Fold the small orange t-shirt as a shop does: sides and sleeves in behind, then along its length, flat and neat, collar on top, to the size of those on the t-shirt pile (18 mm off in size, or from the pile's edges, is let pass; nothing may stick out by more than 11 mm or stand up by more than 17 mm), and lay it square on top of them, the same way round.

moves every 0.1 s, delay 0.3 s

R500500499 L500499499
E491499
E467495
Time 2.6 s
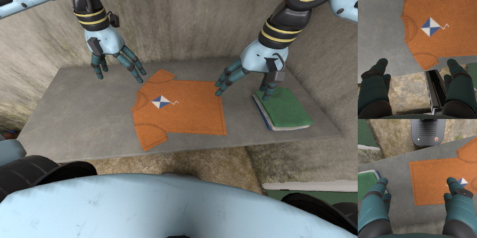C561 R548563309500600500401500513112t519434631i519566631m481566631r481434631e611521267 L456564328500600500599500487112t519566631i519434631m481434631r481566631e395522283 E508560

E433489
E398484
E373480
E362479
R501499499 L501500499 E366479
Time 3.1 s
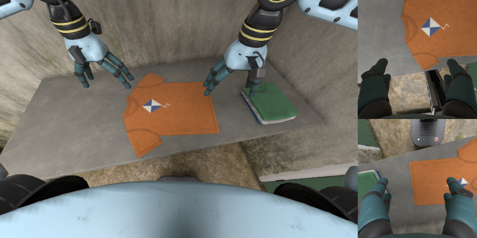C558 R525564318500600500401500486112t519434631i519566631m481566631r481434631e597522295 L431564311500600500599500514112t519566631i519434631m481434631r481566631e384523251 E492558

E386482
E420487
hold
hold
hold
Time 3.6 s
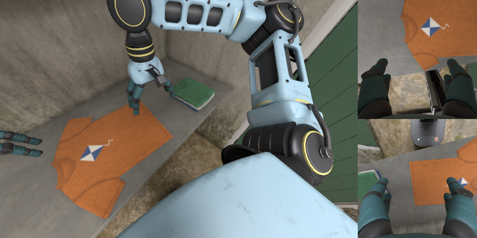C553 R474565314500600500424500435112t519434631i519566631m481566631r481434631e547524334 L399566258500600500576500565112t519566631i519434631m481434631r481566631e391524183 E459553

hold
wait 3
E507502
E530505
E564510
E599516
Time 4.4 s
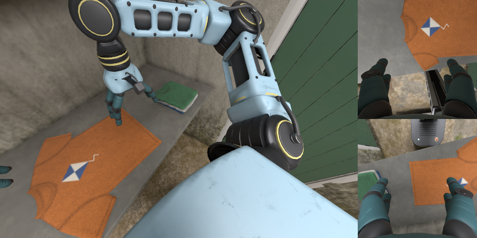C552 R468566312500600500429500430112t519434631i519566631m481566631r481434631e540524336 L397567251500600500571500570112t519566631i519434631m481434631r481566631e395525176 E455552

E624520
E635522
E630521
E608517
E573512
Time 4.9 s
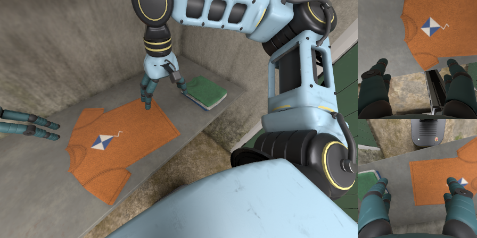C556 R504564320500600500407500463112t519434631i519566631m481566631r481434631e579522314 L414565291500600500593500537112t519566631i519434631m481434631r481566631e383523223 E478556

hold
hold
hold
hold
hold
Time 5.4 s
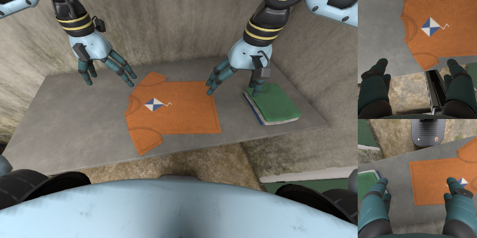C560 R543563311500600500400500508112t519434631i519566631m481566631r481434631e608521273 L450564325500600500600500492112t519566631i519434631m481434631r481566631e392522277 E504560

hold
R500501499500499500500t500502500i500498500m500498500r500502500 L500500499500499500500t500498500i500502500m500502500r500497500
R500503499500498500500t500512500i500488500m500488500r500512500 L500502499500498500500t500488500i500512500m500512500r500488500
R501506500500495500500 L500505499500495500500t500488500i500512500m500512500r500488500
R501508501500493500500t500511500i500489500m500489500r500511500 L500509498500493500500t500489500i500511500m500511500r500489500
R502512502500490500500t500511499i500490499m500490499r500510499 L499512498500490500500t500489500i500511500m500511500r500489500
R502516502500487500500t500511500i500489500m500489500r500511500 L499516498500487500500t500489500i500511500m500511500r500489500
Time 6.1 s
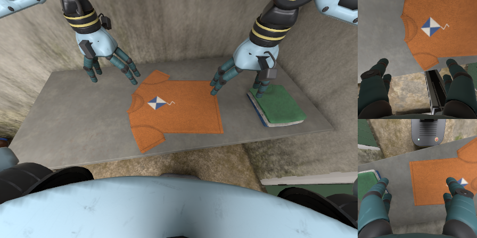C560 R544563311500600500400500507102t519441632i519560632m481560632r481440632e609521272 L451564325500600500600500493103t519559632i519440632m481440632r481560632e392522278 E505560

R503520503501484500500t500511500i500489500m500489500r500511500 L499520498500484500500t500489500i500511500m500511500r500489500
R503523504501481500500t500505500i500490500m500490500r500510500 L500523499500482500500t500501500i500500499m500500499r500500499
R503526505501479500500t500505500i500496500m500496500r500504500 L499526499501479500500t500491500i500514500m500514500r500486500
R503528505500477500500i500496500m500496500r500504500 L499527499501478500500t500496500i500504500m500504500r500496500
R504530506500477500500t500509499i500488499m500488499r500512499 L498529498500476500500t500496500i500505500m500505500r500495500
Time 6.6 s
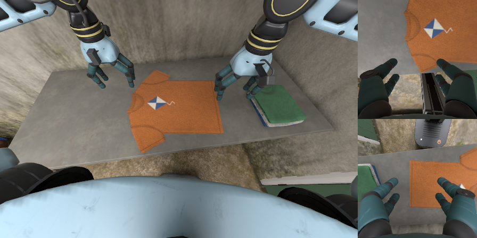C560 R545569312500600500400500491070t519458631i519544631m481544631r481456631e610525273 L451570325500600500600500510071t519543631i519456631m481456631r481544631e391524278 E505560

R504530506500476500500t500501500i500499500m500499500r500501500e501511503 L499529498500476500500t500492499i500513498m500513498r500487498
R504530506500477500500i500501500m500501500r500499500 L499529498500476500500t500500499i500500499m500500499r500500499
R504529505500476500500i500504500m500504500r500496500 L499529499500477500500t500501500i500498500m500498500r500502500e499504501
R504529505501476500500 L499529498500476500500t500504500
R504530506501476500500 L499529499501476500500
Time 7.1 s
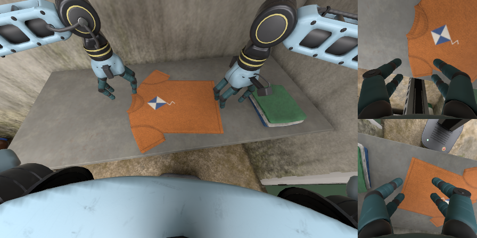C560 R546581315500600499409500459056t519464631i519536631m481536631r481464631e611530274 L450582325500600500591500541054t519536631i519466631m481466631r481534631e390528278 E505560

R504530506501476500500 L499529498501476500500
R503530506500477500500 L499529499501477500500
R503529506500477500500 L498529498500477500500
R503529506500476500500 L499529499500476500500
R504529506501476500500 L499529499500476500500
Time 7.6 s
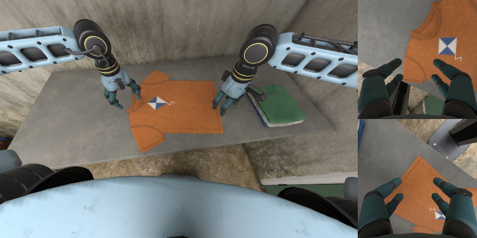C560 R548594318500600500428500431061t519461631i519539631m481539631r481461631e611536276 L450594325500600500572500569061t519539631i519461631m481461631r481539631e389530279 E505560

R504530505501476500500 L499529499500476500500
R504530505501476500500 L499529498500476500500
R504530505501477500500e498509503 L498528498501476500500
R504528505500478500500 L498528498501477500500
R503526506500479500500 L499526499501479500500
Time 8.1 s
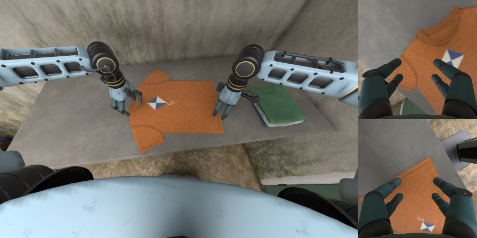C560 R549606321500600500455500411061t519461631i519539631m481539631r481461631e611542277 L449607325500600500545500589062t519539631i519461631m481461631r481539631e390534281 E505560

R502523505500480500500 L499523499500481500500
R503521504501483500500 L499520499500483500500
R502517503501486501500 L500516499500486500500
R502513502501489500500 L500513498500489500500
R501509501501493500500 L500509499500493500500
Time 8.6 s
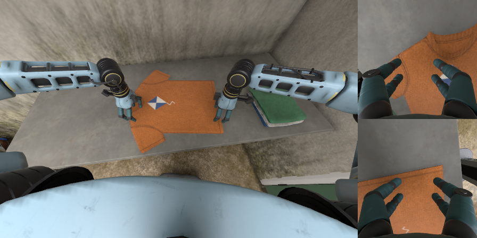C560 R550618323500600499485500401061t519461631i519539631m481539631r481461631e610545278 L449618325500600500515500599062t519539631i519461631m481461631r481539631e391537282 E505560

R501506500500495500500 L500506499500495500500
hold
hold
hold
hold
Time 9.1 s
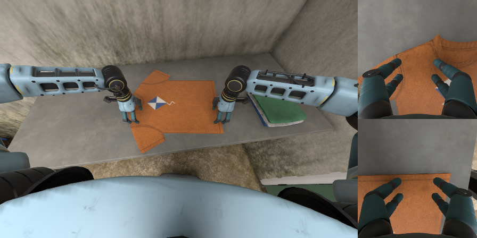C560 R551622324500600500498500400061t519461631i519539631m481539631r481461631e609547279 L449623325500600500502500600062t519539631i519461631m481461631r481539631e391539283 E505560

hold
hold
L500499498
hold
R500499498
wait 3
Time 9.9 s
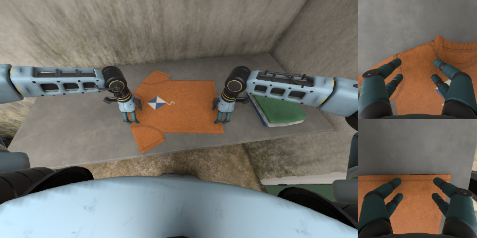C560 R551623324500600500499500400061t519461631i519539631m481539631r481461631e609547279 L449623325500600500501500600062t519539631i519461631m481461631r481539631e391539283 E505560

R499502499 L500501499
R497504499 L500504499
R495507499 L499506499
R494508499 L499508499
R495508499 L499508498
R496507498 L500507498501500500500
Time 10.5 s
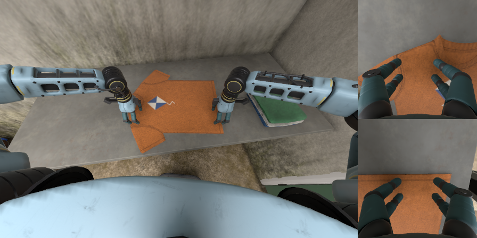C560 R550624324500600500499500400061t519461631i519539631m481539631r481461631e609548279 L449624325500600500501500600062t519539631i519461631m481461631r481539631e391539284 E505560

R497504498
hold
hold
hold
L500500499
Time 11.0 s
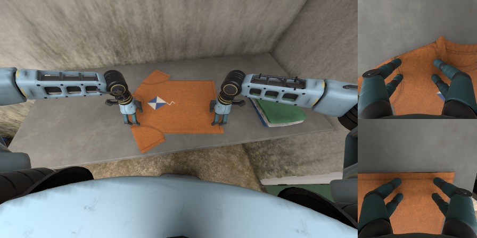C560 R548626324500600500499500400061t519461631i519539631m481539631r481461631e608549280 L448626324500600500501500600062t519539631i519461631m481461631r481539631e391540284 E505560

R500501499 L500501499
R500502499 L500502499
R500503499 L500502499
L500502499
R501502499 L500503499
R501503499 L501503499
R501503499 L501503499
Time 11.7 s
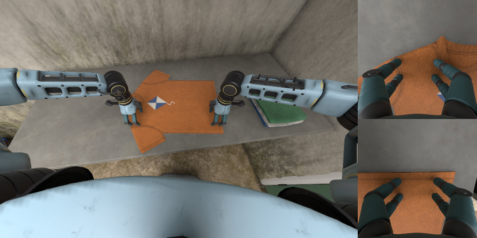C560 R548627324500600500499500400061t519461631i519539631m481539631r481461631e607549281 L448627324500600500501500600062t519539631i519461631m481461631r481539631e391540284 E505560

R500503499 L501503499
R500503499 L500503499
R500503499 L500503499
R500503499 L500503499
R500503499
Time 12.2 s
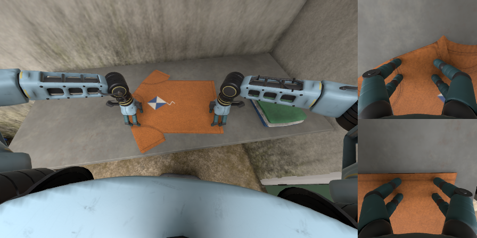C560 R548628324500600500499500400061t519461631i519539631m481539631r481461631e607550281 L448628324500600500501500600062t519539631i519461631m481461631r481539631e392541284 E505560

L500502499
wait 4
Rt500505500i500495500m500495500r500505500 Lt500495500i500505500m500505500r500495500
hold
R500502499 Lt500495500
Rt500505500i500495500m500495500r500505500 Lt500495500i500505500m500505500r500495500
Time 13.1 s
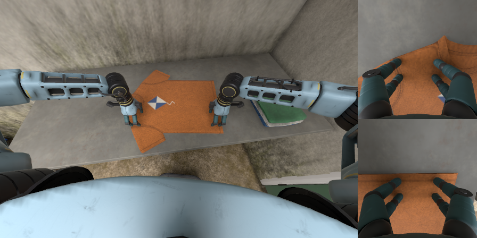C560 R548629324500600500499500400061t519462631i519539631m481539631r481461631e607550281 L448629325500600500501500600061t519539631i519462631m481461631r481539631e392541285 E505560

Rt500505500i500495500m500495500r500505500 Lt500495500i500505500m500505500r500495500
Rt500505500i500495500m500495500r500505500 Lt500495500i500505500m500501500r500495500
Rt500505500i500495500m500495500r500505500 Lt500495500i500505500r500495500
Rt500505500i500495500m500495500r500505500 Lt500495500i500505500m500499500r500495500
Rt500505500i500495500m500495500r500505500 Lt500495500i500505500r500495500
Rt500505500i500501500m500501500r500500499 Lt500495500i500505500r500495500
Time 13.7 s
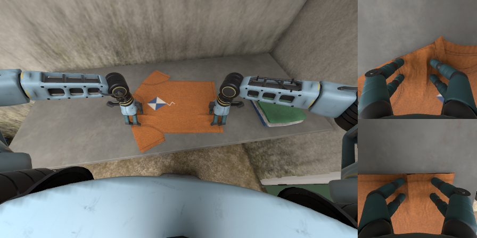C560 R548629324500600500499500400047t519470631i519532631m481533631r481468631e607550281 L449628325500600501501499600046t519530631i519468631m481463631r481533631e392541285 E505560

Rt500505500i500501500m500501500r500499500 Lt500495500i500505500r500495500
Rt500505500 Lt500495500i500505500r500495500
R500502499t500506500 Lt500495500i500505500r500495500
L500501499t500495500i500506500r500495500
Rt500506500 L500502499t500495500r500495500
Rt500506500 Lt500494500i500506500r500494500
Rt500506500 Lt500494500i500506500r500494500
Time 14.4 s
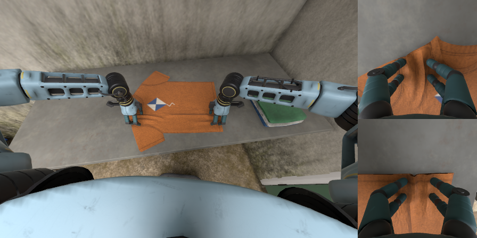C560 R548629324500600500499500400041t519475631i519533631m481533631r481468631e607550281 L448628325500600501501499600036t519524631i519472632m481463631r481528631e392541285 E505560

Rt500506499 Lt500494500i500506500r500494500
Rt500507499 Lt500494499i500506499r500494499
L499502499t500494499i500507499r500494499
Rt500505500 Lt500494500r500494500
Rt500505500 Lt500495500i500506500
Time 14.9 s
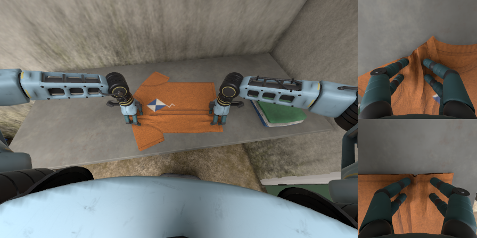C560 R548629324500600500499500400036t519480631i519533631m481533631r481468631e607550281 L449628325500600501501499600025t519517632i519476632m481463631r481522631e392541285 E505560

Rt500505500 Lt500495500i500506500r500496500
Rt500506498i500490499m500490499r500510499 Lt500494500i500506500r500495500
Rt500518491i500470491m500470491r500529491 Lt500494500i500506500r500495500
Rt500527483i500455479m500455479r500544478 Lt500494499i500507499r500495500
R501502500t500527483i500457475m500457475r500542475 Li500507499r500495500
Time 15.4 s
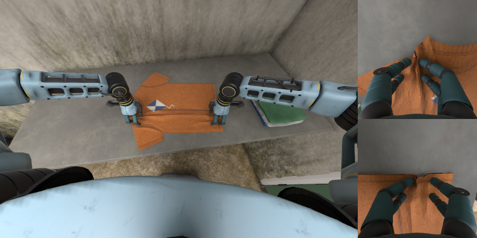C560 R548629324500600500499500400031t518486632i519533631m481533631r481469631e607550281 L448628325500600501501499600014t519511631i519481632m481463631r481516631e392541285 E505560

Rt500523486i500465478m500472482r500527482 Lt500499499i500507499r500495500
R500501499t500522487m500472483r500527483 Li500502499r500495500
R500501499 Lr500495500
R500502499t500523486m500471482r500528482 Lr500494500
Rt500523485i500464477m500470481r500528481
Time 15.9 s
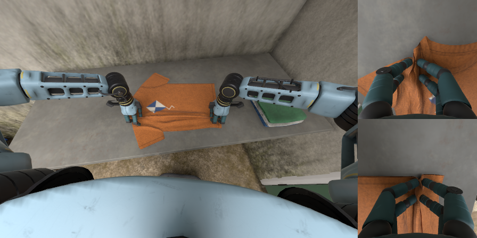C560 R548629324500600500499500400002t518497626i519516628m481510625r481492625e607550281 L448628325500600501501499600007t518507631i519484632m481463631r481510631e392541285 E505560

Ri500463477m500470480 Lr500494499
Rt500523485r500529480 L500503498m500501500r500497499
Ri500463476 Lt500489495i500520492m500521497r500482490
R500503499 Lt500478487i500535479m500539488r500468476
Rt500524484r500529479 Lt500471479i500544467m500548477r500462464
R500502499i500462476 Lm500538479r500469471
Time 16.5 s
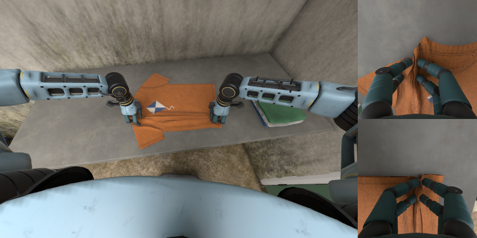C560 R548629324500600500499500400002t518498627i519516628m481510627r481492626e607550281 L449628325500600501501499600007t518507631i519483631m481464631r481504631e392541285 E505560

Lm500537480
Rm500469479
Ri500462475
hold
L499502500
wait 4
L499503499
hold
L499502499
hold
hold
hold
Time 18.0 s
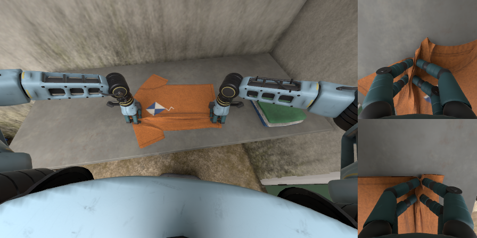C560 R548629324500600500499500400002t518498627i519516629m481511627r481492626e607550281 L448629325500600500501500600002t518505630i519486630m481478629r481495626e392541285 E505560

hold
L499503500
hold
hold
L499502500
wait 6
R500501499 L499501500
R500499500 L499499500e499504499
R500495501 L499495501e497505497
R501490502 L499490502e496504496
R501483503 L500484503
R501478504 L500479505
R501474506 L500475507
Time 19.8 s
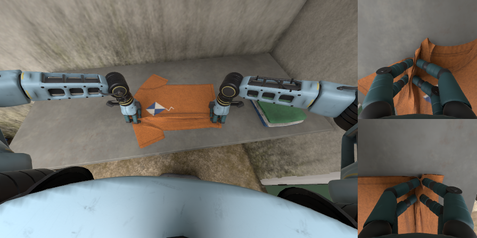C561 R548627325500600500498500400002t518498628i519517629m481511627r481492626e607550281 L448627325500600500501500600002t518505630i519486630m481478629r481495626e391542284 E505560

R501471508 L499471509
R501470510 L499470510
R501469511 L500469512
R500469512 L500470513
R501470513 L500470514
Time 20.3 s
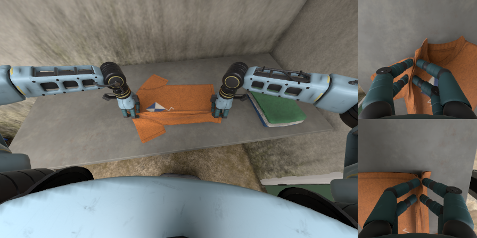C560 R549617328500600500498500400002t518498628i519517629m481510627r481492626e607546281 L448617329500600500501500600002t518505630i519486630m481478629r481495626e390540283 E505560

R501470515 L500471515
R501471516 L500471516
R501471518 L500471518
R501472519e489487507 L500472519
R501473520 L500473520e511489509
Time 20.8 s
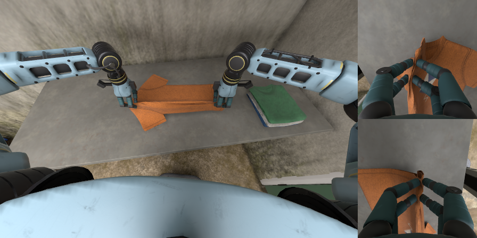C560 R549606333500600500498500400002t518498628i519517629m481510627r481492626e605542282 L448606334500600500501500600002t518505630i519486630m481478629r481495626e392537284 E505560

R501474521 L500474521e513488510
R501475522 L500476522
R501477523 L500477523
R501478524 L501479524
R501480525 L501480524
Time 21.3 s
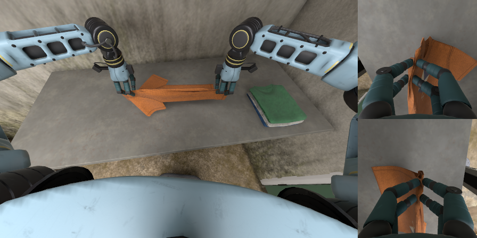C561 R549594342500600499498499400002t518498628i519517629m481510627r481492626e601537285 L448594343500600500501500600002t518505630i519486630m481478629r481495626e396532287 E505560

R501483524 L501483523
R501486522 L500485522
R501489518501500500500 L500488518
R501491514 L500491515
R501493510 L501494510
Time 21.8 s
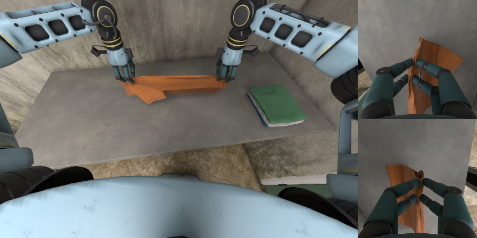C561 R549586352500600499498499400002t518498628i519517629m481510627r481492626e593535289 L448587353500600500501500600002t518505630i519486630m481478629r481495626e402529291 E505560

R501495506 L500496506
hold
hold
L500499499
R501500499
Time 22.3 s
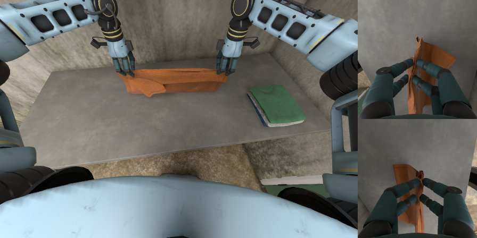C561 R549584357500600500499500400002t518498628i519517629m481510627r481492626e589534291 L448584358500600500501500600002t518505630i519486630m481478629r481495626e405529294 E505560

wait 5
L500499498
R501500497 L500500497
R501501495 L500501495
R500502492501500500500 L500502493
R500504490 L500503491
R500505488 L501504488501501500500
R501506486502500500500 L501506486
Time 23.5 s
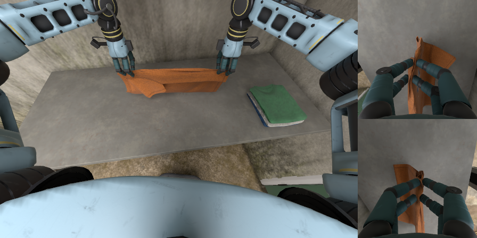C561 R549584357500600500498500400002t518498628i519517629m481510627r481492626e590535291 L448584357500600500501500600002t518505630i519486630m481478629r481495626e404529293 E505560

R500508484e513500493 L501507484502501500500
R500509481502500500500 L500509482
R500511479502501500500 L500510480502501500500
R500513477503501500500 L500512479503501500500
R501514477504501500500 L500513478504501500500
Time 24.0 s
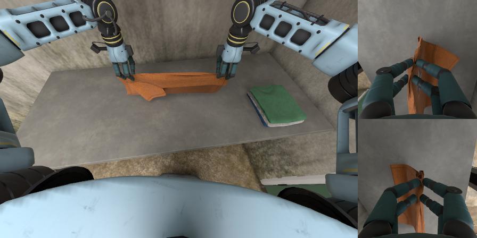C561 R549587352500600502499502400002t518498628i519517629m481510627r481492626e595535288 L448587353500600502502498600002t518505630i519486630m481478629r481495626e400530290 E505560

R501515477504500501500 L500514478504500500500
R501515477504500501500r500530479 L500515478504500500500
R500516477504500500500 L500516479504500500500
R500516477504500500500 L500516479504501500500
R500517478504500500500t500525483r500530478 L499516479505501500500
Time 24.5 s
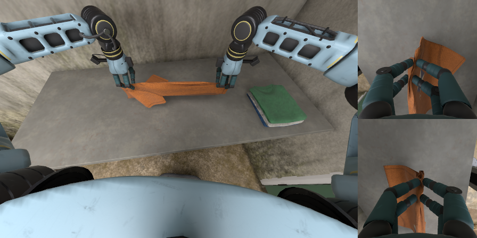C561 R549593343500600507498507400002t518498628i519517629m481510627r481492627e603537283 L448593345500600507502493600002t518505630i519486630m481478629r481495626e394532285 E505560

R500517478504501500500 L499516479505501499500
R500517478505501500500e512503490 L500517480505501499500e489506487
R500517478505501500500 L500518480505501500500e491505489
R500518479505500500500 L500518480505501500500
R500518479505500500500 L500518480505501500500
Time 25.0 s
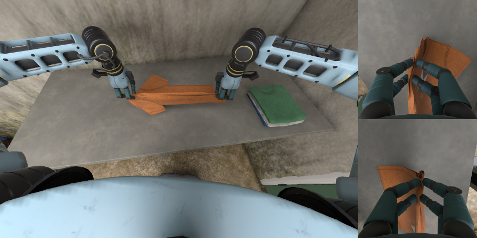C560 R549601334500599514497514401002t518498628i519517629m481510627r481492627e609540279 L448600336500599514503486599002t518505630i519486630m481478629r481495626e389536280 E505560

R500519480505500500500 L500518481505501500500
R500518480505500501500 L500519481505500500500
R500519480505500501500 L500519482506500500500
R500519480506500500500 L500519482506500500500
R500520481506501500500 L499519482506501500500
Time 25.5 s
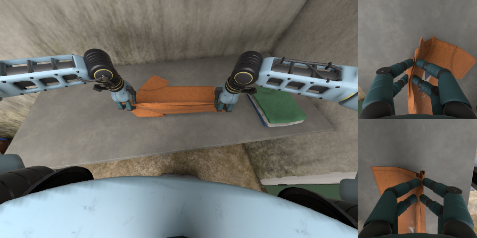C560 R549607327500598521497521402002t518498628i519517629m481510627r481492627e613542275 L448607329500598521504479598002t518505630i519486630m481478629r481495626e385539275 E505560

R500521481506501500500 L500519483506501500500
R500520482506501500500i500461474 L499519483506501500500
R501519482505500500500 L500519484505501500500
R500517484505500500500 L500518485505500500500
R500516485504500500500 L500516486504500500500
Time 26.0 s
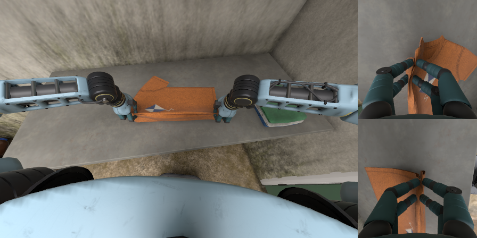C560 R549617319500595530496530405002t518498628i519516629m481510627r481492627e616546271 L448616322500596530505471595002t518505630i519486630m481478629r481495627e383543271 E505560

R500514486504500500500 L500514487504500500500
R501513487 L500512488
R501511488503500500500 L500510489503501500500
R500509490 L500508490e498508494
R500507492e501500499 L500506492e497509495
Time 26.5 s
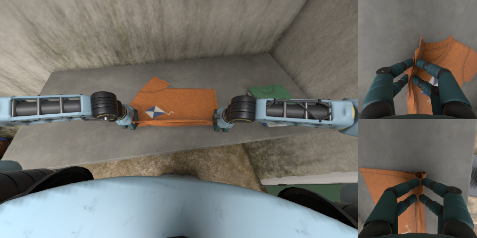C560 R549623314500594535496535406002t518498628i519516629m481510627r481492627e617550269 L448623317500594535505465594002t518505630i519486630m481478629r481495627e381546269 E505560

R500505493501500500500 L499505494501500500500
R500503495 L499504495501500500500
Rr500531477
hold
hold
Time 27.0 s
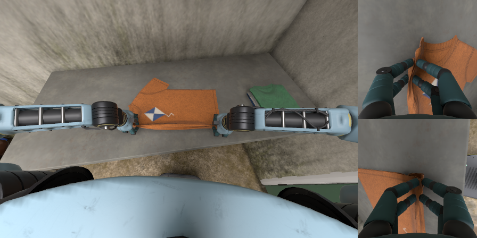C560 R549626310500593537495537407002t518498629i519516629m481510627r481492627e618551269 L448626314500593537505463593002t518505630i519486630m481478629r481495627e381549267 E505560

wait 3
Rt500522485i500464478m500472482r500528481 Lt500475484i500540473m500533483r500473476
Rt500506495i500479491m500486494r500513493 Lt500491494i500523488m500521493r500492493
Rt500486501i500500501m500506502r500492502 Lt500512500i500499499m500504500r500519503
Rt500479502i500508502m500514504r500484504 Lt500519502i500490501m500498502r500529505
Rt501478503i500511503m500516505r500482504 Lt501520501i500487501m500495502r500530504
Rt500486502i500510502m500512503r500487503
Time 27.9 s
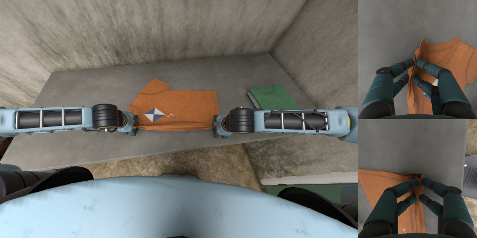C560 R549627310500593537495537407004t518494628i519514629m481511627r481491627e618551269 L447626314501593537505463593004t518507629i519487630m481480629r481499627e380549267 E505560

Rt500496501i500504501m500505501r500495501 Lt500504500i500495500r500508500
Rt500501500 Lt500499500i500499500m500499500r500501500
Rm500499500r500501500 Lr500498500
Lr500498500
R500499499
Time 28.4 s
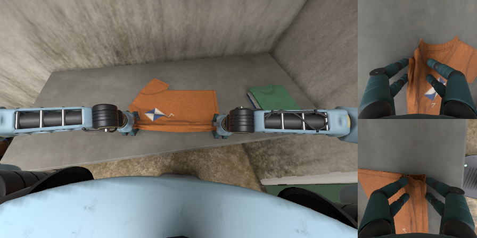C560 R549627310500593537495537407033t519475631i519524631m481525631r481475631e618551269 L447626314501593537505463593033t519525631i519475631m481476631r481525631e380549267 E505560

hold
L501499499
R500499499
hold
L500499499
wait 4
R501499498 L500500498499500500500
R501500497498500500500 L500500497498500500500
R500500495497500500500 L500500496497500500500
R500500494495500500500 L500500494495500500500
R499500493494500500500 L500501493494500500500
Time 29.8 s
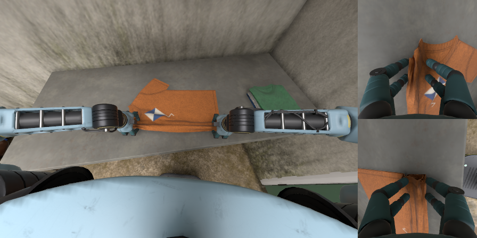C560 R549626310500593537495537407032t519475631i519524631m481524631r481476631e618551269 L448626314501593537505464593033t519524631i519476631m481476631r481525631e380549267 E505560

R500501491493501500500 L500501491493500500500
R500501490492501500500 L500501490492500499500
R500501489492500499500 L499501489492500499500
R500500488492500499500 L499500488492500500500
R499500487492500500500 L499500487492500500500
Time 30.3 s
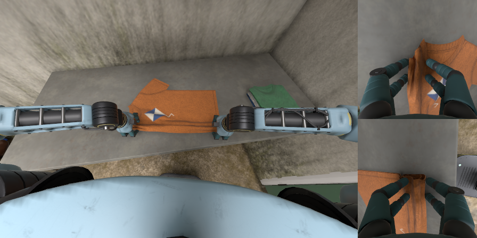C560 R548627307500595530495530405032t519475631i519524631m481524631r481476631e618550269 L447627311501596529505471595033t519524631i519476631m481476631r481525631e381549267 E505560

R499500486492500500500 L499500485492500501500
R499500485492500501500 L500501485492500500500
R500500484492500501500 L500500484492500501500
R500499484492500501500 L500499485492500500500
R500497485492500500500 L499496485492500501500
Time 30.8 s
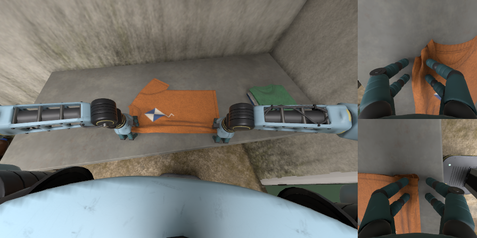C560 R548627302501598519495519402032t519475631i519524631m481524631r481476631e617550270 L447627306501598518505482598033t519524631i519476631m481476631r481525631e380549266 E505560

R499493486493500500500 L499492486493500500500
R499489488493500500500 L499489488493500500500
R499487492494500500500 L500487492495500500500
R500486495 L500486495496500500500
R500485498497500500500 L501486498497500501500
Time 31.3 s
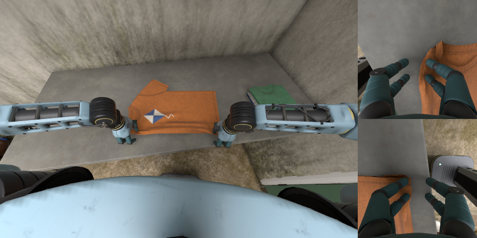C560 R548626296500600508495508400032t519475631i519524631m481524631r481476631e618549269 L447626300500600508505492600033t519524631i519476631m481476631r481525631e380548265 E505560

R501485500 L500485500
R501485501498500500500 L500485501498500500500
R501485502 L500485502498500500500
R500486503498500500500 L501486503
R500488503 L501488503
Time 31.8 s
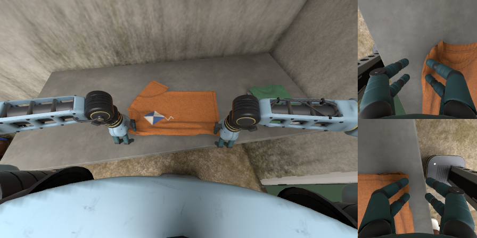C560 R548620295500600503495503400032t519475631i519524631m481524631r481476631e618547269 L447620299500600503505497600033t519524631i519476631m481476631r481525631e380547265 E505560

R500492503 L501492502499500500500
R500495501 L500494502
hold
R500498500
hold
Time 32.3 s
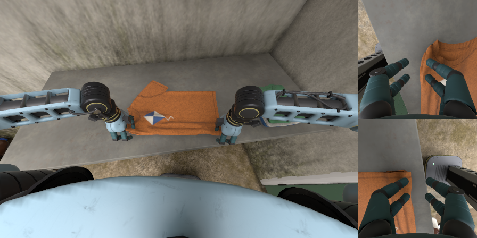C560 R548615296500600501495501400032t519475631i519524631m481524631r481476631e618545269 L447615300500600500505500600033t519524631i519476631m481476631r481525631e380546266 E505560

hold
hold
R500500502t500495500i500506500m500506500r500494500 L500500502t500506500i500494500m500493500r500506500
R500500506t500493500i500507500m500507500r500493500 L501500505t500507500i500493500
R499500514t500494500 L501500512500499500500r500506500
R499500522500499500500 L502500520
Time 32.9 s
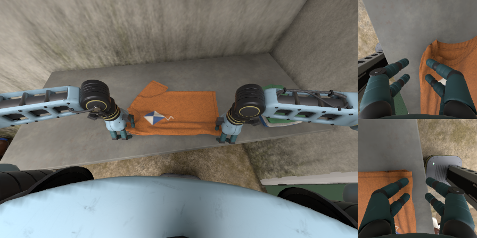C560 R548615297500600501495501400034t519475631i519525631m481525631r481475631e618545269 L447615300500600500505500600034t519525631i519475631m481475631r481525631e380546266 E505560

R498500532e488496515 L502499529
R498500540500498500500 L502499536500499500500
R498500544 L502500539e513492524
R498499545 L502500540501498500500
R498499544501499501500 L502500540
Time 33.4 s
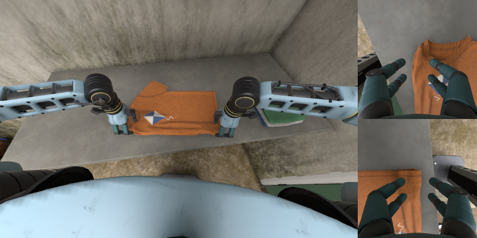C560 R547615306500600500496500400045t519469631i519531631m481531631r481469631e614545274 L447615309500600500504500600046t519531631i519469631m481469631r481531631e383545272 E505560

R498500544501499501500 L502499540501498500500
R499500544501498500500 L502500539
R499501543 L502501538501498501500
R499501543 L502502538
R499503542501499500500e477503517 L501505537501499500500
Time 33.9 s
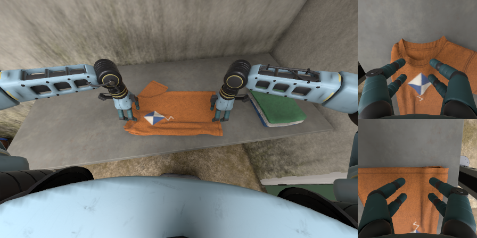C560 R546615325500600500498500400046t519469631i519531631m481531631r481469631e607545281 L448615326500600500502500600046t519531631i519469631m481469631r481531631e389543281 E505560

R500509541e475504518 L501509536
R501515539 L500515535e520503520
R501518534 L500517530
R501518528 L500516525
R501514519501500500500 L500512517
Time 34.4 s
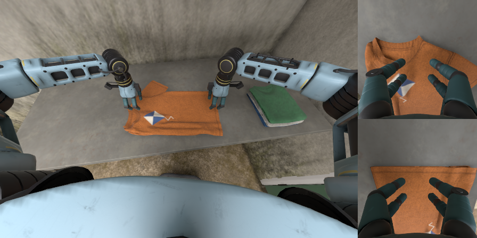C561 R546618343500600499499499400046t519469631i519531631m481531631r481469631e598546288 L449618342500600499501501600046t519531631i519469631m481469631r481531631e396543289 E505560

R501509512 L500508510
L500504505
R500502502
hold
hold
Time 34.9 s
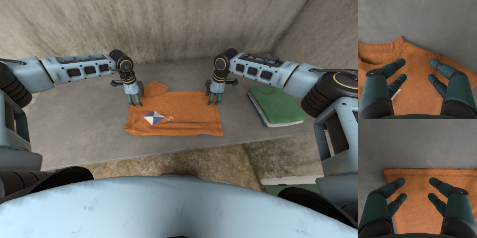C561 R546623351500600500499500400046t519469631i519531631m481531631r481469631e591550291 L449623349500600500501500600046t519531631i519469631m481469631r481531631e401545293 E505560

hold
R501501498 L500501499
R501504498 L501504499
R502506498 L501506499
R502508498 L501508499
R502508498 L500508499
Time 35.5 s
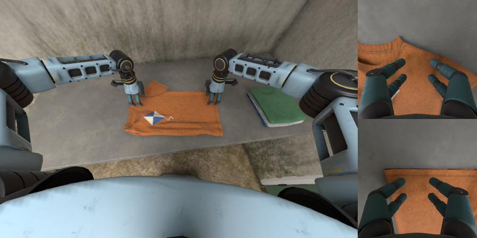C561 R546624351500600500499500400046t519469631i519531631m481531631r481469631e591550291 L448624350500600500501500600046t519531631i519469631m481469631r481531631e401545294 E505560

R501507498 L500507499
R501504498
hold
hold
hold
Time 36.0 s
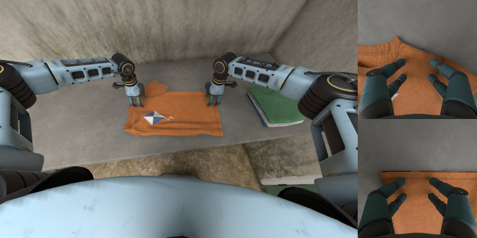C561 R547627351500600500499500400046t519469631i519531631m481531631r481469631e591552291 L449627350500600500500500600046t519531631i519469631m481469631r481531631e402547294 E505560

R500500499 L501500499
R500501499 L500501499
R500503499 L500503499
L500503499
R501503499 L500503499
R501503499 L501503499
R500503499 L500503499
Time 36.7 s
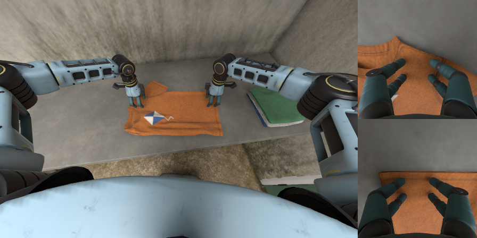C561 R547628351500600500499500400046t519469631i519531631m481531631r481469631e591553291 L449628350500600500501500600046t519531631i519469631m481469631r481531631e402547294 E505560

R500503499 L500503499
hold
hold
hold
Rm500501500
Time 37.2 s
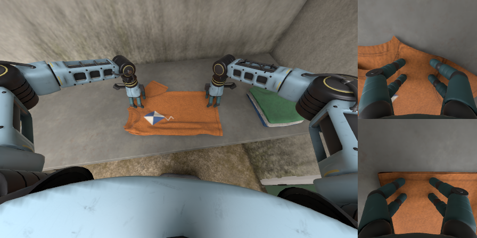C560 R547629351500600500499500400046t519469631i519531631m481531631r481469631e591553292 L449629350500600500501500600046t519531631i519469631m481469631r481531631e402548295 E505560

Lt500499501i500499501
hold
Ri500501500 Lm500499500
hold
Lm500499501
Rm500501500
Rt500505500i500496500m500496500r500505500 Lt500494499i500505500m500504500r500495500
Ri500495500m500495500 L500502499m500505500
Rt500505500r500505500 Li500505500
Rt500505500i500495500m500495500r500505500 Lt500495500i500505500m500505500r500495500
Rt500505500i500495500m500495500r500505500 Lt500496500i500505500m500505500r500495500
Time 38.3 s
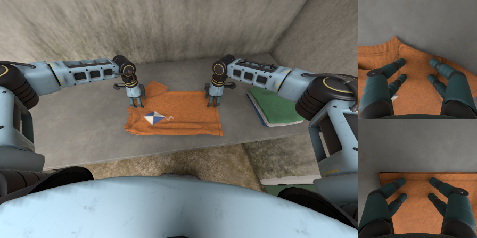C560 R547629351500600500499500400042t519471631i519530631m481529631r481471631e590553292 L449629350500600500501500600041t519528631i519470631m481470631r481529631e402548295 E505560

Rt500505500i500495500m500495500r500505500 Lt500496500i500506500m500505500r500495500
Rt500506500i500495500m500495500r500505500 Lt500495500m500505500r500495500
Rt500506500i500495500m500495500r500506500 Li500506500m500505500r500495500
Rt500506500i500495500m500495500r500506500 Lt500496500i500506500m500505500r500495500
Rt500506500i500495500m500495500r500506500 Lt500495500i500506500m500505500r500495500
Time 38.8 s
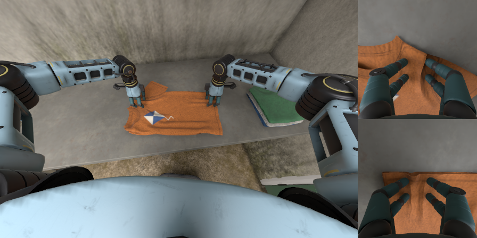C560 R547629351500600500499500400032t519477631i519525631m481525631r481476631e590553292 L449629350500600500501500600031t519522631i519475631m481474631r481524631e402547295 E505560

Rt500506500i500501500m500495500r500506500 Li500506500m500506500r500495500
Rt500506500m500494500r500506500 Lt500495500i500506500m500506500r500495500
Rt500506500i500502500m500494500r500506500 Lt500495500i500507500m500506500r500495500
R501502499t500506500m500494500r500506500 Lt500495500i500507499m500506500r500495500
Rt500506499m500493499r500506499 Lt500495500i500507499m500506500r500495500
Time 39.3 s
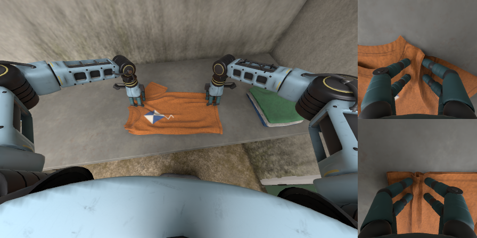C560 R547629352500600500499500400021t519485632i519522631m481520632r481483632e590553292 L449629350500600500501500600019t519515631i519480632m481480631r481518631e402548295 E505560

Rt500506499m500493499r500506499 L500502500t500495500i500507499m500506499r500494500
Rt500506499m500493499r500506499 Lt500495500i500506500m500507500r500494500
R500503499t500505500m500493499r500506500 L500502500500500501500t500495500i500505500r500494500
Rt500504500m500499499 Lt500494500i500506500m500506500r500494500
Rt500504500r500506499 Lt500494499i500507499m500507499r500494499
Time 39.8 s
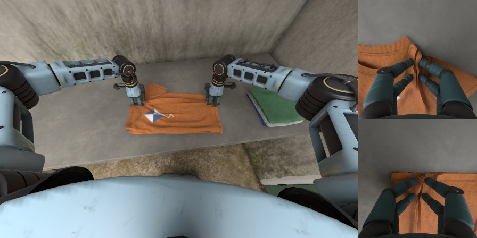C560 R547629351500600500500500400013t519493631i519523631m481516632r481489631e591553292 L449628350500600500501500600006t519509631i519487631m481485631r481512632e402547295 E505560

R501502499t500504500r500506499 Lt500493499i500508499m500508499r500493499
Rr500506499 Lt500498499i500503498m500505499r500493499
Rr500506500 Lt500499499m500503499r500493499
R500503499r500506500 Lt500491496i500515494m500513494r500488494
Rt500506497i500490498m500491497r500510495 L499502499t500479488i500532482m500531482r500472481
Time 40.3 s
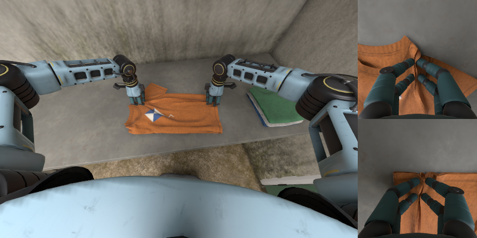C560 R547629351500600500499500400009t519498631i519523631m481516631r481494631e591553292 L449628350499600500501500600002t519506633i519487633m481488633r481508632e402547295 E505560

Rt500518489i500472488m500473486r500526482 Lt500470479i500544467m500543467r500460466
Rt500526480i500458475m500459472r500538467 L499502499t500468476i500547462m500546462r500458462
R501501499t500527479i500458472m500458469r500539464 Lt500468477
R501502499
L500503499m500545463
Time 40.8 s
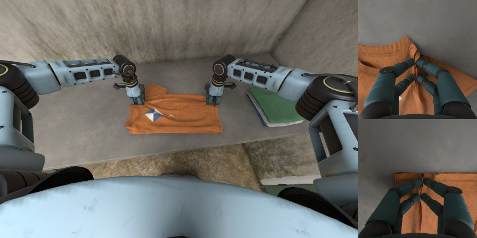C560 R547629351500600500499500400000t518502630i519518630m481514630r481498630e591553292 L449628350500600500501500600000t519505631i519488632m481489632r481506631e402547295 E505560

hold
hold
L500502500
R501503499
hold
L499503499
hold
hold
L500502500
hold
hold
L500503499
hold
hold
L499502500
hold
hold
hold
hold
L500503499
hold
hold
hold
R501502499
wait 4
R500501498 L499501499
R500499498 L499500499
R501496497 L499496498
R501491496 L499492497
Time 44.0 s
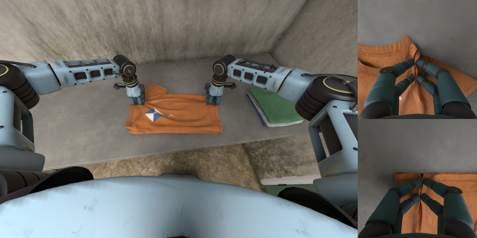C560 R547629351500600500499500400000t518502630i519518630m481514630r481498631e591553292 L449628350500600500501500600000t519505631i519488632m481489632r481506631e402547295 E505560

R501486495 L499486495
R500481493 L500482494
R500477492 L500477492
R501474490 L500475491
R501472489 L500473489
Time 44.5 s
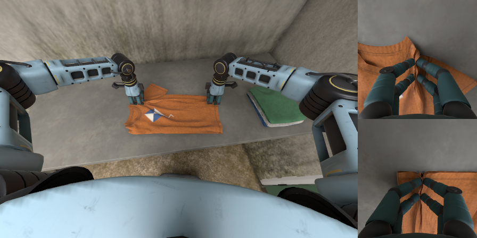C561 R547625350500600500499500400000t518502630i519518630m481513630r481498630e593551290 L448625349499600500501500600000t519505631i519488632m481489632r481506631e401546293 E505560

R501471486 L499471488
R501470485 L499471486
R501470484 L499470485
R500471483e509486494 L499471483
R500472481e509484493 L500472482
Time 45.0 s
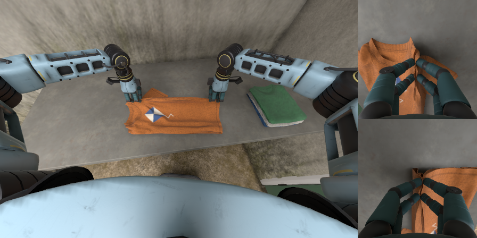C561 R547614345500600500499500400000t518502630i519518630m481513630r481498630e597546288 L448614345499600500501500600000t519505631i519488632m481489632r481506631e397542290 E505560

R500472479 L500472481
R501473477 L500473479
R501473476 L500473478
R501475475 L500475477e491491488
R501477475 L500478476
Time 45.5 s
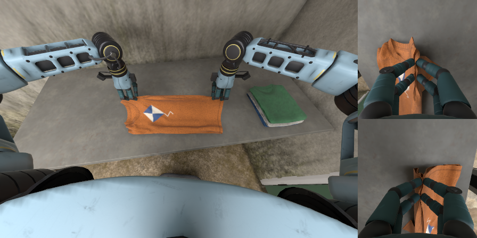C561 R547601337500600501499501400000t518502630i519518630m481513630r481498631e602540284 L448601337500600500501500600000t519505631i519488632m481489632r481506631e393539285 E505560

R501479474 L500479476
R501481473 L499481475
R500482472 L500482474
R500483471 L500483472
R500483471 L500484471
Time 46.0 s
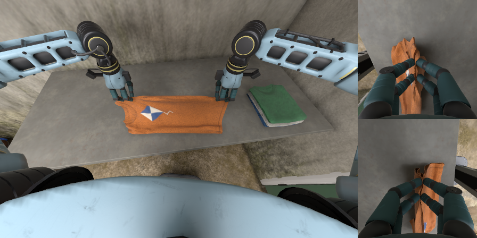C560 R547593328500600501499501400000t518502630i519518630m481513630r481498630e607536280 L448593328499600501501499600000t519505631i519488632m481489632r481506631e389536280 E505560

R500485470 L500485471
R500487471 L500486472
R500490473 L500489474
R501492476 L500491477
R500494480 L500493481
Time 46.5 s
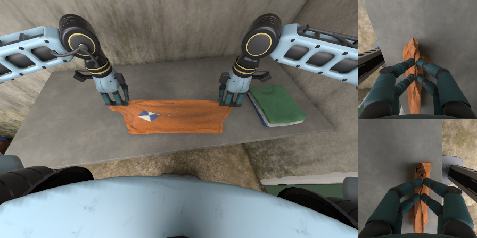C560 R547586317500600501499501400000t518502630i519518630m481513630r481498631e612535275 L448587317499600501501499600000t519505631i519488632m481489632r481506631e385536274 E505560

R500495484 L500495484
R500497488 L500497488
R500498491e500496498 L500498492
L500499496500500499500
hold
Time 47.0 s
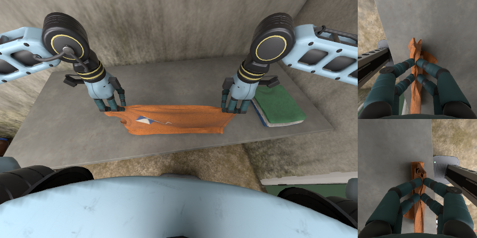C560 R547584308500600500499500400000t518502630i519518630m481513630r481498631e614534272 L448584309499600500501500600000t519505631i519488632m481489632r481506631e383537270 E505560

hold
R501499499
hold
hold
hold
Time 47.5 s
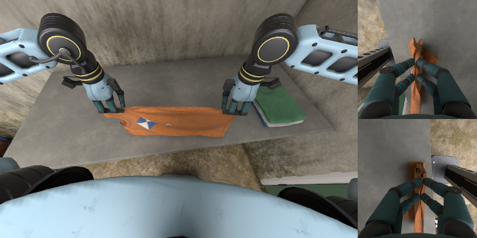C560 R547584308500600500499500400000t518502630i519518630m481513630r481498631e614533272 L448584309500600500501500600000t519505631i519488632m481489632r481506631e382537269 E505560

hold
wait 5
R500501500 L500500499
R500502501 L500502501
R500505504500501499500 L500504504500500501500
R501507508 L500507508
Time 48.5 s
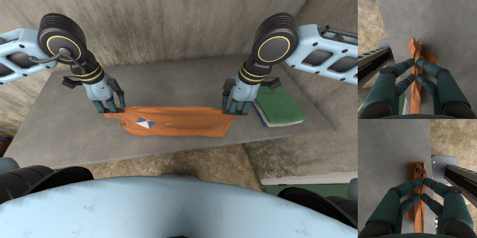C560 R547584308500600500499500400000t518502630i519518630m481513630r481498631e614533272 L448584309500600500501500600000t519505631i519488632m481489632r481506631e382537269 E505560

R501509513499500499500 L501508513499500501500
R501509517498500500500 L501509517498500500500
R500510520496500500500 L500509520496500500500
R501510522496500500500 L500510521496500500500e509497515
R500512522495500500500 L500512521495500500500e510497516
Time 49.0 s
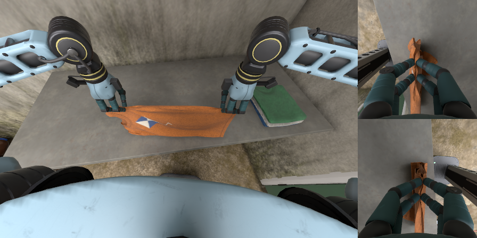C560 R547586312501600499499499400000t518502630i519518630m481513630r481498630e613534274 L448586313499600499501501600000t519505631i519488632m481489632r481506631e384537272 E505560

R501513522496500500500 L500513521496500500500e511497516
R501515520495500500500 L500514520495500500500
R501515520496500500500 L500515519496500500500
R501516519496500500500 L500516519496500500500
R501516519496500500500 L500516519496500500500
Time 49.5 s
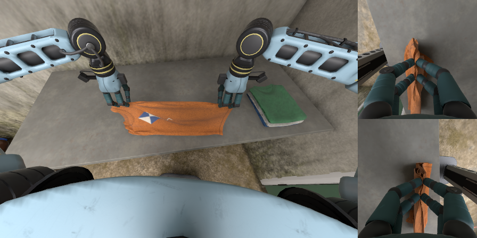C560 R547592321501600491499491400000t518502629i519518630m481514630r481498630e608536279 L448592322500600491501509600000t519505631i519488632m481489632r481506631e388536279 E505560

R500517519496500500500 L500517518496500500500i500546462
R501517518495500500500 L500517517496500500500
R501518518496500500500e484505512 L500518517495500500500
R501518517496500500500e483506512 L500518517495500500500
R501519517496500500500 L501519516495500500500
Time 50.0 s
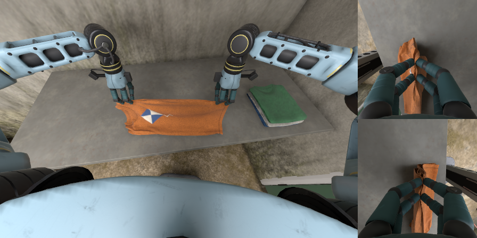C561 R547598329501599484499484401000t518502629i519518630m481514630r481498630e602540285 L448599329500599484501516599000t519505631i519488632m481489632r481505631e393537285 E505560

R501519517495500500500 L501519515496500500500
R501519516495500500500 L500519515496500500500
R500520515495500500500 L500520515496500501500
R500520514495500500500 L500520514495500501500
R500521514495500500500 L500521513495500500500
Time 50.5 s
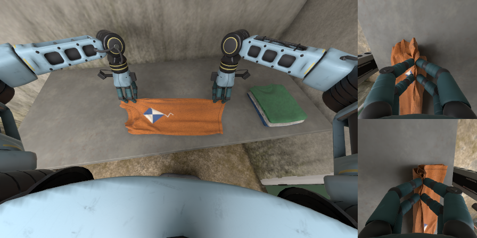C561 R547606336500597477499477403000t518502629i519519630m481514630r481498630e595543289 L448606336500597477501523597000t519505631i519488632m481489632r481505631e399540291 E505560

R501521513495500500500 L500521513495500500500
R501522513495500500500 L500522512495500500500e521510515
R501521511496500500500 L500521511496500500500e521510515
R501520510497500500500 L500519509496500500500
R501519508497500500500 L500518507497500500500
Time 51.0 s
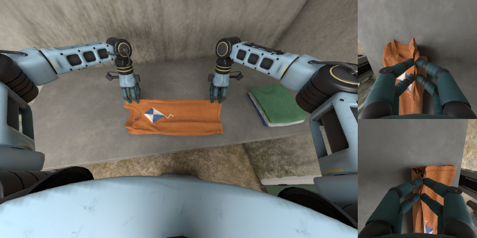C561 R547615342500595469499469405000t518502629i519519630m481514630r481498630e585549294 L448615342500595469501531595000t519504631i519488632m481489632r481505631e406544297 E505560

R500516506 L501515506498500500500
R500514505498500500500 L501514505498500501500
R500512503498500500500 L500512504
R501510502 L500510502499500500500
R501508501 L500507502499500500500
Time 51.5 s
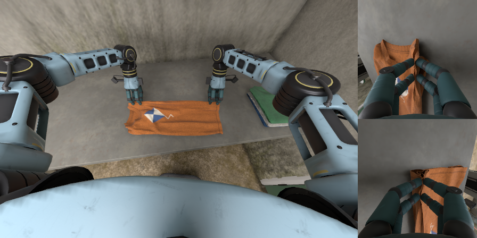C561 R547623346500593464499464407000t518502629i519519630m481514630r481498630e576555296 L448623346500593464501536593000t519504631i519488632m481489632r481505631e413549301 E505560

R501505500 L500505501
R501503500
hold
hold
hold
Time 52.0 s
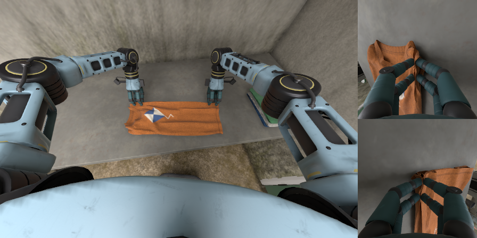C561 R547626347500593463499463407000t518502629i519519630m481514630r481498630e571557297 L448626347500593462501538593000t519504631i519488632m481489632r481505631e415551302 E505560

hold
hold
hold
R501500497
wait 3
R501499498499500500500t500525480i500459473r500538465 Lt500470478i500546463r500459464
Rt500515488i500468482m500468480r500527478 Lt500480486i500536475m500535476r500470477
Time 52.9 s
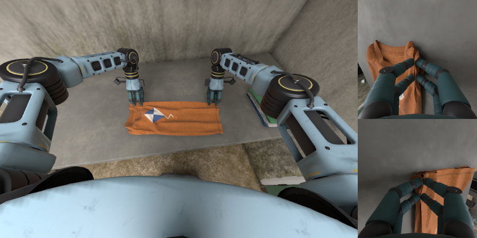C561 R547627347500593463499463407000t518502629i519519630m481514630r481498630e571557297 L448626347499593463501537593000t519504631i519488632m481489632r481505631e415551302 E505560

Rt500492499i500487496m500490495r500501495 Lt500501497i500511493m500510493r500495494
Rt500476502i500504501m500508501r500481501 Lt500518500i500491499m500490499r500516500
Rt500474502i500508501m500512501r500477501 Lt500520500i500486499m500486499r500519500
Rt500477501i500512502m500515502r500478501 Lt500520501i500483500m500484500r500521501
Rt500491500i500507501m500508501r500489500 Lt500508500i500491500m500491500r500511500
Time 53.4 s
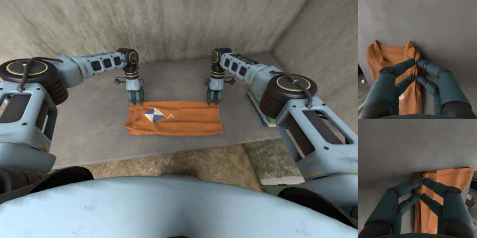C561 R547627347500593462499462407004t518493629i519514629m481512629r481494629e570558297 L448626347499593463501537593004t519509630i519489630m481489630r481508630e416551302 E505560

Rt500499500i500502500r500497500 Lt500501500i500497500m500497500r500503500
Ri500497500m500497500r500504500 Lt500498500
Rt500511497i500482495m500482495r500518495 Lt500492498i500512497m500512497r500487497
Rt500520493i500469487m500469487r500531487 Lt500483495i500527490m500527490r500473490
Rt500519493i500472487m500471487r500528487 Lt500496500i500507499m500507499r500493499
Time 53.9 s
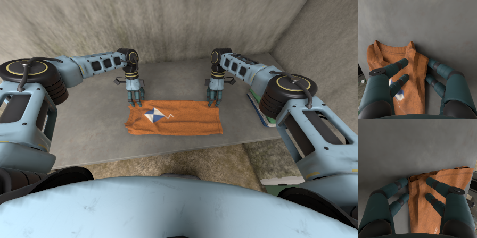C561 R547627347500593462499462407033t518475631i519524631m481524631r481475631e570558297 L448626347499593463501537593034t519525631i519475631m481475631r481525631e415551302 E505560

R501498497t500509498i500487495m500487495r500513495 Lt500506502i500491503m500491503r500509503
Rt500502501i500498501m500494499r500505500 Lt500511503i500483505m500483505r500517505
R501498498t500500502i500501502m500498501r500502501 Li500488503m500488503
R500499499501500500500t500499501i500502502m500499501r500500501 L501499499t500502501i500495501m500495501r500505501
Rt500499501i500503502m500500501r500499501 L501499500501500500500m500499500
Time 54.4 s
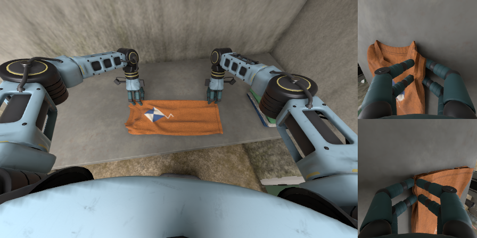C561 R548626347500593462499462407002t518488628i519506626m481508627r481492627e570557297 L448626347499593463501537593029t519523631i519479631m481478631r481522631e415551302 E505560

R500499500503500500500t500499501i500503502m500501501r500498502 L501499501502500500500m500501500
R501500501504500500500t500498501i500503502m500502501r500498502 L500499502504500500500r500499500
R501500504506500500500i500503502m500502501r500498502 L500500504506500500500
R501500505507500500500t500499501r500498501 L500500506507500500500
R500499507508500501500t500499501i500502501m500502501 L501501507508500500500
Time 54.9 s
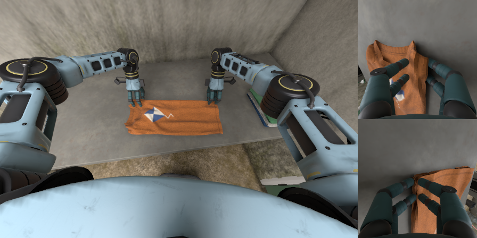C561 R547626348500593464499464407007t518486630i519509629m481510629r481489629e572557296 L448626348499593464501536593032t519524631i519476631m481476631r481525631e415551302 E505560

R500500508508500501500 L501500509508500500500
R501500510509500500500 L501500510509500500500
R501500510509500500500 L500500511509500500500
R501500511509500500500t500496501i500508501m500508501r500492501 L500500511509500500500
R501500512509500500500t500492501i500512501m500515501r500488501 L500499512509500500500
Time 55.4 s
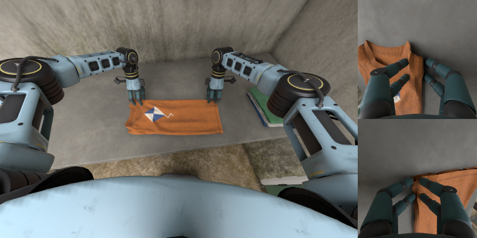C561 R547627352500597474499474403011t518484631i519512630m481512630r481488630e575556296 L448627352499597474501526597032t519524632i519476631m481476631r481524631e413550301 E505560

R501499513509500500500t500492500 L501499513509500500500
R500499513509500500500i500507500m500510500 L501498513509500500500
R500496513508500500500m500506500e498495500 L501496513508500500500
R500492512508500500500m500500499 L500492513508500500500
R500488510507500500500m500497500 L500488510507500500500
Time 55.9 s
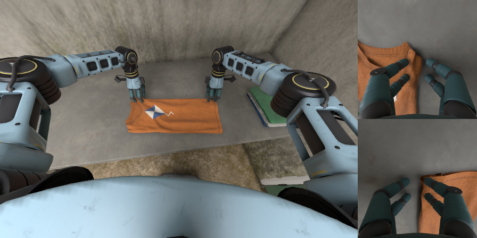C561 R548627358500599487499487401030t518476631i519523631m481526631r481477631e577555296 L448627357499599486501514599032t519524632i519476631m481476631r481524631e412549301 E505560

R501486506506500500500 L500486507506500500500
R501484502504500500500 L501485503505500499500
R501484499503500500500 L500484500
R500484497 L500483498502500500500
R500483497502500500500 L500483496502500500500
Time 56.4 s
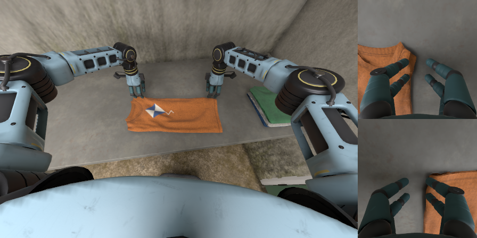C561 R548623362500600496499496400032t518476631i519524631m481525631r481476631e579552296 L448623362500600496501504600032t519524632i519476631m481476631r481524631e411547300 E505560

R501483496 L500483496
R501483494502500500500 L501483494
R500485493 L501485494501500500500
R501487494 L501487494
R500491495 L500491495
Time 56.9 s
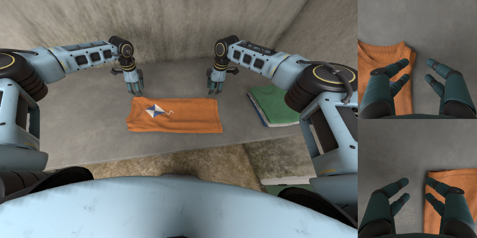C561 R548616361500600498499498400032t518476631i519524631m481524631r481476631e583548295 L448616361500600499501501600032t519524632i519476631m481476631r481524631e408544298 E505560

R501494496 L500493496
R500496497
hold
hold
hold
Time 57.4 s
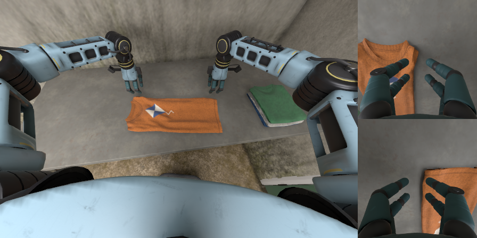C561 R548612360500600499499499400032t518476631i519524631m481524631r481476631e585546294 L448612360500600499501501600032t519524632i519476631m481476631r481524631e406542297 E505560

hold
hold
hold
R500500499
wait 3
E498499
E482497
E454494
E426490
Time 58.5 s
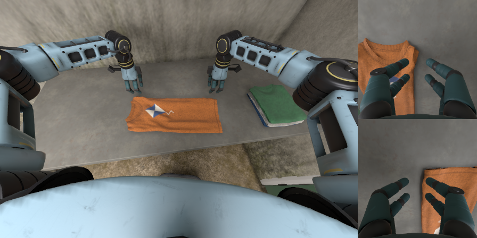C561 R547612360500600499499499400032t518476631i519524631m481524631r481476631e585546294 L448612360500600499501501600032t519524632i519476631m481476631r481524631e406542297 E505560

E414489
R501499499 E425490
hold
hold
hold
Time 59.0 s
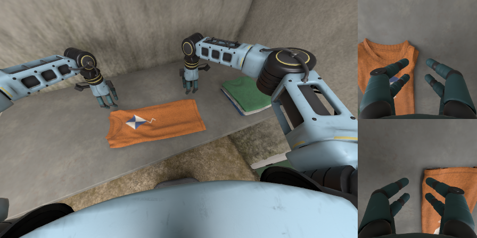C558 R500613367501600499533499406032t518476631i519524631m481524631r481476631e558547318 L407613332500600499466501594032t519524632i519476631m481476631r481524631e389543259 E485557

hold
hold
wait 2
R497499494 L502500496
R492500488 L504500493
R484500477 L506502488501501500500
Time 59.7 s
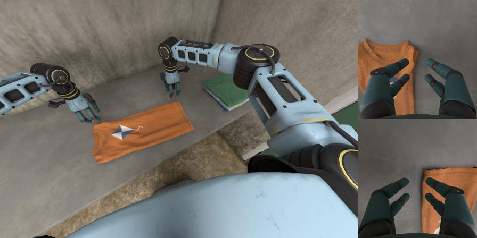C557 R494613366501600499538499407032t518476631i519524631m481524631r481476631e554547320 L402613327500600499462501592032t519524632i519476631m481476631r481524631e388543253 E482557

R476501469501501501500e493496499 L508504484e495501494
R472502463e490496499 L509507481500502501500e494497489
R470504462500502501500e486498499 L508509481500502501500
R473507464e487501498 L508510483500502500500
R476508468 L507512486
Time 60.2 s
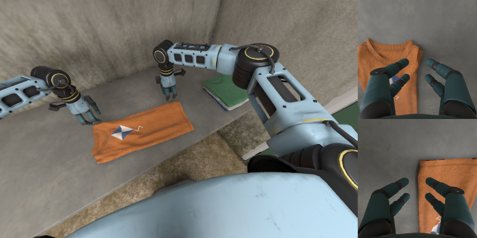C557 R487614358500600500537500407032t518476631i519524631m481524631r481476631e553546320 L404615323500600500463500593032t519524632i519476631m481476631r481524631e386543250 E482557

R481510473500501501500 L505513490500501500500
R485512478 L503515493500501500500
R490518483 L502516496
R493522487500501500500 L502517497
R497522492 L501514499
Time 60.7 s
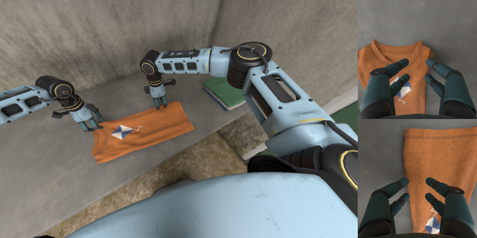C557 R477617346500600500536500407032t518476631i519524631m481524631r481476631e548547320 L406620318500600500465499594032t519524632i519476631m481476631r481524631e384544247 E482557

R499518495 L501510499
R500511497 L501505499
hold
hold
hold
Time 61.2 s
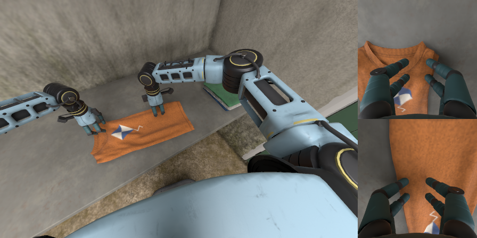C557 R475625342500600500535500406032t518476631i519524631m481524631r481476631e546551319 L406625317500600500465500594032t519524632i519476631m481476631r481524631e384546248 E482557

hold
R501500500 L501500499
R501501500 L501501499
hold
R501502499 L501501499
L501501500
R502502499 L501501499
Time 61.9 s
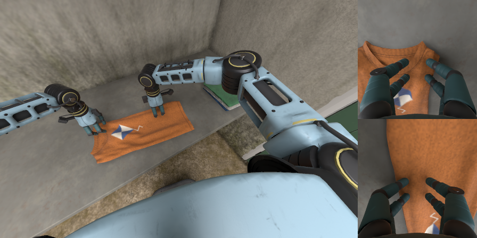C557 R474626342500600500535500406032t518476631i519524631m481524631r481476631e545551319 L406626317500600500465500594032t519524632i519476631m481476631r481524631e384546248 E482557

L501501499
R501502499 L501501499
R501502499 L501502499
hold
R501501499 L501502499
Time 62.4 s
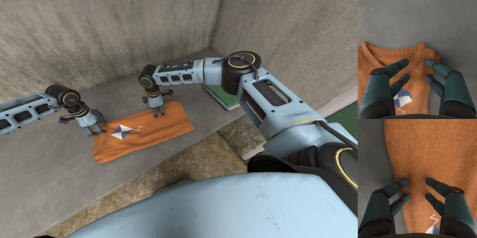C557 R475627342500600500535500406032t518476631i519524631m481524631r481476631e545552319 L406626317500600500465500594032t519524632i519476631m481476631r481524631e384546248 E482557

R501501499
L501501499
hold
R501500500
hold
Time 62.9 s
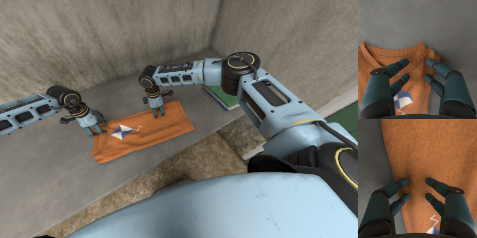C557 R474627342500600500535500406032t518476631i519524631m481524631r481476631e545552319 L406627317500600500465500594032t519524632i519476631m481476631r481524631e384547248 E482557

hold
Lt500500499r500501500
hold
R501500498 L501500499t499500499
R502501497 L502501498
R502502496 L502501497t500500501
R503502495 L503501495
R503502494 L503501494
R504501493 L503501493
R504501493r500501500 L503500492
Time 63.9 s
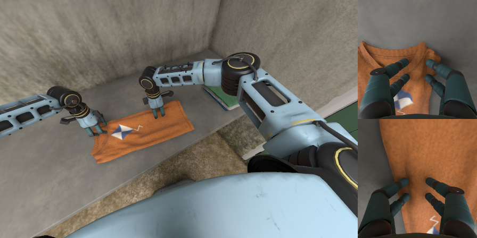C557 R475628341500600500535500406032t518476631i519524631m481524631r481476631e546552319 L407628317500600500465500594032t518524631i519476631m481476631r481524631e384547248 E482557

R504501492 L503500492
R503501492 L504500492
R503501492t500501500r500501499 L504501492r500499500
R504501492 L504501492m500499500
R504501493r500502499 L503501492
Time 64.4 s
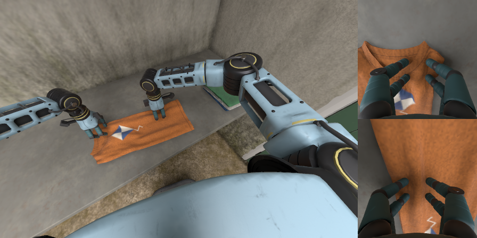C557 R476629339500600500535501406032t518475631i519524631m481524631r481475631e547552320 L407628314500600501465499594032t519524632i519476631m481477631r481525631e383547246 E482557

R504500493 L503501493r500498500
R503500494 L503500494t500500499m500498500r500498499
R502501495
L501501497r500497499
Rr500501500 L501501498m500498500
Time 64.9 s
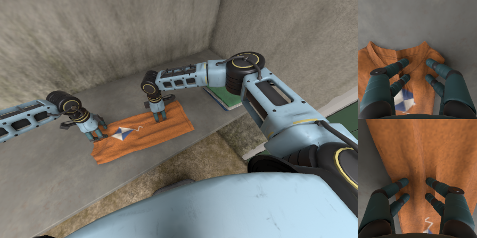C557 R477629337500600501535501406032t518475631i519524631m481524631r481476631e549552320 L409628312500600501465499594032t519524632i519476631m481477631r481525631e382547244 E482557

Lm500498500
Rr500502501 Lr500498500
Rt501502500 L501500499
Lm500497501
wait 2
Lr500499501
hold
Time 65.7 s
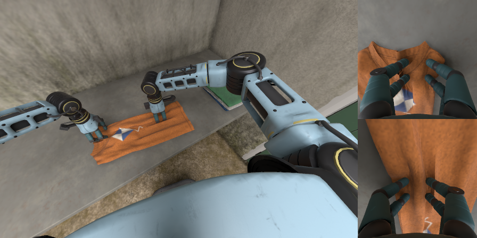C557 R477629336500600501535501406031t518476631i519524631m481524631r481476631e549552320 L409628311500600501465499594032t519524631i519476631m481476631r481524631e382547244 E482557

hold
Rt499500500
Rr500502499
Lm500499501
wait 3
Rr500501500 Lm500499500r500499499
R502501498 L501501498
R502501497 L502501497
R503501495 L502501495
R503501494 L503500494
R503501494r500501500 L502500494
R502501495 L502501495
L502501497r500499500
Lm500497500
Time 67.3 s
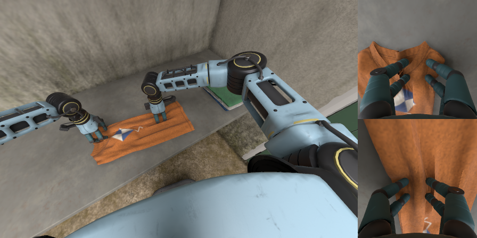C557 R477629335500600501535501406032t518476631i519524631m481524631r481476631e550552320 L409628310500600501465499594032t519524631i519476631m481477631r481524631e382547243 E482557

Rr500501500
hold
Lr500498501
Rr500501500
R502500498t501501500 L501500499
R502498498r500501500 L501498498m500498501
R502497497 L502496497m500498501
R502495496 L503494495
R503495492499500500500r500501500 L504493493499501500500m500501500
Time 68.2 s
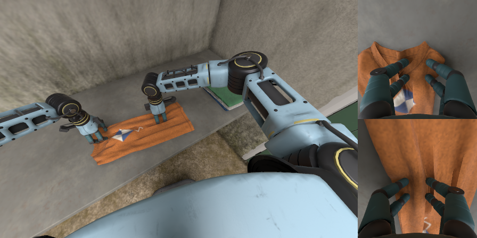C557 R478629334500600501535501406032t519476631i519524631m481524631r481476631e550552320 L409628309500600501465499594032t519524631i519476631m481476631r481524632e382547242 E482557

R503496487t499500500r500499500 L506494489
R503497482r500499500 L508496485r500501500
R503499480 L509498482500500500500
R503499480 L509499481
R503500480 L509499482
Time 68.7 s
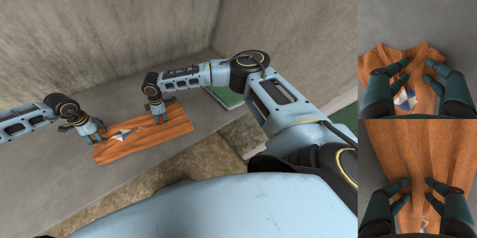C557 R478627331500600500535500406031t519477631i519524631m481524631r481476631e552551320 L411626307500600500466500594032t519524631i519476631m481475631r481523632e381546240 E482557

R503499480 L509499482r500500499
R503500480e500498500 L509499482
R503500481e499497500 L509499482
R502500482 L508500484
R502499485 L507500486
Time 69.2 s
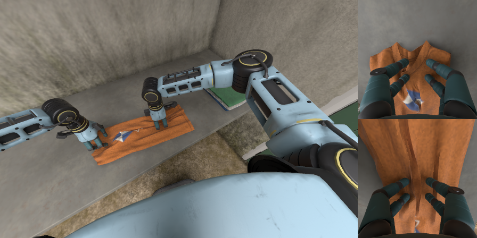C557 R479627323500600500535500406031t518477631i519524631m481524631r481476631e553551320 L414626300500600500466500594032t519524631i519476631m481476631r481524631e379546235 E482557

R502499489 L505500490
R501499493 L504499493
R501500496
hold
hold
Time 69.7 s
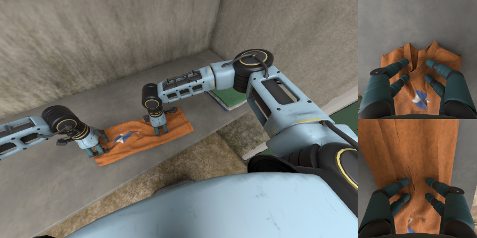C557 R479628317500600500535500406031t518477631i519524631m481524631r481476631e553551320 L417627294500600500465500594032t519524631i519476631m481476631r481524631e378547232 E482557

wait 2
R501497499 L501498499
R501493499 L501495499
R502486500 L501490499
R502480501 L501485499
R503476504 L500481501
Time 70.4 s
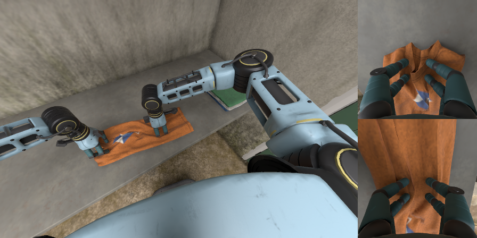C557 R479627317500600500535500406031t518477631i519524631m481524631r481476631e553550320 L417626293500600500466500594032t519524631i519476631m481476631r481524631e378547232 E482557

R505476507 L500479502
R509478514 L498479505
R514481520 L497481509
R519485527 L494483515
R522488532 L493486519
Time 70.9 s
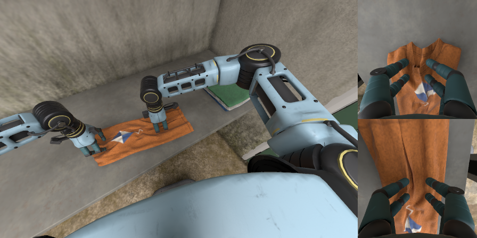C557 R481618319500600500535500406031t518477631i519524631m481524631r481476631e556547321 L416620294500600500466500594032t519524631i519476631m481476631r481524631e378545231 E482557

R522492534501500500500e516494499 L491489523
R522495534 L491492524e506493518
R521498532 L490496524e506495518
R520499531 L491498523
R520499531 L491499523
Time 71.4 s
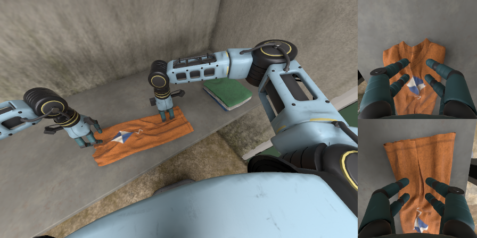C557 R489613333500600500535500406031t518477631i519524631m481524631r481476631e563544320 L412614303500600499466501594032t519524631i519476631m481476631r481524631e379543235 E482557

R519499530 L491499522
R517499527 L492499520
R514500523 L494499517
R510500516 L496499512
R507500510 L497499507
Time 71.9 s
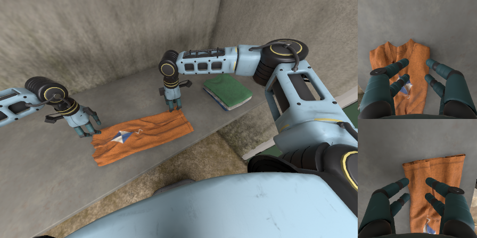C557 R497613345500600500535500406031t518477631i519524631m481524631r481476631e568544319 L408613312500600499466501594032t519524631i519476631m481476631r481524631e382542242 E482557

R504499505 L498499503
hold
hold
hold
R502500496 L502500497
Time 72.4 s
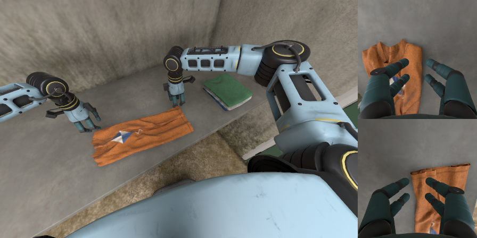C557 R499613349500600500535500406031t518477631i519524631m481524631r481476631e569545319 L407613315500600500466500594032t519524631i519476631m481476631r481524631e383542244 E482557

R503500493 L504500493
R506500486 L507500485500499500500
R508500480500499500500 L510500478
R511500473e514497497 L513500471500498500500
R513500469e516496496 L515500467
R514501466500499500500 L516501465
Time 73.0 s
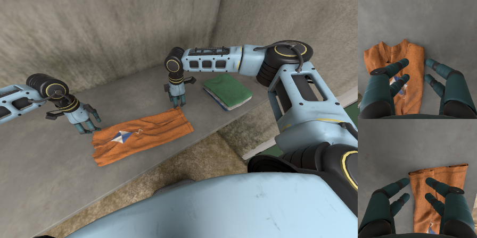C557 R500613346500600500535500406031t518477631i519524631m481524631r481476631e571545319 L409613312500600500465500594032t519524631i519476631m481476631r481524631e382542241 E482557

R515502466 L517502464500499500500
R514503467499498500500 L517503464500499500500
R514503468 L517503465500498500500
R513504469 L516504466
R513506470499499499500 L515506467
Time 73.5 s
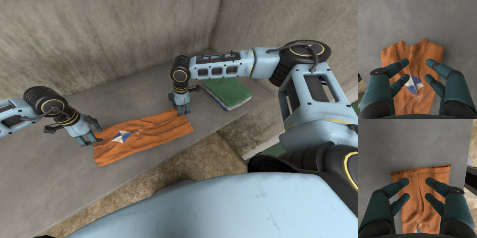C557 R506614332499600501537501407031t518477631i519524631m481524631r481476631e579544317 L416614297499600501463499593032t519524631i519476631m481476631r481524631e378543232 E482557

R512510471 L514510468e497503484
R511515473 L514515470e497503486
R510518476 L513518474
R508518480 L511519478
R506515485 L508515484
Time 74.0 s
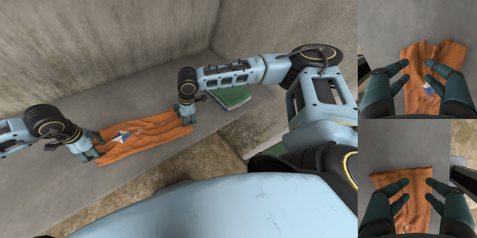C557 R510618321500600500538500407031t518477631i519524631m481524631r481476631e584545315 L421618285499600501462499592032t519524631i519476631m481476631r481524631e377545225 E482557

R504510490 L505510489
hold
R502502497
R501501499 L501500498
L501500499
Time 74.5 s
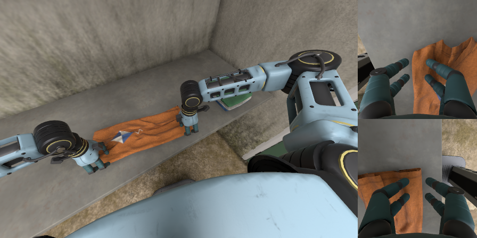C557 R512623315500600500538500407031t518477631i519524631m481524631r481476631e586548314 L424624279500600500462499592032t519524631i519476631m481476631r481524631e376547223 E482557

hold
hold
R500502499 L500502499
R500505500 L500505499
R500508501e497499502 L500508499
R500510501e497502501 L500509499
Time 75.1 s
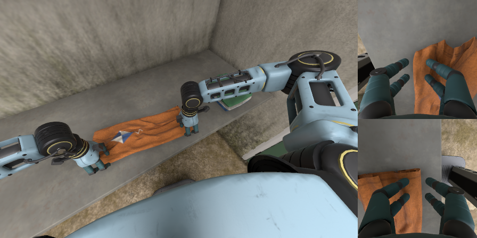C557 R512624315500600500538500407031t518477631i519524631m481524631r481476631e586548314 L424624278500600500462500592032t519524631i519476631m481476631r481524631e376547223 E482557

R499509501501500501500e498502501 L500509499
R499509501e497503501 L501508498
Re497501501 L501505499
hold
hold
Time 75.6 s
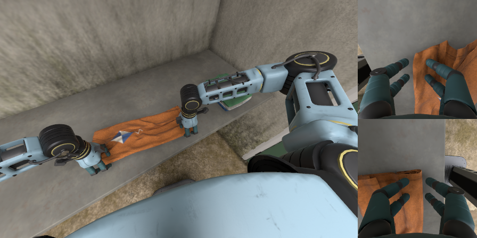C557 R512627316500600500538500407031t518477631i519524631m481524631r481476631e585549315 L424627278500600500462500593032t519524631i519476631m481476631r481524631e376548223 E482557

hold
L500500499
R501501499 L500501499
R501502499 L500502499
R501503499 L501502499
L501503499
R500503499 L501503499
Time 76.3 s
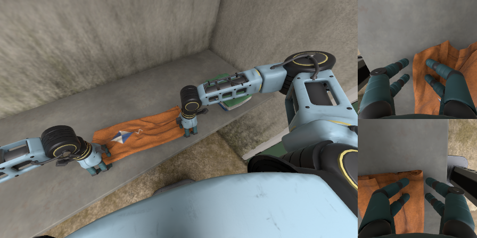C557 R512628316500600500538500407031t518477631i519524631m481524631r481476631e585549315 L424628278500600500462499592032t519524631i519476631m481476631r481524631e376548224 E482557

R500503499t500499500 L501503499
R500503499 L500503499r500501501
R501503499 Lt500500501
L500502499
Rt501499500 L501502499499500500500
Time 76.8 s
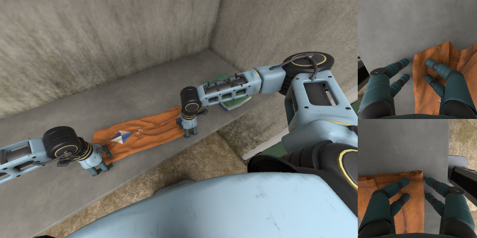C557 R512629316500600500538501407031t518476631i519524631m481524631r481476631e584549315 L424629278500600501462499592032t519524631i519476631m481476631r481523631e376548224 E482557

Rr500501500
Lr500501501
Rt500499501 L500502499
Lr500502501
hold
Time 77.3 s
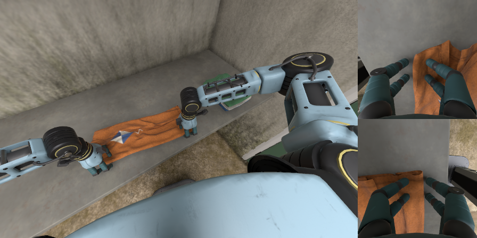C557 R512629316499600501538501407031t519476631i519524631m481524631r481476631e584549315 L424629278500600501462499592032t519524631i519476631m481476631r481524631e376548224 E482557

hold
Rt500505500i500495500m500495500r500505500 Lt500494500i500505500m500505500r500496500
Lr500495500
Rt500505500i500495500m500495500 Li500505500m500505500
R501502499t500505500i500495500m500495500r500505500 Lt500494500i500505500m500505500r500495500
Rt500505500i500495500m500495500 Lt500494500i500505500m500505500
Rt500500499i500495500m500495500r500505500 Lt500494500i500505500m500505500r500500501
R501501498t500499500i500495500m500495500r500505500 L501501498t500493499i500505500m500505500r500501500
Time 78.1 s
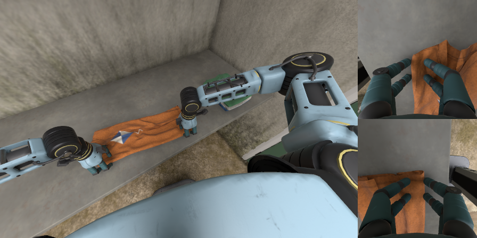C557 R512629316499600501538501408022t519480631i519519631m481519631r481479631e584549315 L424629278500600501462499592022t519519632i519481631m481481631r481521631e376548224 E482557

Ri500495500m500495500r500505500 L501502498t500493499i500505500m500505500
R501502498i500495500m500495500r500505500 Lt500494500i500505500m500505500
Ri500495500m500495500r500506500 Lt500494500i500505500m500505500
Ri500495500m500494500r500506500 Lt500494500i500505500m500505500
Ri500495500m500494500r500501500 Lt500499499i500505500m500505500
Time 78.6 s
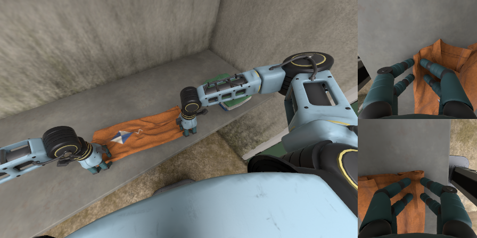C557 R512629316499600501538501407015t519480631i519512631m481512631r481483631e584549315 L424629278500600501462499592007t519511631i519488631m481488631r481521631e376548224 E482557

R501502498i500495500m500494499r500501499 Li500506500m500505500
Ri500495500m500493499 Li500506499m500506500
Ri500494500m500494499 Li500507499m500506500
Ri500498499m500498499r500502499 Li500507499m500505500
Rt500513495i500483490m500483490r500520492 Lt500494498i500510496m500508496r500492498
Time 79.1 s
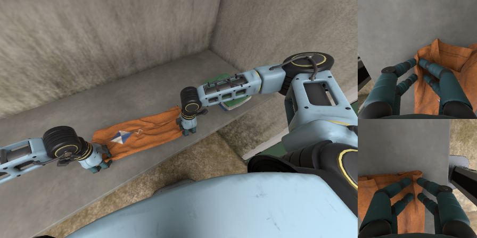C557 R512629316499600501538501407009t519480631i519505631m481506631r481483632e584549315 L424629278499600500462499592002t519511631i519492632m481494631r481522631e376548224 E482557

Rt500525489i500469476m500469476r500536479 Lt500482491i500527483m500524484r500473489
Rt500531483i500463465m500461464r500544468 Lt500472482i500539467m500536468r500459476
R501502499 Lt500469479i500542461m500536465r500458472
Rt500528484i500465467r500542468
Rm500462465 Li500542462
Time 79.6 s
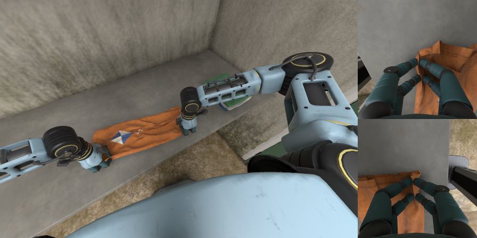C557 R512629316499600501538501407000t519483630i519499629m481502630r481486631e584549315 L424629278500600500462500592000t519511631i519495632m481501629r481518630e376548224 E482557

hold
hold
hold
R501503499 L501502499
hold
R501502499
hold
hold
hold
hold
R501503499
hold
R501502499
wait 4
R501503499
hold
hold
R501500499 L500500499
R501497499 L500496499
R500490500499500499500 L499490501499500499500
R500483502 L499483502
R499478503499499499500 L498479504
R499476504 L498477504
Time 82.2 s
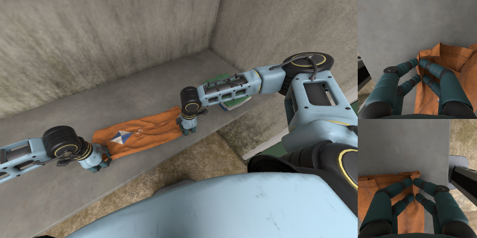C557 R512629316500600500538500407000t518484630i519499629m481502630r481486630e585549315 L424628278500600500462500592000t519511631i519495632m481502629r481518630e376548224 E482557

R499477505 L498477505
R498477507 L497477507
R497478509 L496478508
R497479510 L496479509
R497483508 L496483508
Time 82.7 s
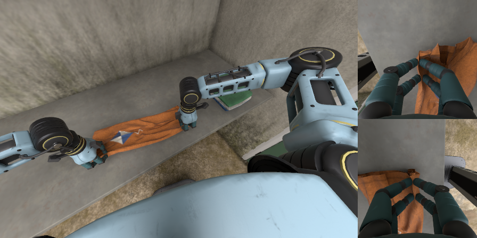C557 R511619318500600499539499408000t518484630i519499629m481502630r481486630e585546315 L423619280500600499462501592000t519511631i519495632m481502629r481518630e376546222 E482557

R498488506 L497488506
hold
hold
R501499500
L501499499
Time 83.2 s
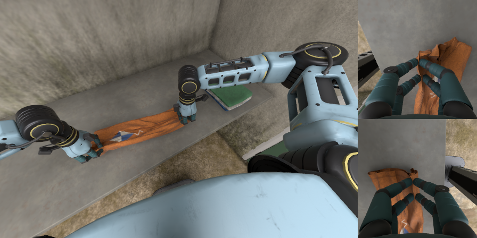C557 R510613322501600499539499408000t518484630i519499629m481502630r481486630e584543315 L421613283500600499462501592000t519511631i519495632m481502629r481518630e376544223 E482557

hold
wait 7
R500498499 L500498500
R500496499 L500497500
R500493500501501500500 L500493501501500500500
R500490500 L499490502
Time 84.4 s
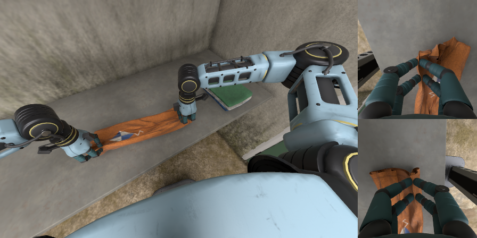C557 R510613322501600499539499408000t518484630i519499629m481502630r481486630e585543315 L421613284500600499462501592000t519511631i519495632m481502629r481518630e376544223 E482557

R500486501502501501500 L499486504502500501500
R500482502e500491499 L498483505
R500477503502500501500e501488498 L498479507502500501500
R499474504502500501500 L497476509502501501500
R498471506503501501500 L496472511503501501500
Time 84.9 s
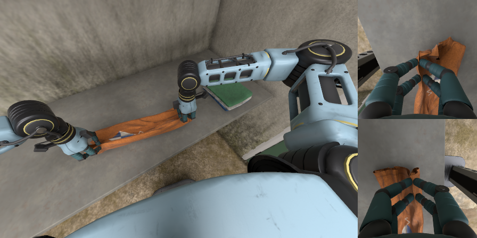C557 R510608322500600501538501407000t518484630i519499629m481502630r481486630e585542314 L420608285500600501462499592000t519511631i519495632m481502629r481518630e376544223 E482557

R497467508503501501500 L495469512503501501500e502488504
R497464510504501501500 L494466515504500501500
R496463512504501501500 L494464517504500502500
R495462514504501502500 L493463520504500502500
R495463515504501502500 L493464521504501502500
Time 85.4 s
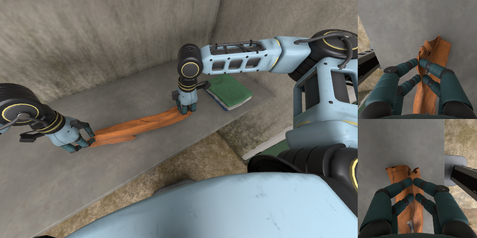C557 R508596325499600505537505407000t518484630i519499629m481502630r481486630e585536314 L419597290499600505463495593000t519511631i519495632m481502629r481518630e377539223 E482557

R494464517505501502500 L492465522505501502500
R494465518506501502500e494485499 L492466522505501502500
R493466521507501502500 L491466523506501502500
R492467523507501503500 L491466525507501503500
R491468527507501503500 L491467527507501503500
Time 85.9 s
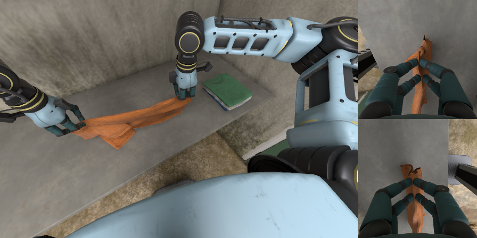C557 R506581332496599511535512407000t518484630i519499629m481502630r481486631e583531313 L415583299496599511464489593000t519511631i519495632m481502629r481518630e378535227 E482557

R490469529507501503500 L490468529507501503500
R490471531507501503500 L490469530507501503500
R489473532507501503500 L489470531508501503500
R489474533508501503500 L489472532508501503500
R489476533508501503500e484490501 L489475532508501503500
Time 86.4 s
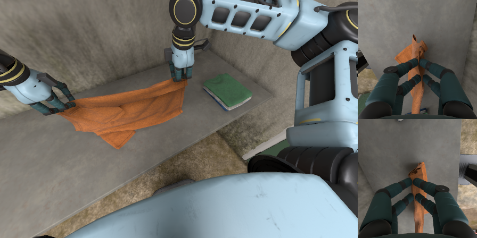C557 R502569344493598520534521408000t518484630i519499629m481502630r481486631e579527313 L411570311493598519466480592000t519511631i519495632m481502629r481518630e380530233 E482557

R488479533508501503500 L489478533508501503500m500535466
R488481534508501503500 L488480533508500504500e510489516
R488482535509500503500 L487481535509500504500
R488482536510500503500 L487482536509500504500
R504506492498500499500 L501501502500500500500
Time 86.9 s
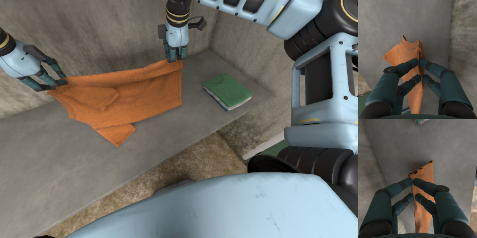C557 R497559358490595529532531410000t518483630i519499629m481502630r481486631e572523314 L406559324490595529468469590000t519511631i519495631m481502629r481518630e384527239 E482557

hold
hold
hold
R501501498
hold
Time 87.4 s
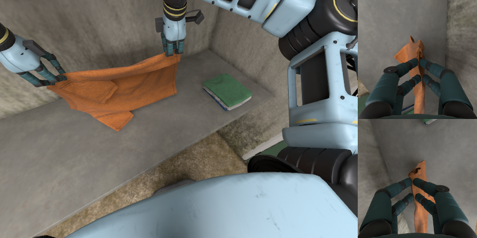C557 R496559359490595531532532411000t518483630i519499629m481502630r481486631e571524315 L406559325490595530468469589000t519511631i519495631m481502629r481518630e384526240 E482557

hold
hold
hold
L500500499
hold
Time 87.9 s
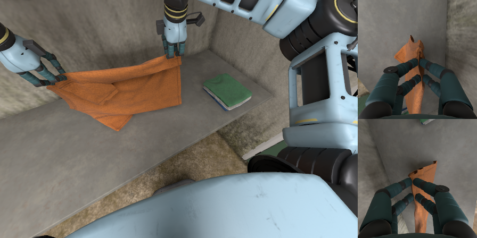C557 R497559359490595530532532411000t518483630i519499629m481502630r481486631e571524315 L406559325490595530468469589000t519511631i519495631m481502629r481518630e384527240 E482557

hold
hold
hold
hold
hold
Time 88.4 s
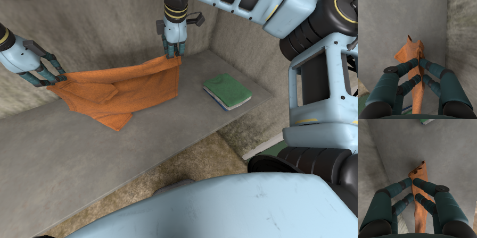C557 R497559359490595530532532411000t518483630i519499629m481502630r481486631e572524315 L406559325490595530468469589000t519511631i519495631m481502629r481518630e384527240 E482557

hold
hold
hold
hold
hold
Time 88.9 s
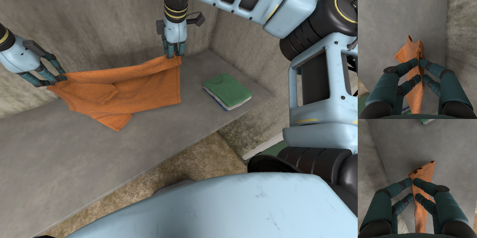C557 R497559359490595530532532411000t518483630i519499629m481502630r481486631e572524315 L406559325490595529468469589000t519511631i519495631m481502629r481518630e384527240 E482557

hold
hold
hold
hold
hold
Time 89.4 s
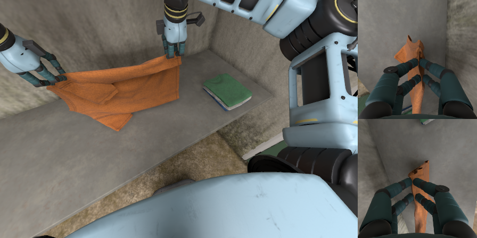C557 R497559359490595530532532411000t518483630i519499629m481502630r481486631e572524315 L406559325490595529468469589000t519511631i519495631m481502629r481518630e384527240 E482557

hold
hold
hold
hold
hold
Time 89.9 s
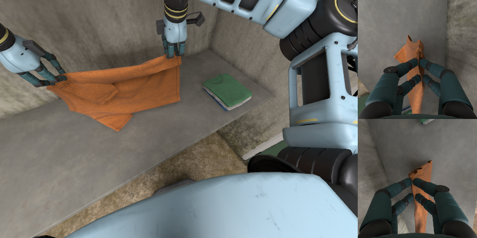C557 R497559359490595530532532411000t518483630i519499629m481502630r481486631e572524315 L406559325490595529468469589000t519511631i519495631m481502629r481518630e384527240 E482557

hold
hold
E510488
E533462
E562428
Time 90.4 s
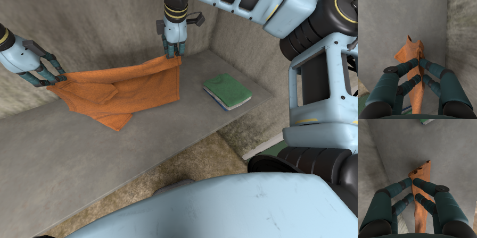C557 R497559359490595530532532411000t518483630i519499629m481502630r481486631e572524315 L406559325490595529468469589000t519511631i519495631m481502629r481518630e384527240 E482557

E586400
E596388
E589396
E565424
hold
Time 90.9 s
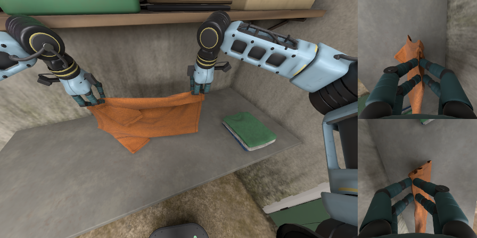C534 R541568347501595532499532405000t518483630i519499629m481502630r481486631e597533280 L445569347501595531501469595000t519511631i519495631m481502629r481518630e394536275 E502534

hold
hold
hold
hold
hold
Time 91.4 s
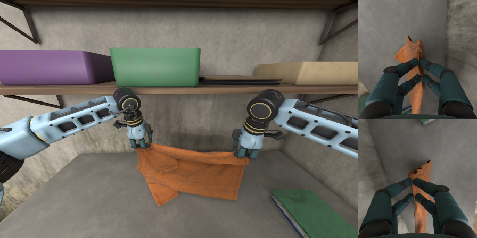C522 R562574337506595531482532407000t518483630i519499629m481502630r481486631e605538261 L467574354506595531518469593000t519511631i519495631m481502629r481518630e405541292 E512522

hold
E489511
E466534
E438562
E423577
E429570
E454546
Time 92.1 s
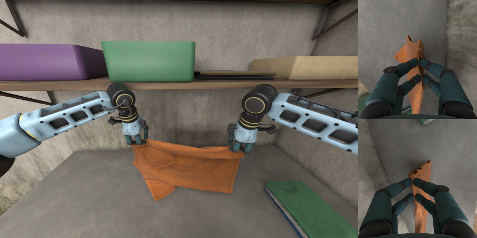C531 R545570346502595532496532405000t518483630i519499629m481502630r481486631e598535276 L449570348502595531504469595000t519511631i519495631m481502629r481518630e396537278 E504530

hold
hold
hold
hold
hold
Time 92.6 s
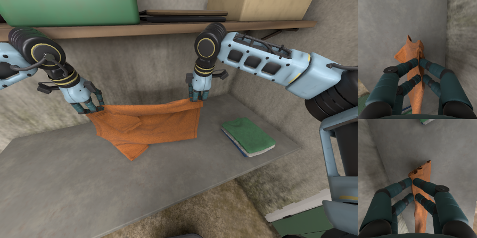C542 R520565354495595531515532406000t518483630i519499629m481502630r481486631e586530297 L424565337495595531484469594000t519511631i519495631m481502629r481518630e387532257 E492542

hold
R500500499501500501500
R500500499502500501500 L500500499502500501500
R500500499504500501500 L500500499503500501500
R500500499505500501500 L500500499505500501500
R501500499507500501500e507498496 L500499500508500501500
R501500500510500502500 L500498501510500502500
R500500501512500502500 L500498503513500502500
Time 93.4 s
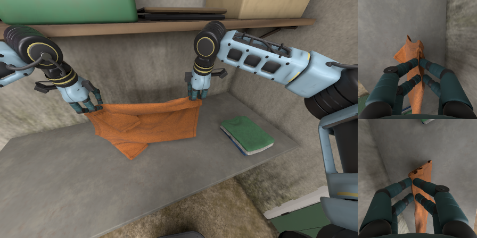C542 R519565354494594534515535407000t518483630i519499629m481502630r481486631e587530296 L424566336494594533484466593000t519511631i519495631m481502629r481518630e387533255 E492542

R499499502514500503500 L500499505514500503500
R499500504515500503500 L499500507515501503500
R499500506516500503500 L499500509515501503500
R499500509516499503500 L498499512516500503500
R498500513516499503500 L498499515516500503500
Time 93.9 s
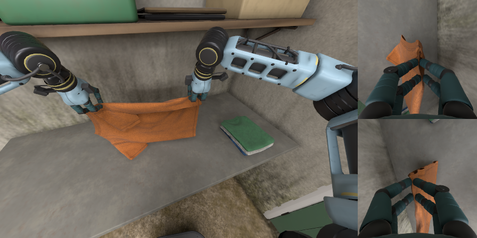C542 R519565355492588547514548413000t518483630i519499629m481502630r481486631e591530294 L424565338492588547485452587000t519511631i519495631m481502629r481518630e384535252 E492542

R498500518516500503500 L497500518516500503500
R497500522516500503500 L496500522516500502500
R496500525516500503500 L496500524516500502500i500541463
R496500526515500503500 L496500526516500502500
R496499527513500502500 L496499526514500503500
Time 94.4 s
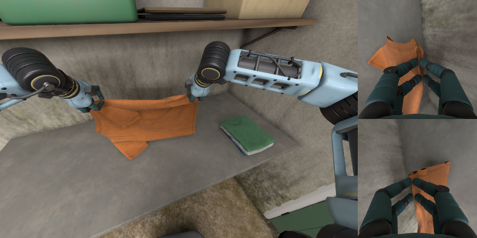C542 R518565361489575566512566426000t518483630i519499629m481501629r481486631e594532294 L422565345489575565488434574000t519511631i519496631m481502629r481518630e382538250 E492542

R496500527511500502500e492502505 L496500527512500502500
R496500528509500502500e490502506 L496499527509500502500e506500512
R496499528508500502500 L496500528508500501500e507499513
R496499528507500501500 L496499529507500501500
R496499528507500501500 L495499529506500501500
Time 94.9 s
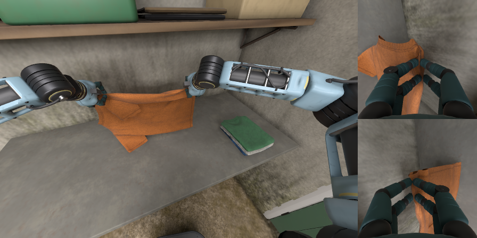C542 R516565374487560579510580441000t518483630i519499629m481501629r481486631e592534296 L420565358487560579490420559000t519511631i519496631m481502629r481518630e383540253 E492542

R496500527506500501500 L496499527506500501500
R496500524505500501500 L496499524505500501500
R497499520504500501500 L497499520505500501500
R498499515504500501500 L497499516504500501500
R499499511 L498499511
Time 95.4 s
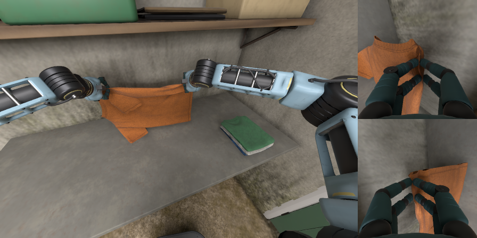C542 R514565385486554583509584447000t518483630i519499628m481501629r481485631e587536298 L419565369486554583491416553000t519511631i519496631m481502629r481518630e386540258 E492542

R500499507 L499499506502500500500
R500499503
hold
hold
L501499499
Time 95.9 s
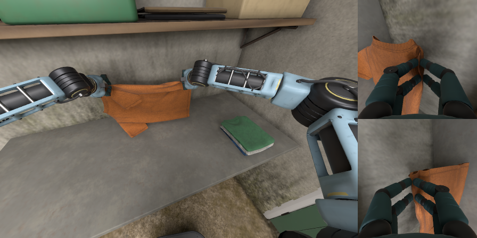C542 R513565391486550585508586450000t518483630i519499628m481501629r481485631e584537300 L418565375486551585492414550000t519511631i519496631m481502629r481518630e388540261 E492542

hold
hold
hold
L500499499
hold
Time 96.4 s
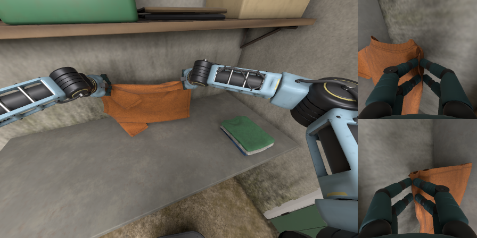C542 R513565391485550585508586450000t518483630i519499628m481501629r481485631e584537300 L418565375486550585492414550000t519511631i519496631m481502629r481518630e388540261 E492542

hold
R501500498 L501500497
R501501496 L501501496
R502503493 L502503493
R502505490499500500500 L502504490499500500500
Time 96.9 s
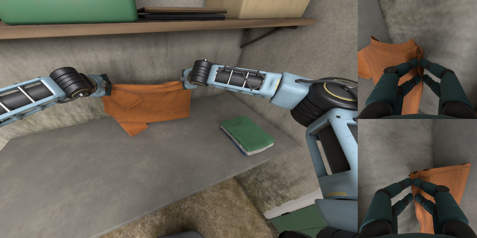C542 R513565391485550585508586450000t518483630i519499628m481501629r481485631e584537300 L418565375486550585492414550000t519511631i519496631m481502629r481518630e388540261 E492542

R503508486 L503507486498500500500
R504510483498501500500 L503509483
R504513479498501499500 L504513479497500500500
R504516477497500499500 L505516477497500500500
R505518476496500499500 L505518476496500499500
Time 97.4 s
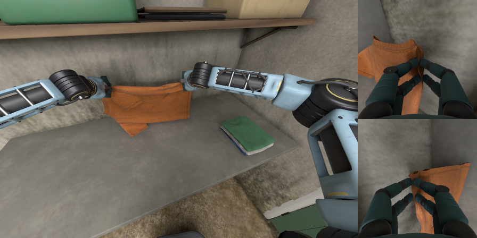C542 R514567388486551585508586450000t518483630i519499628m481501629r481485631e587538299 L418567372486551585492414551000t519511631i519496631m481502629r481518630e386541259 E492542

R505520476495500499500 L505520476495500499500e495503492
R505521477494500499500 L505521477494500499500e495500491
R504522478494500499500 L505522477494500499500e496502493
R504523478493500499500 L504523478493500499500
R504524479493500499500 L504523479493500499500
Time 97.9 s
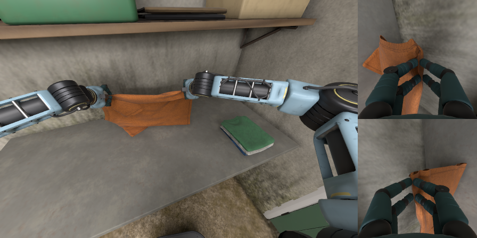C542 R515574379487555582509583445000t518483630i519499628m481501629r481485631e591540298 L420574363486556582491417555000t519511631i519496631m481502629r481518630e383543254 E492542

R504525479493500499500 L503524479493500499500
R504525479494500499500 L504524479494500499500
R504524479494500499500 L504524479494500499500
R504523478494500499500 L504523478494500499500
R504522478493500499500 L504522477493500499500
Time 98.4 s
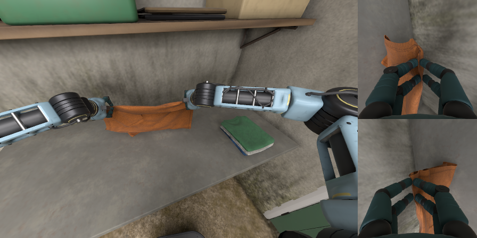C542 R517585370487563577510578438000t518484630i519499629m481501629r481486631e594542297 L421584354487563576490422562000t519511631i519496631m481502629r481518630e381545251 E492542

R504521477493500499500e504502498 L504521477493500499500
R505519476493500499500 L504519476493500499500
R505518474494500499500 L505518474494500499500
R505517473494500499500 L505516473494500499500
R505516472493500499500 L505516472494500499500
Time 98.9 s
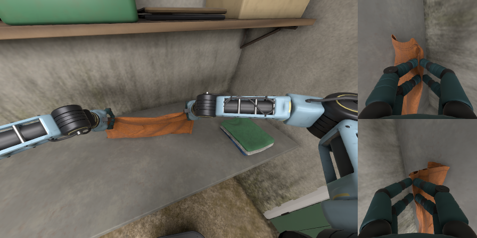C542 R518594361488570571511572431000t518484630i519499629m481501629r481486631e596544296 L422594345488570570489429569000t519511631i519496631m481502629r481518630e380548248 E492542

R505515472493500499500 L506515472493500499500
R505516472493500499500 L506516472493500499500e498500493
R505517473494500499500 L505517473493500499500
R505519474494500499500 L504518474494500499500
R505520476494500499500 L504519476494500499500
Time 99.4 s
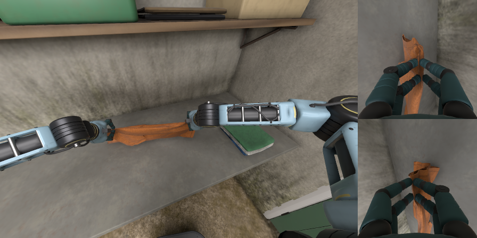C542 R520602349489576564512564425000t518484630i519499629m481501629r481486631e599545294 L425602333489577563488436576000t519511631i519496631m481502629r481518630e378549244 E492542

R504521477494500499500 L505520476494500499500
R504522477494500499500 L504522477494500499500
R504523477494500499500 L504523477494500499500
R504523478494500499500 L504523478495500499500
R504523478494500499500 L504523478495500499500
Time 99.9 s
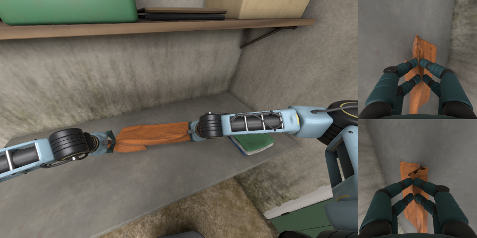C542 R521610340490581558513559420000t518484630i519499629m481501629r481486631e600548294 L426609324490581557487442580000t519511631i519495631m481502629r481517630e377551241 E492542

R504523478494500499500 L504523478495500499500
R504523478495500499500 L504523478494500499500
R504523479495500499500e498507501 L504522479494500499500
R504522479495500499500e499505501 L504522479494500499500
R504520480495500499500 L504520480495500499500
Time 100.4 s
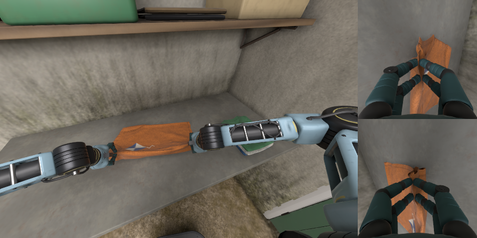C542 R523619331491586551514552416000t518484630i519499629m481501629r481486631e601552293 L427619316491585551486448584000t519511631i519495631m481502629r481517630e376554238 E492542

R504518482496500499500 L504518481496500499500
R503516483496500500500 L503515483497500499500
R503514485497500500500 L503513485497500500500
R503512487497500500500 L502512487
R503510488 L503510489498500500500
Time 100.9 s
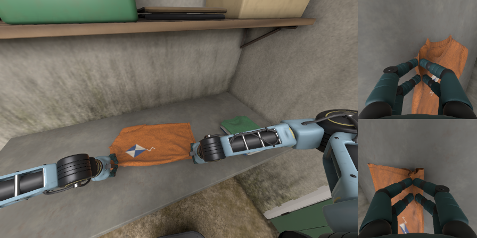C542 R524628323492589545515546412000t518484630i519499629m481501629r481486631e601554294 L429628307492589545486455588000t519511631i519495631m481502629r481517630e376556237 E492542

R502508490 L502508490e500498501
R501506492499500500500 L502506492498500499500e501498502
R501504494 L501504494
R501503496499500500500 L501503496
hold
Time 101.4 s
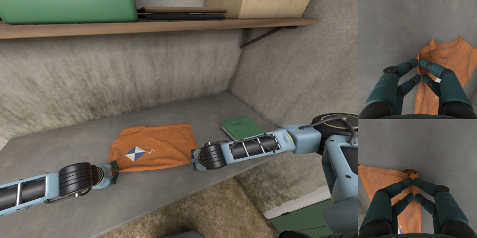C542 R525633319493590543515543411000t518484629i519499629m481501629r481486631e601556293 L430632303493590543485457589000t519511631i519495631m481502629r481517630e376556237 E492542

hold
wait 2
E504508
E514529
E526553
E533565
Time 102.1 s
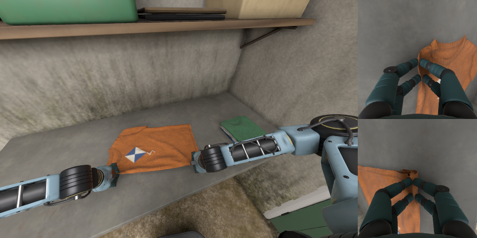C542 R525634318493590542515543411000t518484629i519499629m481501629r481486631e601557293 L430634302493591541485458590000t519511631i519495631m481502629r481517630e376556237 E492542

E528555
hold
hold
hold
hold
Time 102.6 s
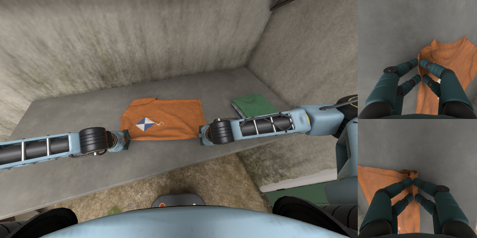C556 R536628318498590543504543410000t518484629i519499629m481501629r481486631e608551285 L440628313498591542496458591000t519511631i519495631m481502629r481517630e378551255 E499556

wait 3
Rt500524488i500470474m500468473r500538474 Lt500473484i500536470m500530473r500464478
Rt500510496i500492492m500490491r500519490 L500499499t500490494i500514489m500508492r500481492
R500499499t500494501i500519502m500517501r500495499 Lt500510500i500487499m500480501r500503500
Rt500489502i500527503m500525502r500487501 Lt500516500i500478500m500472502r500510501
Rt500486502i500530503m500527502r500483501 Lt500519501i500475501m500470502r500514502
Rt500492501i500518501m500517501r500488501 Lt500511501i500484501m500481501r500511502
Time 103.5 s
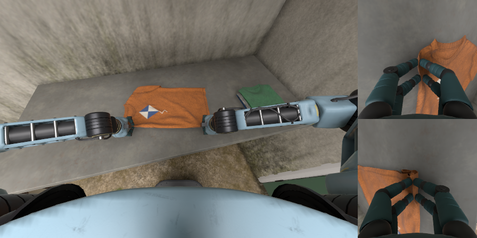C558 R537628318498590543502543410000t518484629i519501628m481503629r481486630e609551284 L441627315499591542497458591000t519511630i519494630m481500629r481516630e379550258 E500558

Rt500498500i500507500m500507500r500495500 Lt500503500i500494500m500493500r500504500
Ri500505500 Li500497500r500501500
Ri500505501m500504501 Lt500499500i500497501m500497501
hold
R501500499i500505501m500505501 L501499499i500496501m500496501
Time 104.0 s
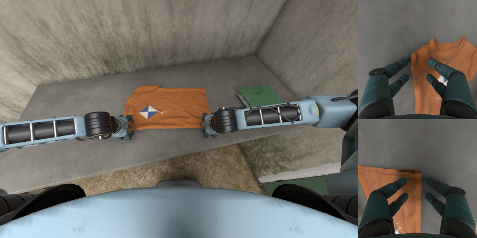C558 R537627318498590543502543410036t518473631i519525630m481525631r481472631e609550284 L441627315499591542497458591037t519527631i519475631m481474631r481527631e379550258 E500558

Ri500506501
Rm500505501 Lm500496501
R501500498i500506501m500505501 L500499498i500496501m500496501
R501499497m500505501 L500499497i500496501
R501499495499500499500i500506501m500505501 L500499496499500500500
R500498492497500499500m500505501 L501497493498500500500
R500496489495500499500 L501495489496500500500
R500492488493500500500i500503501 L501492488494500500500i500498500m500499500
R501487489492500500500i500499500m500499500 L501488488492500500500i500501499m500502499
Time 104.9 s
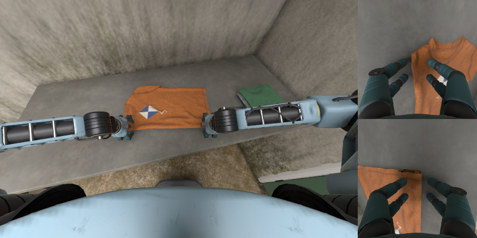C558 R537627317499591542503542409039t518473631i519528631m481528631r481472631e609550284 L441627314499591541497459591039t519527631i519473631m481472631r481527631e378550257 E500558

R501482491491500500500i500496499m500497499 L501483491490500500500i500502499
R500479493490500499500i500496499m500496499 L501479494490500500500
R500479497490500499500 L500479498491500500500m500501500
R500480501492500499500 L500480501492500500500i500501500
R500482506493500500500 L500482505493500500500
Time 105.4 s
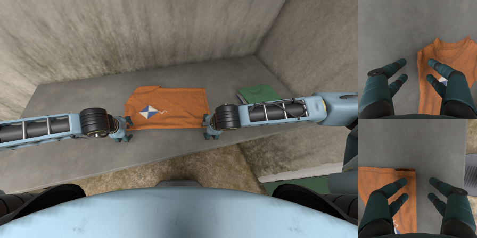C558 R538622313499595533503533405040t518473631i519529631m481529631r481472631e610547283 L441622310499595532497468595039t519527631i519472631m481472631r481527631e378548256 E500558

R500483510494500500500 L500483510494500500500
R500485516495500500500 L500485516495500500500
R500486521495500500500 L500486521495500500500
R499490526495500500500 L499490526495500500500
R498494531495500500500 L499494531495500500500
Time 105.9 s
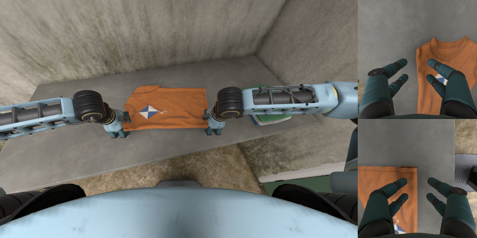C558 R537615315500598522503522402039t518473631i519528631m481527631r481472631e609543283 L441615312499598522497478598039t519527631i519473631m481473631r481527631e379546259 E500558

R498497533496500500500 L499497534496500500500e513492525
R498499534496500500500e484498513 L499499535496500500500
R498500534497500500500 L498499534497500500500
R498500534497500500500 L498500533497500500500
R498500533497500500500 L498500533497500500500
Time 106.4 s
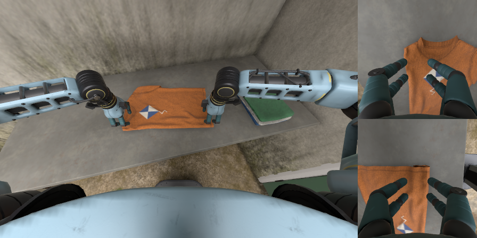C558 R537612326500599514503514401039t518473631i519528631m481527631r481472631e604542287 L441612323499599515497485599038t519527631i519473631m481473631r481527631e384543268 E500558

R498500533497500500500 L499500532497500500500
R499500532497500500500 L499501532496500500500
R499501532497500500500 L499500531497500500500
R499502531497501500500 L499502531497500500500
R499504530497501500500 L499503530498500500500
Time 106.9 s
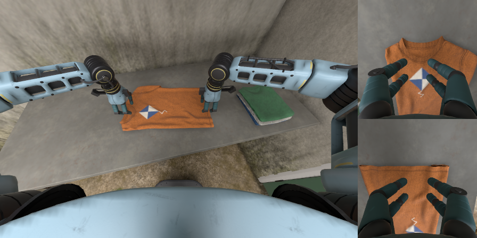C558 R536612340500600509503509400039t518473631i519528631m481527631r481472631e597543293 L440612337499600509497491600038t519527631i519473631m481473631r481527631e390542278 E500558

R499506529498500500500 L499507529498499500500
R499511528498500500500 L500511528498499500500
R499514527e473508511 L500514527498500500500
R500516525499500500500 L500516525
R500516522499500500500 L500516522499500500500
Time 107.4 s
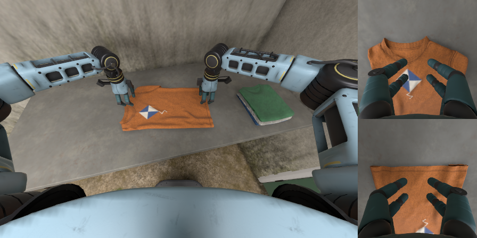C558 R535614353500600503503503400039t518473631i519528631m481527631r481472631e587546297 L439614350500600504497496600038t519527631i519473631m481473631r481527631e399544286 E500558

R500515518 L499515518
R500513514 L500512514
R500511511500500500500 L500510511500500500500
R500508508 L500508507
R501505505 L500505505
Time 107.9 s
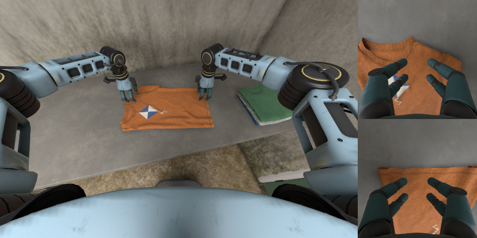C558 R535620363500600500503500400039t518473631i519528631m481527631r481472631e577550300 L439620360500600501497499600038t519527631i519473631m481473631r481527631e407548292 E500558

R501502502 L500503502
L501500501500500500500
R500500499500500500500
L501499499
hold
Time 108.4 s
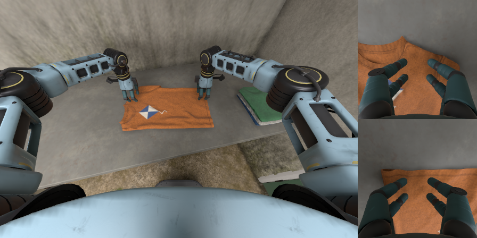C558 R535623366500600500503500400039t518473631i519528631m481527631r481472631e574552301 L439623363500600501497499600038t519527631i519473631m481473631r481527631e410549294 E500558

hold
R501502498 L500502499
R501505497 L500505499
R501508497 L500508499500500501500
R501510497 L500510499
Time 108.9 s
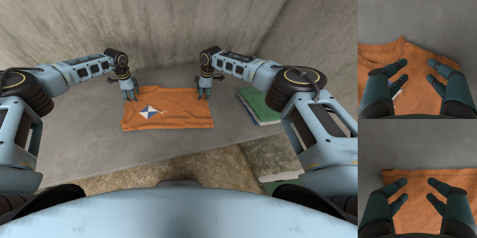C558 R535623366500600500503500400039t518473631i519528631m481527631r481472631e573552301 L439623363500600500497500600038t519527631i519473631m481473631r481527631e410549294 E500558

R501510497 L500510499
R501509497 L500509499
hold
L500502498
hold
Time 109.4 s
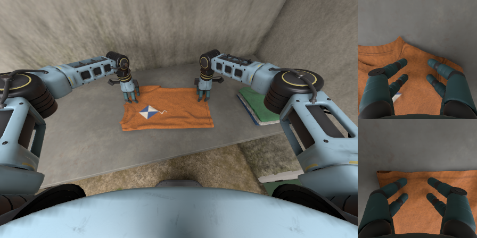C558 R535627366500600500503500400039t518473631i519528631m481527631r481472631e573554301 L439627363499600500497500600038t519527631i519473631m481473631r481527631e411551294 E500558

hold
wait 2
R501501498 L501501499
R501502498 L501502499
R501503498 L501503499
R500503499 L500503499
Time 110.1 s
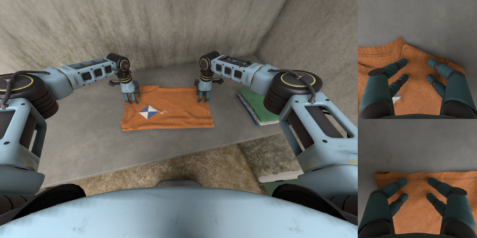C558 R535628365500600500503500400039t518473631i519528631m481527631r481472631e573555301 L439628363499600500497500600038t519527631i519473631m481473631r481527631e411552294 E500558

R500503499 L500503499
R500503499 L500503499
hold
Rr500501500
Lr500499500
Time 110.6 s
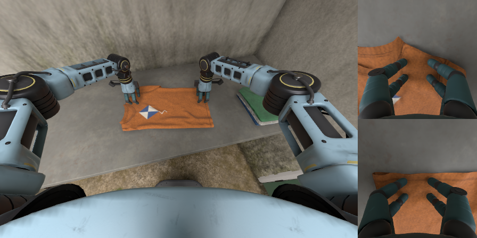C558 R535629366500600500503500400039t518473631i519528631m481527631r481472631e573555301 L439629364499600500497500600038t519527631i519473631m481473631r481527631e411552295 E500558

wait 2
Ri500499501 Lr500499501
Rm500500501 Lm500500501
hold
Rr500502500 Lt499499500
Rt501501500
hold
Li500501501
Rt500505500i500494500m500494500r500505500 Lt501495501i500505501m500506500r500494500
Lt501495500i500505500
Rt499505500 Lt501495500i500506500
Rt499505500i500494499m500494499r500505500 Lt500494499i500507499m500506499r500494499
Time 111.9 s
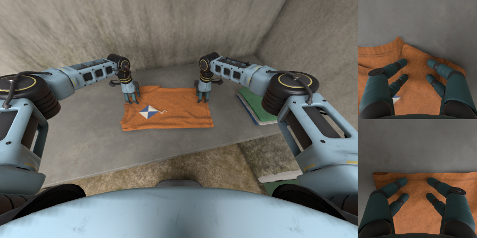C558 R535629366500600500503500400036t519474631i519527631m481526631r481474631e572556302 L439629364500600500497499600036t518526631i519473632m481473631r481527632e412552295 E500558

Rt500505500i500494499m500494499r500505500 L500503499m500506500r500494500
R501502500t500505500i500494500m500494500r500505500 Lt500495500i500506500r500494500
Rt500505500i500495500m500495500r500505500 Lt500496500i500505500m500505500r500494500
Rt500505500i500495500m500495500r500505500 Lt500496500i500505500m500506499r500494499
Rt500505500i500495500m500495500r500505500 Lt500495500i500506499m500506499r500493499
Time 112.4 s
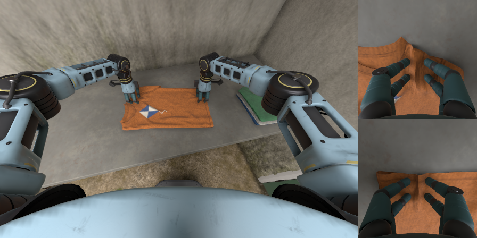C558 R535629366500600500503500400024t519481631i519521631m481521631r481480631e572556302 L439629364500600500497500600023t519519631i519480631m481478631r481521631e412552295 E500558

Rt500505500i500495500m500495500r500505500 Li500506500m500506500
Rt500505500i500495500m500495500r500505500 Lt500495500m500505500r500495500
Rt500505500i500494500m500494500r500505500 Lt500495500i500505500m500505500r500495500
Rt500505500i500494500m500494500r500505500 Lt500495500i500506500m500505500r500495500
Rt500506500i500494500m500494500r500506500 Lt500495500i500506500m500505500r500495500
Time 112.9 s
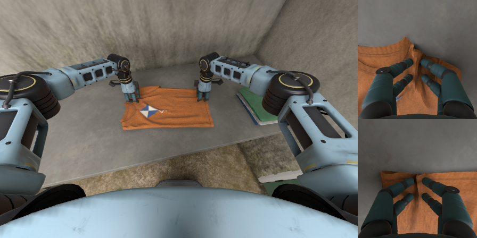C558 R535629366500600500503500400012t519487631i519516631m481516631r481485631e573555302 L439629364500600500497500600011t519513631i519486631m481484631r481515631e411552295 E500558

Rt500506500i500494500m500494500r500506500 Lt500495500i500506500m500505500r500495500
Rt500506499i500493499m500493499r500506499 Lt500495500i500507499m500506500r500495500
Rt500507499i500497499m500493499r500507499 Lt500494500i500502499m500506500r500495500
Rt500502499m500492499r500507499 Lt500498499m500507499r500494499
R501502500m500497499r500507499 Lm500508499r500493500
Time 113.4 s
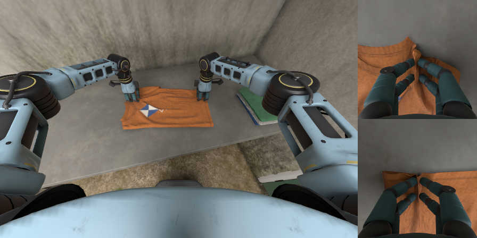C558 R535629366500600500503500400002t519493632i519512633m481510632r481491632e573556302 L439629364499600500497500600001t519507632i519490632m481489632r481509631e412552296 E500558

Rt500513493i500479490m500480490r500518490 L500503499m500503499r500493499
R501503500t500525485i500464477m500465476r500533476 Lt500492497i500510496m500511495r500490495
Rt500533476i500454462m500454460r500543461 Lt500481490i500527485m500528483r500474483
Rm500455461 Lt500471481i500540470m500541468r500461468
L500502499t500468477i500544463m500545462r500457462
Lm500544462
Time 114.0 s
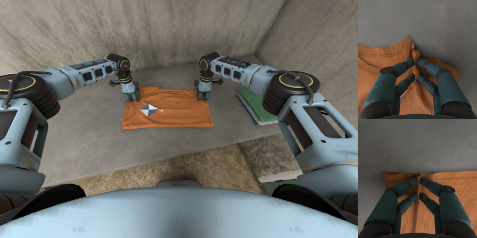C558 R535629366500600500503500400000t518495632i519511632m481509632r481493632e573555302 L439629364500600500497500600000t519506632i519489632m481490632r481507632e411552295 E500558

hold
L500503499
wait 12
L500502499
hold
L500503499
hold
hold
R501501499 L500502499
R501499499 L500500498
R501495498 L500496497
R501491496 L500492495
R501486494 L501486493
R501482492 L501481491
R502477490 L501476489
R501474489 L500474488
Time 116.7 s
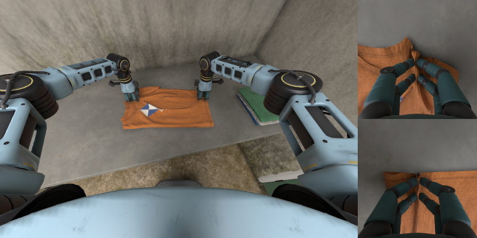C558 R535627365500600500503500400000t518495631i519511632m481509632r481493632e575554300 L439627363499600500497500600000t519505632i519490632m481491632r481507632e410551294 E500558

R502472487 L501471486499500499500
R501470485 L501469484
R502469483 L501468482
R501469482e514483495 L501468481
R502470481e513482495 L501470479
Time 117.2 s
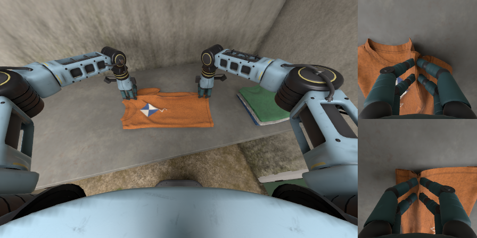C558 R536618361500600500503500400000t518495631i519511632m481509632r481493632e581549299 L439618358500600500497500600000t519505632i519490632m481491632r481507632e404546291 E500558

R502470480 L500470478
R502471479 L500471476
R501471477 L501471475
R501472476 L501472474
R502473475 L501473472
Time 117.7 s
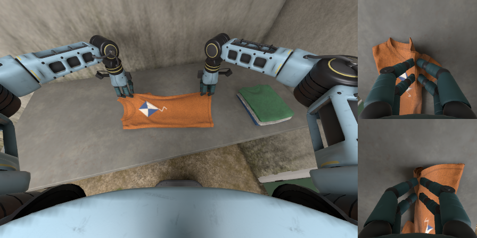C558 R536605354500600501503501400000t518495631i519511632m481509632r481493632e588541297 L439605351500600500497500600000t519505632i519490632m481491632r481507632e398541285 E500558

R502474474 L501475472
R502476473 L501476471e489490486
R502477472 L501477470
R502479471 L501478469
R501480469 L501479468
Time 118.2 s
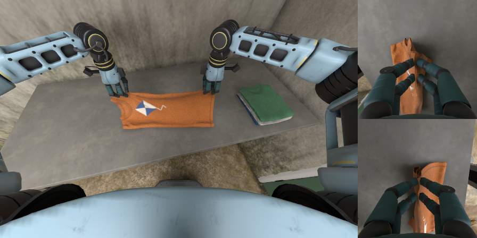C558 R536594345500600501503501400000t518495631i519511632m481509632r481493632e595537293 L439594340500600500497500600000t519505632i519490632m481491632r481507632e392537278 E500558

R501480468 L501481467
R501483467 L501483466
R502486467e512492489 L501487465
R502490468 L502491466
R502494470 L502495468
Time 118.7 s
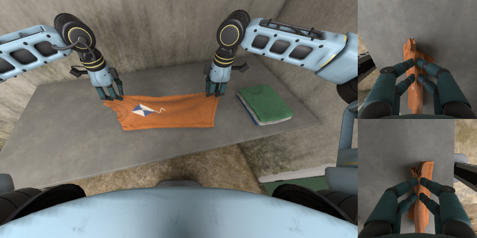C558 R537586333500600501503501400000t518495631i519511632m481509632r481493632e601534289 L439586328500600500497500600000t519505632i519490632m481491632r481507632e386535271 E500558

R501497473 L502497472
R501499476 L501498475
R501499480 L501498479
R501499483 L501499483
R501499488 L501499487
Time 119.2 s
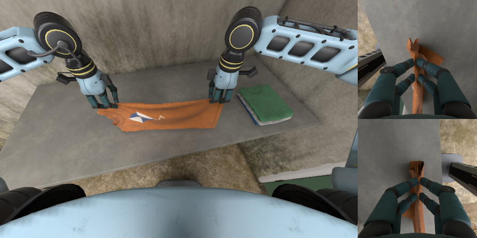C558 R537583321500600501503501400000t518495631i519511632m481509632r481493632e605532285 L440583315500600500497500600000t519505632i519490632m481491632r481507632e382536264 E500558

R500500492 L501500491
hold
R500500497
L500499499
R501499498 L500499499
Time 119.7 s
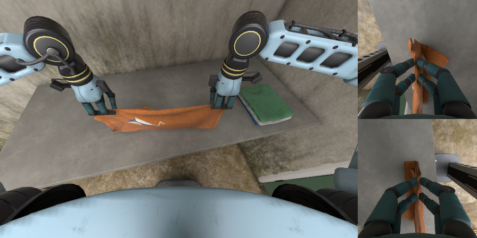C558 R537582315500600500503500400000t518495631i519511632m481509632r481493632e607532284 L440582309500600500497500600000t519505632i519490632m481491632r481507632e381537262 E500558

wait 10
R500501500 L500500500
R500502502 L500502501
R500504505500499500500 L500504504
R500506508 L500507508
R500509512 L500509513
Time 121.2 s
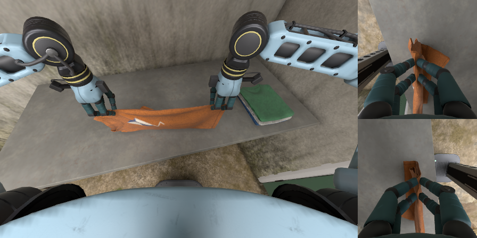C558 R537583315500600500503500400000t518495631i519511632m481509632r481493632e607532284 L440582309500600499497501600000t519505632i519490632m481491632r481507632e381537262 E500558

R500510516 L500510516
R500511520499500500500 L500510520499500500500e507496513
R500511522 L500510522498500500500
R500512522498500500500 L500511522497500500500
R500514521e491504508 L500514521497500500500
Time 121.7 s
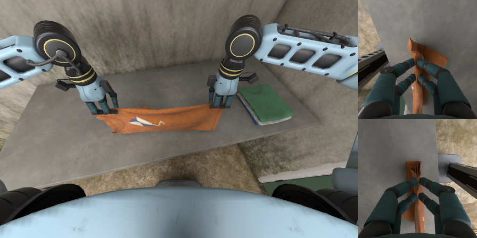C558 R537586320500600500504500400000t518495631i519511632m481509632r481493632e605534286 L440586314500600499497501600000t519505632i519490632m481491632r481507632e382537265 E500558

R500516519498500500500e489504509 L500516520497500500500
R500517518 L499517520497500500500
R499517518498500500500 L499517519497500500500
R500518519 L499518519497500500500
R500518518498500500500 L500518519497500500500
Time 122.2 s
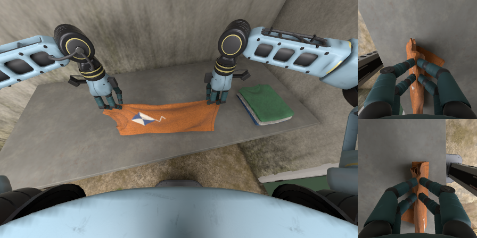C558 R537592330500600496504496400000t518495631i519511632m481509632r481493632e601536289 L440592324500600493497507600000t519505631i519490632m481491632r481507632e387537272 E500558

R500519518 L500518519497500500500
R500518518499500500500 L500518518497500500500
R500518518499500500500 L500518518497500500500t500469477
R500518517498500500500 L500519517497500500500
R500519517 L500519518497500500500
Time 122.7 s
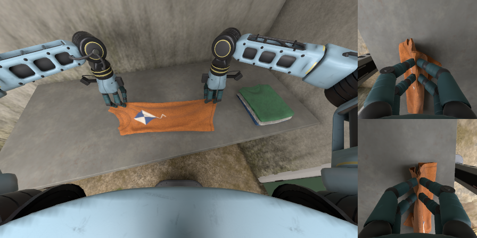C558 R537599337501600493504493400000t518495631i519511632m481509632r481493632e596540293 L439599331500599489497511599000t519505631i519490632m481491632r481507632e391539279 E500558

R500519517499500500500t500531477 L500519517
R500519517499500500500 L500519518498500500500
R500519516499500500500 L500519517498500500500
R499520516499500500500 L500519517497500500500
R500520516499500500500 L500520516497500500500
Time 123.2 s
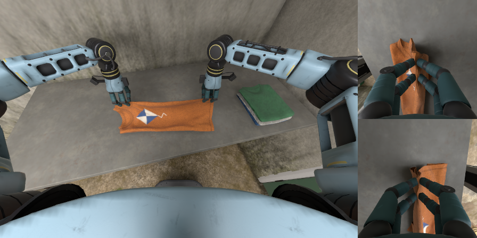C558 R536607344501600490504490401000t518495631i519511632m481509632r481493632e590544296 L439607339501599484497516599000t519505631i519490632m481491632r481507632e397542285 E500558

R499521515498500500500e478510508 L500520516497500500500
R500520515 L500520515497500500500
R500520514499500500500 L500519515
R500518514499500500500 L500518514498500500500
R500517513 L500517514
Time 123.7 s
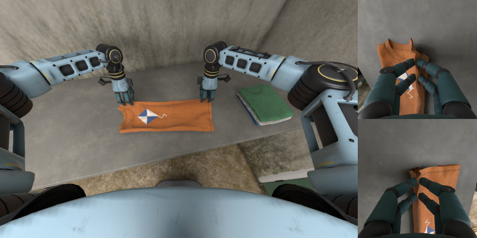C558 R536616351501599487504487401000t518495631i519511632m481509632r481493632e582549299 L439616346501598479497521598000t519505631i519490632m481491632r481507632e405546291 E500558

R500515512 L500515512499500500500
R500513510500500500500 L500513511499500501500
R500511509 L500511509
R500509507 L500509507
R500507505500500500500 L500507506500500500500
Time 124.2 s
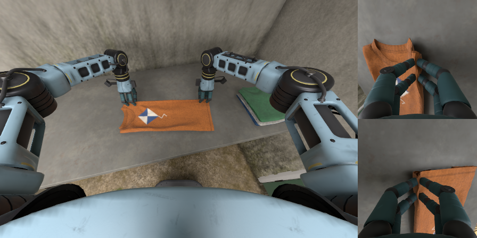C558 R536624357501599485504485401000t518495631i519511632m481509632r481493632e575554301 L439624352501597476497524597000t519505631i519490632m481491632r481507632e413551296 E500558

R500505504 L500506504
R500503503 L500504503
R501502502
L501501500
hold
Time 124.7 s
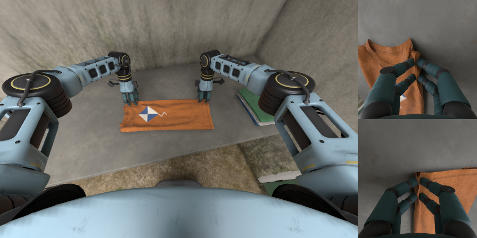C558 R536627360500599485504485401000t518495631i519511632m481509632r481493632e569556301 L439627355501597475497525597000t519505631i519490632m481491632r481507632e418554298 E500558

hold
hold
R500500498
hold
L500499498
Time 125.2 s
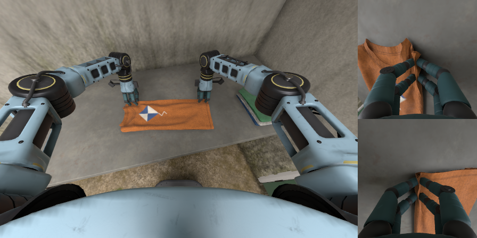C558 R536628361501599485504485401000t518495631i519511632m481509632r481493632e568556301 L439628356501597475497525597000t519505631i519490632m481491632r481507632e419555298 E500558

R500500498 L500499498499500500500
hold
L500500498
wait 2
L500499499
L500499500
L500499501
L500499501
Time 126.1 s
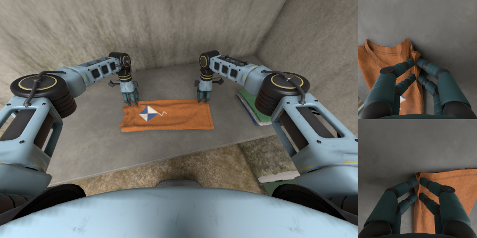C558 R536628361501599485504485401000t518495631i519511632m481509632r481493632e568556301 L439628356501597474497526596000t519505631i519490632m481491632r481507632e420555298 E500558

L501499501
L501499501
hold
hold
L500500499
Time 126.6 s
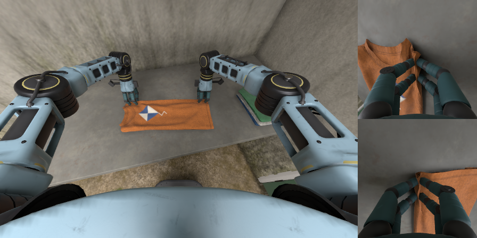C558 R536628361501599485504485401000t518495631i519511632m481509632r481493632e568556301 L439628357501596474497526596000t519505631i519490632m481491632r481507632e421555299 E500558

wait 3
Rt500529479i500456465m500457464r500541465 L500498499t500471479i500542466m500542465r500460465
R500499499t500515490i500471482m500472481r500526482 Lt500485489i500528482m500527481r500475481
Rt500493498i500497496m500499496r500499496 L500498500t500507498i500502496m500501496r500501496
R500498500t500482500i500512499m500514499r500485499 L501498500t500517500i500488499m500487499r500516499
Rt500481500i500515500m500516499r500483500 L501498500t500518501i500484500m500484500r500518500
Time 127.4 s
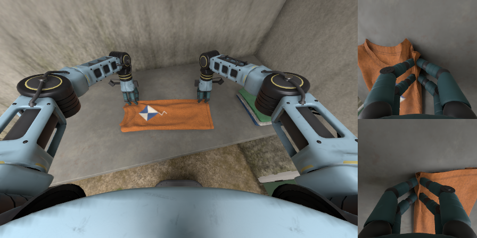C558 R536628361501599485504485401000t518495631i519511632m481509632r481493632e568556301 L438628357501597474497526596000t519505631i519490631m481491632r481507632e422555299 E500558

R501498500i500515501m500516500r500483501 Lt500515501i500484502m500484501r500517501
R501497500t500495500i500506500m500507500r500492500 L500498500501500500500t500505501i500493501m500493501r500507501
R500497501501501500500t500500501i500501500m500501500r500498500 L500497500502500500500
R500495503502501500500r500501500 L500496502504500500500t500498500m500501500r500499500
R500493504504501500500t500501500 L500494503505500500500i500501500
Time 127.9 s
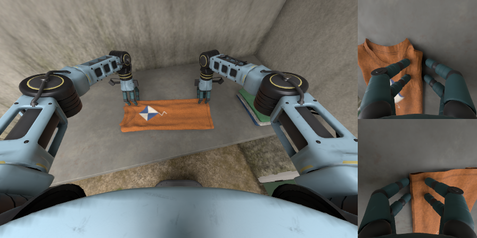C558 R536627361501599485504485401032t518475631i519524631m481524631r481475631e567556301 L439628358501597474497526596032t519525631i519476631m481476631r481524631e423555299 E500558

R500488505505500500500r500501500 L500491504507500501500r500499500
R501484504506500500500 L500487503509500501500
R501480502506500500500 L500482502511500501500
R501479500506500500500 L500478501511500500500
R500479498505500501500 L500477499509500500500
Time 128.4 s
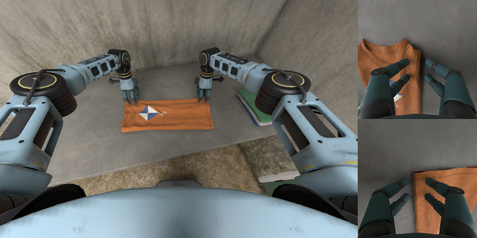C558 R535624364501599490503490401030t518477631i519523631m481523631r481476631e569554301 L438625360500598481497519598030t519523631i519477631m481477631r481524631e419553298 E500558

R500480496 L501477497507500500500
R501481493502500501500e512486499 L501478494506500500500
R501481490502500500500e514486498 L501479491505500500500e485487491
R501482486502500500500 L501481487504500500500
R501483484502500500500 L501482484503500500500
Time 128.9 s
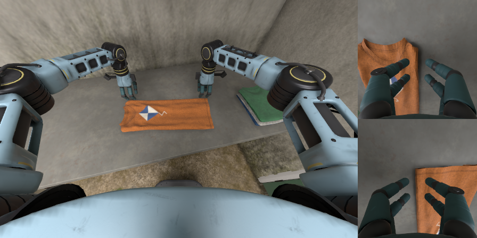C558 R535616364500600496503496400030t518477631i519523631m481523631r481476631e575550301 L438616361500600494497506600030t519523631i519477631m481477631r481523631e409547294 E500558

R501486484 L501485483503500500500
R501489486501500500500 L500488485
R501492489 L500491488
R501495492 L500494492
R501497495 L501497495500500500500
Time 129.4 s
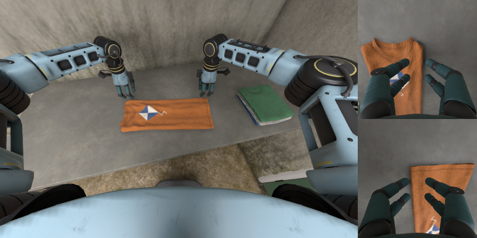C558 R535609358500600499503499400030t518477631i519523631m481523631r481476631e583544299 L439609355499600500497500600030t519523631i519477631m481477631r481523631e402542289 E500558

hold
hold
hold
hold
hold
hold
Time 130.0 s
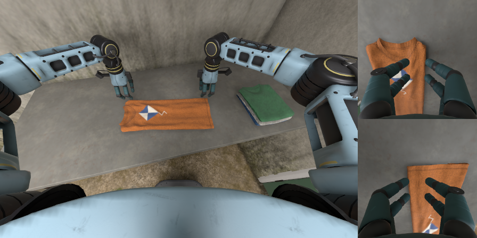C558 R536608357500600499503499400030t518477631i519523631m481523631r481476631e584544298 L439608353499600500497500600030t519523631i519477631m481477631r481523631e401541288 E500558

R501499500
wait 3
B500499502
B504492510
B510478526
B518463544
L505499501500500500500 B523453556
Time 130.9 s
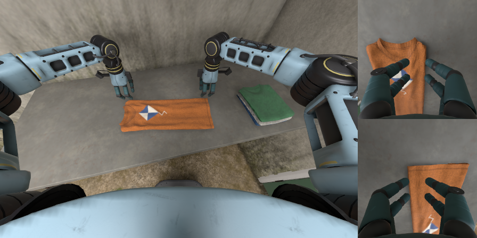C558 R536608357500600499503499400030t518477631i519523631m481523631r481476631e585544299 L439608354500600500497500600030t519523631i519477631m481477631r481523631e401541288 E500558

B525450559
B523453556
B518462546
B511476529
hold
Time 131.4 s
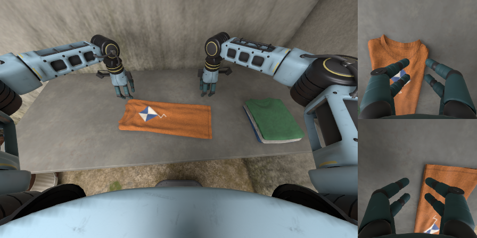C558 R535608357500600499503499400030t518477631i519523631m481523631r481476631e582544296 L438608353500600500497500600030t519523631i519477631m481477631r481523631e398541288 E500558

hold
hold
hold
hold
hold
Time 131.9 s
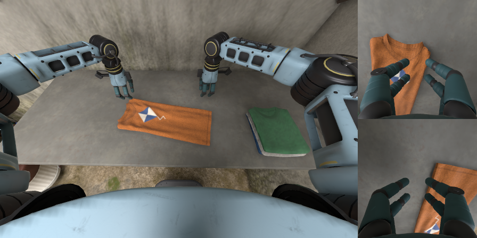C558 R536608357500600499503499400030t518477631i519523631m481523631r481476631e585544299 L439608353500600500497500600030t519523631i519477631m481477631r481523631e401541288 E500558

hold
hold
hold
hold
hold
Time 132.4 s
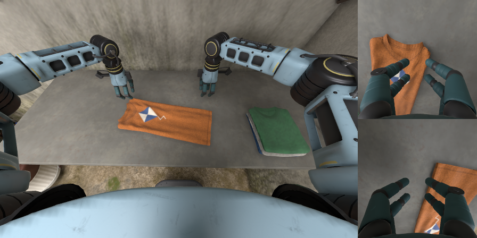C558 R536608357500600499503499400030t518477631i519523631m481523631r481476631e584544298 L439608353500600500497500600030t519523631i519477631m481477631r481523631e400541287 E500558

hold
E504500
E508500
E509500
hold
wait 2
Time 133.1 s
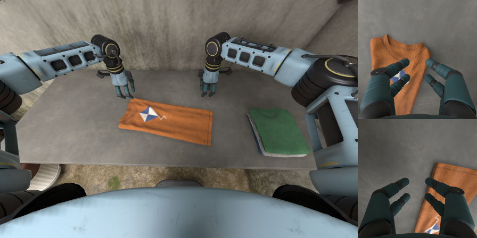C558 R538608357500600499501499400030t518477631i519523631m481523631r481476631e585544297 L441608355500600500499500600030t519523631i519477631m481477631r481523631e401541289 E501558

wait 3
Rt500498500i500502500m500502500r500498500 Lt500502500i500498500m500499500r500501500
R499499499500501500500t500490500i500510500m500510500r500490500 L501499497500499500500t500510500i500490500m500490500r500510500
R497499499500503500500 L503499494500498500500
R494499498500506500500t500493500 L505499489500496500500
R491500498500509500500r500497500 L508499484500494500500
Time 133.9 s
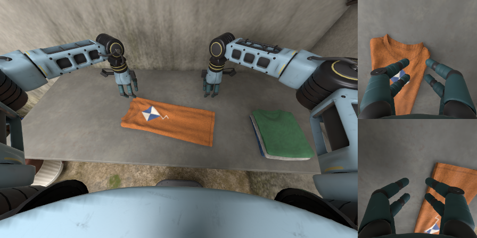C558 R540608356500600499499499400035t518474631i519525631m481525631r481474631e586544296 L443608355500600500500500600035t519526631i519475631m481475631r481525631e402541291 E502558

R486500498500513500500 L512499478500491500500
R483500498500516500500 L515500474501488499500
R479500498500519500500 L517500469501485499500
R477500498500522499500 L519500466500483499500
R476500498499524499500 L520500465500482499500
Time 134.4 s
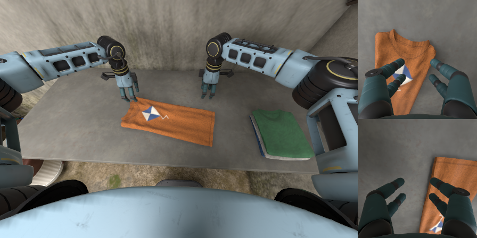C558 R536608356500600499486499401049t518467631i519533631m481533631r481467631e584544297 L446608349500600501490499600049t519533631i519467631m481467631r481533631e400540289 E502558

R476500498499525499500 L521500466500482499500
R476500498499525500500 L520500467500482499500
R476500497500525500500e479498504 L520500468500482499500
R477500497500525500500 L519500469500482499500
R479500497500525500500 L519501471500482499500
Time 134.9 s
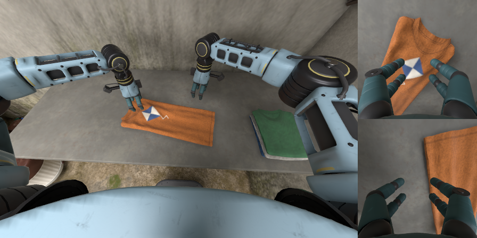C558 R526608356501600497454498411049t518467631i519533631m481533631r481467631e576545299 L454608336501600502466498594049t519533631i519467631m481467631r481533631e396540285 E502558

R480501497500525499500 L519501473500482499500
R480502497500524499500 L519501475500482499500
R480502497500524500500 L518501476500482499500e505497504
R481501497500524500500 L517501477500482499500e505496504
R482501496500525500500 L516502479500481499500
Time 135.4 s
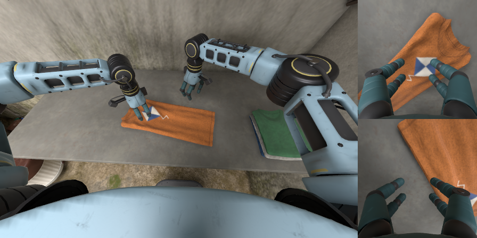C558 R517609355501600497426499433049t518467631i519533631m481533631r481467631e568545300 L462609324501600503443498582049t519533631i519467631m481467631r481533631e396540285 E502558

R482501496499525500500 L516502480500481499500
R483502496499525500500 L515502482500482499500
R484502496499525500500 L515502484500482499500
R485502496500525499500 L514502485500482499500
R486502496500524499500 L514502487500482499500
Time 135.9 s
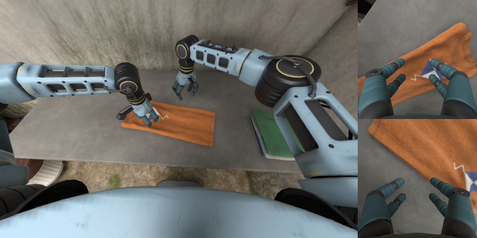C558 R509610354500600496407499463049t518467631i519533631m481533631r481467631e561546301 L468610316502600504423499564049t519533631i519467631m481467631r481533631e398539287 E502558

R486502495500524500500e487499499 L513502488500482499500e504501505
R487502495500525500500 L513502490500482499500e509499507
R488502495500525500500 L512503491500482500500
R489502495500524500500 L511503492500482500500
R490503495500519500500 L511503494501486500500
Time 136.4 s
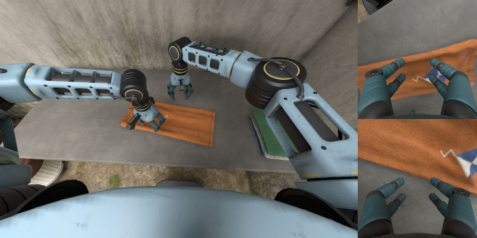C558 R502611353499600495400500501049t518467631i519533631m481533631r481467631e556546300 L474611311502600504408500540049t519533631i519467631m481467631r481533631e401539289 E502558

R490504494500514500500 L510503496501490499500
R491505494 L510505498
R491507494 L509507499500497500500
R491508494 L509509500
R492510495500500500500 L510510501
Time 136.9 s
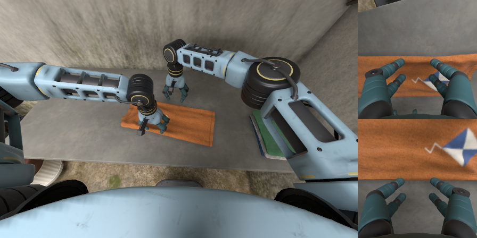C558 R498612351499600495403500523049t518467631i519533631m481533631r481467631e553547300 L478612309501600505403500525049t519533631i519467631m481467631r481533631e404539292 E502558

R493510495 L509511503
R494511495 L508511504
R495510494 L507510504
R496509495 L506509504
R497508496 L505508504
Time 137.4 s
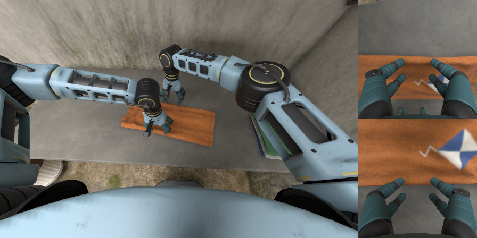C558 R494616349499600495403500524049t518467631i519533631m481533631r481467631e550549300 L481616310501600505403500524049t519533631i519467631m481467631r481533631e408541295 E502558

R498507496 L504507504
R499506497 L503505504
R499504497 L503504502
L502502501
R500501498 L502501500
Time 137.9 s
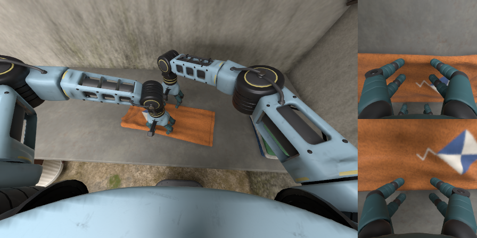C558 R492620348499600495403500524049t518467631i519533631m481533631r481467631e549551299 L483620312501600505403500524049t519533631i519467631m481467631r481533631e411543296 E502558

L501500500
R501500498
hold
hold
hold
hold
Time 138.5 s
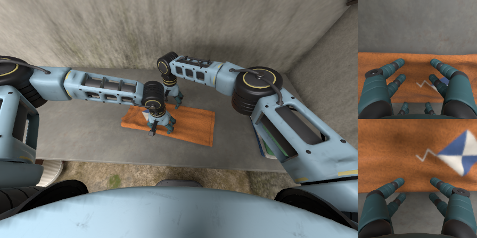C558 R492621348499600495403500524049t518467631i519533631m481533631r481467631e548551299 L484621313501600505403500524049t519533631i519467631m481467631r481533631e411543297 E502558

L501500499
hold
R502499498 L501500500
hold
hold
R501499499
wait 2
R501502498 L501501499
R501504498 L501504498
R501508498 L501508498
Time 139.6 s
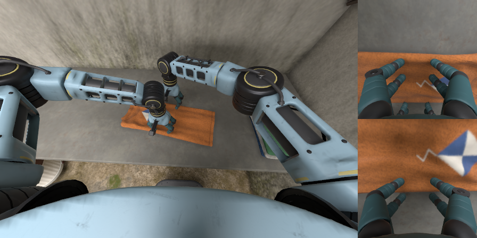C558 R492621348499600495403500524049t518467631i519533631m481533631r481467631e549551299 L484621313501600505403500524049t519533631i519467631m481467631r481533631e411543297 E502558

R501510499 L501510498
R501512499 L501512498
R501512498 L502512498
R501510498 L502510498
R501507498 L502508499500501499500
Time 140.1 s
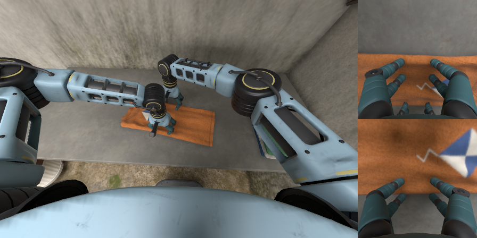C558 R492625348499600495403500524049t518467631i519533631m481533631r481467631e548553299 L484624313501600505403500524049t519533631i519467631m481467631r481533631e412545297 E502558

R501504499 L501505499
hold
hold
hold
Rr500499500
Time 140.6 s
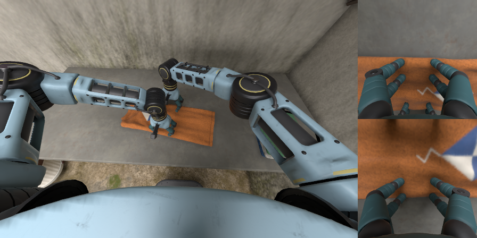C558 R492627348499600495403500524049t518467631i519533631m481533631r481467631e548555299 L484627313502600505403501524049t519533631i519467631m481467631r481533631e412547297 E502558

R501501498
R501502498 L500501499
L500502499
R501501499 L501503499
R501501499r500500501 L501503499
hold
R501501499 L501502499
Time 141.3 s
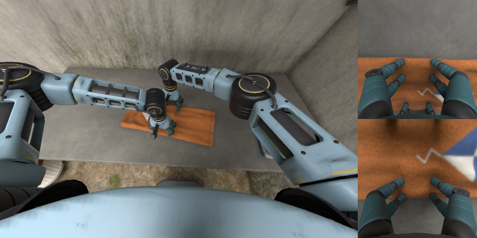C558 R493628348499600495403500524049t518467631i519533631m481533631r481467631e548555299 L484628313502600505403501525049t519533631i519467631m481467631r481533631e412547297 E502558

R501501499
hold
R501502499t501500501 L500502499
hold
hold
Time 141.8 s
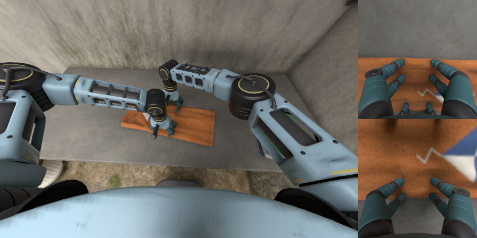C558 R493628348499600495403500524049t518467631i519533631m481533631r481467632e547556299 L484628313502600505403500525050t519533631i519467631m481467631r481533631e413547298 E502558

R500501499
Rt500500499r500500499 L501503499i500499501
Rt499500499
Lt500501501
R501501499i500501501
Rm500500501
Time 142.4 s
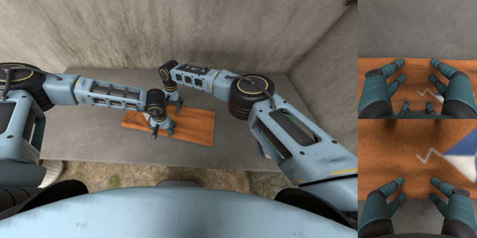C558 R492629348499600495403500524049t518467631i519533631m481533631r481467631e547556299 L484628313502600505403500524050t519533631i519468631m481467631r481533631e413547298 E502558

Li500498500
L500503499
Rt500505500i500495500m500495500r500505500 Lt500495500i500505500m500505500r500495500
R500502499 L500502499
Ri500495500m500495500 Lt500495500
Rt500505501i500495500m500495500r500504501 Lt500495500i500505500m500505500r500495500
Rt500505500i500495500m500495500r500504500 Lt500495500i500505500m500505500r500495500
Rt500505500i500494500m500494500r500505500 L501503500t500494500i500505500m500505500r500495500
Rt500506500m500494500r500505500 Lt500494500i500506500m500505500r500495500
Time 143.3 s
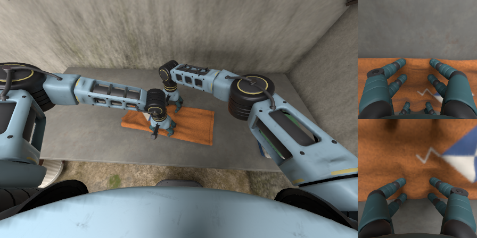C558 R492629348499600495403500524043t518471631i519531631m481529631r481470631e547556299 L484628313502600505403500524043t518530631i519471631m481471631r481529631e413547298 E502558

Ri500494500m500494500r500505500 Lt500494500m500505500r500495500
Rt500506500i500494500m500494500r500505500 Lt500494500i500506500m500505500r500495500
R501503499t500506500i500494500m500494500r500505500 L500502499t500494500i500506500m500505500r500495500
Rt500506500i500494500m500494500r500505500 Lt500494500i500506500m500505500r500495500
R501502499t500506499i500494499m500494499r500505500 Lt500494500i500506500m500505500r500495500
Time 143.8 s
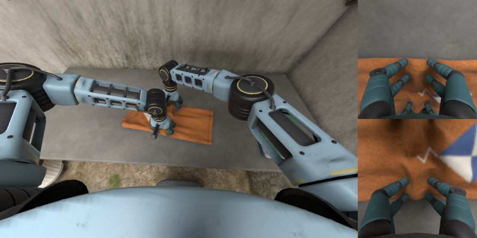C558 R492629348499600495403500524034t518477632i519527632m481522631r481475631e547556299 L484628313502600505403500525034t518525632i519475631m481477631r481523631e413547298 E502558

Rt500507499i500493499m500493499r500505500 L501503500t500493499i500506499m500505500r500495500
Rt500506499m500494499r500505500 L501503500t500493499i500506499m500505500r500495500
Rt500505500i500494500m500494500r500505500 Lt500493500i500506500m500506500r500495500
R501503499t500505500m500495500r500505500 Lm500506500r500495500
Rt500505500i500495500m500495500r500505500 L500502499t500495500i500505500m500506500r500494500
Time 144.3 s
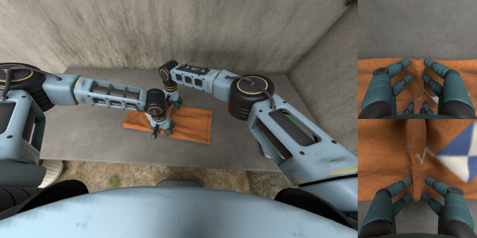C558 R492629348499600495403500524021t518484631i519522631m481515631r481480631e547556299 L484628313502600505403501525022t518518631i519480631m481483631r481517631e413547298 E502558

R501502499t500506500i500494500m500494500r500505500 Lt500500499i500506499m500506499r500494499
Rt500506500m500494500r500505500 Li500507499m500507499r500494499
Rt500507499i500498499m500494499r500506499 Lm500507499r500494499
Rt500502499m500493499r500506499 Li500506500r500494500
Rm500492499r500506500 Li500505500m500507499
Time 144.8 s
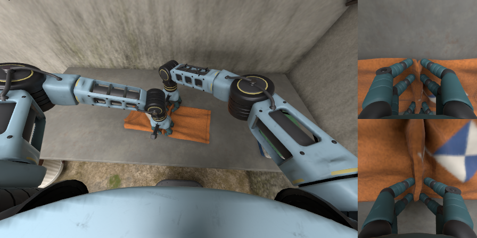C558 R492629348499600495403500524013t518490632i519519632m481509632r481485632e547556299 L484628313502600505403501525012t518514631i519486631m481490632r481511631e412547298 E502558

R500503499m500497499r500506499 L500503500i500505500m500502499r500498499
Rt500508496i500489496m500488494r500511495 Li500506499
Rt500520490i500472487m500471482r500528484 L500503500i500507499
R500502499t500529482i500460474m500459467r500540470 Li500503499m500505498r500495498
Rt500529480i500459470m500457462r500542466 Lt500488495i500519490m500522489r500478489
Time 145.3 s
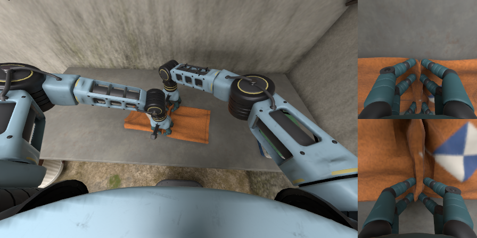C558 R492629348499600495403500524007t518493631i519516630m481507632r481488631e547556299 L484628313502600505403501524008t518515631i519491632m481490632r481511632e412547298 E502558

R501502499r500541467 Lt500477488i500533477m500536475r500464476
Ri500460471m500458463 Lt500472483i500539466m500544463r500457464
R501503498 Lr500457464
Li500537467
hold
R501502499 L500503499
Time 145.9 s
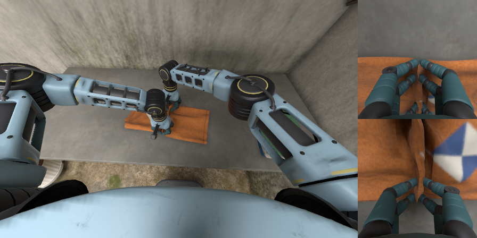C558 R492629348499600495403500524004t518495630i519515630m481506631r481489631e547556299 L484629313502600505403501524000t518512629i519496630m481492632r481509631e412548298 E502558

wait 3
R501503498 L500502499
hold
hold
L500503499
R501502499
hold
hold
R501503499
hold
L500502499
hold
L500503499
hold
hold
R501502498
hold
hold
R501503499 L500502499
hold
hold
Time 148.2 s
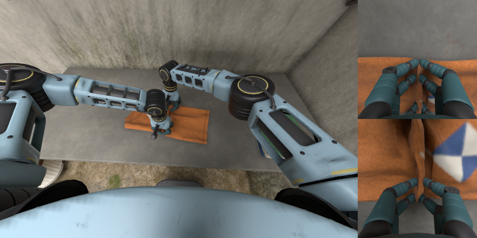C558 R492629348499600495403500524004t518495630i519515630m481506631r481489631e547556299 L484629313502600505403501524000t518512629i519496630m481492632r481509631e412548298 E502558

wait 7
R501501499 L500501499
R501500499 L500500499
R501497499 L500497499500500501500
R501493499 L500493499
R501488499 L500488499
R501483499 L500483499
R501480498 L501480499
R501478498499500500500 L501478499
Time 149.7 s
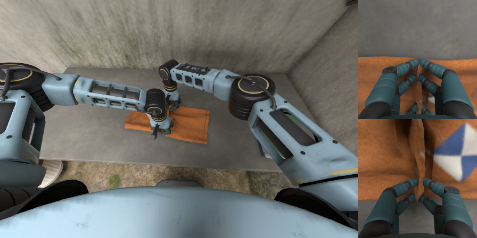C558 R492627348499600495403500524003t518495630i519515630m481506631r481489630e548555299 L484627313502600505403500524000t518512629i519496630m481492632r481508631e412547297 E502558

R501477499 L501478499499499501500
R501477499 L500477499
R502477499 L501477499
R501477498 L500477498
R501477497 L501477498
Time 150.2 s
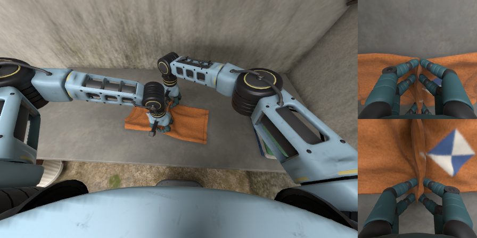C558 R492619348499600494403500524003t518495630i519515630m481506631r481489630e549551299 L484619313501600505403500524000t518512629i519496630m481492632r481508631e411543297 E502558

R500477497 L500478497
R500477496e501487499 L500478497
R500477496e500487500 L500478496
R500477495e500485500 L500478496
R500478495e501488499 L500478495
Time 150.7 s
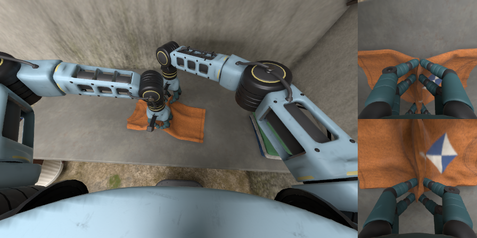C558 R492610347499600494403500524003t518495630i519515630m481506631r481489630e551547300 L484610312501600505403500524000t518512629i519496630m481492632r481508631e410539295 E502558

R500478495e501490499 L500478495
R501480495 L500480495
R500483495 L500483496
R500486495 L500487496
R500490496 L501490497
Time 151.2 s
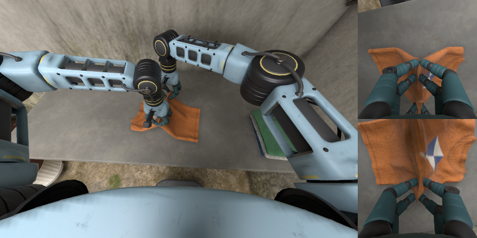C558 R492601346499600494403500524003t518495630i519515630m481506631r481489630e552541300 L484601311501600505403500524000t518512629i519496630m481492632r481508631e409535294 E502558

R501493497 L501493498
R501496498
hold
hold
hold
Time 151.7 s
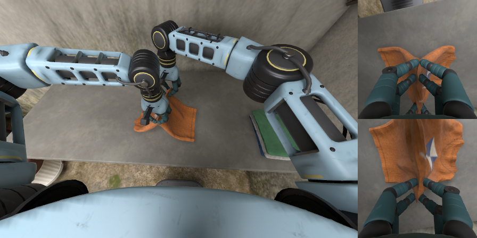C558 R492596345499600494403500524003t518495630i519515630m481506631r481489630e552539300 L483596310501600504403500524000t518512629i519496630m481492632r481508631e408534294 E502558

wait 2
R501499498 L500498498501500500500
R501497497501500499500 L500497497
R501495495 L499494495501501499500
R500492494 L499492494
R500489491500501500500 L499489492500501500500e498493497
R500486490500501501500 L499487490500501501500
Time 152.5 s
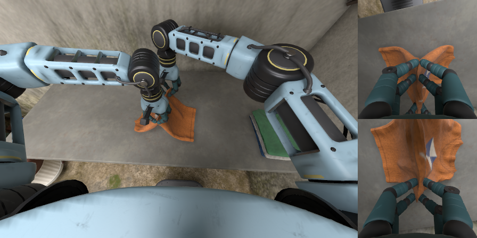C558 R492596345499600495403501524003t518495630i519515630m481506631r481489631e552539299 L483595310501600505403500524000t518512629i519496630m481492632r481508631e408533293 E502558

R501483487500502501500 L499484488
R502482486500502501500 L499482486501502501500
R502481484500503501500 L499480485501503501500
R503480484500503502500 L499480485501503502500
R504480484500504502500 L500481485500504502500
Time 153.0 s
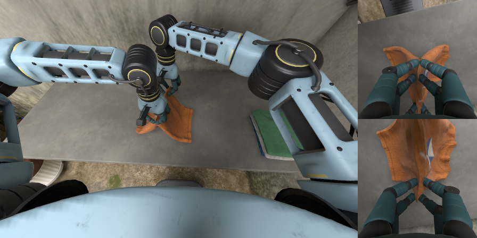C558 R492590341499600495403500526003t518495630i519515630m481506631r481489630e555536299 L482590306501600506403499525000t518512629i519496630m481492632r481508631e407530292 E502558

R505481484500504502500 L500481485500504503500
R506482483501504502500 L500482485500505503500
R506482483501505503500e517488497 L500482485501505503500
R508483481501506503500 L500483484501506503500
R509483480501507504500 L501484483501507504500
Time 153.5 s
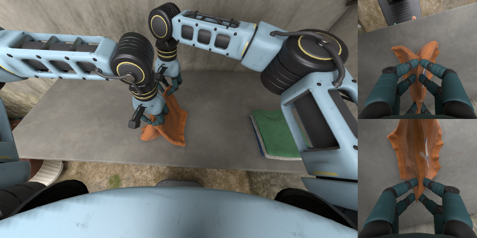C558 R492583335496600496405498530003t518495630i519515630m481506631r481489630e562532299 L482583301499600507405497530000t518512629i519496630m481492632r481509631e407526290 E502558

R512484479501509505500 L502485483501508505500
R513484479502510505500 L503485484502510506500
R515484480502510505500t501527481 L503485485502510506500
R515485481502510505500 L504485487503511506500m500543463
R516485483502510505500 L504485490502510505500
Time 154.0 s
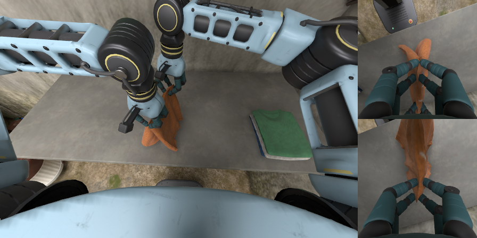C558 R496576328491600499408492539003t518495629i519515630m481506631r481490630e572528297 L482576295494599509408492538000t518512629i519496630m481492632r481509631e409522290 E502558

R517485486502510505500 L506485493503510505500
R518485490502510505500 L507485496502510505500e513485499
R519485492502510505500 L509485498503510505500e514481497
R520484494502510504500 L510484501503510505500e514479495
R521483495503510504500 L511484503503510504500e515482496
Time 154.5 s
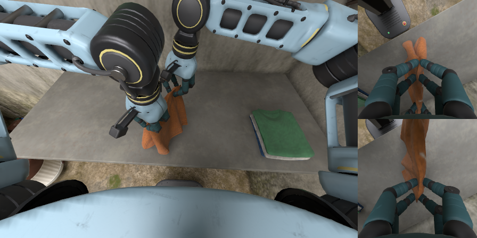C558 R502570321483599505416483551003t518495629i519515630m481506631r481490630e584526293 L483570291489598514416483551000t518512629i519496630m481492632r481509631e414517291 E502558

R521484497503510504500 L511484504503510504500
R521484498503510504500 L512484506503510504500
R521485499503510503500 L512485507504510504500
R522485500503510503500 L513486508504510503500
R521486501503510503500 L512486509504510503500
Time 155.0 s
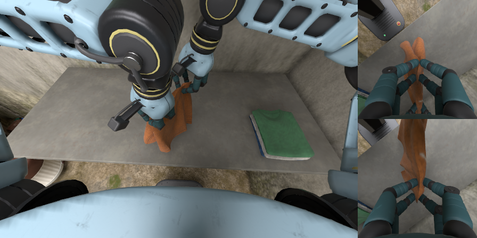C558 R510564320478597511425476561003t518495629i519515630m481506631r481490630e594524288 L487564292485597519425476562000t518512629i519496630m481492631r481509631e420510289 E502558

R521487501502510503500 L512487509503510503500e512491497
R520488501502510502500r500540468e515496487 L511488510502510502500e510487493
R519489502502510502500 L511490511502509502500e509488494
R518490503502510501500 L511490512502509501500
R518491505502510501500 L511491513503509501500
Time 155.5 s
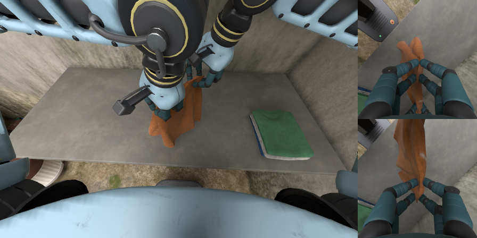C558 R519558321476595519436470571003t518496629i519515630m481506631r481490630e601524283 L493558296483595526437469571000t519512629i519496630m481492631r481509631e426506289 E502558

R517491506502509501500 L511491515503509501500
R517492507502509501500 L510492516502509501500
R515493507502508501500 L510493515502509501500
R514494507501508500500 L509494515502508501500
R512495507501507500500 L508495514502507501500
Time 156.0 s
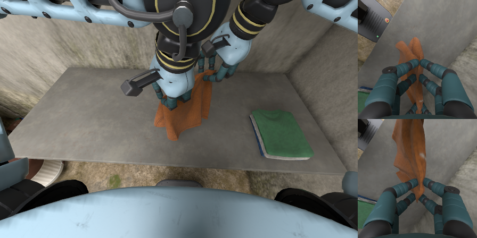C558 R526555323477594524446467577003t517496629i519515630m481506631r481490630e606523278 L497555302485594531446466577000t519512629i519496630m481492631r481509631e429505289 E502558

R511495506501506500500 L507496513501506501500
R509496506501505500500 L506497511501505500500
R508497505501504500500 L505497510501504500500
R506497504501504500500 L503498508501503500500
R504498503 L502498506501503500500
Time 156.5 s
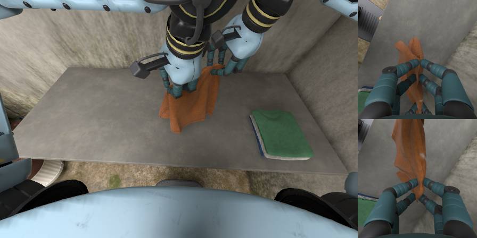C558 R532552326479594528454465582003t517496629i519515630m481506631r481490630e608524276 L501552309487593533455464582000t519512629i519496630m481492631r481509631e432505290 E502558

R503498502500503500500 L502498503
L501499502
hold
hold
hold
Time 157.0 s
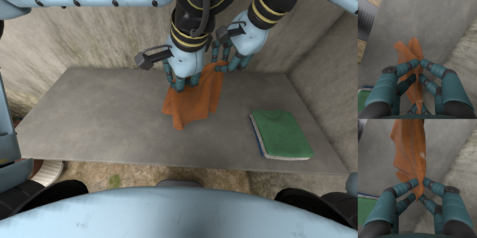C558 R534552328480593530458464583003t517496629i519515630m481506631r481490630e609524276 L502552312488593535458464583000t519512629i519496630m481492631r481509631e433506290 E502558

hold
hold
hold
R498499499 L498499498
hold
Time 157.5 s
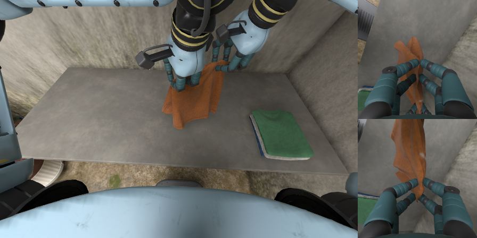C558 R534552328480593530458465584003t517496629i519515630m481506631r481490630e608524276 L503552312488593535458464583000t519512629i519496630m481492631r481509631e433506290 E502558

hold
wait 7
B500499497
B500497488
B501493473
R501500498500500501500 B501489457
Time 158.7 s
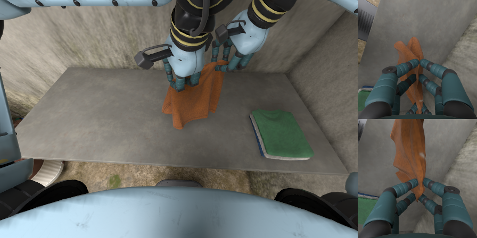C558 R534552328480593530458465584003t517496629i519515630m481506631r481490630e608524276 L502552312488593535458464583000t519512629i519496630m481492631r481509631e433506290 E502558

B501486443
R503500499 B501483433
B502481427
B502480424
B501481424
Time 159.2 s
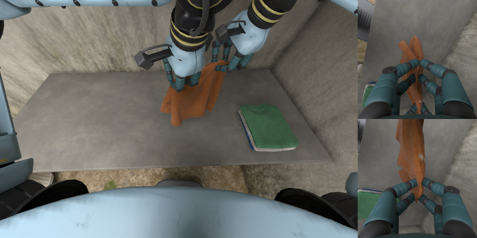C558 R534552328480593529458465584003t517496629i519515630m481506631r481490630e611524273 L502552312489593535458464583000t519512629i519496630m481492631r481508631e436506292 E502558

B501482427
B501483435
B501486445
B501489459
B501493474
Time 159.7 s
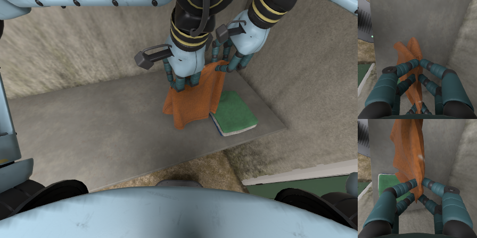C558 R534552328479593529458464584003t517496629i519515630m481506631r481490630e610524274 L502552312488593535458464583000t519512629i519496630m481492631r481508631e434506291 E502558

hold
hold
hold
hold
hold
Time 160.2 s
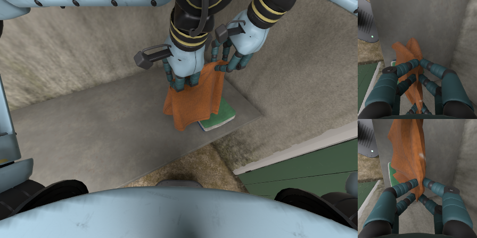C558 R534552328479593529458464584003t517496629i519515630m481506631r481490630e607524276 L502552312488593535458463583000t519512629i519496629m481492631r481508631e431506290 E502558

hold
E494499
E475495
E452490
E441487
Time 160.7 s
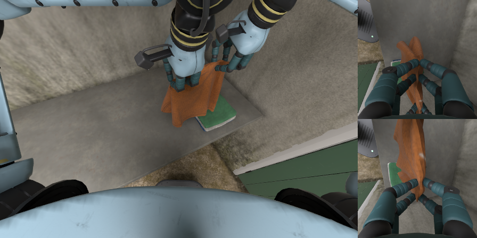C558 R534552328479593529458464584003t517496629i519515630m481506631r481490630e608524276 L502552312488593535458464583000t519512629i519496629m481492631r481508631e432506290 E502558

E452489
hold
hold
hold
hold
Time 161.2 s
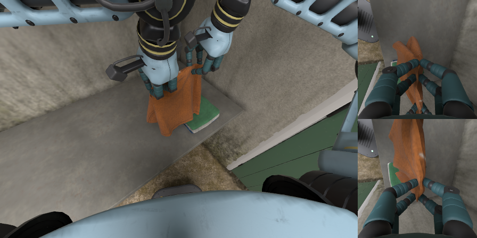C556 R512553332474593524441464573003t517496629i519515630m481506631r481490630e596525297 L485553309481593532441464572000t519512629i519496629m481492631r481508631e421507273 E489555

hold
hold
hold
hold
hold
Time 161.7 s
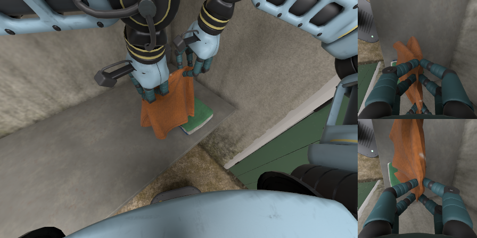C555 R510553332473593524439464571003t517496629i519515630m481506631r481490630e594525299 L483553309480593531439464571000t519512629i519496629m481492631r481508631e420507271 E488555

hold
hold
hold
hold
hold
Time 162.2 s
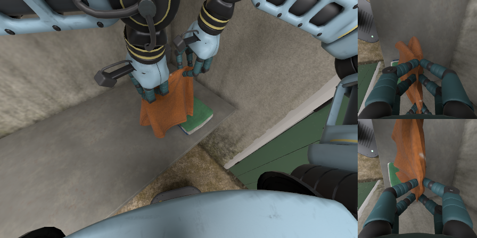C555 R510553332473593524439464571003t517496629i519515630m481506631r481490630e594525299 L483553309480593531439464571000t519512629i519496629m481492631r481508631e420507271 E488555

hold
hold
hold
hold
hold
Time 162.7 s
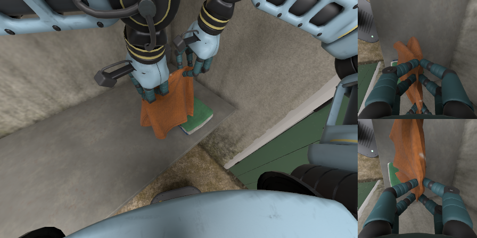C555 R510553332473593524439464571003t517496629i519515630m481506631r481490630e594525299 L483553309480593531439464571000t519512629i519496629m481492631r481508631e420507271 E488555

hold
hold
hold
hold
hold
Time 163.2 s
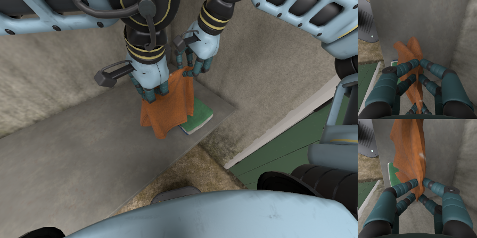C555 R510553332473593524439464571003t517496629i519515630m481506631r481490630e594525299 L483553309480593531439464571000t519512629i519496629m481492631r481508631e420507271 E488555

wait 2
R500499500 L498499500
R501499502501500501500 L497499501
R501499506 L497500505
R500500509502500501500 L498500508501500501500
R499500513502500502500 L499500513502500502500
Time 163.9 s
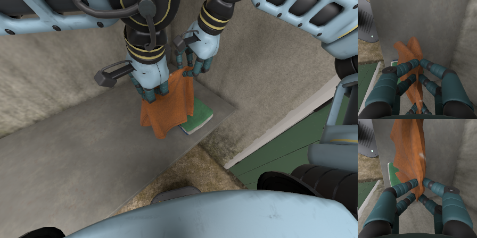C555 R510553332473593524439464571003t517496629i519515630m481506631r481490630e594525299 L482553309480593531439464571000t519512629i519496629m481492631r481508631e420507271 E488555

R499500517503500502500 L499499517503500502500
R499500520503501503500 L498500520503501503500
R499499524504501503500 L498500523504501503500
R498500525504501503500 L497500525504501503500
R498499526504500503500 L498500526504500503500
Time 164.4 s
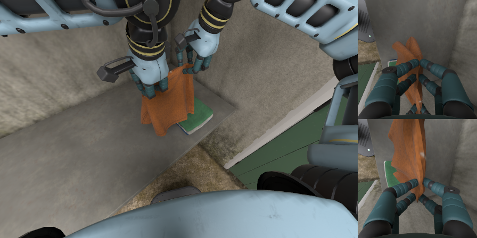C555 R510553339470592526440461570003t517496629i519515630m481506631r481490630e594526300 L482553315478592533440461570000t519512629i519496629m481492631r481508631e421508272 E488555

R497500526504500503500 L497500526504500503500
R497500526504500504500 L497500526504500503500
R497500526505501504500 L497500526505500503500
R497500525505501504500e495500503 L496500526505500504500
R496500526505501503500e494501504 L496500525505500504500
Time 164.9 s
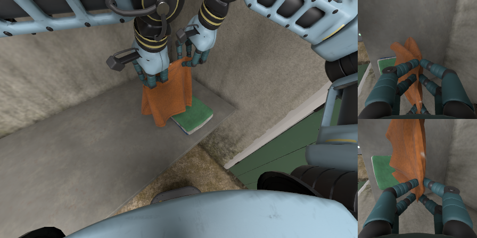C555 R509553349467589530442455568003t517496629i519515630m481506631r481490630e593528301 L481553325475589537442455568000t519512629i519496629m481492631r481508631e425509274 E488555

R496499525504500503500e492501505 L495500525505501504500
R496500526504500503500e492505506 L495501525504501503500
R495500526504500504500e491504506 L495501526504501503500
R495500526505501504500 L495501526504500503500
R496500527505501504500 L496501526505500503500
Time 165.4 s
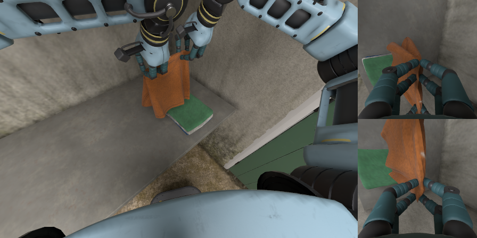C555 R508553360463586535444449565003t517496629i519515630m481506631r481490630e590529303 L480553336470586542445449565000t519512629i519496629m481492631r481508631e429510276 E488555

R496500526505501504500 L496500526505500503500
R496501527504500503500 L496501527505500504500
R495501527504500503500 L495501527505500504500
R495501527504500503500 L495502527505500504500
R495501526505501504500 L493502526505500503500
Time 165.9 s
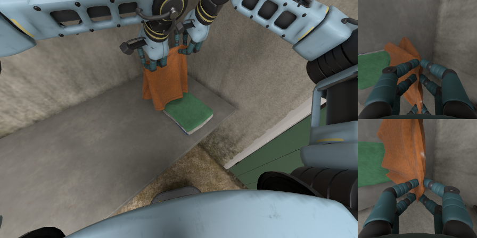C555 R506554372459582540447442562002t517496628i519515630m481506631r481490630e587531305 L478554348467582547447443563000t519512629i519496629m481492631r481509631e434512278 E488555

R494502525505501504500 L493502525505501503500
R493502524505501504500t502525483 L493502524504501503500
R492502523504500503500 L492503523504501503500
R490503523504500503500 L491503523504500503500
R489504522504500503500e482504506 L489505522504500503500
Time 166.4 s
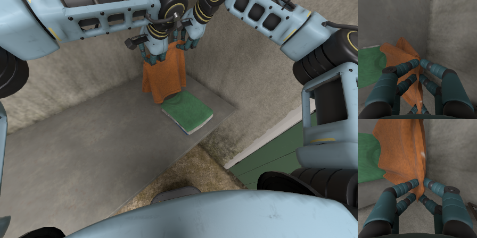C555 R504555384455577545450436559002t517496628i519515630m481506631r481490630e582533308 L476555360463577552450436559000t519512629i519496629m481493631r481509631e438515281 E488555

R487508522504501503500e480503506 L487508522504500503500
R486511522504501503500 L486511522504500503500
R486514520i500459470 L486514520504500503500
R488517517503500502500 L488517516
R492518511 L492518510
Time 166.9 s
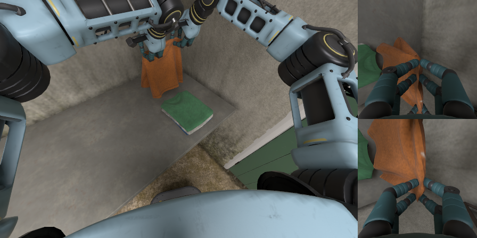C555 R500557393452573548452432556002t517496628i519515630m481506632r481490630e574535310 L472557369460573555453432556000t519512629i519496629m481493631r481509631e442519283 E488555

R496518505 L495519504
R499517500 L498517500
R500516498 L499517498
R500515498 L499516498
R499514498 L499515498
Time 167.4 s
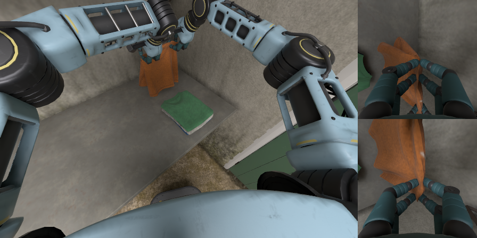C555 R496564399451571550454430554002t517497628i519515630m481506632r481490630e570539312 L468564375458571557454430554000t519512629i519496629m481493631r481509631e442523285 E488555

R499513498500500501500 L499512499
R500510498 L499509499
R500506498 L499506498
R500504498 L499504498
L499502498
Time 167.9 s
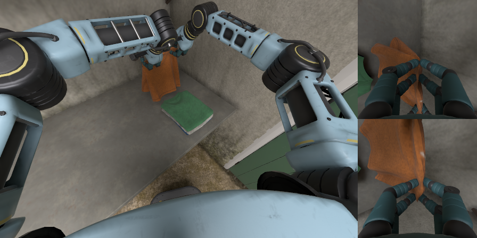C555 R496570399450571550454429554002t517497628i519515630m481506632r481490630e572541312 L468570375458571557454430554000t519512629i519496629m481493631r481509631e441526285 E488555

hold
hold
hold
hold
hold
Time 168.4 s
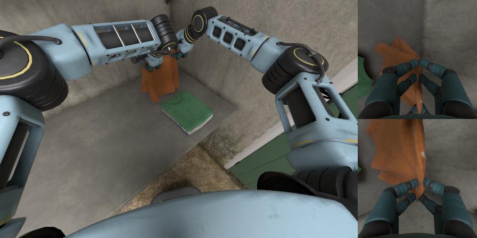C555 R496572399450570550454429554002t517497628i519515630m481506632r481490630e572542312 L468572376458571557454430554000t519512629i519496629m481493631r481509631e441526286 E488555

hold
hold
hold
R500499497 L500499497501500501500
R501499496 L501499496
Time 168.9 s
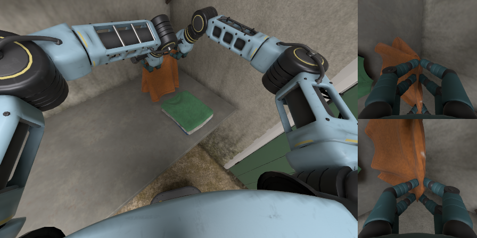C555 R496572399450570550454429554002t517497628i519515630m481506632r481490630e572542312 L468572376458571557454430554000t519512629i519496629m481493631r481509631e441526286 E488555

R503499494 L503499493
R505499492500501499500 L505499491
R508499489 L507500489
R510500486499500499500 L509500486499501499500
R512500483 L512501483
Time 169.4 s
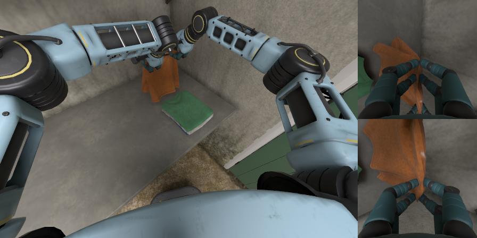C555 R497572398450570550454429554002t517497628i519515630m481506632r481490630e574542312 L469572375458570557454429554000t519512629i519496629m481493631r481509631e441526285 E488555

R514501481498500499500 L514501481
R516501480e521497493 L515502480499500499500
R516502479498500499500 L516502480
R516502479498500499500 L516503479498500498500
R515504480498500499500 L515504479
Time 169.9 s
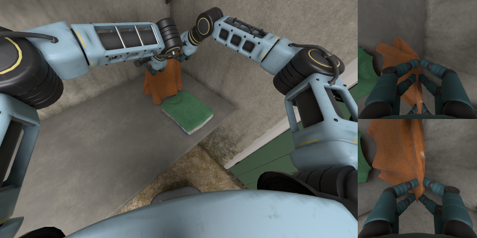C555 R502573392452572550453431555002t517496628i519515630m481506632r481490630e582542309 L474573368459571557454430555000t519512629i519496629m481493631r481509631e441524285 E488555

R515505480498500498500 L514506480497500498500
R515507480497500498500 L514508480497500498500e505498500
R515509480497500498500 L515509480497500498500
R515510481497500498500 L514510481498500498500
R514512481497500498500 L514512481497500498500
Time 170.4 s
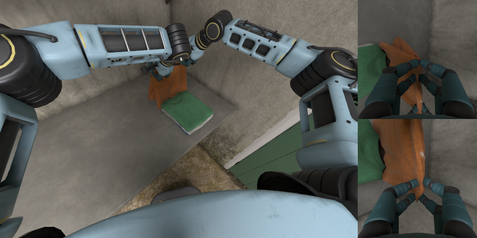C555 R508574385453574548452433556002t517496628i519515630m481506631r481490630e590541305 L480574361460573555453432556000t519512629i519496629m481493631r481509631e441523285 E488555

R514512482497500498500 L514512481497500498500
R514512482497500498500 L514513481497500497500
R514512482497500497500 L513513482497500497500
R513513482497500497500 L513513482
R513514482497500497500 L513513483497500498500
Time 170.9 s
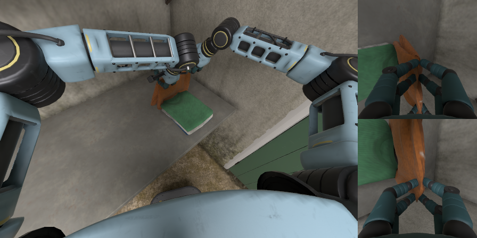C555 R514579378455577545450436559002t517496628i519515630m481506631r481490630e597543302 L486580354463577552451436559000t519512629i519496629m481493631r481509631e443523285 E488555

R512514482497500498500 L513514483497500498500
R513514483497500498500 L512515483497500497500
R513514483497500498500 L512515483497500497500
R512515484497500497500 L512515483497500497500
R512515484497500497500 L512516483497500498500
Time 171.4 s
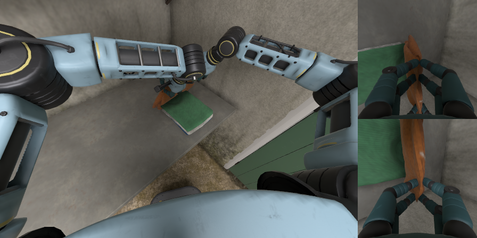C555 R520585371458580542448440561002t517496628i519515630m481506631r481490630e603545298 L492585347465580549449440561000t519512629i519496629m481493631r481509631e445525286 E488555

R512516484496500497500 L512516483497500498500
R513516483 L512516484497500498500
R513516483497500498500 L512516484497500497500
R513515483497500498500 L512516483497500497500
R512515483496500497500 L512515483497500497500
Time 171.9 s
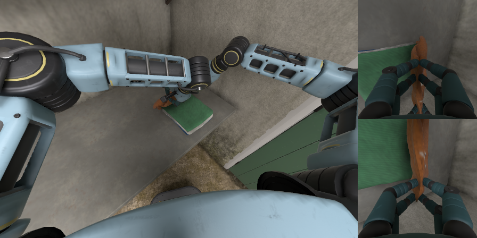C555 R526592365461583539446445563003t517496628i519515630m481506631r481490630e607547294 L498592341468583546447444563000t519512629i519496629m481493631r481509631e447528286 E488555

R512515483496501497500e506500492 L512515483497500497500
R512515484497501497500 L512515483497500497500
R512515484497500497500 L512515483497500497500
R512515483497500497500 L512516483497500497500
R512515484497500497500 L512515484497500497500
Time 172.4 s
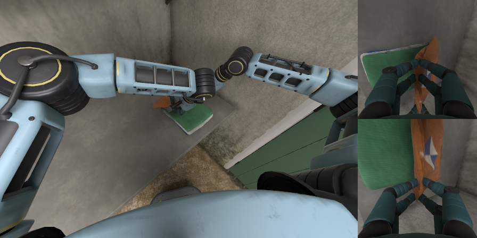C555 R531599358463586535444450566003t517496628i519515630m481506631r481490630e611548290 L503599334471586542444449566000t519512629i519496629m481492631r481509631e449531287 E488555

R512514484497500498500 L512514485497500498500
R511513486497500498500 L511513485497501498500
R510512486497500498500 L510512486497500498500
R509511488497500498500 L508511488498500498500
R507509489497500498500 L507510489498500498500
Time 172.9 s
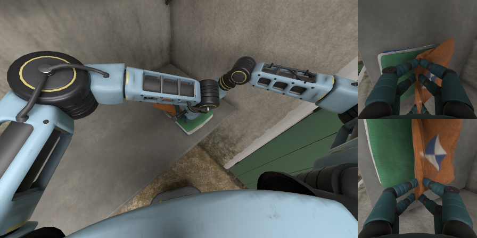C555 R536605352466589532442454568003t518496629i519515630m481506631r481490630e614549285 L508606328474589539443454568000t519512629i519496629m481492631r481508631e452535288 E488555

R506508490498500498500 L506509491498500498500
R505506491498500498500 L505507492
R505505493 L504506493
R504504494 L503504494499500499500
R503503496499501499500 L502503495
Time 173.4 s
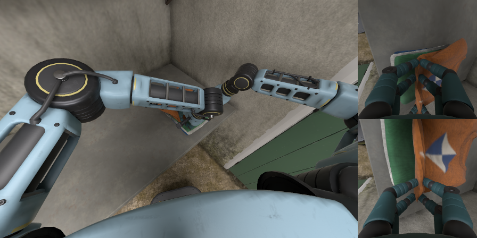C555 R540610347469591529441458569003t518496629i519515630m481506631r481490630e616550283 L512611324476590536441457569000t519512629i519496629m481492631r481508631e454537288 E488555

R501502497
hold
L500500498
hold
hold
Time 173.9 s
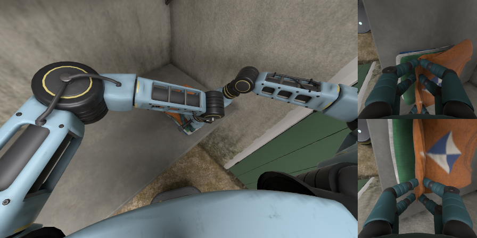C555 R541612346470591528441459570003t518496629i519515630m481506631r481490630e616550282 L513612322477591535441459569000t519512629i519496629m481492631r481508631e454538288 E488555

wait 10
R500500498501500501500 L499499499501501500500
R500500497503499502500 L500499498502501501500
R501501497505499504500 L500499498505501503500
R501501497507500506500 L501499497507500505500
R502501497508500507500 L502500496508500507500
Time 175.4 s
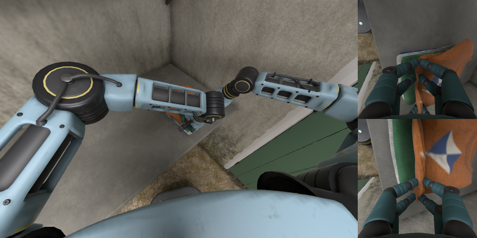C555 R541612346470591528441459570003t518496629i519515630m481506631r481490630e617550282 L513612322477591535441458569000t519512629i519496629m481492631r481508631e455538288 E488555

R502501496509500508500 L502500496509500507500e515504497
R502500496509500508500 L502501496509500508500e514508497
R502500496509500507500 L501501497509500507500e513511498
R501500496508500507500 L501501497509500507500e511517499
R501500496508500507500 L501501496509500507500e510525500
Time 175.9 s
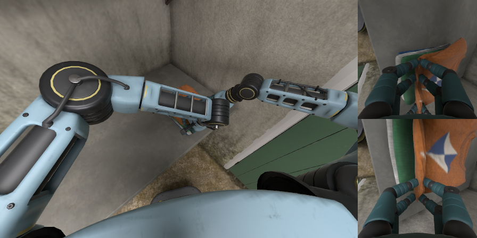C555 R542612345462585537445447564003t518496629i519515630m481506631r481490630e620551275 L514612322470585544445447565000t519512629i519496629m481492631r481509631e460538287 E488555

R501501496508500508500 L502501496509500508500e507534501
R501501496509500508500e504502489 L502500496508500508500e505541499
R501501497508500507500t501525483 L502500496508500507500e502541498
R501500497507500506500 L500500497506500505500e502538497
R501500497505500504500 L499500497505500503500e500531497
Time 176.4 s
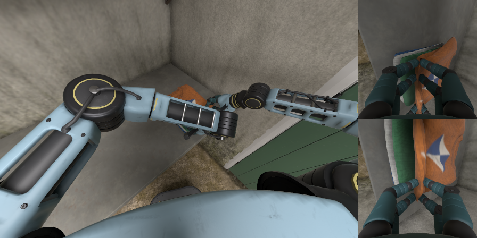C555 R543612344453575546451434557002t518497628i519515630m481506631r481490630e623551268 L514612321462575554451434558000t519512629i519496629m481493631r481509631e463548287 E488555

R500499498 L499500498e499528496
Le499520497
R499499499501500501500 L499500499501500501500
R500500498501500502500 L499500499502500501500
hold
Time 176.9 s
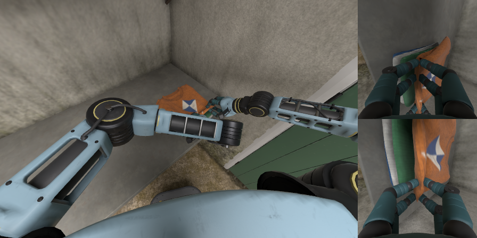C555 R543612344449568552455427552002t517497628i519516630m481506632r481490630e624551265 L515612320458569559455428553000t519512629i519496629m481493631r481509631e462561286 E488555

L500500498501500501500
R499499499
hold
L499499499
hold
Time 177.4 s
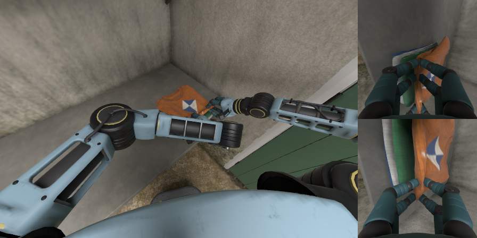C555 R543612344447567553457426551002t517497628i519516630m481506632r481490630e624551265 L515612320457568559456427552000t519512629i519496629m481493631r481509631e463562285 E488555

hold
hold
hold
L498499499
hold
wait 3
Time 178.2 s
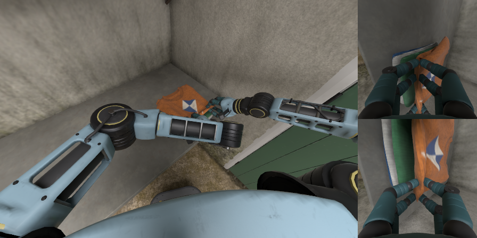C555 R543612344447567553457426551002t517497628i519516630m481506632r481490630e624551265 L515612320457568559456427552000t519512629i519496629m481493631r481509631e463562285 E488555

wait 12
R499498499500501499500m500458464r500539469 L500499498t500474484i500536468m500542464
R498498499500501498500t501515490i500468480m500469476r500530480 L500498498t500482490i500526480m500531477r500468477
R498497499499501498500t501495500i500489495m500494494r500507496 Lt500498498i500502496m500506494r500493494
R498497499t501481503i500506500m500515499r500488501 L500497499499500500500t500511502i500483502m500486500r500513500
R499497499498500499500t501479503i500510501m500518500r500484501 L500497499499500499500t500513502i500479502m500482500r500516500e501493501
R499497498t501481502i500513502m500519500r500482502 Lt500514503i500478503m500481501r500518501e501491501
R500498497498500498500t500492501i500507502m500510501r500491501 L500498498498500498500t500506501i500489501m500490501r500509501
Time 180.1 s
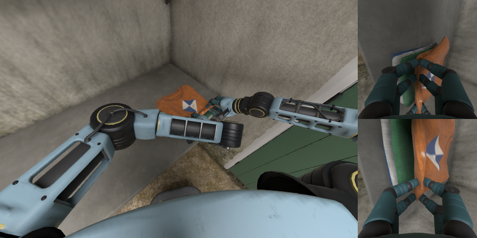C555 R543612344449568553456427552008t518490629i519514629m481509630r481490629e624551265 L515612320457568559456427552003t519513629i519493629m481491630r481510630e463562285 E488555

R501498496498500497500t500499500i500502500m500503500r500497500 L501499496497500498500t500501500i500497500m500497500r500503500e501493501
R504498494496500496500t500503500r500501500 L504498493495500496500m500501500r500499500e500495501
R507497491494500494500m500499500 L506497490494500494500i500501500
R508497489492500493500m500499500 L508496488492500493500
R508496487491500492500 L508497488491500492500
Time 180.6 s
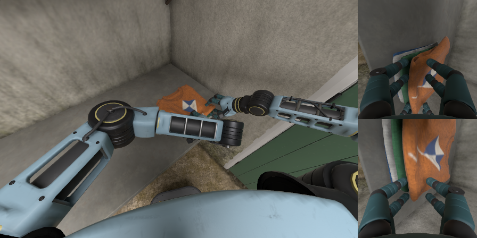C555 R543611343451571551454429554034t519474631i519525631m481525631r481475631e624551265 L515611320458570557455429554034t519525631i519475631m481474631r481525631e463559286 E488555

R508495488491500492500 L509496488491500492500
R508493488491500492500 L509494488491500492500e498497501
R509492488490500492500 L509491488491500492500e499490502
R508489488490500492500 L508489489491500492500e498484503
R507488489491500493500 L506488490491500493500e496484503
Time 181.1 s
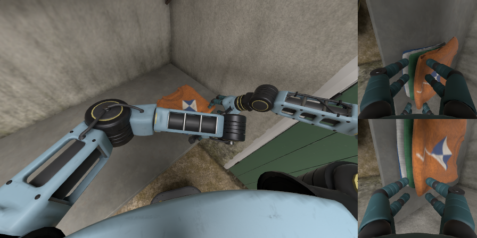C555 R547610339459581541447442562031t519476631i519524631m481524631r481476631e624550264 L520610315467581548447442562033t519524631i519476631m481475631r481524631e461559286 E488555

R504486492492500493500 L504486493492500493500e494485503
R502486495493500494500 L502485495493500494500e494488502
R500485498493500494500e496497513 L500485498493500494500e493488503
R499485499494500495500 L499485499494500495500e492489502
R499485499494500495500e495501514 L499485499494500495500e493488502
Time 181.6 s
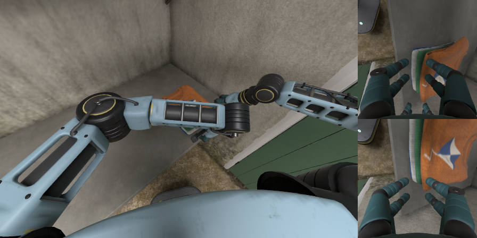C555 R550606335467589532442455568031t519476631i519524631m481524631r481476631e624549266 L522606312475589538443454568033t519524631i519476631m481475631r481524631e459553288 E488555

R499483499495500495500e498500509 L499483499495500495500e494486502
R499483499496500496500e495500512 L499484499495500496500e495486501
R499484499496500497500 L499485499496500497500e496485500
R498487499497500498500e496497508 L499487499497499498500e498488500
R499491499498500498500 L499490499e500493500
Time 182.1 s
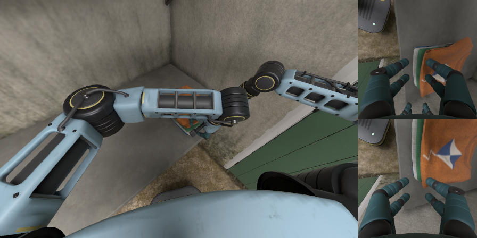C555 R551600335474593524439465571031t519476631i519524631m481524631r481476631e622548271 L523600311481593530440465572033t519524631i519476631m481475631r481524631e456548288 E488555

R499492500 L499492499499500499500e499494500
hold
hold
hold
hold
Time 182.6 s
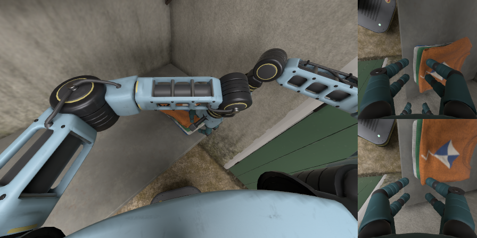C555 R551596335476595521438469572031t519476631i519524631m481524631r481476631e621548273 L523596311484595527439469572032t519524631i519476631m481475631r481524631e455545289 E488555

L499500498t500504500i500496500m500497500r500504500
R498499499500499499500 L497500498501501500500
R497498500500497499500 L494500497502503500500t500503500m500497500
R496498501500495499500 L491500496503505500500
R495497502500492498500 L487499495504507500500
R495496502500490498500 L484499495504509500500
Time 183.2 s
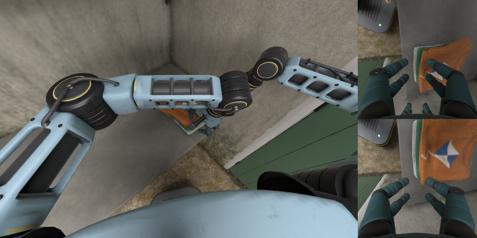C555 R550595335476595520438469572031t519476631i519524631m481524631r481476631e621547274 L522595311484595527439469573039t519528631i519473631m481473631r481527631e454544289 E488555

R494495504500488497500 L480499495505511500500
R493495505501486497500 L477500494506514500500
R491494506501484496500 L474501495507516500500
R490494506501482496500 L471501495508517500500
R489493506500481495500e489495518 L470501496509518500500
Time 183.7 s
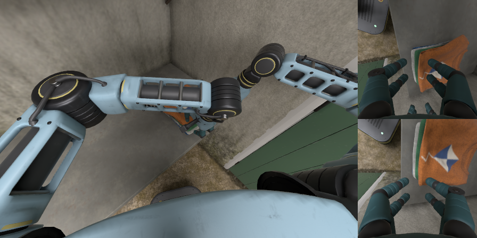C555 R549594336477596517429471564031t519476631i519524631m481524631r481476631e619547278 L517595310488593535448464578040t519528631i519472631m481472631r481528631e445543290 E488555

R489493507500480495500e488492518 L470501497509518500500
R489493507501480495500e488494518 L471501498509519500500
R490493507501480496500e487495517 L472501500509519500500
R490493507501480496500 L473501501509519500500
R490493507500480495500 L473502502509519500500
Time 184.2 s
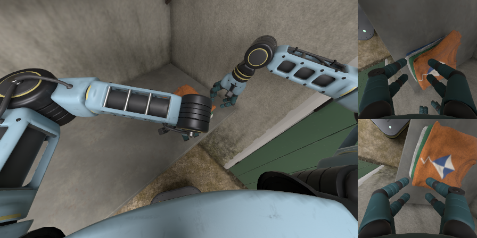C555 R545592339479597512413476543031t519476631i519524631m481524631r481476631e615545284 L506596309499588548468454583040t519528631i519472631m481472631r481528631e429541288 E488555

R489493507500480495500 L474502504509519500500
R489493507501481495500 L475502505509519501500
R489493507501481496500 L477503506509519500500
R490493507501480495500 L478503507509518500500
R490493507501480495500 L478504509509518500500
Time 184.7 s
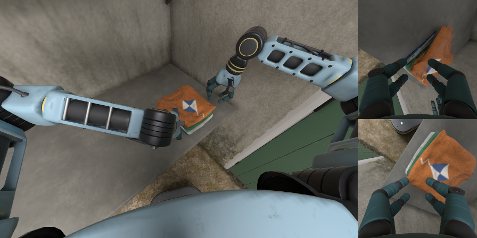C555 R541589343482598506403482516031t519476631i519524631m481524631r481476631e609543291 L495597310514581557491444582040t519528631i519472631m481472631r481528631e411541281 E488555

R489493507501480495500 L477505511509519500500
R489493507500480496500 L477507513509519500500
R489493507500480496500 L477509513509519500500
R490493507500480495500 L477510515509519500500
R490493507501481495500 L477511516510519500500e477503470
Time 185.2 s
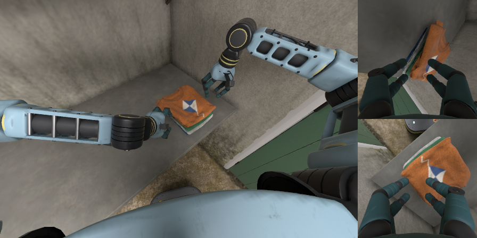C555 R538587346487599503402488488031t519476631i519524631m481524631r481476631e603542297 L487598315529574561512434574040t519528631i519472631m481472631r481528631e395543270 E488555

R490493507501481495500 L477511518510519500500
R490493506501481496500 L478512520510519500500
R490494506501481496500 L480512519508517500500
R491494505501483496500e485494508 L482511519507516499500
R493495505501485497500e486493507 L485509517507514499500
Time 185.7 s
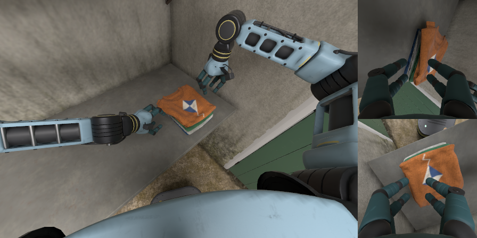C555 R533584350494600500409495458031t519476631i519524631m481524631r481476631e596540302 L477603323548565560532424556040t519528631i519472631m481472631r481528631e385545258 E488555

R494496504500488497500 L487508515506512500500
R496497503500490498500 L490506512505509500500
R496497502500492498500 L492505510504507500500
R498498501501494499500 L495503507503505500500
R498498500501496499500 L497502504502504500500
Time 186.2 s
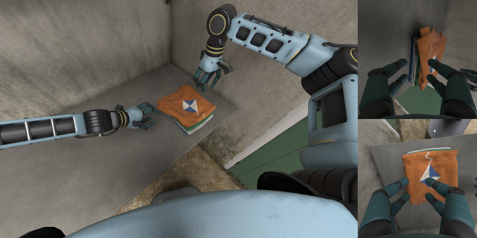C555 R531582352498600500419499441031t519476631i519524631m481524631r481476631e591538305 L472607329559559555541419543040t519528631i519472631m481472631r481528631e385541256 E488555

hold
L500500500
hold
hold
L500500499
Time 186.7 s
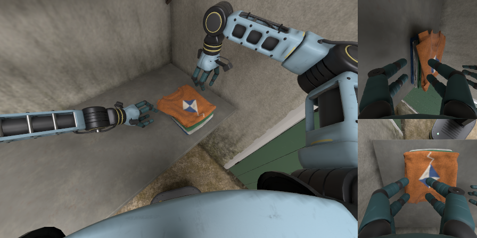C555 R530582352500600500424500435031t519476631i519524631m481524631r481476631e590538306 L470608332563557553543418537040t519528631i519472631m481472631r481528631e386538258 E488555

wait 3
R501499499 L501500499
hold
hold
L501500499
hold
hold
R500500499 L501502500
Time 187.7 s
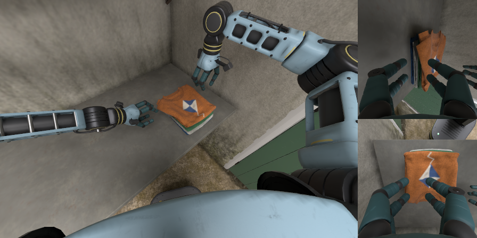C555 R530581353500600500424500435031t519476631i519524631m481524631r481476631e590538306 L470608332563557553543418537040t519528631i519472631m481472631r481528631e386539258 E488555

L502505502
L504510505
L507513508
L510515511
L511514513
L513510515501500500500
L514506515
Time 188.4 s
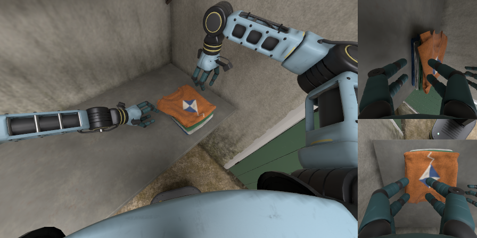C555 R530582353500600500424500435031t519476631i519524631m481524631r481476631e590538306 L472612335563557553544418537040t519528631i519472631m481472631r481528631e388543261 E488555

L515503515
L515501514
L514500513
L512500511
L509499507
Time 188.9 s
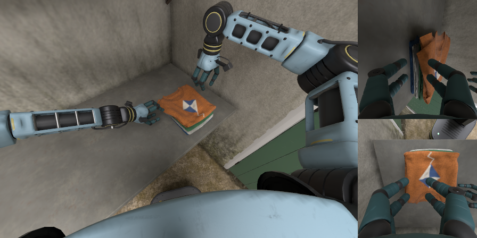C555 R530582353500600500424500435031t519476631i519524631m481524631r481476631e590538306 L477615341563557553544418537040t519528631i519472631m481472631r481528631e393547267 E488555

L506499505
hold
hold
hold
hold
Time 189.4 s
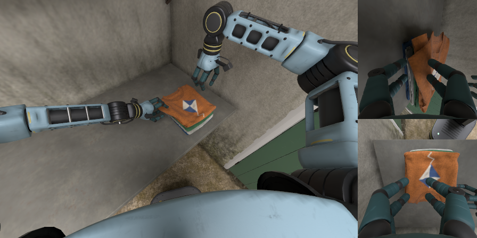C555 R530582353500600500424500435031t519476631i519524631m481524631r481476631e590538306 L481615345563557553544418537040t519528631i519472631m481472631r481528631e396547271 E488555

Lt500495500i500505500m500505500r500495500
L501500499
L501499500t500495500i500505500m500505500r500495500
L502499500t500495500i500505500m500505500r500495500
L501499500t500495500i500505500m500505500r500495500
L501499500t500495500i500505500m500505500r500495500
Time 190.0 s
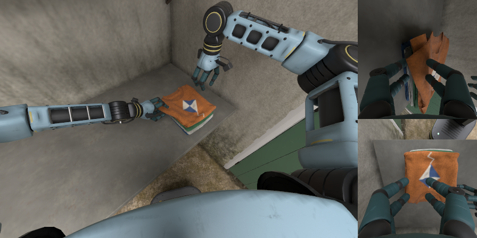C555 R530582353500600500424500435031t519476631i519524631m481524631r481476631e590538306 L482615345563557553544418537031t519523631i519476631m481477631r481524631e396547271 E488555

Lt500495500i500505500m500505500r500495500
Lt500495500i500505500m500505500r500495500
Lt500495500i500505500m500505500r500495500
Lt500495500i500505500m500505500r500495500
Lt500495500i500505500m500505500r500495500
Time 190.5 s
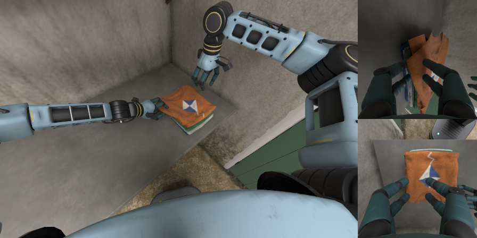C555 R530582353500600500424500435031t519476631i519524631m481524631r481476631e590538306 L482615346563557553544418537017t519516631i519483631m481483631r481517631e397547271 E488555

Lt500495500i500505500m500505500r500495500
Lt500495500i500505500m500505500r500494500
Lt500495500i500505500m500505500r500494500
Lt500494500i500506500m500505500r500494500
L501500499t500493499i500507499m500506499r500493499
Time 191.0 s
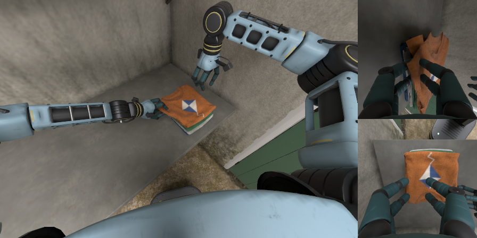C555 R530582353500600500424500435031t519476631i519524631m481524631r481476631e590538306 L482615346563557553544418537005t519510632i519489632m481490631r481511632e397547271 E488555

Lt500497499i500508499m500507499r500492499
Li500503498m500508499r500495498
Lt500489495i500514494m500513494r500485493
Lt500476487i500530481m500529481r500468480
Lt500467478i500543466m500541465r500456464
Lt500465475i500545461m500543461r500453459
Lt500466476m500543462
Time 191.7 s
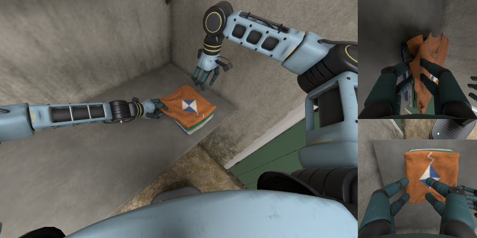C555 R530582353500600500424500435031t519476631i519524631m481524631r481476631e590538306 L482615346563557553544418537001t519508632i519491632m481492632r481510633e397547272 E488555

Lr500454460
Li500544462
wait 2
Le498506499
Re498500501 Le496515496
Le494525493
Le493531490
Le494537488
L499499498499499501500e495530489
L499497498e497518493
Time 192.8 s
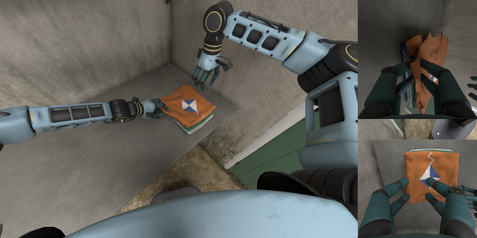C555 R530582353500600500424500435031t519476631i519524631m481524631r481476631e590537306 L482615346563557553544418537001t519508632i519491632m481493632r481510633e395553269 E488555

L499493496498499501500e498504497
L499487495497498500500e498495499
L500482493495498500500e497491499
L500478492494497501500
L500477490493497501500
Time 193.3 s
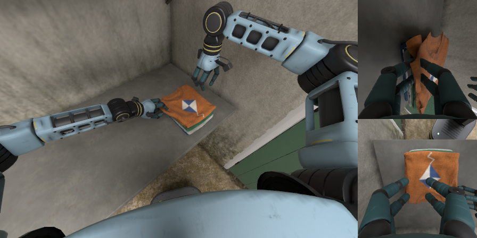C555 R530582353500600500424500435031t519476631i519524631m481524631r481476631e590538306 L482614345562558553544419538001t519508632i519491632m481493632r481510633e393560266 E488555

L500477489492496501500
L500478488491495501500
L501479487490494501500
L501480486490493501500
L501481485489493501500
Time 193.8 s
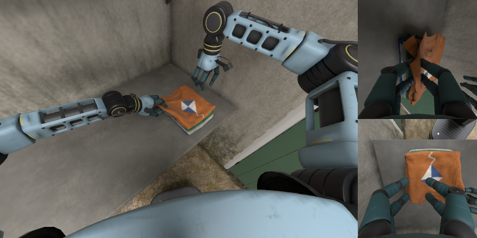C555 R530582353500600500424500435031t519476631i519524631m481524631r481476631e590538306 L482605342559564550543423548001t519508632i519491632m481493632r481510633e392555266 E488555

L501483485490493501500
L501485485490494501500
L501488487492495501500
L501491490
L501495494497498500500
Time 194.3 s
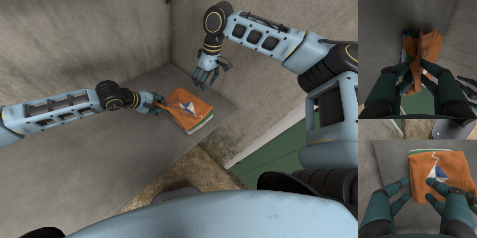C555 R530582353500600500424500435031t519476631i519524631m481524631r481476631e590538306 L482598336552572545538433564000t518507632i519491632m481493632r481509633e391551266 E488555

hold
L500499498
hold
hold
hold
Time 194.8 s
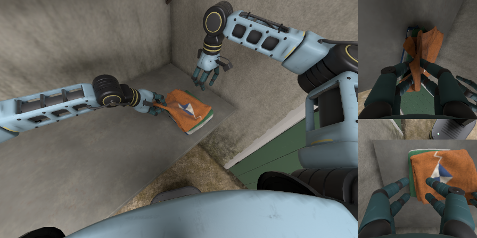C555 R530582353500600500424500435031t519476631i519524631m481524631r481476631e590538306 L482595333551575543536436568000t518507632i519491632m481493632r481509633e391549266 E488555

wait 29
L499500500
L499501500502501499500
L498504502505502498500
L497507503507503498500
L495510505509505497500
L495513505511506497500
L495515506512506497500
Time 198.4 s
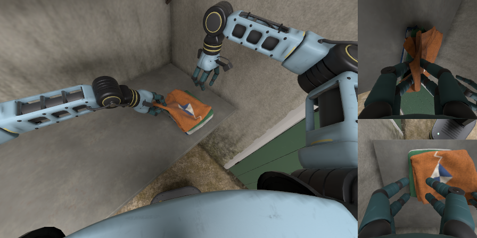C555 R530582353500600500424500435031t519476631i519524631m481524631r481476631e590538306 L482597334553572545537433565000t518507632i519491632m481493632r481509633e391550265 E488555

L495517506513506497500
L495518506513506496500
L495519506513506496500
L496521507512505495500e499514495
L497522507512504495500e501515497
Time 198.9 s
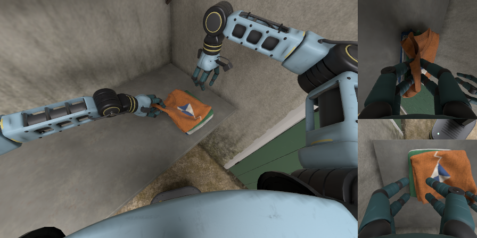C555 R530582353500600500424500435031t519476631i519524631m481524631r481476631e590538306 L480603337560562551539422550000t519508632i519491632m481493632r481509633e388556261 E488555

L499523506511503494500e502518497
L500521505511502495500e503518498
L500517504508502496500e504517499
L500512503506501497500e503511500
hold
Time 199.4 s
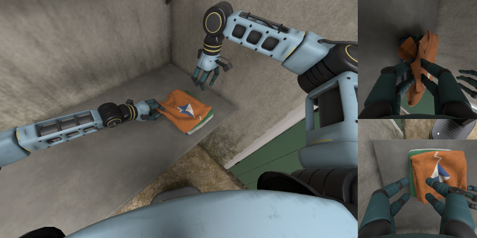C555 R530582353500600500424500435031t519476631i519524631m481524631r481476631e590538306 L479611341567549556535413534000t519508632i519491632m481493632r481510633e388563260 E488555

L500503500
L501501499501500500500
L501500499
hold
hold
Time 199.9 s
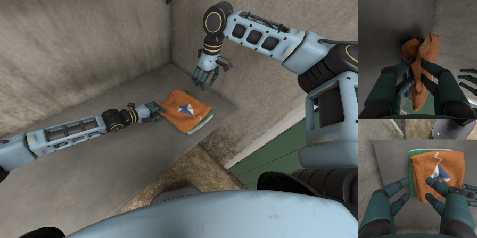C555 R530582353500600500424500435031t519476631i519524631m481524631r481476631e590538306 L479614342569544558533410529000t519508632i519491632m481493632r481510633e389566259 E488555

hold
hold
hold
L501499500
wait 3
Lm500542463
Lt500474483i500536473m500534473r500462471
Lt500492494i500515491m500512491r500484490
Lt500508499i500494499m500492499r500505498
L500499498t500510500i500491500m500489500r500509499
L499499497t500511500i500489500m500488500r500511499
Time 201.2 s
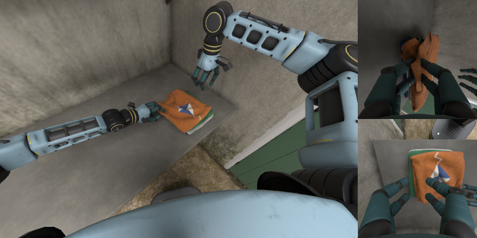C555 R530582353500600500424500435031t519476631i519524631m481524631r481476631e590538306 L479614342569544558533410529001t519508632i519491631m481493631r481510633e389566259 E488555

L498498496t500507500i500492500m500492501r500508500
L498498496t500502500i500497500m500497500r500503500
L498498496t500499500
L498498497t500495499i500508498m500508498r500492498
Lt500489496i500518494m500518494r500482494
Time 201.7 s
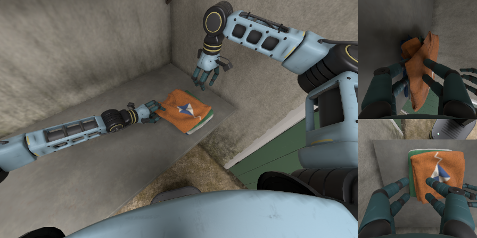C555 R530582353500600500424500435031t519476631i519524631m481524631r481476631e590538306 L479614341569544558533410529023t519520631i519481631m481481631r481519631e389565259 E488555

Lt500485494i500524490m500524490r500476490
Lt500490496i500514494m500514494r500486494
Lt500496500i500505499m500507498r500493498
Lt500498500i500501500m500503499r500496499
Lt500500501i500500501m500501500r500498500
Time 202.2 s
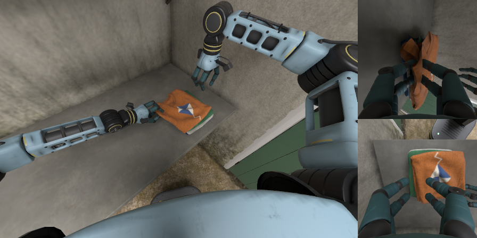C555 R530582353500600500424500435031t519476631i519524631m481524631r481476631e590538306 L478614341569544558533410529004t519512630i519491629m481490629r481510629e388565258 E488555

Li500499501r500499500
Li500499501m500499501r500500501
Lt500500501i500498501
Lm500499501r500500501
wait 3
Lt500503500i500496501m500497501r500503500
Lt500508500i500491501m500492501r500509500
Lt500510500i500488501m500489501r500511500
L499499498t500508500r500510500
L498498497m500494500
L498497496
L498496495
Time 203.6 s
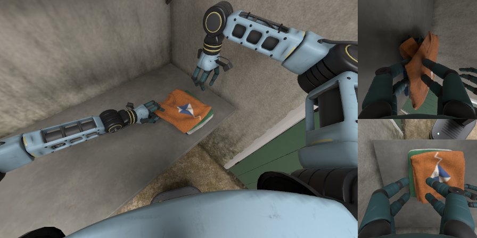C555 R530582353500600500424500435031t519476631i519524631m481524631r481476631e590538306 L478614341569544558533410529023t519520631i519481631m481481631r481519631e388565258 E488555

L497496496
L497497497
L498498497
hold
hold
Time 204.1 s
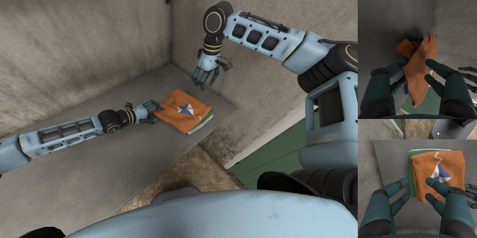C555 R530582353500600500424500435031t519476631i519524631m481524631r481476631e590538306 L477612340568544558533410529030t519523631i519477631m481477631r481523631e387564257 E488555

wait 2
L500499498500500501500
L498498498
L497498497
L496497496
L496498496
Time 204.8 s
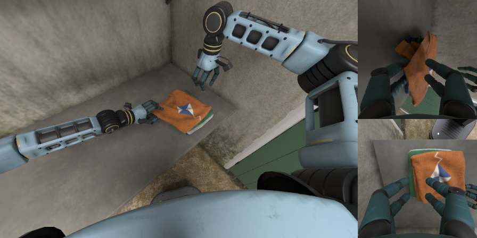C555 R530582353500600500424500435031t519476631i519524631m481524631r481476631e590538306 L476612339568544558534410529030t519523631i519477631m481477631r481523631e387563256 E488555

L496498496
L497499497
hold
hold
hold
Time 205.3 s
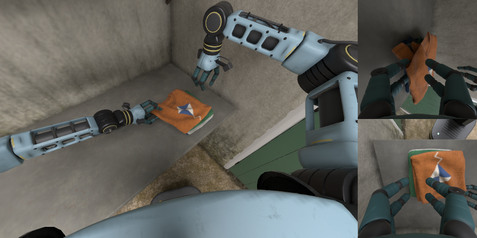C555 R530582353500600500424500435031t519476631i519524631m481524631r481476631e590538306 L475611338568544558534410529030t519523631i519477631m481477631r481523631e385562255 E488555

hold
L501501499
L502504499500501499500
L504506500
L506506500
L508505500
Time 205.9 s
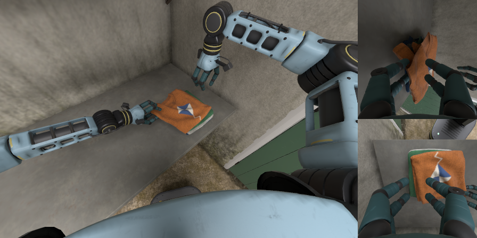C555 R530582353500600500424500435031t519476631i519524631m481524631r481476631e590538306 L474612338568544558534410529030t519523631i519477631m481477631r481523631e386561256 E488555

L510502500
L510501500
L509500500
hold
hold
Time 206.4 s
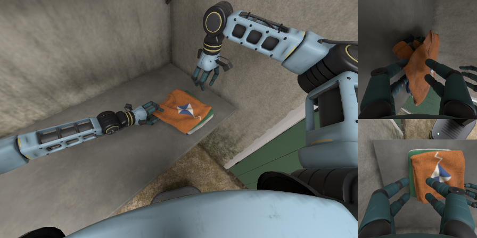C555 R530582353500600500424500435031t519476631i519524631m481524631r481476631e590537306 L478614339569544557533410528030t519523631i519477631m481477631r481523631e387565257 E488555

hold
hold
hold
L500499498501499500500t500495500i500505500m500505500r500496500
L500498498
L500497498i500505500m500505500r500496500
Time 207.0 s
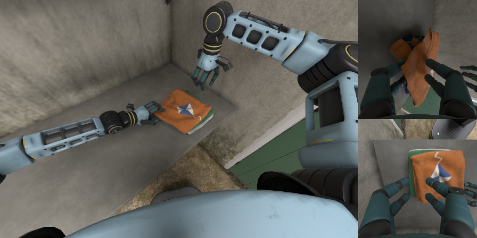C555 R530582353500600500424500435031t519476631i519524631m481524631r481476631e590538306 L479614339569544558533410528030t519523631i519477631m481477631r481523631e388566257 E488555

L500497498t500495500i500505500m500505500r500496500
L500497498t500495500i500505500m500505500r500496500
Li500505500m500505500r500496500
Lt500495500i500505500m500505500r500496500
Lt500495500i500505500m500505500r500496500
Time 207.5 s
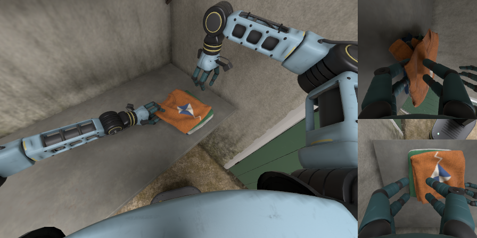C555 R530582353500600500424500435031t519476631i519524631m481524631r481476631e590538306 L479613339568543558533410528016t519516631i519484631m481484631r481518631e387567256 E488555

L500499499t500495500i500505500m500505500r500496500
Lt500495500i500505500m500505500r500496500
Lt500495500i500505500m500505500r500496500
Lt500495500i500506500m500506500r500496500
Lt500494499i500507499m500506499r500496500
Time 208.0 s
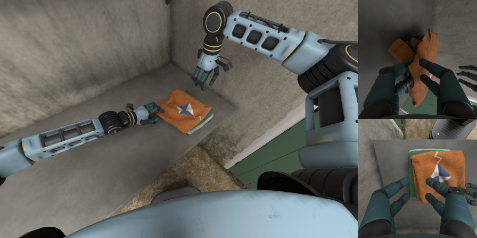C555 R530582353500600500424500435031t519476631i519524631m481524631r481476631e590538306 L478613339569543558533410528003t519509631i519490632m481491631r481512631e387567256 E488555

Lt500495499i500506499m500506499r500501500
Lt500496499i500505498m500504499r500498500
Lt500485492i500523488m500520489r500480490
Lt500474484i500538474m500534475r500464477
Lt500467476i500546460m500543461r500456464
hold
L501497498499500501500
L501495498
L502491498497499501500
L502488497496498502500
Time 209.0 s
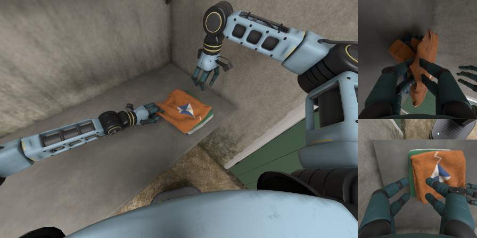C555 R530582353500600500424500435031t519476631i519524631m481524631r481476631e590538306 L478613339569543558533410528000t519507632i519491633m481494632r481511631e387567256 E488555

L503483496494498502500e499486505
L504478495492498503500
L505475494490497503500
L507473492489496503500
L508473490488495503500
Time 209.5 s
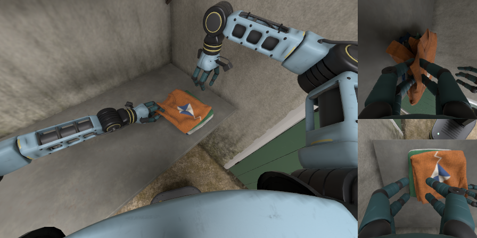C555 R530582353500600500424500435031t519476631i519524631m481524631r481476631e590538306 L479608338566549557535413535000t519507632i519491633m481494632r481511631e387563257 E488555

L508473489487494503500
L509474488487493502500
L509474488487493502500
L510476487487493502500
L510478486487493502500
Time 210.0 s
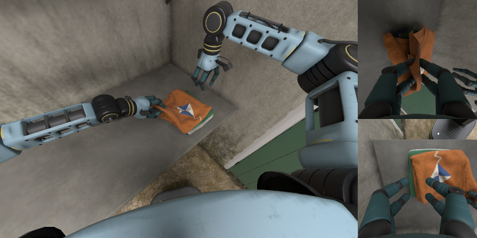C555 R530582353500600500424500435031t519476631i519524631m481524631r481476631e590537306 L481598335561560553535421550000t518507632i519491633m481494632r481511631e388557260 E488555

L510480485487492501500
L510481485487491501500
L510482485488490500500
L510483484488490500500
L510484484489490500500e509484510
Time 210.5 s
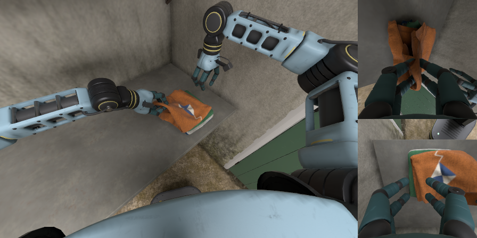C555 R530582353500600500424500435031t519476631i519524631m481524631r481476631e590537306 L485589329554570547531432567000t518506632i519491633m481494632r481511631e390551265 E488555

L509486483489490500500r500457465
L509487484490491500500
L508490485490491500500
L507492487492493500500
L505494489493494500500
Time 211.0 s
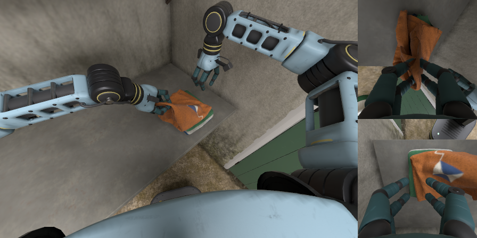C555 R530581353500600500424500435031t519476631i519524631m481524631r481476631e590537306 L489583323547578542520444581000t518506632i519490633m481494632r481511631e394545269 E488555

L504496492495496500500
L502497494
hold
hold
L500499499
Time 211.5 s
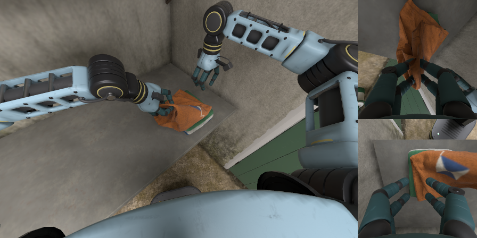C555 R530581353500600500424500435031t519476631i519524631m481524631r481476631e589537306 L491580319543582538512453587000t518506631i519490633m481494632r481511631e396543271 E488555

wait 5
L499500498
hold
hold
hold
hold
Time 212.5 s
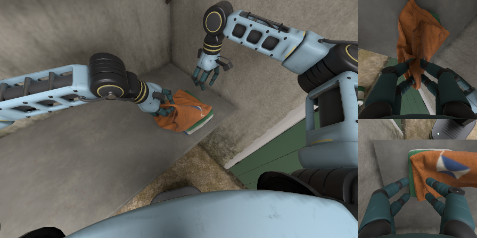C555 R530581353500600500424500435031t519476631i519524631m481524631r481476631e590537306 L492580318543582537512454588000t518506631i519490633m481494632r481511631e396542271 E488555

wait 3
L499499497499499500500
L498499495498498500500
L497499492497496501500
L496500488495494501500
L495500484494493502500
L493500480492491502500
L492500478491490503500
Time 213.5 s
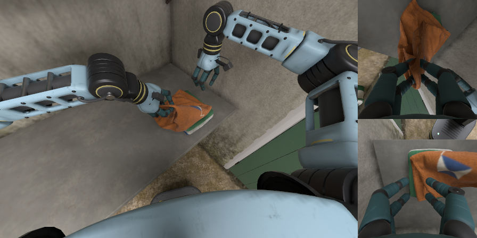C555 R530581353500600500424500435031t519476631i519524631m481524631r481476631e590537306 L491580317542583537510456589000t518506631i519490633m481494632r481511631e396542271 E488555

L492500478491490503500
L493500478491490503500
L493500478491490503500
L492501478490490503500
L492501478490490503500
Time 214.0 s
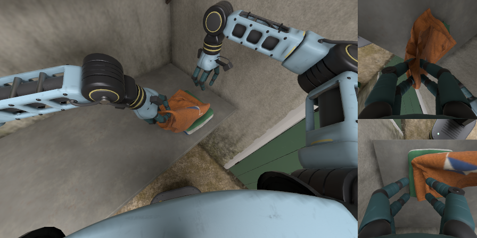C555 R530581353500600500424500435031t519476631i519524631m481524631r481476631e590537306 L488580308534589532498467594000t518506631i519490633m481494632r481511631e396540270 E488555

L492501478490490503500
L492500478491490503500
L493500480492491502500
L494500483493492502500
L496500487495494501500
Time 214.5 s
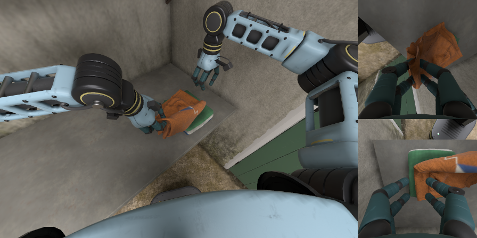C555 R530581353500600500424500435031t519476631i519524631m481524631r481476631e590537306 L485581300527593524487478597000t518506631i519490633m481494632r481511631e396538269 E488555

L497500491496496501500
hold
hold
hold
hold
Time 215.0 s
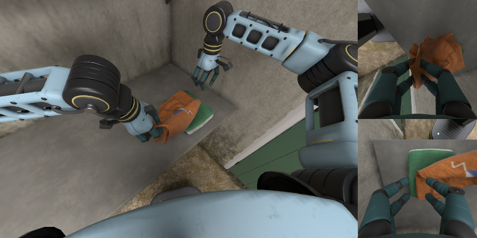C555 R530581353500600500424500435031t519476631i519524631m481524631r481476631e590537306 L482581295523596519478486597000t518506631i519490633m481494632r481511631e396537269 E488555

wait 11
R499499499500501500500
R497499500500502500500
R494499502500504500500
R490500503500506500500
R485500505500508500500
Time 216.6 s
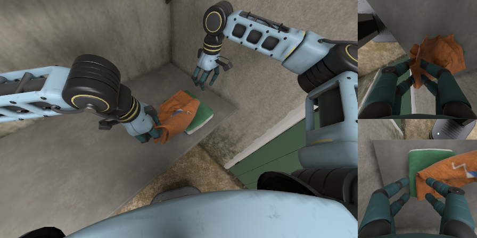C555 R529581353500600500423500436031t519476631i519524631m481524631r481476631e589537306 L482581294522596519478486597000t518506631i519490633m481494632r481511631e396537269 E488555

R482500506500511500500
R478501508500514500500
R474502509500516500500
R470503510500519500500
R467503509501521500500
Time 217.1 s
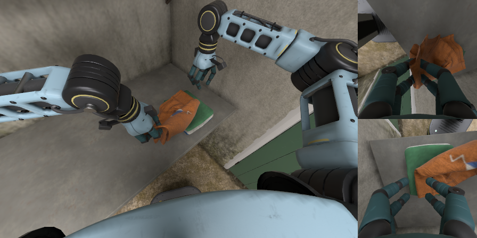C555 R524582355500600500416500446031t519476631i519524631m481524631r481476631e583537308 L482581294522596519478486597000t518506631i519490633m481494632r481511631e396537269 E488555

R466504508501522500500
R466504505501522500500
R467505503500523500500
R468505499500523500500e469498503
R470506496501523501500
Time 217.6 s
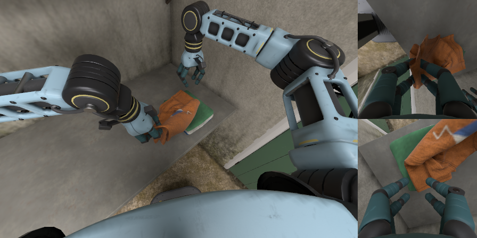C555 R512583359501600499405500470031t519476631i519524631m481524631r481476631e570537312 L482581294522596519478486597000t518506631i519490633m481494632r481511631e396537269 E488555

R471506492501523501500
R471506490501523501500
R471507489500523500500
R471509488500522500500
R470510488500522500500
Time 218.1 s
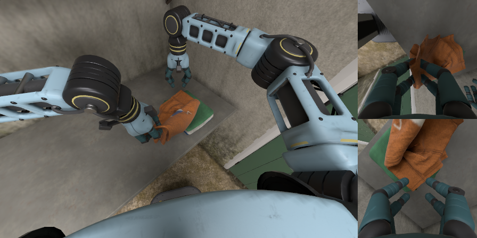C555 R498586358500600500400500505031t519476631i519524631m481524631r481476631e560537313 L482582294522596519478486597000t518506631i519490633m481494632r481511631e396537269 E488555

R470512487500522500500
R470512487501523500500
R472514486501523500500
R473515486501523501500
R474517486500523501500e480505496
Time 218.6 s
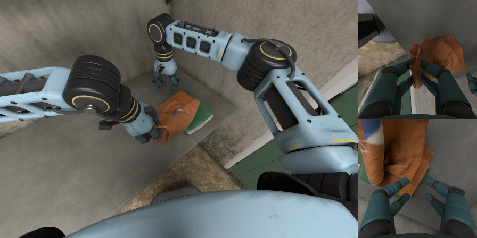C555 R487590354501600499406501534031t519476631i519524631m481524631r481476631e550539313 L482582294522596519478486597000t518506631i519490633m481494632r481511631e396537269 E488555

R475518487500523501500
R477521486500522500500
R480524485500521500500
R483528484500519500500
R487529485500518501500
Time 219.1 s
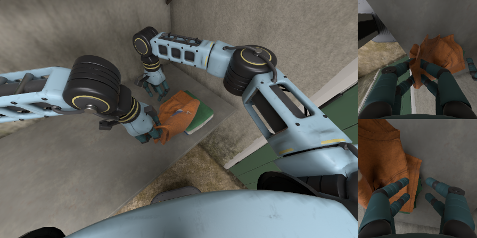C555 R476597349500600500422501563031t519476631i519524631m481524631r481476631e541542311 L482582294522596519478486597000t518506631i519490633m481494632r481511631e396537269 E488555

R490529486500516501500 L501499499
R492526487500514501500
R494522488500511500500
R496518491501508500500
R498513493501506500500
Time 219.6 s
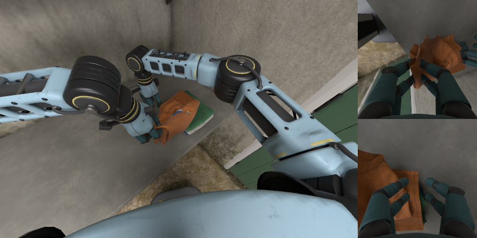C555 R469609344500600499441501581031t519476631i519524631m481524631r481476631e538548310 L482582294523596519478487597000t518506631i519490633m481494632r481511631e396537269 E488555

R499509495
hold
hold
hold
hold
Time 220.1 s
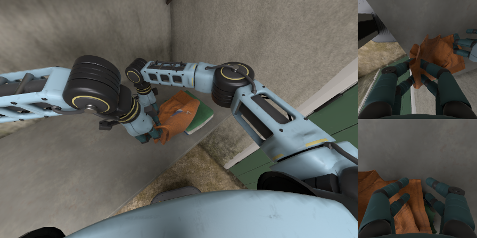C555 R467615341500600500450500587031t519476631i519524631m481524631r481476631e537551310 L482582294523596519478486597000t518506631i519490633m481494632r481511631e396537269 E488555

R502502499
R502505499
R503511499
R503516499500501500500
R504520499
R503521499e500508498
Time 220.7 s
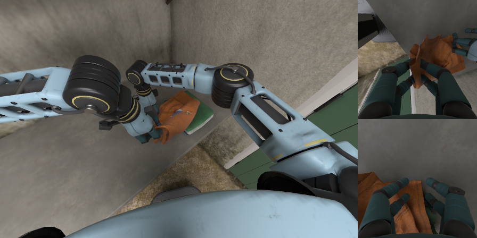C555 R467617341500600500450500586031t519476631i519524631m481524631r481476631e537551310 L482582294523596519478486597000t518506631i519490633m481494632r481511631e396537269 E488555

R503521499
R504520499
R503516499
R503512499
hold
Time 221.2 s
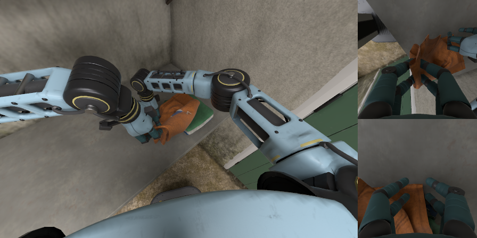C555 R468627341500600500451500587031t519476631i519524631m481524631r481476631e537555310 L482582294523596519478486597000t518506631i519490633m481494632r481511631e396537269 E488555

hold
R501500499
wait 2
R501500499
R501501499
R501502499
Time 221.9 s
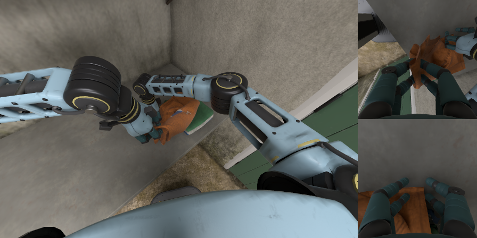C555 R469629341500600500451500587031t519476631i519524631m481524631r481476631e537557310 L482582294523596519478486597000t518506631i519490633m481494632r481511631e396537269 E488555

R501503499
R501503499
R501503499
R501503499
R501503499
R501503499
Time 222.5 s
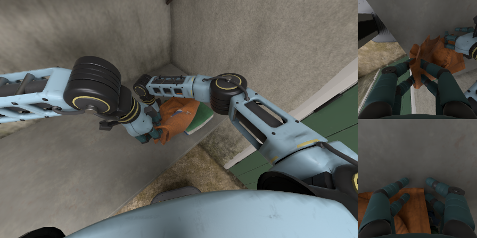C555 R469631341500600500451500587031t519476631i519524631m481524631r481476631e537558309 L482582294523596519478486597000t518506631i519490633m481494632r481511631e396537269 E488555

hold
hold
R501502500500500501500
hold
hold
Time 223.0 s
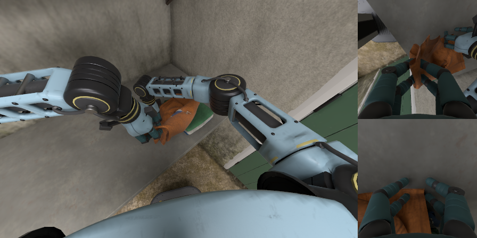C555 R469631341501600500451500587031t519476631i519524631m481524631r481476631e536558310 L482582295523596519478486597000t518506631i519490633m481494632r481511631e396537270 E488555

R501502499r500500501
hold
Rt500505500i500496500m500495500r500504501
hold
Rt500505500i500496500r500504500
Rt500505500i500496500m500495500r500505500
Rt500505500i500496500m500495500r500505500
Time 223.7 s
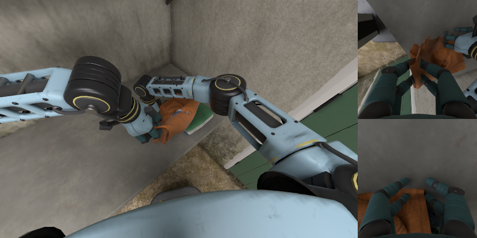C555 R469631341500600500451501587028t519478631i519523631m481522631r481477631e536558310 L482582295522596519478486597000t518506631i519490633m481494632r481511631e396537270 E488555

R500502500t500505500i500496500r500501500
Rt500505500i500496500m500495500r500500499
Rt500505500i500496500m500495500r500500499
Rt500505500i500496500m500495500r500500501
Rt500505500i500496500m500495500r500499501
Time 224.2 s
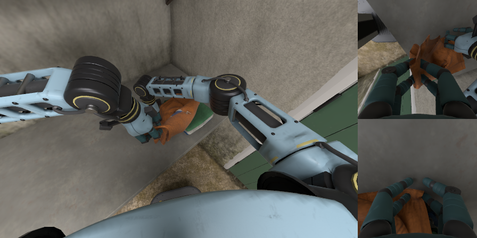C555 R469631341500600500451501587015t519486631i519517631m481516631r481477631e536558310 L482582295522596519478486597000t518506631i519490633m481494632r481511631e396537270 E488555

Rt500506500i500496500m500495500
Rt500506500i500496500m500495500
Rt500506500i500499500m500495500r500499500
Rt500505499i500502500m500495500
Rm500495500
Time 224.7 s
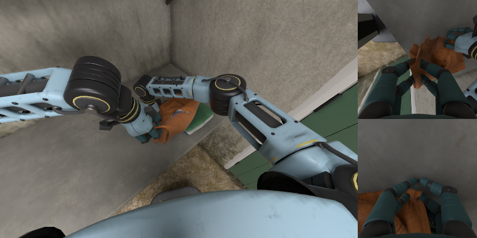C555 R469631341500600500451500587001t519494631i519511631m481509631r481476631e536558310 L482582295522596519478486597000t518506631i519490633m481494632r481511631e396537269 E488555

Rt500503499i500501500m500495500
Rt500503499i500496499m500496498r500503500
R501502499t500512493i500481491m500483489r500519494
Rt500522485i500466479m500470476r500535484
Rt500528478i500458467m500465467r500543474
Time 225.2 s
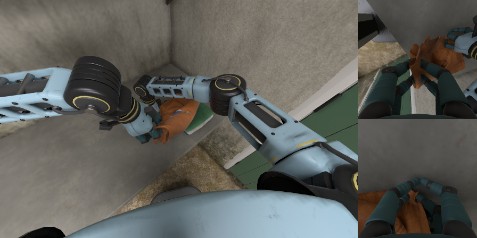C555 R469631341500600500451500587000t519499631i519513631m481503631r481475630e536558309 L482582295523596519478486597000t518506631i519490633m481494632r481511631e396537269 E488555

Rt500527479m500467469r500539475
R501502499t500526480
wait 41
L500498499
R501500499 L499496498
R501498499500501500500 L498493497499499501500
R501495500500502500500 L496489496
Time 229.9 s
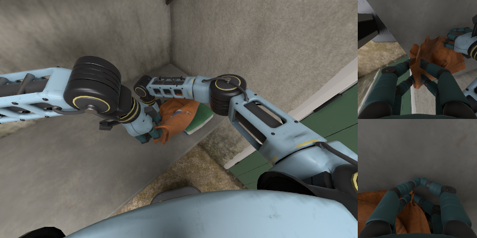C555 R469631341500600500451500587000t519501629i519510630m481497628r481482629e537558310 L482582295523596519478486597000t518506631i519490633m481494632r481511631e396537269 E488555

R501491500500503500500 L494485494499498501500
R501486499500504500500 L492481492498498502500
R501483498500505500500 L490477491498498502500
R502480499500505500500 L489473491497498503500
R503478500500506500500 L488471491497497503500t501469478
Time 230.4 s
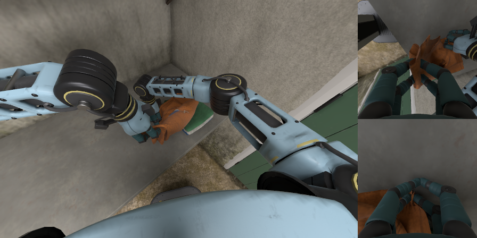C555 R469630341500600500453500588000t519501629i519510630m481497628r481482629e537557309 L481578293521596518477487596000t518506631i519490633m481494632r481511631e395535267 E488555

R503477500500506500500 L487471491497497503500
R503476499500506500500 L487472491497497503500
R503475499500506500500 L487473491497497503500
R503474500500506500500 L488474492496497503500
R504474500501506500500 L488474493497497503500
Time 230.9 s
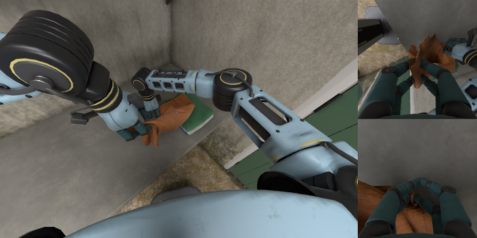C555 R469621341500600500460500592000t519501629i519510630m481497628r481482629e539553311 L475566289517597515473490596000t518506631i519490633m481494632r481511631e393530264 E488555

R505473500502507501500 L489475493497497503500
R506473499503509502500e511484503 L488476493499497504500e501494497
R508471499503510503500 L488476493500497504500e500488492
R510471499504511503500 L488476495501497505500
R513469500504511503500 L488476496501497505500
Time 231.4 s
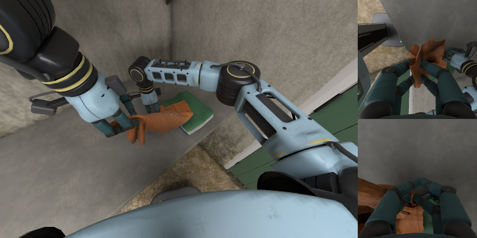C555 R471611341500600501468499595000t519501629i519510630m481497628r481482629e542548312 L470557287513598512470492595000t518506631i519490633m481494632r481511631e393526262 E488555

R515469500504511503500 L487477497501497505500
R517468500504511503500 L487478498501497505500e501486491
R518468499504511503500 L487479499501496505500e501482487
R519467499505511503500 L487480500501496506500e501480485
R520467499505511503500 L488481500501496505500e502481485
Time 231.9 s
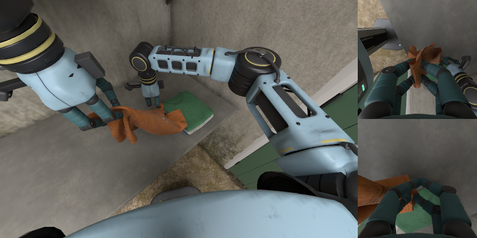C555 R475599341496600507483492598000t519501629i519510630m481497628r481482629e551541313 L464547285506599514467489594000t518506631i519490633m481494632r481511631e393521258 E488555

R520467499505511503500 L488482501501497505500e502484487
R521467499504511503500 L489484501501497505500e502486489
R521468498504511503500 L490487502502497505500e502488490
R521468498504511504500 L491489502503497505500e502490491
R521468497504511504500 L492491502504497504500e500492490
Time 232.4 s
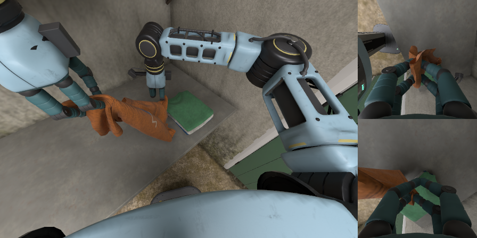C555 R482585342493599515499485599000t519501629i519510630m481497628r481482629e561534313 L458539286498599515463486592000t518506631i519490633m481494632r481511631e393513253 E488555

R521467497504511505500 L492492502505498503500e499493489
R522467496504510505500 L492493502505498502500e498494489
R523467495503510505500 L492493503506498502500e498495489
R524467494503510505500 L492493503506498502500e498495489
R525468493503510505500 L492493503506498502500e498496489
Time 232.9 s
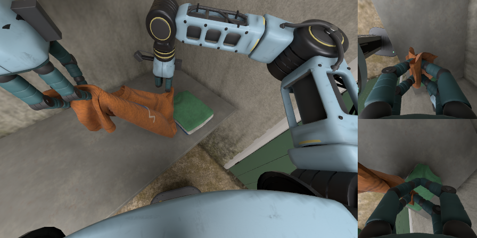C555 R490572341490597522516479597000t519501629i519510630m481497628r481482629e571529310 L454535287492598519461479590000t518506631i519490633m481494632r481511631e393510248 E488555

R526467492504510505500 L492494504505499502500e498496489
R527468492504510505500 L493495504506499502500e499496490
R528467491504511505500 L493495504506498502500
R528467491504511505500 L493495504506498502500
R528468490503510505500 L493496505505498502500
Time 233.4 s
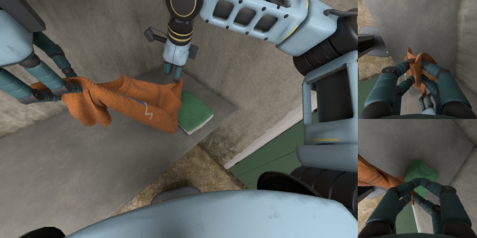C555 R500559339486595529531476592000t519501629i519510630m481497628r481482629e581525306 L450533290490596526460472587000t518506631i519490633m481494632r481511631e392508243 E488555

R528468490503510505500 L494497505505499502500
R527471491503509504500 L495497505505499502500
R525473491503508504500 L496498504505499502500
R522477492502507503500e515494487 L496498504505498501500
R519480492502506503500 L497499504
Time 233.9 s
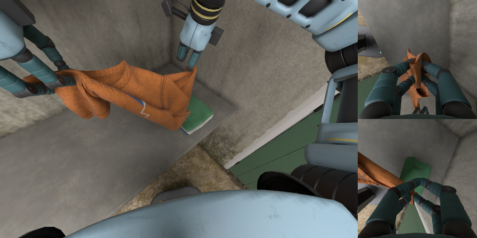C555 R511545336483592536546475585000t519501629i519510630m481497628r481482629e591522300 L447531292487593533459464584000t518506631i519490633m481494632r481511631e391508242 E488555

R515484494502505502500 L497499503503499501500
R512487495501504502500 L498499502
R509490496501503501500 L499499501502500501500
R507493497
hold
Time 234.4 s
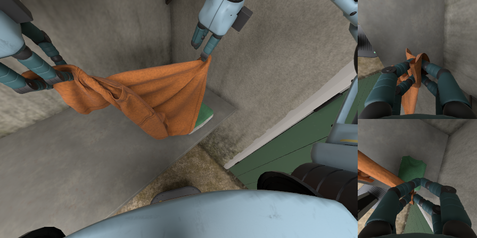C555 R520536333483589541555474579000t519501629i519510630m481497628r481482629e597520296 L446530295484591538458459581000t518506631i519490633m481495632r481511631e391509241 E488555

hold
hold
hold
L500500499
hold
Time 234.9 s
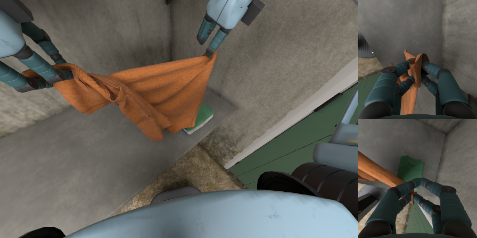C555 R522534333483589542557474578000t519501629i519510630m481497628r481482629e597520295 L446530295484591539459458581000t518506631i519490633m481495632r481511631e391509241 E488555

hold
hold
hold
hold
E513497
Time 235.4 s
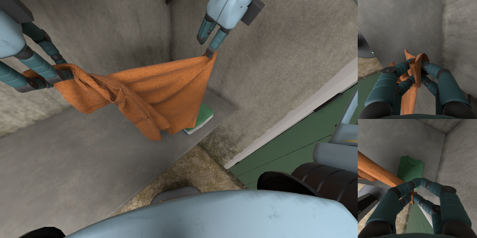C555 R522534333483589542557474578000t519501629i519510630m481497628r481482629e597520295 L446530295484591539459458581000t518506631i519490633m481495632r481511631e391509241 E488555

E537490
E561482
E569480
E554484
hold
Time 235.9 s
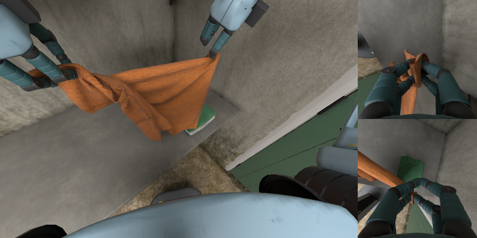C554 R533535329488589543565474571000t519501629i519510630m481497628r481482629e604521283 L453531300489591541468458585000t518506631i519490633m481495632r481511631e393509253 E494553

hold
hold
hold
hold
hold
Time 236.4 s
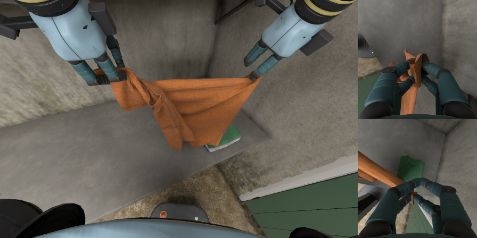C550 R551536321496589545577474558000t519501629i519510630m481497628r481482629e612522263 L467532307496591542484458589000t518506631i519490633m481495632r481511631e399510272 E505550

hold
hold
hold
hold
hold
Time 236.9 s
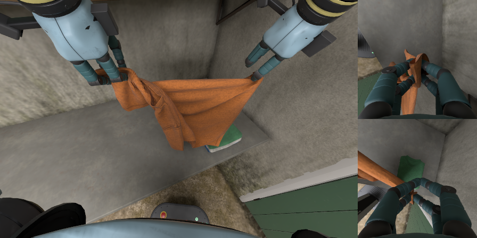C550 R551536321496589545577474558000t519501629i519510630m481497628r481482629e613522262 L467532307496591542484458589000t518506631i519490633m481495632r481511631e399510272 E505550

hold
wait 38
B500500501
B498502508
B496505521
B492508537
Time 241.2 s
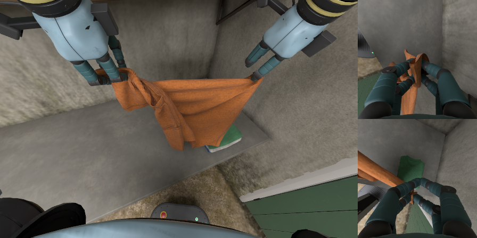C550 R551536321496589545577474558000t519501629i519510630m481497628r481482629e613522262 L467532307496591542484458589000t518506631i519490633m481495632r481511631e399510272 E505550

B489511552
B486514563
B485516571
B484516575
B483516577
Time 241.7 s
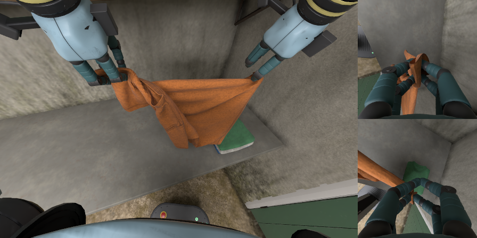C550 R551536321496589545577474558000t519501629i519510630m481497628r481482629e614522260 L467532307496591542484458589000t518506631i519490633m481494632r481511631e401510275 E505550

L500499499500499500500 B484515574
B485514568
B488513558
B490510545
B494507531
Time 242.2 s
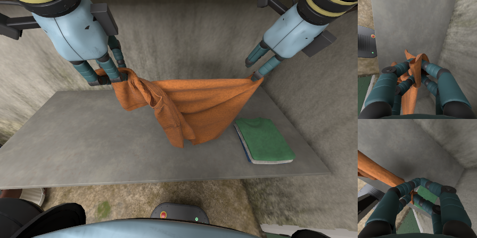C550 R551536321496589545577474558000t519501629i519510630m481497628r481482629e613522262 L467532307496591542484458589000t518506631i519490633m481494632r481511631e400510272 E505550

B497503515
hold
hold
B500500500
hold
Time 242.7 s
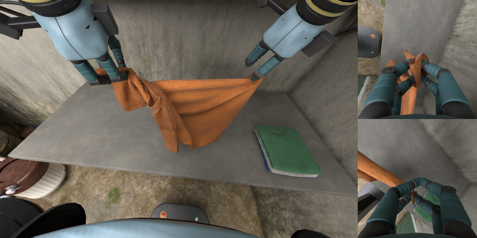C550 R551536321496589545577474558000t519501629i519510630m481497628r481482629e613522263 L467532308496591542484458589000t518506631i519490633m481494632r481511631e400510272 E505550

hold
hold
hold
hold
hold
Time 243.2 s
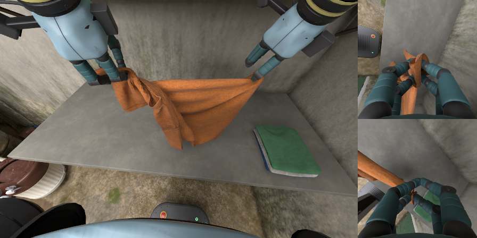C550 R551536321496589545577474558000t519501629i519510630m481497628r481482629e613522262 L467532307496591542484458589000t518506631i519490633m481494632r481511631e400510272 E505550

hold
hold
hold
hold
hold
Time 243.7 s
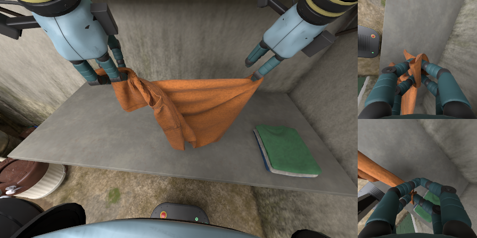C550 R551536321496589545577474558000t519501629i519510630m481497628r481482629e613522262 L467532307496591542484458589000t518506631i519490633m481494632r481511631e399510272 E505550

hold
hold
hold
hold
hold
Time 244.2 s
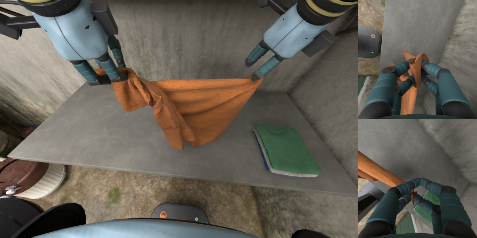C550 R551536321496589545577474558000t519501629i519510630m481497628r481482629e613522262 L467532307496591542484458589000t518506631i519490633m481494632r481511631e399510272 E505550

hold
hold
hold
hold
hold
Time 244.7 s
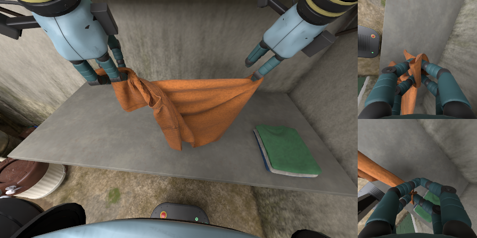C550 R551536321496589545577474558000t519501629i519510630m481497628r481482629e613522262 L467532307496591542484458589000t518506631i519490633m481494632r481511631e399510272 E505550

hold
hold
hold
hold
hold
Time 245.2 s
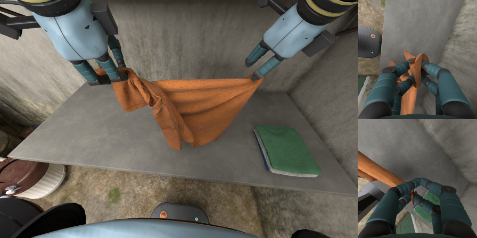C550 R551536321496589545577474558000t519501629i519510630m481497628r481482629e613522262 L467532307496591542484458589000t518506631i519490633m481494632r481511631e399510272 E505550

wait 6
L500499500
R500499499501500499500 L500499501501500500500
R500499500501499498500 L500500504502501500500
R500499501502498497500 L500500507503502500500
R501498502503497496500 L500500511504503500500
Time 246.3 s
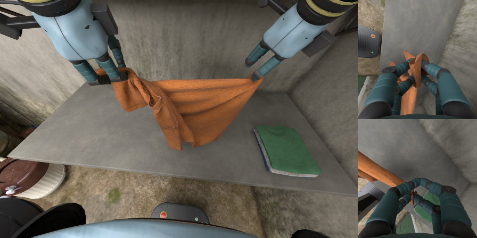C550 R551536321496589545577474558000t519501629i519510630m481497628r481482629e613522262 L467532308496591542484458589000t518506631i519490633m481494632r481511631e399510272 E505550

R501498503504497494500 L500499515505504500500
R502498504505496493500 L500499518506505500500
R502498504506495492500 L501500521507505500500
R502497505506495492500 L501500523508506500500
R502497505506495491500 L501500524508506501500
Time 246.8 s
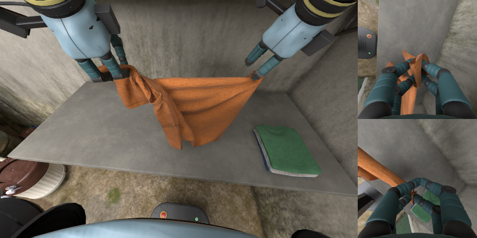C550 R552536322499588548574468559000t519501629i519510630m481497628r481482629e612521263 L468532312498588547487454588000t518506631i519490633m481494632r481511631e399512273 E505550

R502497505506495491500 L501499524509506501500
R502498505507495491500 L501500524509506501500
R502498505507495491500 L501500524509506500500
R502498505507495491500 L501500524508506500500
R502497505506495491500 L500499524508506500500
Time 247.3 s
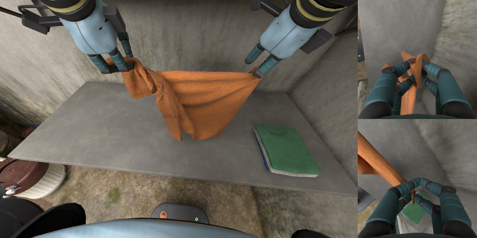C550 R553535325506583555565455561000t519501629i519510630m481497628r481482629e611521263 L468532322501583555495445583000t518506631i519490633m481495632r481511631e398514275 E505550

R502497505506495492500 L500499524509506500500m500542462
R502497505506495491500 L500500524509506500500e496506501
R502498504506495491500 L501500524509506500500e497505501
R503498505507495491500 L501500524509506500500
R503498505507495491500 L501500524508506500500
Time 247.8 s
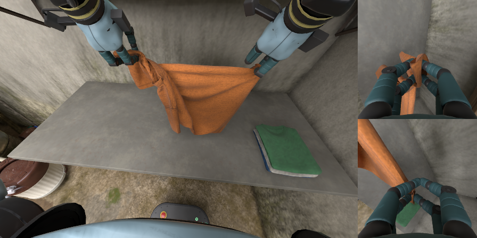C550 R554534328511577563554442561000t519501629i519510630m481497628r481482629e611521263 L469532333507577564502436577000t518506631i519490633m481495632r481511631e397517276 E505550

R503498505506494492500 L501500524508506500500
R502497505506495492500 L501499524508506501500
R502498504506495492500 L500499522508506501500
R502498503505496493500 L500499519507505501500
R502498502504496494500 L500500515506504500500
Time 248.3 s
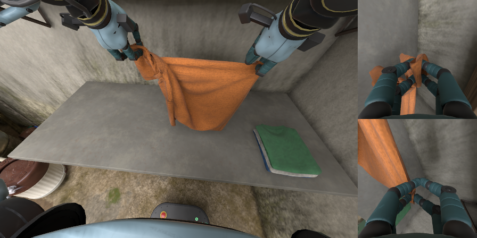C550 R555533331515569571542431558000t519501629i519510630m481497628r481482629e612521262 L469532344512569571509428569000t518506631i519490633m481495632r481511631e396520277 E505550

R502498502503497495500 L501500512505503500500
L500499508504502500500
R501499501502499498500 L500499505503502500500
hold
R500500499
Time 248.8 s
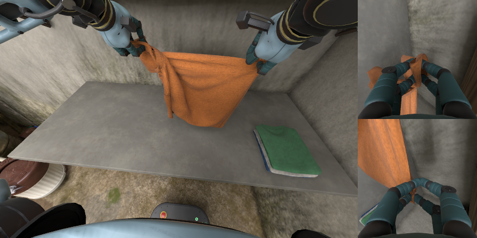C550 R555532332517563576532424556000t519501629i519510630m481497628r481482629e613522262 L470532351516563576514422562000t518506631i519490633m481495632r481511631e396522278 E505550

hold
hold
hold
hold
hold
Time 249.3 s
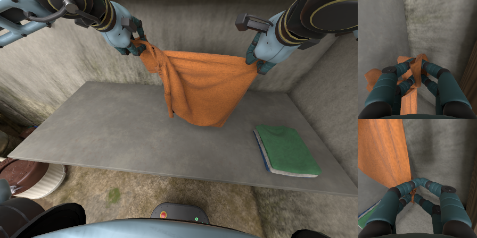C550 R555533333517562577531423555000t519501629i519510630m481497628r481482629e613522262 L470532353518562577514421560000t518506631i519490633m481495632r481511631e395523278 E505550

hold
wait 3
L500499499501502503500
L500499499502505507500
R499499499 L500499499503512515500
R498499499 L500500499505518523500
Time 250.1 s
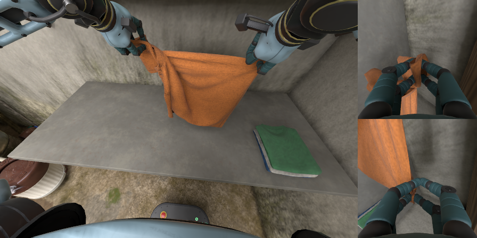C550 R555533333517562577531423555000t519501629i519510630m481497628r481482629e613522262 L470532353518562577514421560000t518506631i519490633m481495632r481511631e395523278 E505550

R496499499 L500500499507524530500
R494499500 L500500499508528535500e500497497
R492499500 L499499498509531538500
R491499500e494495504 L499499498509532539500
R491499500 L500498498509532540500
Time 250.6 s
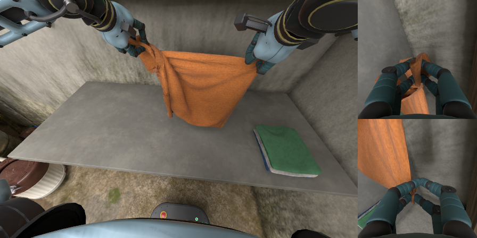C550 R555532333517562577531423555000t519501629i519510630m481497628r481482629e612521263 L470532353517562577547426548000t518506631i519490633m481495632r481511631e395522278 E505550

R491500501 L500499499509532540500
R492500501 L500499499509532540500
R492500501 L500500499509532540500
R492499500 L500500499509532540500
R492499500 L500499498509532540500e500497498
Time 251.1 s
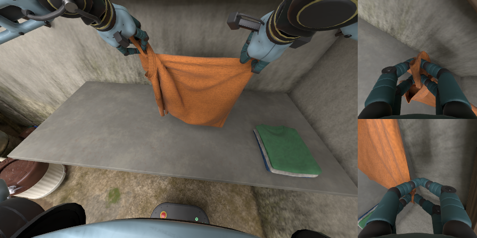C550 R551532334518562577531423555000t519501629i519510630m481497628r481482629e609519265 L470532353517562577593463508000t519506631i519490633m481495632r481511631e395521277 E505550

R492499500 L500499498509532540500
R492500500 L500499498509532539500
R493500500 L500500499508530537500
R494500500 L500499499507526532500
R496499500 L500499499505520525500
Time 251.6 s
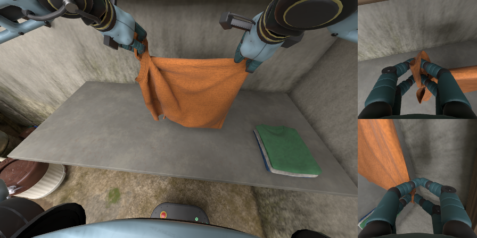C550 R548532335518562577531423555000t519501629i519510630m481497628r481482629e607518267 L470532353517562577591520464000t519506631i519490633m481495632r481511631e395520276 E505550

L500499499504514517500
L501499498502508510500
hold
hold
hold
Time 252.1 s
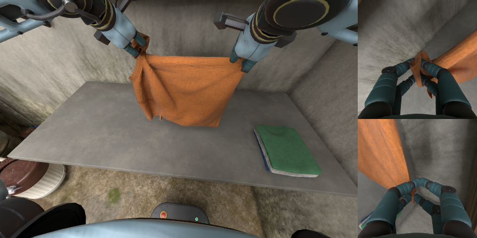C550 R546532335518562577531423555000t519501629i519510630m481497628r481482629e606518268 L470532353518562577561554442000t519506631i519490633m481495632r481511631e395520276 E505550

R500500499
hold
hold
hold
hold
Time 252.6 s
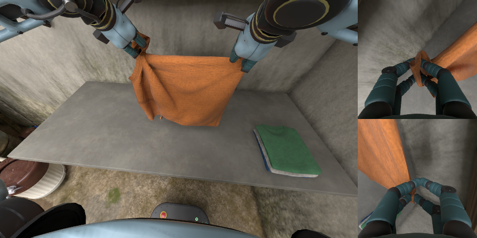C550 R546532335518562577531423555000t519501629i519510630m481497628r481482629e606518268 L470532353518562576559556441000t519506631i519490633m481495632r481511631e396520276 E505550

hold
hold
hold
hold
hold
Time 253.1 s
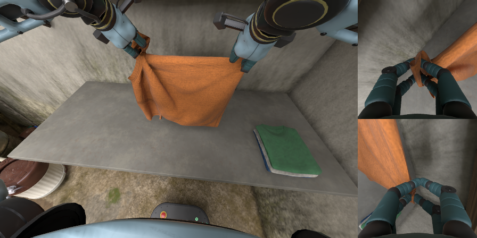C550 R546532335518562577531423555000t519501629i519510630m481497628r481482629e606518268 L470532353518562576559556441000t519506631i519490633m481495632r481511631e396520276 E505550

hold
hold
hold
hold
hold
hold
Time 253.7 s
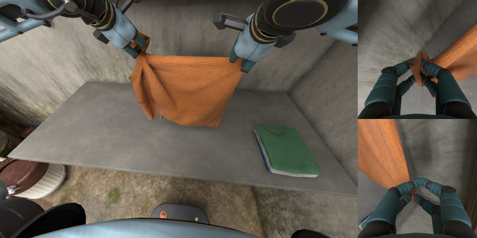C550 R546532335518562577531423555000t519501629i519510630m481497628r481482629e606518268 L470532353518562576559556441000t519506631i519490633m481495632r481511631e396520276 E505550

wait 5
R500499499 L500499499501503504500
R499500499 L500499499503507509500
R498500499 L500500499505514518500
R497500499 L500500499506521526500e500497498
R497499500 L500500499507525531500
R497499500 L500499498507527533500
L500499498507527534500
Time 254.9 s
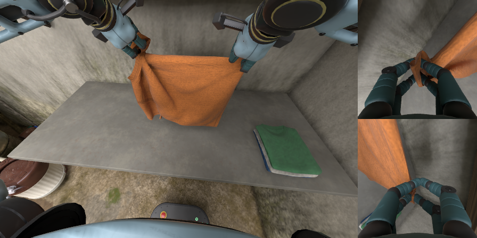C550 R545532335518562577531423555000t519501629i519510630m481497628r481482629e605518268 L470532353517562577541566438000t519506631i519490633m481495632r481511631e395520276 E505550

L500499499507527534500
R501500498 L500499499508527534500
L500499499508527534500
R502500498 L500499498508527534500
R503499498 L500499499507526533500e501496498
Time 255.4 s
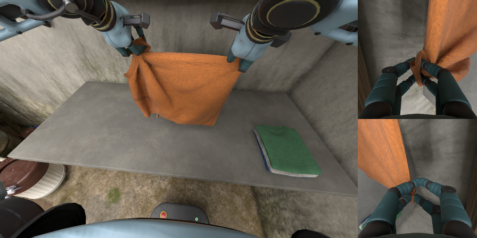C550 R544532336517562577531423555000t519501629i519510630m481497628r481482629e604517269 L470532353518562577482579441000t519506631i519490633m481495632r481511631e396520276 E505550

R503499498 L500499499506522527500
R503499498 L500499499505516520500
L500499498503509512500
hold
hold
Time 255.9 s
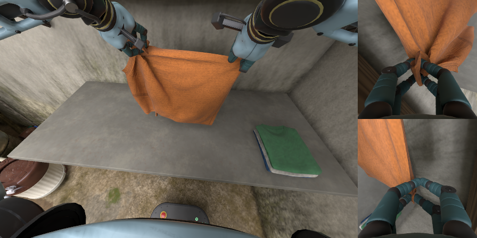C550 R545532335517562577531423555000t519501629i519510630m481497628r481482629e605518268 L470532353518562577434566463000t519506631i519490633m481495632r481511631e395519275 E505550

hold
hold
hold
hold
hold
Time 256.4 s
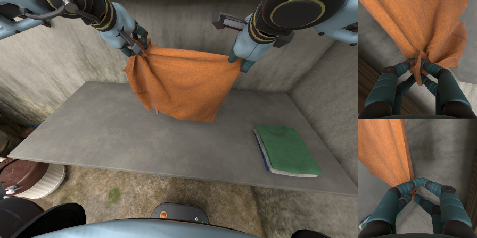C550 R545532335517562577531423555000t519501629i519510630m481497628r481482629e605518268 L470532353518562577430563466000t519506631i519490633m481495632r481511631e396519275 E505550

hold
hold
hold
hold
hold
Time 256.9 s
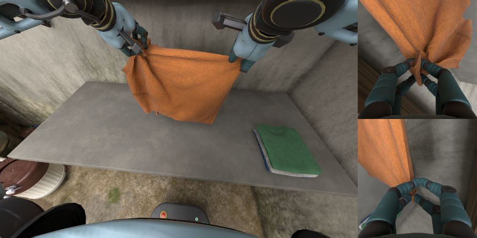C550 R545532335517562577531423555000t519501629i519510630m481497628r481482629e605518268 L470532353518562577430563466000t519506631i519490633m481495632r481511631e396519275 E505550

hold
hold
hold
hold
hold
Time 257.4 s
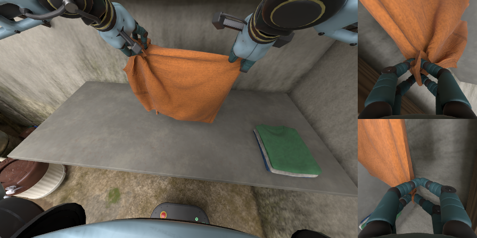C550 R545532335517562577531423555000t519501629i519510630m481497628r481482629e605518268 L470532353518562577430563466000t519506631i519490633m481495632r481511631e396519275 E505550

hold
hold
hold
hold
hold
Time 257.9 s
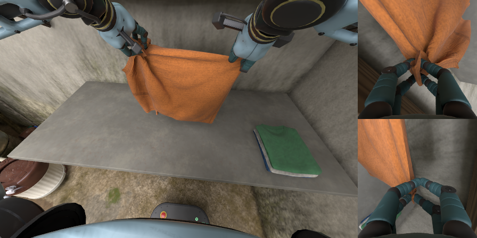C550 R545532335517562577531423555000t519501629i519510630m481497628r481482629e605518268 L470532353518562577430563466000t519506631i519490633m481495632r481511631e396519275 E505550

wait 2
R500501500501500499500 L499501501
R500503502 L499503503502500500500
R500506507503500499500 L499507507503500499500
R500510511505500499500 L499510511505500498500
R500514517507500498500 L499514517507499498500
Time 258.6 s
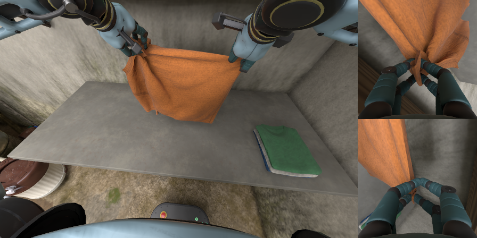C550 R545533336518561577531422555000t519501629i519510630m481497628r481482629e605518268 L470532353518561577430563466000t519506631i519490633m481495632r481511631e395519275 E505550

R499517522509500498500 L498517522509499497500
R499519527511500497500e498509508 L498520527510499497500
R499519530512500497500e497509509 L498520530511500496500
R500518532513500497500 L499518532512500496500
R500516533513499497500 L499516533513499496500
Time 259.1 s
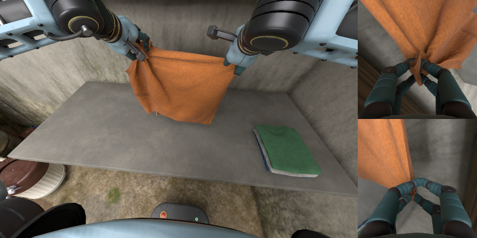C550 R544539345520552583529416546000t519501629i519510630m481497628r481482629e605521271 L469539362519552583433569472000t519506631i519490633m481495632r481511631e394523277 E505550

R500513534512499497500 L499514534512499496500
R500511535511499497500 L500512535511500497500
R501509536510500498500e490509513 L500509535510500498500
R500508536510500498500e488508513 L500508536510500498500
R501507535509500498500 L500507536510500498500
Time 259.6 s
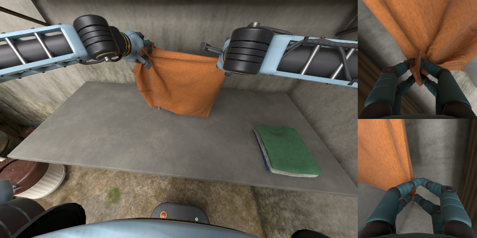C550 R544544358521538590525409533000t519501629i519510630m481498628r481482629e602525276 L469545375521539590437576482000t519506631i519490633m481494632r481511631e396528281 E505550

R501506535509500498500 L500506536509500498500
R502504533508500498500 L500505533508500498500
R502503530508500498500 L500504530508500499500
R502502526507499498500 L500502526507500499500
R501501522506499499500e490505508 L500501522506500499500
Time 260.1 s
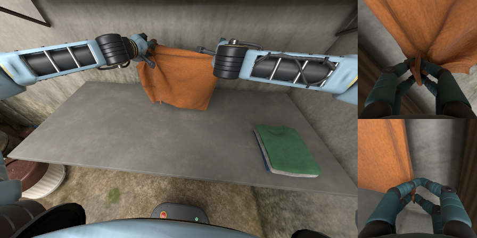C550 R544547374522526594522405521000t519501629i519510630m481498628r481482629e597529280 L470548391522526594439579492000t519506631i519490633m481494632r481511631e400532287 E505550

R501501518505499499500 L500500518505500499500
R501500514504500499500 L500500514504500499500
R502499510 L500499510
R502499506 L500499506502500500500
R501499503501500500500 L500498503
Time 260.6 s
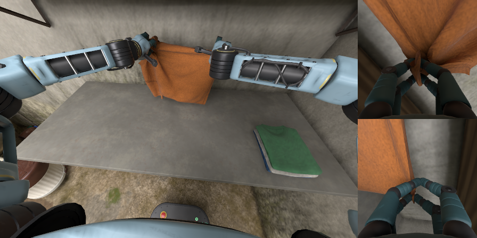C550 R544548382522519596521403514000t519501629i519510630m481498628r481482629e594531283 L470548400522520595440580498000t519505631i519490633m481494632r481511631e404535291 E505550

hold
R501499499
hold
hold
hold
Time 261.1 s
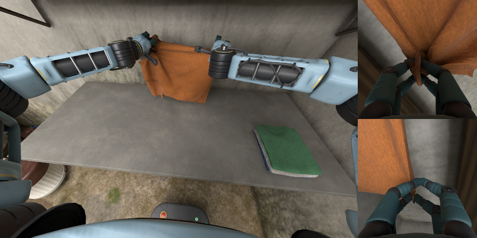C550 R545548384522517596520403513000t519501629i519510630m481498628r481482629e593532284 L470548402523518596441580499000t519505631i519490633m481494632r481511631e405536292 E505550

hold
hold
R502501497 L501501498501499500500
R502503496 L501502497
R502506494498500501500 L501506495499499500500
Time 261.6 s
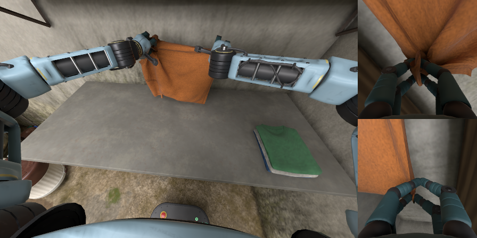C550 R545548384522517596520403513000t519501629i519510630m481498628r481482629e593532284 L470548402523518596441580499000t519505631i519490633m481494632r481511631e405536292 E505550

R502509493497500501500 L501509492497500500500e500497499
R501513490495500501500 L501513489496500501500
R501516486494500501500 L501515487495500501500
R501519482493501502500 L501518483493500503500
R502520478492501502500e507501496 L500520479492501505500
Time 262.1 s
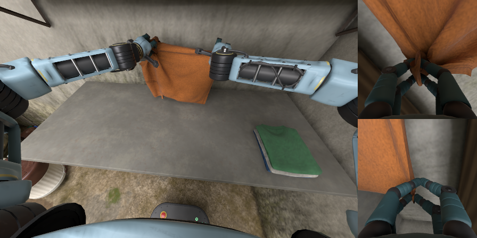C550 R545551382522520596521404516000t519501629i519510630m481498628r481482629e594532284 L470551400522520595441580497000t519505631i519490633m481494632r481511631e405535292 E505550

R501521474491500502500e508500495 L500521475492501507500
R501520472490500502500e509499494 L501521472492502507500
R501521471490500502500e510501494 L501521471492502508500
R501521471490500502500 L501520471492502507500
R502522472491501502500 L501521472492502507500
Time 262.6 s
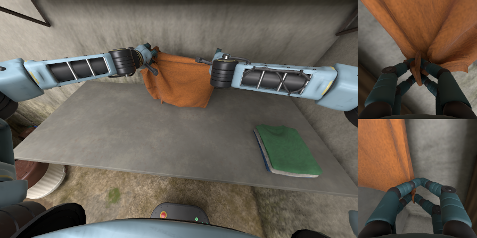C550 R545560374521531593524407526000t519501629i519510630m481498628r481482629e598533282 L470560392521531593435576490000t519506631i519490633m481494632r481511631e402534289 E505550

R501522472491501502500 L500522472492502506500
R501522472492501502500 L501522472492502506500
R500522472492500502500 L500522472493502506500
R501522473492500502500 L501522473493502506500
R501523473492500502500e506503496 L501522473493502506500
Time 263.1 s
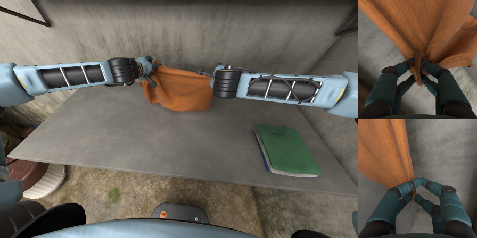C550 R545569363520544588527411538000t519501629i519510630m481498628r481482629e602535280 L470569381521543588429568484000t519506631i519490633m481495632r481511631e398534286 E505550

R501523473492500501500 L501523473493502505500
R501523473492500501500 L500523473492502505500
R500523473491500501500 L500523473493502505500
R500523473492500502500 L500523473493502506500
R501523473492501502500 L500523473493502505500
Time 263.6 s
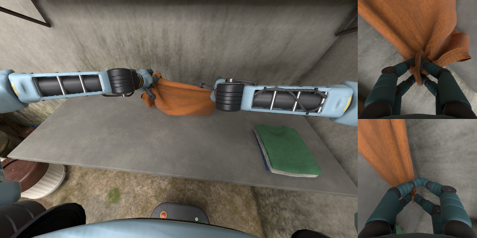C550 R545579352519553583529417547000t519501629i519510630m481497628r481482629e605536278 L471579370520553583423561479000t519506631i519490633m481495632r481511631e396535284 E505550

R501523473492500502500 L500523474493502505500
R500523473492500502500 L500523474493502505500
R500523473492500502500e504504497 L500523474493502505500
R500524473492500501500 L500523474493503505500
R500523474492500501500 L500523474492503505500
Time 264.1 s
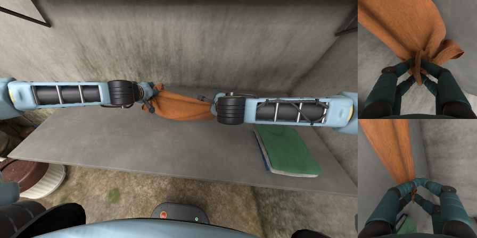C550 R545589341517563576531423556000t519501629i519510630m481497628r481482629e607540276 L470588359518562577419553476000t519506631i519490633m481495632r481511631e394536283 E505550

R500524474492500501500 L500523474492503505500
R500523474492500502500 L500523474493502505500e502499502
R500524474491501502500 L500523474493502505500
R500524473491501502500 L500523474492503505500
R500524474491500502500 L500523474491503504500
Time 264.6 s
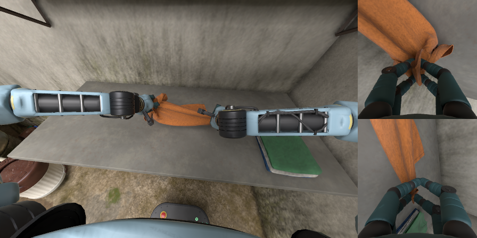C550 R545600329515572568533431565000t519501629i519510630m481497628r481482629e609542275 L470599348516571568414544474000t519506631i519490633m481495632r481511631e394537283 E505550

R500524474491500502500 L500523474491503504500
R500524474491500502500 L500523474492503504500
R500524474491500502500e503508498 L500523474492503505500
R500524475491500502500e501506499 L500523474492503505500
R500525475491500502500 L500523474491503505500
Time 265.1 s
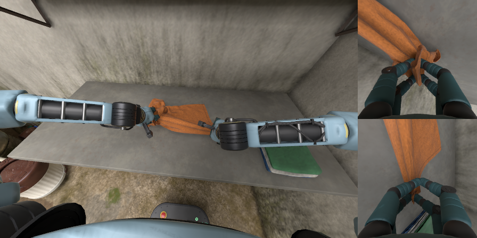C550 R545609320514579559535440572000t519501629i519510630m481497628r481482629e610547275 L470608338514579560411537473000t519506631i519490633m481495632r481511631e394538283 E505550

R499525476491500502500 L500524474491503504500
R499524476490500502500 L499523476490503504500
R499522478491500502500 L499521478491503504500
R499520480491500502500 L499519480491503503500
R500517483493500502500 L500516482493502503500
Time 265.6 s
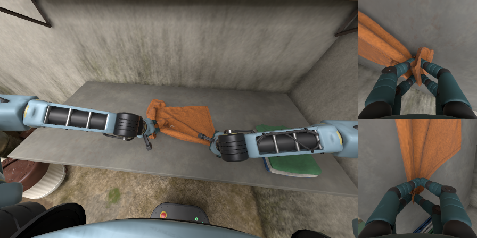C550 R544621309511587548536452580000t519501629i519510630m481497628r481482629e611551274 L470620327511587548407527473000t519506631i519490633m481495632r481511631e395540285 E505550

R500515485494500502500 L500514485494502502500
R500512488495500501500 L500511488495502502500
R500509490496500501500 L499509490495501502500
R500506493497500500500 L499506493
R500504495498500501500 L499504495498501501500
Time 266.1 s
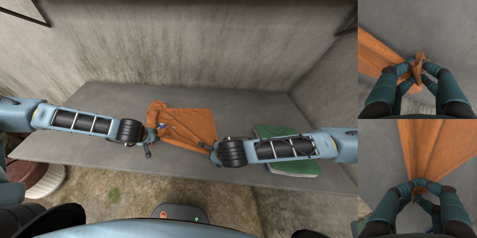C550 R544627303509591540537460584000t519501629i519510630m481497628r481482629e611554273 L470626321509591540406521474000t519506631i519490633m481495631r481511631e397542287 E505550

L500502497
R500501498499500500500
L500500499500500500500
hold
hold
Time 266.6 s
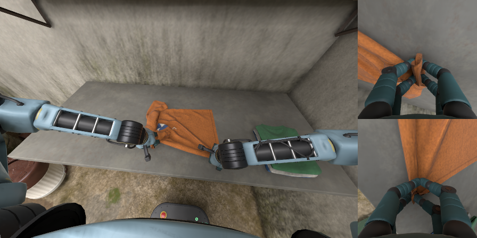C550 R544629301508593537538463585000t519501629i519510630m481497628r481482629e612555273 L469628319509592537405519474000t519505631i519490633m481495631r481511631e397542287 E505550

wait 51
Rt500525481i500460469m500468471r500538477 Lt499470479i500545461m500541464r500457466
Rt500512490i500472482m500481484r500528486 Lt500482488i500533477m500528479r500470480
Rt500489500i500497497m500509500r500507498 Lt500506498i500504494m500499496r500496496
Rt500477502i500515501m500528503r500492502 Lt500521500i500484498m500479499r500515499
Rt500477502i500518502m500531503r500489502 Lt500523501i500479499m500476500r500519500
Rt500481502m500526503r500487503 Lt500520501i500478500m500475500r500520501
Rm500511501r500493501 Lt500507500i500490500m500489500r500510500
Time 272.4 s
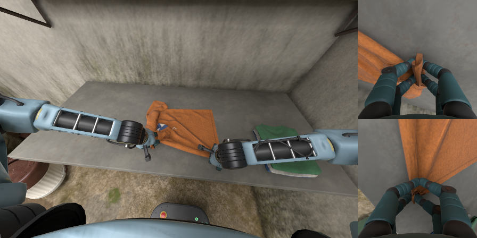C550 R544629301509593537538463585002t519492629i519510629m481505628r481484629e611555273 L469628319509592537405519474006t519512630i519490630m481491630r481512630e397542287 E505550

Rt500496500r500498500 Lm500497500r500503500
Rm500499500 Lt500498500r500499500
Lm500502500
hold
Lm500501500
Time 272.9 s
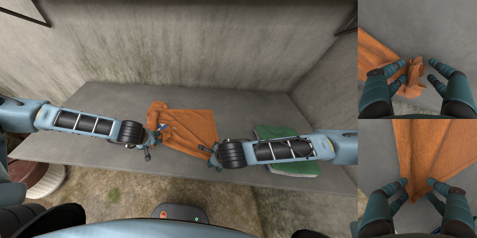C550 R544629301509593537538463585037t519473631i519527631m481528631r481473631e611555273 L469628319509592537405519474041t519528631i519471631m481472631r481528631e397542287 E505550

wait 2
R500499499 L500499499
R500497499 L500496498
R501494498 L499493498
R502489497 L498486497
R504484495 L496481497499499500500
R504480496498499501500e506488493 L495476497497497500500
R503478497496499501500e507486494 L494474499494495501500
R502478500492498501500e506484494 L494474501491492501500e498492495
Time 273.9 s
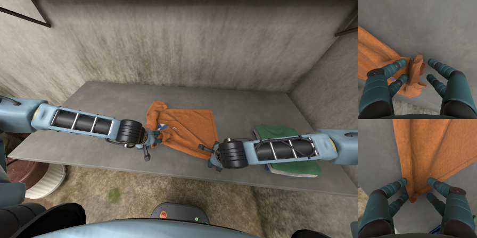C550 R544627301509593537538463585037t519473631i519527631m481528631r481473631e612554272 L469624319509592537405519474041t519528631i519471631m481472631r481528631e396541286 E505550

R502478501489497502500 L494475502488490501500e502485498
R502480503487496502500 L495477502486489501500
R502481505486496502500 L495478502486489501500
R502482506486496502500 L495480502486489501500
R502484508485496503500 L495482502486488501500
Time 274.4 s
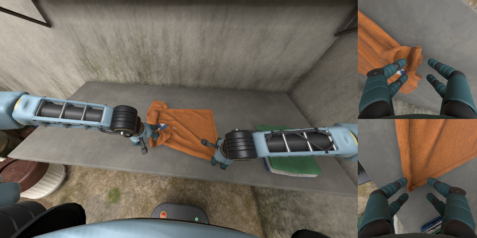C550 R546618300506596526535473590037t519473631i519527631m481527631r481473631e615548269 L466614319504597526409514462041t519528631i519471631m481472631r481528631e395536283 E505550

R502486509486496503500 L495486502486488501500
R502489509487496503500 L495489502487489501500
R502492508490497502500 L496493501490492500500
R502495505493498501500 L497496501493494500500
hold
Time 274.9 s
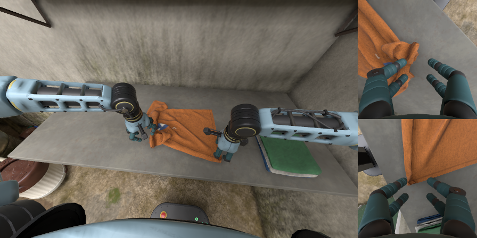C550 R546612303501600508531492595037t519473631i519527631m481527631r481473631e615545269 L464608320501600508415505447041t519528631i519471631m481472631r481528631e397533284 E505550

hold
hold
R500500500 Lt500499500
R500500501500500500500 L499499499500497500500t500497500i500504500m500504500r500496500
R500500502 L499499501500494500500t500492498i500513497m500512497r500487497
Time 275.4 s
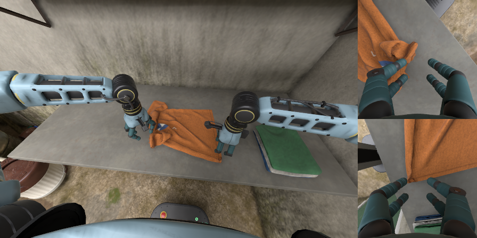C550 R547610305500600500529500596037t519473631i519527631m481527631r481473631e614545270 L463606320500600500419500441041t519528631i519471631m481472631r481528631e397533285 E505550

R500501504 L498499503500487500500t500497499i500505499m500505499r500495499
R500501507500499500500 L497498505500480500500t500502501i500498501m500498501r500503501
R500502511500498500500 L495498507500470500500m500494502e502497500
R499502514 L493498510500462500500e502496500
R499503518500498500500 L492498512500455501500e503496501
R499503520500497500500 L491498514500450501500e503497502
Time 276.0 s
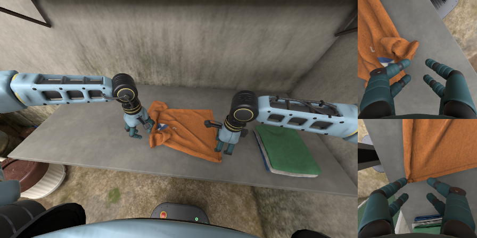C550 R547611307500600500528500596037t519473631i519527631m481527631r481473631e613545271 L462606321500600500430500429032t519525631i519476630m481477630r481523630e397533285 E505550

R499504523500496500500 L491498515500446501500e503497502
R499504525501496500500 L491498516501444500500e503497502
R499504526501496500500 L491499515501444500500
R499504527501497500500 L491499515501444500500
R499504527500497500500 L491500515501444500500
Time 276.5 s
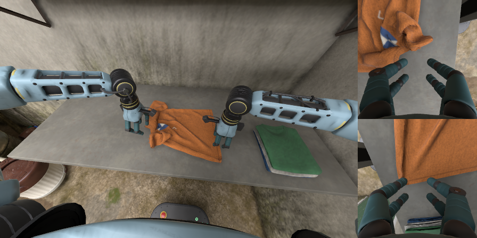C550 R546612315500600499524501597037t519473631i519527631m481527631r481473631e610546275 L459605327500600499489499401037t519527632i519473631m481473631r481527631e398531285 E505550

R499504527500496500500 L491500515500444501500e505497503
R499504526501496500500 L490501516500444501500
R499504526501496500500e485501512 L490502516501444501500e503504504
R499504526501496500500 L490503516501444500500
R499504527 L490503515501444500500
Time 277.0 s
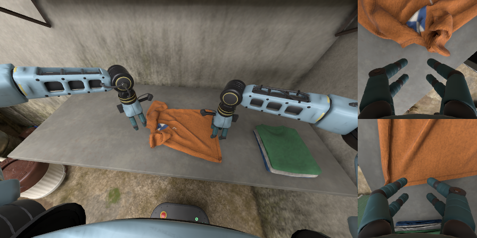C550 R546614326500600499519501598037t519473631i519527631m481527631r481473631e605547280 L455605334500600499564499423037t519527632i519473631m481473631r481527631e399530286 E505550

R499505526501496500500 L490504515501444500500
R499505526501496500500 L491503515501444501500
R499505526501496500500 L491504515501443501500
R500504527501496500500 L491504515500443501500
R499504527 L491505515500444500500e505508507
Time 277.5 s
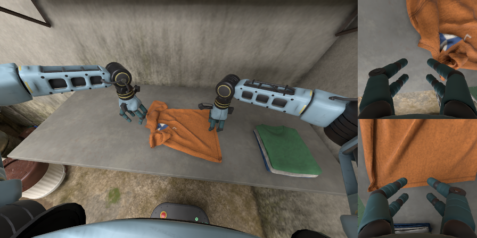C550 R546616337500600499514501599037t519473631i519527631m481527631r481473631e598548284 L451607340500600499600500492037t519527632i519473631m481473631r481527631e400532287 E505550

R499504526500496500500 L491506515501444500500e506506507
R499504525 L492506515501446500500
R499504523501496500500 L492506514501449501500
R499503521501497500500 L493505512501455501500
R499503518501497500500 L494505510501460501500
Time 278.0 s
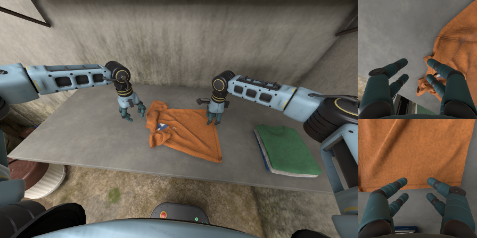C550 R545618349500600499509501600037t519473631i519527631m481527631r481473631e589551289 L447609347500600499575500566037t519527632i519473631m481473631r481527631e402534289 E505550

R500502515 L495505508501467500500
R500501511501498500500 L496504506500474500500
R500501508 L497502504500482500500
L499501502500488500500
R501500502
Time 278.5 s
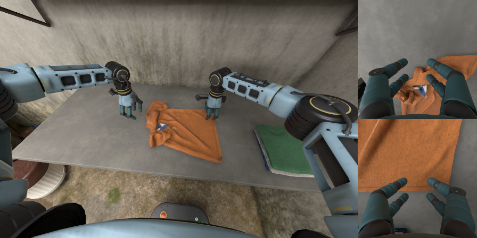C550 R545620357500600499505501600037t519473631i519527631m481527631r481473631e582553292 L445612352500600500524500597037t519527632i519473631m481473631r481527631e404535291 E505550

hold
hold
hold
hold
hold
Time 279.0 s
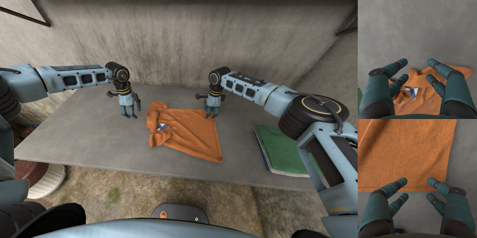C550 R545620359500600500504500600037t519473631i519527631m481527631r481473631e580553292 L444612353500600500511500599037t519527632i519473631m481473631r481527631e404535291 E505550

hold
L501499498
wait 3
L501501500500499500500t500505500i500495500m500495500r500505500
L502503501500498500500t500514500i500486500m500486500r500514500
L504508503500496500500m500486500
L506513504500495500500
L507517504501494500500
L507519505501493500500
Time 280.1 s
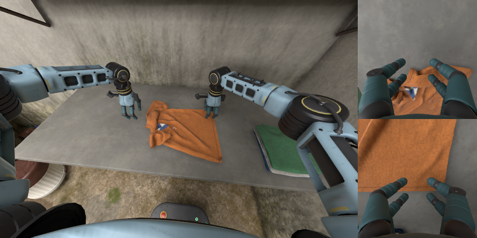C550 R545620359500600500504500600037t519473631i519527631m481527631r481473631e580553292 L445613354500600499509501600057t519537632i519464631m481464631r481536631e405536292 E505550

L508520504501493500500
L507520504501493500500
L508520502500495500500
L507520502500496500500
L508520501
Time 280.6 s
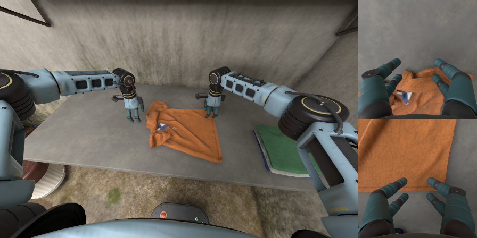C550 R545620359500600500504500600037t519473631i519527631m481527631r481473631e580553292 L447621356500600500500500600065t519540632i519460631m481459631r481541631e409539295 E505550

L507518500e508513506
L505514499e505512504
L504510499e504509503
Le502508502
hold
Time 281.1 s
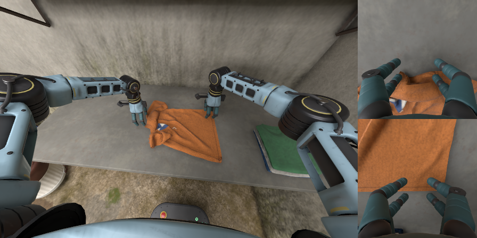C550 R545620359500600500504500600037t519473631i519527631m481527631r481473631e580553292 L450629357500600499496501600065t519540632i519460631m481459631r481541631e412543297 E505550

hold
hold
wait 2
L500500499
L500501499
L500502499
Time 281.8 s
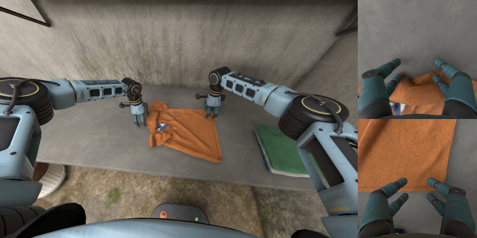C550 R545620359500600500504500600037t519473631i519527631m481527631r481473631e580553292 L451631357500600500496500600065t519540632i519460631m481459631r481541631e412545298 E505550

L501502499
L501502499
L501502499
L500502498
L500502498
hold
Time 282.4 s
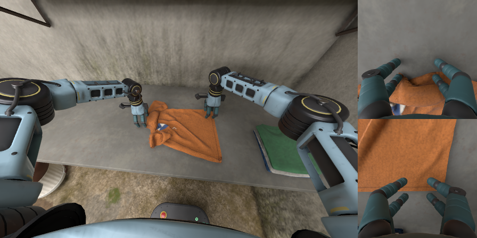C550 R545620359500600500504500600037t519473631i519527631m481527631r481473631e580553292 L451632357500600500496500600065t519540632i519460631m481459631r481541631e412546298 E505550

hold
L500501499500501501500
L499501499500502501500
L497501500500504501500
L495502500500506500500
L493502501500509500500
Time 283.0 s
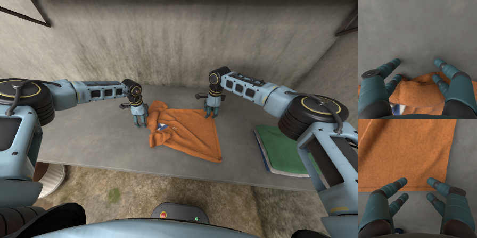C550 R545620359500600500504500600037t519473631i519527631m481527631r481473631e580553292 L451632357500600500497500600065t519540632i519460631m481459631r481541631e412546298 E505550

L491501502500511500500r500501500
L489501503500512501500
L488501504500513501500
L488501505500513501500
L489501505500514501500
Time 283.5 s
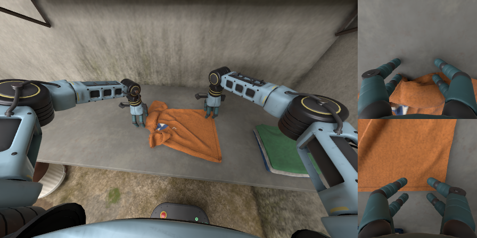C550 R545620359500600500504500600037t519473631i519527631m481527631r481473631e580553292 L448632358500600500507500600065t519540632i519460631m481459631r481541631e411547298 E505550

L489501505500514501500
L489501505500514501500
L488501505500513500500
L488501505500513500500
L489502506500513500500
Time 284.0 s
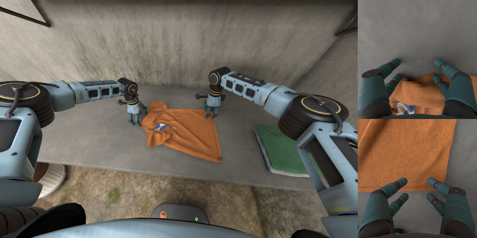C550 R545620359500600500504500600037t519473631i519527631m481527631r481473631e580553292 L444632360500600500526500597065t519540632i519460631m481459631r481541631e411548298 E505550

L489501507500514501500
L490501507500513501500
L490501507500512501500
L492501505500510501500r500499500
L493502504500508501500m500501501
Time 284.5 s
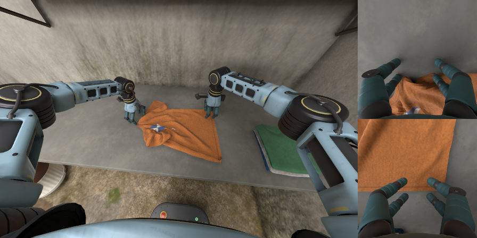C550 R545620359500600500504500600037t519473631i519527631m481527631r481473631e580553292 L440632364500600500545500589065t519540632i519460631m481459631r481542631e411549298 E505550

hold
hold
L498502500500501500500
hold
hold
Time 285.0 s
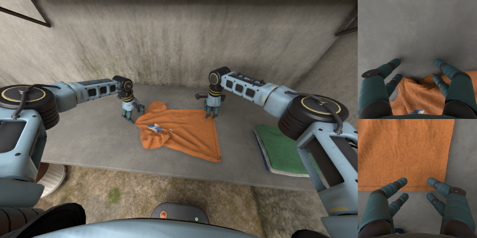C550 R545620359500600500504500600037t519473631i519527631m481527631r481473631e580553292 L438632366500600500554500584065t519540632i519460631m481459631r481542631e412550298 E505550

Lm500500499
hold
Lr500498501
Lt500503500i500497500m500498500r500501501
L499501499t500512500i500488500m500488501r500511501
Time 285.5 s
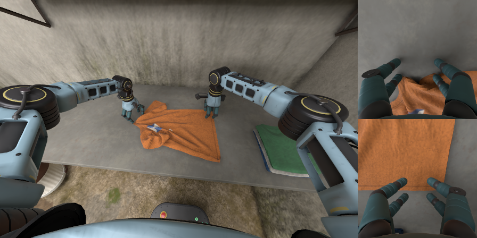C550 R545620360500600500504500600037t519473631i519527631m481527631r481473631e580553292 L437632366500600500555500584065t519540632i519460631m481459631r481542631e412550298 E505550

Lm500485500r500513501
Lm500485500r500514500
Lm500489499r500512499
R500500499 Lm500493499r500510499
Lm500499500r500508499
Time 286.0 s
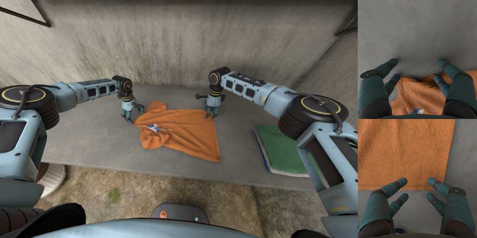C550 R545620360500600500504500600037t519473631i519527631m481527631r481473631e580553292 L437632366500600500555500584084t519551632i519450631m481450631r481548632e412550298 E505550

Lm500504500r500505499
Lm500505501
Lm500505500r500501499
Lr500500499
Lr500499500
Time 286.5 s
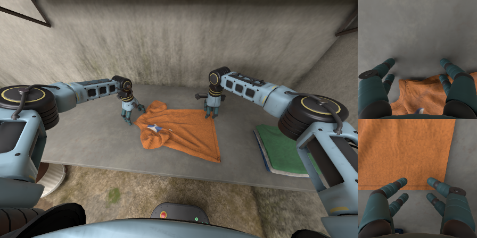C550 R545620359500600500504500600037t519473631i519527631m481527631r481473631e580553292 L437632366500600500555500584088t519552632i519448631m481444631r481557631e412550298 E505550

hold
Lt500493500i500511501m500511501r500487502
L500501498t500486500i500523500m500522500r500476502
Lt500482500i500528499m500527499r500470501
L500502498t500506499i500492499m500491499r500500499
Li500482499m500483499r500507499
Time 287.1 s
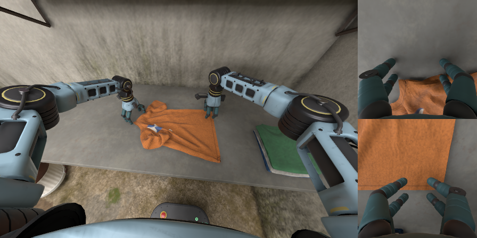C550 R545620359500600500504500600037t519473631i519527631m481527631r481473631e580553292 L437632366500600501555499584067t519543632i519459632m481460632r481549632e412550298 E505550

Li500480499r500511498
Li500485498m500491499r500510499
Li500494499r500509499
Li500499500r500508500
hold
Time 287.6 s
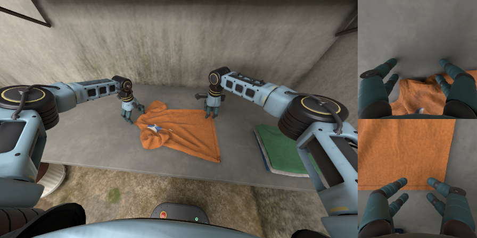C550 R545620359500600500504500600037t519473631i519527631m481527631r481473631e580553292 L437633366500600501555499584087t519552631i519449631m481449631r481550631e412550298 E505550

hold
Lr500503500
L500499499500500500500r500502500
Lr500501500
L500497499499499501500r500499500
L500492499499498501500
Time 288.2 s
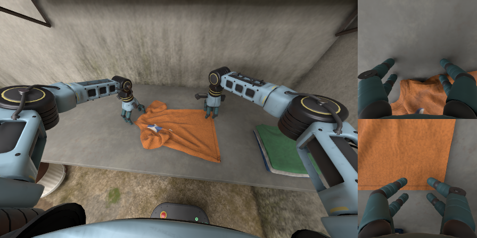C550 R545620359500600500504500600037t519473631i519527631m481527631r481473631e580553292 L437633366500600501555499584088t519552631i519448631m481448631r481556631e411550298 E505550

L501487499499497501500r500498500
L501482499500495501500r500497500
L501481498500494501500
L500484498
hold
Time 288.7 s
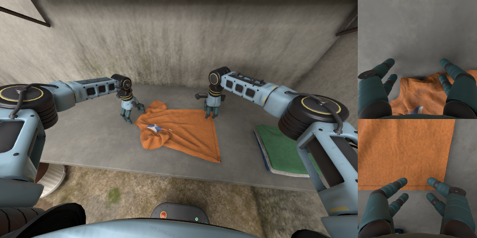C550 R545620359500600500504500600037t519473631i519527631m481527631r481473631e580553292 L437629365500600500552500585088t519552631i519448631m481448631r481554631e411549297 E505550

hold
hold
hold
L503493498500495499500t500488500i500511500m500511500r500488500
L506487497500491499500t500487500i500512500m500513500r500487500
L510483496500487499500t500487500i500512500m500512500r500487500
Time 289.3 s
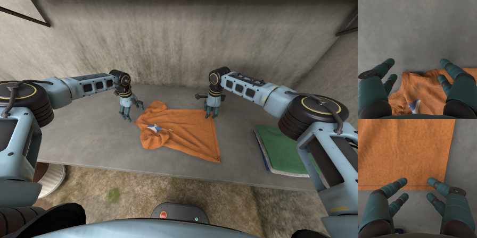C550 R545620359500600500504500600037t519473631i519527631m481527631r481473631e580553292 L437626365499600500549501587088t519552631i519448631m481448631r481553631e411547297 E505550

L513483495500486500500t500488500i500512500m500512500r500487500
L516486494500485500500t500488500i500512500m500512500r500487500
L518489494500485500500t500495500i500512500m500511500r500489500
L519492493500486500500t500495500i500505500m500505500r500495500
L519495493500486500500t499500500i500501500m500501500r500499500
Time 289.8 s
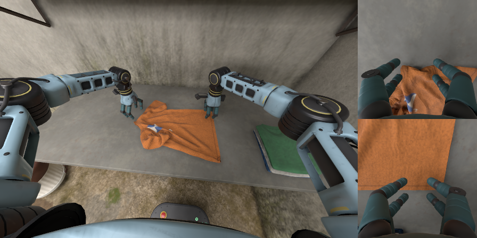C550 R545620359500600500504500600037t519473631i519527631m481527631r481473631e580553292 L440621364500600500536500593057t519535631i519462631m481463631r481537631e410544297 E505550

L518496493500486500500t500491499i500511498m500511498r500489498
L518497494500487500500t500499500i500502500m500501500r500499500
L516498494500489500500t500491498i500515497m500514497r500486497
L514499495500491500500t500503501i500497501m500497501r500503501
L510499496500494500500
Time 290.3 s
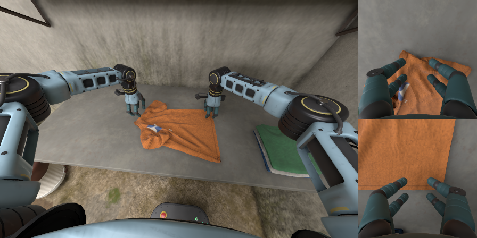C550 R545620359500600500504500600037t519473631i519527631m481527631r481473631e580553292 L448618362500600500514500599035t519525630i519475631m481475630r481525630e412542297 E505550

L507499497500496500500i500493501
L504499498t500502500
hold
hold
hold
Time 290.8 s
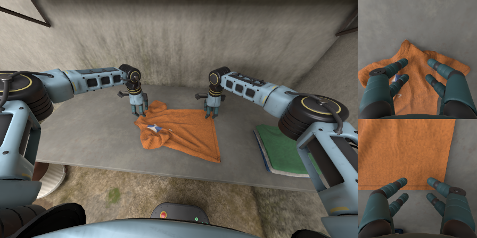C550 R545620359500600500504500600037t519473631i519527631m481527631r481473631e580553292 L452618361500600500506500600039t519528631i519473631m481473631r481527631e413542298 E505550

R501501497 L502501499i500501500m500501500r500499500
R501502496 L504503499t500493499i500510498m500511498r500490498
R501506493 L507507499t500497500i500503500m500502500r500498500
R501509492 L510510499t500490498i500514496m500514496r500486496
R501511491 L510513499501499500500t500501501i500498501m500497501r500503501
R501512492 L509514499m500496501
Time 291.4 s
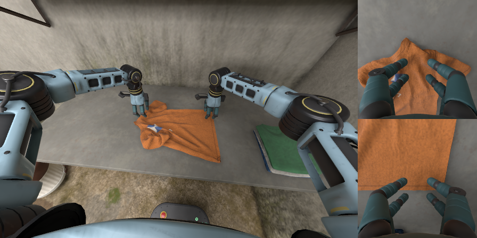C550 R545621359500600500504500600037t519473631i519527631m481527631r481473631e581554292 L454619361500600499505501600031t519524631i519477630m481478631r481523630e414542299 E505550

R501512494 L506516498
R501513496 L504516498t500502500
R500514498 L502516499i500498500
R500514498 L501516499
R500511499 L500513499
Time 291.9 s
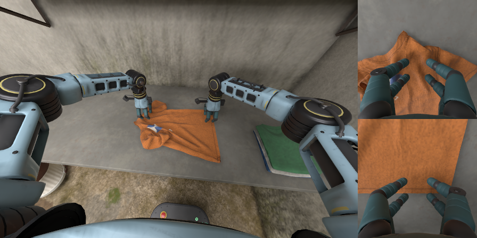C550 R545626356500600500504500600037t519473631i519527631m481527631r481473631e583556291 L457625361500600500504500600033t519525631i519476631m481475631r481525631e417545300 E505550

R500507499 L500509499
R500504499 L500505498
hold
hold
hold
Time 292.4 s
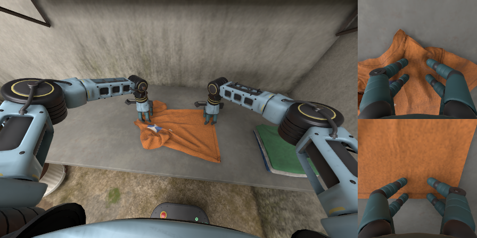C550 R545630356500600499504501600037t519473631i519527631m481527631r481473631e582558291 L457630361500600500504500600035t519525631i519474631m481475631r481525631e418548300 E505550

hold
R501500498 L500500499
R501501498 L500501499
R501502498 L500502499
R500503499 L501503499
R500503499 L501503499
R500503499 L500503499
R500503499 L500503499
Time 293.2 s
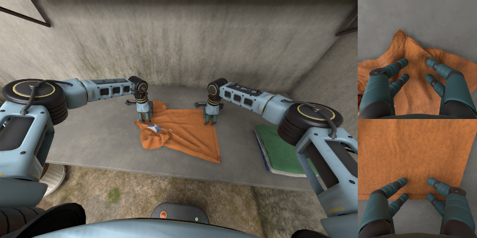C550 R545631356500600500504500600037t519473631i519527631m481527631r481473631e582559291 L457631361500600500504500600035t519525631i519474631m481475631r481525631e418548301 E505550

R500503499
hold
hold
hold
Rt500505500i500495500m500495500r500504500 Lt500495500i500504500m500506500r500495500
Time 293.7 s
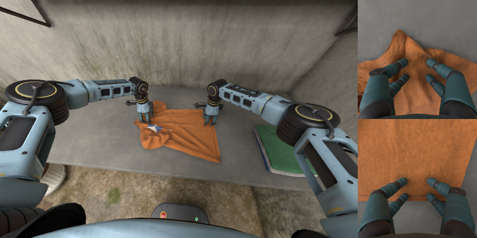C550 R545632357500600500504500600037t519473631i519527631m481527631r481473631e581559292 L457632362500600500504500600035t519525631i519475631m481475631r481525631e418549301 E505550

hold
Rr500504500 Lt500495500r500495500
R501502499500500500500t500505500i500495500m500495500r500504500 Lt500495500i500504500m500506500r500494500
Rt500505500i500495500m500495500r500504500 Lt500495500i500504500m500506500r500494500
Rt500505500i500495500m500495500r500504500 Lt500495500i500504500m500506500r500494500
R500503498t500505500i500495500m500495500r500504500 L500502499t500495500i500505500m500506500r500494500
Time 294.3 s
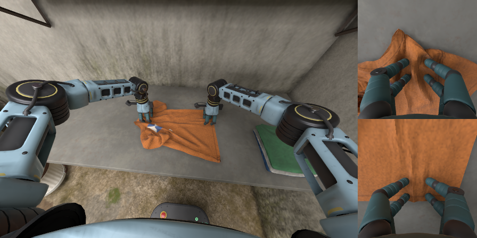C550 R545632357500600500504500600028t519478631i519523631m481523631r481477631e581559292 L457632362500600500504500600026t519520631i519477631m481480632r481520631e418549301 E505550

Rt500505500i500495500m500495500r500504500 Lt500495500m500506499r500494499
Rt500505500i500494500m500495500r500504500 Lt500495500i500505500m500507499r500494499
R500502499t500505500i500494500m500495500r500499500 Lt500495500i500505500m500506500r500494500
Rt500506500i500494500m500495500 Lt500495500m500505500
Rt500506500i500494500m500495500 L500503499t500495500i500505500m500505500r500495500
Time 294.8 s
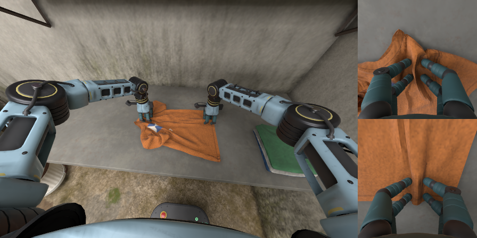C550 R545632357500600500504500600018t519484631i519518631m481518631r481482631e582559292 L457632362500600500504500600016t519514631i519482631m481486631r481513631e418549301 E505550

Rt500506500i500494500m500495500 Lt500494500i500505500m500506500r500495500
Rt500506500i500494500m500494500 Lt500494500i500505500m500506500r500494500
Rt500506499i500493499 L500502499t500494500i500505500m500507500r500494500
R501503499t500507499i500493499m500494500 Lt500493500i500506500m500502499r500493499
Rt500507499i500497499m500494500 Lt500494499i500507499r500497498
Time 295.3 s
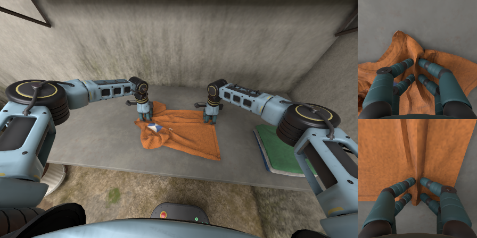C550 R545632357500600500504500600005t519490632i519512632m481512631r481480631e582559292 L457632362500600500504500600005t519507632i519486631m481491632r481509632e418549301 E505550

Rt500502500m500494500 Lt500492496i500511496m500513494r500487494
Rt500501499m500494500 Lt500480488i500530484m500532482r500470482
Rt500504498i500496498m500497499 Lt500471479i500543469m500544467r500458467
Rt500515493i500479490m500482490r500518494 L500502499t500468476i500546463m500547460r500454460
Rt500526484i500464476m500469475r500534482
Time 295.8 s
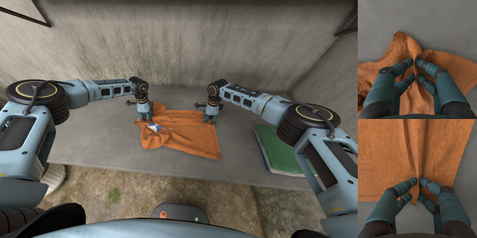C550 R545632357500600500504500600002t519493632i519511632m481504632r481480631e582559292 L457632362500600500504500600002t519505632i519487632m481491632r481507632e418549302 E505550

R500502499t500532477i500456463m500463464r500542471
Rm500464465r500540472
Ri500456464m500464466
L500503499
R501503498
L500502499
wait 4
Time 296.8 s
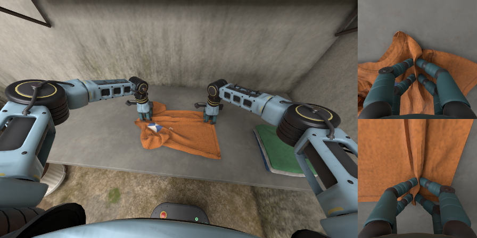C550 R545632357500600500504500600000t518495631i519510631m481501630r481484630e582559292 L457632362500600500504500600001t519504632i519487632m481491632r481507632e418549301 E505550

hold
L500503499
hold
L500502499
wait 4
L500503500
hold
hold
hold
R500501499 L500502499
R500498498501501499500 L500501499501500499500
R501495497502501499500 L499498498502501499500
R501491496504501499500 L499493497504501499500
R501486494506501500500 L500488496506501499500
R501481493508501500500 L500482495508501500500
R501477491510501500500 L500478494510501499500
R501474490511501499500 L500474494511501499500
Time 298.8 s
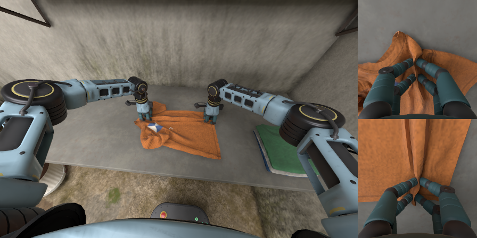C550 R545631356501600503505497600000t518495631i519510631m481501630r481484630e585557290 L457631361501600503505497600001t519504632i519487632m481491632r481507632e415547299 E505550

R501472489512502499500 L500472495512501499500
R502471489512502499500 L500471496512502499500
R503471489512502499500 L501471496512502499500
R503471490511502499500e517483489 L502471496512502499500
R503471490511502499500 L502470496512502499500e487488488
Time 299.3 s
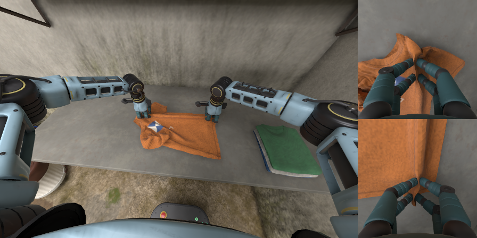C550 R545621353502598518506482598000t518495631i519510631m481501630r481484630e595552286 L457621359502598517506483598001t519505632i519487632m481492632r481507632e407541295 E505550

R503471491511502499500 L502470497512502499500e488488488
R503471490511502499500 L502470498512502499500e488489488
R503471490512503499500 L503471498512502499500e489490488
R503471490512503499500 L503471499512503499500
R503471490512503499500 L503471499512503498500i500544464
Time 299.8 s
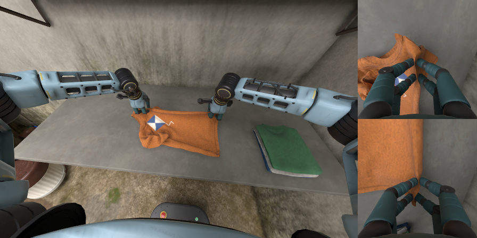C550 R546609350504594534508466594000t518495631i519510631m481501630r481484630e602545281 L457609359504594534509466594001t519505632i519488632m481492632r481507632e401536289 E505550

R504470490511503498500 L504470499511503498500
R504470490511503498500r500539473 L504470499511503498500
R504470490511503498500 L505470499511503498500
R504471490511503498500 L505470500512503498500i500544465r500454459
R505471490511504498500 L505470500511503498500
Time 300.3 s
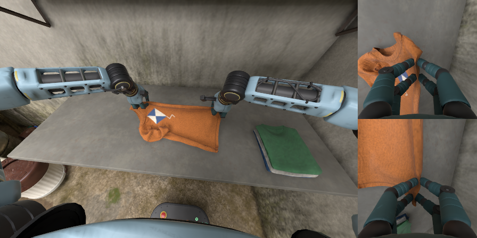C550 R548597346507587549511451586000t518495631i519510631m481501630r481485629e607540276 L459597359508587549511451586001t519505632i519488631m481492632r481508633e396533284 E505550

R505471490510504498500 L505470500511503498500
R504470490510504498500 L506470500510503498500
R504470490510503498500 L506470501510503498500e496494493
R504469491509503498500 L506470501509503499500
R505469492509503498500 L505469501509503499500
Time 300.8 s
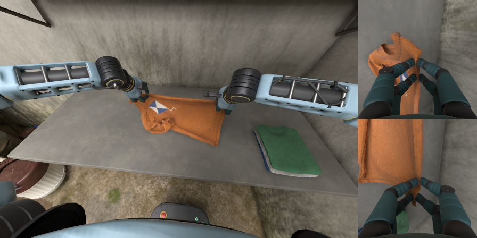C550 R550585343512578561514438577000t518495631i519510631m481501630r481485629e610537273 L461584360512578561513438577001t519505632i519488631m481492632r481508633e393532280 E505550

R505469492508503498500 L505469501508503498500
R505470492508503498500 L505469501508503498500
R504469493508503498500e501488494 L506468501508503498500
R504469493507503498500e501487494 L506469501508503498500
R504469493507503498500 L506468501508503498500
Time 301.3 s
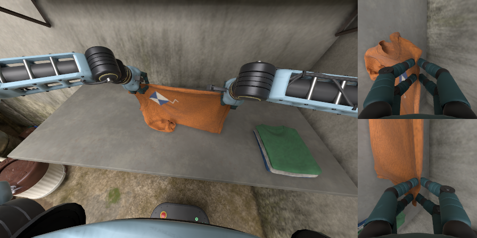C550 R551572340517570570515428568000t518495631i519510631m481501630r481485629e612534270 L463572361517570570515428568001t519505632i519489631m481492632r481508633e392530277 E505550

R504469492507503498500 L506468501507502498500
R504469493507503498500 L506468501507502498500
R505468493507503498500 L506468500507502498500e502491497
R505469493506503498500 L506469500506503498500
R504469493506503498500 L506469500506503499500
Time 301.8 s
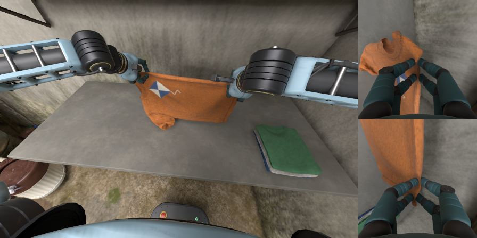C550 R553559337521562576515421560000t518496631i519510631m481501630r481485629e612529267 L466559362522562576515421560001t519506632i519489631m481493632r481508633e391528276 E505550

R504472494505502498500 L505472500505502499500
R503474495505502499500 L505474500505502499500
R503477495504502499500e499490495 L504477500504502499500
R503479495503502499500 L504479500504501499500
R503481495503502499500 L503481500503501499500
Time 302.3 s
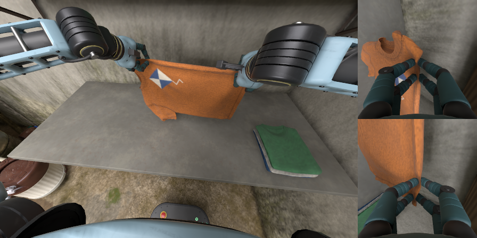C550 R555547335526555580515416553000t518496631i519510631m481501630r481485629e612525266 L468547363526555579515417553001t519506632i519489631m481493632r481508633e392525275 E505550

R502484496 L503484499503501499500
R502487497502501499500 L502487500
R501490497 L502490500
R501492498 L501492500
R501495498 L501494499501501500500
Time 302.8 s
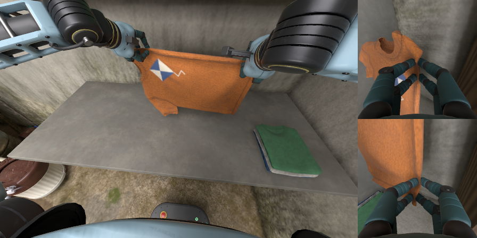C550 R556539334528551581515414549000t518496631i519510631m481501630r481485629e611522264 L470539363528551581515414549001t519506632i519489631m481493632r481508633e393524275 E505550

R501497498
hold
hold
hold
hold
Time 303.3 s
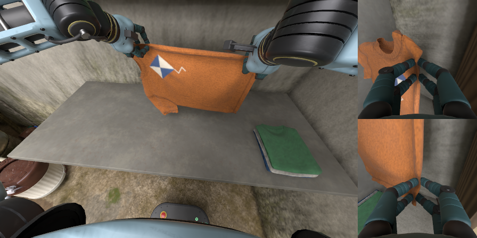C550 R556536334529550581515414548000t518496631i519510631m481501630r481485629e611522264 L470536363529550581515414548001t519506632i519489631m481493632r481508633e393523275 E505550

hold
hold
hold
hold
hold
hold
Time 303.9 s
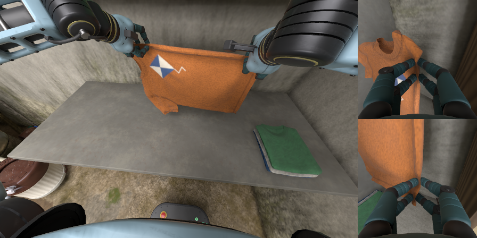C550 R556536334529550581515414548000t518496631i519510631m481501630r481485629e611522264 L470536363529550581515414548001t519506632i519489631m481493632r481508633e393523275 E505550

hold
R500501499501500500500 L501501498
R501503498501500501500 L501503498500499500500
R502507498 L502508498
R502512496499500501500 L503512498499500501500
R502517495498500501500 L503517497498500501500
R502521494497500501500 L503520495497500501500
R501523494496500502500 L501523494496500502500e499502501
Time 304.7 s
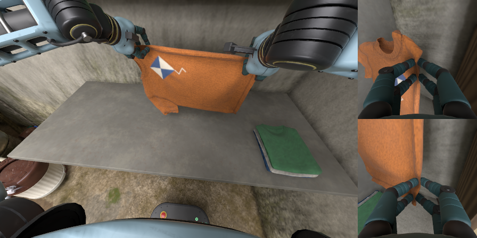C550 R556538333528550582516414548000t518496631i519510631m481501630r481485629e612523264 L471538363528551581515414548001t519506632i519489631m481493632r481508633e393524275 E505550

R500524492495500502500 L500525492495500502500e499502500
R498524489493501502500 L497525489494500502500
R496525486492501502500 L496524486493500502500
R495523483492500503500 L495523483492500503500
R494522482491500503500e501502501 L494522482491500503500
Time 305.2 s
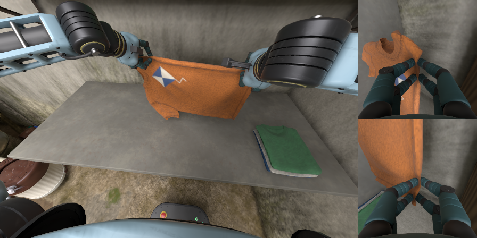C550 R557548331527556579517417553000t518496631i519510631m481501630r481485629e614526264 L471548361527556578517417553001t519506632i519489631m481493632r481508633e392525276 E505550

R494522481491500503500e501500500 L494521481491500504500
R494521481491500503500e500501501 L494521481491500504500
R494521481490500504500 L494521481490500503500
R494521482490500504500 L494521482490500503500
R495520482489500504500 L495520482489501503500
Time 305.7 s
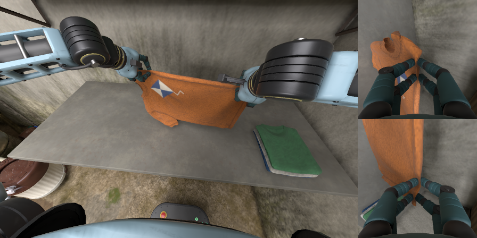C550 R554558324525566571521425562000t518496631i519510631m481501630r481485629e614527264 L469558354524566571521425563001t519506632i519489631m481493632r481508633e390527274 E505550

R495520482489500504500 L495520481489500504500
R495519481489500504500 L494519481489500504500
R494519481489500504500 L494518481489500504500
R494518481489500504500 L494518481488500504500
R494518482488500504500 L494517482488500505500
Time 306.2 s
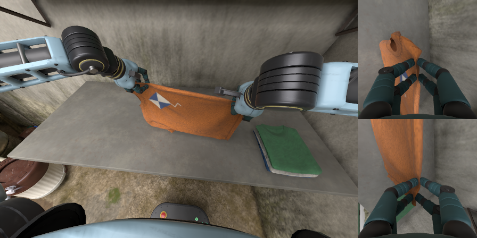C550 R551567316520578559525437574000t518495631i519510631m481501630r481485629e614529265 L466567346521578559524437574001t519505632i519489631m481493632r481508633e389528273 E505550

R494517482487500504500 L494517482487500505500
R494516482486500505500 L495516482487500505500e503496503
R494516482486500505500 L495516482486500505500e504495504
R495515482486500505500 L495515482485500505500
R495515481485500505500 L494514481485500505500
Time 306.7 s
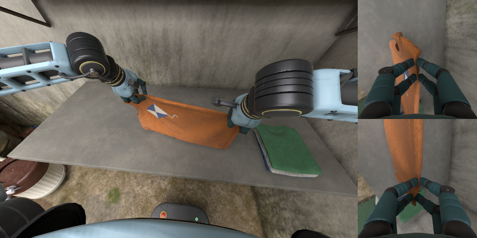C550 R549574309516587546528451583000t518495631i519510631m481501630r481484629e614531266 L464574339516587546527451583001t519505632i519488631m481492632r481508633e389529274 E505550

R495514482485500505500 L494514481485500505500
R494513482485500505500 L494513482486500505500
R494512483486500505500 L495512483486500505500
R495511483487500505500 L495511484486500505500
R496510485488500505500 L495509485487500504500
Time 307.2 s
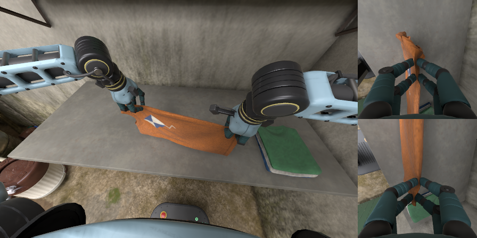C550 R546581301509596526531473591000t518495631i519510631m481500630r481484630e615534267 L461582331509596526530473591001t519505632i519488632m481492632r481508633e391528275 E505550

R496508486489500504500 L496508486489501504500
R496507488490500504500 L497507487490500504500
R497506489491500503500 L497506489491500503500
R497505490492500503500 L497505491492500503500i500545464
R498504492493500502500 L497504492494500502500
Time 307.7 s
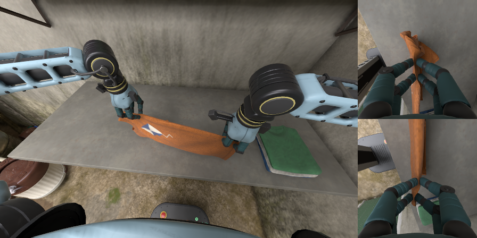C550 R544585296503599511532488594000t518495631i519510631m481500629r481484630e615537267 L459585325504599511532489594001t519504632i519488632m481492633r481507633e393528278 E505550

R498503493494500502500 L498503493495500502500
L499502495496500501500
R500501497e500498499
R500500498499500500500 L500500498
hold
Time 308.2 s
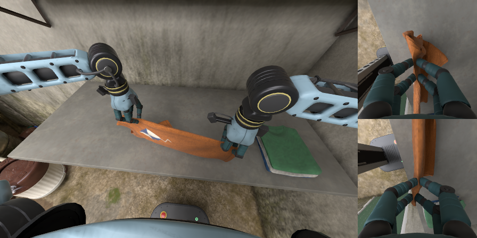C550 R543587293500600501532499595000t518495631i519510631m481500629r481484630e615538267 L458587322501600501532498595001t519504632i519487632m481492633r481507633e394528279 E505550

hold
hold
hold
hold
hold
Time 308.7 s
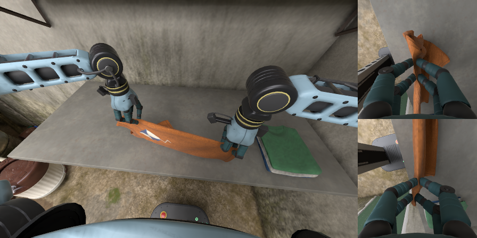C550 R543587292500600501532499595000t518495631i519510631m481500629r481484630e615538267 L458587322501600500532499595001t519504631i519487632m481492633r481507633e394528279 E505550

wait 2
R501501499 L500501499500500501500
R501503500499501500500 L500503500
R502506502 L500506502
R503509504 L501508505
R504511507 L502510509499501501500
R505512511499500501500 L504511512e510498510
R506512516498500501500 L505512516499500501500
R507512519497500501500 L507512518499500500500
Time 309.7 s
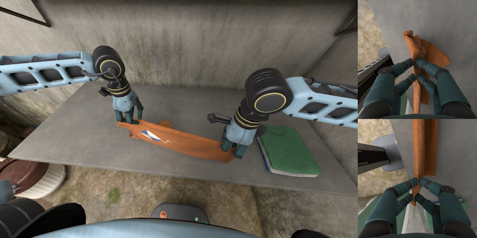C550 R544590294500600499532500595000t518495631i519510631m481500629r481484630e615539267 L458590324500600500532500595001t519504631i519487632m481492633r481507633e395529281 E505550

R507512519496500501500 L507512519498500501500
R507513519496500502500 L507513519498500501500
R507514518496500502500 L506514518498500501500
R507515518496500502500 L506515518498500501500
R507516517496500502500 L506515517498500501500
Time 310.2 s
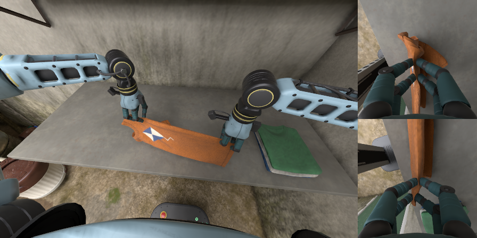C550 R546595301498600495532505594000t518495631i519510631m481500629r481484630e615542268 L461595331498600497532503595001t519504631i519487632m481492633r481507633e401528287 E505550

R506516516496500502500 L506516517497500501500
R506517516496500501500 L506517516
R506517516496500501500 L506517516498500501500
R506517516496500501500 L505517515498500501500
R506517516496500502500 L505517515
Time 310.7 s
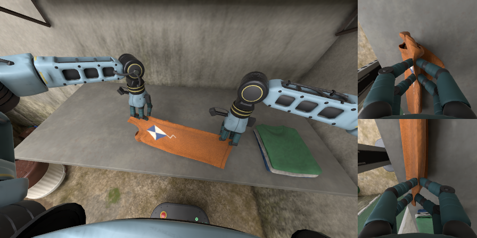C550 R549601308496599488532512594000t518495631i519510631m481500629r481484630e614546270 L463601339497600493532508594001t519504631i519487632m481492633r481507633e408531293 E505550

R506517516496500502500e493506508 L505517515498500500500
R506518515497500501500e493506508 L505518515
R505518515497500501500e491505509 L505518515498500501500
R505519515497500501500 L505518515
R505518515497500501500 L505518515498500501500
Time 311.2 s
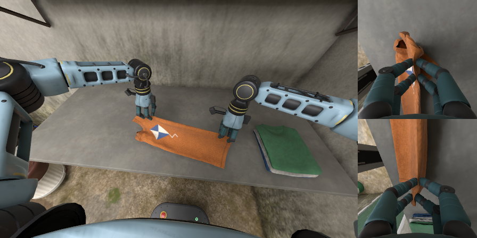C550 R551609315493598482531519593000t518495631i519510631m481500629r481484630e611549273 L465609345496599489532511594001t519504631i519487632m481492633r481507633e415535298 E505550

R506518515496500501500 L505518515
R506519514496500501500 L505519514498500501500
R505519513496500502500 L505519513
R505519513497500502500 L505519513498500501500
R505519513497500501500 L505518513
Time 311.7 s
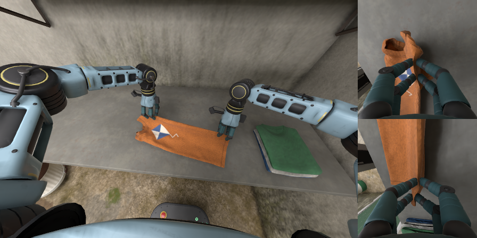C550 R554617322492597476531525592000t518495631i519510631m481500629r481484630e607552277 L468617352495599486532515594001t519504631i519487632m481492633r481507633e423541302 E505550

R505517513497500501500 L504518512499500501500
R504516512 L504516511499500501500
R504514510498500501500 L503514510499500501500
R503513509 L503512509
R503511507 L502511508
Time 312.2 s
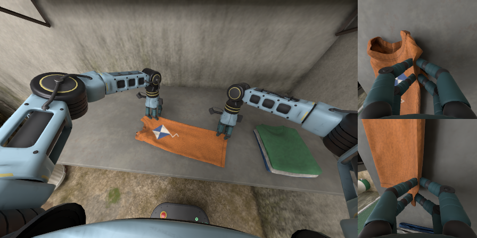C550 R556625327490595471530530590000t518495631i519510631m481500629r481484630e603556280 L470625357494598483532518593001t519504631i519487632m481492633r481507633e432548305 E505550

R502509507499500500500 L502509507500500500500
R502507505 L502507505
R502505504 L501505504
R501503503 L501504502
R500502501 L500502501
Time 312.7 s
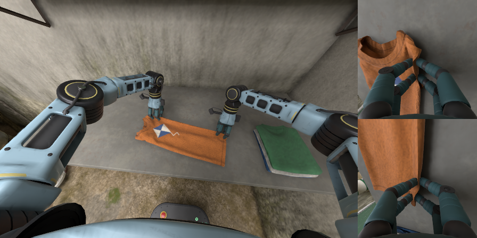C550 R557629331489595469530533590000t518495631i519510631m481500629r481484630e599559282 L471629361493598482532519593001t519504631i519487632m481492633r481507633e440553306 E505550

R500501500
hold
hold
R500500500 L500500500
R500500501 L500500501
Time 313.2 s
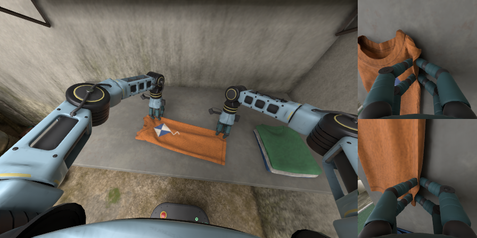C550 R557631332489595469530532590000t518495631i519510631m481500629r481484630e598559283 L471630362493598482532519593001t519504631i519487632m481492633r481507633e442555306 E505550

R501500502 L501500502
R501500502 L501500503
R501500502 L501501503
R501500502 L501500503
hold
L500500500
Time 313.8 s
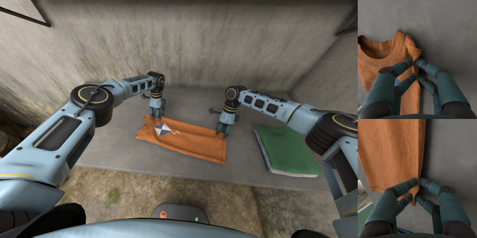C550 R557631333489595469530533590000t518495631i519510631m481500629r481484630e598560284 L472631364493598482532519593001t519504631i519487632m481492633r481507633e445556306 E505550

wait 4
Rt500527481i500460469m500468471r500536476 L499499499t499472480i500542468m500542465r500458465
R500499500t500510492i500478486m500487489r500522490 Lt499489492i500525485m500523484r500477484
Rt500490499i500503498m500513500r500501500 L500499500t499511499i500500497m500496497r500505497
R500498501t500482501i500513500m500522502r500493502 L500499500t500519500i500490499m500485499r500516499
R500498501t500481501i500516501m500524502r500489502 L500498500t500520500i500487500m500483499r500518499
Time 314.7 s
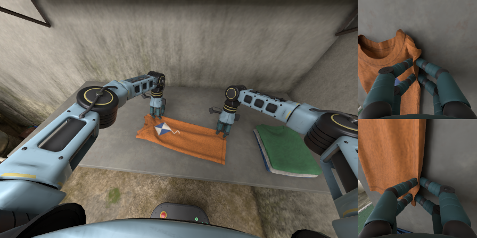C550 R558631333489595469530532590000t518495631i519510631m481500629r481484630e597560284 L472631365493598482532519593001t519504631i519487632m481492633r481507633e447557305 E505550

Rt500487501m500517502r500490502 Lt500513500i500487501m500485500
R500498500t500496500i500506500m500507500r500496500 L500497499t500504500i500495501m500494500r500506500
R500498500502500500500t500501500i500501500m500501500r500499500 L500497500501500500500t500499500m500499500r500501500
R501497501504500499500m500499500 L500495501503500499500
R501496502506500498500 L501493502505500498500r500499500
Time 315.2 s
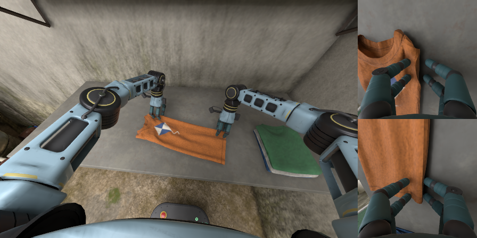C550 R558630334489595469530533590032t518475631i519523631m481524631r481477631e597560284 L472630365493598482532519593032t519525631i519477631m481476631r481524631e448557305 E505550

R501493503508500497500m500499500 L501489503507500497500
R501490503510500496500e508489496 L501485503507500497500
R501484503512500496500 L501480502507500497500
R501479503513500495500 L500476501507500497500
R501476501512500496500 L500476499506500498500
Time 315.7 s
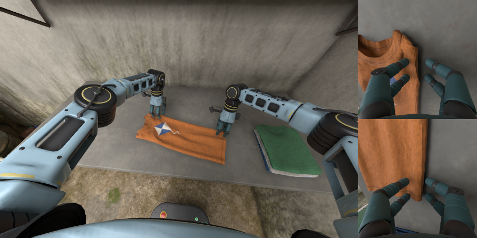C550 R558629335491597476531526592030t518477631i519523631m481524631r481477631e600558282 L473628367495599488532513594031t519524631i519476631m481476631r481524631e443553306 E505550

R500474499510500497500 L498476496504500498500
R498475495507500498500 L497478492503500499500
R497476491505500498500 L496479489502500499500
R495477486504500498500 L495480485502500499500e481480495
R494478483504500498500 L494482483e481482494
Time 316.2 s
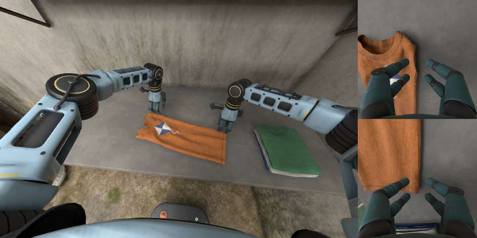C550 R559621337497600492532508594030t518477631i519523631m481524631r481477631e605552279 L473619368498600496532504595031t519524631i519476631m481476631r481523631e434546305 E505550

R494481482 L494484483501500499500
R494485483503500499500 L495487484501500499500
R496490487 L496491488
R497494490 L497494491
R498497494
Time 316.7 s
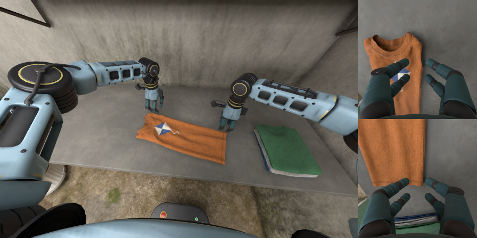C550 R557612332500600498532502595030t518477631i519523631m481524631r481477631e609548276 L471612362500600499532501595031t519524631i519476631m481476631r481523631e425538302 E505550

hold
hold
R500499499
hold
hold
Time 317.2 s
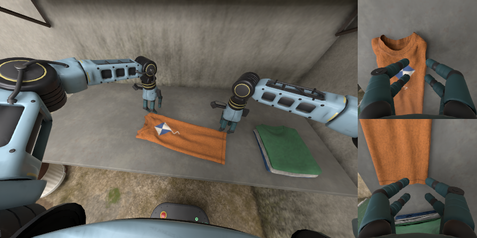C550 R556610329500600500532500595030t518477631i519523631m481524631r481477631e610548274 L470610360500600499532501595031t519524631i519476631m481476631r481523631e423537301 E505550

B500499503
B500497512
B500493526
B501489540
B501486552
B501483562
B501481570
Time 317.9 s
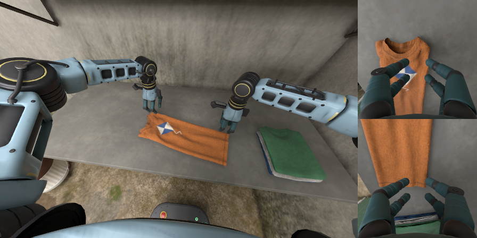C550 R556610329500600500532500595030t518477631i519523631m481524631r481477631e610547274 L470610360500600499532501595031t519524631i519476631m481476631r481523631e423537301 E505550

B502479576
B502478580
B502478581
B502479579
B502480574
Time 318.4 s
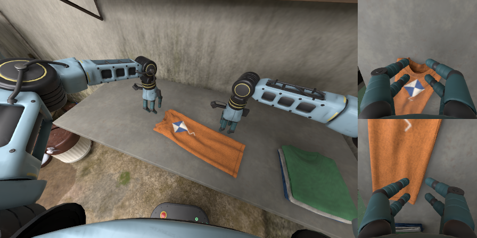C550 R556610329500600500532500595030t518477631i519523631m481524631r481477631e610548275 L470610360500600499532501595031t519524631i519476631m481476631r481523631e423537302 E505550

B502482567
B501484557
B501487546
B500491534
B500495520
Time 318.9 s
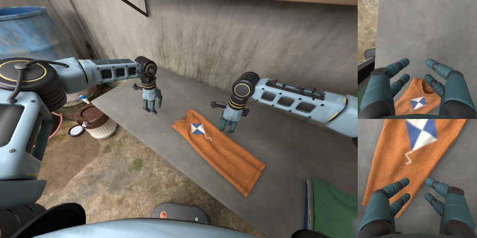C550 R556610329500600499532501595030t518477631i519523631m481524631r481477631e610547273 L470610360500600499532501595031t519524631i519476631m481476631r481523631e424537303 E505550

hold
hold
hold
hold
E499500
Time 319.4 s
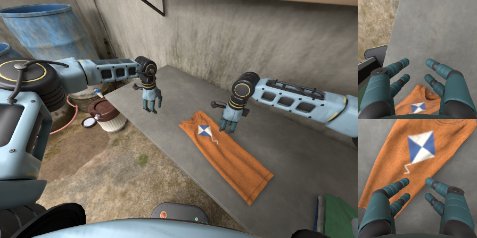C550 R556610329500600500532500595030t518477631i519523631m481524631r481477631e610547275 L470610360500600499532501595031t519524631i519476631m481476631r481523631e423537301 E505550

E486504
E461510
E435517
E425520
E438516
hold
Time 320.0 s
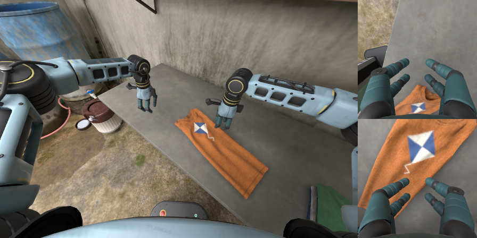C552 R544609335500600500521500598030t518477631i519523631m481524631r481477631e604547287 L455609355500600499521501598031t519524631i519476631m481476631r481523631e415536292 E498552

hold
hold
hold
hold
hold
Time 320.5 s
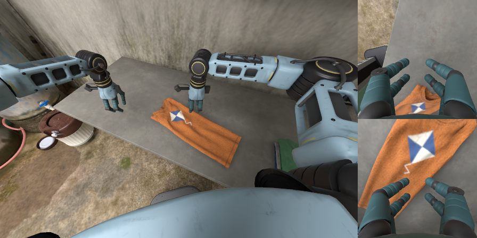C555 R520608342500600500499500600030t518477631i519523631m481524631r481477631e589546308 L429608343500600499500501600031t519524631i519476631m481476631r481523631e403535273 E486555

Rt500498500i500502500m500501500r500498500 Lt500502500i500498499m500498500r500502500
R500500499500497500500t500489500i500511500m500511500r500489500 L501499498t500511500i500489499m500490500r500511500
R501500499501492500500 L503500498500499500500
R501501499501484500500m500509500 L506500497500498500500i500492500
R502501499501476500500 L510501496500497500500r500504500
R502502499500466500500 L514501494500495500500
R502503500500457500500 L517501493500494500500
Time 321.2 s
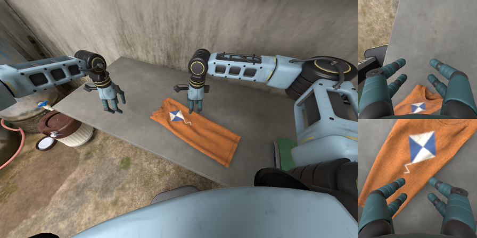C555 R520608342500600500492500600049t518467631i519532631m481533631r481468631e589546309 L429608343500600499499501600050t519534631i519467631m481468631r481533631e404535273 E486555

R502504500500449500500e500502500 L521502492500493500500
R503504500500443500500 L524502491500492500500
R503504500500440500500 L529503489500490500500
R504504499500439500500e500502500 L532503488501489500500
R503505499500439500500 L536504487501487500500
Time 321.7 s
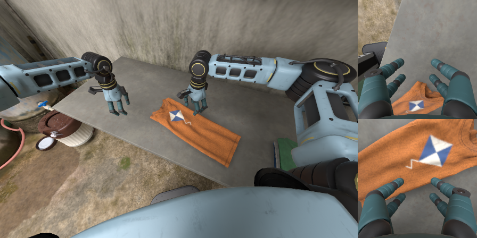C555 R521610342500600500436500577051t518466631i519534631m481534631r481466631e589547308 L437609341500600499490501600052t519534631i519466631m481467631r481534631e405534274 E486555

R503505499501438500500 L538504486500487500500
R503505500501438500500e500501501 L539505485500486499500
R503504500501438500500 L540504485500487499500
R504504500500439499500 L539504485500486499500
R503504500500439499500 L539504485500487500500
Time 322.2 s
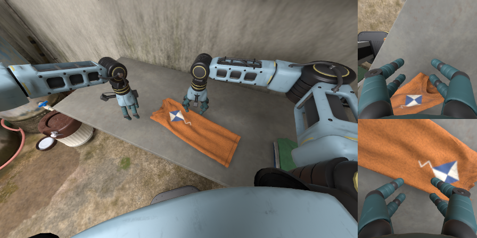C555 R522612343500600500400500501051t518466631i519534631m481534631r481466631e590548308 L451611336500600500473500596052t519534631i519466631m481467631r481534631e409533276 E486555

R503505500500439499500e500501501 L539505485500486500500
R503505500500438500500 L540505485500486500500
R503505500500438500500 L539505485500486499500
R503504500500438500500 L539504485500487499500
R503504500501438500500e501500500 L539504486500487499500
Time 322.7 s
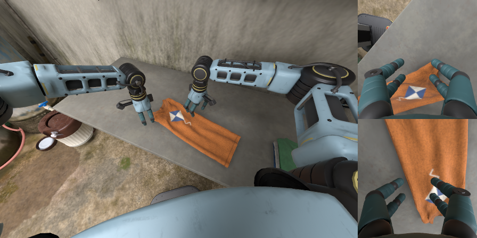C555 R523614343500600500435500424051t518466631i519534631m481534631r481466631e591548308 L467613330500600500454500589052t519534631i519466631m481467631r481534631e416531279 E486555

R503504499501439500500e501499500 L540504486500486500500e528497508
R503504499501440500500 L540504486500486500500
R503504499500442500500 L539504485501486500500
R502504499500447500500 L538504486500487499500
R502503500500453500500 L535504486500488499500
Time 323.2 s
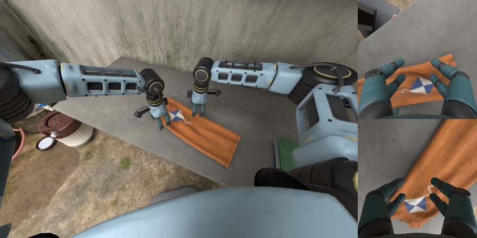C555 R525616343500600500517500401051t518466631i519534631m481534631r481466631e591549307 L484615325500600500438500578052t519534631i519466631m481467631r481534631e426530283 E486555

R501502500500462500500 L532504488500489499500
R501502499500470500500 L529503489501490500500
R500501499501479500500 L525503490501491500500
R500500499501486500500 L521502491500492500500
R500500499501492500500e499496501 L517502492500494499500
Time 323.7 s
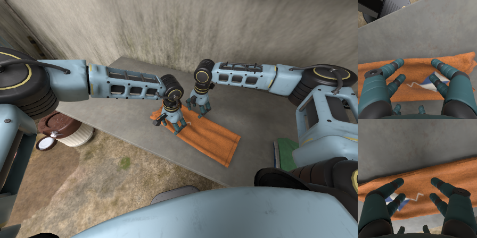C555 R526618344500600500573500431051t518466631i519534631m481534631r481466631e592550307 L498617320500600500425500566052t519534631i519466631m481467631r481534631e437531285 E486555

L513501494500495499500
L509501496
L506500497500498500500
hold
hold
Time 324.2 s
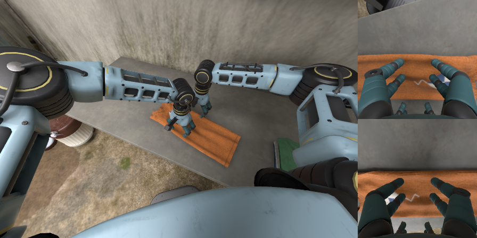C555 R526618344500600500581500441051t518466631i519534631m481534631r481466631e592549307 L505617317500600500420500559052t519534631i519466631m481467631r481534631e443531285 E486555

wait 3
R499499499
L498500499
hold
hold
R499499499
hold
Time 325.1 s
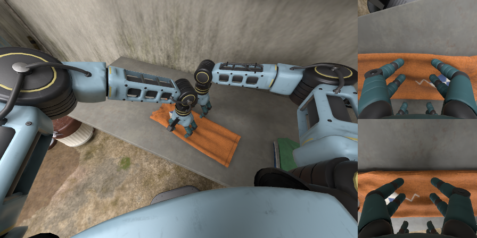C555 R526618344500600500581500441051t518466631i519534631m481534631r481466631e592549307 L506618317500600500419500559052t519534631i519466631m481467631r481534631e443531285 E486555

hold
R498500498 L500500499
R498502497 L500502500
R497505495 L501505502
R496508494500500499500 L502508503
R496510494 L503510503
R496511495 L503511502
R497511496 L501511502500499500500
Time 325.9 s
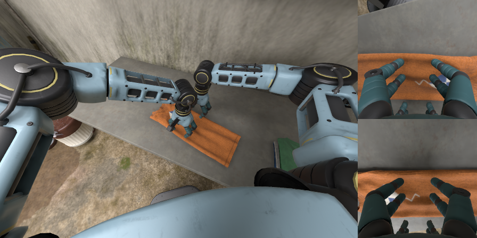C555 R525619343500600500581500441051t518466631i519534631m481534631r481466631e591549307 L506619317500600500419500559052t519534631i519466631m481467631r481534631e444532286 E486555

R498511497 L500511500
R499511498 L500512499
R499511498 L500511499500500500500
R499509499 L500509499
R499506499 L499506499
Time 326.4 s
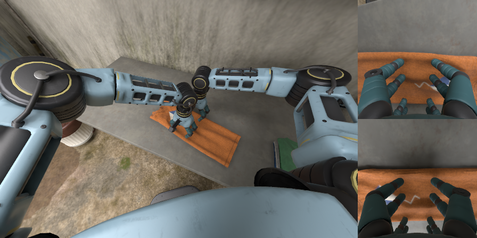C555 R524623342501600500581500441051t518466631i519534631m481534631r481466631e590551308 L507623319500600500419500558052t519534631i519466631m481467631r481534631e446536286 E486555

R499503499 L499503499
hold
hold
hold
hold
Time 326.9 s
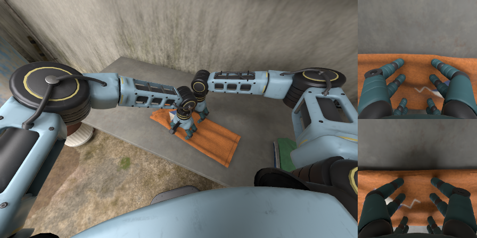C555 R524627342501600500581500441051t518466631i519534631m481534631r481466631e590552308 L507627319500600499419500558052t519534631i519466631m481467631r481534631e447538287 E486555

R500501499 L499501499
R500502499 L499502499
R500503499 L499503499
R499503499 L500503499
R499503499 L500503499
R499503499 L499503499
R500503498 L499504498
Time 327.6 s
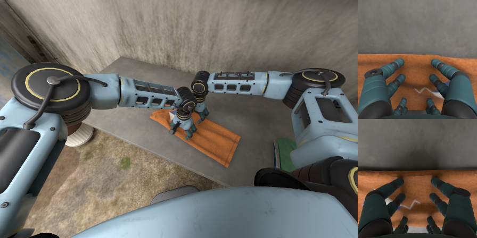C555 R524628342501600500581500441051t518466631i519534631m481534631r481466631e590553308 L507628319500600499419500558052t519534631i519466631m481467631r481534631e447538287 E486555

R500503498 L499504498
R500503499 L499504498
R499504499 L499503499
L499503499
L499503499
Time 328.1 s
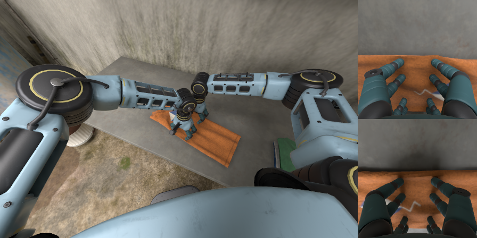C555 R524629342500600500581500441051t518466631i519534631m481534631r481466631e589553308 L507629319500600500419500558052t519534631i519466631m481467631r481534631e447539287 E486555

Lt500500501m500499501
hold
Lt500499501
Li500499500
Rt501499500 Lr500500501
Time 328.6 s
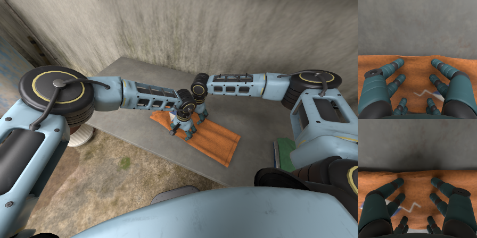C555 R524630342500600501581500441051t518466631i519534631m481534631r481466631e589554308 L507630319500600500419500558052t519534631i519466631m481467631r481534631e447539287 E486555

Rt501499501 Li500499501
Ri500500501 Lm500498500
hold
Lt500500499r500501500
Li500499500
hold
Rt500499500r500500501
R500502499t500505500i500495500m500495501r500505501 Lt500495500i500505500m500504500r500495500
Rm500495500r500505500 Lm500505500
Rt500505500i500495500m500495500r500505500 Li500505500
Rt500506500i500494500m500494500r500505500 Lt500495500i500505500m500505500r500495500
Rt500506500i500494500r500505500 Li500505500m500505500r500495500
Rt500506500i500494500m500495500r500505500 Lt500496500i500505500m500505500r500495500
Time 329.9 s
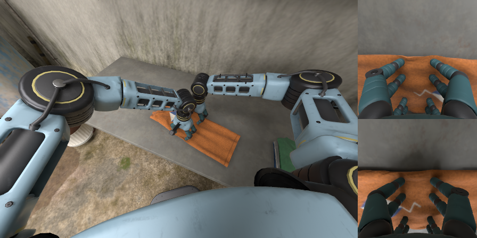C555 R524630342500600501581500441045t519470632i519531632m481531631r481467631e589554308 L507630319500600500419500558046t519531631i519468631m481467631r481532631e447539287 E486555

Rt500506500i500493500m500494500r500505500 Lt500495500i500506500m500499500r500500499
R500503500t500506500i500493500m500494500r500506500 Lm500499500r500501500
Rt500506499i500493499m500494499 Lt500495500i500506500
R500502499t500507499i500493499m500494499r500506499 Lt500495500i500506499
Rt500506499i500493499m500494499r500506499 L499502499i500506499
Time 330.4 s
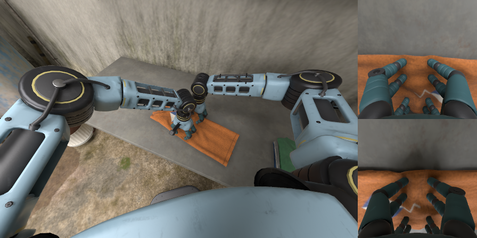C555 R524630342500600500581500441032t519477632i519526632m481526631r481470631e589554308 L507630319500600500419500558036t519525631i519473631m481469631r481531631e447539287 E486555

Rt500505500m500495500r500506500 Lt500495500i500506499
R500503499t500505500i500494500m500496500 Lt500495500i500505500
Rt500505500i500494500m500496500r500505500 Lt500495500i500505500
R500502499t500506500i500494500m500495500r500505500 Lt500495500i500505500
Rt500506500i500494500m500495500r500506500 L500503499t500495500i500505500
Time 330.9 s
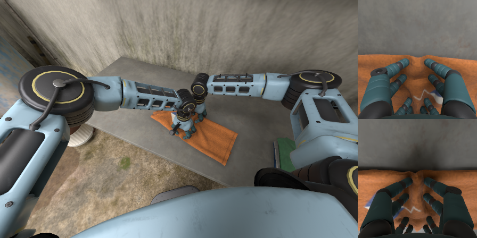C555 R524630342500600500581500441019t519484631i519519631m481519631r481475631e589554308 L507630319500600500419500558026t519520631i519478631m481469631r481531631e447539287 E486555

Rt500506499i500493499m500495500 Lt500495500i500505500
Rt500507499i500493499m500495500r500506500 Lt500494500i500505500
Rt500507499i500492499m500495500r500506500 Lt500494499i500506499
Rt500502500i500497499m500494500r500506500 L500502498t500498499i500506499
Rm500494499r500506499 Li500506499
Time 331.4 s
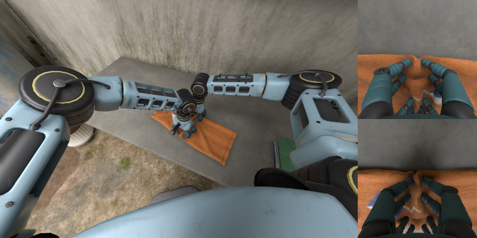C555 R524630342500600501581500441010t519489632i519515632m481515631r481479631e589554309 L507630319500600500419500558017t519515632i519482632m481469631r481531631e448540287 E486555

Rm500493499r500507499 L499502499i500506500
Rt500501499m500493499 L499503499i500506500
Rm500493499 Li500506499
Rt500503499i500496499m500496499r500502499 Lt500494497i500511495m500510498r500490498
Rt500515492i500478489m500478488r500521490 L499502499t500482491i500528484m500529490r500470490
Rt500526484i500463476m500464474r500536477 Lt500473484i500540471m500543479r500456479
Rt500531479i500456465m500457463r500544467 L499502499t500472483i500540468m500540477r500459477
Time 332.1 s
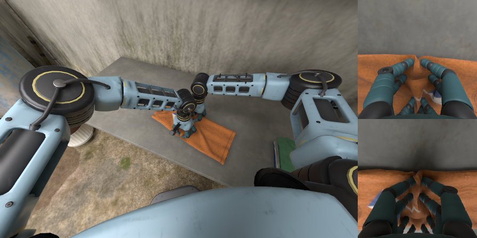C555 R524630342500600500581500441008t519490632i519515632m481510633r481484632e589554309 L508630319500600500419500558010t519513631i519486632m481470631r481531631e447540288 E486555

Rt500529480i500457466 Lt500472483i500541468m500526484r500474484
Rm500459465r500542468 L499502499
Lr500474484
Lt500472482i500541467m500526483
Lr500473483
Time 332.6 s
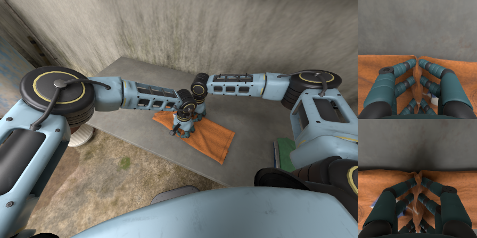C555 R524630342500600500581500441003t519494630i519513631m481507631r481487631e589554308 L507630319500600499419500558001t519508629i519491630m481491625r481510625e447540287 E486555

L499503499i500542467
hold
R500503500 L499502499
hold
hold
R500502500 Lt500471482
L499503499m500527482
Lr500473482
Li500542466
R500503499 L499502499
hold
hold
R500502500
hold
hold
hold
L499503499
hold
R500503499 L499502499
hold
hold
R500502500 L499503499
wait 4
L499502499
L499501499
R500501500 L499500499501501501500
R500498499501500500500 L499497499
R501495499 L499494499
R501490499 L499490498
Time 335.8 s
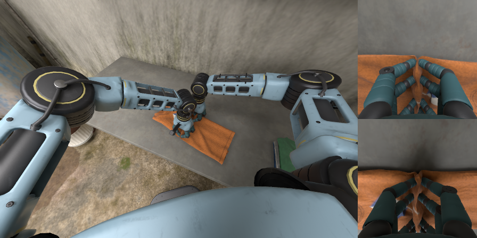C555 R524630342500600500581500441003t519494630i519513631m481507631r481486631e589554309 L507630319500600499419500558001t519508629i519491630m481491626r481509626e448540287 E486555

R500486499 L500486498
R500482498 L500482498
R499479498 L500479498
R500476497501501501500 L499477497501500501500
R499474497 L499475497501501502500
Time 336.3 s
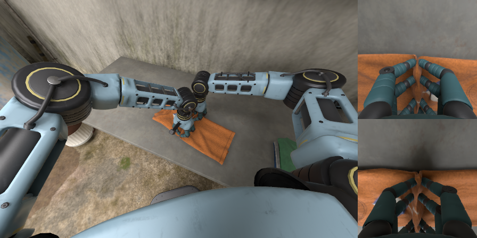C555 R524626342500600501581500442003t519494630i519512631m481507631r481486631e590552307 L507626319499600500419499559001t519508629i519491630m481491626r481509626e447537286 E486555

R500473496501501502500 L499473497
R500473496501501502500 L500472496501501502500
R500473496501501502500 L499472496
R499473496501501501500 L499472497501501502500
R499473496502501502500e504488497 L499473497502501502500
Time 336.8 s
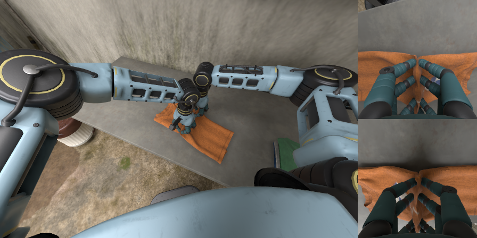C555 R524616341498600502580503441003t519494630i519512631m481507631r481486631e593549306 L507616318497600501420497559001t519508630i519491630m481491626r481509626e446531285 E486555

R499473496 L499473496502501502500
R500473495502501502500 L499473495502501502500
R500473494502501502500 L498474495502501503500
R499473494502502503500 L498474494502502503500
R499474493502502503500 L497474494502502504500
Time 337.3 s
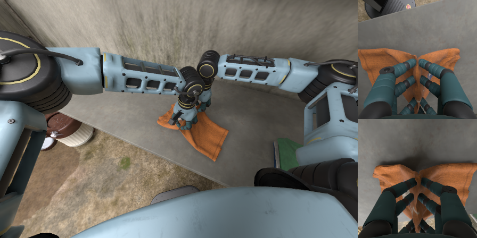C555 R524605340496600505580506440003t519494630i519512631m481507631r481486631e595545304 L507605317495600503420494560001t519508630i519491630m481491626r481510626e445524283 E486555

R498474493503502504500 L497473493503502504500
R498473492503502504500 L497473493503502504500
R498474491503502504500 L497474493503502504500
R498473492503502504500 L496474493503502504500
R498474492503502504500 L496474494504502504500
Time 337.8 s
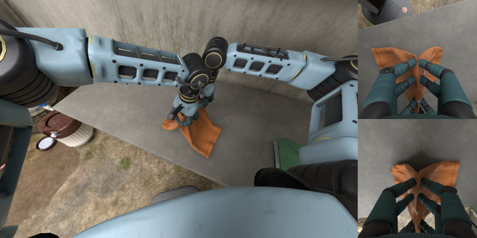C555 R524593337491599509578513438003t519493630i519512631m481507631r481487631e599542302 L506593315489599508423487562001t519508630i519491630m481491626r481510626e445518280 E486555

R498474492504502504500 L496474494504502504500
R498474492504503505500 L497474494504502505500
R498474492504503505500 L497474494504502505500t500470481i500542466
R498474493504503505500 L497474494504503505500
R498474493504502505500e505490493 L496474494504503505500r500472481
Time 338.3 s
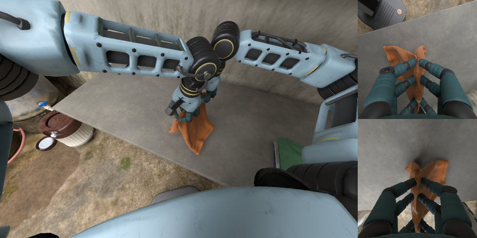C555 R523582335485598514575521437002t519493630i519512631m481507631r481486631e602540300 L505582313484598513426479563001t519508630i519491630m481492626r481510626e445512277 E486555

R498475494504503505500e506492493 L496475495504503505500
R498475493504503505500i500458467 L496475495504503505500i500543465
R499476494504503505500 L497476495505503505500
R499477494505503504500 L497478496505503505500m500527482
R499479495505502504500 L497480496504502505500
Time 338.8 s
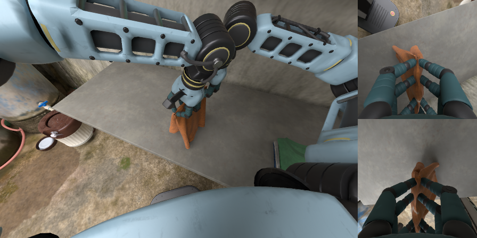C555 R523573333480596520571529435002t518493630i519512631m481507631r481486631e604537297 L504573312478596519429471565001t519508630i519491630m481492626r481510626e445506273 E486555

R499481495504502504500 L497481496504502504500
R499484495503502504500 L497483497504502504500
R499485495503502504500 L497485497504502504500
R498487496503502503500 L498487497503502503500
R499489497503502503500 L498489497502502503500
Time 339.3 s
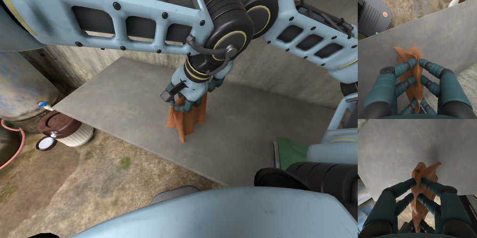C555 R522564331474593527566537435002t518493630i519512631m481507630r481486631e606535295 L502564311473593526434462565001t519509630i519492630m481492626r481510627e446502270 E486555

R499491497502502502500 L498491498502501502500r500471480
R499493498502501502500 L498493499502501502500
R499494498 L499495499
R499496498501501501500 L499496498
hold
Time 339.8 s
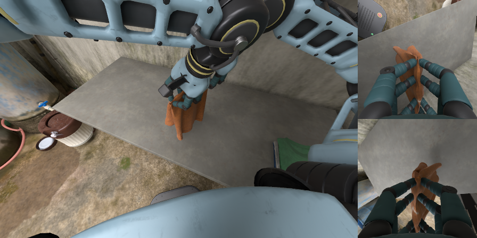C555 R522560330472591530564541435002t518493630i519512631m481506630r481487631e607535294 L502560310470591529437458565001t519509630i519492630m481492626r481510627e447500268 E486555

hold
hold
hold
hold
hold
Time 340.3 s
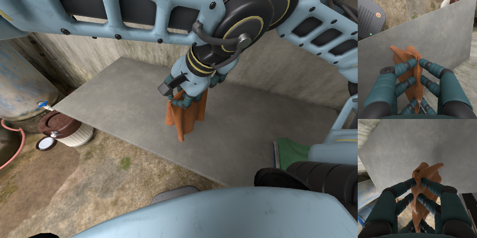C555 R522560330471591531563542435002t518493630i519512631m481506630r481487631e607535293 L502559310470591530437458565001t519509630i519492630m481492626r481510627e447500267 E486555

hold
hold
hold
hold
hold
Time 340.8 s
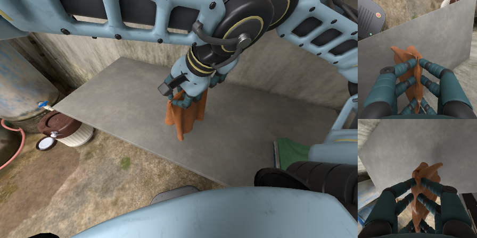C555 R522560330471591531563542435002t518493630i519512631m481506630r481487631e607535293 L502559310470591530437458565001t519509630i519492630m481492626r481510627e447500267 E486555

hold
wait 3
R499497499 L499497499
R499494499501500500500 L499495499501500500500
R499491499 L498491498
R499488498 L498489498501500501500
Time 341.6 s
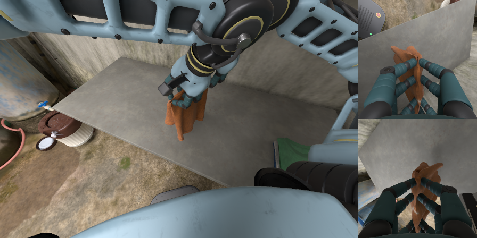C555 R522559330471591531563542435002t518493630i519512631m481506630r481487631e607535293 L502559310470591530437458565001t519509630i519492630m481492626r481510627e447500267 E486555

R500487498501500500500 L498487498
R500486499 L498487498t500469480
R500488499501500501500 L499488498
R499491499 L498491498501500501500
R499494499 L499494498
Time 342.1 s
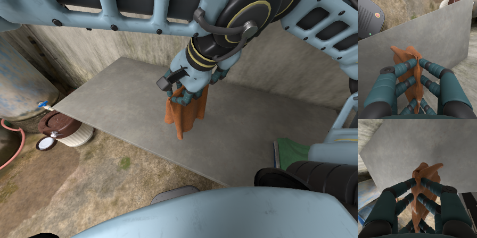C555 R522555330471590532563543435002t518493630i519512631m481506630r481486631e606533294 L501555310469590530437457565001t519509630i519492630m481492626r481510627e447499266 E486555

hold
hold
hold
hold
B500500496
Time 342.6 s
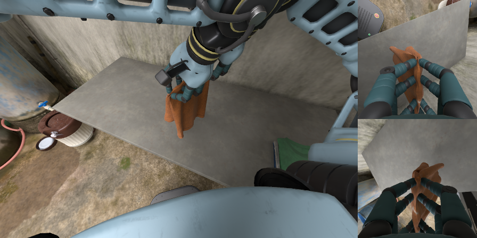C555 R522553330471590532563544436002t518493630i519512631m481506630r481486631e606533294 L501553310468590531438456564001t519509630i519492630m481492626r481510627e447498266 E486555

B500500489
B500500479
B500500470
B500500461
B500500452
B500500445
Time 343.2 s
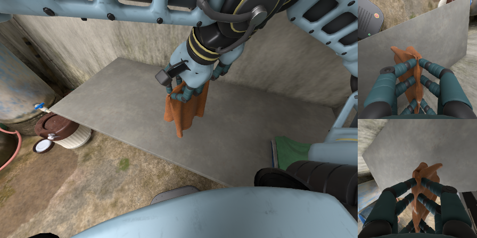C555 R522553330471590532563544436002t518493630i519512631m481506630r481487631e606533294 L501553310468590531438456564001t519509630i519492630m481492626r481510627e448498266 E486555

B500500438
B500500432
B500500426
B500500421
B500500417
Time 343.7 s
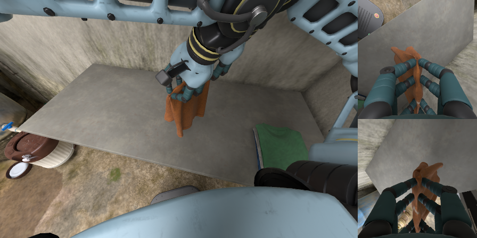C555 R522553330471590532563544436002t518493630i519512631m481507630r481487630e608533291 L501553310468590531438456564001t519509630i519492630m481492626r481510627e449498267 E486555

B500500415
B500500414
B500500413
B500500413
B500500415
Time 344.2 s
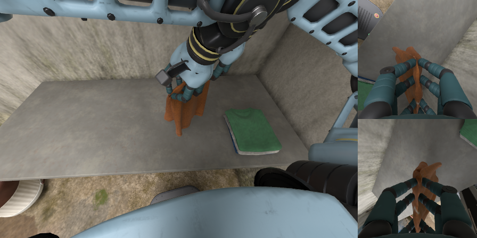C555 R522553330471590532563544436002t518493630i519512631m481507630r481488630e608533290 L501553310468590531438456564001t520508630i519492630m481492626r481510627e449498267 E486555

B500500417
B500500421
B500500425
B500500431
B500500437
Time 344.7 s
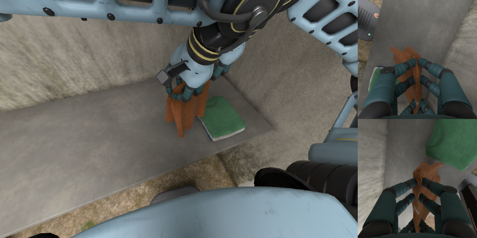C555 R522553330470590532563544436002t518494630i519512631m481506630r481488630e606533294 L501553310468590531438456564001t520508630i519491631m481493626r481510627e447498265 E486555

B500500444
B500500451
B500500459
B500500468
B500500478
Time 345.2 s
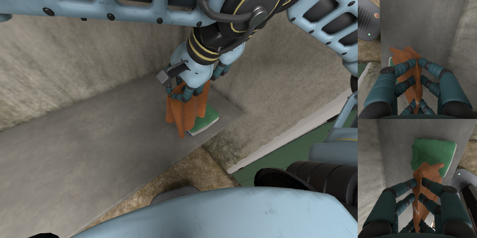C555 R522553330470590532563544436002t517494630i519512631m481506630r481488630e607533292 L501553310468590531438456564000t520508630i519491631m481493626r481510627e448498266 E486555

B500500487
hold
hold
hold
hold
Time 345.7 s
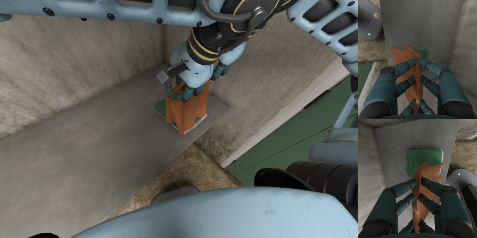C555 R522553331471590532563544436002t517494630i519512631m481506630r481488630e606533294 L501553310468590531438456564000t520508630i519491631m481493626r481510627e447498266 E486555

hold
hold
hold
hold
hold
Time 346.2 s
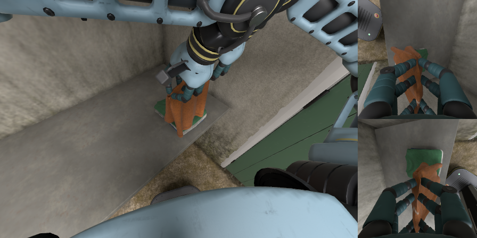C555 R522553330471590532563544436002t517494630i519512631m481506630r481488630e606533294 L501553310468590531438456564000t520508630i519491631m481493626r481510627e447498266 E486555

hold
hold
hold
hold
hold
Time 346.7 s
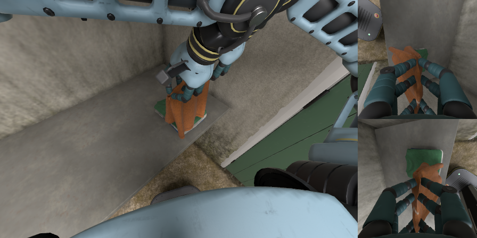C555 R522553330471590532563544436002t517494630i519512631m481506630r481488630e606533294 L501553310468590531438456564000t520508630i519491631m481493626r481510627e447498266 E486555

hold
hold
hold
hold
hold
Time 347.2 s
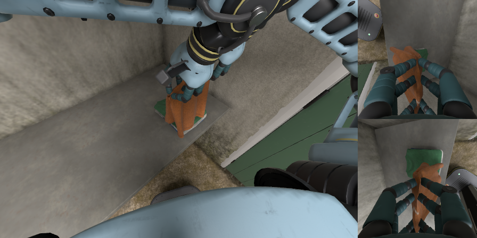C555 R522553330471590532563544436002t517494630i519512631m481506630r481488630e606533294 L501553310468590531438456564000t520508630i519491631m481493626r481510627e447498266 E486555

hold
hold
Rm500461466
hold
hold
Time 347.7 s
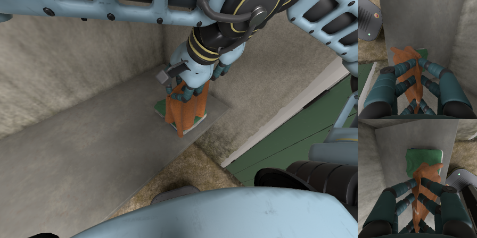C555 R522553330471590532563544436002t517494630i519512631m481506630r481488630e606533294 L501553310468590531438456564000t520508630i519491631m481493626r481510627e447498266 E486555

hold
R499499500 L498499500
R498499501 L497499501
R496500504501501500500 L496499505
R494500507 L494500508
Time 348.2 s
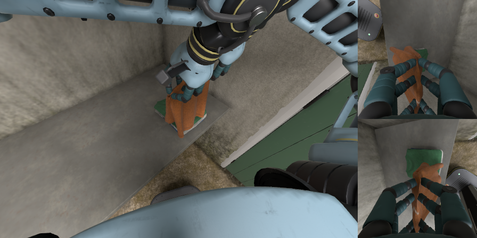C555 R522553331471590532563544436002t517494630i519512631m481506630r481488630e606533294 L501553310468590531438456564000t520508630i519491631m481493626r481510627e447498266 E486555

R492500512501501501500 L492500512
R491499515 L490500515
R488499519501501501500 L487499519501501501500
R486499522502501501500 L485499523502501502500
R485499525502502502500 L484499525
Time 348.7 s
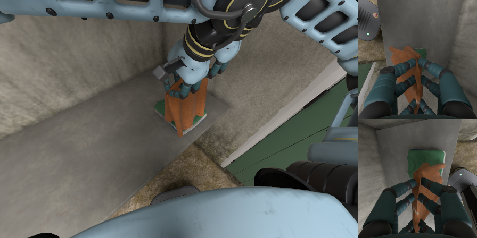C555 R520553335470590533562544435002t517494630i519512631m481506630r481488630e604532296 L499553314468590531438456565000t520508630i519491631m481493626r481510627e446499267 E486555

R484499527502502502500 L483499527502501502500
R484499527503502502500 L483500528502501502500
R483499528503501502500 L482499529503502502500
R483499528503501503500e484497510 L482500528503501502500
R483499528503501503500 L482499528503501502500
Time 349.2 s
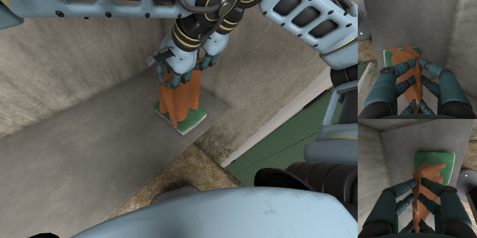C555 R514553345469588535560547435002t517494630i519512631m481506630r481488630e598532301 L493553325466588533439453564000t520508630i519491631m481493626r481510627e445501269 E486555

R483499528503501503500 L482499528503501503500
R483499528503501503500 L483499528503501503500
R483500528504501503500 L483500528503501503500
R483500528 L483500528504500503500
R482500528504500503500 L482501528504500503500
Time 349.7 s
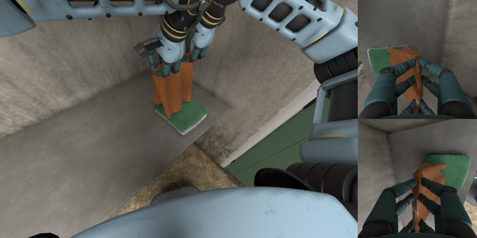C555 R508553357467586538558551436002t517494630i519512631m481506630r481488630e591531305 L486553338464586536442449564000t520508630i519491631m481493626r481510627e444504271 E486555

R482501528504500503500 L481501528505500503500
R481502527505500504500 L481502527505501504500
R481503527505501504500 L480503527505501504500
R480503527505501505500 L480504527505501504500
R480504527505501504500e481502506 L480504526505500504500
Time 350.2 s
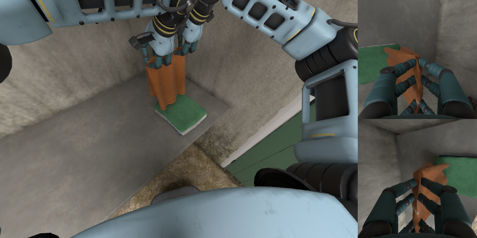C555 R501553370463583542556556439002t517494630i519512631m481506630r481488630e583532309 L479553350461583540444444561000t520508630i519492630m481493625r481510627e445508274 E486555

R480505526505500504500 L480505525504500504500t498469480m500526482
R481506525505500503500 L480506525504500503500
R481507524504500503500 L480508524503500503500
R480509523 L480510523503500502500
R480513521502501502500 L480514521
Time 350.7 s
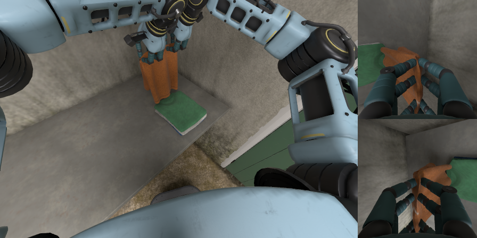C555 R493556381459578547553562442002t518493630i519512631m481506630r481488630e575533312 L471555361456578545447438558000t520508630i519492630m481493625r481510627e446512277 E486555

R480516519502501502500 L480517519502501501500
R484519514 L484519515
R488519510 L488519510
R493519505 L493519505
R497518502 L497518501
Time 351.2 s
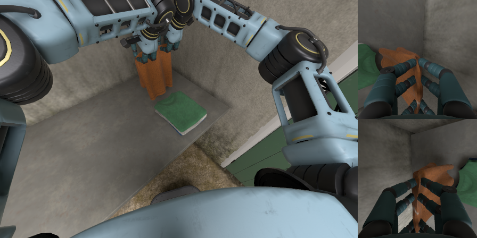C555 R485562391458576549551565444002t518493630i519512631m481506630r481488630e565536314 L463562371455576547449435556000t520508631i519492631m481493625r481510627e446518280 E486555

R499517500500500500500 L498517499500500500500
R499515499 L499515498
R499513499 L499514499
R499511499 L499511499500500499500
R500507499500500499500 L499508498
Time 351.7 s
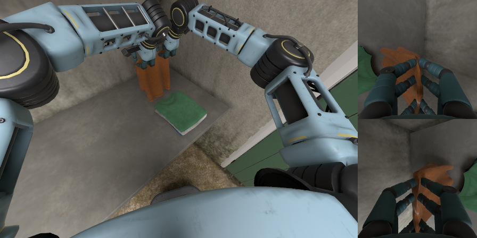C555 R483569392457576549551565444002t518493630i519512631m481506630r481488630e563540315 L462569373455576547449435556000t520508631i519492631m481493625r481510627e445521282 E486555

R500505498 L499504498
hold
L499500498
L500500498
hold
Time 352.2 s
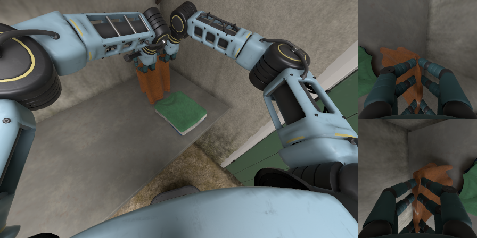C555 R483572392458576549552564444002t518493630i519512631m481506630r481488630e563541315 L462572373455576547448435556000t520508631i519492631m481493625r481510627e445522282 E486555

hold
hold
hold
R501499498 L500499497
hold
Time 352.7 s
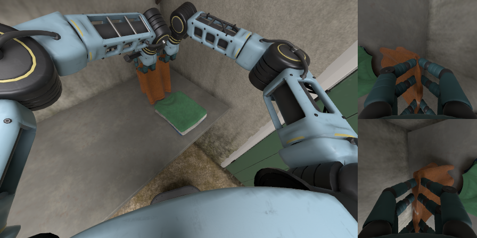C555 R483573392458576549552564444002t518493630i519512631m481506630r481488630e563541315 L462573373455576547448436556000t520508631i519492631m481493625r481510627e445523282 E486555

hold
hold
hold
hold
hold
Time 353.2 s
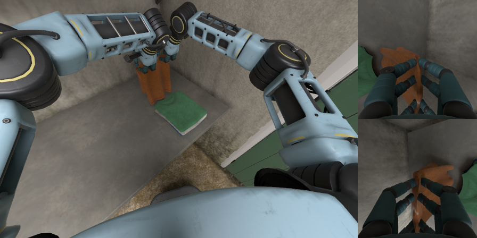C555 R483573392458576549552564444002t518493630i519512631m481506630r481488630e564541315 L462573372455576547448436556000t520508631i519492631m481493625r481510627e445522282 E486555

hold
hold
hold
hold
hold
hold
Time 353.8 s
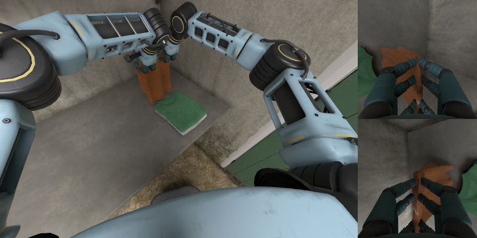C555 R483573392458576549552564444002t518493630i519512631m481506630r481488630e564541315 L462573372455576547448436556000t520508631i519492631m481493625r481510627e445522282 E486555

R501499497499500501500 L501499498499500500500
R502499496 L502499496
R504500493 L504500494
R507500491 L507500490
R510501487e514498499 L510501487
R513502484 L512501484
R515503481 L515503481
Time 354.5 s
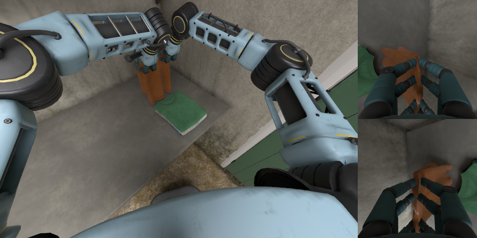C555 R485573391457577548552564443002t518493630i519512631m481506630r481488630e566542315 L463573371455577546448436557000t520508631i519492631m481493625r481510627e445522282 E486555

R518504479 L517504479
R519505478 L518505478e505492496
R519506478 L519506478
R518508478 L518508477
R518509478499500499500 L518509478
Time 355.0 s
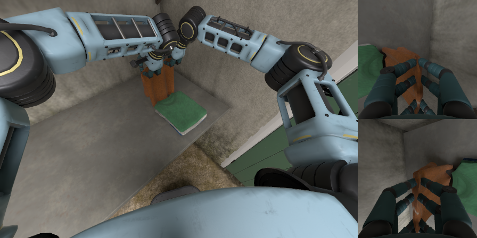C555 R492574383457576549551565444002t518493630i519512631m481506630r481488630e576541313 L470574364455577546448436557000t520508631i519492631m481493625r481510627e445519281 E486555

R518511478 L517511478499500500500
R518512479 L517512479499500499500
R517513479499500499500 L517513479
R517513480 L517513479499500499500
R517513480498500499500 L517513479499500499500
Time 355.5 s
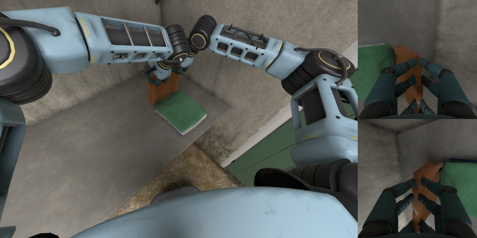C555 R499578376458577548552564443002t518493630i519512631m481506630r481488630e587543309 L477578356455577546448436557000t520508631i519492631m481493625r481510627e447517280 E486555

R516514480 L516514480498501499500
R516515481498500499500 L516515480
R515516481e517503489 L515516481499501498500
R515517481499500499500e516502489 L515517481
R515518481499500499500 L515518481500501498500e504508504
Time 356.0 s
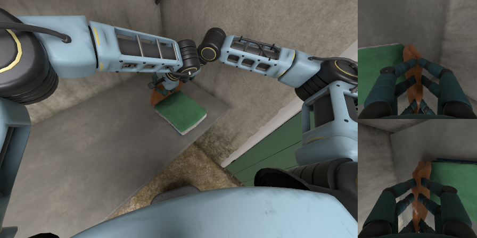C555 R506584368459578547552563442002t518494630i519512631m481506630r481488630e595546305 L484584348456578545448438558000t520508631i519492631m481493625r481510627e450517280 E486555

R515518482499500499500 L515518481499501498500e502513506
R515518482 L515518481e502513506
R515518482499500499500 L515517482500501498500
R515517481499500499500 L515517482
R516517481 L515517481501501499500e506512504
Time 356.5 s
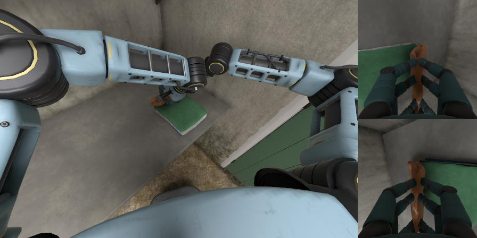C555 R512592361460579546553561442002t518494630i519512631m481506630r481488630e602547300 L491592341459580544447440559000t520508631i519491631m481493625r481510627e451520281 E486555

R516517481 L515517480501501499500e505515505
R516517481 L515516480501501499500e505516505
R515516481500501501500 L516516481501502499500e506517505
R515516481501501501500 L516516481502502500500e507519505
R516516481502500502500 L516516481503502500500e507523506
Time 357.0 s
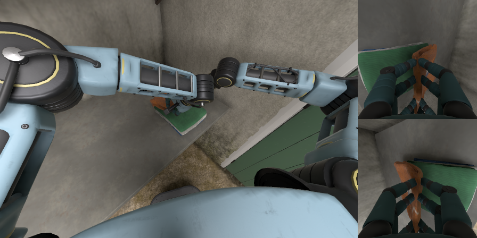C555 R519599354460580546554561441002t518494630i519512631m481506630r481488630e608549294 L497599334460580546446440559000t520508631i519491631m481493625r481510627e453525283 E486555

R515515482 L515515481e507522505
R514514483502500502500 L514514482503501500500e509521504
R512512484 L512513484503501501500e509520503
R511511485502500502500 L511511485503501501500e509519502
R510510487 L510510487503501501500e509516501
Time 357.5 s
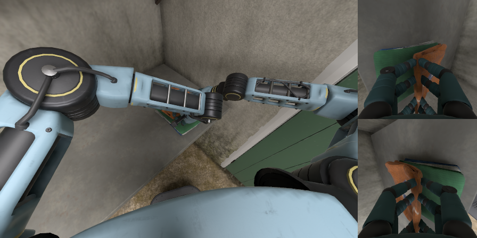C555 R526606346458577548552563443002t518494630i519512631m481506630r481488630e615551285 L504606326461578549448437558000t520508631i519491631m481493625r481510627e456533285 E486555

R510509488501500502500 L509509488503501501500e509513500
R508508490501500501500 L508507490e508512500
R507506491501500501500 L506506491502501501500e506511500
R505505493501500501500 L505505492e505510500
R504504494501500501500 L504504493502501500500e504510500
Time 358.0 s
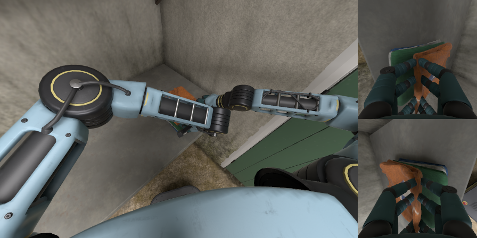C555 R530610342457576549551565444002t518493630i519512631m481506630r481488630e619552279 L508610322460575552449434556000t520508631i519492631m481493625r481510627e460539285 E486555

R503503495 L503503495e501512501
L502502496e500510501
Le499507501
hold
hold
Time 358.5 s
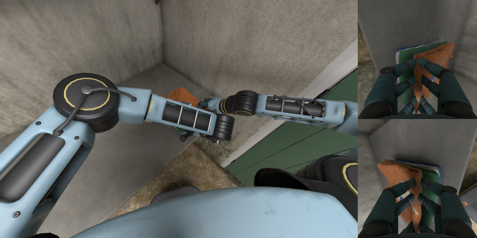C555 R532612340456575550550567445002t518493630i519512631m481506630r481488630e620552276 L510612320461574554450433555000t520508631i519492631m481493625r481510627e460543285 E486555

hold
Rt501525483i500461472m500465472r500537473 Lt498473483i500540470m500523485r500473483
Rt501510493i500478487m500483488r500521488 L499498499t498488493i500521487m500509496r500488495
R499498499t501490500i500502499m500508500r500497499 Lt499508500i500495499m500490504r500506503
Rt501483501i500512500m500518501r500488500 Lt499516500i500485500m500483505r500514504
Rt501482501i500515501m500520501r500486501 L499498498t499517501i500482501m500482505r500516504
Ri500514501m500516501r500488501 Lr500512503
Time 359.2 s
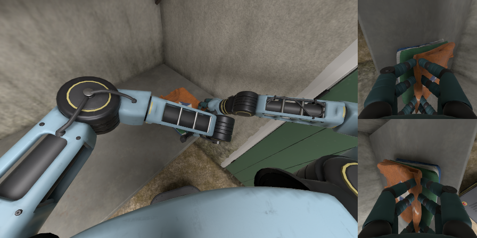C555 R532612340456575550550567445004t518491629i519511630m481507629r481488630e620552276 L510612320461574554450433555002t519510630i519491630m481491627r481511627e460544285 E486555

Rt500496501i500506501m500506501r500495501 Lt500503500i500494501m500495501r500505501
Rt500501500i500501500 Li500499500r500501500
R500499498m500498500r500501500 Lm500501500r500499500
Rr500501500 Lt500499500
Rt500501500i500499500m500499500
R499499499
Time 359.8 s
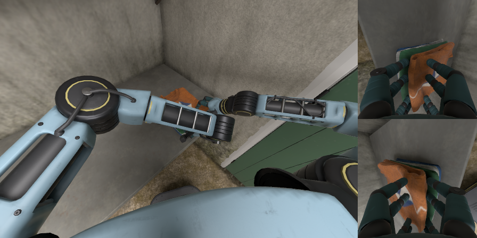C555 R532612340456575550550567445034t519475631i519525631m481525631r481475631e620552276 L510611320461574554450433555032t519525631i519476631m481475631r481525631e460543285 E486555

hold
Rt500493500i500506500m500507500r500493500 Lt500506500i500494500m500494500r500506500
R500499499t500481500i500518500m500518500r500481500 L500499499t500518500i500482500m500482500r500518500
R500498498t500471500i500530500m500530500r500470500 L501498498t500529500i500466500m500471500r500529500
R502497497500500499500t500465500i500537500m500544498r500464500 L502498497t500536500i500450496m500459498r500537499
R503498496i500535497m500543494 L503498496499500499500t500525500i500447492m500461495r500528499
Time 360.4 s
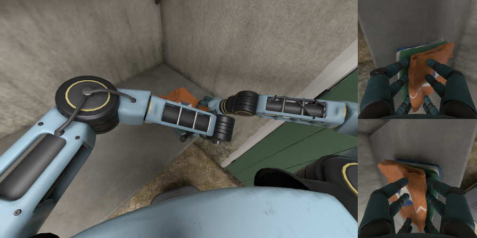C555 R532611340456575550550567445044t519469631i519529631m481528631r481470631e620552276 L510611320461574554450433555040t519530631i519474631m481471631r481529632e460543285 E486555

R504497496499501498500i500520498m500528494 L504499496498500498500t500514499i500452488m500480498
R505495493498501497500i500506499m500505499 L505495494497500497500i500490497m500495500
R507494490496500495500m500495503 L507494490496500495500i500508504m500503502
R508494488495500494500m500493503 L508494488495500494500i500513506m500504501
R510493489493500493500m500495502 L509494487494500493500i500510504
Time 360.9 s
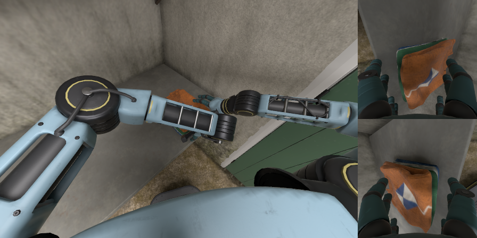C555 R533610338458576549551565443112t519434631i519568630m481572629r481434631e621551274 L512610318462576552449436557112t519565631i519422625m481431630r481566631e460543285 E486555

R511492489492500493500 L508493487493500493500
R510490490491500492500 L507490487492500492500
R510487491491500492500 L505487487491500491500
R508484494490500491500 L503484488490500491500
R508482496490500491500i500499500 L501482490490500491500
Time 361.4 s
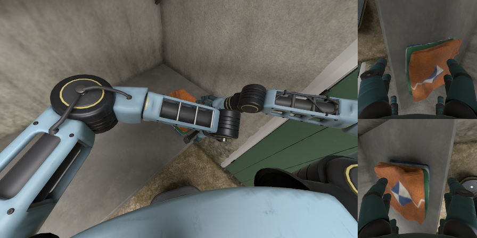C555 R538607334466585541557553437112t519434631i519567631m481566631r481434631e622550272 L516607313471584545443447562112t519566631i519434631m481434631r481566631e458543286 E486555

R507481499491500492500 L499481491491500492500
R507480502493500493500 L497480493493500493500
R506479504494500494500 L495480493494500495500
R506478505495500495500 L493479493495500496500
R505478506496500496500 L491479493496500496500
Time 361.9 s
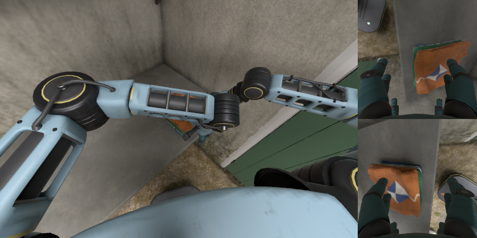C555 R542601333475592530562539432112t519434631i519566631m481566631r481434631e620549276 L516601310480592534438461568112t519566631i519434631m481434631r481566631e451542287 E486555

R505480506497500497500 L489479492496500496500
R504481506498500498500 L485479492497500497500
R504482506 L481479492497500498500
R503482506 L476479492498500498500
R503483507 L472480492498500498500e471488496
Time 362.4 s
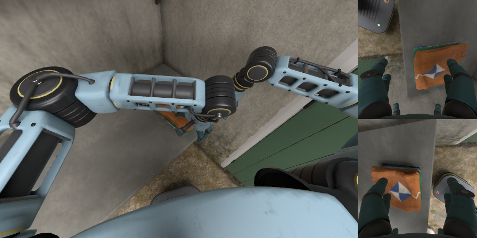C555 R544593335480595525564532430112t519434631i519566631m481566631r481434631e618547279 L513593307486595529436469570112t519566631i519434631m481434631r481566631e444539287 E486555

R502483508 L467480491498499498500e466482493
R501484508 L463480490497499499500
R500484509 L458480490497499499500
R500486509 L454481490497500498500
R500487509 L453482491
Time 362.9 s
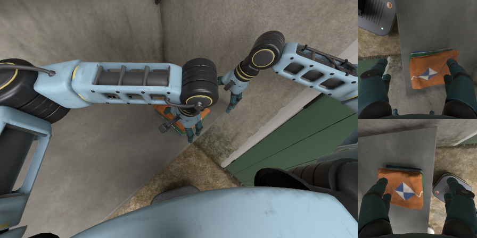C555 R546586339480595524564531430112t519434631i519566631m481566631r481434631e618546281 L502584304489596526435473571112t519566631i519434631m481434631r481566631e431534285 E486555

R499488509 L454484491498500499500
R499490508 L458486492498500500500
R499492507 L463488492498500500500e466493480
R499494505 L469490494e471488480
R498495504 L474492494499499499500e478490482
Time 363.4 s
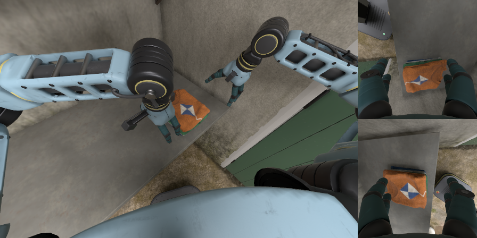C555 R546581343480595524564531430112t519434631i519566631m481566631r481434631e616545284 L484577301491597523434477572112t519566631i519434631m481434631r481566631e413533279 E486555

R499496502 L481494496e482494486
R499497501 L487496497499500500500
R499498500 L493497498
hold
hold
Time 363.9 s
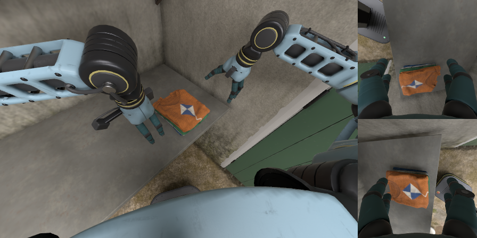C555 R546579345480595524564531430112t519434631i519566631m481566631r481434631e615544285 L474574299492597522434479572112t519566631i519434631m481434631r481566631e404530272 E486555

hold
R498499499500501500500
R497499499499502500500 L499500499
R494499499499505500500
R491500499498508500500
R487500499497512500500
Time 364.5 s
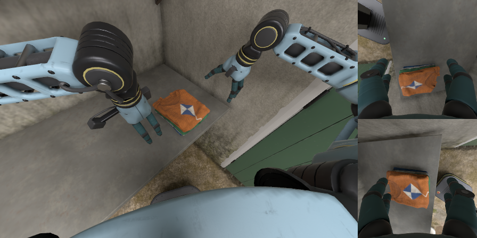C555 R545579345480595524563531429112t519434631i519566631m481566631r481434631e615544286 L473574299492597521434479572112t519566631i519434631m481434631r481566631e403530272 E486555

R484500500496515500500e487494516
R481500501495518500500e485492518
R478501501495520500500
R476501502495522500500
R475502502494523500500
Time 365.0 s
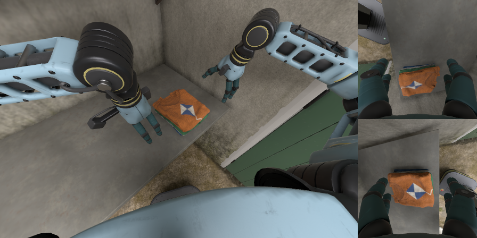C555 R541579346484596523550528418112t519434631i519566631m481566631r481434631e611543291 L473574299492597521434479572112t519566631i519434631m481434631r481566631e403530272 E486555

R475502503494523501500
R475503503494523501500
R475504503494523501500
R475504503494523500500
R475505503494522500500
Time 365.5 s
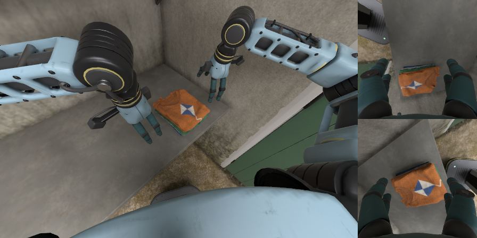C555 R530581347491598518518519404112t519434631i519566631m481566631r481434631e602541300 L473574299492597521434479572112t519566631i519434631m481434631r481566631e403530272 E486555

R475505504495522501500
R474505504495523501500
R474506505495523500500
R473508505496523499500
R471510506496523498500e465498514
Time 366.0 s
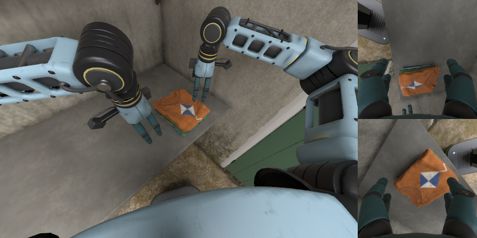C555 R521583349495599512489512401112t519434631i519566631m481566631r481434631e591540307 L473574299492597521434479572112t519566631i519434631m481434631r481566631e404529272 E486555

R470513507497523498500e463498513
R469515507497523498500
R471518508498523498500
R472519507498522498500
R477521506498520498500
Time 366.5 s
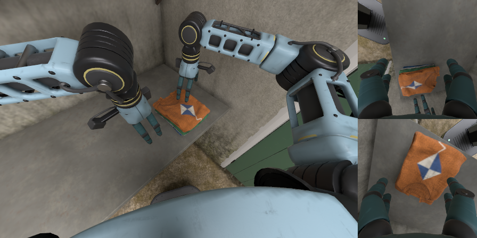C555 R510588352501600506457506410112t519434631i519566631m481566631r481434631e577540313 L473574299492597521434479572112t519566631i519434631m481434631r481566631e404530272 E486555

R481521505498518498500
R486520503498516498500
R490519502498513499500
R494518501499509499500
R496518501499506499500
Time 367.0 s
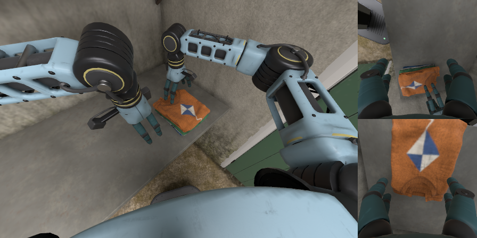C555 R500597355506600501432505427112t519434631i519566631m481566631r481434631e564543315 L473574299492597521434479572112t519566631i519434631m481434631r481566631e404529271 E486555

R498517500
R499515500500502499500
R499511499
R500507499500501500500
R500503499
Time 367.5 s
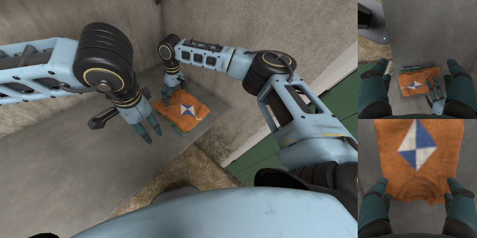C555 R498603355507600499427505432112t519434631i519566631m481566631r481434631e560546316 L473574299492597521434479572112t519566631i519434631m481434631r481566631e404530271 E486555

hold
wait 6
R501501500
R501503500
R501506500
R500509499
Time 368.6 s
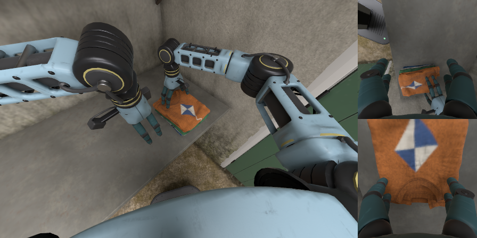C555 R498605356507600499427505432112t519434631i519566631m481566631r481434631e560547316 L473574299492597521434479572112t519566631i519434631m481434631r481566631e404530271 E486555

R500511499
R500513498
R501513499
R501512499e498503500
R501510499
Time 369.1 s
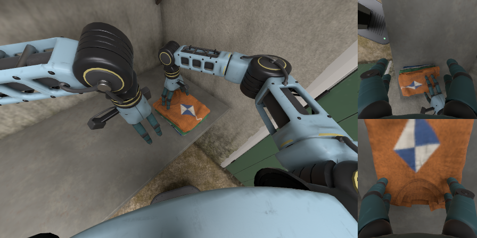C555 R498609356507600499427505432112t519434631i519566631m481566631r481434631e559549316 L473574299492597521434479572112t519566631i519434631m481434631r481566631e404530271 E486555

R500508499
R500506499
R500505499
Ri500500501
R501503499501500500500
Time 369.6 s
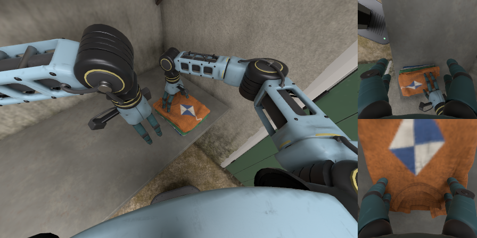C555 R498614356507600499427505432112t519434631i519566631m481567631r481434631e559551316 L473575299492597521434479572112t519566631i519434631m481434631r481566631e404530272 E486555

Ri500499501m500499500
hold
Rm500498500
R500502499
Rm500498501
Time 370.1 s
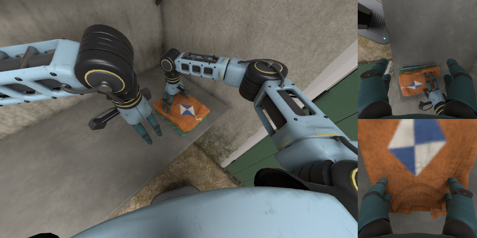C555 R498614356506600499427504432112t519434631i519567631m481567631r481434631e560551316 L473575299492597521434479572112t519566631i519434631m481434631r481566631e404530272 E486555

Ri500498501
hold
Rm500497501
R500500499500500500500
R500499499i500498500
hold
Rm500498501
R500500500
R499500501
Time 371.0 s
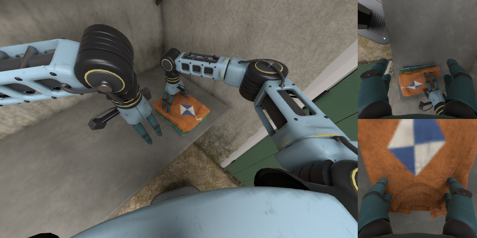C555 R498614356505600498427503432112t519434631i519566631m481566631r481434631e560551316 L473575299492597521434479572112t519566631i519434631m481434631r481566631e404530272 E486555

R498500502
R498500502m500499501
R498500503i500499501
R497500502r500499500
R497500502
R497500502
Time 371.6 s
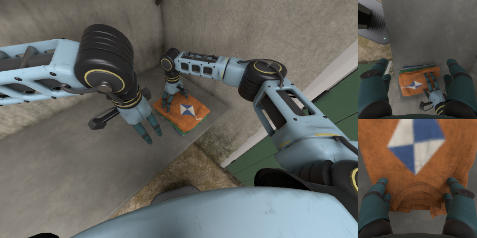C555 R498614357506600498427503432112t519434631i519566631m481565631r481434631e558551316 L473574299492597521434479572112t519566631i519434631m481434631r481566631e404530272 E486555

R498500502
Rm500500499r500501500
R499500501
hold
Rm500501500
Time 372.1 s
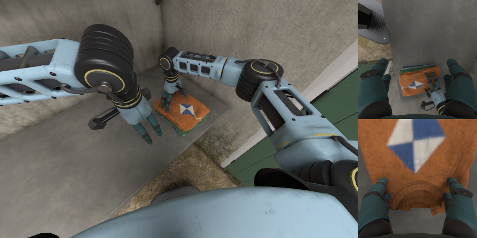C555 R497614358506600499427503432112t519434631i519566631m481565632r481433631e557551316 L473574299492597521434479572112t519566631i519434631m481434631r481566631e404530272 E486555

R500500499
hold
hold
Ri500500499
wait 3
Ri500500501
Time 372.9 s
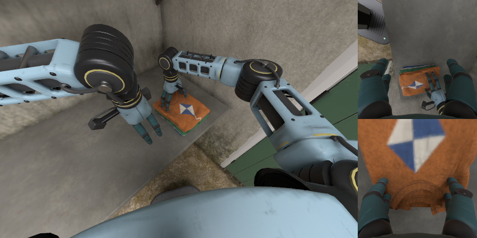C555 R496614358506600499427503432112t519434631i519566631m481566631r481434631e556551316 L473574299492597521434479572112t519566631i519434631m481434631r481566631e404530272 E486555

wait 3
R500501499
R500501499501500499500
hold
R499500500501501499500
R498501501i500499500m500501499
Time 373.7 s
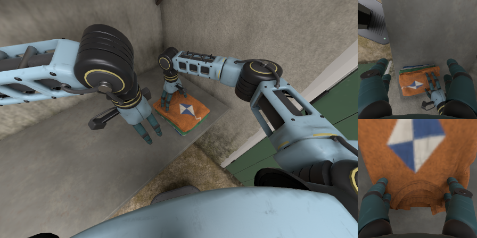C555 R496614358506600499427504432112t519434631i519566631m481566631r481434631e556551316 L473574299492597521434479572112t519566631i519434631m481434631r481566631e404530272 E486555

R498501502500502500500
R497501502500503500500
R497500502
R497501502501503500500
R498501502
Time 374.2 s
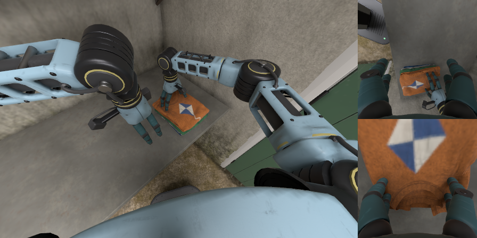C555 R496614359506600499425504433112t519434631i519566631m481567631r481434631e555551316 L473575299492597521434479572112t519566631i519434631m481434631r481566631e404530272 E486555

R498501502501502500500
Rm500499501
hold
hold
hold
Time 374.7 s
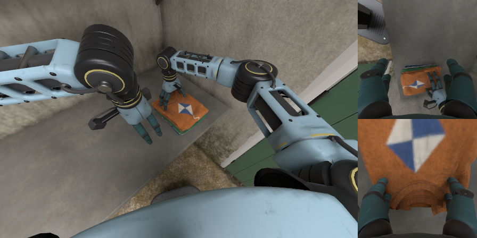C555 R495614360506600499424504436112t519434631i519566631m481567630r481434631e553552316 L473574299492597521434479572112t519566631i519434631m481434631r481566631e404530272 E486555

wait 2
R500500499
R500499499501501499500
hold
R500500499m500499501
hold
R500500500
R499500500500501499500
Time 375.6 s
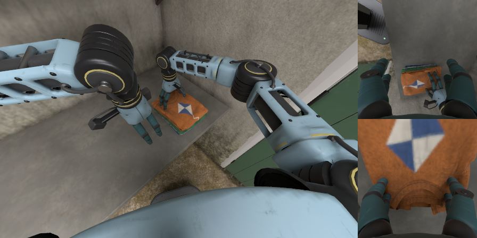C555 R495614360507600499423505436112t519434631i519566631m481566631r481434631e553551316 L473575299492597521434479572112t519566631i519434631m481434631r481566631e404530272 E486555

R499500501500502499500m500498500
R499500501501503500500
R499500501501503500500i500499501
R499500501501503500500m500499500
R499501501501503500500i500499501
R499500501501503500500
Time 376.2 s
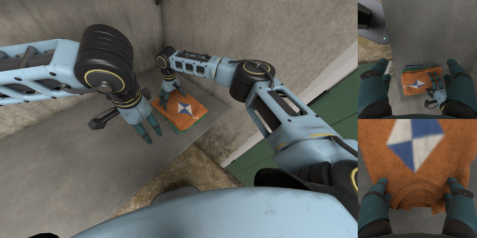C555 R494614361507600499422505438112t519434631i519566631m481566631r481434631e552551316 L473575299492597521434479572112t519566631i519434631m481434631r481566631e404530272 E486555

hold
R499500500i500499500
hold
hold
Rm500500499
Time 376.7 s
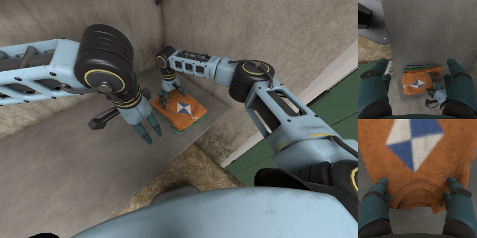C555 R494614361507600500420505441112t519434631i519566632m481565631r481434631e551552316 L473575299492597521434479572112t519566631i519434631m481434631r481566631e404530272 E486555

hold
Rm500501500
Rm500501500
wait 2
Ri500500499
R500502499m500501500
R501502499500500500500
hold
R501501498500499500500i500500501
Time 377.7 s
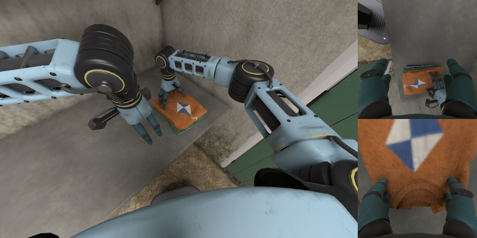C555 R494614361507600500420505441112t519434631i519566631m481566631r481434631e551552315 L473574299492597521434479572112t519566631i519434631m481434631r481566631e404530272 E486555

R501501497500498500500
R502501496500497499500
R503501495500496499500
R503501495500496499500
R504501495500496500500
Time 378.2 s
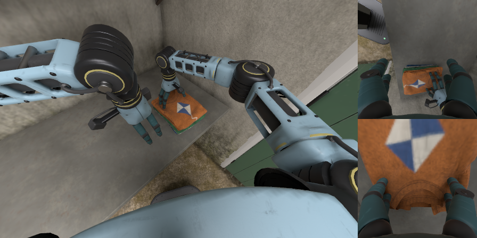C555 R494614361506600499420505440112t519434631i519567631m481566631r481434631e552552315 L473575299492597521434479572112t519566631i519434631m481434631r481566631e404530272 E486555

R504501496500496500500i500498501
R503502496m500499501
R502501497500498499500
R502501497m500498501
Ri500497501
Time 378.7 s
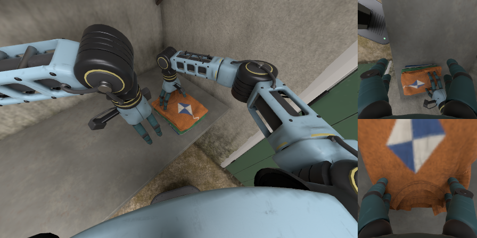C555 R495614360506600499424504436112t519434631i519567631m481567631r481434631e554552316 L473575299492597521434479572112t519566631i519434631m481434631r481566631e404530272 E486555

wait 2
R501499499i500497501m500498501
R501498499
R501494499
R501490499i500497501m500498500
R501485499m500498500
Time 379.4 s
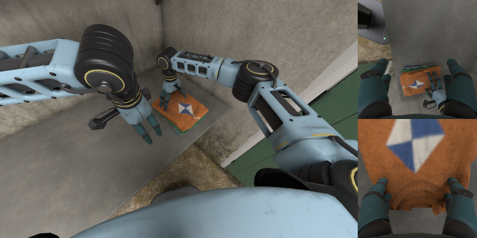C555 R495614359506600499424504435112t519434631i519566631m481567631r481434631e554552316 L473575299492597521434479572112t519566631i519434631m481434631r481566631e404530272 E486555

R501480498m500499500
R502477498501499501500i500501500m500501500
R503475498501498501500i500502499
R504475498502498502500
R505475498501498502500
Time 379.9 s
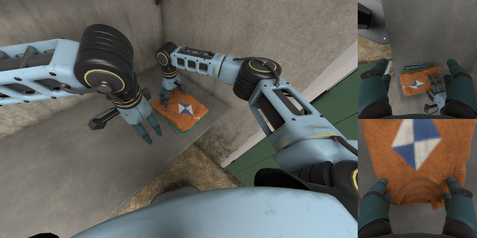C555 R496607359506600500424505435112t519434631i519565632m481565631r481434631e555549316 L473574299492597521434479572112t519566631i519434631m481434631r481566631e404530271 E486555

R506477498502498502500
R507480498501498502500
R506485497501498501500
R504489498
hold
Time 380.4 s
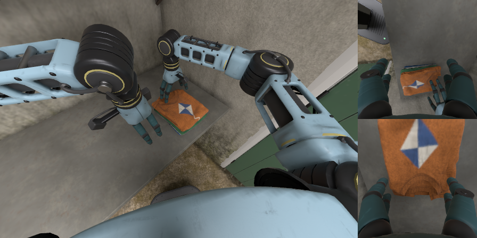C555 R497598359504600502426504433112t519434631i519566631m481566631r481434631e560545316 L473574299492597521434479572112t519566631i519434631m481434631r481566631e404530271 E486555

hold
hold
hold
hold
hold
hold
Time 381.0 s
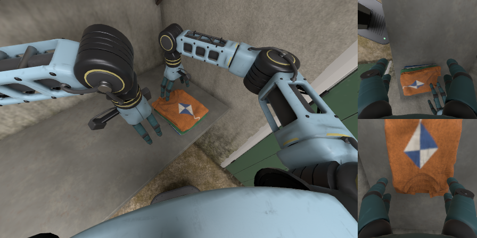C555 R498596359503600503427504432112t519434631i519566631m481566631r481434631e561544316 L473574299492597521434479572112t519565631i519434631m481434631r481566631e404530272 E486555

hold
R500500498 L501500499t500488500i500513500m500513500r500488500
L502501500500500499500
R500501499 L503503501t500489500i500512500m500512500r500488500
R500501499 L504505502500500498500t500489500i500511500m500511500r500489500
R500502499 L506508504501500497500t500489500i500512500m500512500r500489500
R499503499 L507510505501500496500t500489500i500512500m500512500r500489500
R499503499 L509512507502500495500t500489500i500511500m500511500r500489500
R499504499 L510514508501501495500t500489500i500511500m500512500r500489500
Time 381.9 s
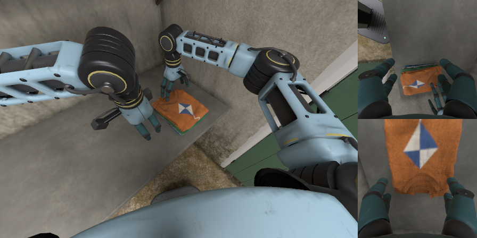C555 R498596359503600502427504432112t519434631i519566631m481566631r481434631e561545316 L475576300494598521434480572080t519547631i519451631m481452631r481549631e404531272 E486555

R499504499 L511516509502501494500t500489500i500512500m500512500r500489500
R499505499499500499500 L512519510502501494500t500488500i500512500m500512500r500489500
R499506499 L513520510502501493500t500489500i500512500m500512500r500488500
R499506498 L513520510502501493500t500494500i500505500m500505500r500489500
R499507498 L512521509502501493500t500496500i500506500m500505500r500494500
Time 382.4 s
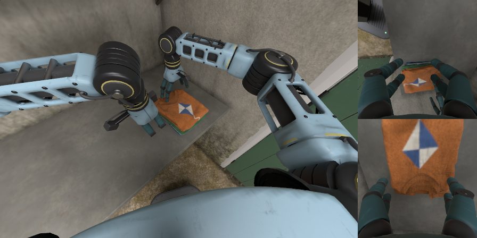C555 R498598359503600502427504432112t519434631i519566631m481566631r481434631e560546316 L479582303501597523433484572047t519531632i519468631m481468631r481534632e404535273 E486555

R500506498 L512521509502501493500t500497499i500504499m500504499r500496499
R500506499 L511521509502501493500t500492498i500512497m500512497r500490497
R499506499499500499500e494501500 L511521509502501493500t500500499i500501500m500501500r500498500
R499507499e493499500 L511522509502500493500t500502500
R498507499e494501500 L510522508502500493500i500496501m500496501
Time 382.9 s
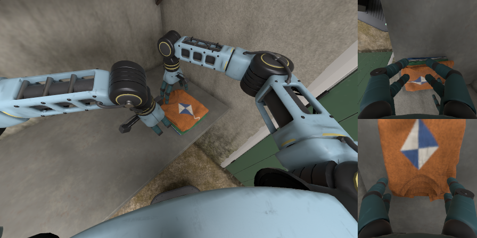C555 R497601358504600502427504432112t519434631i519566631m481566631r481434631e559547316 L484591308511596525433488573028t519521631i519478631m481478631r481523631e404541275 E486555

R499507498e497503500 L510523508501500494500
R499505498500501500500 L509521508501501494500
R499506498 L509522507500501495500r500501500
R499506499 L508521506500500495500
R499506499499500499500 L507519505500500495500
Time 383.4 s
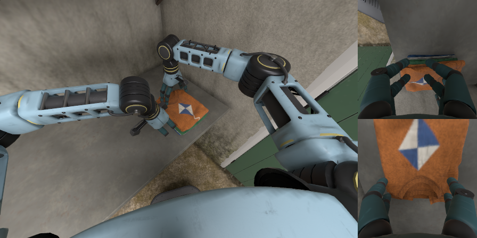C555 R497604358505600500427504432112t519434631i519566631m481566631r481434631e558548316 L489600312519594527432493573030t519523631i519477631m481477631r481522631e405548275 E486555

R499506499 L506518505500500496500
R499505499 L505517504500500497500
R499504499 L505516503500500497500
R500503499 L504513502
R500503499 L503512502
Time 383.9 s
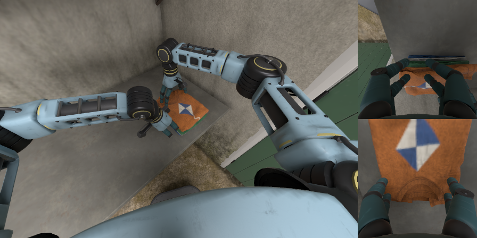C555 R496607358506600499426504432112t519434631i519566631m481566631r481434631e557549316 L492609315525593526432498573030t519523631i519477631m481477631r481523631e406553276 E486555

R500503498 L503510501500500499500
L502509501
R500502499 L502507501
R500501499 L501506500
L501504500
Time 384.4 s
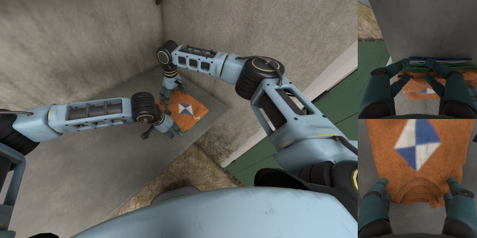C555 R496608358506600499426504432112t519434631i519566631m481566631r481434631e556550316 L493614316527593526432500573030t519523631i519477631m481477631r481523631e406556276 E486555

hold
R500500499
L500500499
hold
hold
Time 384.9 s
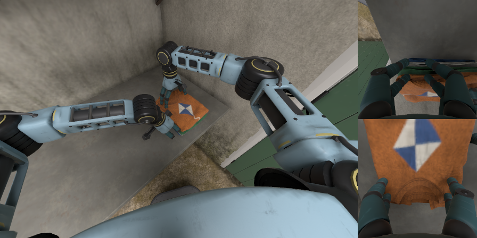C555 R496609358506600499426504432112t519434631i519566631m481566631r481434631e556550316 L493616316528593526432500573030t519523631i519477631m481477631r481523631e407557276 E486555

hold
R500501498 L500501499499500500500
R500503498 L500502499
R500506498499500499500 L501503499
R501508499 L501504499
R501509499 L501505499
R501509499 L501505500
R500507498 L502504500
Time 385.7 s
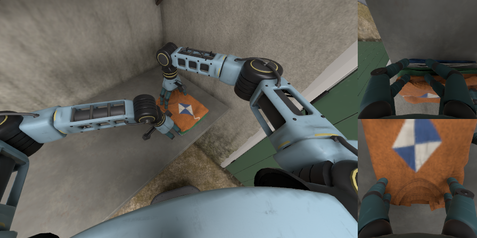C555 R496611358507600498426504432112t519434631i519566631m481566631r481434631e555551316 L493617316528593525432500573030t519523631i519477631m481477631r481523631e407558276 E486555

hold
R501502499 L502502500
hold
Rm500500499
hold
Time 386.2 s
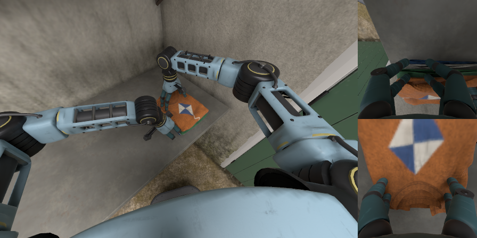C555 R496613358507600498426504432112t519434631i519566631m481566632r481434631e555552316 L494618317528593525432500573030t519523631i519477631m481477631r481523631e408559276 E486555

hold
hold
R500500499 Lr500501500
hold
R500501499i500500501
Rm500500501
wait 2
Lr500501501
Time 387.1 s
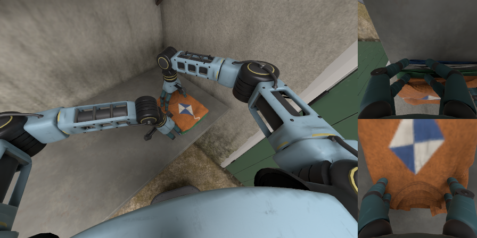C555 R496614358507600498426504432112t519434631i519566631m481566631r481434631e555552316 L494618317528593525432500573030t519523631i519477631m481477631r481523631e408559276 E486555

R500501500
R499501500
R498501501 L500501500
R497501501i500499499
R497501502
R497501502 L500500499
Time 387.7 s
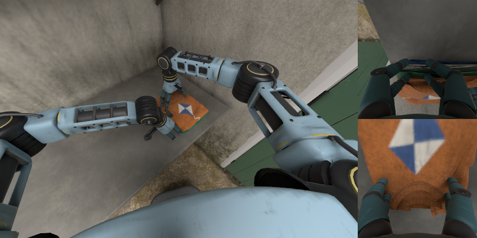C555 R495614359507600498426504432112t519434631i519566632m481566631r481434631e554552316 L494618317528593525432500573030t519523631i519477631m481477631r481523631e408559277 E486555

R498500502m500499500 L500500499
R498501502
Lr500501500
Rm500499500
hold
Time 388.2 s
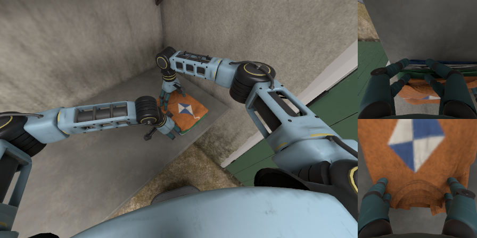C555 R494614360507600498427503432112t519434631i519566630m481567631r481434631e552553316 L494618317528593525432500573030t519523631i519477631m481477631r481523631e408559277 E486555

Ri500499501
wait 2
Ri500499501m500498501
hold
Lr500499499
hold
L500501500
hold
Rm500497501
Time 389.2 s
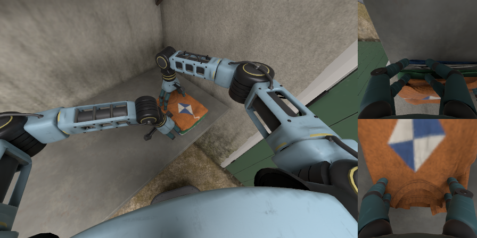C555 R494614360506600498427503432112t519434631i519566631m481567631r481434631e552553316 L494618317528593525432500573030t519523631i519477631m481477631r481524631e408559277 E486555

L501501499r500500501
hold
hold
hold
L501502500
hold
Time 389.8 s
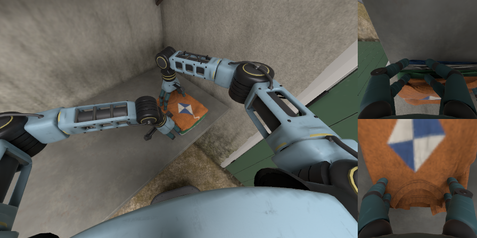C555 R494614360507600498427503432112t519434631i519566631m481566631r481434631e552553316 L494618317528593525432500573030t519523631i519477631m481477631r481523631e408559277 E486555

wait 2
Rm500499501
R500501500
R499501501
R498501501
R498501502
R497501502
R497501503
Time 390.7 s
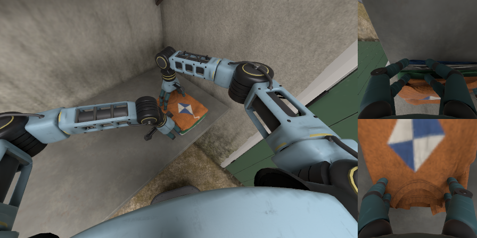C555 R494614361507600498427503432112t519434631i519566631m481566632r481434631e551553316 L494619317527593525432500573030t519523631i519477631m481477631r481523631e408559277 E486555

Lr500499501
R498501502m500499500 L501502500
R498501502
L501501499r500499500
Rm500499500
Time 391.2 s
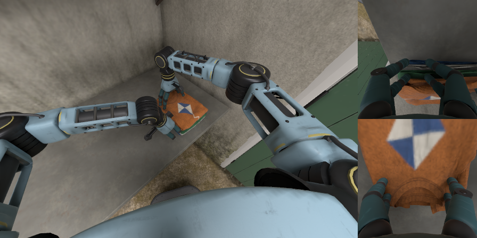C555 R493614362507600498427503432112t519434631i519566631m481566632r481434631e549553315 L494619317527593525432500573030t519523631i519477631m481477631r481523632e408559277 E486555

L500501499
Ri500499500m500499500
L501502499
hold
L501501499
hold
Lt500507500i500493500m500492500r500507499
R501500499 L500500499t500519500i500481500m500480500r500522499
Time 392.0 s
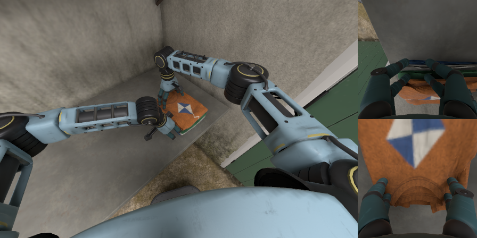C555 R492614362507600498427503432112t519434631i519566631m481566631r481434631e549553315 L494619317527593525432500573030t519523631i519477631m481477631r481523632e408559277 E486555

R501498499 L499499498t500530500i500470500m500469500r500538497
R500495499m500500501 L497497498t500536500i500463500m500463500r500552493
R500492499 L496495496r500546490
R500488499 L494493495r500516498
R501486498 L492492494r500496503
R502483498501500501500i500501500 L490491493501500499500r500488505
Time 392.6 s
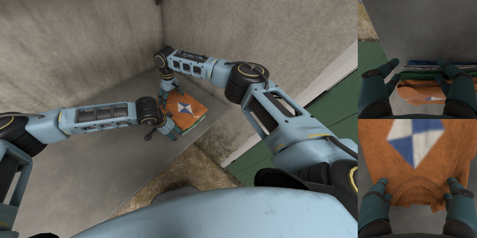C555 R492614362507600498427504432112t519434631i519566631m481566631r481434631e549552315 L494619317528593525432500573097t519558632i519445633m481444632r481564630e407559276 E486555

R503481496502500502500m500500499 L487491493r500492504
R506477492502500503500 L485490493501500499500r500496502
R511476488502500504500 L483489492501500499500r500498501
R515476483502500505500i500499500 L481489492501501499500
R519479480502500505500 L480489493501501499500
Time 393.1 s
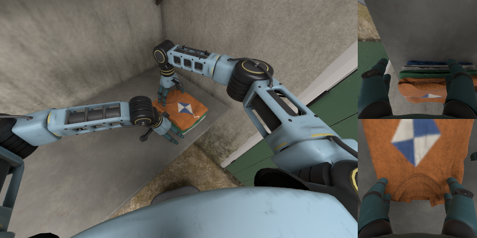C555 R493607361505600500426504432112t519434631i519567631m481566631r481434631e552550315 L489615314529592526432500573112t519566631i519434631m481434631r481567631e402558273 E486555

R520485478502501504500 L479490494501500499500
R520491478502500504500 L478490495501500499500
R520496478e532498495 L477492496501500499500
R520499478501500502500 L477493497501500499500
R521500477 L478495498501500499500
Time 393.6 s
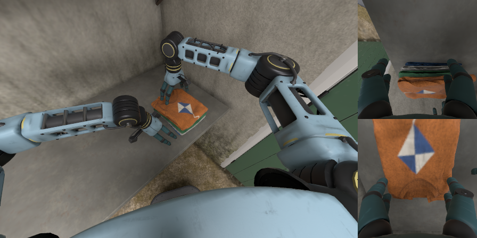C555 R500599354499600504426502433112t519434631i519566631m481566631r481434631e568547315 L481611312530591527432500574112t519566631i519434631m481434631r481566631e394556266 E486555

R521500476501500501500 L479496498501500499500
R522500475501500501500 L481497499
R522500475501500502500 L484498499
R523500474 L487499500
R523500474501500501500 L489499500501500500500
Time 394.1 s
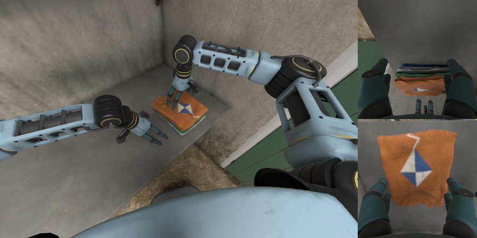C555 R508599345496600506426502433112t519434631i519566631m481566631r481434631e581548312 L472609311532590529433500574112t519566631i519434631m481434631r481566631e388555258 E486555

R523500474501500501500 L492499500
R523500475501500501500
R522501475501500501500 L497500499500500500500
R522501475501500501500 L499500499
R521501476501500501500
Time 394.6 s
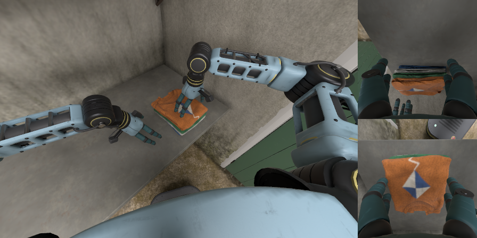C555 R516599336494599508426501433112t519434631i519566631m481566631r481434631e593549306 L467609312532590529433500574112t519566631i519434631m481434631r481566631e385555254 E486555

R520502477
R520505477500500501500
R519509478500500501500
R517513481501500501500
R514515485
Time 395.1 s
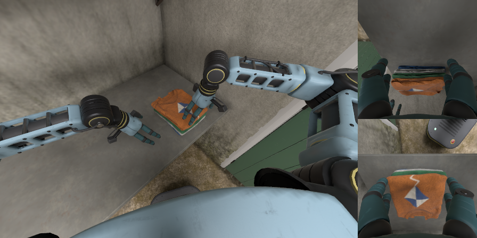C555 R525600326492599510426501433112t519434631i519566631m481566631r481434631e604549299 L467609312532590529433500574112t519566631i519434631m481434631r481566631e385555254 E486555

R509516489
R505515493
R502514496
R502513498
R501512498
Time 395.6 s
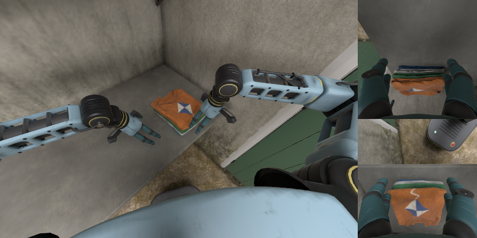C555 R531606320491599511426501433112t519434631i519566631m481566631r481434631e610551293 L467609312532590529433500574112t519566631i519434631m481434631r481566631e385555254 E486555

R501510499
R500507499
R500504499
hold
hold
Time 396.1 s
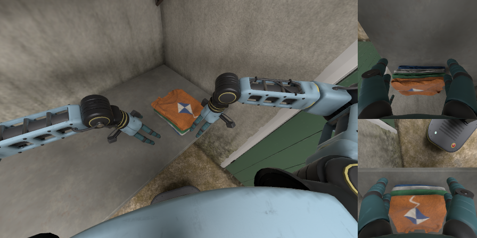C555 R532611319491599511426501433112t519434631i519566631m481566631r481434631e610553292 L467609312532590529433500574112t519566631i519434631m481434631r481566631e385555254 E486555

hold
R500500499
R500501499
R500502500500499500500
R499503500
R499504501500498500500e499499502
R498505502500498500500e499497503
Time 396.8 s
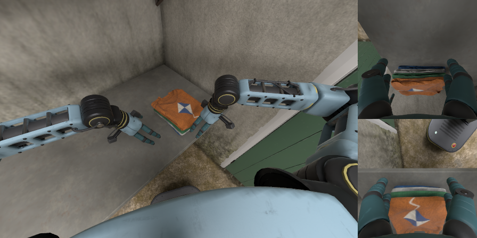C555 R532612319491599511426501433112t519434631i519566631m481566631r481434631e610553292 L467609312532590529433500574112t519566631i519434631m481434631r481566631e385555254 E486555

R498505503500498501500e498499503 Le501498501
R497504503500498500500
R497503503
R496503504500499500500
R496502504
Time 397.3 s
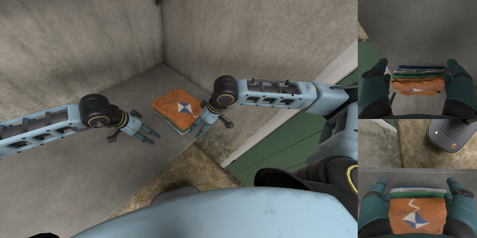C555 R531613321491599510428500431112t519434631i519566631m481566631r481434631e609552293 L467608312532590529433500574112t519566631i519434631m481434631r481566631e385554254 E486555

R495501504
R495500504
R495499504
R495498504
R496497503
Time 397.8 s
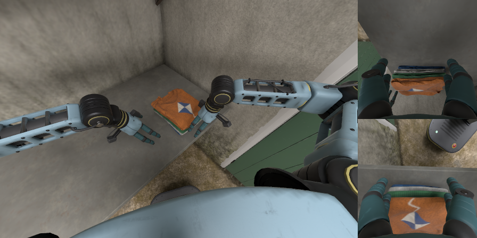C555 R529614322491599510428500430112t519434631i519566631m481566631r481434631e607553295 L467608312532590529433500574112t519566631i519434631m481434631r481566631e385554254 E486555

R497497503
R497498502
R498498502
hold
hold
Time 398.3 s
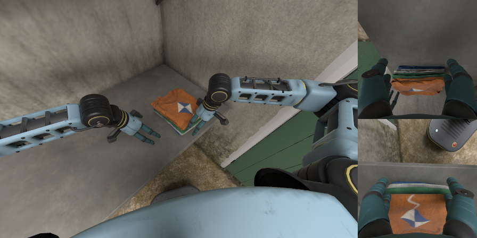C555 R528614324491599510428500430112t519434631i519566631m481566631r481434631e606553297 L467608312532590529433500574112t519566631i519434631m481434631r481566631e385554254 E486555

hold
R499499499
hold
R498499501
R497499502
R497499502
R497498502
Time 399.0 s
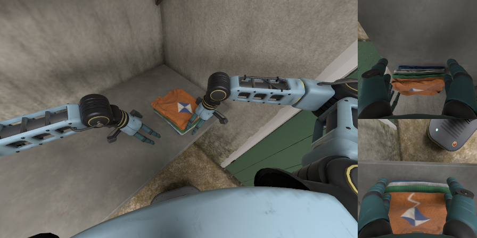C555 R527613325491599510428500430112t519434631i519566631m481566631r481434631e605553297 L467608312532590529433500574112t519566631i519434631m481434631r481566631e385554254 E486555

R497498502
R497498502
R497499502
hold
hold
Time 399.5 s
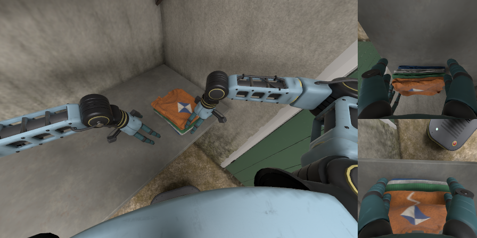C555 R526613326491599510428500430112t519434631i519566631m481566631r481434631e604553298 L467608312532590529433500574112t519566631i519434631m481434631r481566631e385554254 E486555

hold
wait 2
R499499500499501499500
R498499501
R497498503498500498500
R496498504497500497500
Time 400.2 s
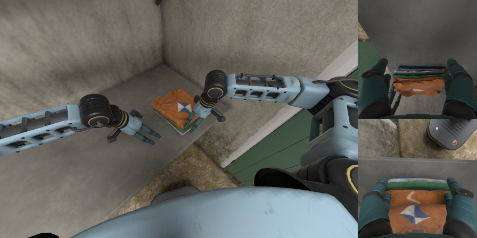C555 R525613327491599510428500430112t519434631i519566631m481566631r481434631e603553299 L467608312532590529433500574112t519566631i519434631m481434631r481566631e385554254 E486555

R495498505495500496500
R494498507495500495500
R493498507494500494500
R493498507494500494500
R493498507494500494500
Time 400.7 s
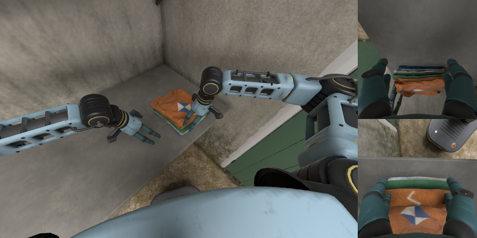C555 R524612329495600505428500431112t519434631i519566631m481566631r481434631e599552303 L467608312532590529433500574112t519566631i519434631m481434631r481566631e385554254 E486555

R493498507494500495500
R493498507494500495500
R492498507494500495500
R492498508495500494500
R491499508496500495500
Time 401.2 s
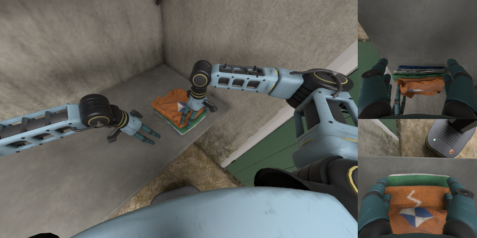C555 R521612332503600496428499431112t519434631i519566631m481566631r481434631e591552308 L467608312532590529433500574112t519566631i519434631m481434631r481566631e385554254 E486555

R491499509497500496500
R490500509m500500501
R490500510499500499500
R490500510
R490500510
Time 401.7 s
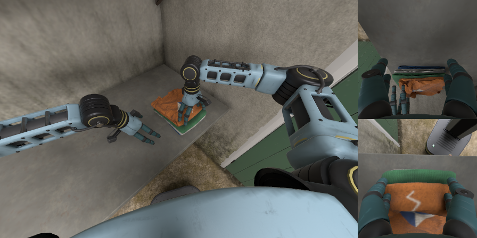C555 R517611336510599489428500431112t519434631i519566631m481566631r481434631e583552311 L467608312532590529433500574112t519566631i519434631m481434631r481566631e385554254 E486555

R492499509
R493500508500500500500r500499500
R495500506m500501499
R496500504
Re496497501
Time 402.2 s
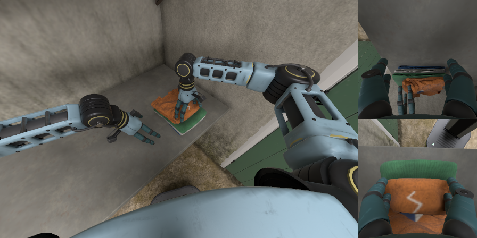C555 R513611340510599489428499431112t519434631i519566631m481566632r481434631e578552313 L467608312532590529433500574112t519566631i519434631m481434631r481566631e385554254 E486555

hold
hold
Rm500499500
hold
hold
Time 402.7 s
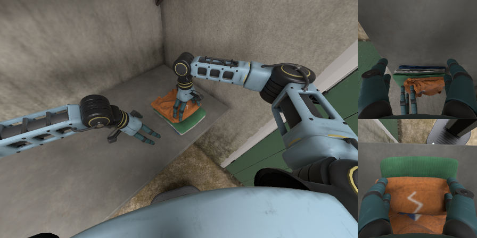C555 R513612341510599489428499431112t519434631i519566631m481566631r481433631e576553314 L467609312532590529433500574112t519566631i519434631m481434631r481566631e385554254 E486555

Rr500501500
hold
R501500498
R502500497
R504500495m500500501
R506499493
R508499491
R508500490
R509500489m500499500
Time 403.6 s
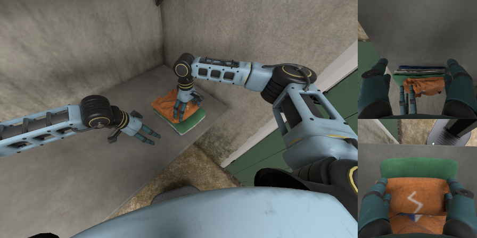C555 R514612340510599489428499431112t519434631i519566631m481567631r481434631e577553313 L467609312532590529433500574112t519566631i519434631m481434631r481566631e385554254 E486555

R509500489501500500500
R509500489
R509500489501500501500
R509500490502500502500
R508500491503500503500
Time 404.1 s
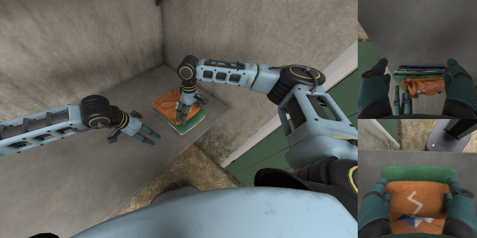C555 R517612336510599490428500431112t519434631i519566631m481566631r481434631e582553312 L467609312532590529433500574112t519566631i519434631m481434631r481566631e385554254 E486555

R508501491504500504500
R507501492505500504500
R507501492505500505500
R507501492505500505500
R507501491505500505500
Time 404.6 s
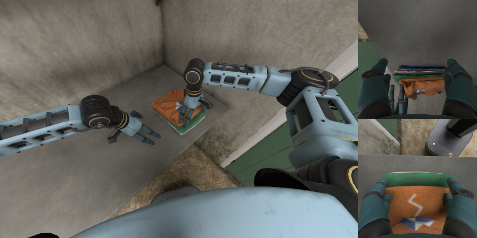C555 R520613332506600494428500431112t519434631i519566631m481566631r481434631e589553309 L467609312532590529433500574112t519566631i519434631m481434631r481566631e385554254 E486555

R507501491505500505500
R506500492505500504500
R505500494504500504500
R504500495
R504501496502500502500
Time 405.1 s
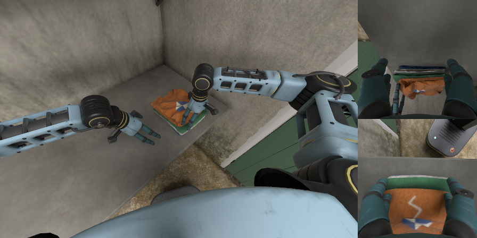C555 R523613329499600502428500431112t519434631i519566631m481566631r481434631e596553305 L467609312532590529433500574112t519566631i519434631m481434631r481566631e385554254 E486555

hold
R502500497501500501500
hold
hold
hold
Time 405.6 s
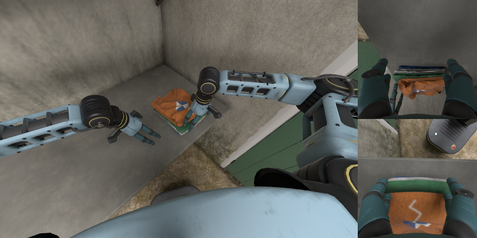C555 R524614328496600505428500431112t519434631i519566631m481566631r481434631e599553302 L467609312532590529433500574112t519566631i519434631m481434631r481566631e385554254 E486555

hold
R501498498t500503500i500496500m500497500r500503500 L500499499t500497500i500504500m500504500r500496500
R502497497t500512500i500488500m500489500r500512500 L501498499t500487500i500512500m500512500r500488500
R504494496501500501500t500512500i500488500m500489500 L501497499
R506491494t500511500i500489500m500490500r500511500 L502496499t500488500i500511500m500511500r500489500
R507488495501498501500t500511500i500489500m500490500r500510500 L502495499499500501500t500489500i500510500m500510500r500490500
R507486496501496500500t500511500i500489500m500490500r500511500 L502494499t500488500i500511500m500511500r500489500
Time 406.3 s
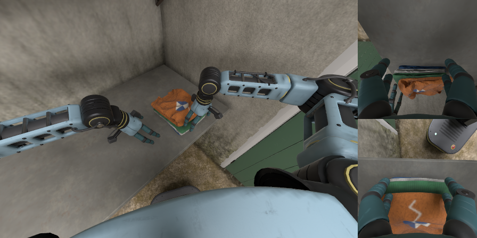C555 R524613328495600505428500431097t519444631i519557631m481557632r481443632e600553302 L467609312532590529433500574097t519556631i519443632m481443632r481557632e385554254 E486555

R505485499500492500500t500511500i500489500m500490500r500511500 L503492499499500502500t500488500i500511500m500511500r500489500
R504484501500488499500t500511500i500489500m500490500r500510500 L503491499499500502500t500488500i500510500m500510500r500490500
R503482503499484498500t500511500i500489500m500490500r500511500 L504490499499500503500t500488500i500511500m500511500r500490500
R503481505499482498500t500512500i500489500m500490500r500511500 L505489499499500503500t500488500i500511500m500511500r500489500
R502481505499481498500t500512500i500488500m500490500r500511500 L506487499499500503500t500488500i500511500m500511500r500489500
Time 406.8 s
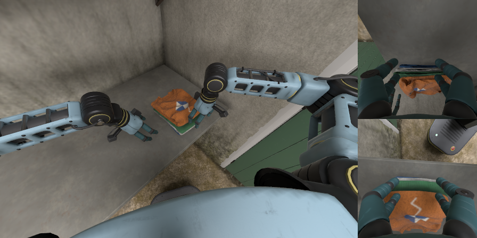C555 R527607327494600506433500425066t519460631i519542631m481544632r481457632e603551300 L468606312531591528433500574065t519539631i519457632m481457632r481543632e386553256 E486555

R501483505499481498500t500512500i500488500m500489500r500512500 L506486500498499503500t500488500i500512500m500512500r500488500
R501484506499481497500t500513499i500487499m500488499r500512499 L507486500498499504500t500488500i500513500m500513500r500487500
R500484507499481497500t500512499i500487499m500487499r500513499 L508485500498500504500t500494499i500513499m500513499r500487499
R500486507499481497500t500506500i500489500m500486500r500513500 L509485501498500504500t500494499i500513499m500513499r500487499
R500487507499481498500t500504500i500495500m500489500r500505500 L509485502498500504500t500495499i500507498m500507498r500493498
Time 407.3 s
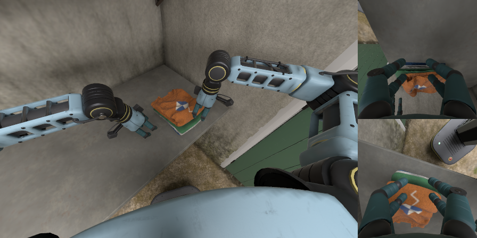C555 R528600329496600503455501411031t519478631i519525631m481529632r481473632e601549301 L470601312526593526432499573031t519520631i519473632m481473632r481527632e389550260 E486555

R500489507499481498500i500496500m500495500r500505500 L510486503497500505500t500485495i500519492m500519492r500481492
R500490508499481498500t500503499i500496498m500496498r500504498e493492504 L511487503497500506500t500497499i500507498m500507498r500493498
R500492508500481498500t500509497i500486495m500487495r500515495 L512490504497500506500t500488494i500522490m500522490r500478490
R501494509501481499500t500503499i500495498m500494498r500506498 L513492505497499506500t500501501i500500501m500499501r500500501
R501494510502481500500t500507497i500489495m500487495r500512495 L514494507497499505500t500506503i500492504m500492504r500507504e521491518
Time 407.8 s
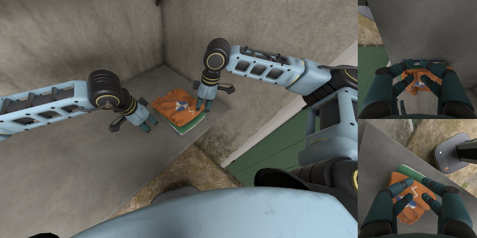C555 R528595332499600500481500402013t519486631i519515631m481516631r481484631e599547303 L474595313520595523432497574000t519507628i519492627m481492627r481508627e394546267 E486555

R501495512502482500500t500495502i500506503m500505503r500494503 L516497507497500505500m500492504r500508504e525489519
R501495513503482501500m500506503 L518499509497500505500e526492519
R500496514502481501500r500493503 L520499512497500505500
R500496515503481501500 L522499514497499505500
R499496516503481500500 L523499515496499505500
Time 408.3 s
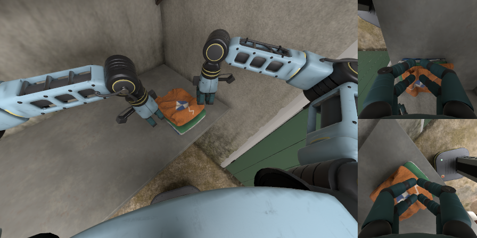C555 R528592338499600502511502401008t519487631i519511630m481512630r481488630e597545304 L481593316511598518432495574010t519514631i519487631m481487631r481513631e403542274 E486555

R499496516503481500500 L523500515496500505500
R498497516503481500500 L522499515497500505500
R498497516502481501500 L522499515497500505500
R497498515502481501500 L521499514497500505500
R496498513502482501500 L518501513497500504500
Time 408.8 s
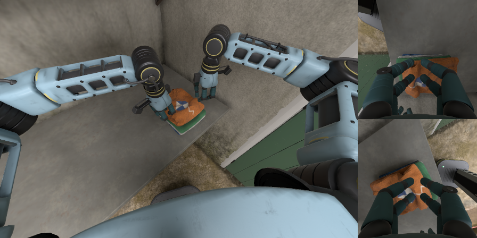C555 R528591344498600505535505406011t519486631i519514631m481513631r481486631e596545304 L489593322505599512432494573011t519514631i519486631m481486631r481514631e417541282 E486555

R495499511503483501500 L515502511498499503500
R494501509502486500500 L513505509499499502500
R493505507501489500500 L511508507499500502500
R492511505500491499500 L509511506
R492516503500493499500 L508513505499500501500
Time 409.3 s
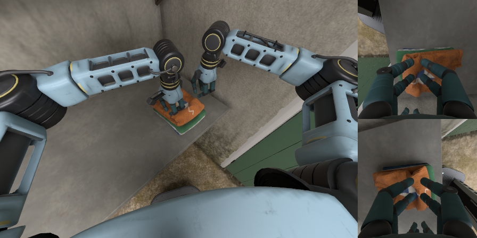C555 R526591350495600506558508419011t519486631i519514631m481513631r481486631e593545306 L497594328498600507432493573011t519514631i519486631m481486631r481514631e430540286 E486555

R492518502500495499500 L506512504
R492518501500496500500 L505511503
R493515500500497500500 L504509502500500501500
R494513500500497500500 L503507501
R496509499 L502505500
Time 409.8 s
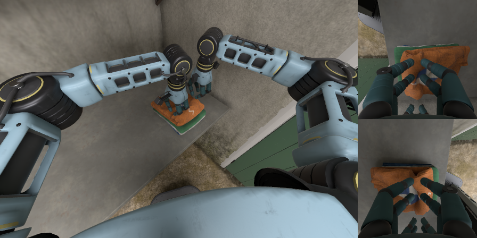C555 R524597352496600505565507424011t519486631i519514631m481514631r481486631e590547308 L500598330497600506432494573011t519514631i519486631m481486631r481514631e436543287 E486555

R497505499
R498502499 L500501500
hold
hold
hold
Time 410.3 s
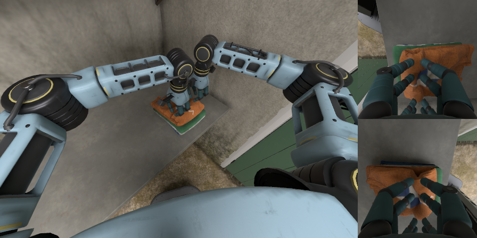C555 R522601352495600505567507426011t519486631i519514631m481514631r481486631e589549308 L501601331496600506432493573011t519514631i519486631m481486631r481514631e438544287 E486555

hold
hold
hold
R498499498 L498499498
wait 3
R500499499
hold
hold
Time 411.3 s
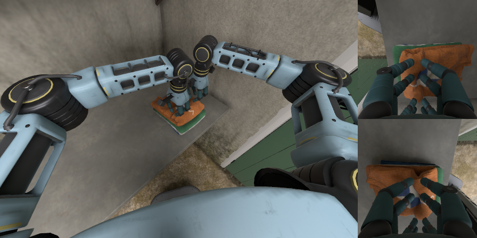C555 R522601352495600505567507426011t519486631i519514631m481514631r481486631e589549308 L501601331496600506432493573011t519514631i519486631m481486631r481514631e438544287 E486555

R499500499 L499500499
R499501499500499500500 L499501499
R499502499 L500502499
R499503499 L500504499
R499505500 L500505498
R499507500 L499507498
R499508499 L499508498
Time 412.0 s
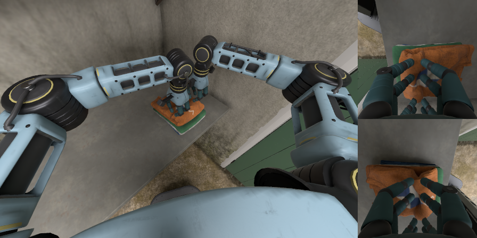C555 R522601353495600505568507427011t519486631i519514631m481514631r481486631e589549308 L501601331496600506432493573011t519514631i519486631m481486631r481514631e438544287 E486555

R500508498501499500500 L499509498
R501508497 L500509498
R502508496 L501508497
R503508495 L503508496
R503508494 L503508495
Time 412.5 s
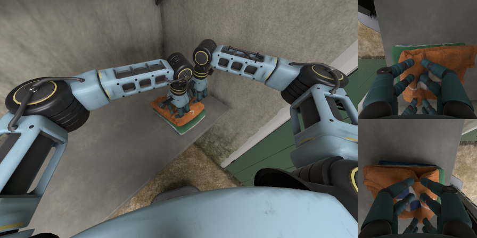C555 R522605353495600505568507427011t519486631i519514631m481514631r481486631e589551308 L501605331496600506432493573011t519514631i519486631m481486631r481514631e438546287 E486555

R503508494 L504508494
R504507494 L504507493
R504507494 L504507493
R504506494e504498498 L504507493
R504506494e504498498 L504506494
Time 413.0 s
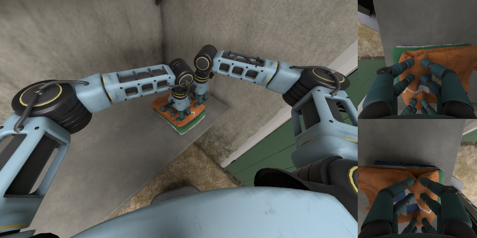C555 R523608351495600505568507427011t519486631i519514631m481514631r481486631e591552307 L502608330496600506432493573011t519514631i519486631m481486631r481514631e439547287 E486555

R504505494e504498498 L504505494
R504504494e503503498 L503504494
R503503494e503503498 L503504495
R503502495 L502503495
Rm500501500 L502502496
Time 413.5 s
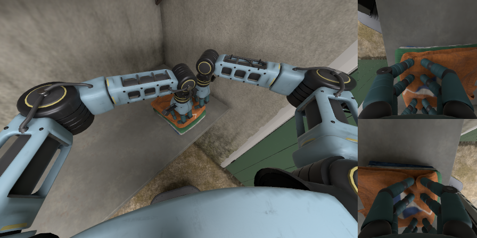C555 R525610349495600506568507427011t519486631i519514631m481513631r481486631e593551306 L504610328496600506432493573011t519514631i519486631m481486631r481514631e439548287 E486555

R502501497 L501501497
Rm500502500
Rm500503501 L500500498
hold
Rm500503501 Lm500499500
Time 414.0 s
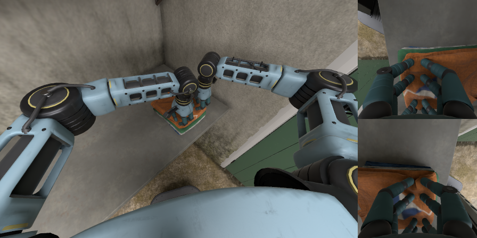C555 R526612348495600505568507427011t519486631i519514631m481512630r481486631e594552305 L505612326496600506432493573011t519514631i519486631m481486631r481514631e440549287 E486555

Ri500501500
Li500499501m500499501
Lm500499501
Rm500502501
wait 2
R499500499t500499500i500501500m500503501r500498500 Lt500501500i500498500m500498500r500501500
R498500500t500487500i500513500m500516500r500486500 L498500501t500513500i500485500m500485500r500513500
R496501502499500499500t500475500i500525500m500532499r500475500 L497501502499500499500t500525500i500469498m500469498r500525500
R496501503m500534497 L496501503t500525500i500467497m500466497
R496501503m500528496 L496501502t500515500i500472496m500471496
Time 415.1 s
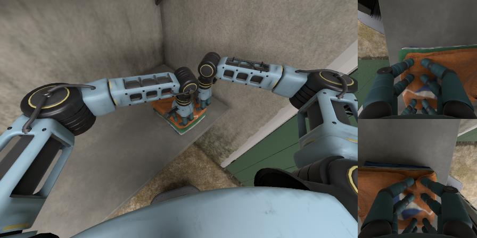C555 R526612348495600505568507427017t519483631i519516631m481517632r481483631e594552305 L505612326496600506432493573017t519516631i519483631m481484631r481516631e440549287 E486555

R496500502i500509499m500511498 L496500502t500505500i500492499m500481496
R497499501500500499500i500506500m500496501 L496500502i500504501m500501501
R497499502i500505500m500490502 L496499502499500499500t500498500i500507502m500508503r500497500
R497499502i500503500m500491502 L496500502t500491499i500516501m500521502r500485498
R496499502499500499500i500499500m500494501 L496499502t500484497i500525498m500529498r500475495
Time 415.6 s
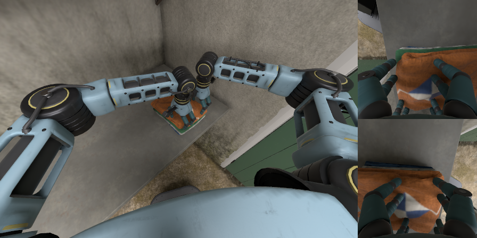C555 R525612349496600504568506427062t519461631i519539631m481549629r481462631e592552307 L504612328497600505432494574069t519539631i519454630m481448628r481538631e439549287 E486555

R496499502 L496500502t500484497i500524497m500526497r500476495
R496499502 L496499502t500489498i500515497m500516497r500485497
R496500502i500498500 L496500502t500493500i500506499m500507499r500494500
R496500502500500499500 L496500502499500499500i500500501m500501501r500499502
R496500502 L496500502t500499502i500498502m500499502r500502503
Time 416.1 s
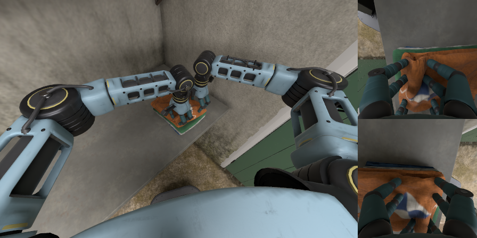C555 R524612351497600503568504427063t519461631i519540631m481540631r481461631e590552308 L503612329498600504432496574026t519522628i519480629m481479629r481515627e438550287 E486555

R496499502 L496499502
R497499502m500499500 L496499502t500500501i500498501m500499501
R497499502499500500500
L498500501
Rm500498500
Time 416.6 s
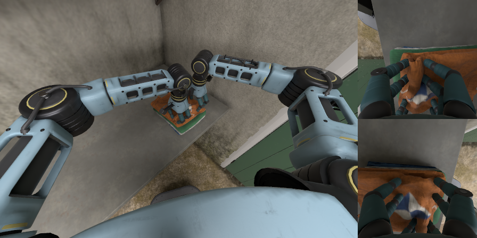C555 R522612352498600503568503427062t519461631i519539631m481540631r481461631e588552309 L501612330499600503432497574025t519519630i519479630m481478630r481515630e438550287 E486555

Li500499500r500501500
Li500499501m500499501r500501501
Lt500500501
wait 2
Lt500499500m500502500
Li500501500
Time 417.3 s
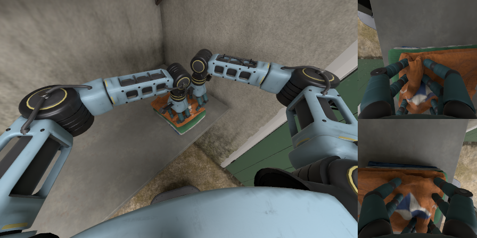C555 R522612352498600502568502427062t519461631i519539631m481539631r481461631e587552309 L501612331499600503432497574025t519518631i519477631m481477631r481516631e438550287 E486555

hold
Lr500499500
hold
Lt500499500
Rm500500499
Li500501500
hold
Rm500500501
Rm500500501 Lm500502500
hold
L499500498
L500500497
L501500496i500501500
R500500498501500500500 L502500496t500499500
L503500495
R501500497 L504499494r500499500
R501499497501500500500 L505499493501500501500
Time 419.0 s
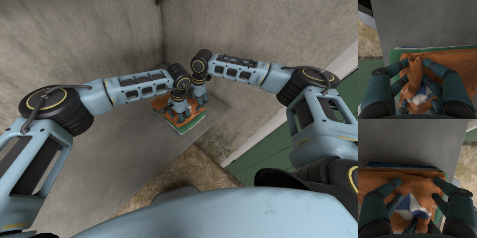C555 R522612352498600502568503427062t519461631i519539631m481539631r481461631e587552309 L502612330499600503432497574023t519517631i519479631m481478631r481515631e438550287 E486555

R501499497501500501500 L505499493
R501499497 L505500492
L505500493
R501499498501500501500 L505500493501500500500
R501499498 L504500493
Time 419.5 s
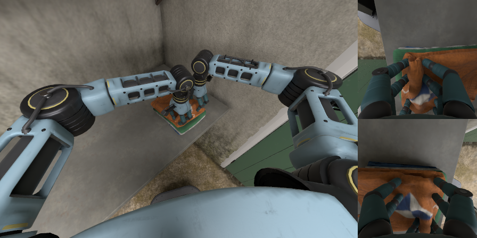C555 R523612352497600503568504427062t519461631i519539631m481539631r481461631e588553308 L504612328498600504432496574022t519517631i519479631m481478631r481515631e439550287 E486555

R501499497 L504500493501500501500
L504499493
R500500497 L503499495
R500500498501500500500 L502499496
L501500497
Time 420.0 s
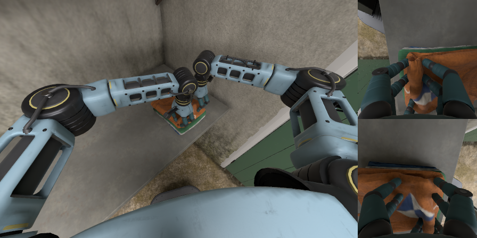C555 R523612351496600504568505427062t519461631i519539631m481539631r481461631e590553308 L506612326497600505432494573022t519517631i519479631m481478631r481516631e440549287 E486555

L501500497
hold
hold
hold
hold
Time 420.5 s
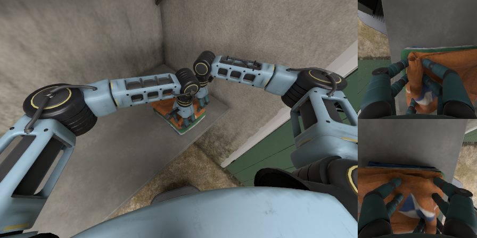C555 R523612351496600505568506427062t519461631i519539631m481539631r481461631e590553308 L507612325497600505432494573022t519517631i519479631m481478631r481516631e440549287 E486555

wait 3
L499499499
R500498499 Lt500502500i500499500m500499500r500501500
R500497499 L499497499t500509500i500494500m500494499r500509500
R500496499 L499496498t500514500i500489500m500490500r500515500
R499495498 L499496498t500514500i500489500m500490500r500516500
R499495498 L499496499
L499497499m500496500r500506500
R499497499 L500497499
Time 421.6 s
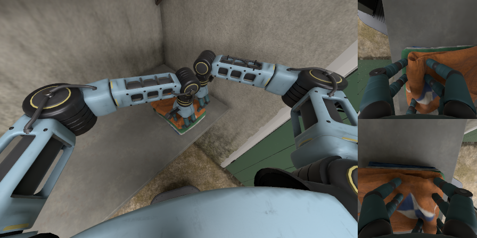C555 R523612351496600505568506427062t519461631i519539631m481539631r481461631e590552308 L506611325497600505432494573042t519529631i519471631m481471631r481527631e440549287 E486555

hold
hold
hold
hold
hold
R500498499t500494500i500506500m500506500r500494500 L499498499t500506500i500494500m500494500r500506500
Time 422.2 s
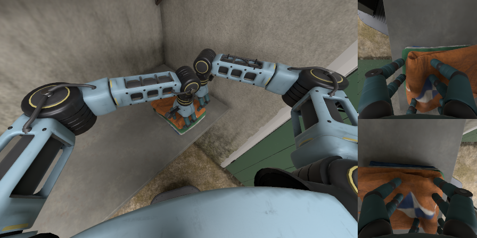C555 R523611351496600505568506427062t519461631i519539631m481539631r481461631e590552308 L507611325497600505432494573050t519533631i519467631m481467631r481533631e440548287 E486555

R500497499t500482500i500518500m500518500r500482500 L499496499t500518500i500482500m500482500r500518500
R500495499t500474500i500526500m500526500r500473500 L499492499t500529500i500471500m500471500r500529500
R499493499 L499488498i500472500m500472500r500528500
R499491498m500513499 L499483498t500517499m500481499r500519499
R499489498 L499480498
R500486498i500502500r500499500 L499478499
R500484499 L498478498501500499500
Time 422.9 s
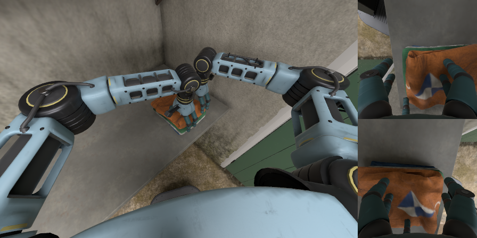C555 R523609351496600505568506427112t519435631i519564631m481564632r481435631e590551308 L506607325497600505432494573110t519563631i519437632m481437632r481563632e440547287 E486555

R500483499 L493478497502500497500
R499483499 L486479495504500495500
R499483499 L476482493504500494500
R499484500 L468484490504500494500
R500485502500501501500 L463486489504500494500
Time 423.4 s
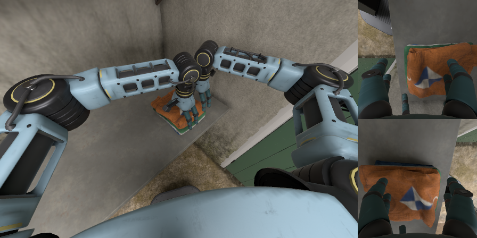C555 R523603351496600505568506427112t519434631i519566631m481566631r481434631e590550308 L505599324499600507432495573112t519566631i519434631m481435631r481566631e436543287 E486555

R501486504e499493500 L460489488504501494500
R502486507 L461492488504501494500
R503487510501500500500 L462496489504501494500
R504488512501500500500 L464499490504500493500
R504489514 L465502491504500493500
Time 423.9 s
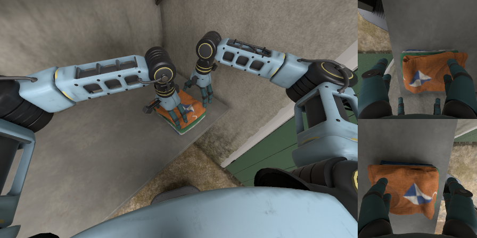C555 R524597352495600505568507427112t519434631i519566631m481566631r481434631e590547308 L491593321508599513432496573112t519566631i519434631m481434631r481566631e417542282 E486555

R505490515501500501500 L466505492504500493500
R504491515 L467508492504500493500
R504492514 L468510493504500494500
R504493514 L471511493504500494500
R504495512 L474512494504500495500
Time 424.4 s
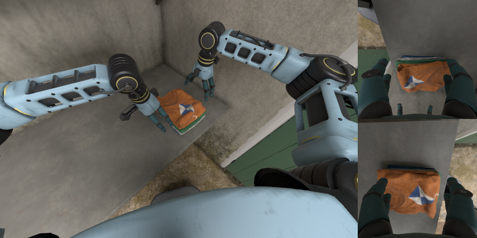C555 R526592359494600505568508427112t519434631i519566631m481566631r481434631e589545308 L477594318518596520432498574112t519566631i519434631m481434631r481566631e399545271 E486555

R504496511 L478512495503500495500
R503497509 L482510496502500496500
R502497507 L485509497502500497500
R502498505501501500500 L489506497
L493504498501500499500
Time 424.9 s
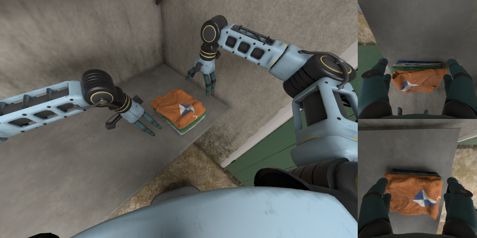C555 R528591364494600506568508427112t519434631i519566631m481566631r481434631e587545309 L467599316526593524432500573112t519566631i519434631m481434631r481566631e389550260 E486555

hold
L499501499
R500499499
hold
hold
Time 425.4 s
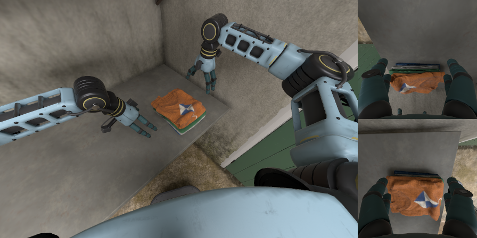C555 R528590366494600506567509426112t519434631i519566631m481566631r481434631e587545310 L464601316528593526432500573112t519566631i519434631m481434631r481566631e387551257 E486555

hold
hold
hold
L501500499
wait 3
Rt500506500i500494500m500494500r500506500 L500498500500501500500t500494500i500506500m500506500r500494500
R499499499500502500500t500512500i500488500m500488500r500512500 L501498500500502501500t500487500i500512500m500512500r500488500
R498500500500504500500t500512500 L502496502500504502500t500488500
R497500500500506500500t500511500i500489500m500489500r500511500 L503495503500506502500t500488500i500511500m500511500r500490500
R496500500499508500500t500511500i500489500m500489500r500510500 L503494505501508503500t500488500i500511499m500511499r500490499
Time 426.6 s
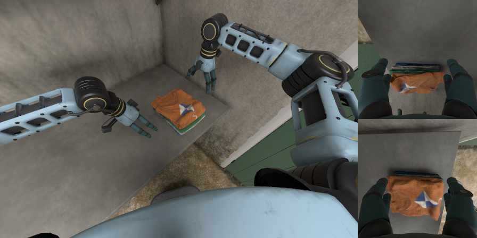C555 R528590366494600506567509426110t519437631i519564632m481563631r481437632e586545310 L464601316528593525433500574110t519563631i519437631m481437631r481563632e387551257 E486555

R495500500499511500500t500511500i500489500m500489500r500511500 L504492506501511504500t500488500i500511500m500511500r500489500
R494500500499514500500t500511500i500489500m500489500r500511500 L505491507501513505500t500488500i500511500m500511500r500489500
R493500501499516500500t500511500i500490500m500489500r500510500 L507490509500516506500t500488500i500512500m500512500r500488500e512491517
R492501501498519500500t500511500i500489500m500489500r500511500 L508490510501518507500t500488500i500512500m500512500r500489500e516490518
R491501502498520500500t500510500i500489500m500489500r500511500 L509491511501520508500t500495500i500511500m500512500r500489500
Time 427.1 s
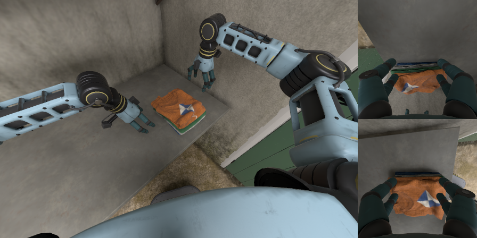C555 R526590366495600506559508419075t519456631i519547632m481546632r481453632e584545311 L465599318526594523441497580073t519543631i519454631m481454631r481547631e389550261 E486555

R491502501498522500500t500505500i500490500m500491500r500510500 L509491512501520508500t500495500i500505500m500505500r500495500
R491502501499522500500t500504500i500495500m500495500r500505500 L509492512501521508500i500505500m500505500r500495500
R491503501499522499500i500498499m500498499r500502499 L509493513501521508500t500497499i500505499m500505499r500495499
R491504501498522499500t500508499i500490498m500490498r500510498e487498503 L509494512501521509500t500488497i500520495m500520495r500480495
R491504501498522499500t500501500i500498500m500498500r500502500 L509496512501521509500t500495499i500507499m500507499r500493499
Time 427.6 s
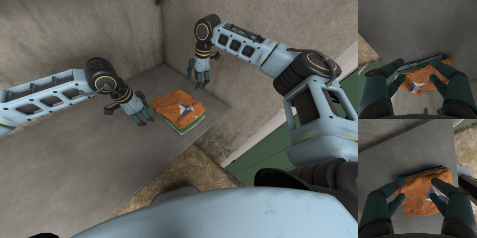C555 R523591367497600504531505405046t519469631i519532632m481531632r481468632e580545312 L469595323521596517467491594047t519530631i519467631m481468631r481533631e396546268 E486555

R491504501498522500500t500499500i500499500r500501500 L509497512501521508500t500502501i500498501m500497501r500501501
R491504501499522500500 L509499512500521507500i500492502m500491502r500508502
R491505501499522500500m500502500 L509500512499522505500
R491505501499522500500 L509501512498522504500
R492505501498522500500 L509502513498522503500
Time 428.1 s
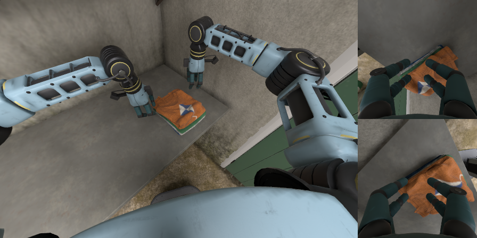C555 R519594368499600502500502400040t519472631i519528631m481528631r481472631e575545314 L473594328514598512498488599037t519527631i519474631m481474631r481526631e404544275 E486555

R492506500498522500500 L508504513498522502500
R492506500498522500500 L509506513498522502500
R492508500499522500500 L509508512498522502500
R492510500499522500500 L508509512498522502500
R492512500499521499500 L508510511498522502500
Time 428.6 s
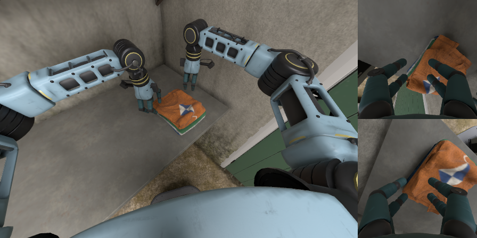C555 R516596369499600500469500405041t519471631i519529631m481529631r481471631e571547314 L476595334512599504530493595041t519529631i519471631m481471631r481529631e413545280 E486555

R492513500499520499500 L507510509498521502500
R493513499499518500500e490503502 L507510507498519502500
R494512499499517500500 L505511505499517502500
R496511499500514500500 L505512504500514501500
R496509499500512500500 L504514502501512500500
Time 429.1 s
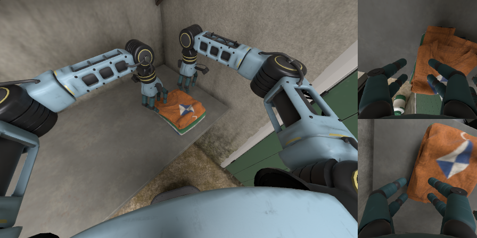C555 R513601369500600499444499417041t519471631i519529631m481529631r481471631e566549315 L479599338510600497556497583041t519529631i519471631m481471631r481529631e422547284 E486555

R497508499500510500500 L502514502501510499500
R497506499500508500500 L502513501501508499500
R498504499500506500500 L501510500501506500500
R498503498 L500507499501504500500
hold
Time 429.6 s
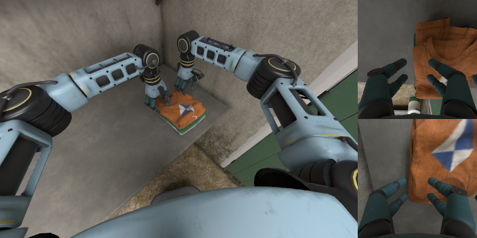C555 R511605369500600498430498429041t519471631i519529631m481529631r481471631e565550315 L481604340508600495570498571041t519529631i519471631m481471631r481529631e426549285 E486555

hold
hold
R500499499
hold
hold
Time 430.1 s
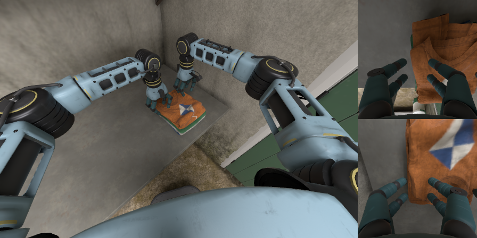C555 R511606369499600498427498432041t519471631i519529631m481529631r481471631e564550315 L481607340508600496574497568041t519529631i519471631m481471631r481529631e426550285 E486555

R500500499 L500500499
R500502499 L500502499
R500505499 L500505499
R500507499500501500500 L500507499
R499509499 L500509499
R499510499500501499500 L500510499
R499511499 L500511499
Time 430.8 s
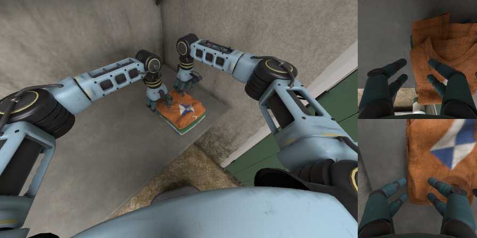C555 R511608370499600498427498432041t519471631i519529631m481529631r481471631e564551315 L481608340508600496574497568041t519529631i519471631m481471631r481529631e426551285 E486555

R499510499 L500511499
R499509499 L500510499500500500500
R500507499 L500508498
R500505499 L500505498
R500503499 L500503498
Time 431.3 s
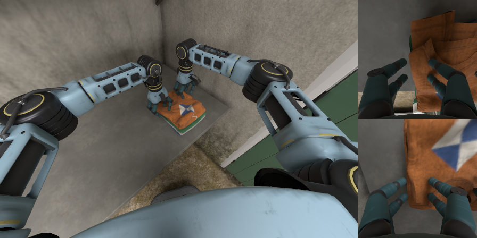C555 R510612370500600497426499432041t519471631i519529631m481529631r481471631e563553315 L482613341508600495574497568041t519529631i519471631m481471631r481529631e427553285 E486555

hold
hold
hold
Rt500502500i500499500m500499500r500501500 Lt500499500i500501500m500501500r500499500
Rt500505500i500495500m500495500r500505500 Lt500495500i500505500m500505500r500495500
Rt500505500
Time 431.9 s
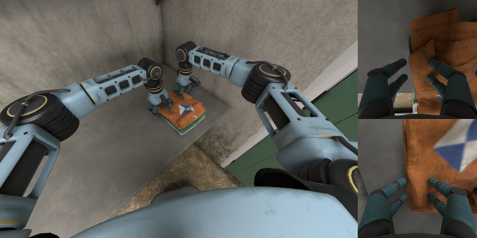C555 R510614370500600498426499432041t519471631i519529631m481529631r481471631e563554315 L482614341508600496574497568041t519529631i519471631m481471631r481529631e427553285 E486555

Rt500505500i500495500m500495500r500505500 Lt500495500i500505500m500505500r500495500
Rt500505500i500495500m500495500r500505500 Lt500495500i500505500m500505500r500495500
Rt500505500i500495500m500495500r500505500 Lt500495500i500505500m500505500r500495500
Rt500505500i500495500m500495500r500505500 Lt500494500i500505500m500505500r500495500
Rt500505500i500495500m500495500r500505500 Lt500494500i500505500m500505500r500495500
Rt500505500i500495500m500495500r500505500 Lt500494500i500505500m500505500r500494500
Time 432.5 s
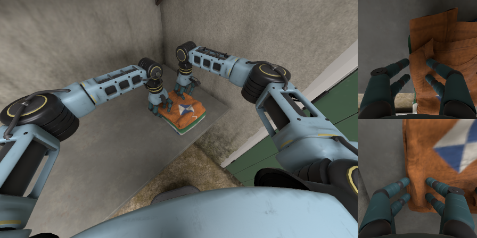C555 R510614370500600498426499432027t519479631i519523631m481523631r481478631e563554315 L482614341508600496574497568029t519523631i519478631m481478631r481524631e427553285 E486555

Rt500505500i500494500m500495500r500505500 Lt500493499i500505500m500505500
Rt500506500i500494500m500494500r500505500 Lt500493499i500505500m500505500r500494499
Rt500505500i500493499m500494500r500505500 Lt500493499i500505500m500505500r500494499
Rt500506500i500493499m500494500r500505500 L499501499t500494499i500505500m500505500r500494499
Rt500506500i500493499m500494500r500505500 Lt500494500i500505500m500505500r500494500
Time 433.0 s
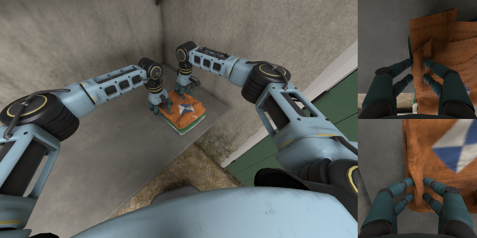C555 R510614370500600498426499432015t519487631i519518632m481517631r481485631e563554315 L482614341508600496574497568016t519517631i519485631m481485631r481520632e427553285 E486555

Rt500506500i500493499m500493499r500505500 Li500505500m500505500r500494500
Rt500506500i500493499m500493499r500505500 Lt500499500i500505500m500505500r500495500
Rt500506500i500492499m500492499r500506500 Li500505500m500505500r500494499
Ri500497498r500506499 Li500505500m500505500r500493499
Rt500504499i500497498m500497499r500507499 Li500506500m500505500
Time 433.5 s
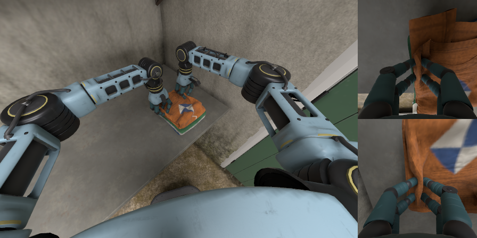C555 R510613370500600498426498432004t519495632i519515632m481512632r481491632e563554315 L482614341508600496574497568006t519513632i519491631m481492631r481515632e427553285 E486555

Rr500508498 Li500506499m500506499r500493499
Rt500510495i500483494m500484493r500514493 Lt500491496i500511494m500512494r500487494
Rt500521487i500466482m500466480r500529480 Lt500478489i500527481m500528481r500469482
Rt500529478i500454467m500455464r500540465 Lt500469481i500539466m500539466r500457467
Rt500531476i500453463m500454461r500542462 Lt500468480i500541463m500541463r500455464
hold
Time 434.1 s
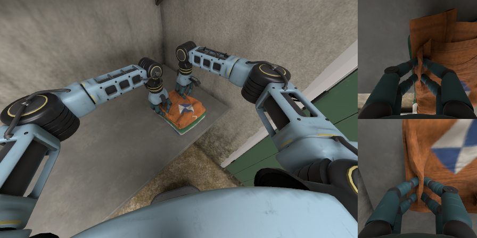C555 R510613370500600498426498432000t519499631i519515632m481511632r481494632e563554315 L482614341508600496574497568000t519513631i519496631m481496631r481513632e427553285 E486555

L500501499i500540463
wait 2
L500501500
L501501500
L501501500
L501501500
L501501500
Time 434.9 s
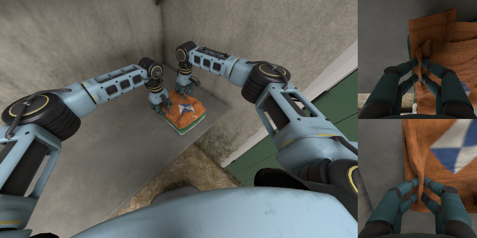C555 R510613370500600498426498432000t519499631i519515632m481511632r481494632e563554316 L482614341508600496573497568000t519513631i519496631m481496631r481513632e428553286 E486555

hold
hold
hold
hold
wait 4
R500499499 L500500500
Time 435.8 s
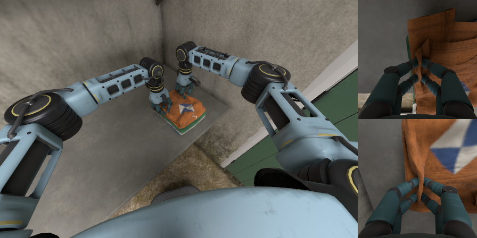C555 R510613370500600498426499432000t519499631i519515632m481511632r481494632e563554316 L483614342508600496574497568000t519513631i519496631m481496631r481513632e429553286 E486555

R500498499 L500498500
R500497500 L500497500
R500496500 L499496500
R499495500 L498495500
R499496500 L498496501
R498497500 L497497501
R498498501 L497498502
R498498502 L496498503
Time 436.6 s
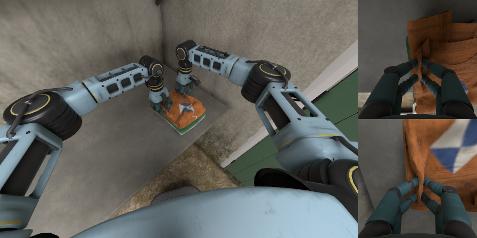C555 R510612370500600498426499432000t519499631i519515632m481511632r481494632e562553315 L482613342508600495574497568000t519513631i519496631m481496631r481513632e429553286 E486555

R497498503 L496498504
R497499503 L496499504
R496499503 L495499504
R497499503 L495499504
R497499504 L495499505
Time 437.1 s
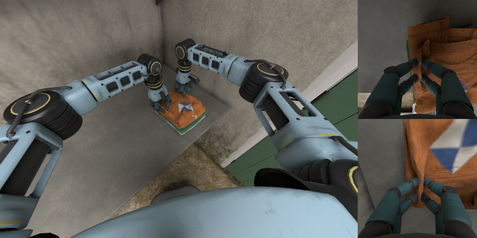C555 R509612372500600497426498432000t519499631i519515632m481511632r481494632e560553315 L481612344508600495574497568000t519513631i519496631m481496631r481513632e429552286 E486555

R497499504 L495499505
R496499504 L495499505
R497499503 L496499504
L497499502
R499499500 L498500501
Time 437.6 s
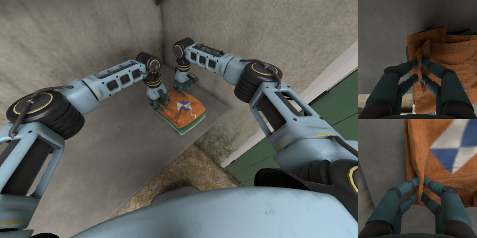C555 R508612374500600497426498432000t519499631i519515632m481511632r481494632e556553315 L479612346508600495574497568000t519513631i519496631m481496631r481513632e431552286 E486555

hold
L499500499
hold
hold
hold
hold
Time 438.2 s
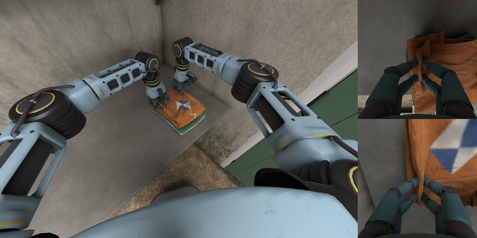C555 R507612375500600498426499432000t519499631i519515632m481511632r481494632e554553315 L479612347508600495574497568000t519513631i519496631m481496631r481513632e431552286 E486555

L499499498
R501500498
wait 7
R500499499 L499499499
L498499499
R499499500 L497500501
R499499500 L497500502
R499500500 L497500502
L497500502
R500501499 L498501501
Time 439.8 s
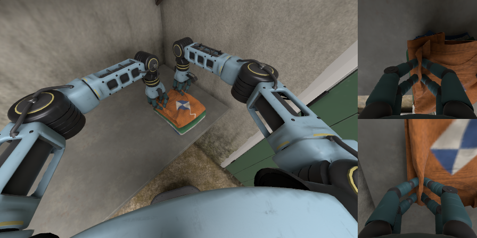C555 R507612375500600498426499432000t519499631i519515632m481511632r481494632e554553315 L478612348508600495574497568000t519513631i519496631m481496631r481513632e431552286 E486555

L498501500
R500501499 L498503499
R500501499 L499503499
R500502498 L499503499
L499502499
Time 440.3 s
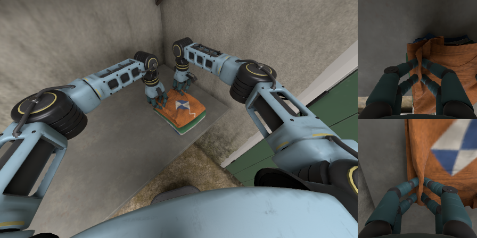C555 R507612375500600498426499432000t519499631i519515632m481511632r481494632e553553315 L477612349508600495574497568000t519513631i519496631m481496631r481513632e432553286 E486555

hold
hold
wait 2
R502499500t500528479i500455467m500456465r500540466 L498500497t500470482i500538467m500538466r500457467
R503499501t500511490i500471483m500473482r500523483 L497499496t500484491i500521484m500521483r500473483
R504498502t500486498i500499496m500502496r500493497 L496499495t500505499i500491498m500491498r500501497
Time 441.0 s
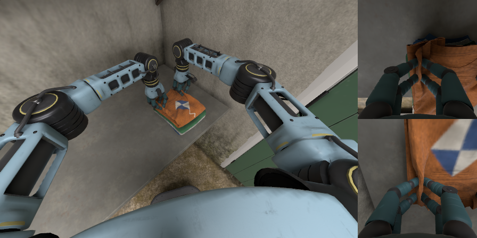C555 R507613375500600498426499432000t519499631i519515632m481511632r481494632e553553315 L477614349508600495574497568000t519513631i519496631m481496631r481513632e432553286 E486555

R504498502t500475500i500514499m500518499r500477499 L496499496t500516500i500475500m500476500r500516499
R504498502t500472501i500518501m500521500r500475500 L496499496t500518501i500472501m500473501r500519500
R503498501t500481501i500518501m500521501r500478501 L496499496t500517501i500478501m500479501r500519500
R503499501t500493500i500509500m500509500r500491500 L497499496t500506500i500491500m500491500r500508500
R503499500i500502500m500502500r500498500 L497499495t500500501m500498500r500502500
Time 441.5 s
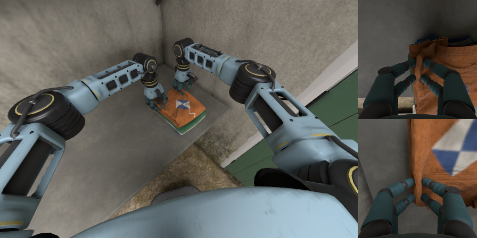C555 R508613376500600498426499433029t519477631i519523631m481522631r481479631e553553315 L476613348508600496574497568029t519525631i519479631m481479631r481522631e430553286 E486555

R503499500t500502500i500498500m500498500r500502500 L497499496t500498500i500504500m500504500r500497500
R503498500 L497498496t500489498i500518496m500518496r500483496
R503498501t500501500 L497498496t500480494i500530490m500530489r500470490
R503498501 L497498495i500525492m500525491r500474492
L497499496t500491498i500512497m500512497r500488497
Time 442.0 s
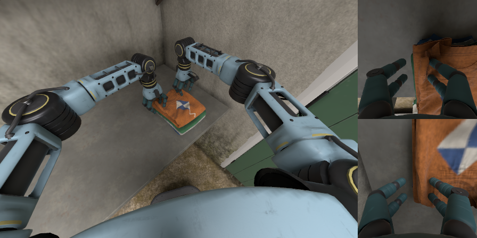C555 R509612377500600498426499432043t519471631i519530631m481530631r481470631e553553315 L475613347508600496574497568038t519528631i519474630m481475631r481527630e428553285 E486555

R502499500 L497499496t500499502i500500503m500500503r500500503
Lt500502503i500495505m500497504r500503504
R501499499 Li500494504m500496503r500503503
Lt500501501m500497502r500503502
Lt500500501i500497502m500497502
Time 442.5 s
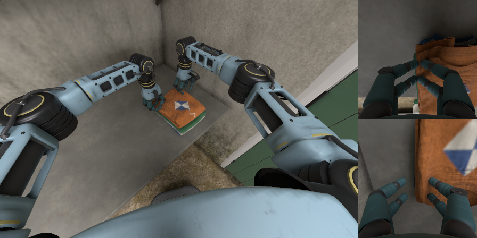C555 R510612378500600498426499432042t519471631i519529631m481529631r481471631e552553315 L474613346508600496574497568004t519514629i519494627m481493627r481508627e426553285 E486555

Lt500501501i500497502r500503502
Lm500498501
Lm500498501
hold
Li500499500r500501500
Lt500501500i500498500m500498500r500502500
R500498498 L499498498t500504501i500494501m500494501r500506501
R500496498 L498497498t500508501i500489501m500489501r500510501
R500495498 L497495497t500508501i500489501m500489501r500511501
R500494498 L497494496t500506500i500492500r500508500
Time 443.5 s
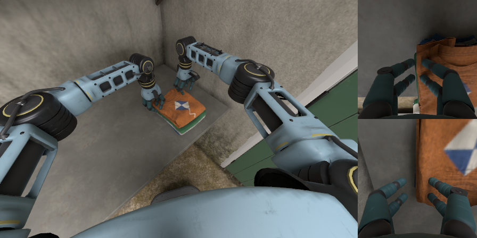C555 R510612379500600498426499432042t519471631i519529631m481529631r481471631e552553315 L474613346508600495574497568015t519517630i519486631m481486630r481514631e426553285 E486555

R501494498 L497494496
R501494497 L497494496m500498500
R501495497
L499497497
R500498498
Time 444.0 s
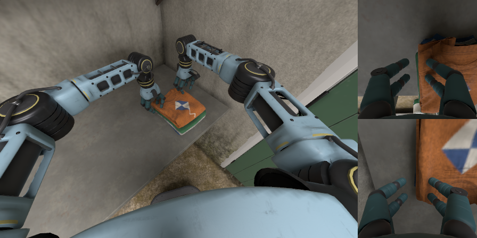C555 R510610379500600498426499432042t519471631i519529631m481529631r481471631e552552315 L473611345508600496574497568033t519525631i519476631m481476631r481525631e424552284 E486555

hold
hold
L499499499
hold
Rt500494500i500506500m500506500r500494500 Lt500506500i500494500m500494500r500506500
R500498498t500482500i500518500m500518500r500482500 L499497498t500518500i500482500m500482500r500518500
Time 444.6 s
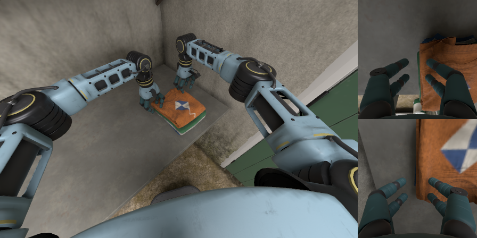C555 R510609379500600498426499432042t519471631i519529631m481529631r481471631e552552315 L472610345508600495574497568034t519525631i519475631m481475631r481525631e424552284 E486555

R500496498t500471500i500529500m500529500r500471500 L499495497t500529500i500471500m500471500r500529500
R500493498t500470500i500531500m500531500r500469500 L497489496t500535500i500465500m500465500r500534500
R500490498i500523499m500523499r500477499 L496485495i500473499m500473499r500527499
R501486498t500490499i500513499r500487499 L494483493500498500500
R501482498 L493484490500496500500i500493499
R501479498 L491487488501491499500
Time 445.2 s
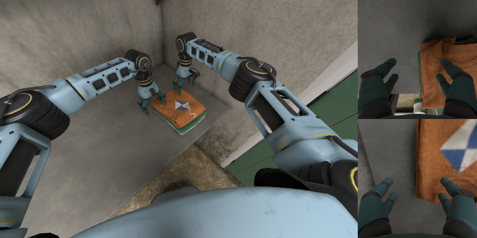C555 R510608379500600498426499432107t519437631i519561632m481561632r481439632e552551315 L471608344508600496574497568105t519563632i519441632m481441632r481559632e422550284 E486555

R500479497 L491489486502486498500
R500481497 L491491483502481497500m500499500
R500484496 L492492481502478496500
R501487494501500500500 L492494479503476496500
R501489492e510493499 L493495478503476496500
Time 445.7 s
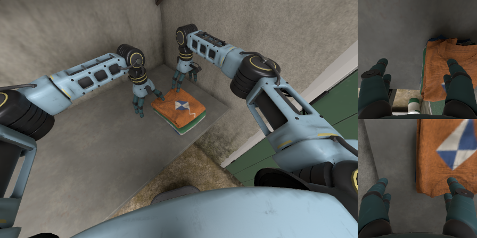C555 R510600378500600498426499432112t519434631i519566631m481566631r481434631e553548315 L468602340510599499563495577112t519566631i519434631m481435631r481566631e414548281 E486555

R502490489501500501500 L495496477503476497500
R502490486501500501500 L496496477502476497500
R503491482501500501500 L496497478502476497500
R503492479501500501500 L496498480502476496500
R504492477501500501500 L497499481502476495500
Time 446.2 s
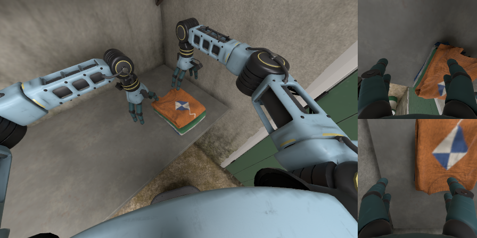C555 R511596376500600499426499432112t519434631i519566631m481566631r481434631e558546316 L466601332514599508533488593112t519566631i519434631m481434631r481566631e403548274 E486555

R504493474501500501500 L497500482500477493500
R504493471 L497500483499477492500
R504494469501500501500e524497496 L497501484498478491500
R504495467 L498502484498478491500e487503486
R504496466 L498503485498478491500
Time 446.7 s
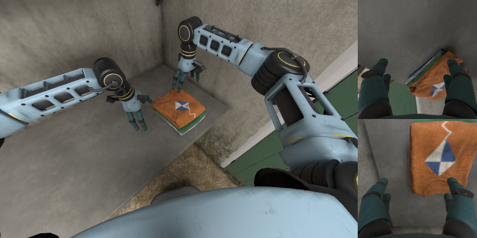C555 R512593366499600502426500432112t519434631i519566631m481566631r481434631e569546315 L464601324519597515496485599112t519566631i519434631m481434631r481566631e395549268 E486555

R504495465500500501500 L498503485499477490500
R505497466 L498504485499477490500
R504497467500500501500 L498505486499478491500
R504498469 L499505487498480491500
R503498471500500500500 L499505489498482492500
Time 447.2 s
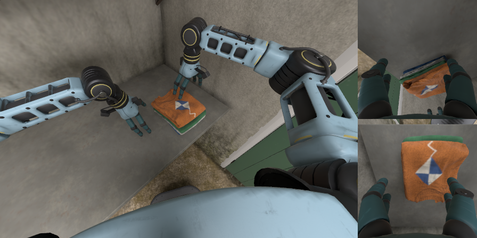C555 R513591354497600503426500433112t519434631i519566631m481566631r481434631e580544312 L464601319525595520466489593112t519566631i519434631m481434631r481566631e389550261 E486555

R504499474500500500500 L500506490498484493500
R503499477 L500505492499486494500
R503500480 L500505493499487495500
R502500483 L500504494500490496500
R502500486 L501503495500492497500
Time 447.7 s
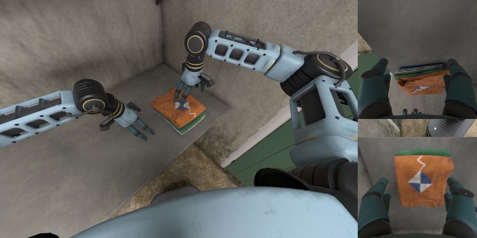C555 R515590343497600504426501433112t519434631i519566631m481566631r481434631e586544310 L463603315530592525442496581112t519566631i519434631m481434631r481566631e386552255 E486555

R501499490 L500502497500495498500
R501499493 L500501498499496498500
hold
hold
hold
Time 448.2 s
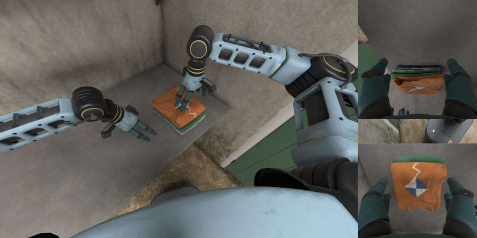C555 R515590337497600504426500433112t519434631i519566631m481566631r481434631e588545309 L463605313531591528433500574112t519566631i519434631m481434631r481566631e384553253 E486555

hold
hold
L501500499
L502500499
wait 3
R500500500 L500499499
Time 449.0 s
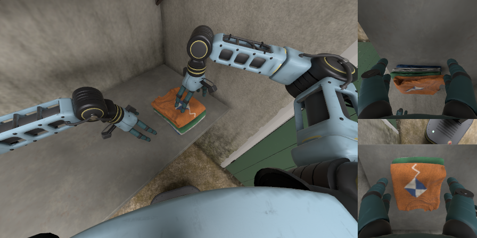C555 R515590337497600503426500433112t519434631i519566631m481566631r481434631e588545309 L464605313531591528432501574112t519566631i519434631m481434631r481566631e384553253 E486555

R499501501
R498503502
R497505503
R495507504
R494509505
R494511505
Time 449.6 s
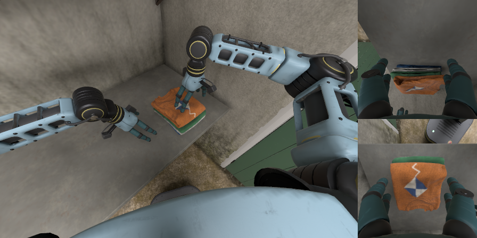C555 R515591338497600503426500433112t519434631i519566631m481566631r481434631e588545309 L464605313531591528432501574112t519566631i519434631m481434631r481566631e384553253 E486555

R494512505
R495513505499500499500
R495513504
R496513503
R497513502
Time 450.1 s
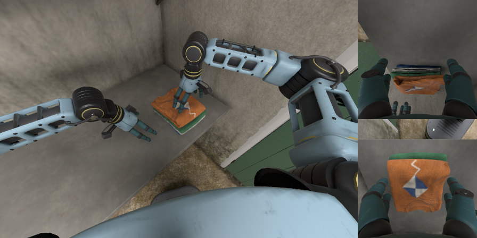C555 R512596340497600503426500432112t519434631i519566631m481566631r481434631e585547311 L464605313531591528432501574112t519566631i519434631m481434631r481566631e384553253 E486555

R499513501500499500500e497503502
R500514500e498502501
R501514500
R500514499500500500500
R501514498
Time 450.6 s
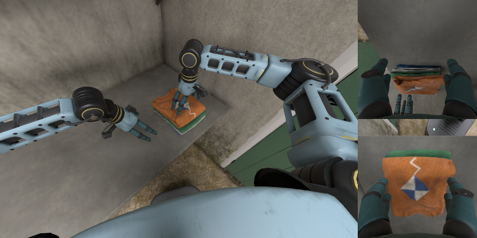C555 R511601342498600502427500432112t519434631i519566631m481566631r481434631e583548311 L464605313531591528432501574112t519566631i519434631m481434631r481566631e384553253 E486555

R501513498
R502512497
R503510496
R503509496
R503508496
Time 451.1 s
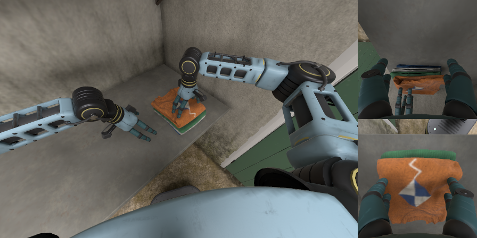C555 R511607341498600502427500432112t519434631i519566631m481566631r481434631e583550311 L464605313531591528432501574112t519566631i519434631m481434631r481566631e384553253 E486555

R502507497
R502506497
R502505498
R502504498499500499500
hold
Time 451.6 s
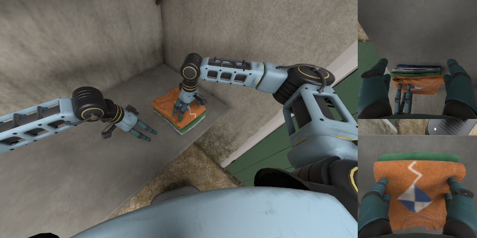C555 R512611340498600502427500432112t519434631i519566631m481566631r481434631e584552311 L464605313531591528432501574112t519566631i519434631m481434631r481566631e384553253 E486555

R501501498
hold
hold
hold
R501500499
R501500498
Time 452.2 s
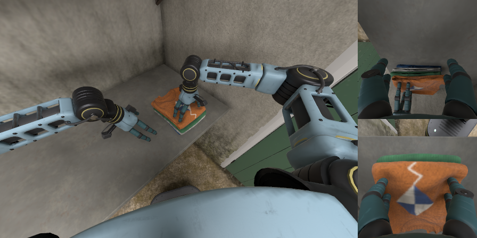C555 R513612340499600501427500432112t519434631i519566631m481566631r481434631e584552311 L464605313531591528432501574112t519566631i519434631m481434631r481566631e384553253 E486555

R502500497t500499500
R502500497
R502500497500501500500
R502501497
Ri500499500
R501502498
Rt500501501i500499501
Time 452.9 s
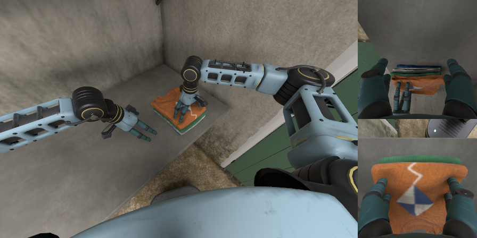C555 R513612339499600501426500432112t519433631i519566631m481566631r481434631e585552310 L464605313531591528432501574112t519566631i519434631m481434631r481566631e384553253 E486555

R501502499
hold
hold
hold
R500498499t500501500
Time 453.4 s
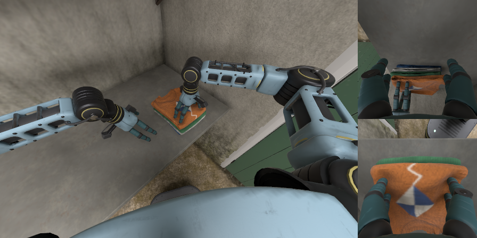C555 R514613339499600501426500433112t518434632i519566631m481566631r481434631e585553310 L464605313531591528432501574112t519566631i519434631m481434631r481566631e384553253 E486555

R500497499
R500494499
R500492499
R501488499t500500499i500500499
R501485499
R501483498
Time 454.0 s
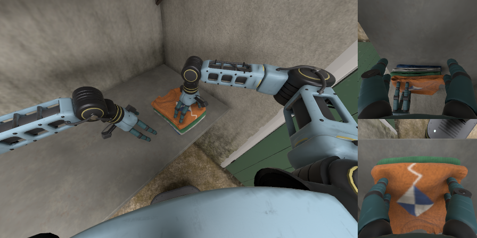C555 R514611339499600501426500433112t518435632i519566632m481566631r481434631e585552310 L464605313531591528432501574112t519566631i519434631m481434631r481566631e384553253 E486555

R500482498t500499500
R501481498
R503482497
R504484496501500501500
R505486495
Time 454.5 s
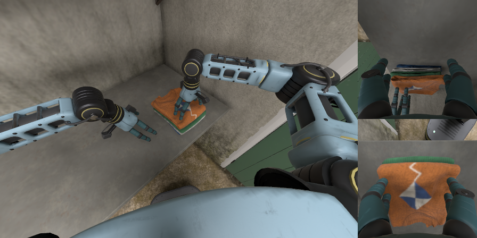C555 R514605339499600501426500433112t518434631i519566631m481566631r481434631e586550310 L464605313531591528432501574112t519566631i519434631m481434631r481566631e384553253 E486555

R504489495
R503492496
hold
hold
hold
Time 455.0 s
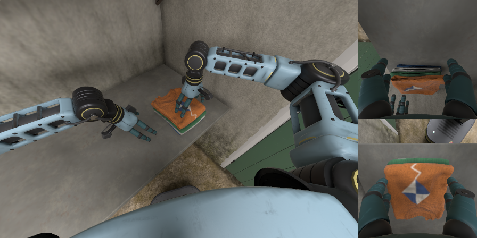C555 R515599337498600502426500433112t518434631i519566631m481566631r481434631e588548309 L464604313531591528432501574112t519566631i519434631m481434631r481566631e384553253 E486555

Rt500506500i500493500m500493500r500507500
Rt500512500i500487500m500487500r500513500
R501500499t500512500i500488500r500512500
Rt500511500i500488500m500488500r500512500
Rt500512500i500488500m500488500r500512500
Rt500512500i500488500m500488500r500512500
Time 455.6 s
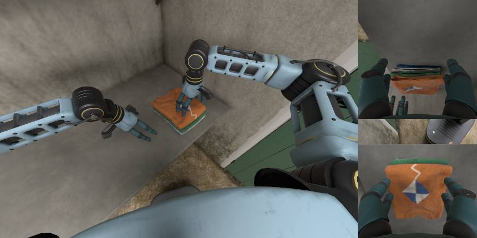C555 R515599337498600502426500433095t518444631i519555631m481556631r481444631e588548309 L464605313531591528432501574112t519566631i519434631m481434631r481566631e384553253 E486555

Rt500511500i500488500m500488500r500511500
Rt500512500i500488500m500488500r500511500
Rt500512500i500488500m500488500r500512500
Rt500512500i500488500m500488500r500512500
Rt500505500i500494500m500490500r500511500
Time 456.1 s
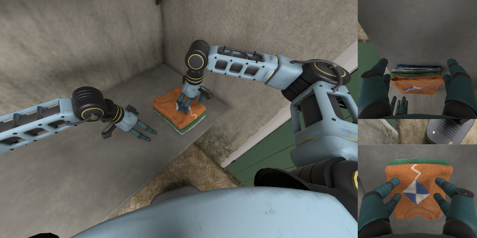C555 R515599337498600502426500433062t518461631i519539631m481540631r481460631e588548309 L464605313531591528432501574112t519566631i519434631m481434631r481566631e384553253 E486555

Rt500505500i500495500m500495500r500505500
Rt500502500i500498500
Rt500510498i500486497m500488497r500512497
Rt500502500i500497500m500498500r500502500
Rr500501500
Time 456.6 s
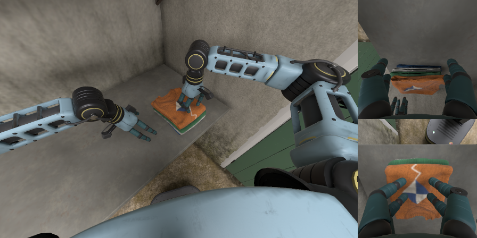C555 R515599337498600502426500433039t518473631i519528631m481528631r481472631e588548309 L464605313531591528432501574112t519566631i519434631m481434631r481566631e384553253 E486555

R500500500
R500501500t500498500
hold
R500502500
R500502501
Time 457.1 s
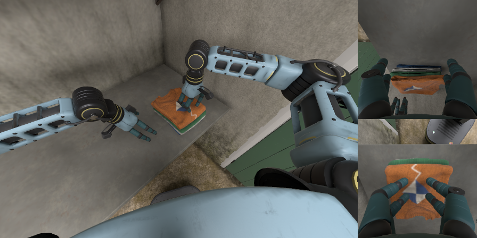C555 R515599338498600502426500433034t518474631i519525631m481526631r481475631e588548309 L464605313531591528432501574112t519566631i519434631m481434631r481566631e384553253 E486555

R500502501500499500500
R500502502
R500503502
R500504502
R500504501
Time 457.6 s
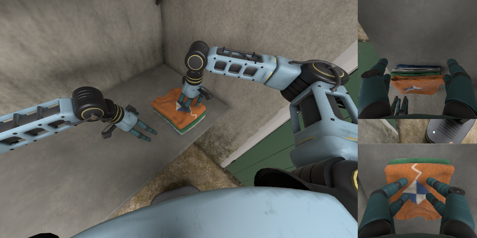C555 R515600338498600502427500432035t518474631i519525631m481526631r481475631e588548309 L464605313531591528432501574112t519566631i519434631m481434631r481566631e384553253 E486555

R500505501e497498502
R500505501
R500505502500500500500
R500506501
R500506501
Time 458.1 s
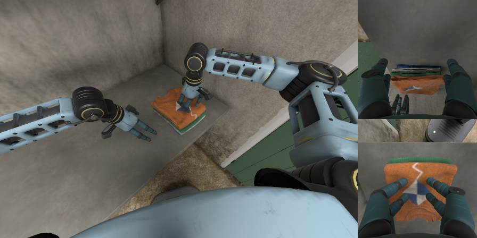C555 R515602339499600501427500432035t518474631i519525631m481526631r481475631e587548310 L464605313531591528432501574112t519566631i519434631m481434631r481566631e384553253 E486555

R500507500
R500507500
R501508499
R501508499
R501509498
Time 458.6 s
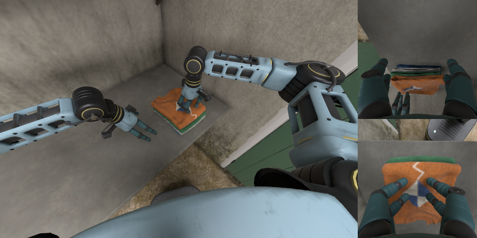C555 R515605340499600501427500432035t518474631i519525631m481526631r481475631e587549310 L464605313531591528432501574112t519566631i519434631m481434631r481566631e384553253 E486555

R501508498
R501508498500500499500
R501507498
R501507498
R501506498499500500500
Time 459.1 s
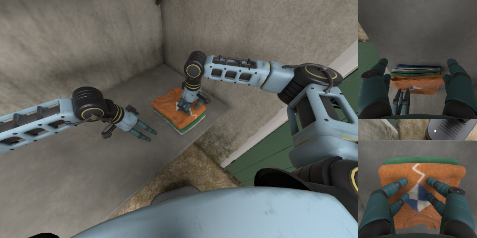C555 R515609340499600501427500432035t518474631i519525631m481526631r481475631e587551310 L464605313531591528432501574112t519566631i519434631m481434631r481566631e384553253 E486555

R502506498
R502505498
R501504498
hold
R500501498
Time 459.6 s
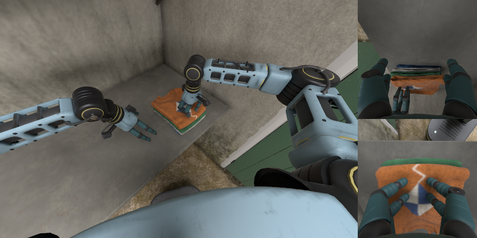C555 R516612339499600500427500432035t518474631i519525631m481526631r481475631e587552310 L464605313531591528432501574112t519566631i519434631m481434631r481566631e384553253 E486555

R501501499
R501501499i500501500
hold
hold
hold
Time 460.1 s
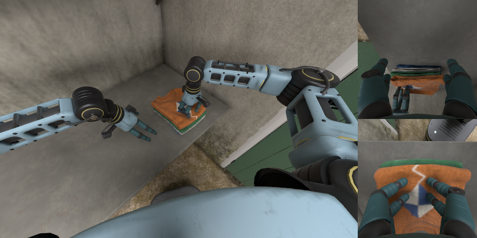C555 R516612339499600500427500432035t518474631i519526631m481526631r481475631e587552310 L464605313531591528432501574112t519566631i519434631m481434631r481566631e384553253 E486555

hold
hold
Ri500501500
Rm500501499
hold
hold
hold
hold
Rm500500501
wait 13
Rt501500501i500501500
hold
hold
hold
hold
R500499499t499500499
R500497499
R500495499m500499500
R500492499
R501490499
R501487498i500499500m500501500
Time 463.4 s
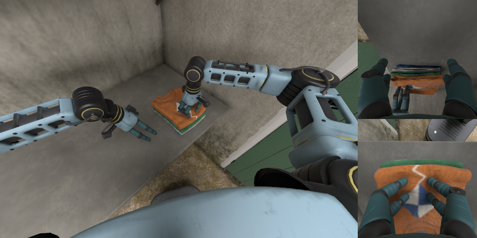C555 R516612339499600500427500432036t519474631i519526631m481526631r481475631e587552310 L464605313531591528432501574112t519566631i519434631m481434631r481566631e384553253 E486555

R501486498m500501500
R500485499
R498485503
R496486507500500499500
R494487512
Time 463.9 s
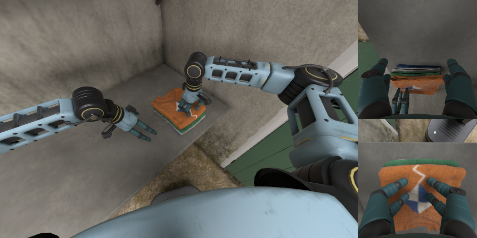C555 R516608339499600500427500432035t518474631i519526631m481526631r481475631e587551309 L464605313531591528432501574112t519566631i519434631m481434631r481566631e384553253 E486555

R492489516
R491491519
R491493520
R491495520
R491497519500501499500
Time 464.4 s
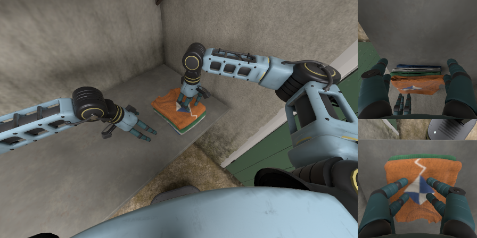C555 R514602343500600500427500432035t518474631i519526631m481526631r481475631e583549311 L464605313531591528432501574112t519566631i519434631m481434631r481566631e384553253 E486555

R491499519
R492499519e480497506
R492500520500500500500e480497506
R492499520500500500500
R492500520
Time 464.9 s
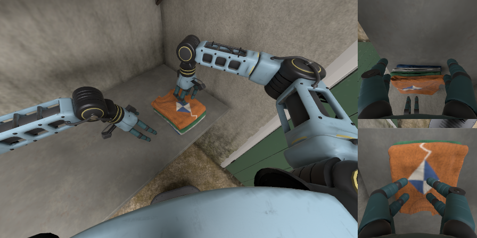C555 R510601352501600499426500433035t518474631i519526631m481526631r481475631e575548314 L464605313531591528432500574112t519566631i519434631m481434631r481566631e384553253 E486555

R492499520500500499500
R492499519
R493499518500500499500
R493500517
R493500516
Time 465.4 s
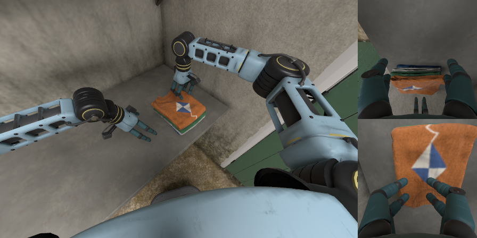C555 R507602361502600498426500433035t518474631i519526631m481526631r481475631e566548315 L464605313531591528432501574112t519566631i519434631m481434631r481566631e384554253 E486555

R493503515500500500500
R494506514
R495512512
R496515509
R498517505
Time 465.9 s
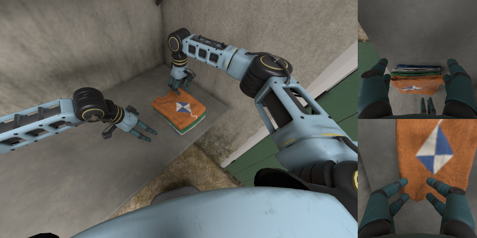C555 R504602368502600497426500433035t518474631i519526631m481526631r481475631e557548316 L464605313531591528432501574112t519566631i519434631m481434631r481566631e385554253 E486555

R499516502
R501514500
R501512499
R501511499
R501510499
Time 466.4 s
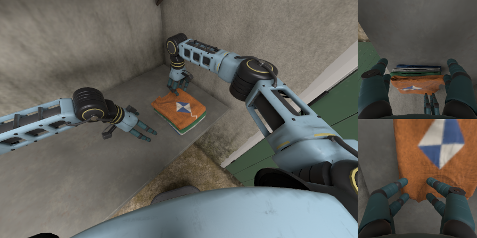C555 R502608371503600497426500433035t518474631i519526631m481526631r481475631e552551315 L464605313531591528432501574112t519566631i519434631m481434631r481566631e385554253 E486555

R500508499
R501506499
R501504498
R501503498
Rr500499500
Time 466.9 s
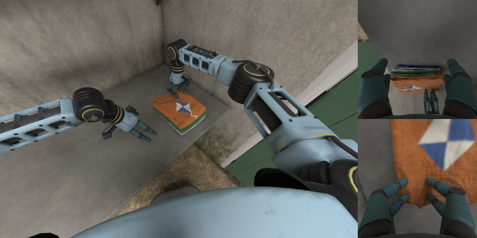C555 R502613371503600497426500433035t518474631i519526631m481526631r481474631e552553315 L464605313531591528432501574112t519566631i519434631m481434631r481566631e385554253 E486555

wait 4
Ri500501500
hold
hold
R501497498
R501494498t501499501
R501487498
R501482499
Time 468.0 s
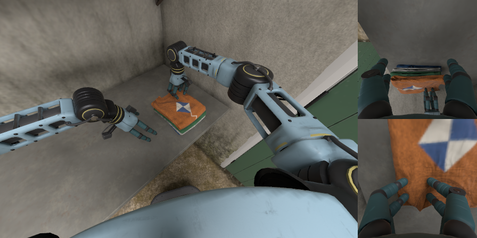C555 R502614371503600498426500433036t518474631i519526631m481526631r481474631e552554315 L464605313531591528432501574112t519566631i519434631m481434631r481566631e385554253 E486555

R501484499t500501500
R501490499
hold
hold
hold
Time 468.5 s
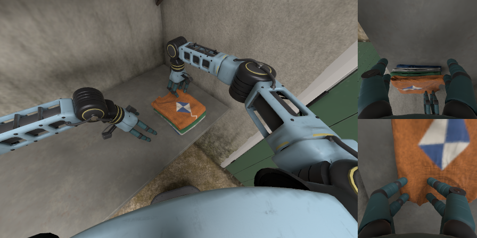C555 R502609371502600498426500433036t519474632i519526631m481526631r481474631e553552316 L464605313531591528432501574112t519566631i519434631m481434631r481566631e385554253 E486555

R501489498501497500500t500497499i500503500m500503500r500497500
R502480498501494500500t500485499i500515500m500515500r500485500
R505473497502489501500t500473500i500526500m500526500r500474500e511485501 Le500500501
R510473496503484502500t500465500i500535500m500535500r500465500
R515475493503481503500t500476500i500528499m500528499r500472499
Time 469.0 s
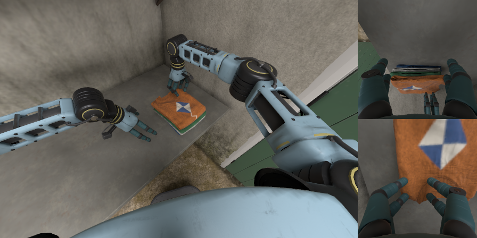C555 R502606371503600498428501431043t519470631i519530631m481530631r481470631e553550315 L464605313531591528432501574112t519566631i519434631m481434631r481566631e385554253 E486555

R520477492503480503500t499485499i500518499m500518499r500482499
R523479491503480503500
R525482490503479502500
R525483490503479502500t500499500
R524485490503479502500
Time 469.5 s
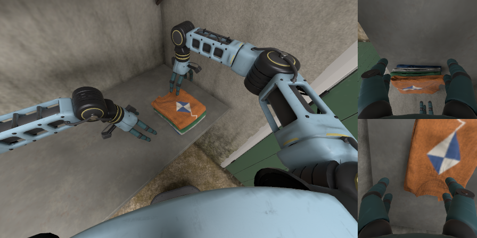C555 R508595369499600503447502415112t518435631i519565631m481565631r481435631e565545315 L464605313531591528432501574112t519566631i519434631m481434631r481566631e384553253 E486555

R523487490503480502500
R522488490504480501500
R520489489504480500500
R519489489504480499500
R519490489504480499500
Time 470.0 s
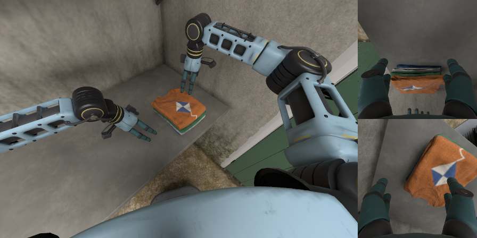C555 R517589366495600507474506404112t518434631i519566631m481566631r481434631e579544313 L464605313531591528432501574112t519566631i519434631m481434631r481566631e384553253 E486555

R519490489504480499500e522495490
R519491489505480499500
R518491489505480498500
R518492489505479498500
R518492489504479498500
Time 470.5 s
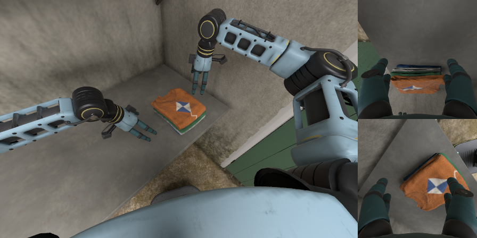C555 R525585362493599512503512401112t518434631i519566631m481566631r481434631e589543308 L464605313531591528432501574112t519566631i519434631m481434631r481566631e384553253 E486555

R518493488504480499500
R518493488504480499500
R517494488504481499500
R516495488504482499500
R514497489504484499500
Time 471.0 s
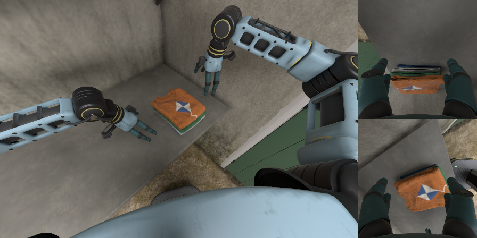C555 R532582358491598517532519407112t518434631i519566631m481566631r481434631e598543303 L464605313531591528432501574112t519566631i519434631m481434631r481566631e384553253 E486555

R513497490503486499500
R511498492503488499500
R509498493502489499500
R507499494502491499500
R506499494501493499500
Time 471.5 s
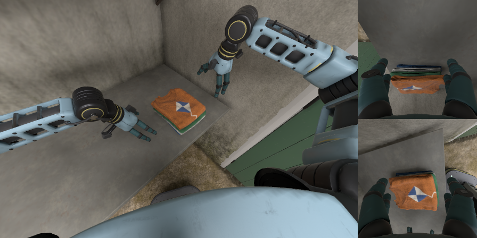C555 R538581354488597519552523418112t518434631i519566631m481566631r481434631e605543298 L464605313531591528432501574112t519566631i519434631m481434631r481566631e384553253 E486555

R505500496501495500500
R503500497
hold
hold
hold
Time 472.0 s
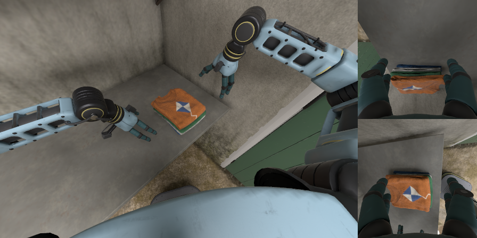C555 R541581352486597520560524424112t518434631i519566631m481566631r481434631e607544295 L464605314531591528432501574112t519566631i519434631m481434631r481566631e384553253 E486555

hold
hold
R499498499
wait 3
L500499498
L500497497500500501500
L501494495500500502500
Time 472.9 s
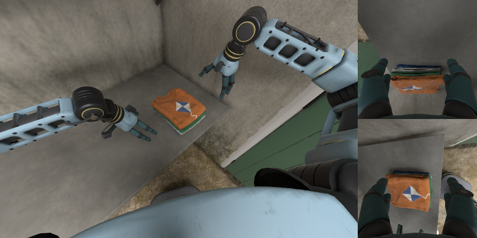C555 R540581352486597520560524424112t518434631i519566631m481566631r481434631e607544295 L464605313531591528432501574112t519566631i519434631m481434631r481566631e384553253 E486555

L502491493500500504500
L503487491500500505500
L503484488499499506500
L504480486499499508500
L505477483499499509500
L505475482499500510500
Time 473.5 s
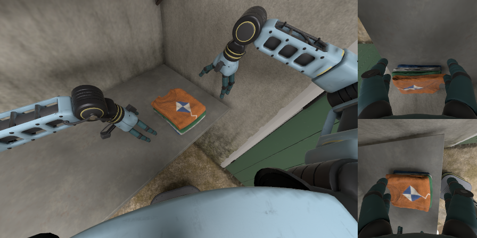C555 R540581352486597520560524424112t518434631i519566631m481566631r481434631e607544295 L464602311527592528432498573112t519566631i519434631m481434631r481566631e385551255 E486555

L506475481499500510500
L506475482498499510500
L506474482498499510500
L505474482498499510500
L505475482498500509500
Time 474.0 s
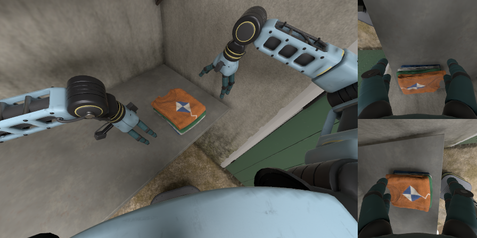C555 R540581352486597520560524424112t518434631i519566631m481566631r481434631e607544295 L466591304513595527432489573112t519566631i519434631m481434631r481566631e388544260 E486555

L505477483499500509500e513478511
L504480485499499508500
L503483487499499507500
L502487490499499505500
L502490492499500503500
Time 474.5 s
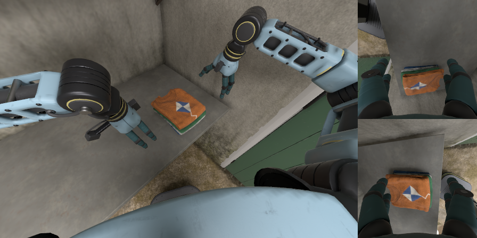C555 R540581352486597520560524424112t518434631i519566631m481566631r481434631e607544295 L468582298502597525433482572112t519566631i519434631m481434631r481566631e394536265 E486555

L501494495499500502500
hold
L500498498
hold
hold
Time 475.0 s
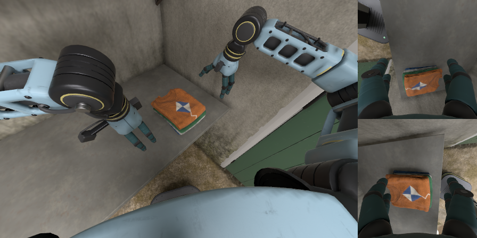C555 R540581352486597520560524424112t518434631i519566631m481566631r481434631e607544295 L469578295495597524434479572112t519566631i519434631m481434631r481566631e397532267 E486555

hold
hold
hold
L499500499
hold
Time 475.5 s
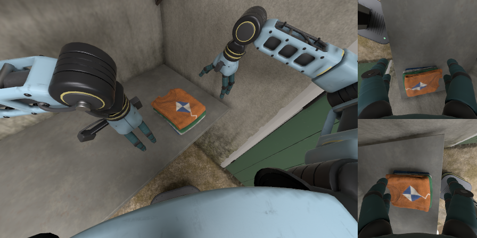C555 R540581352486597520560524424112t518434631i519566631m481566631r481434631e607544295 L469577294495597524434479572112t519566631i519434631m481434631r481566631e397532267 E486555

hold
L499500498
hold
hold
hold
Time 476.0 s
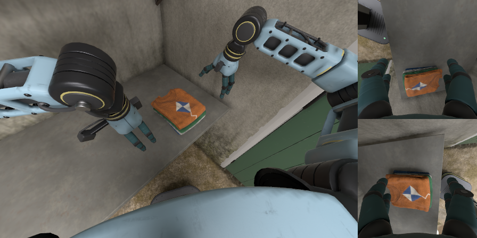C555 R540581352486597520560524424112t518434631i519566631m481566631r481434631e607544295 L468577295495597524434479572112t519566631i519434631m481434631r481566631e397532267 E486555

done
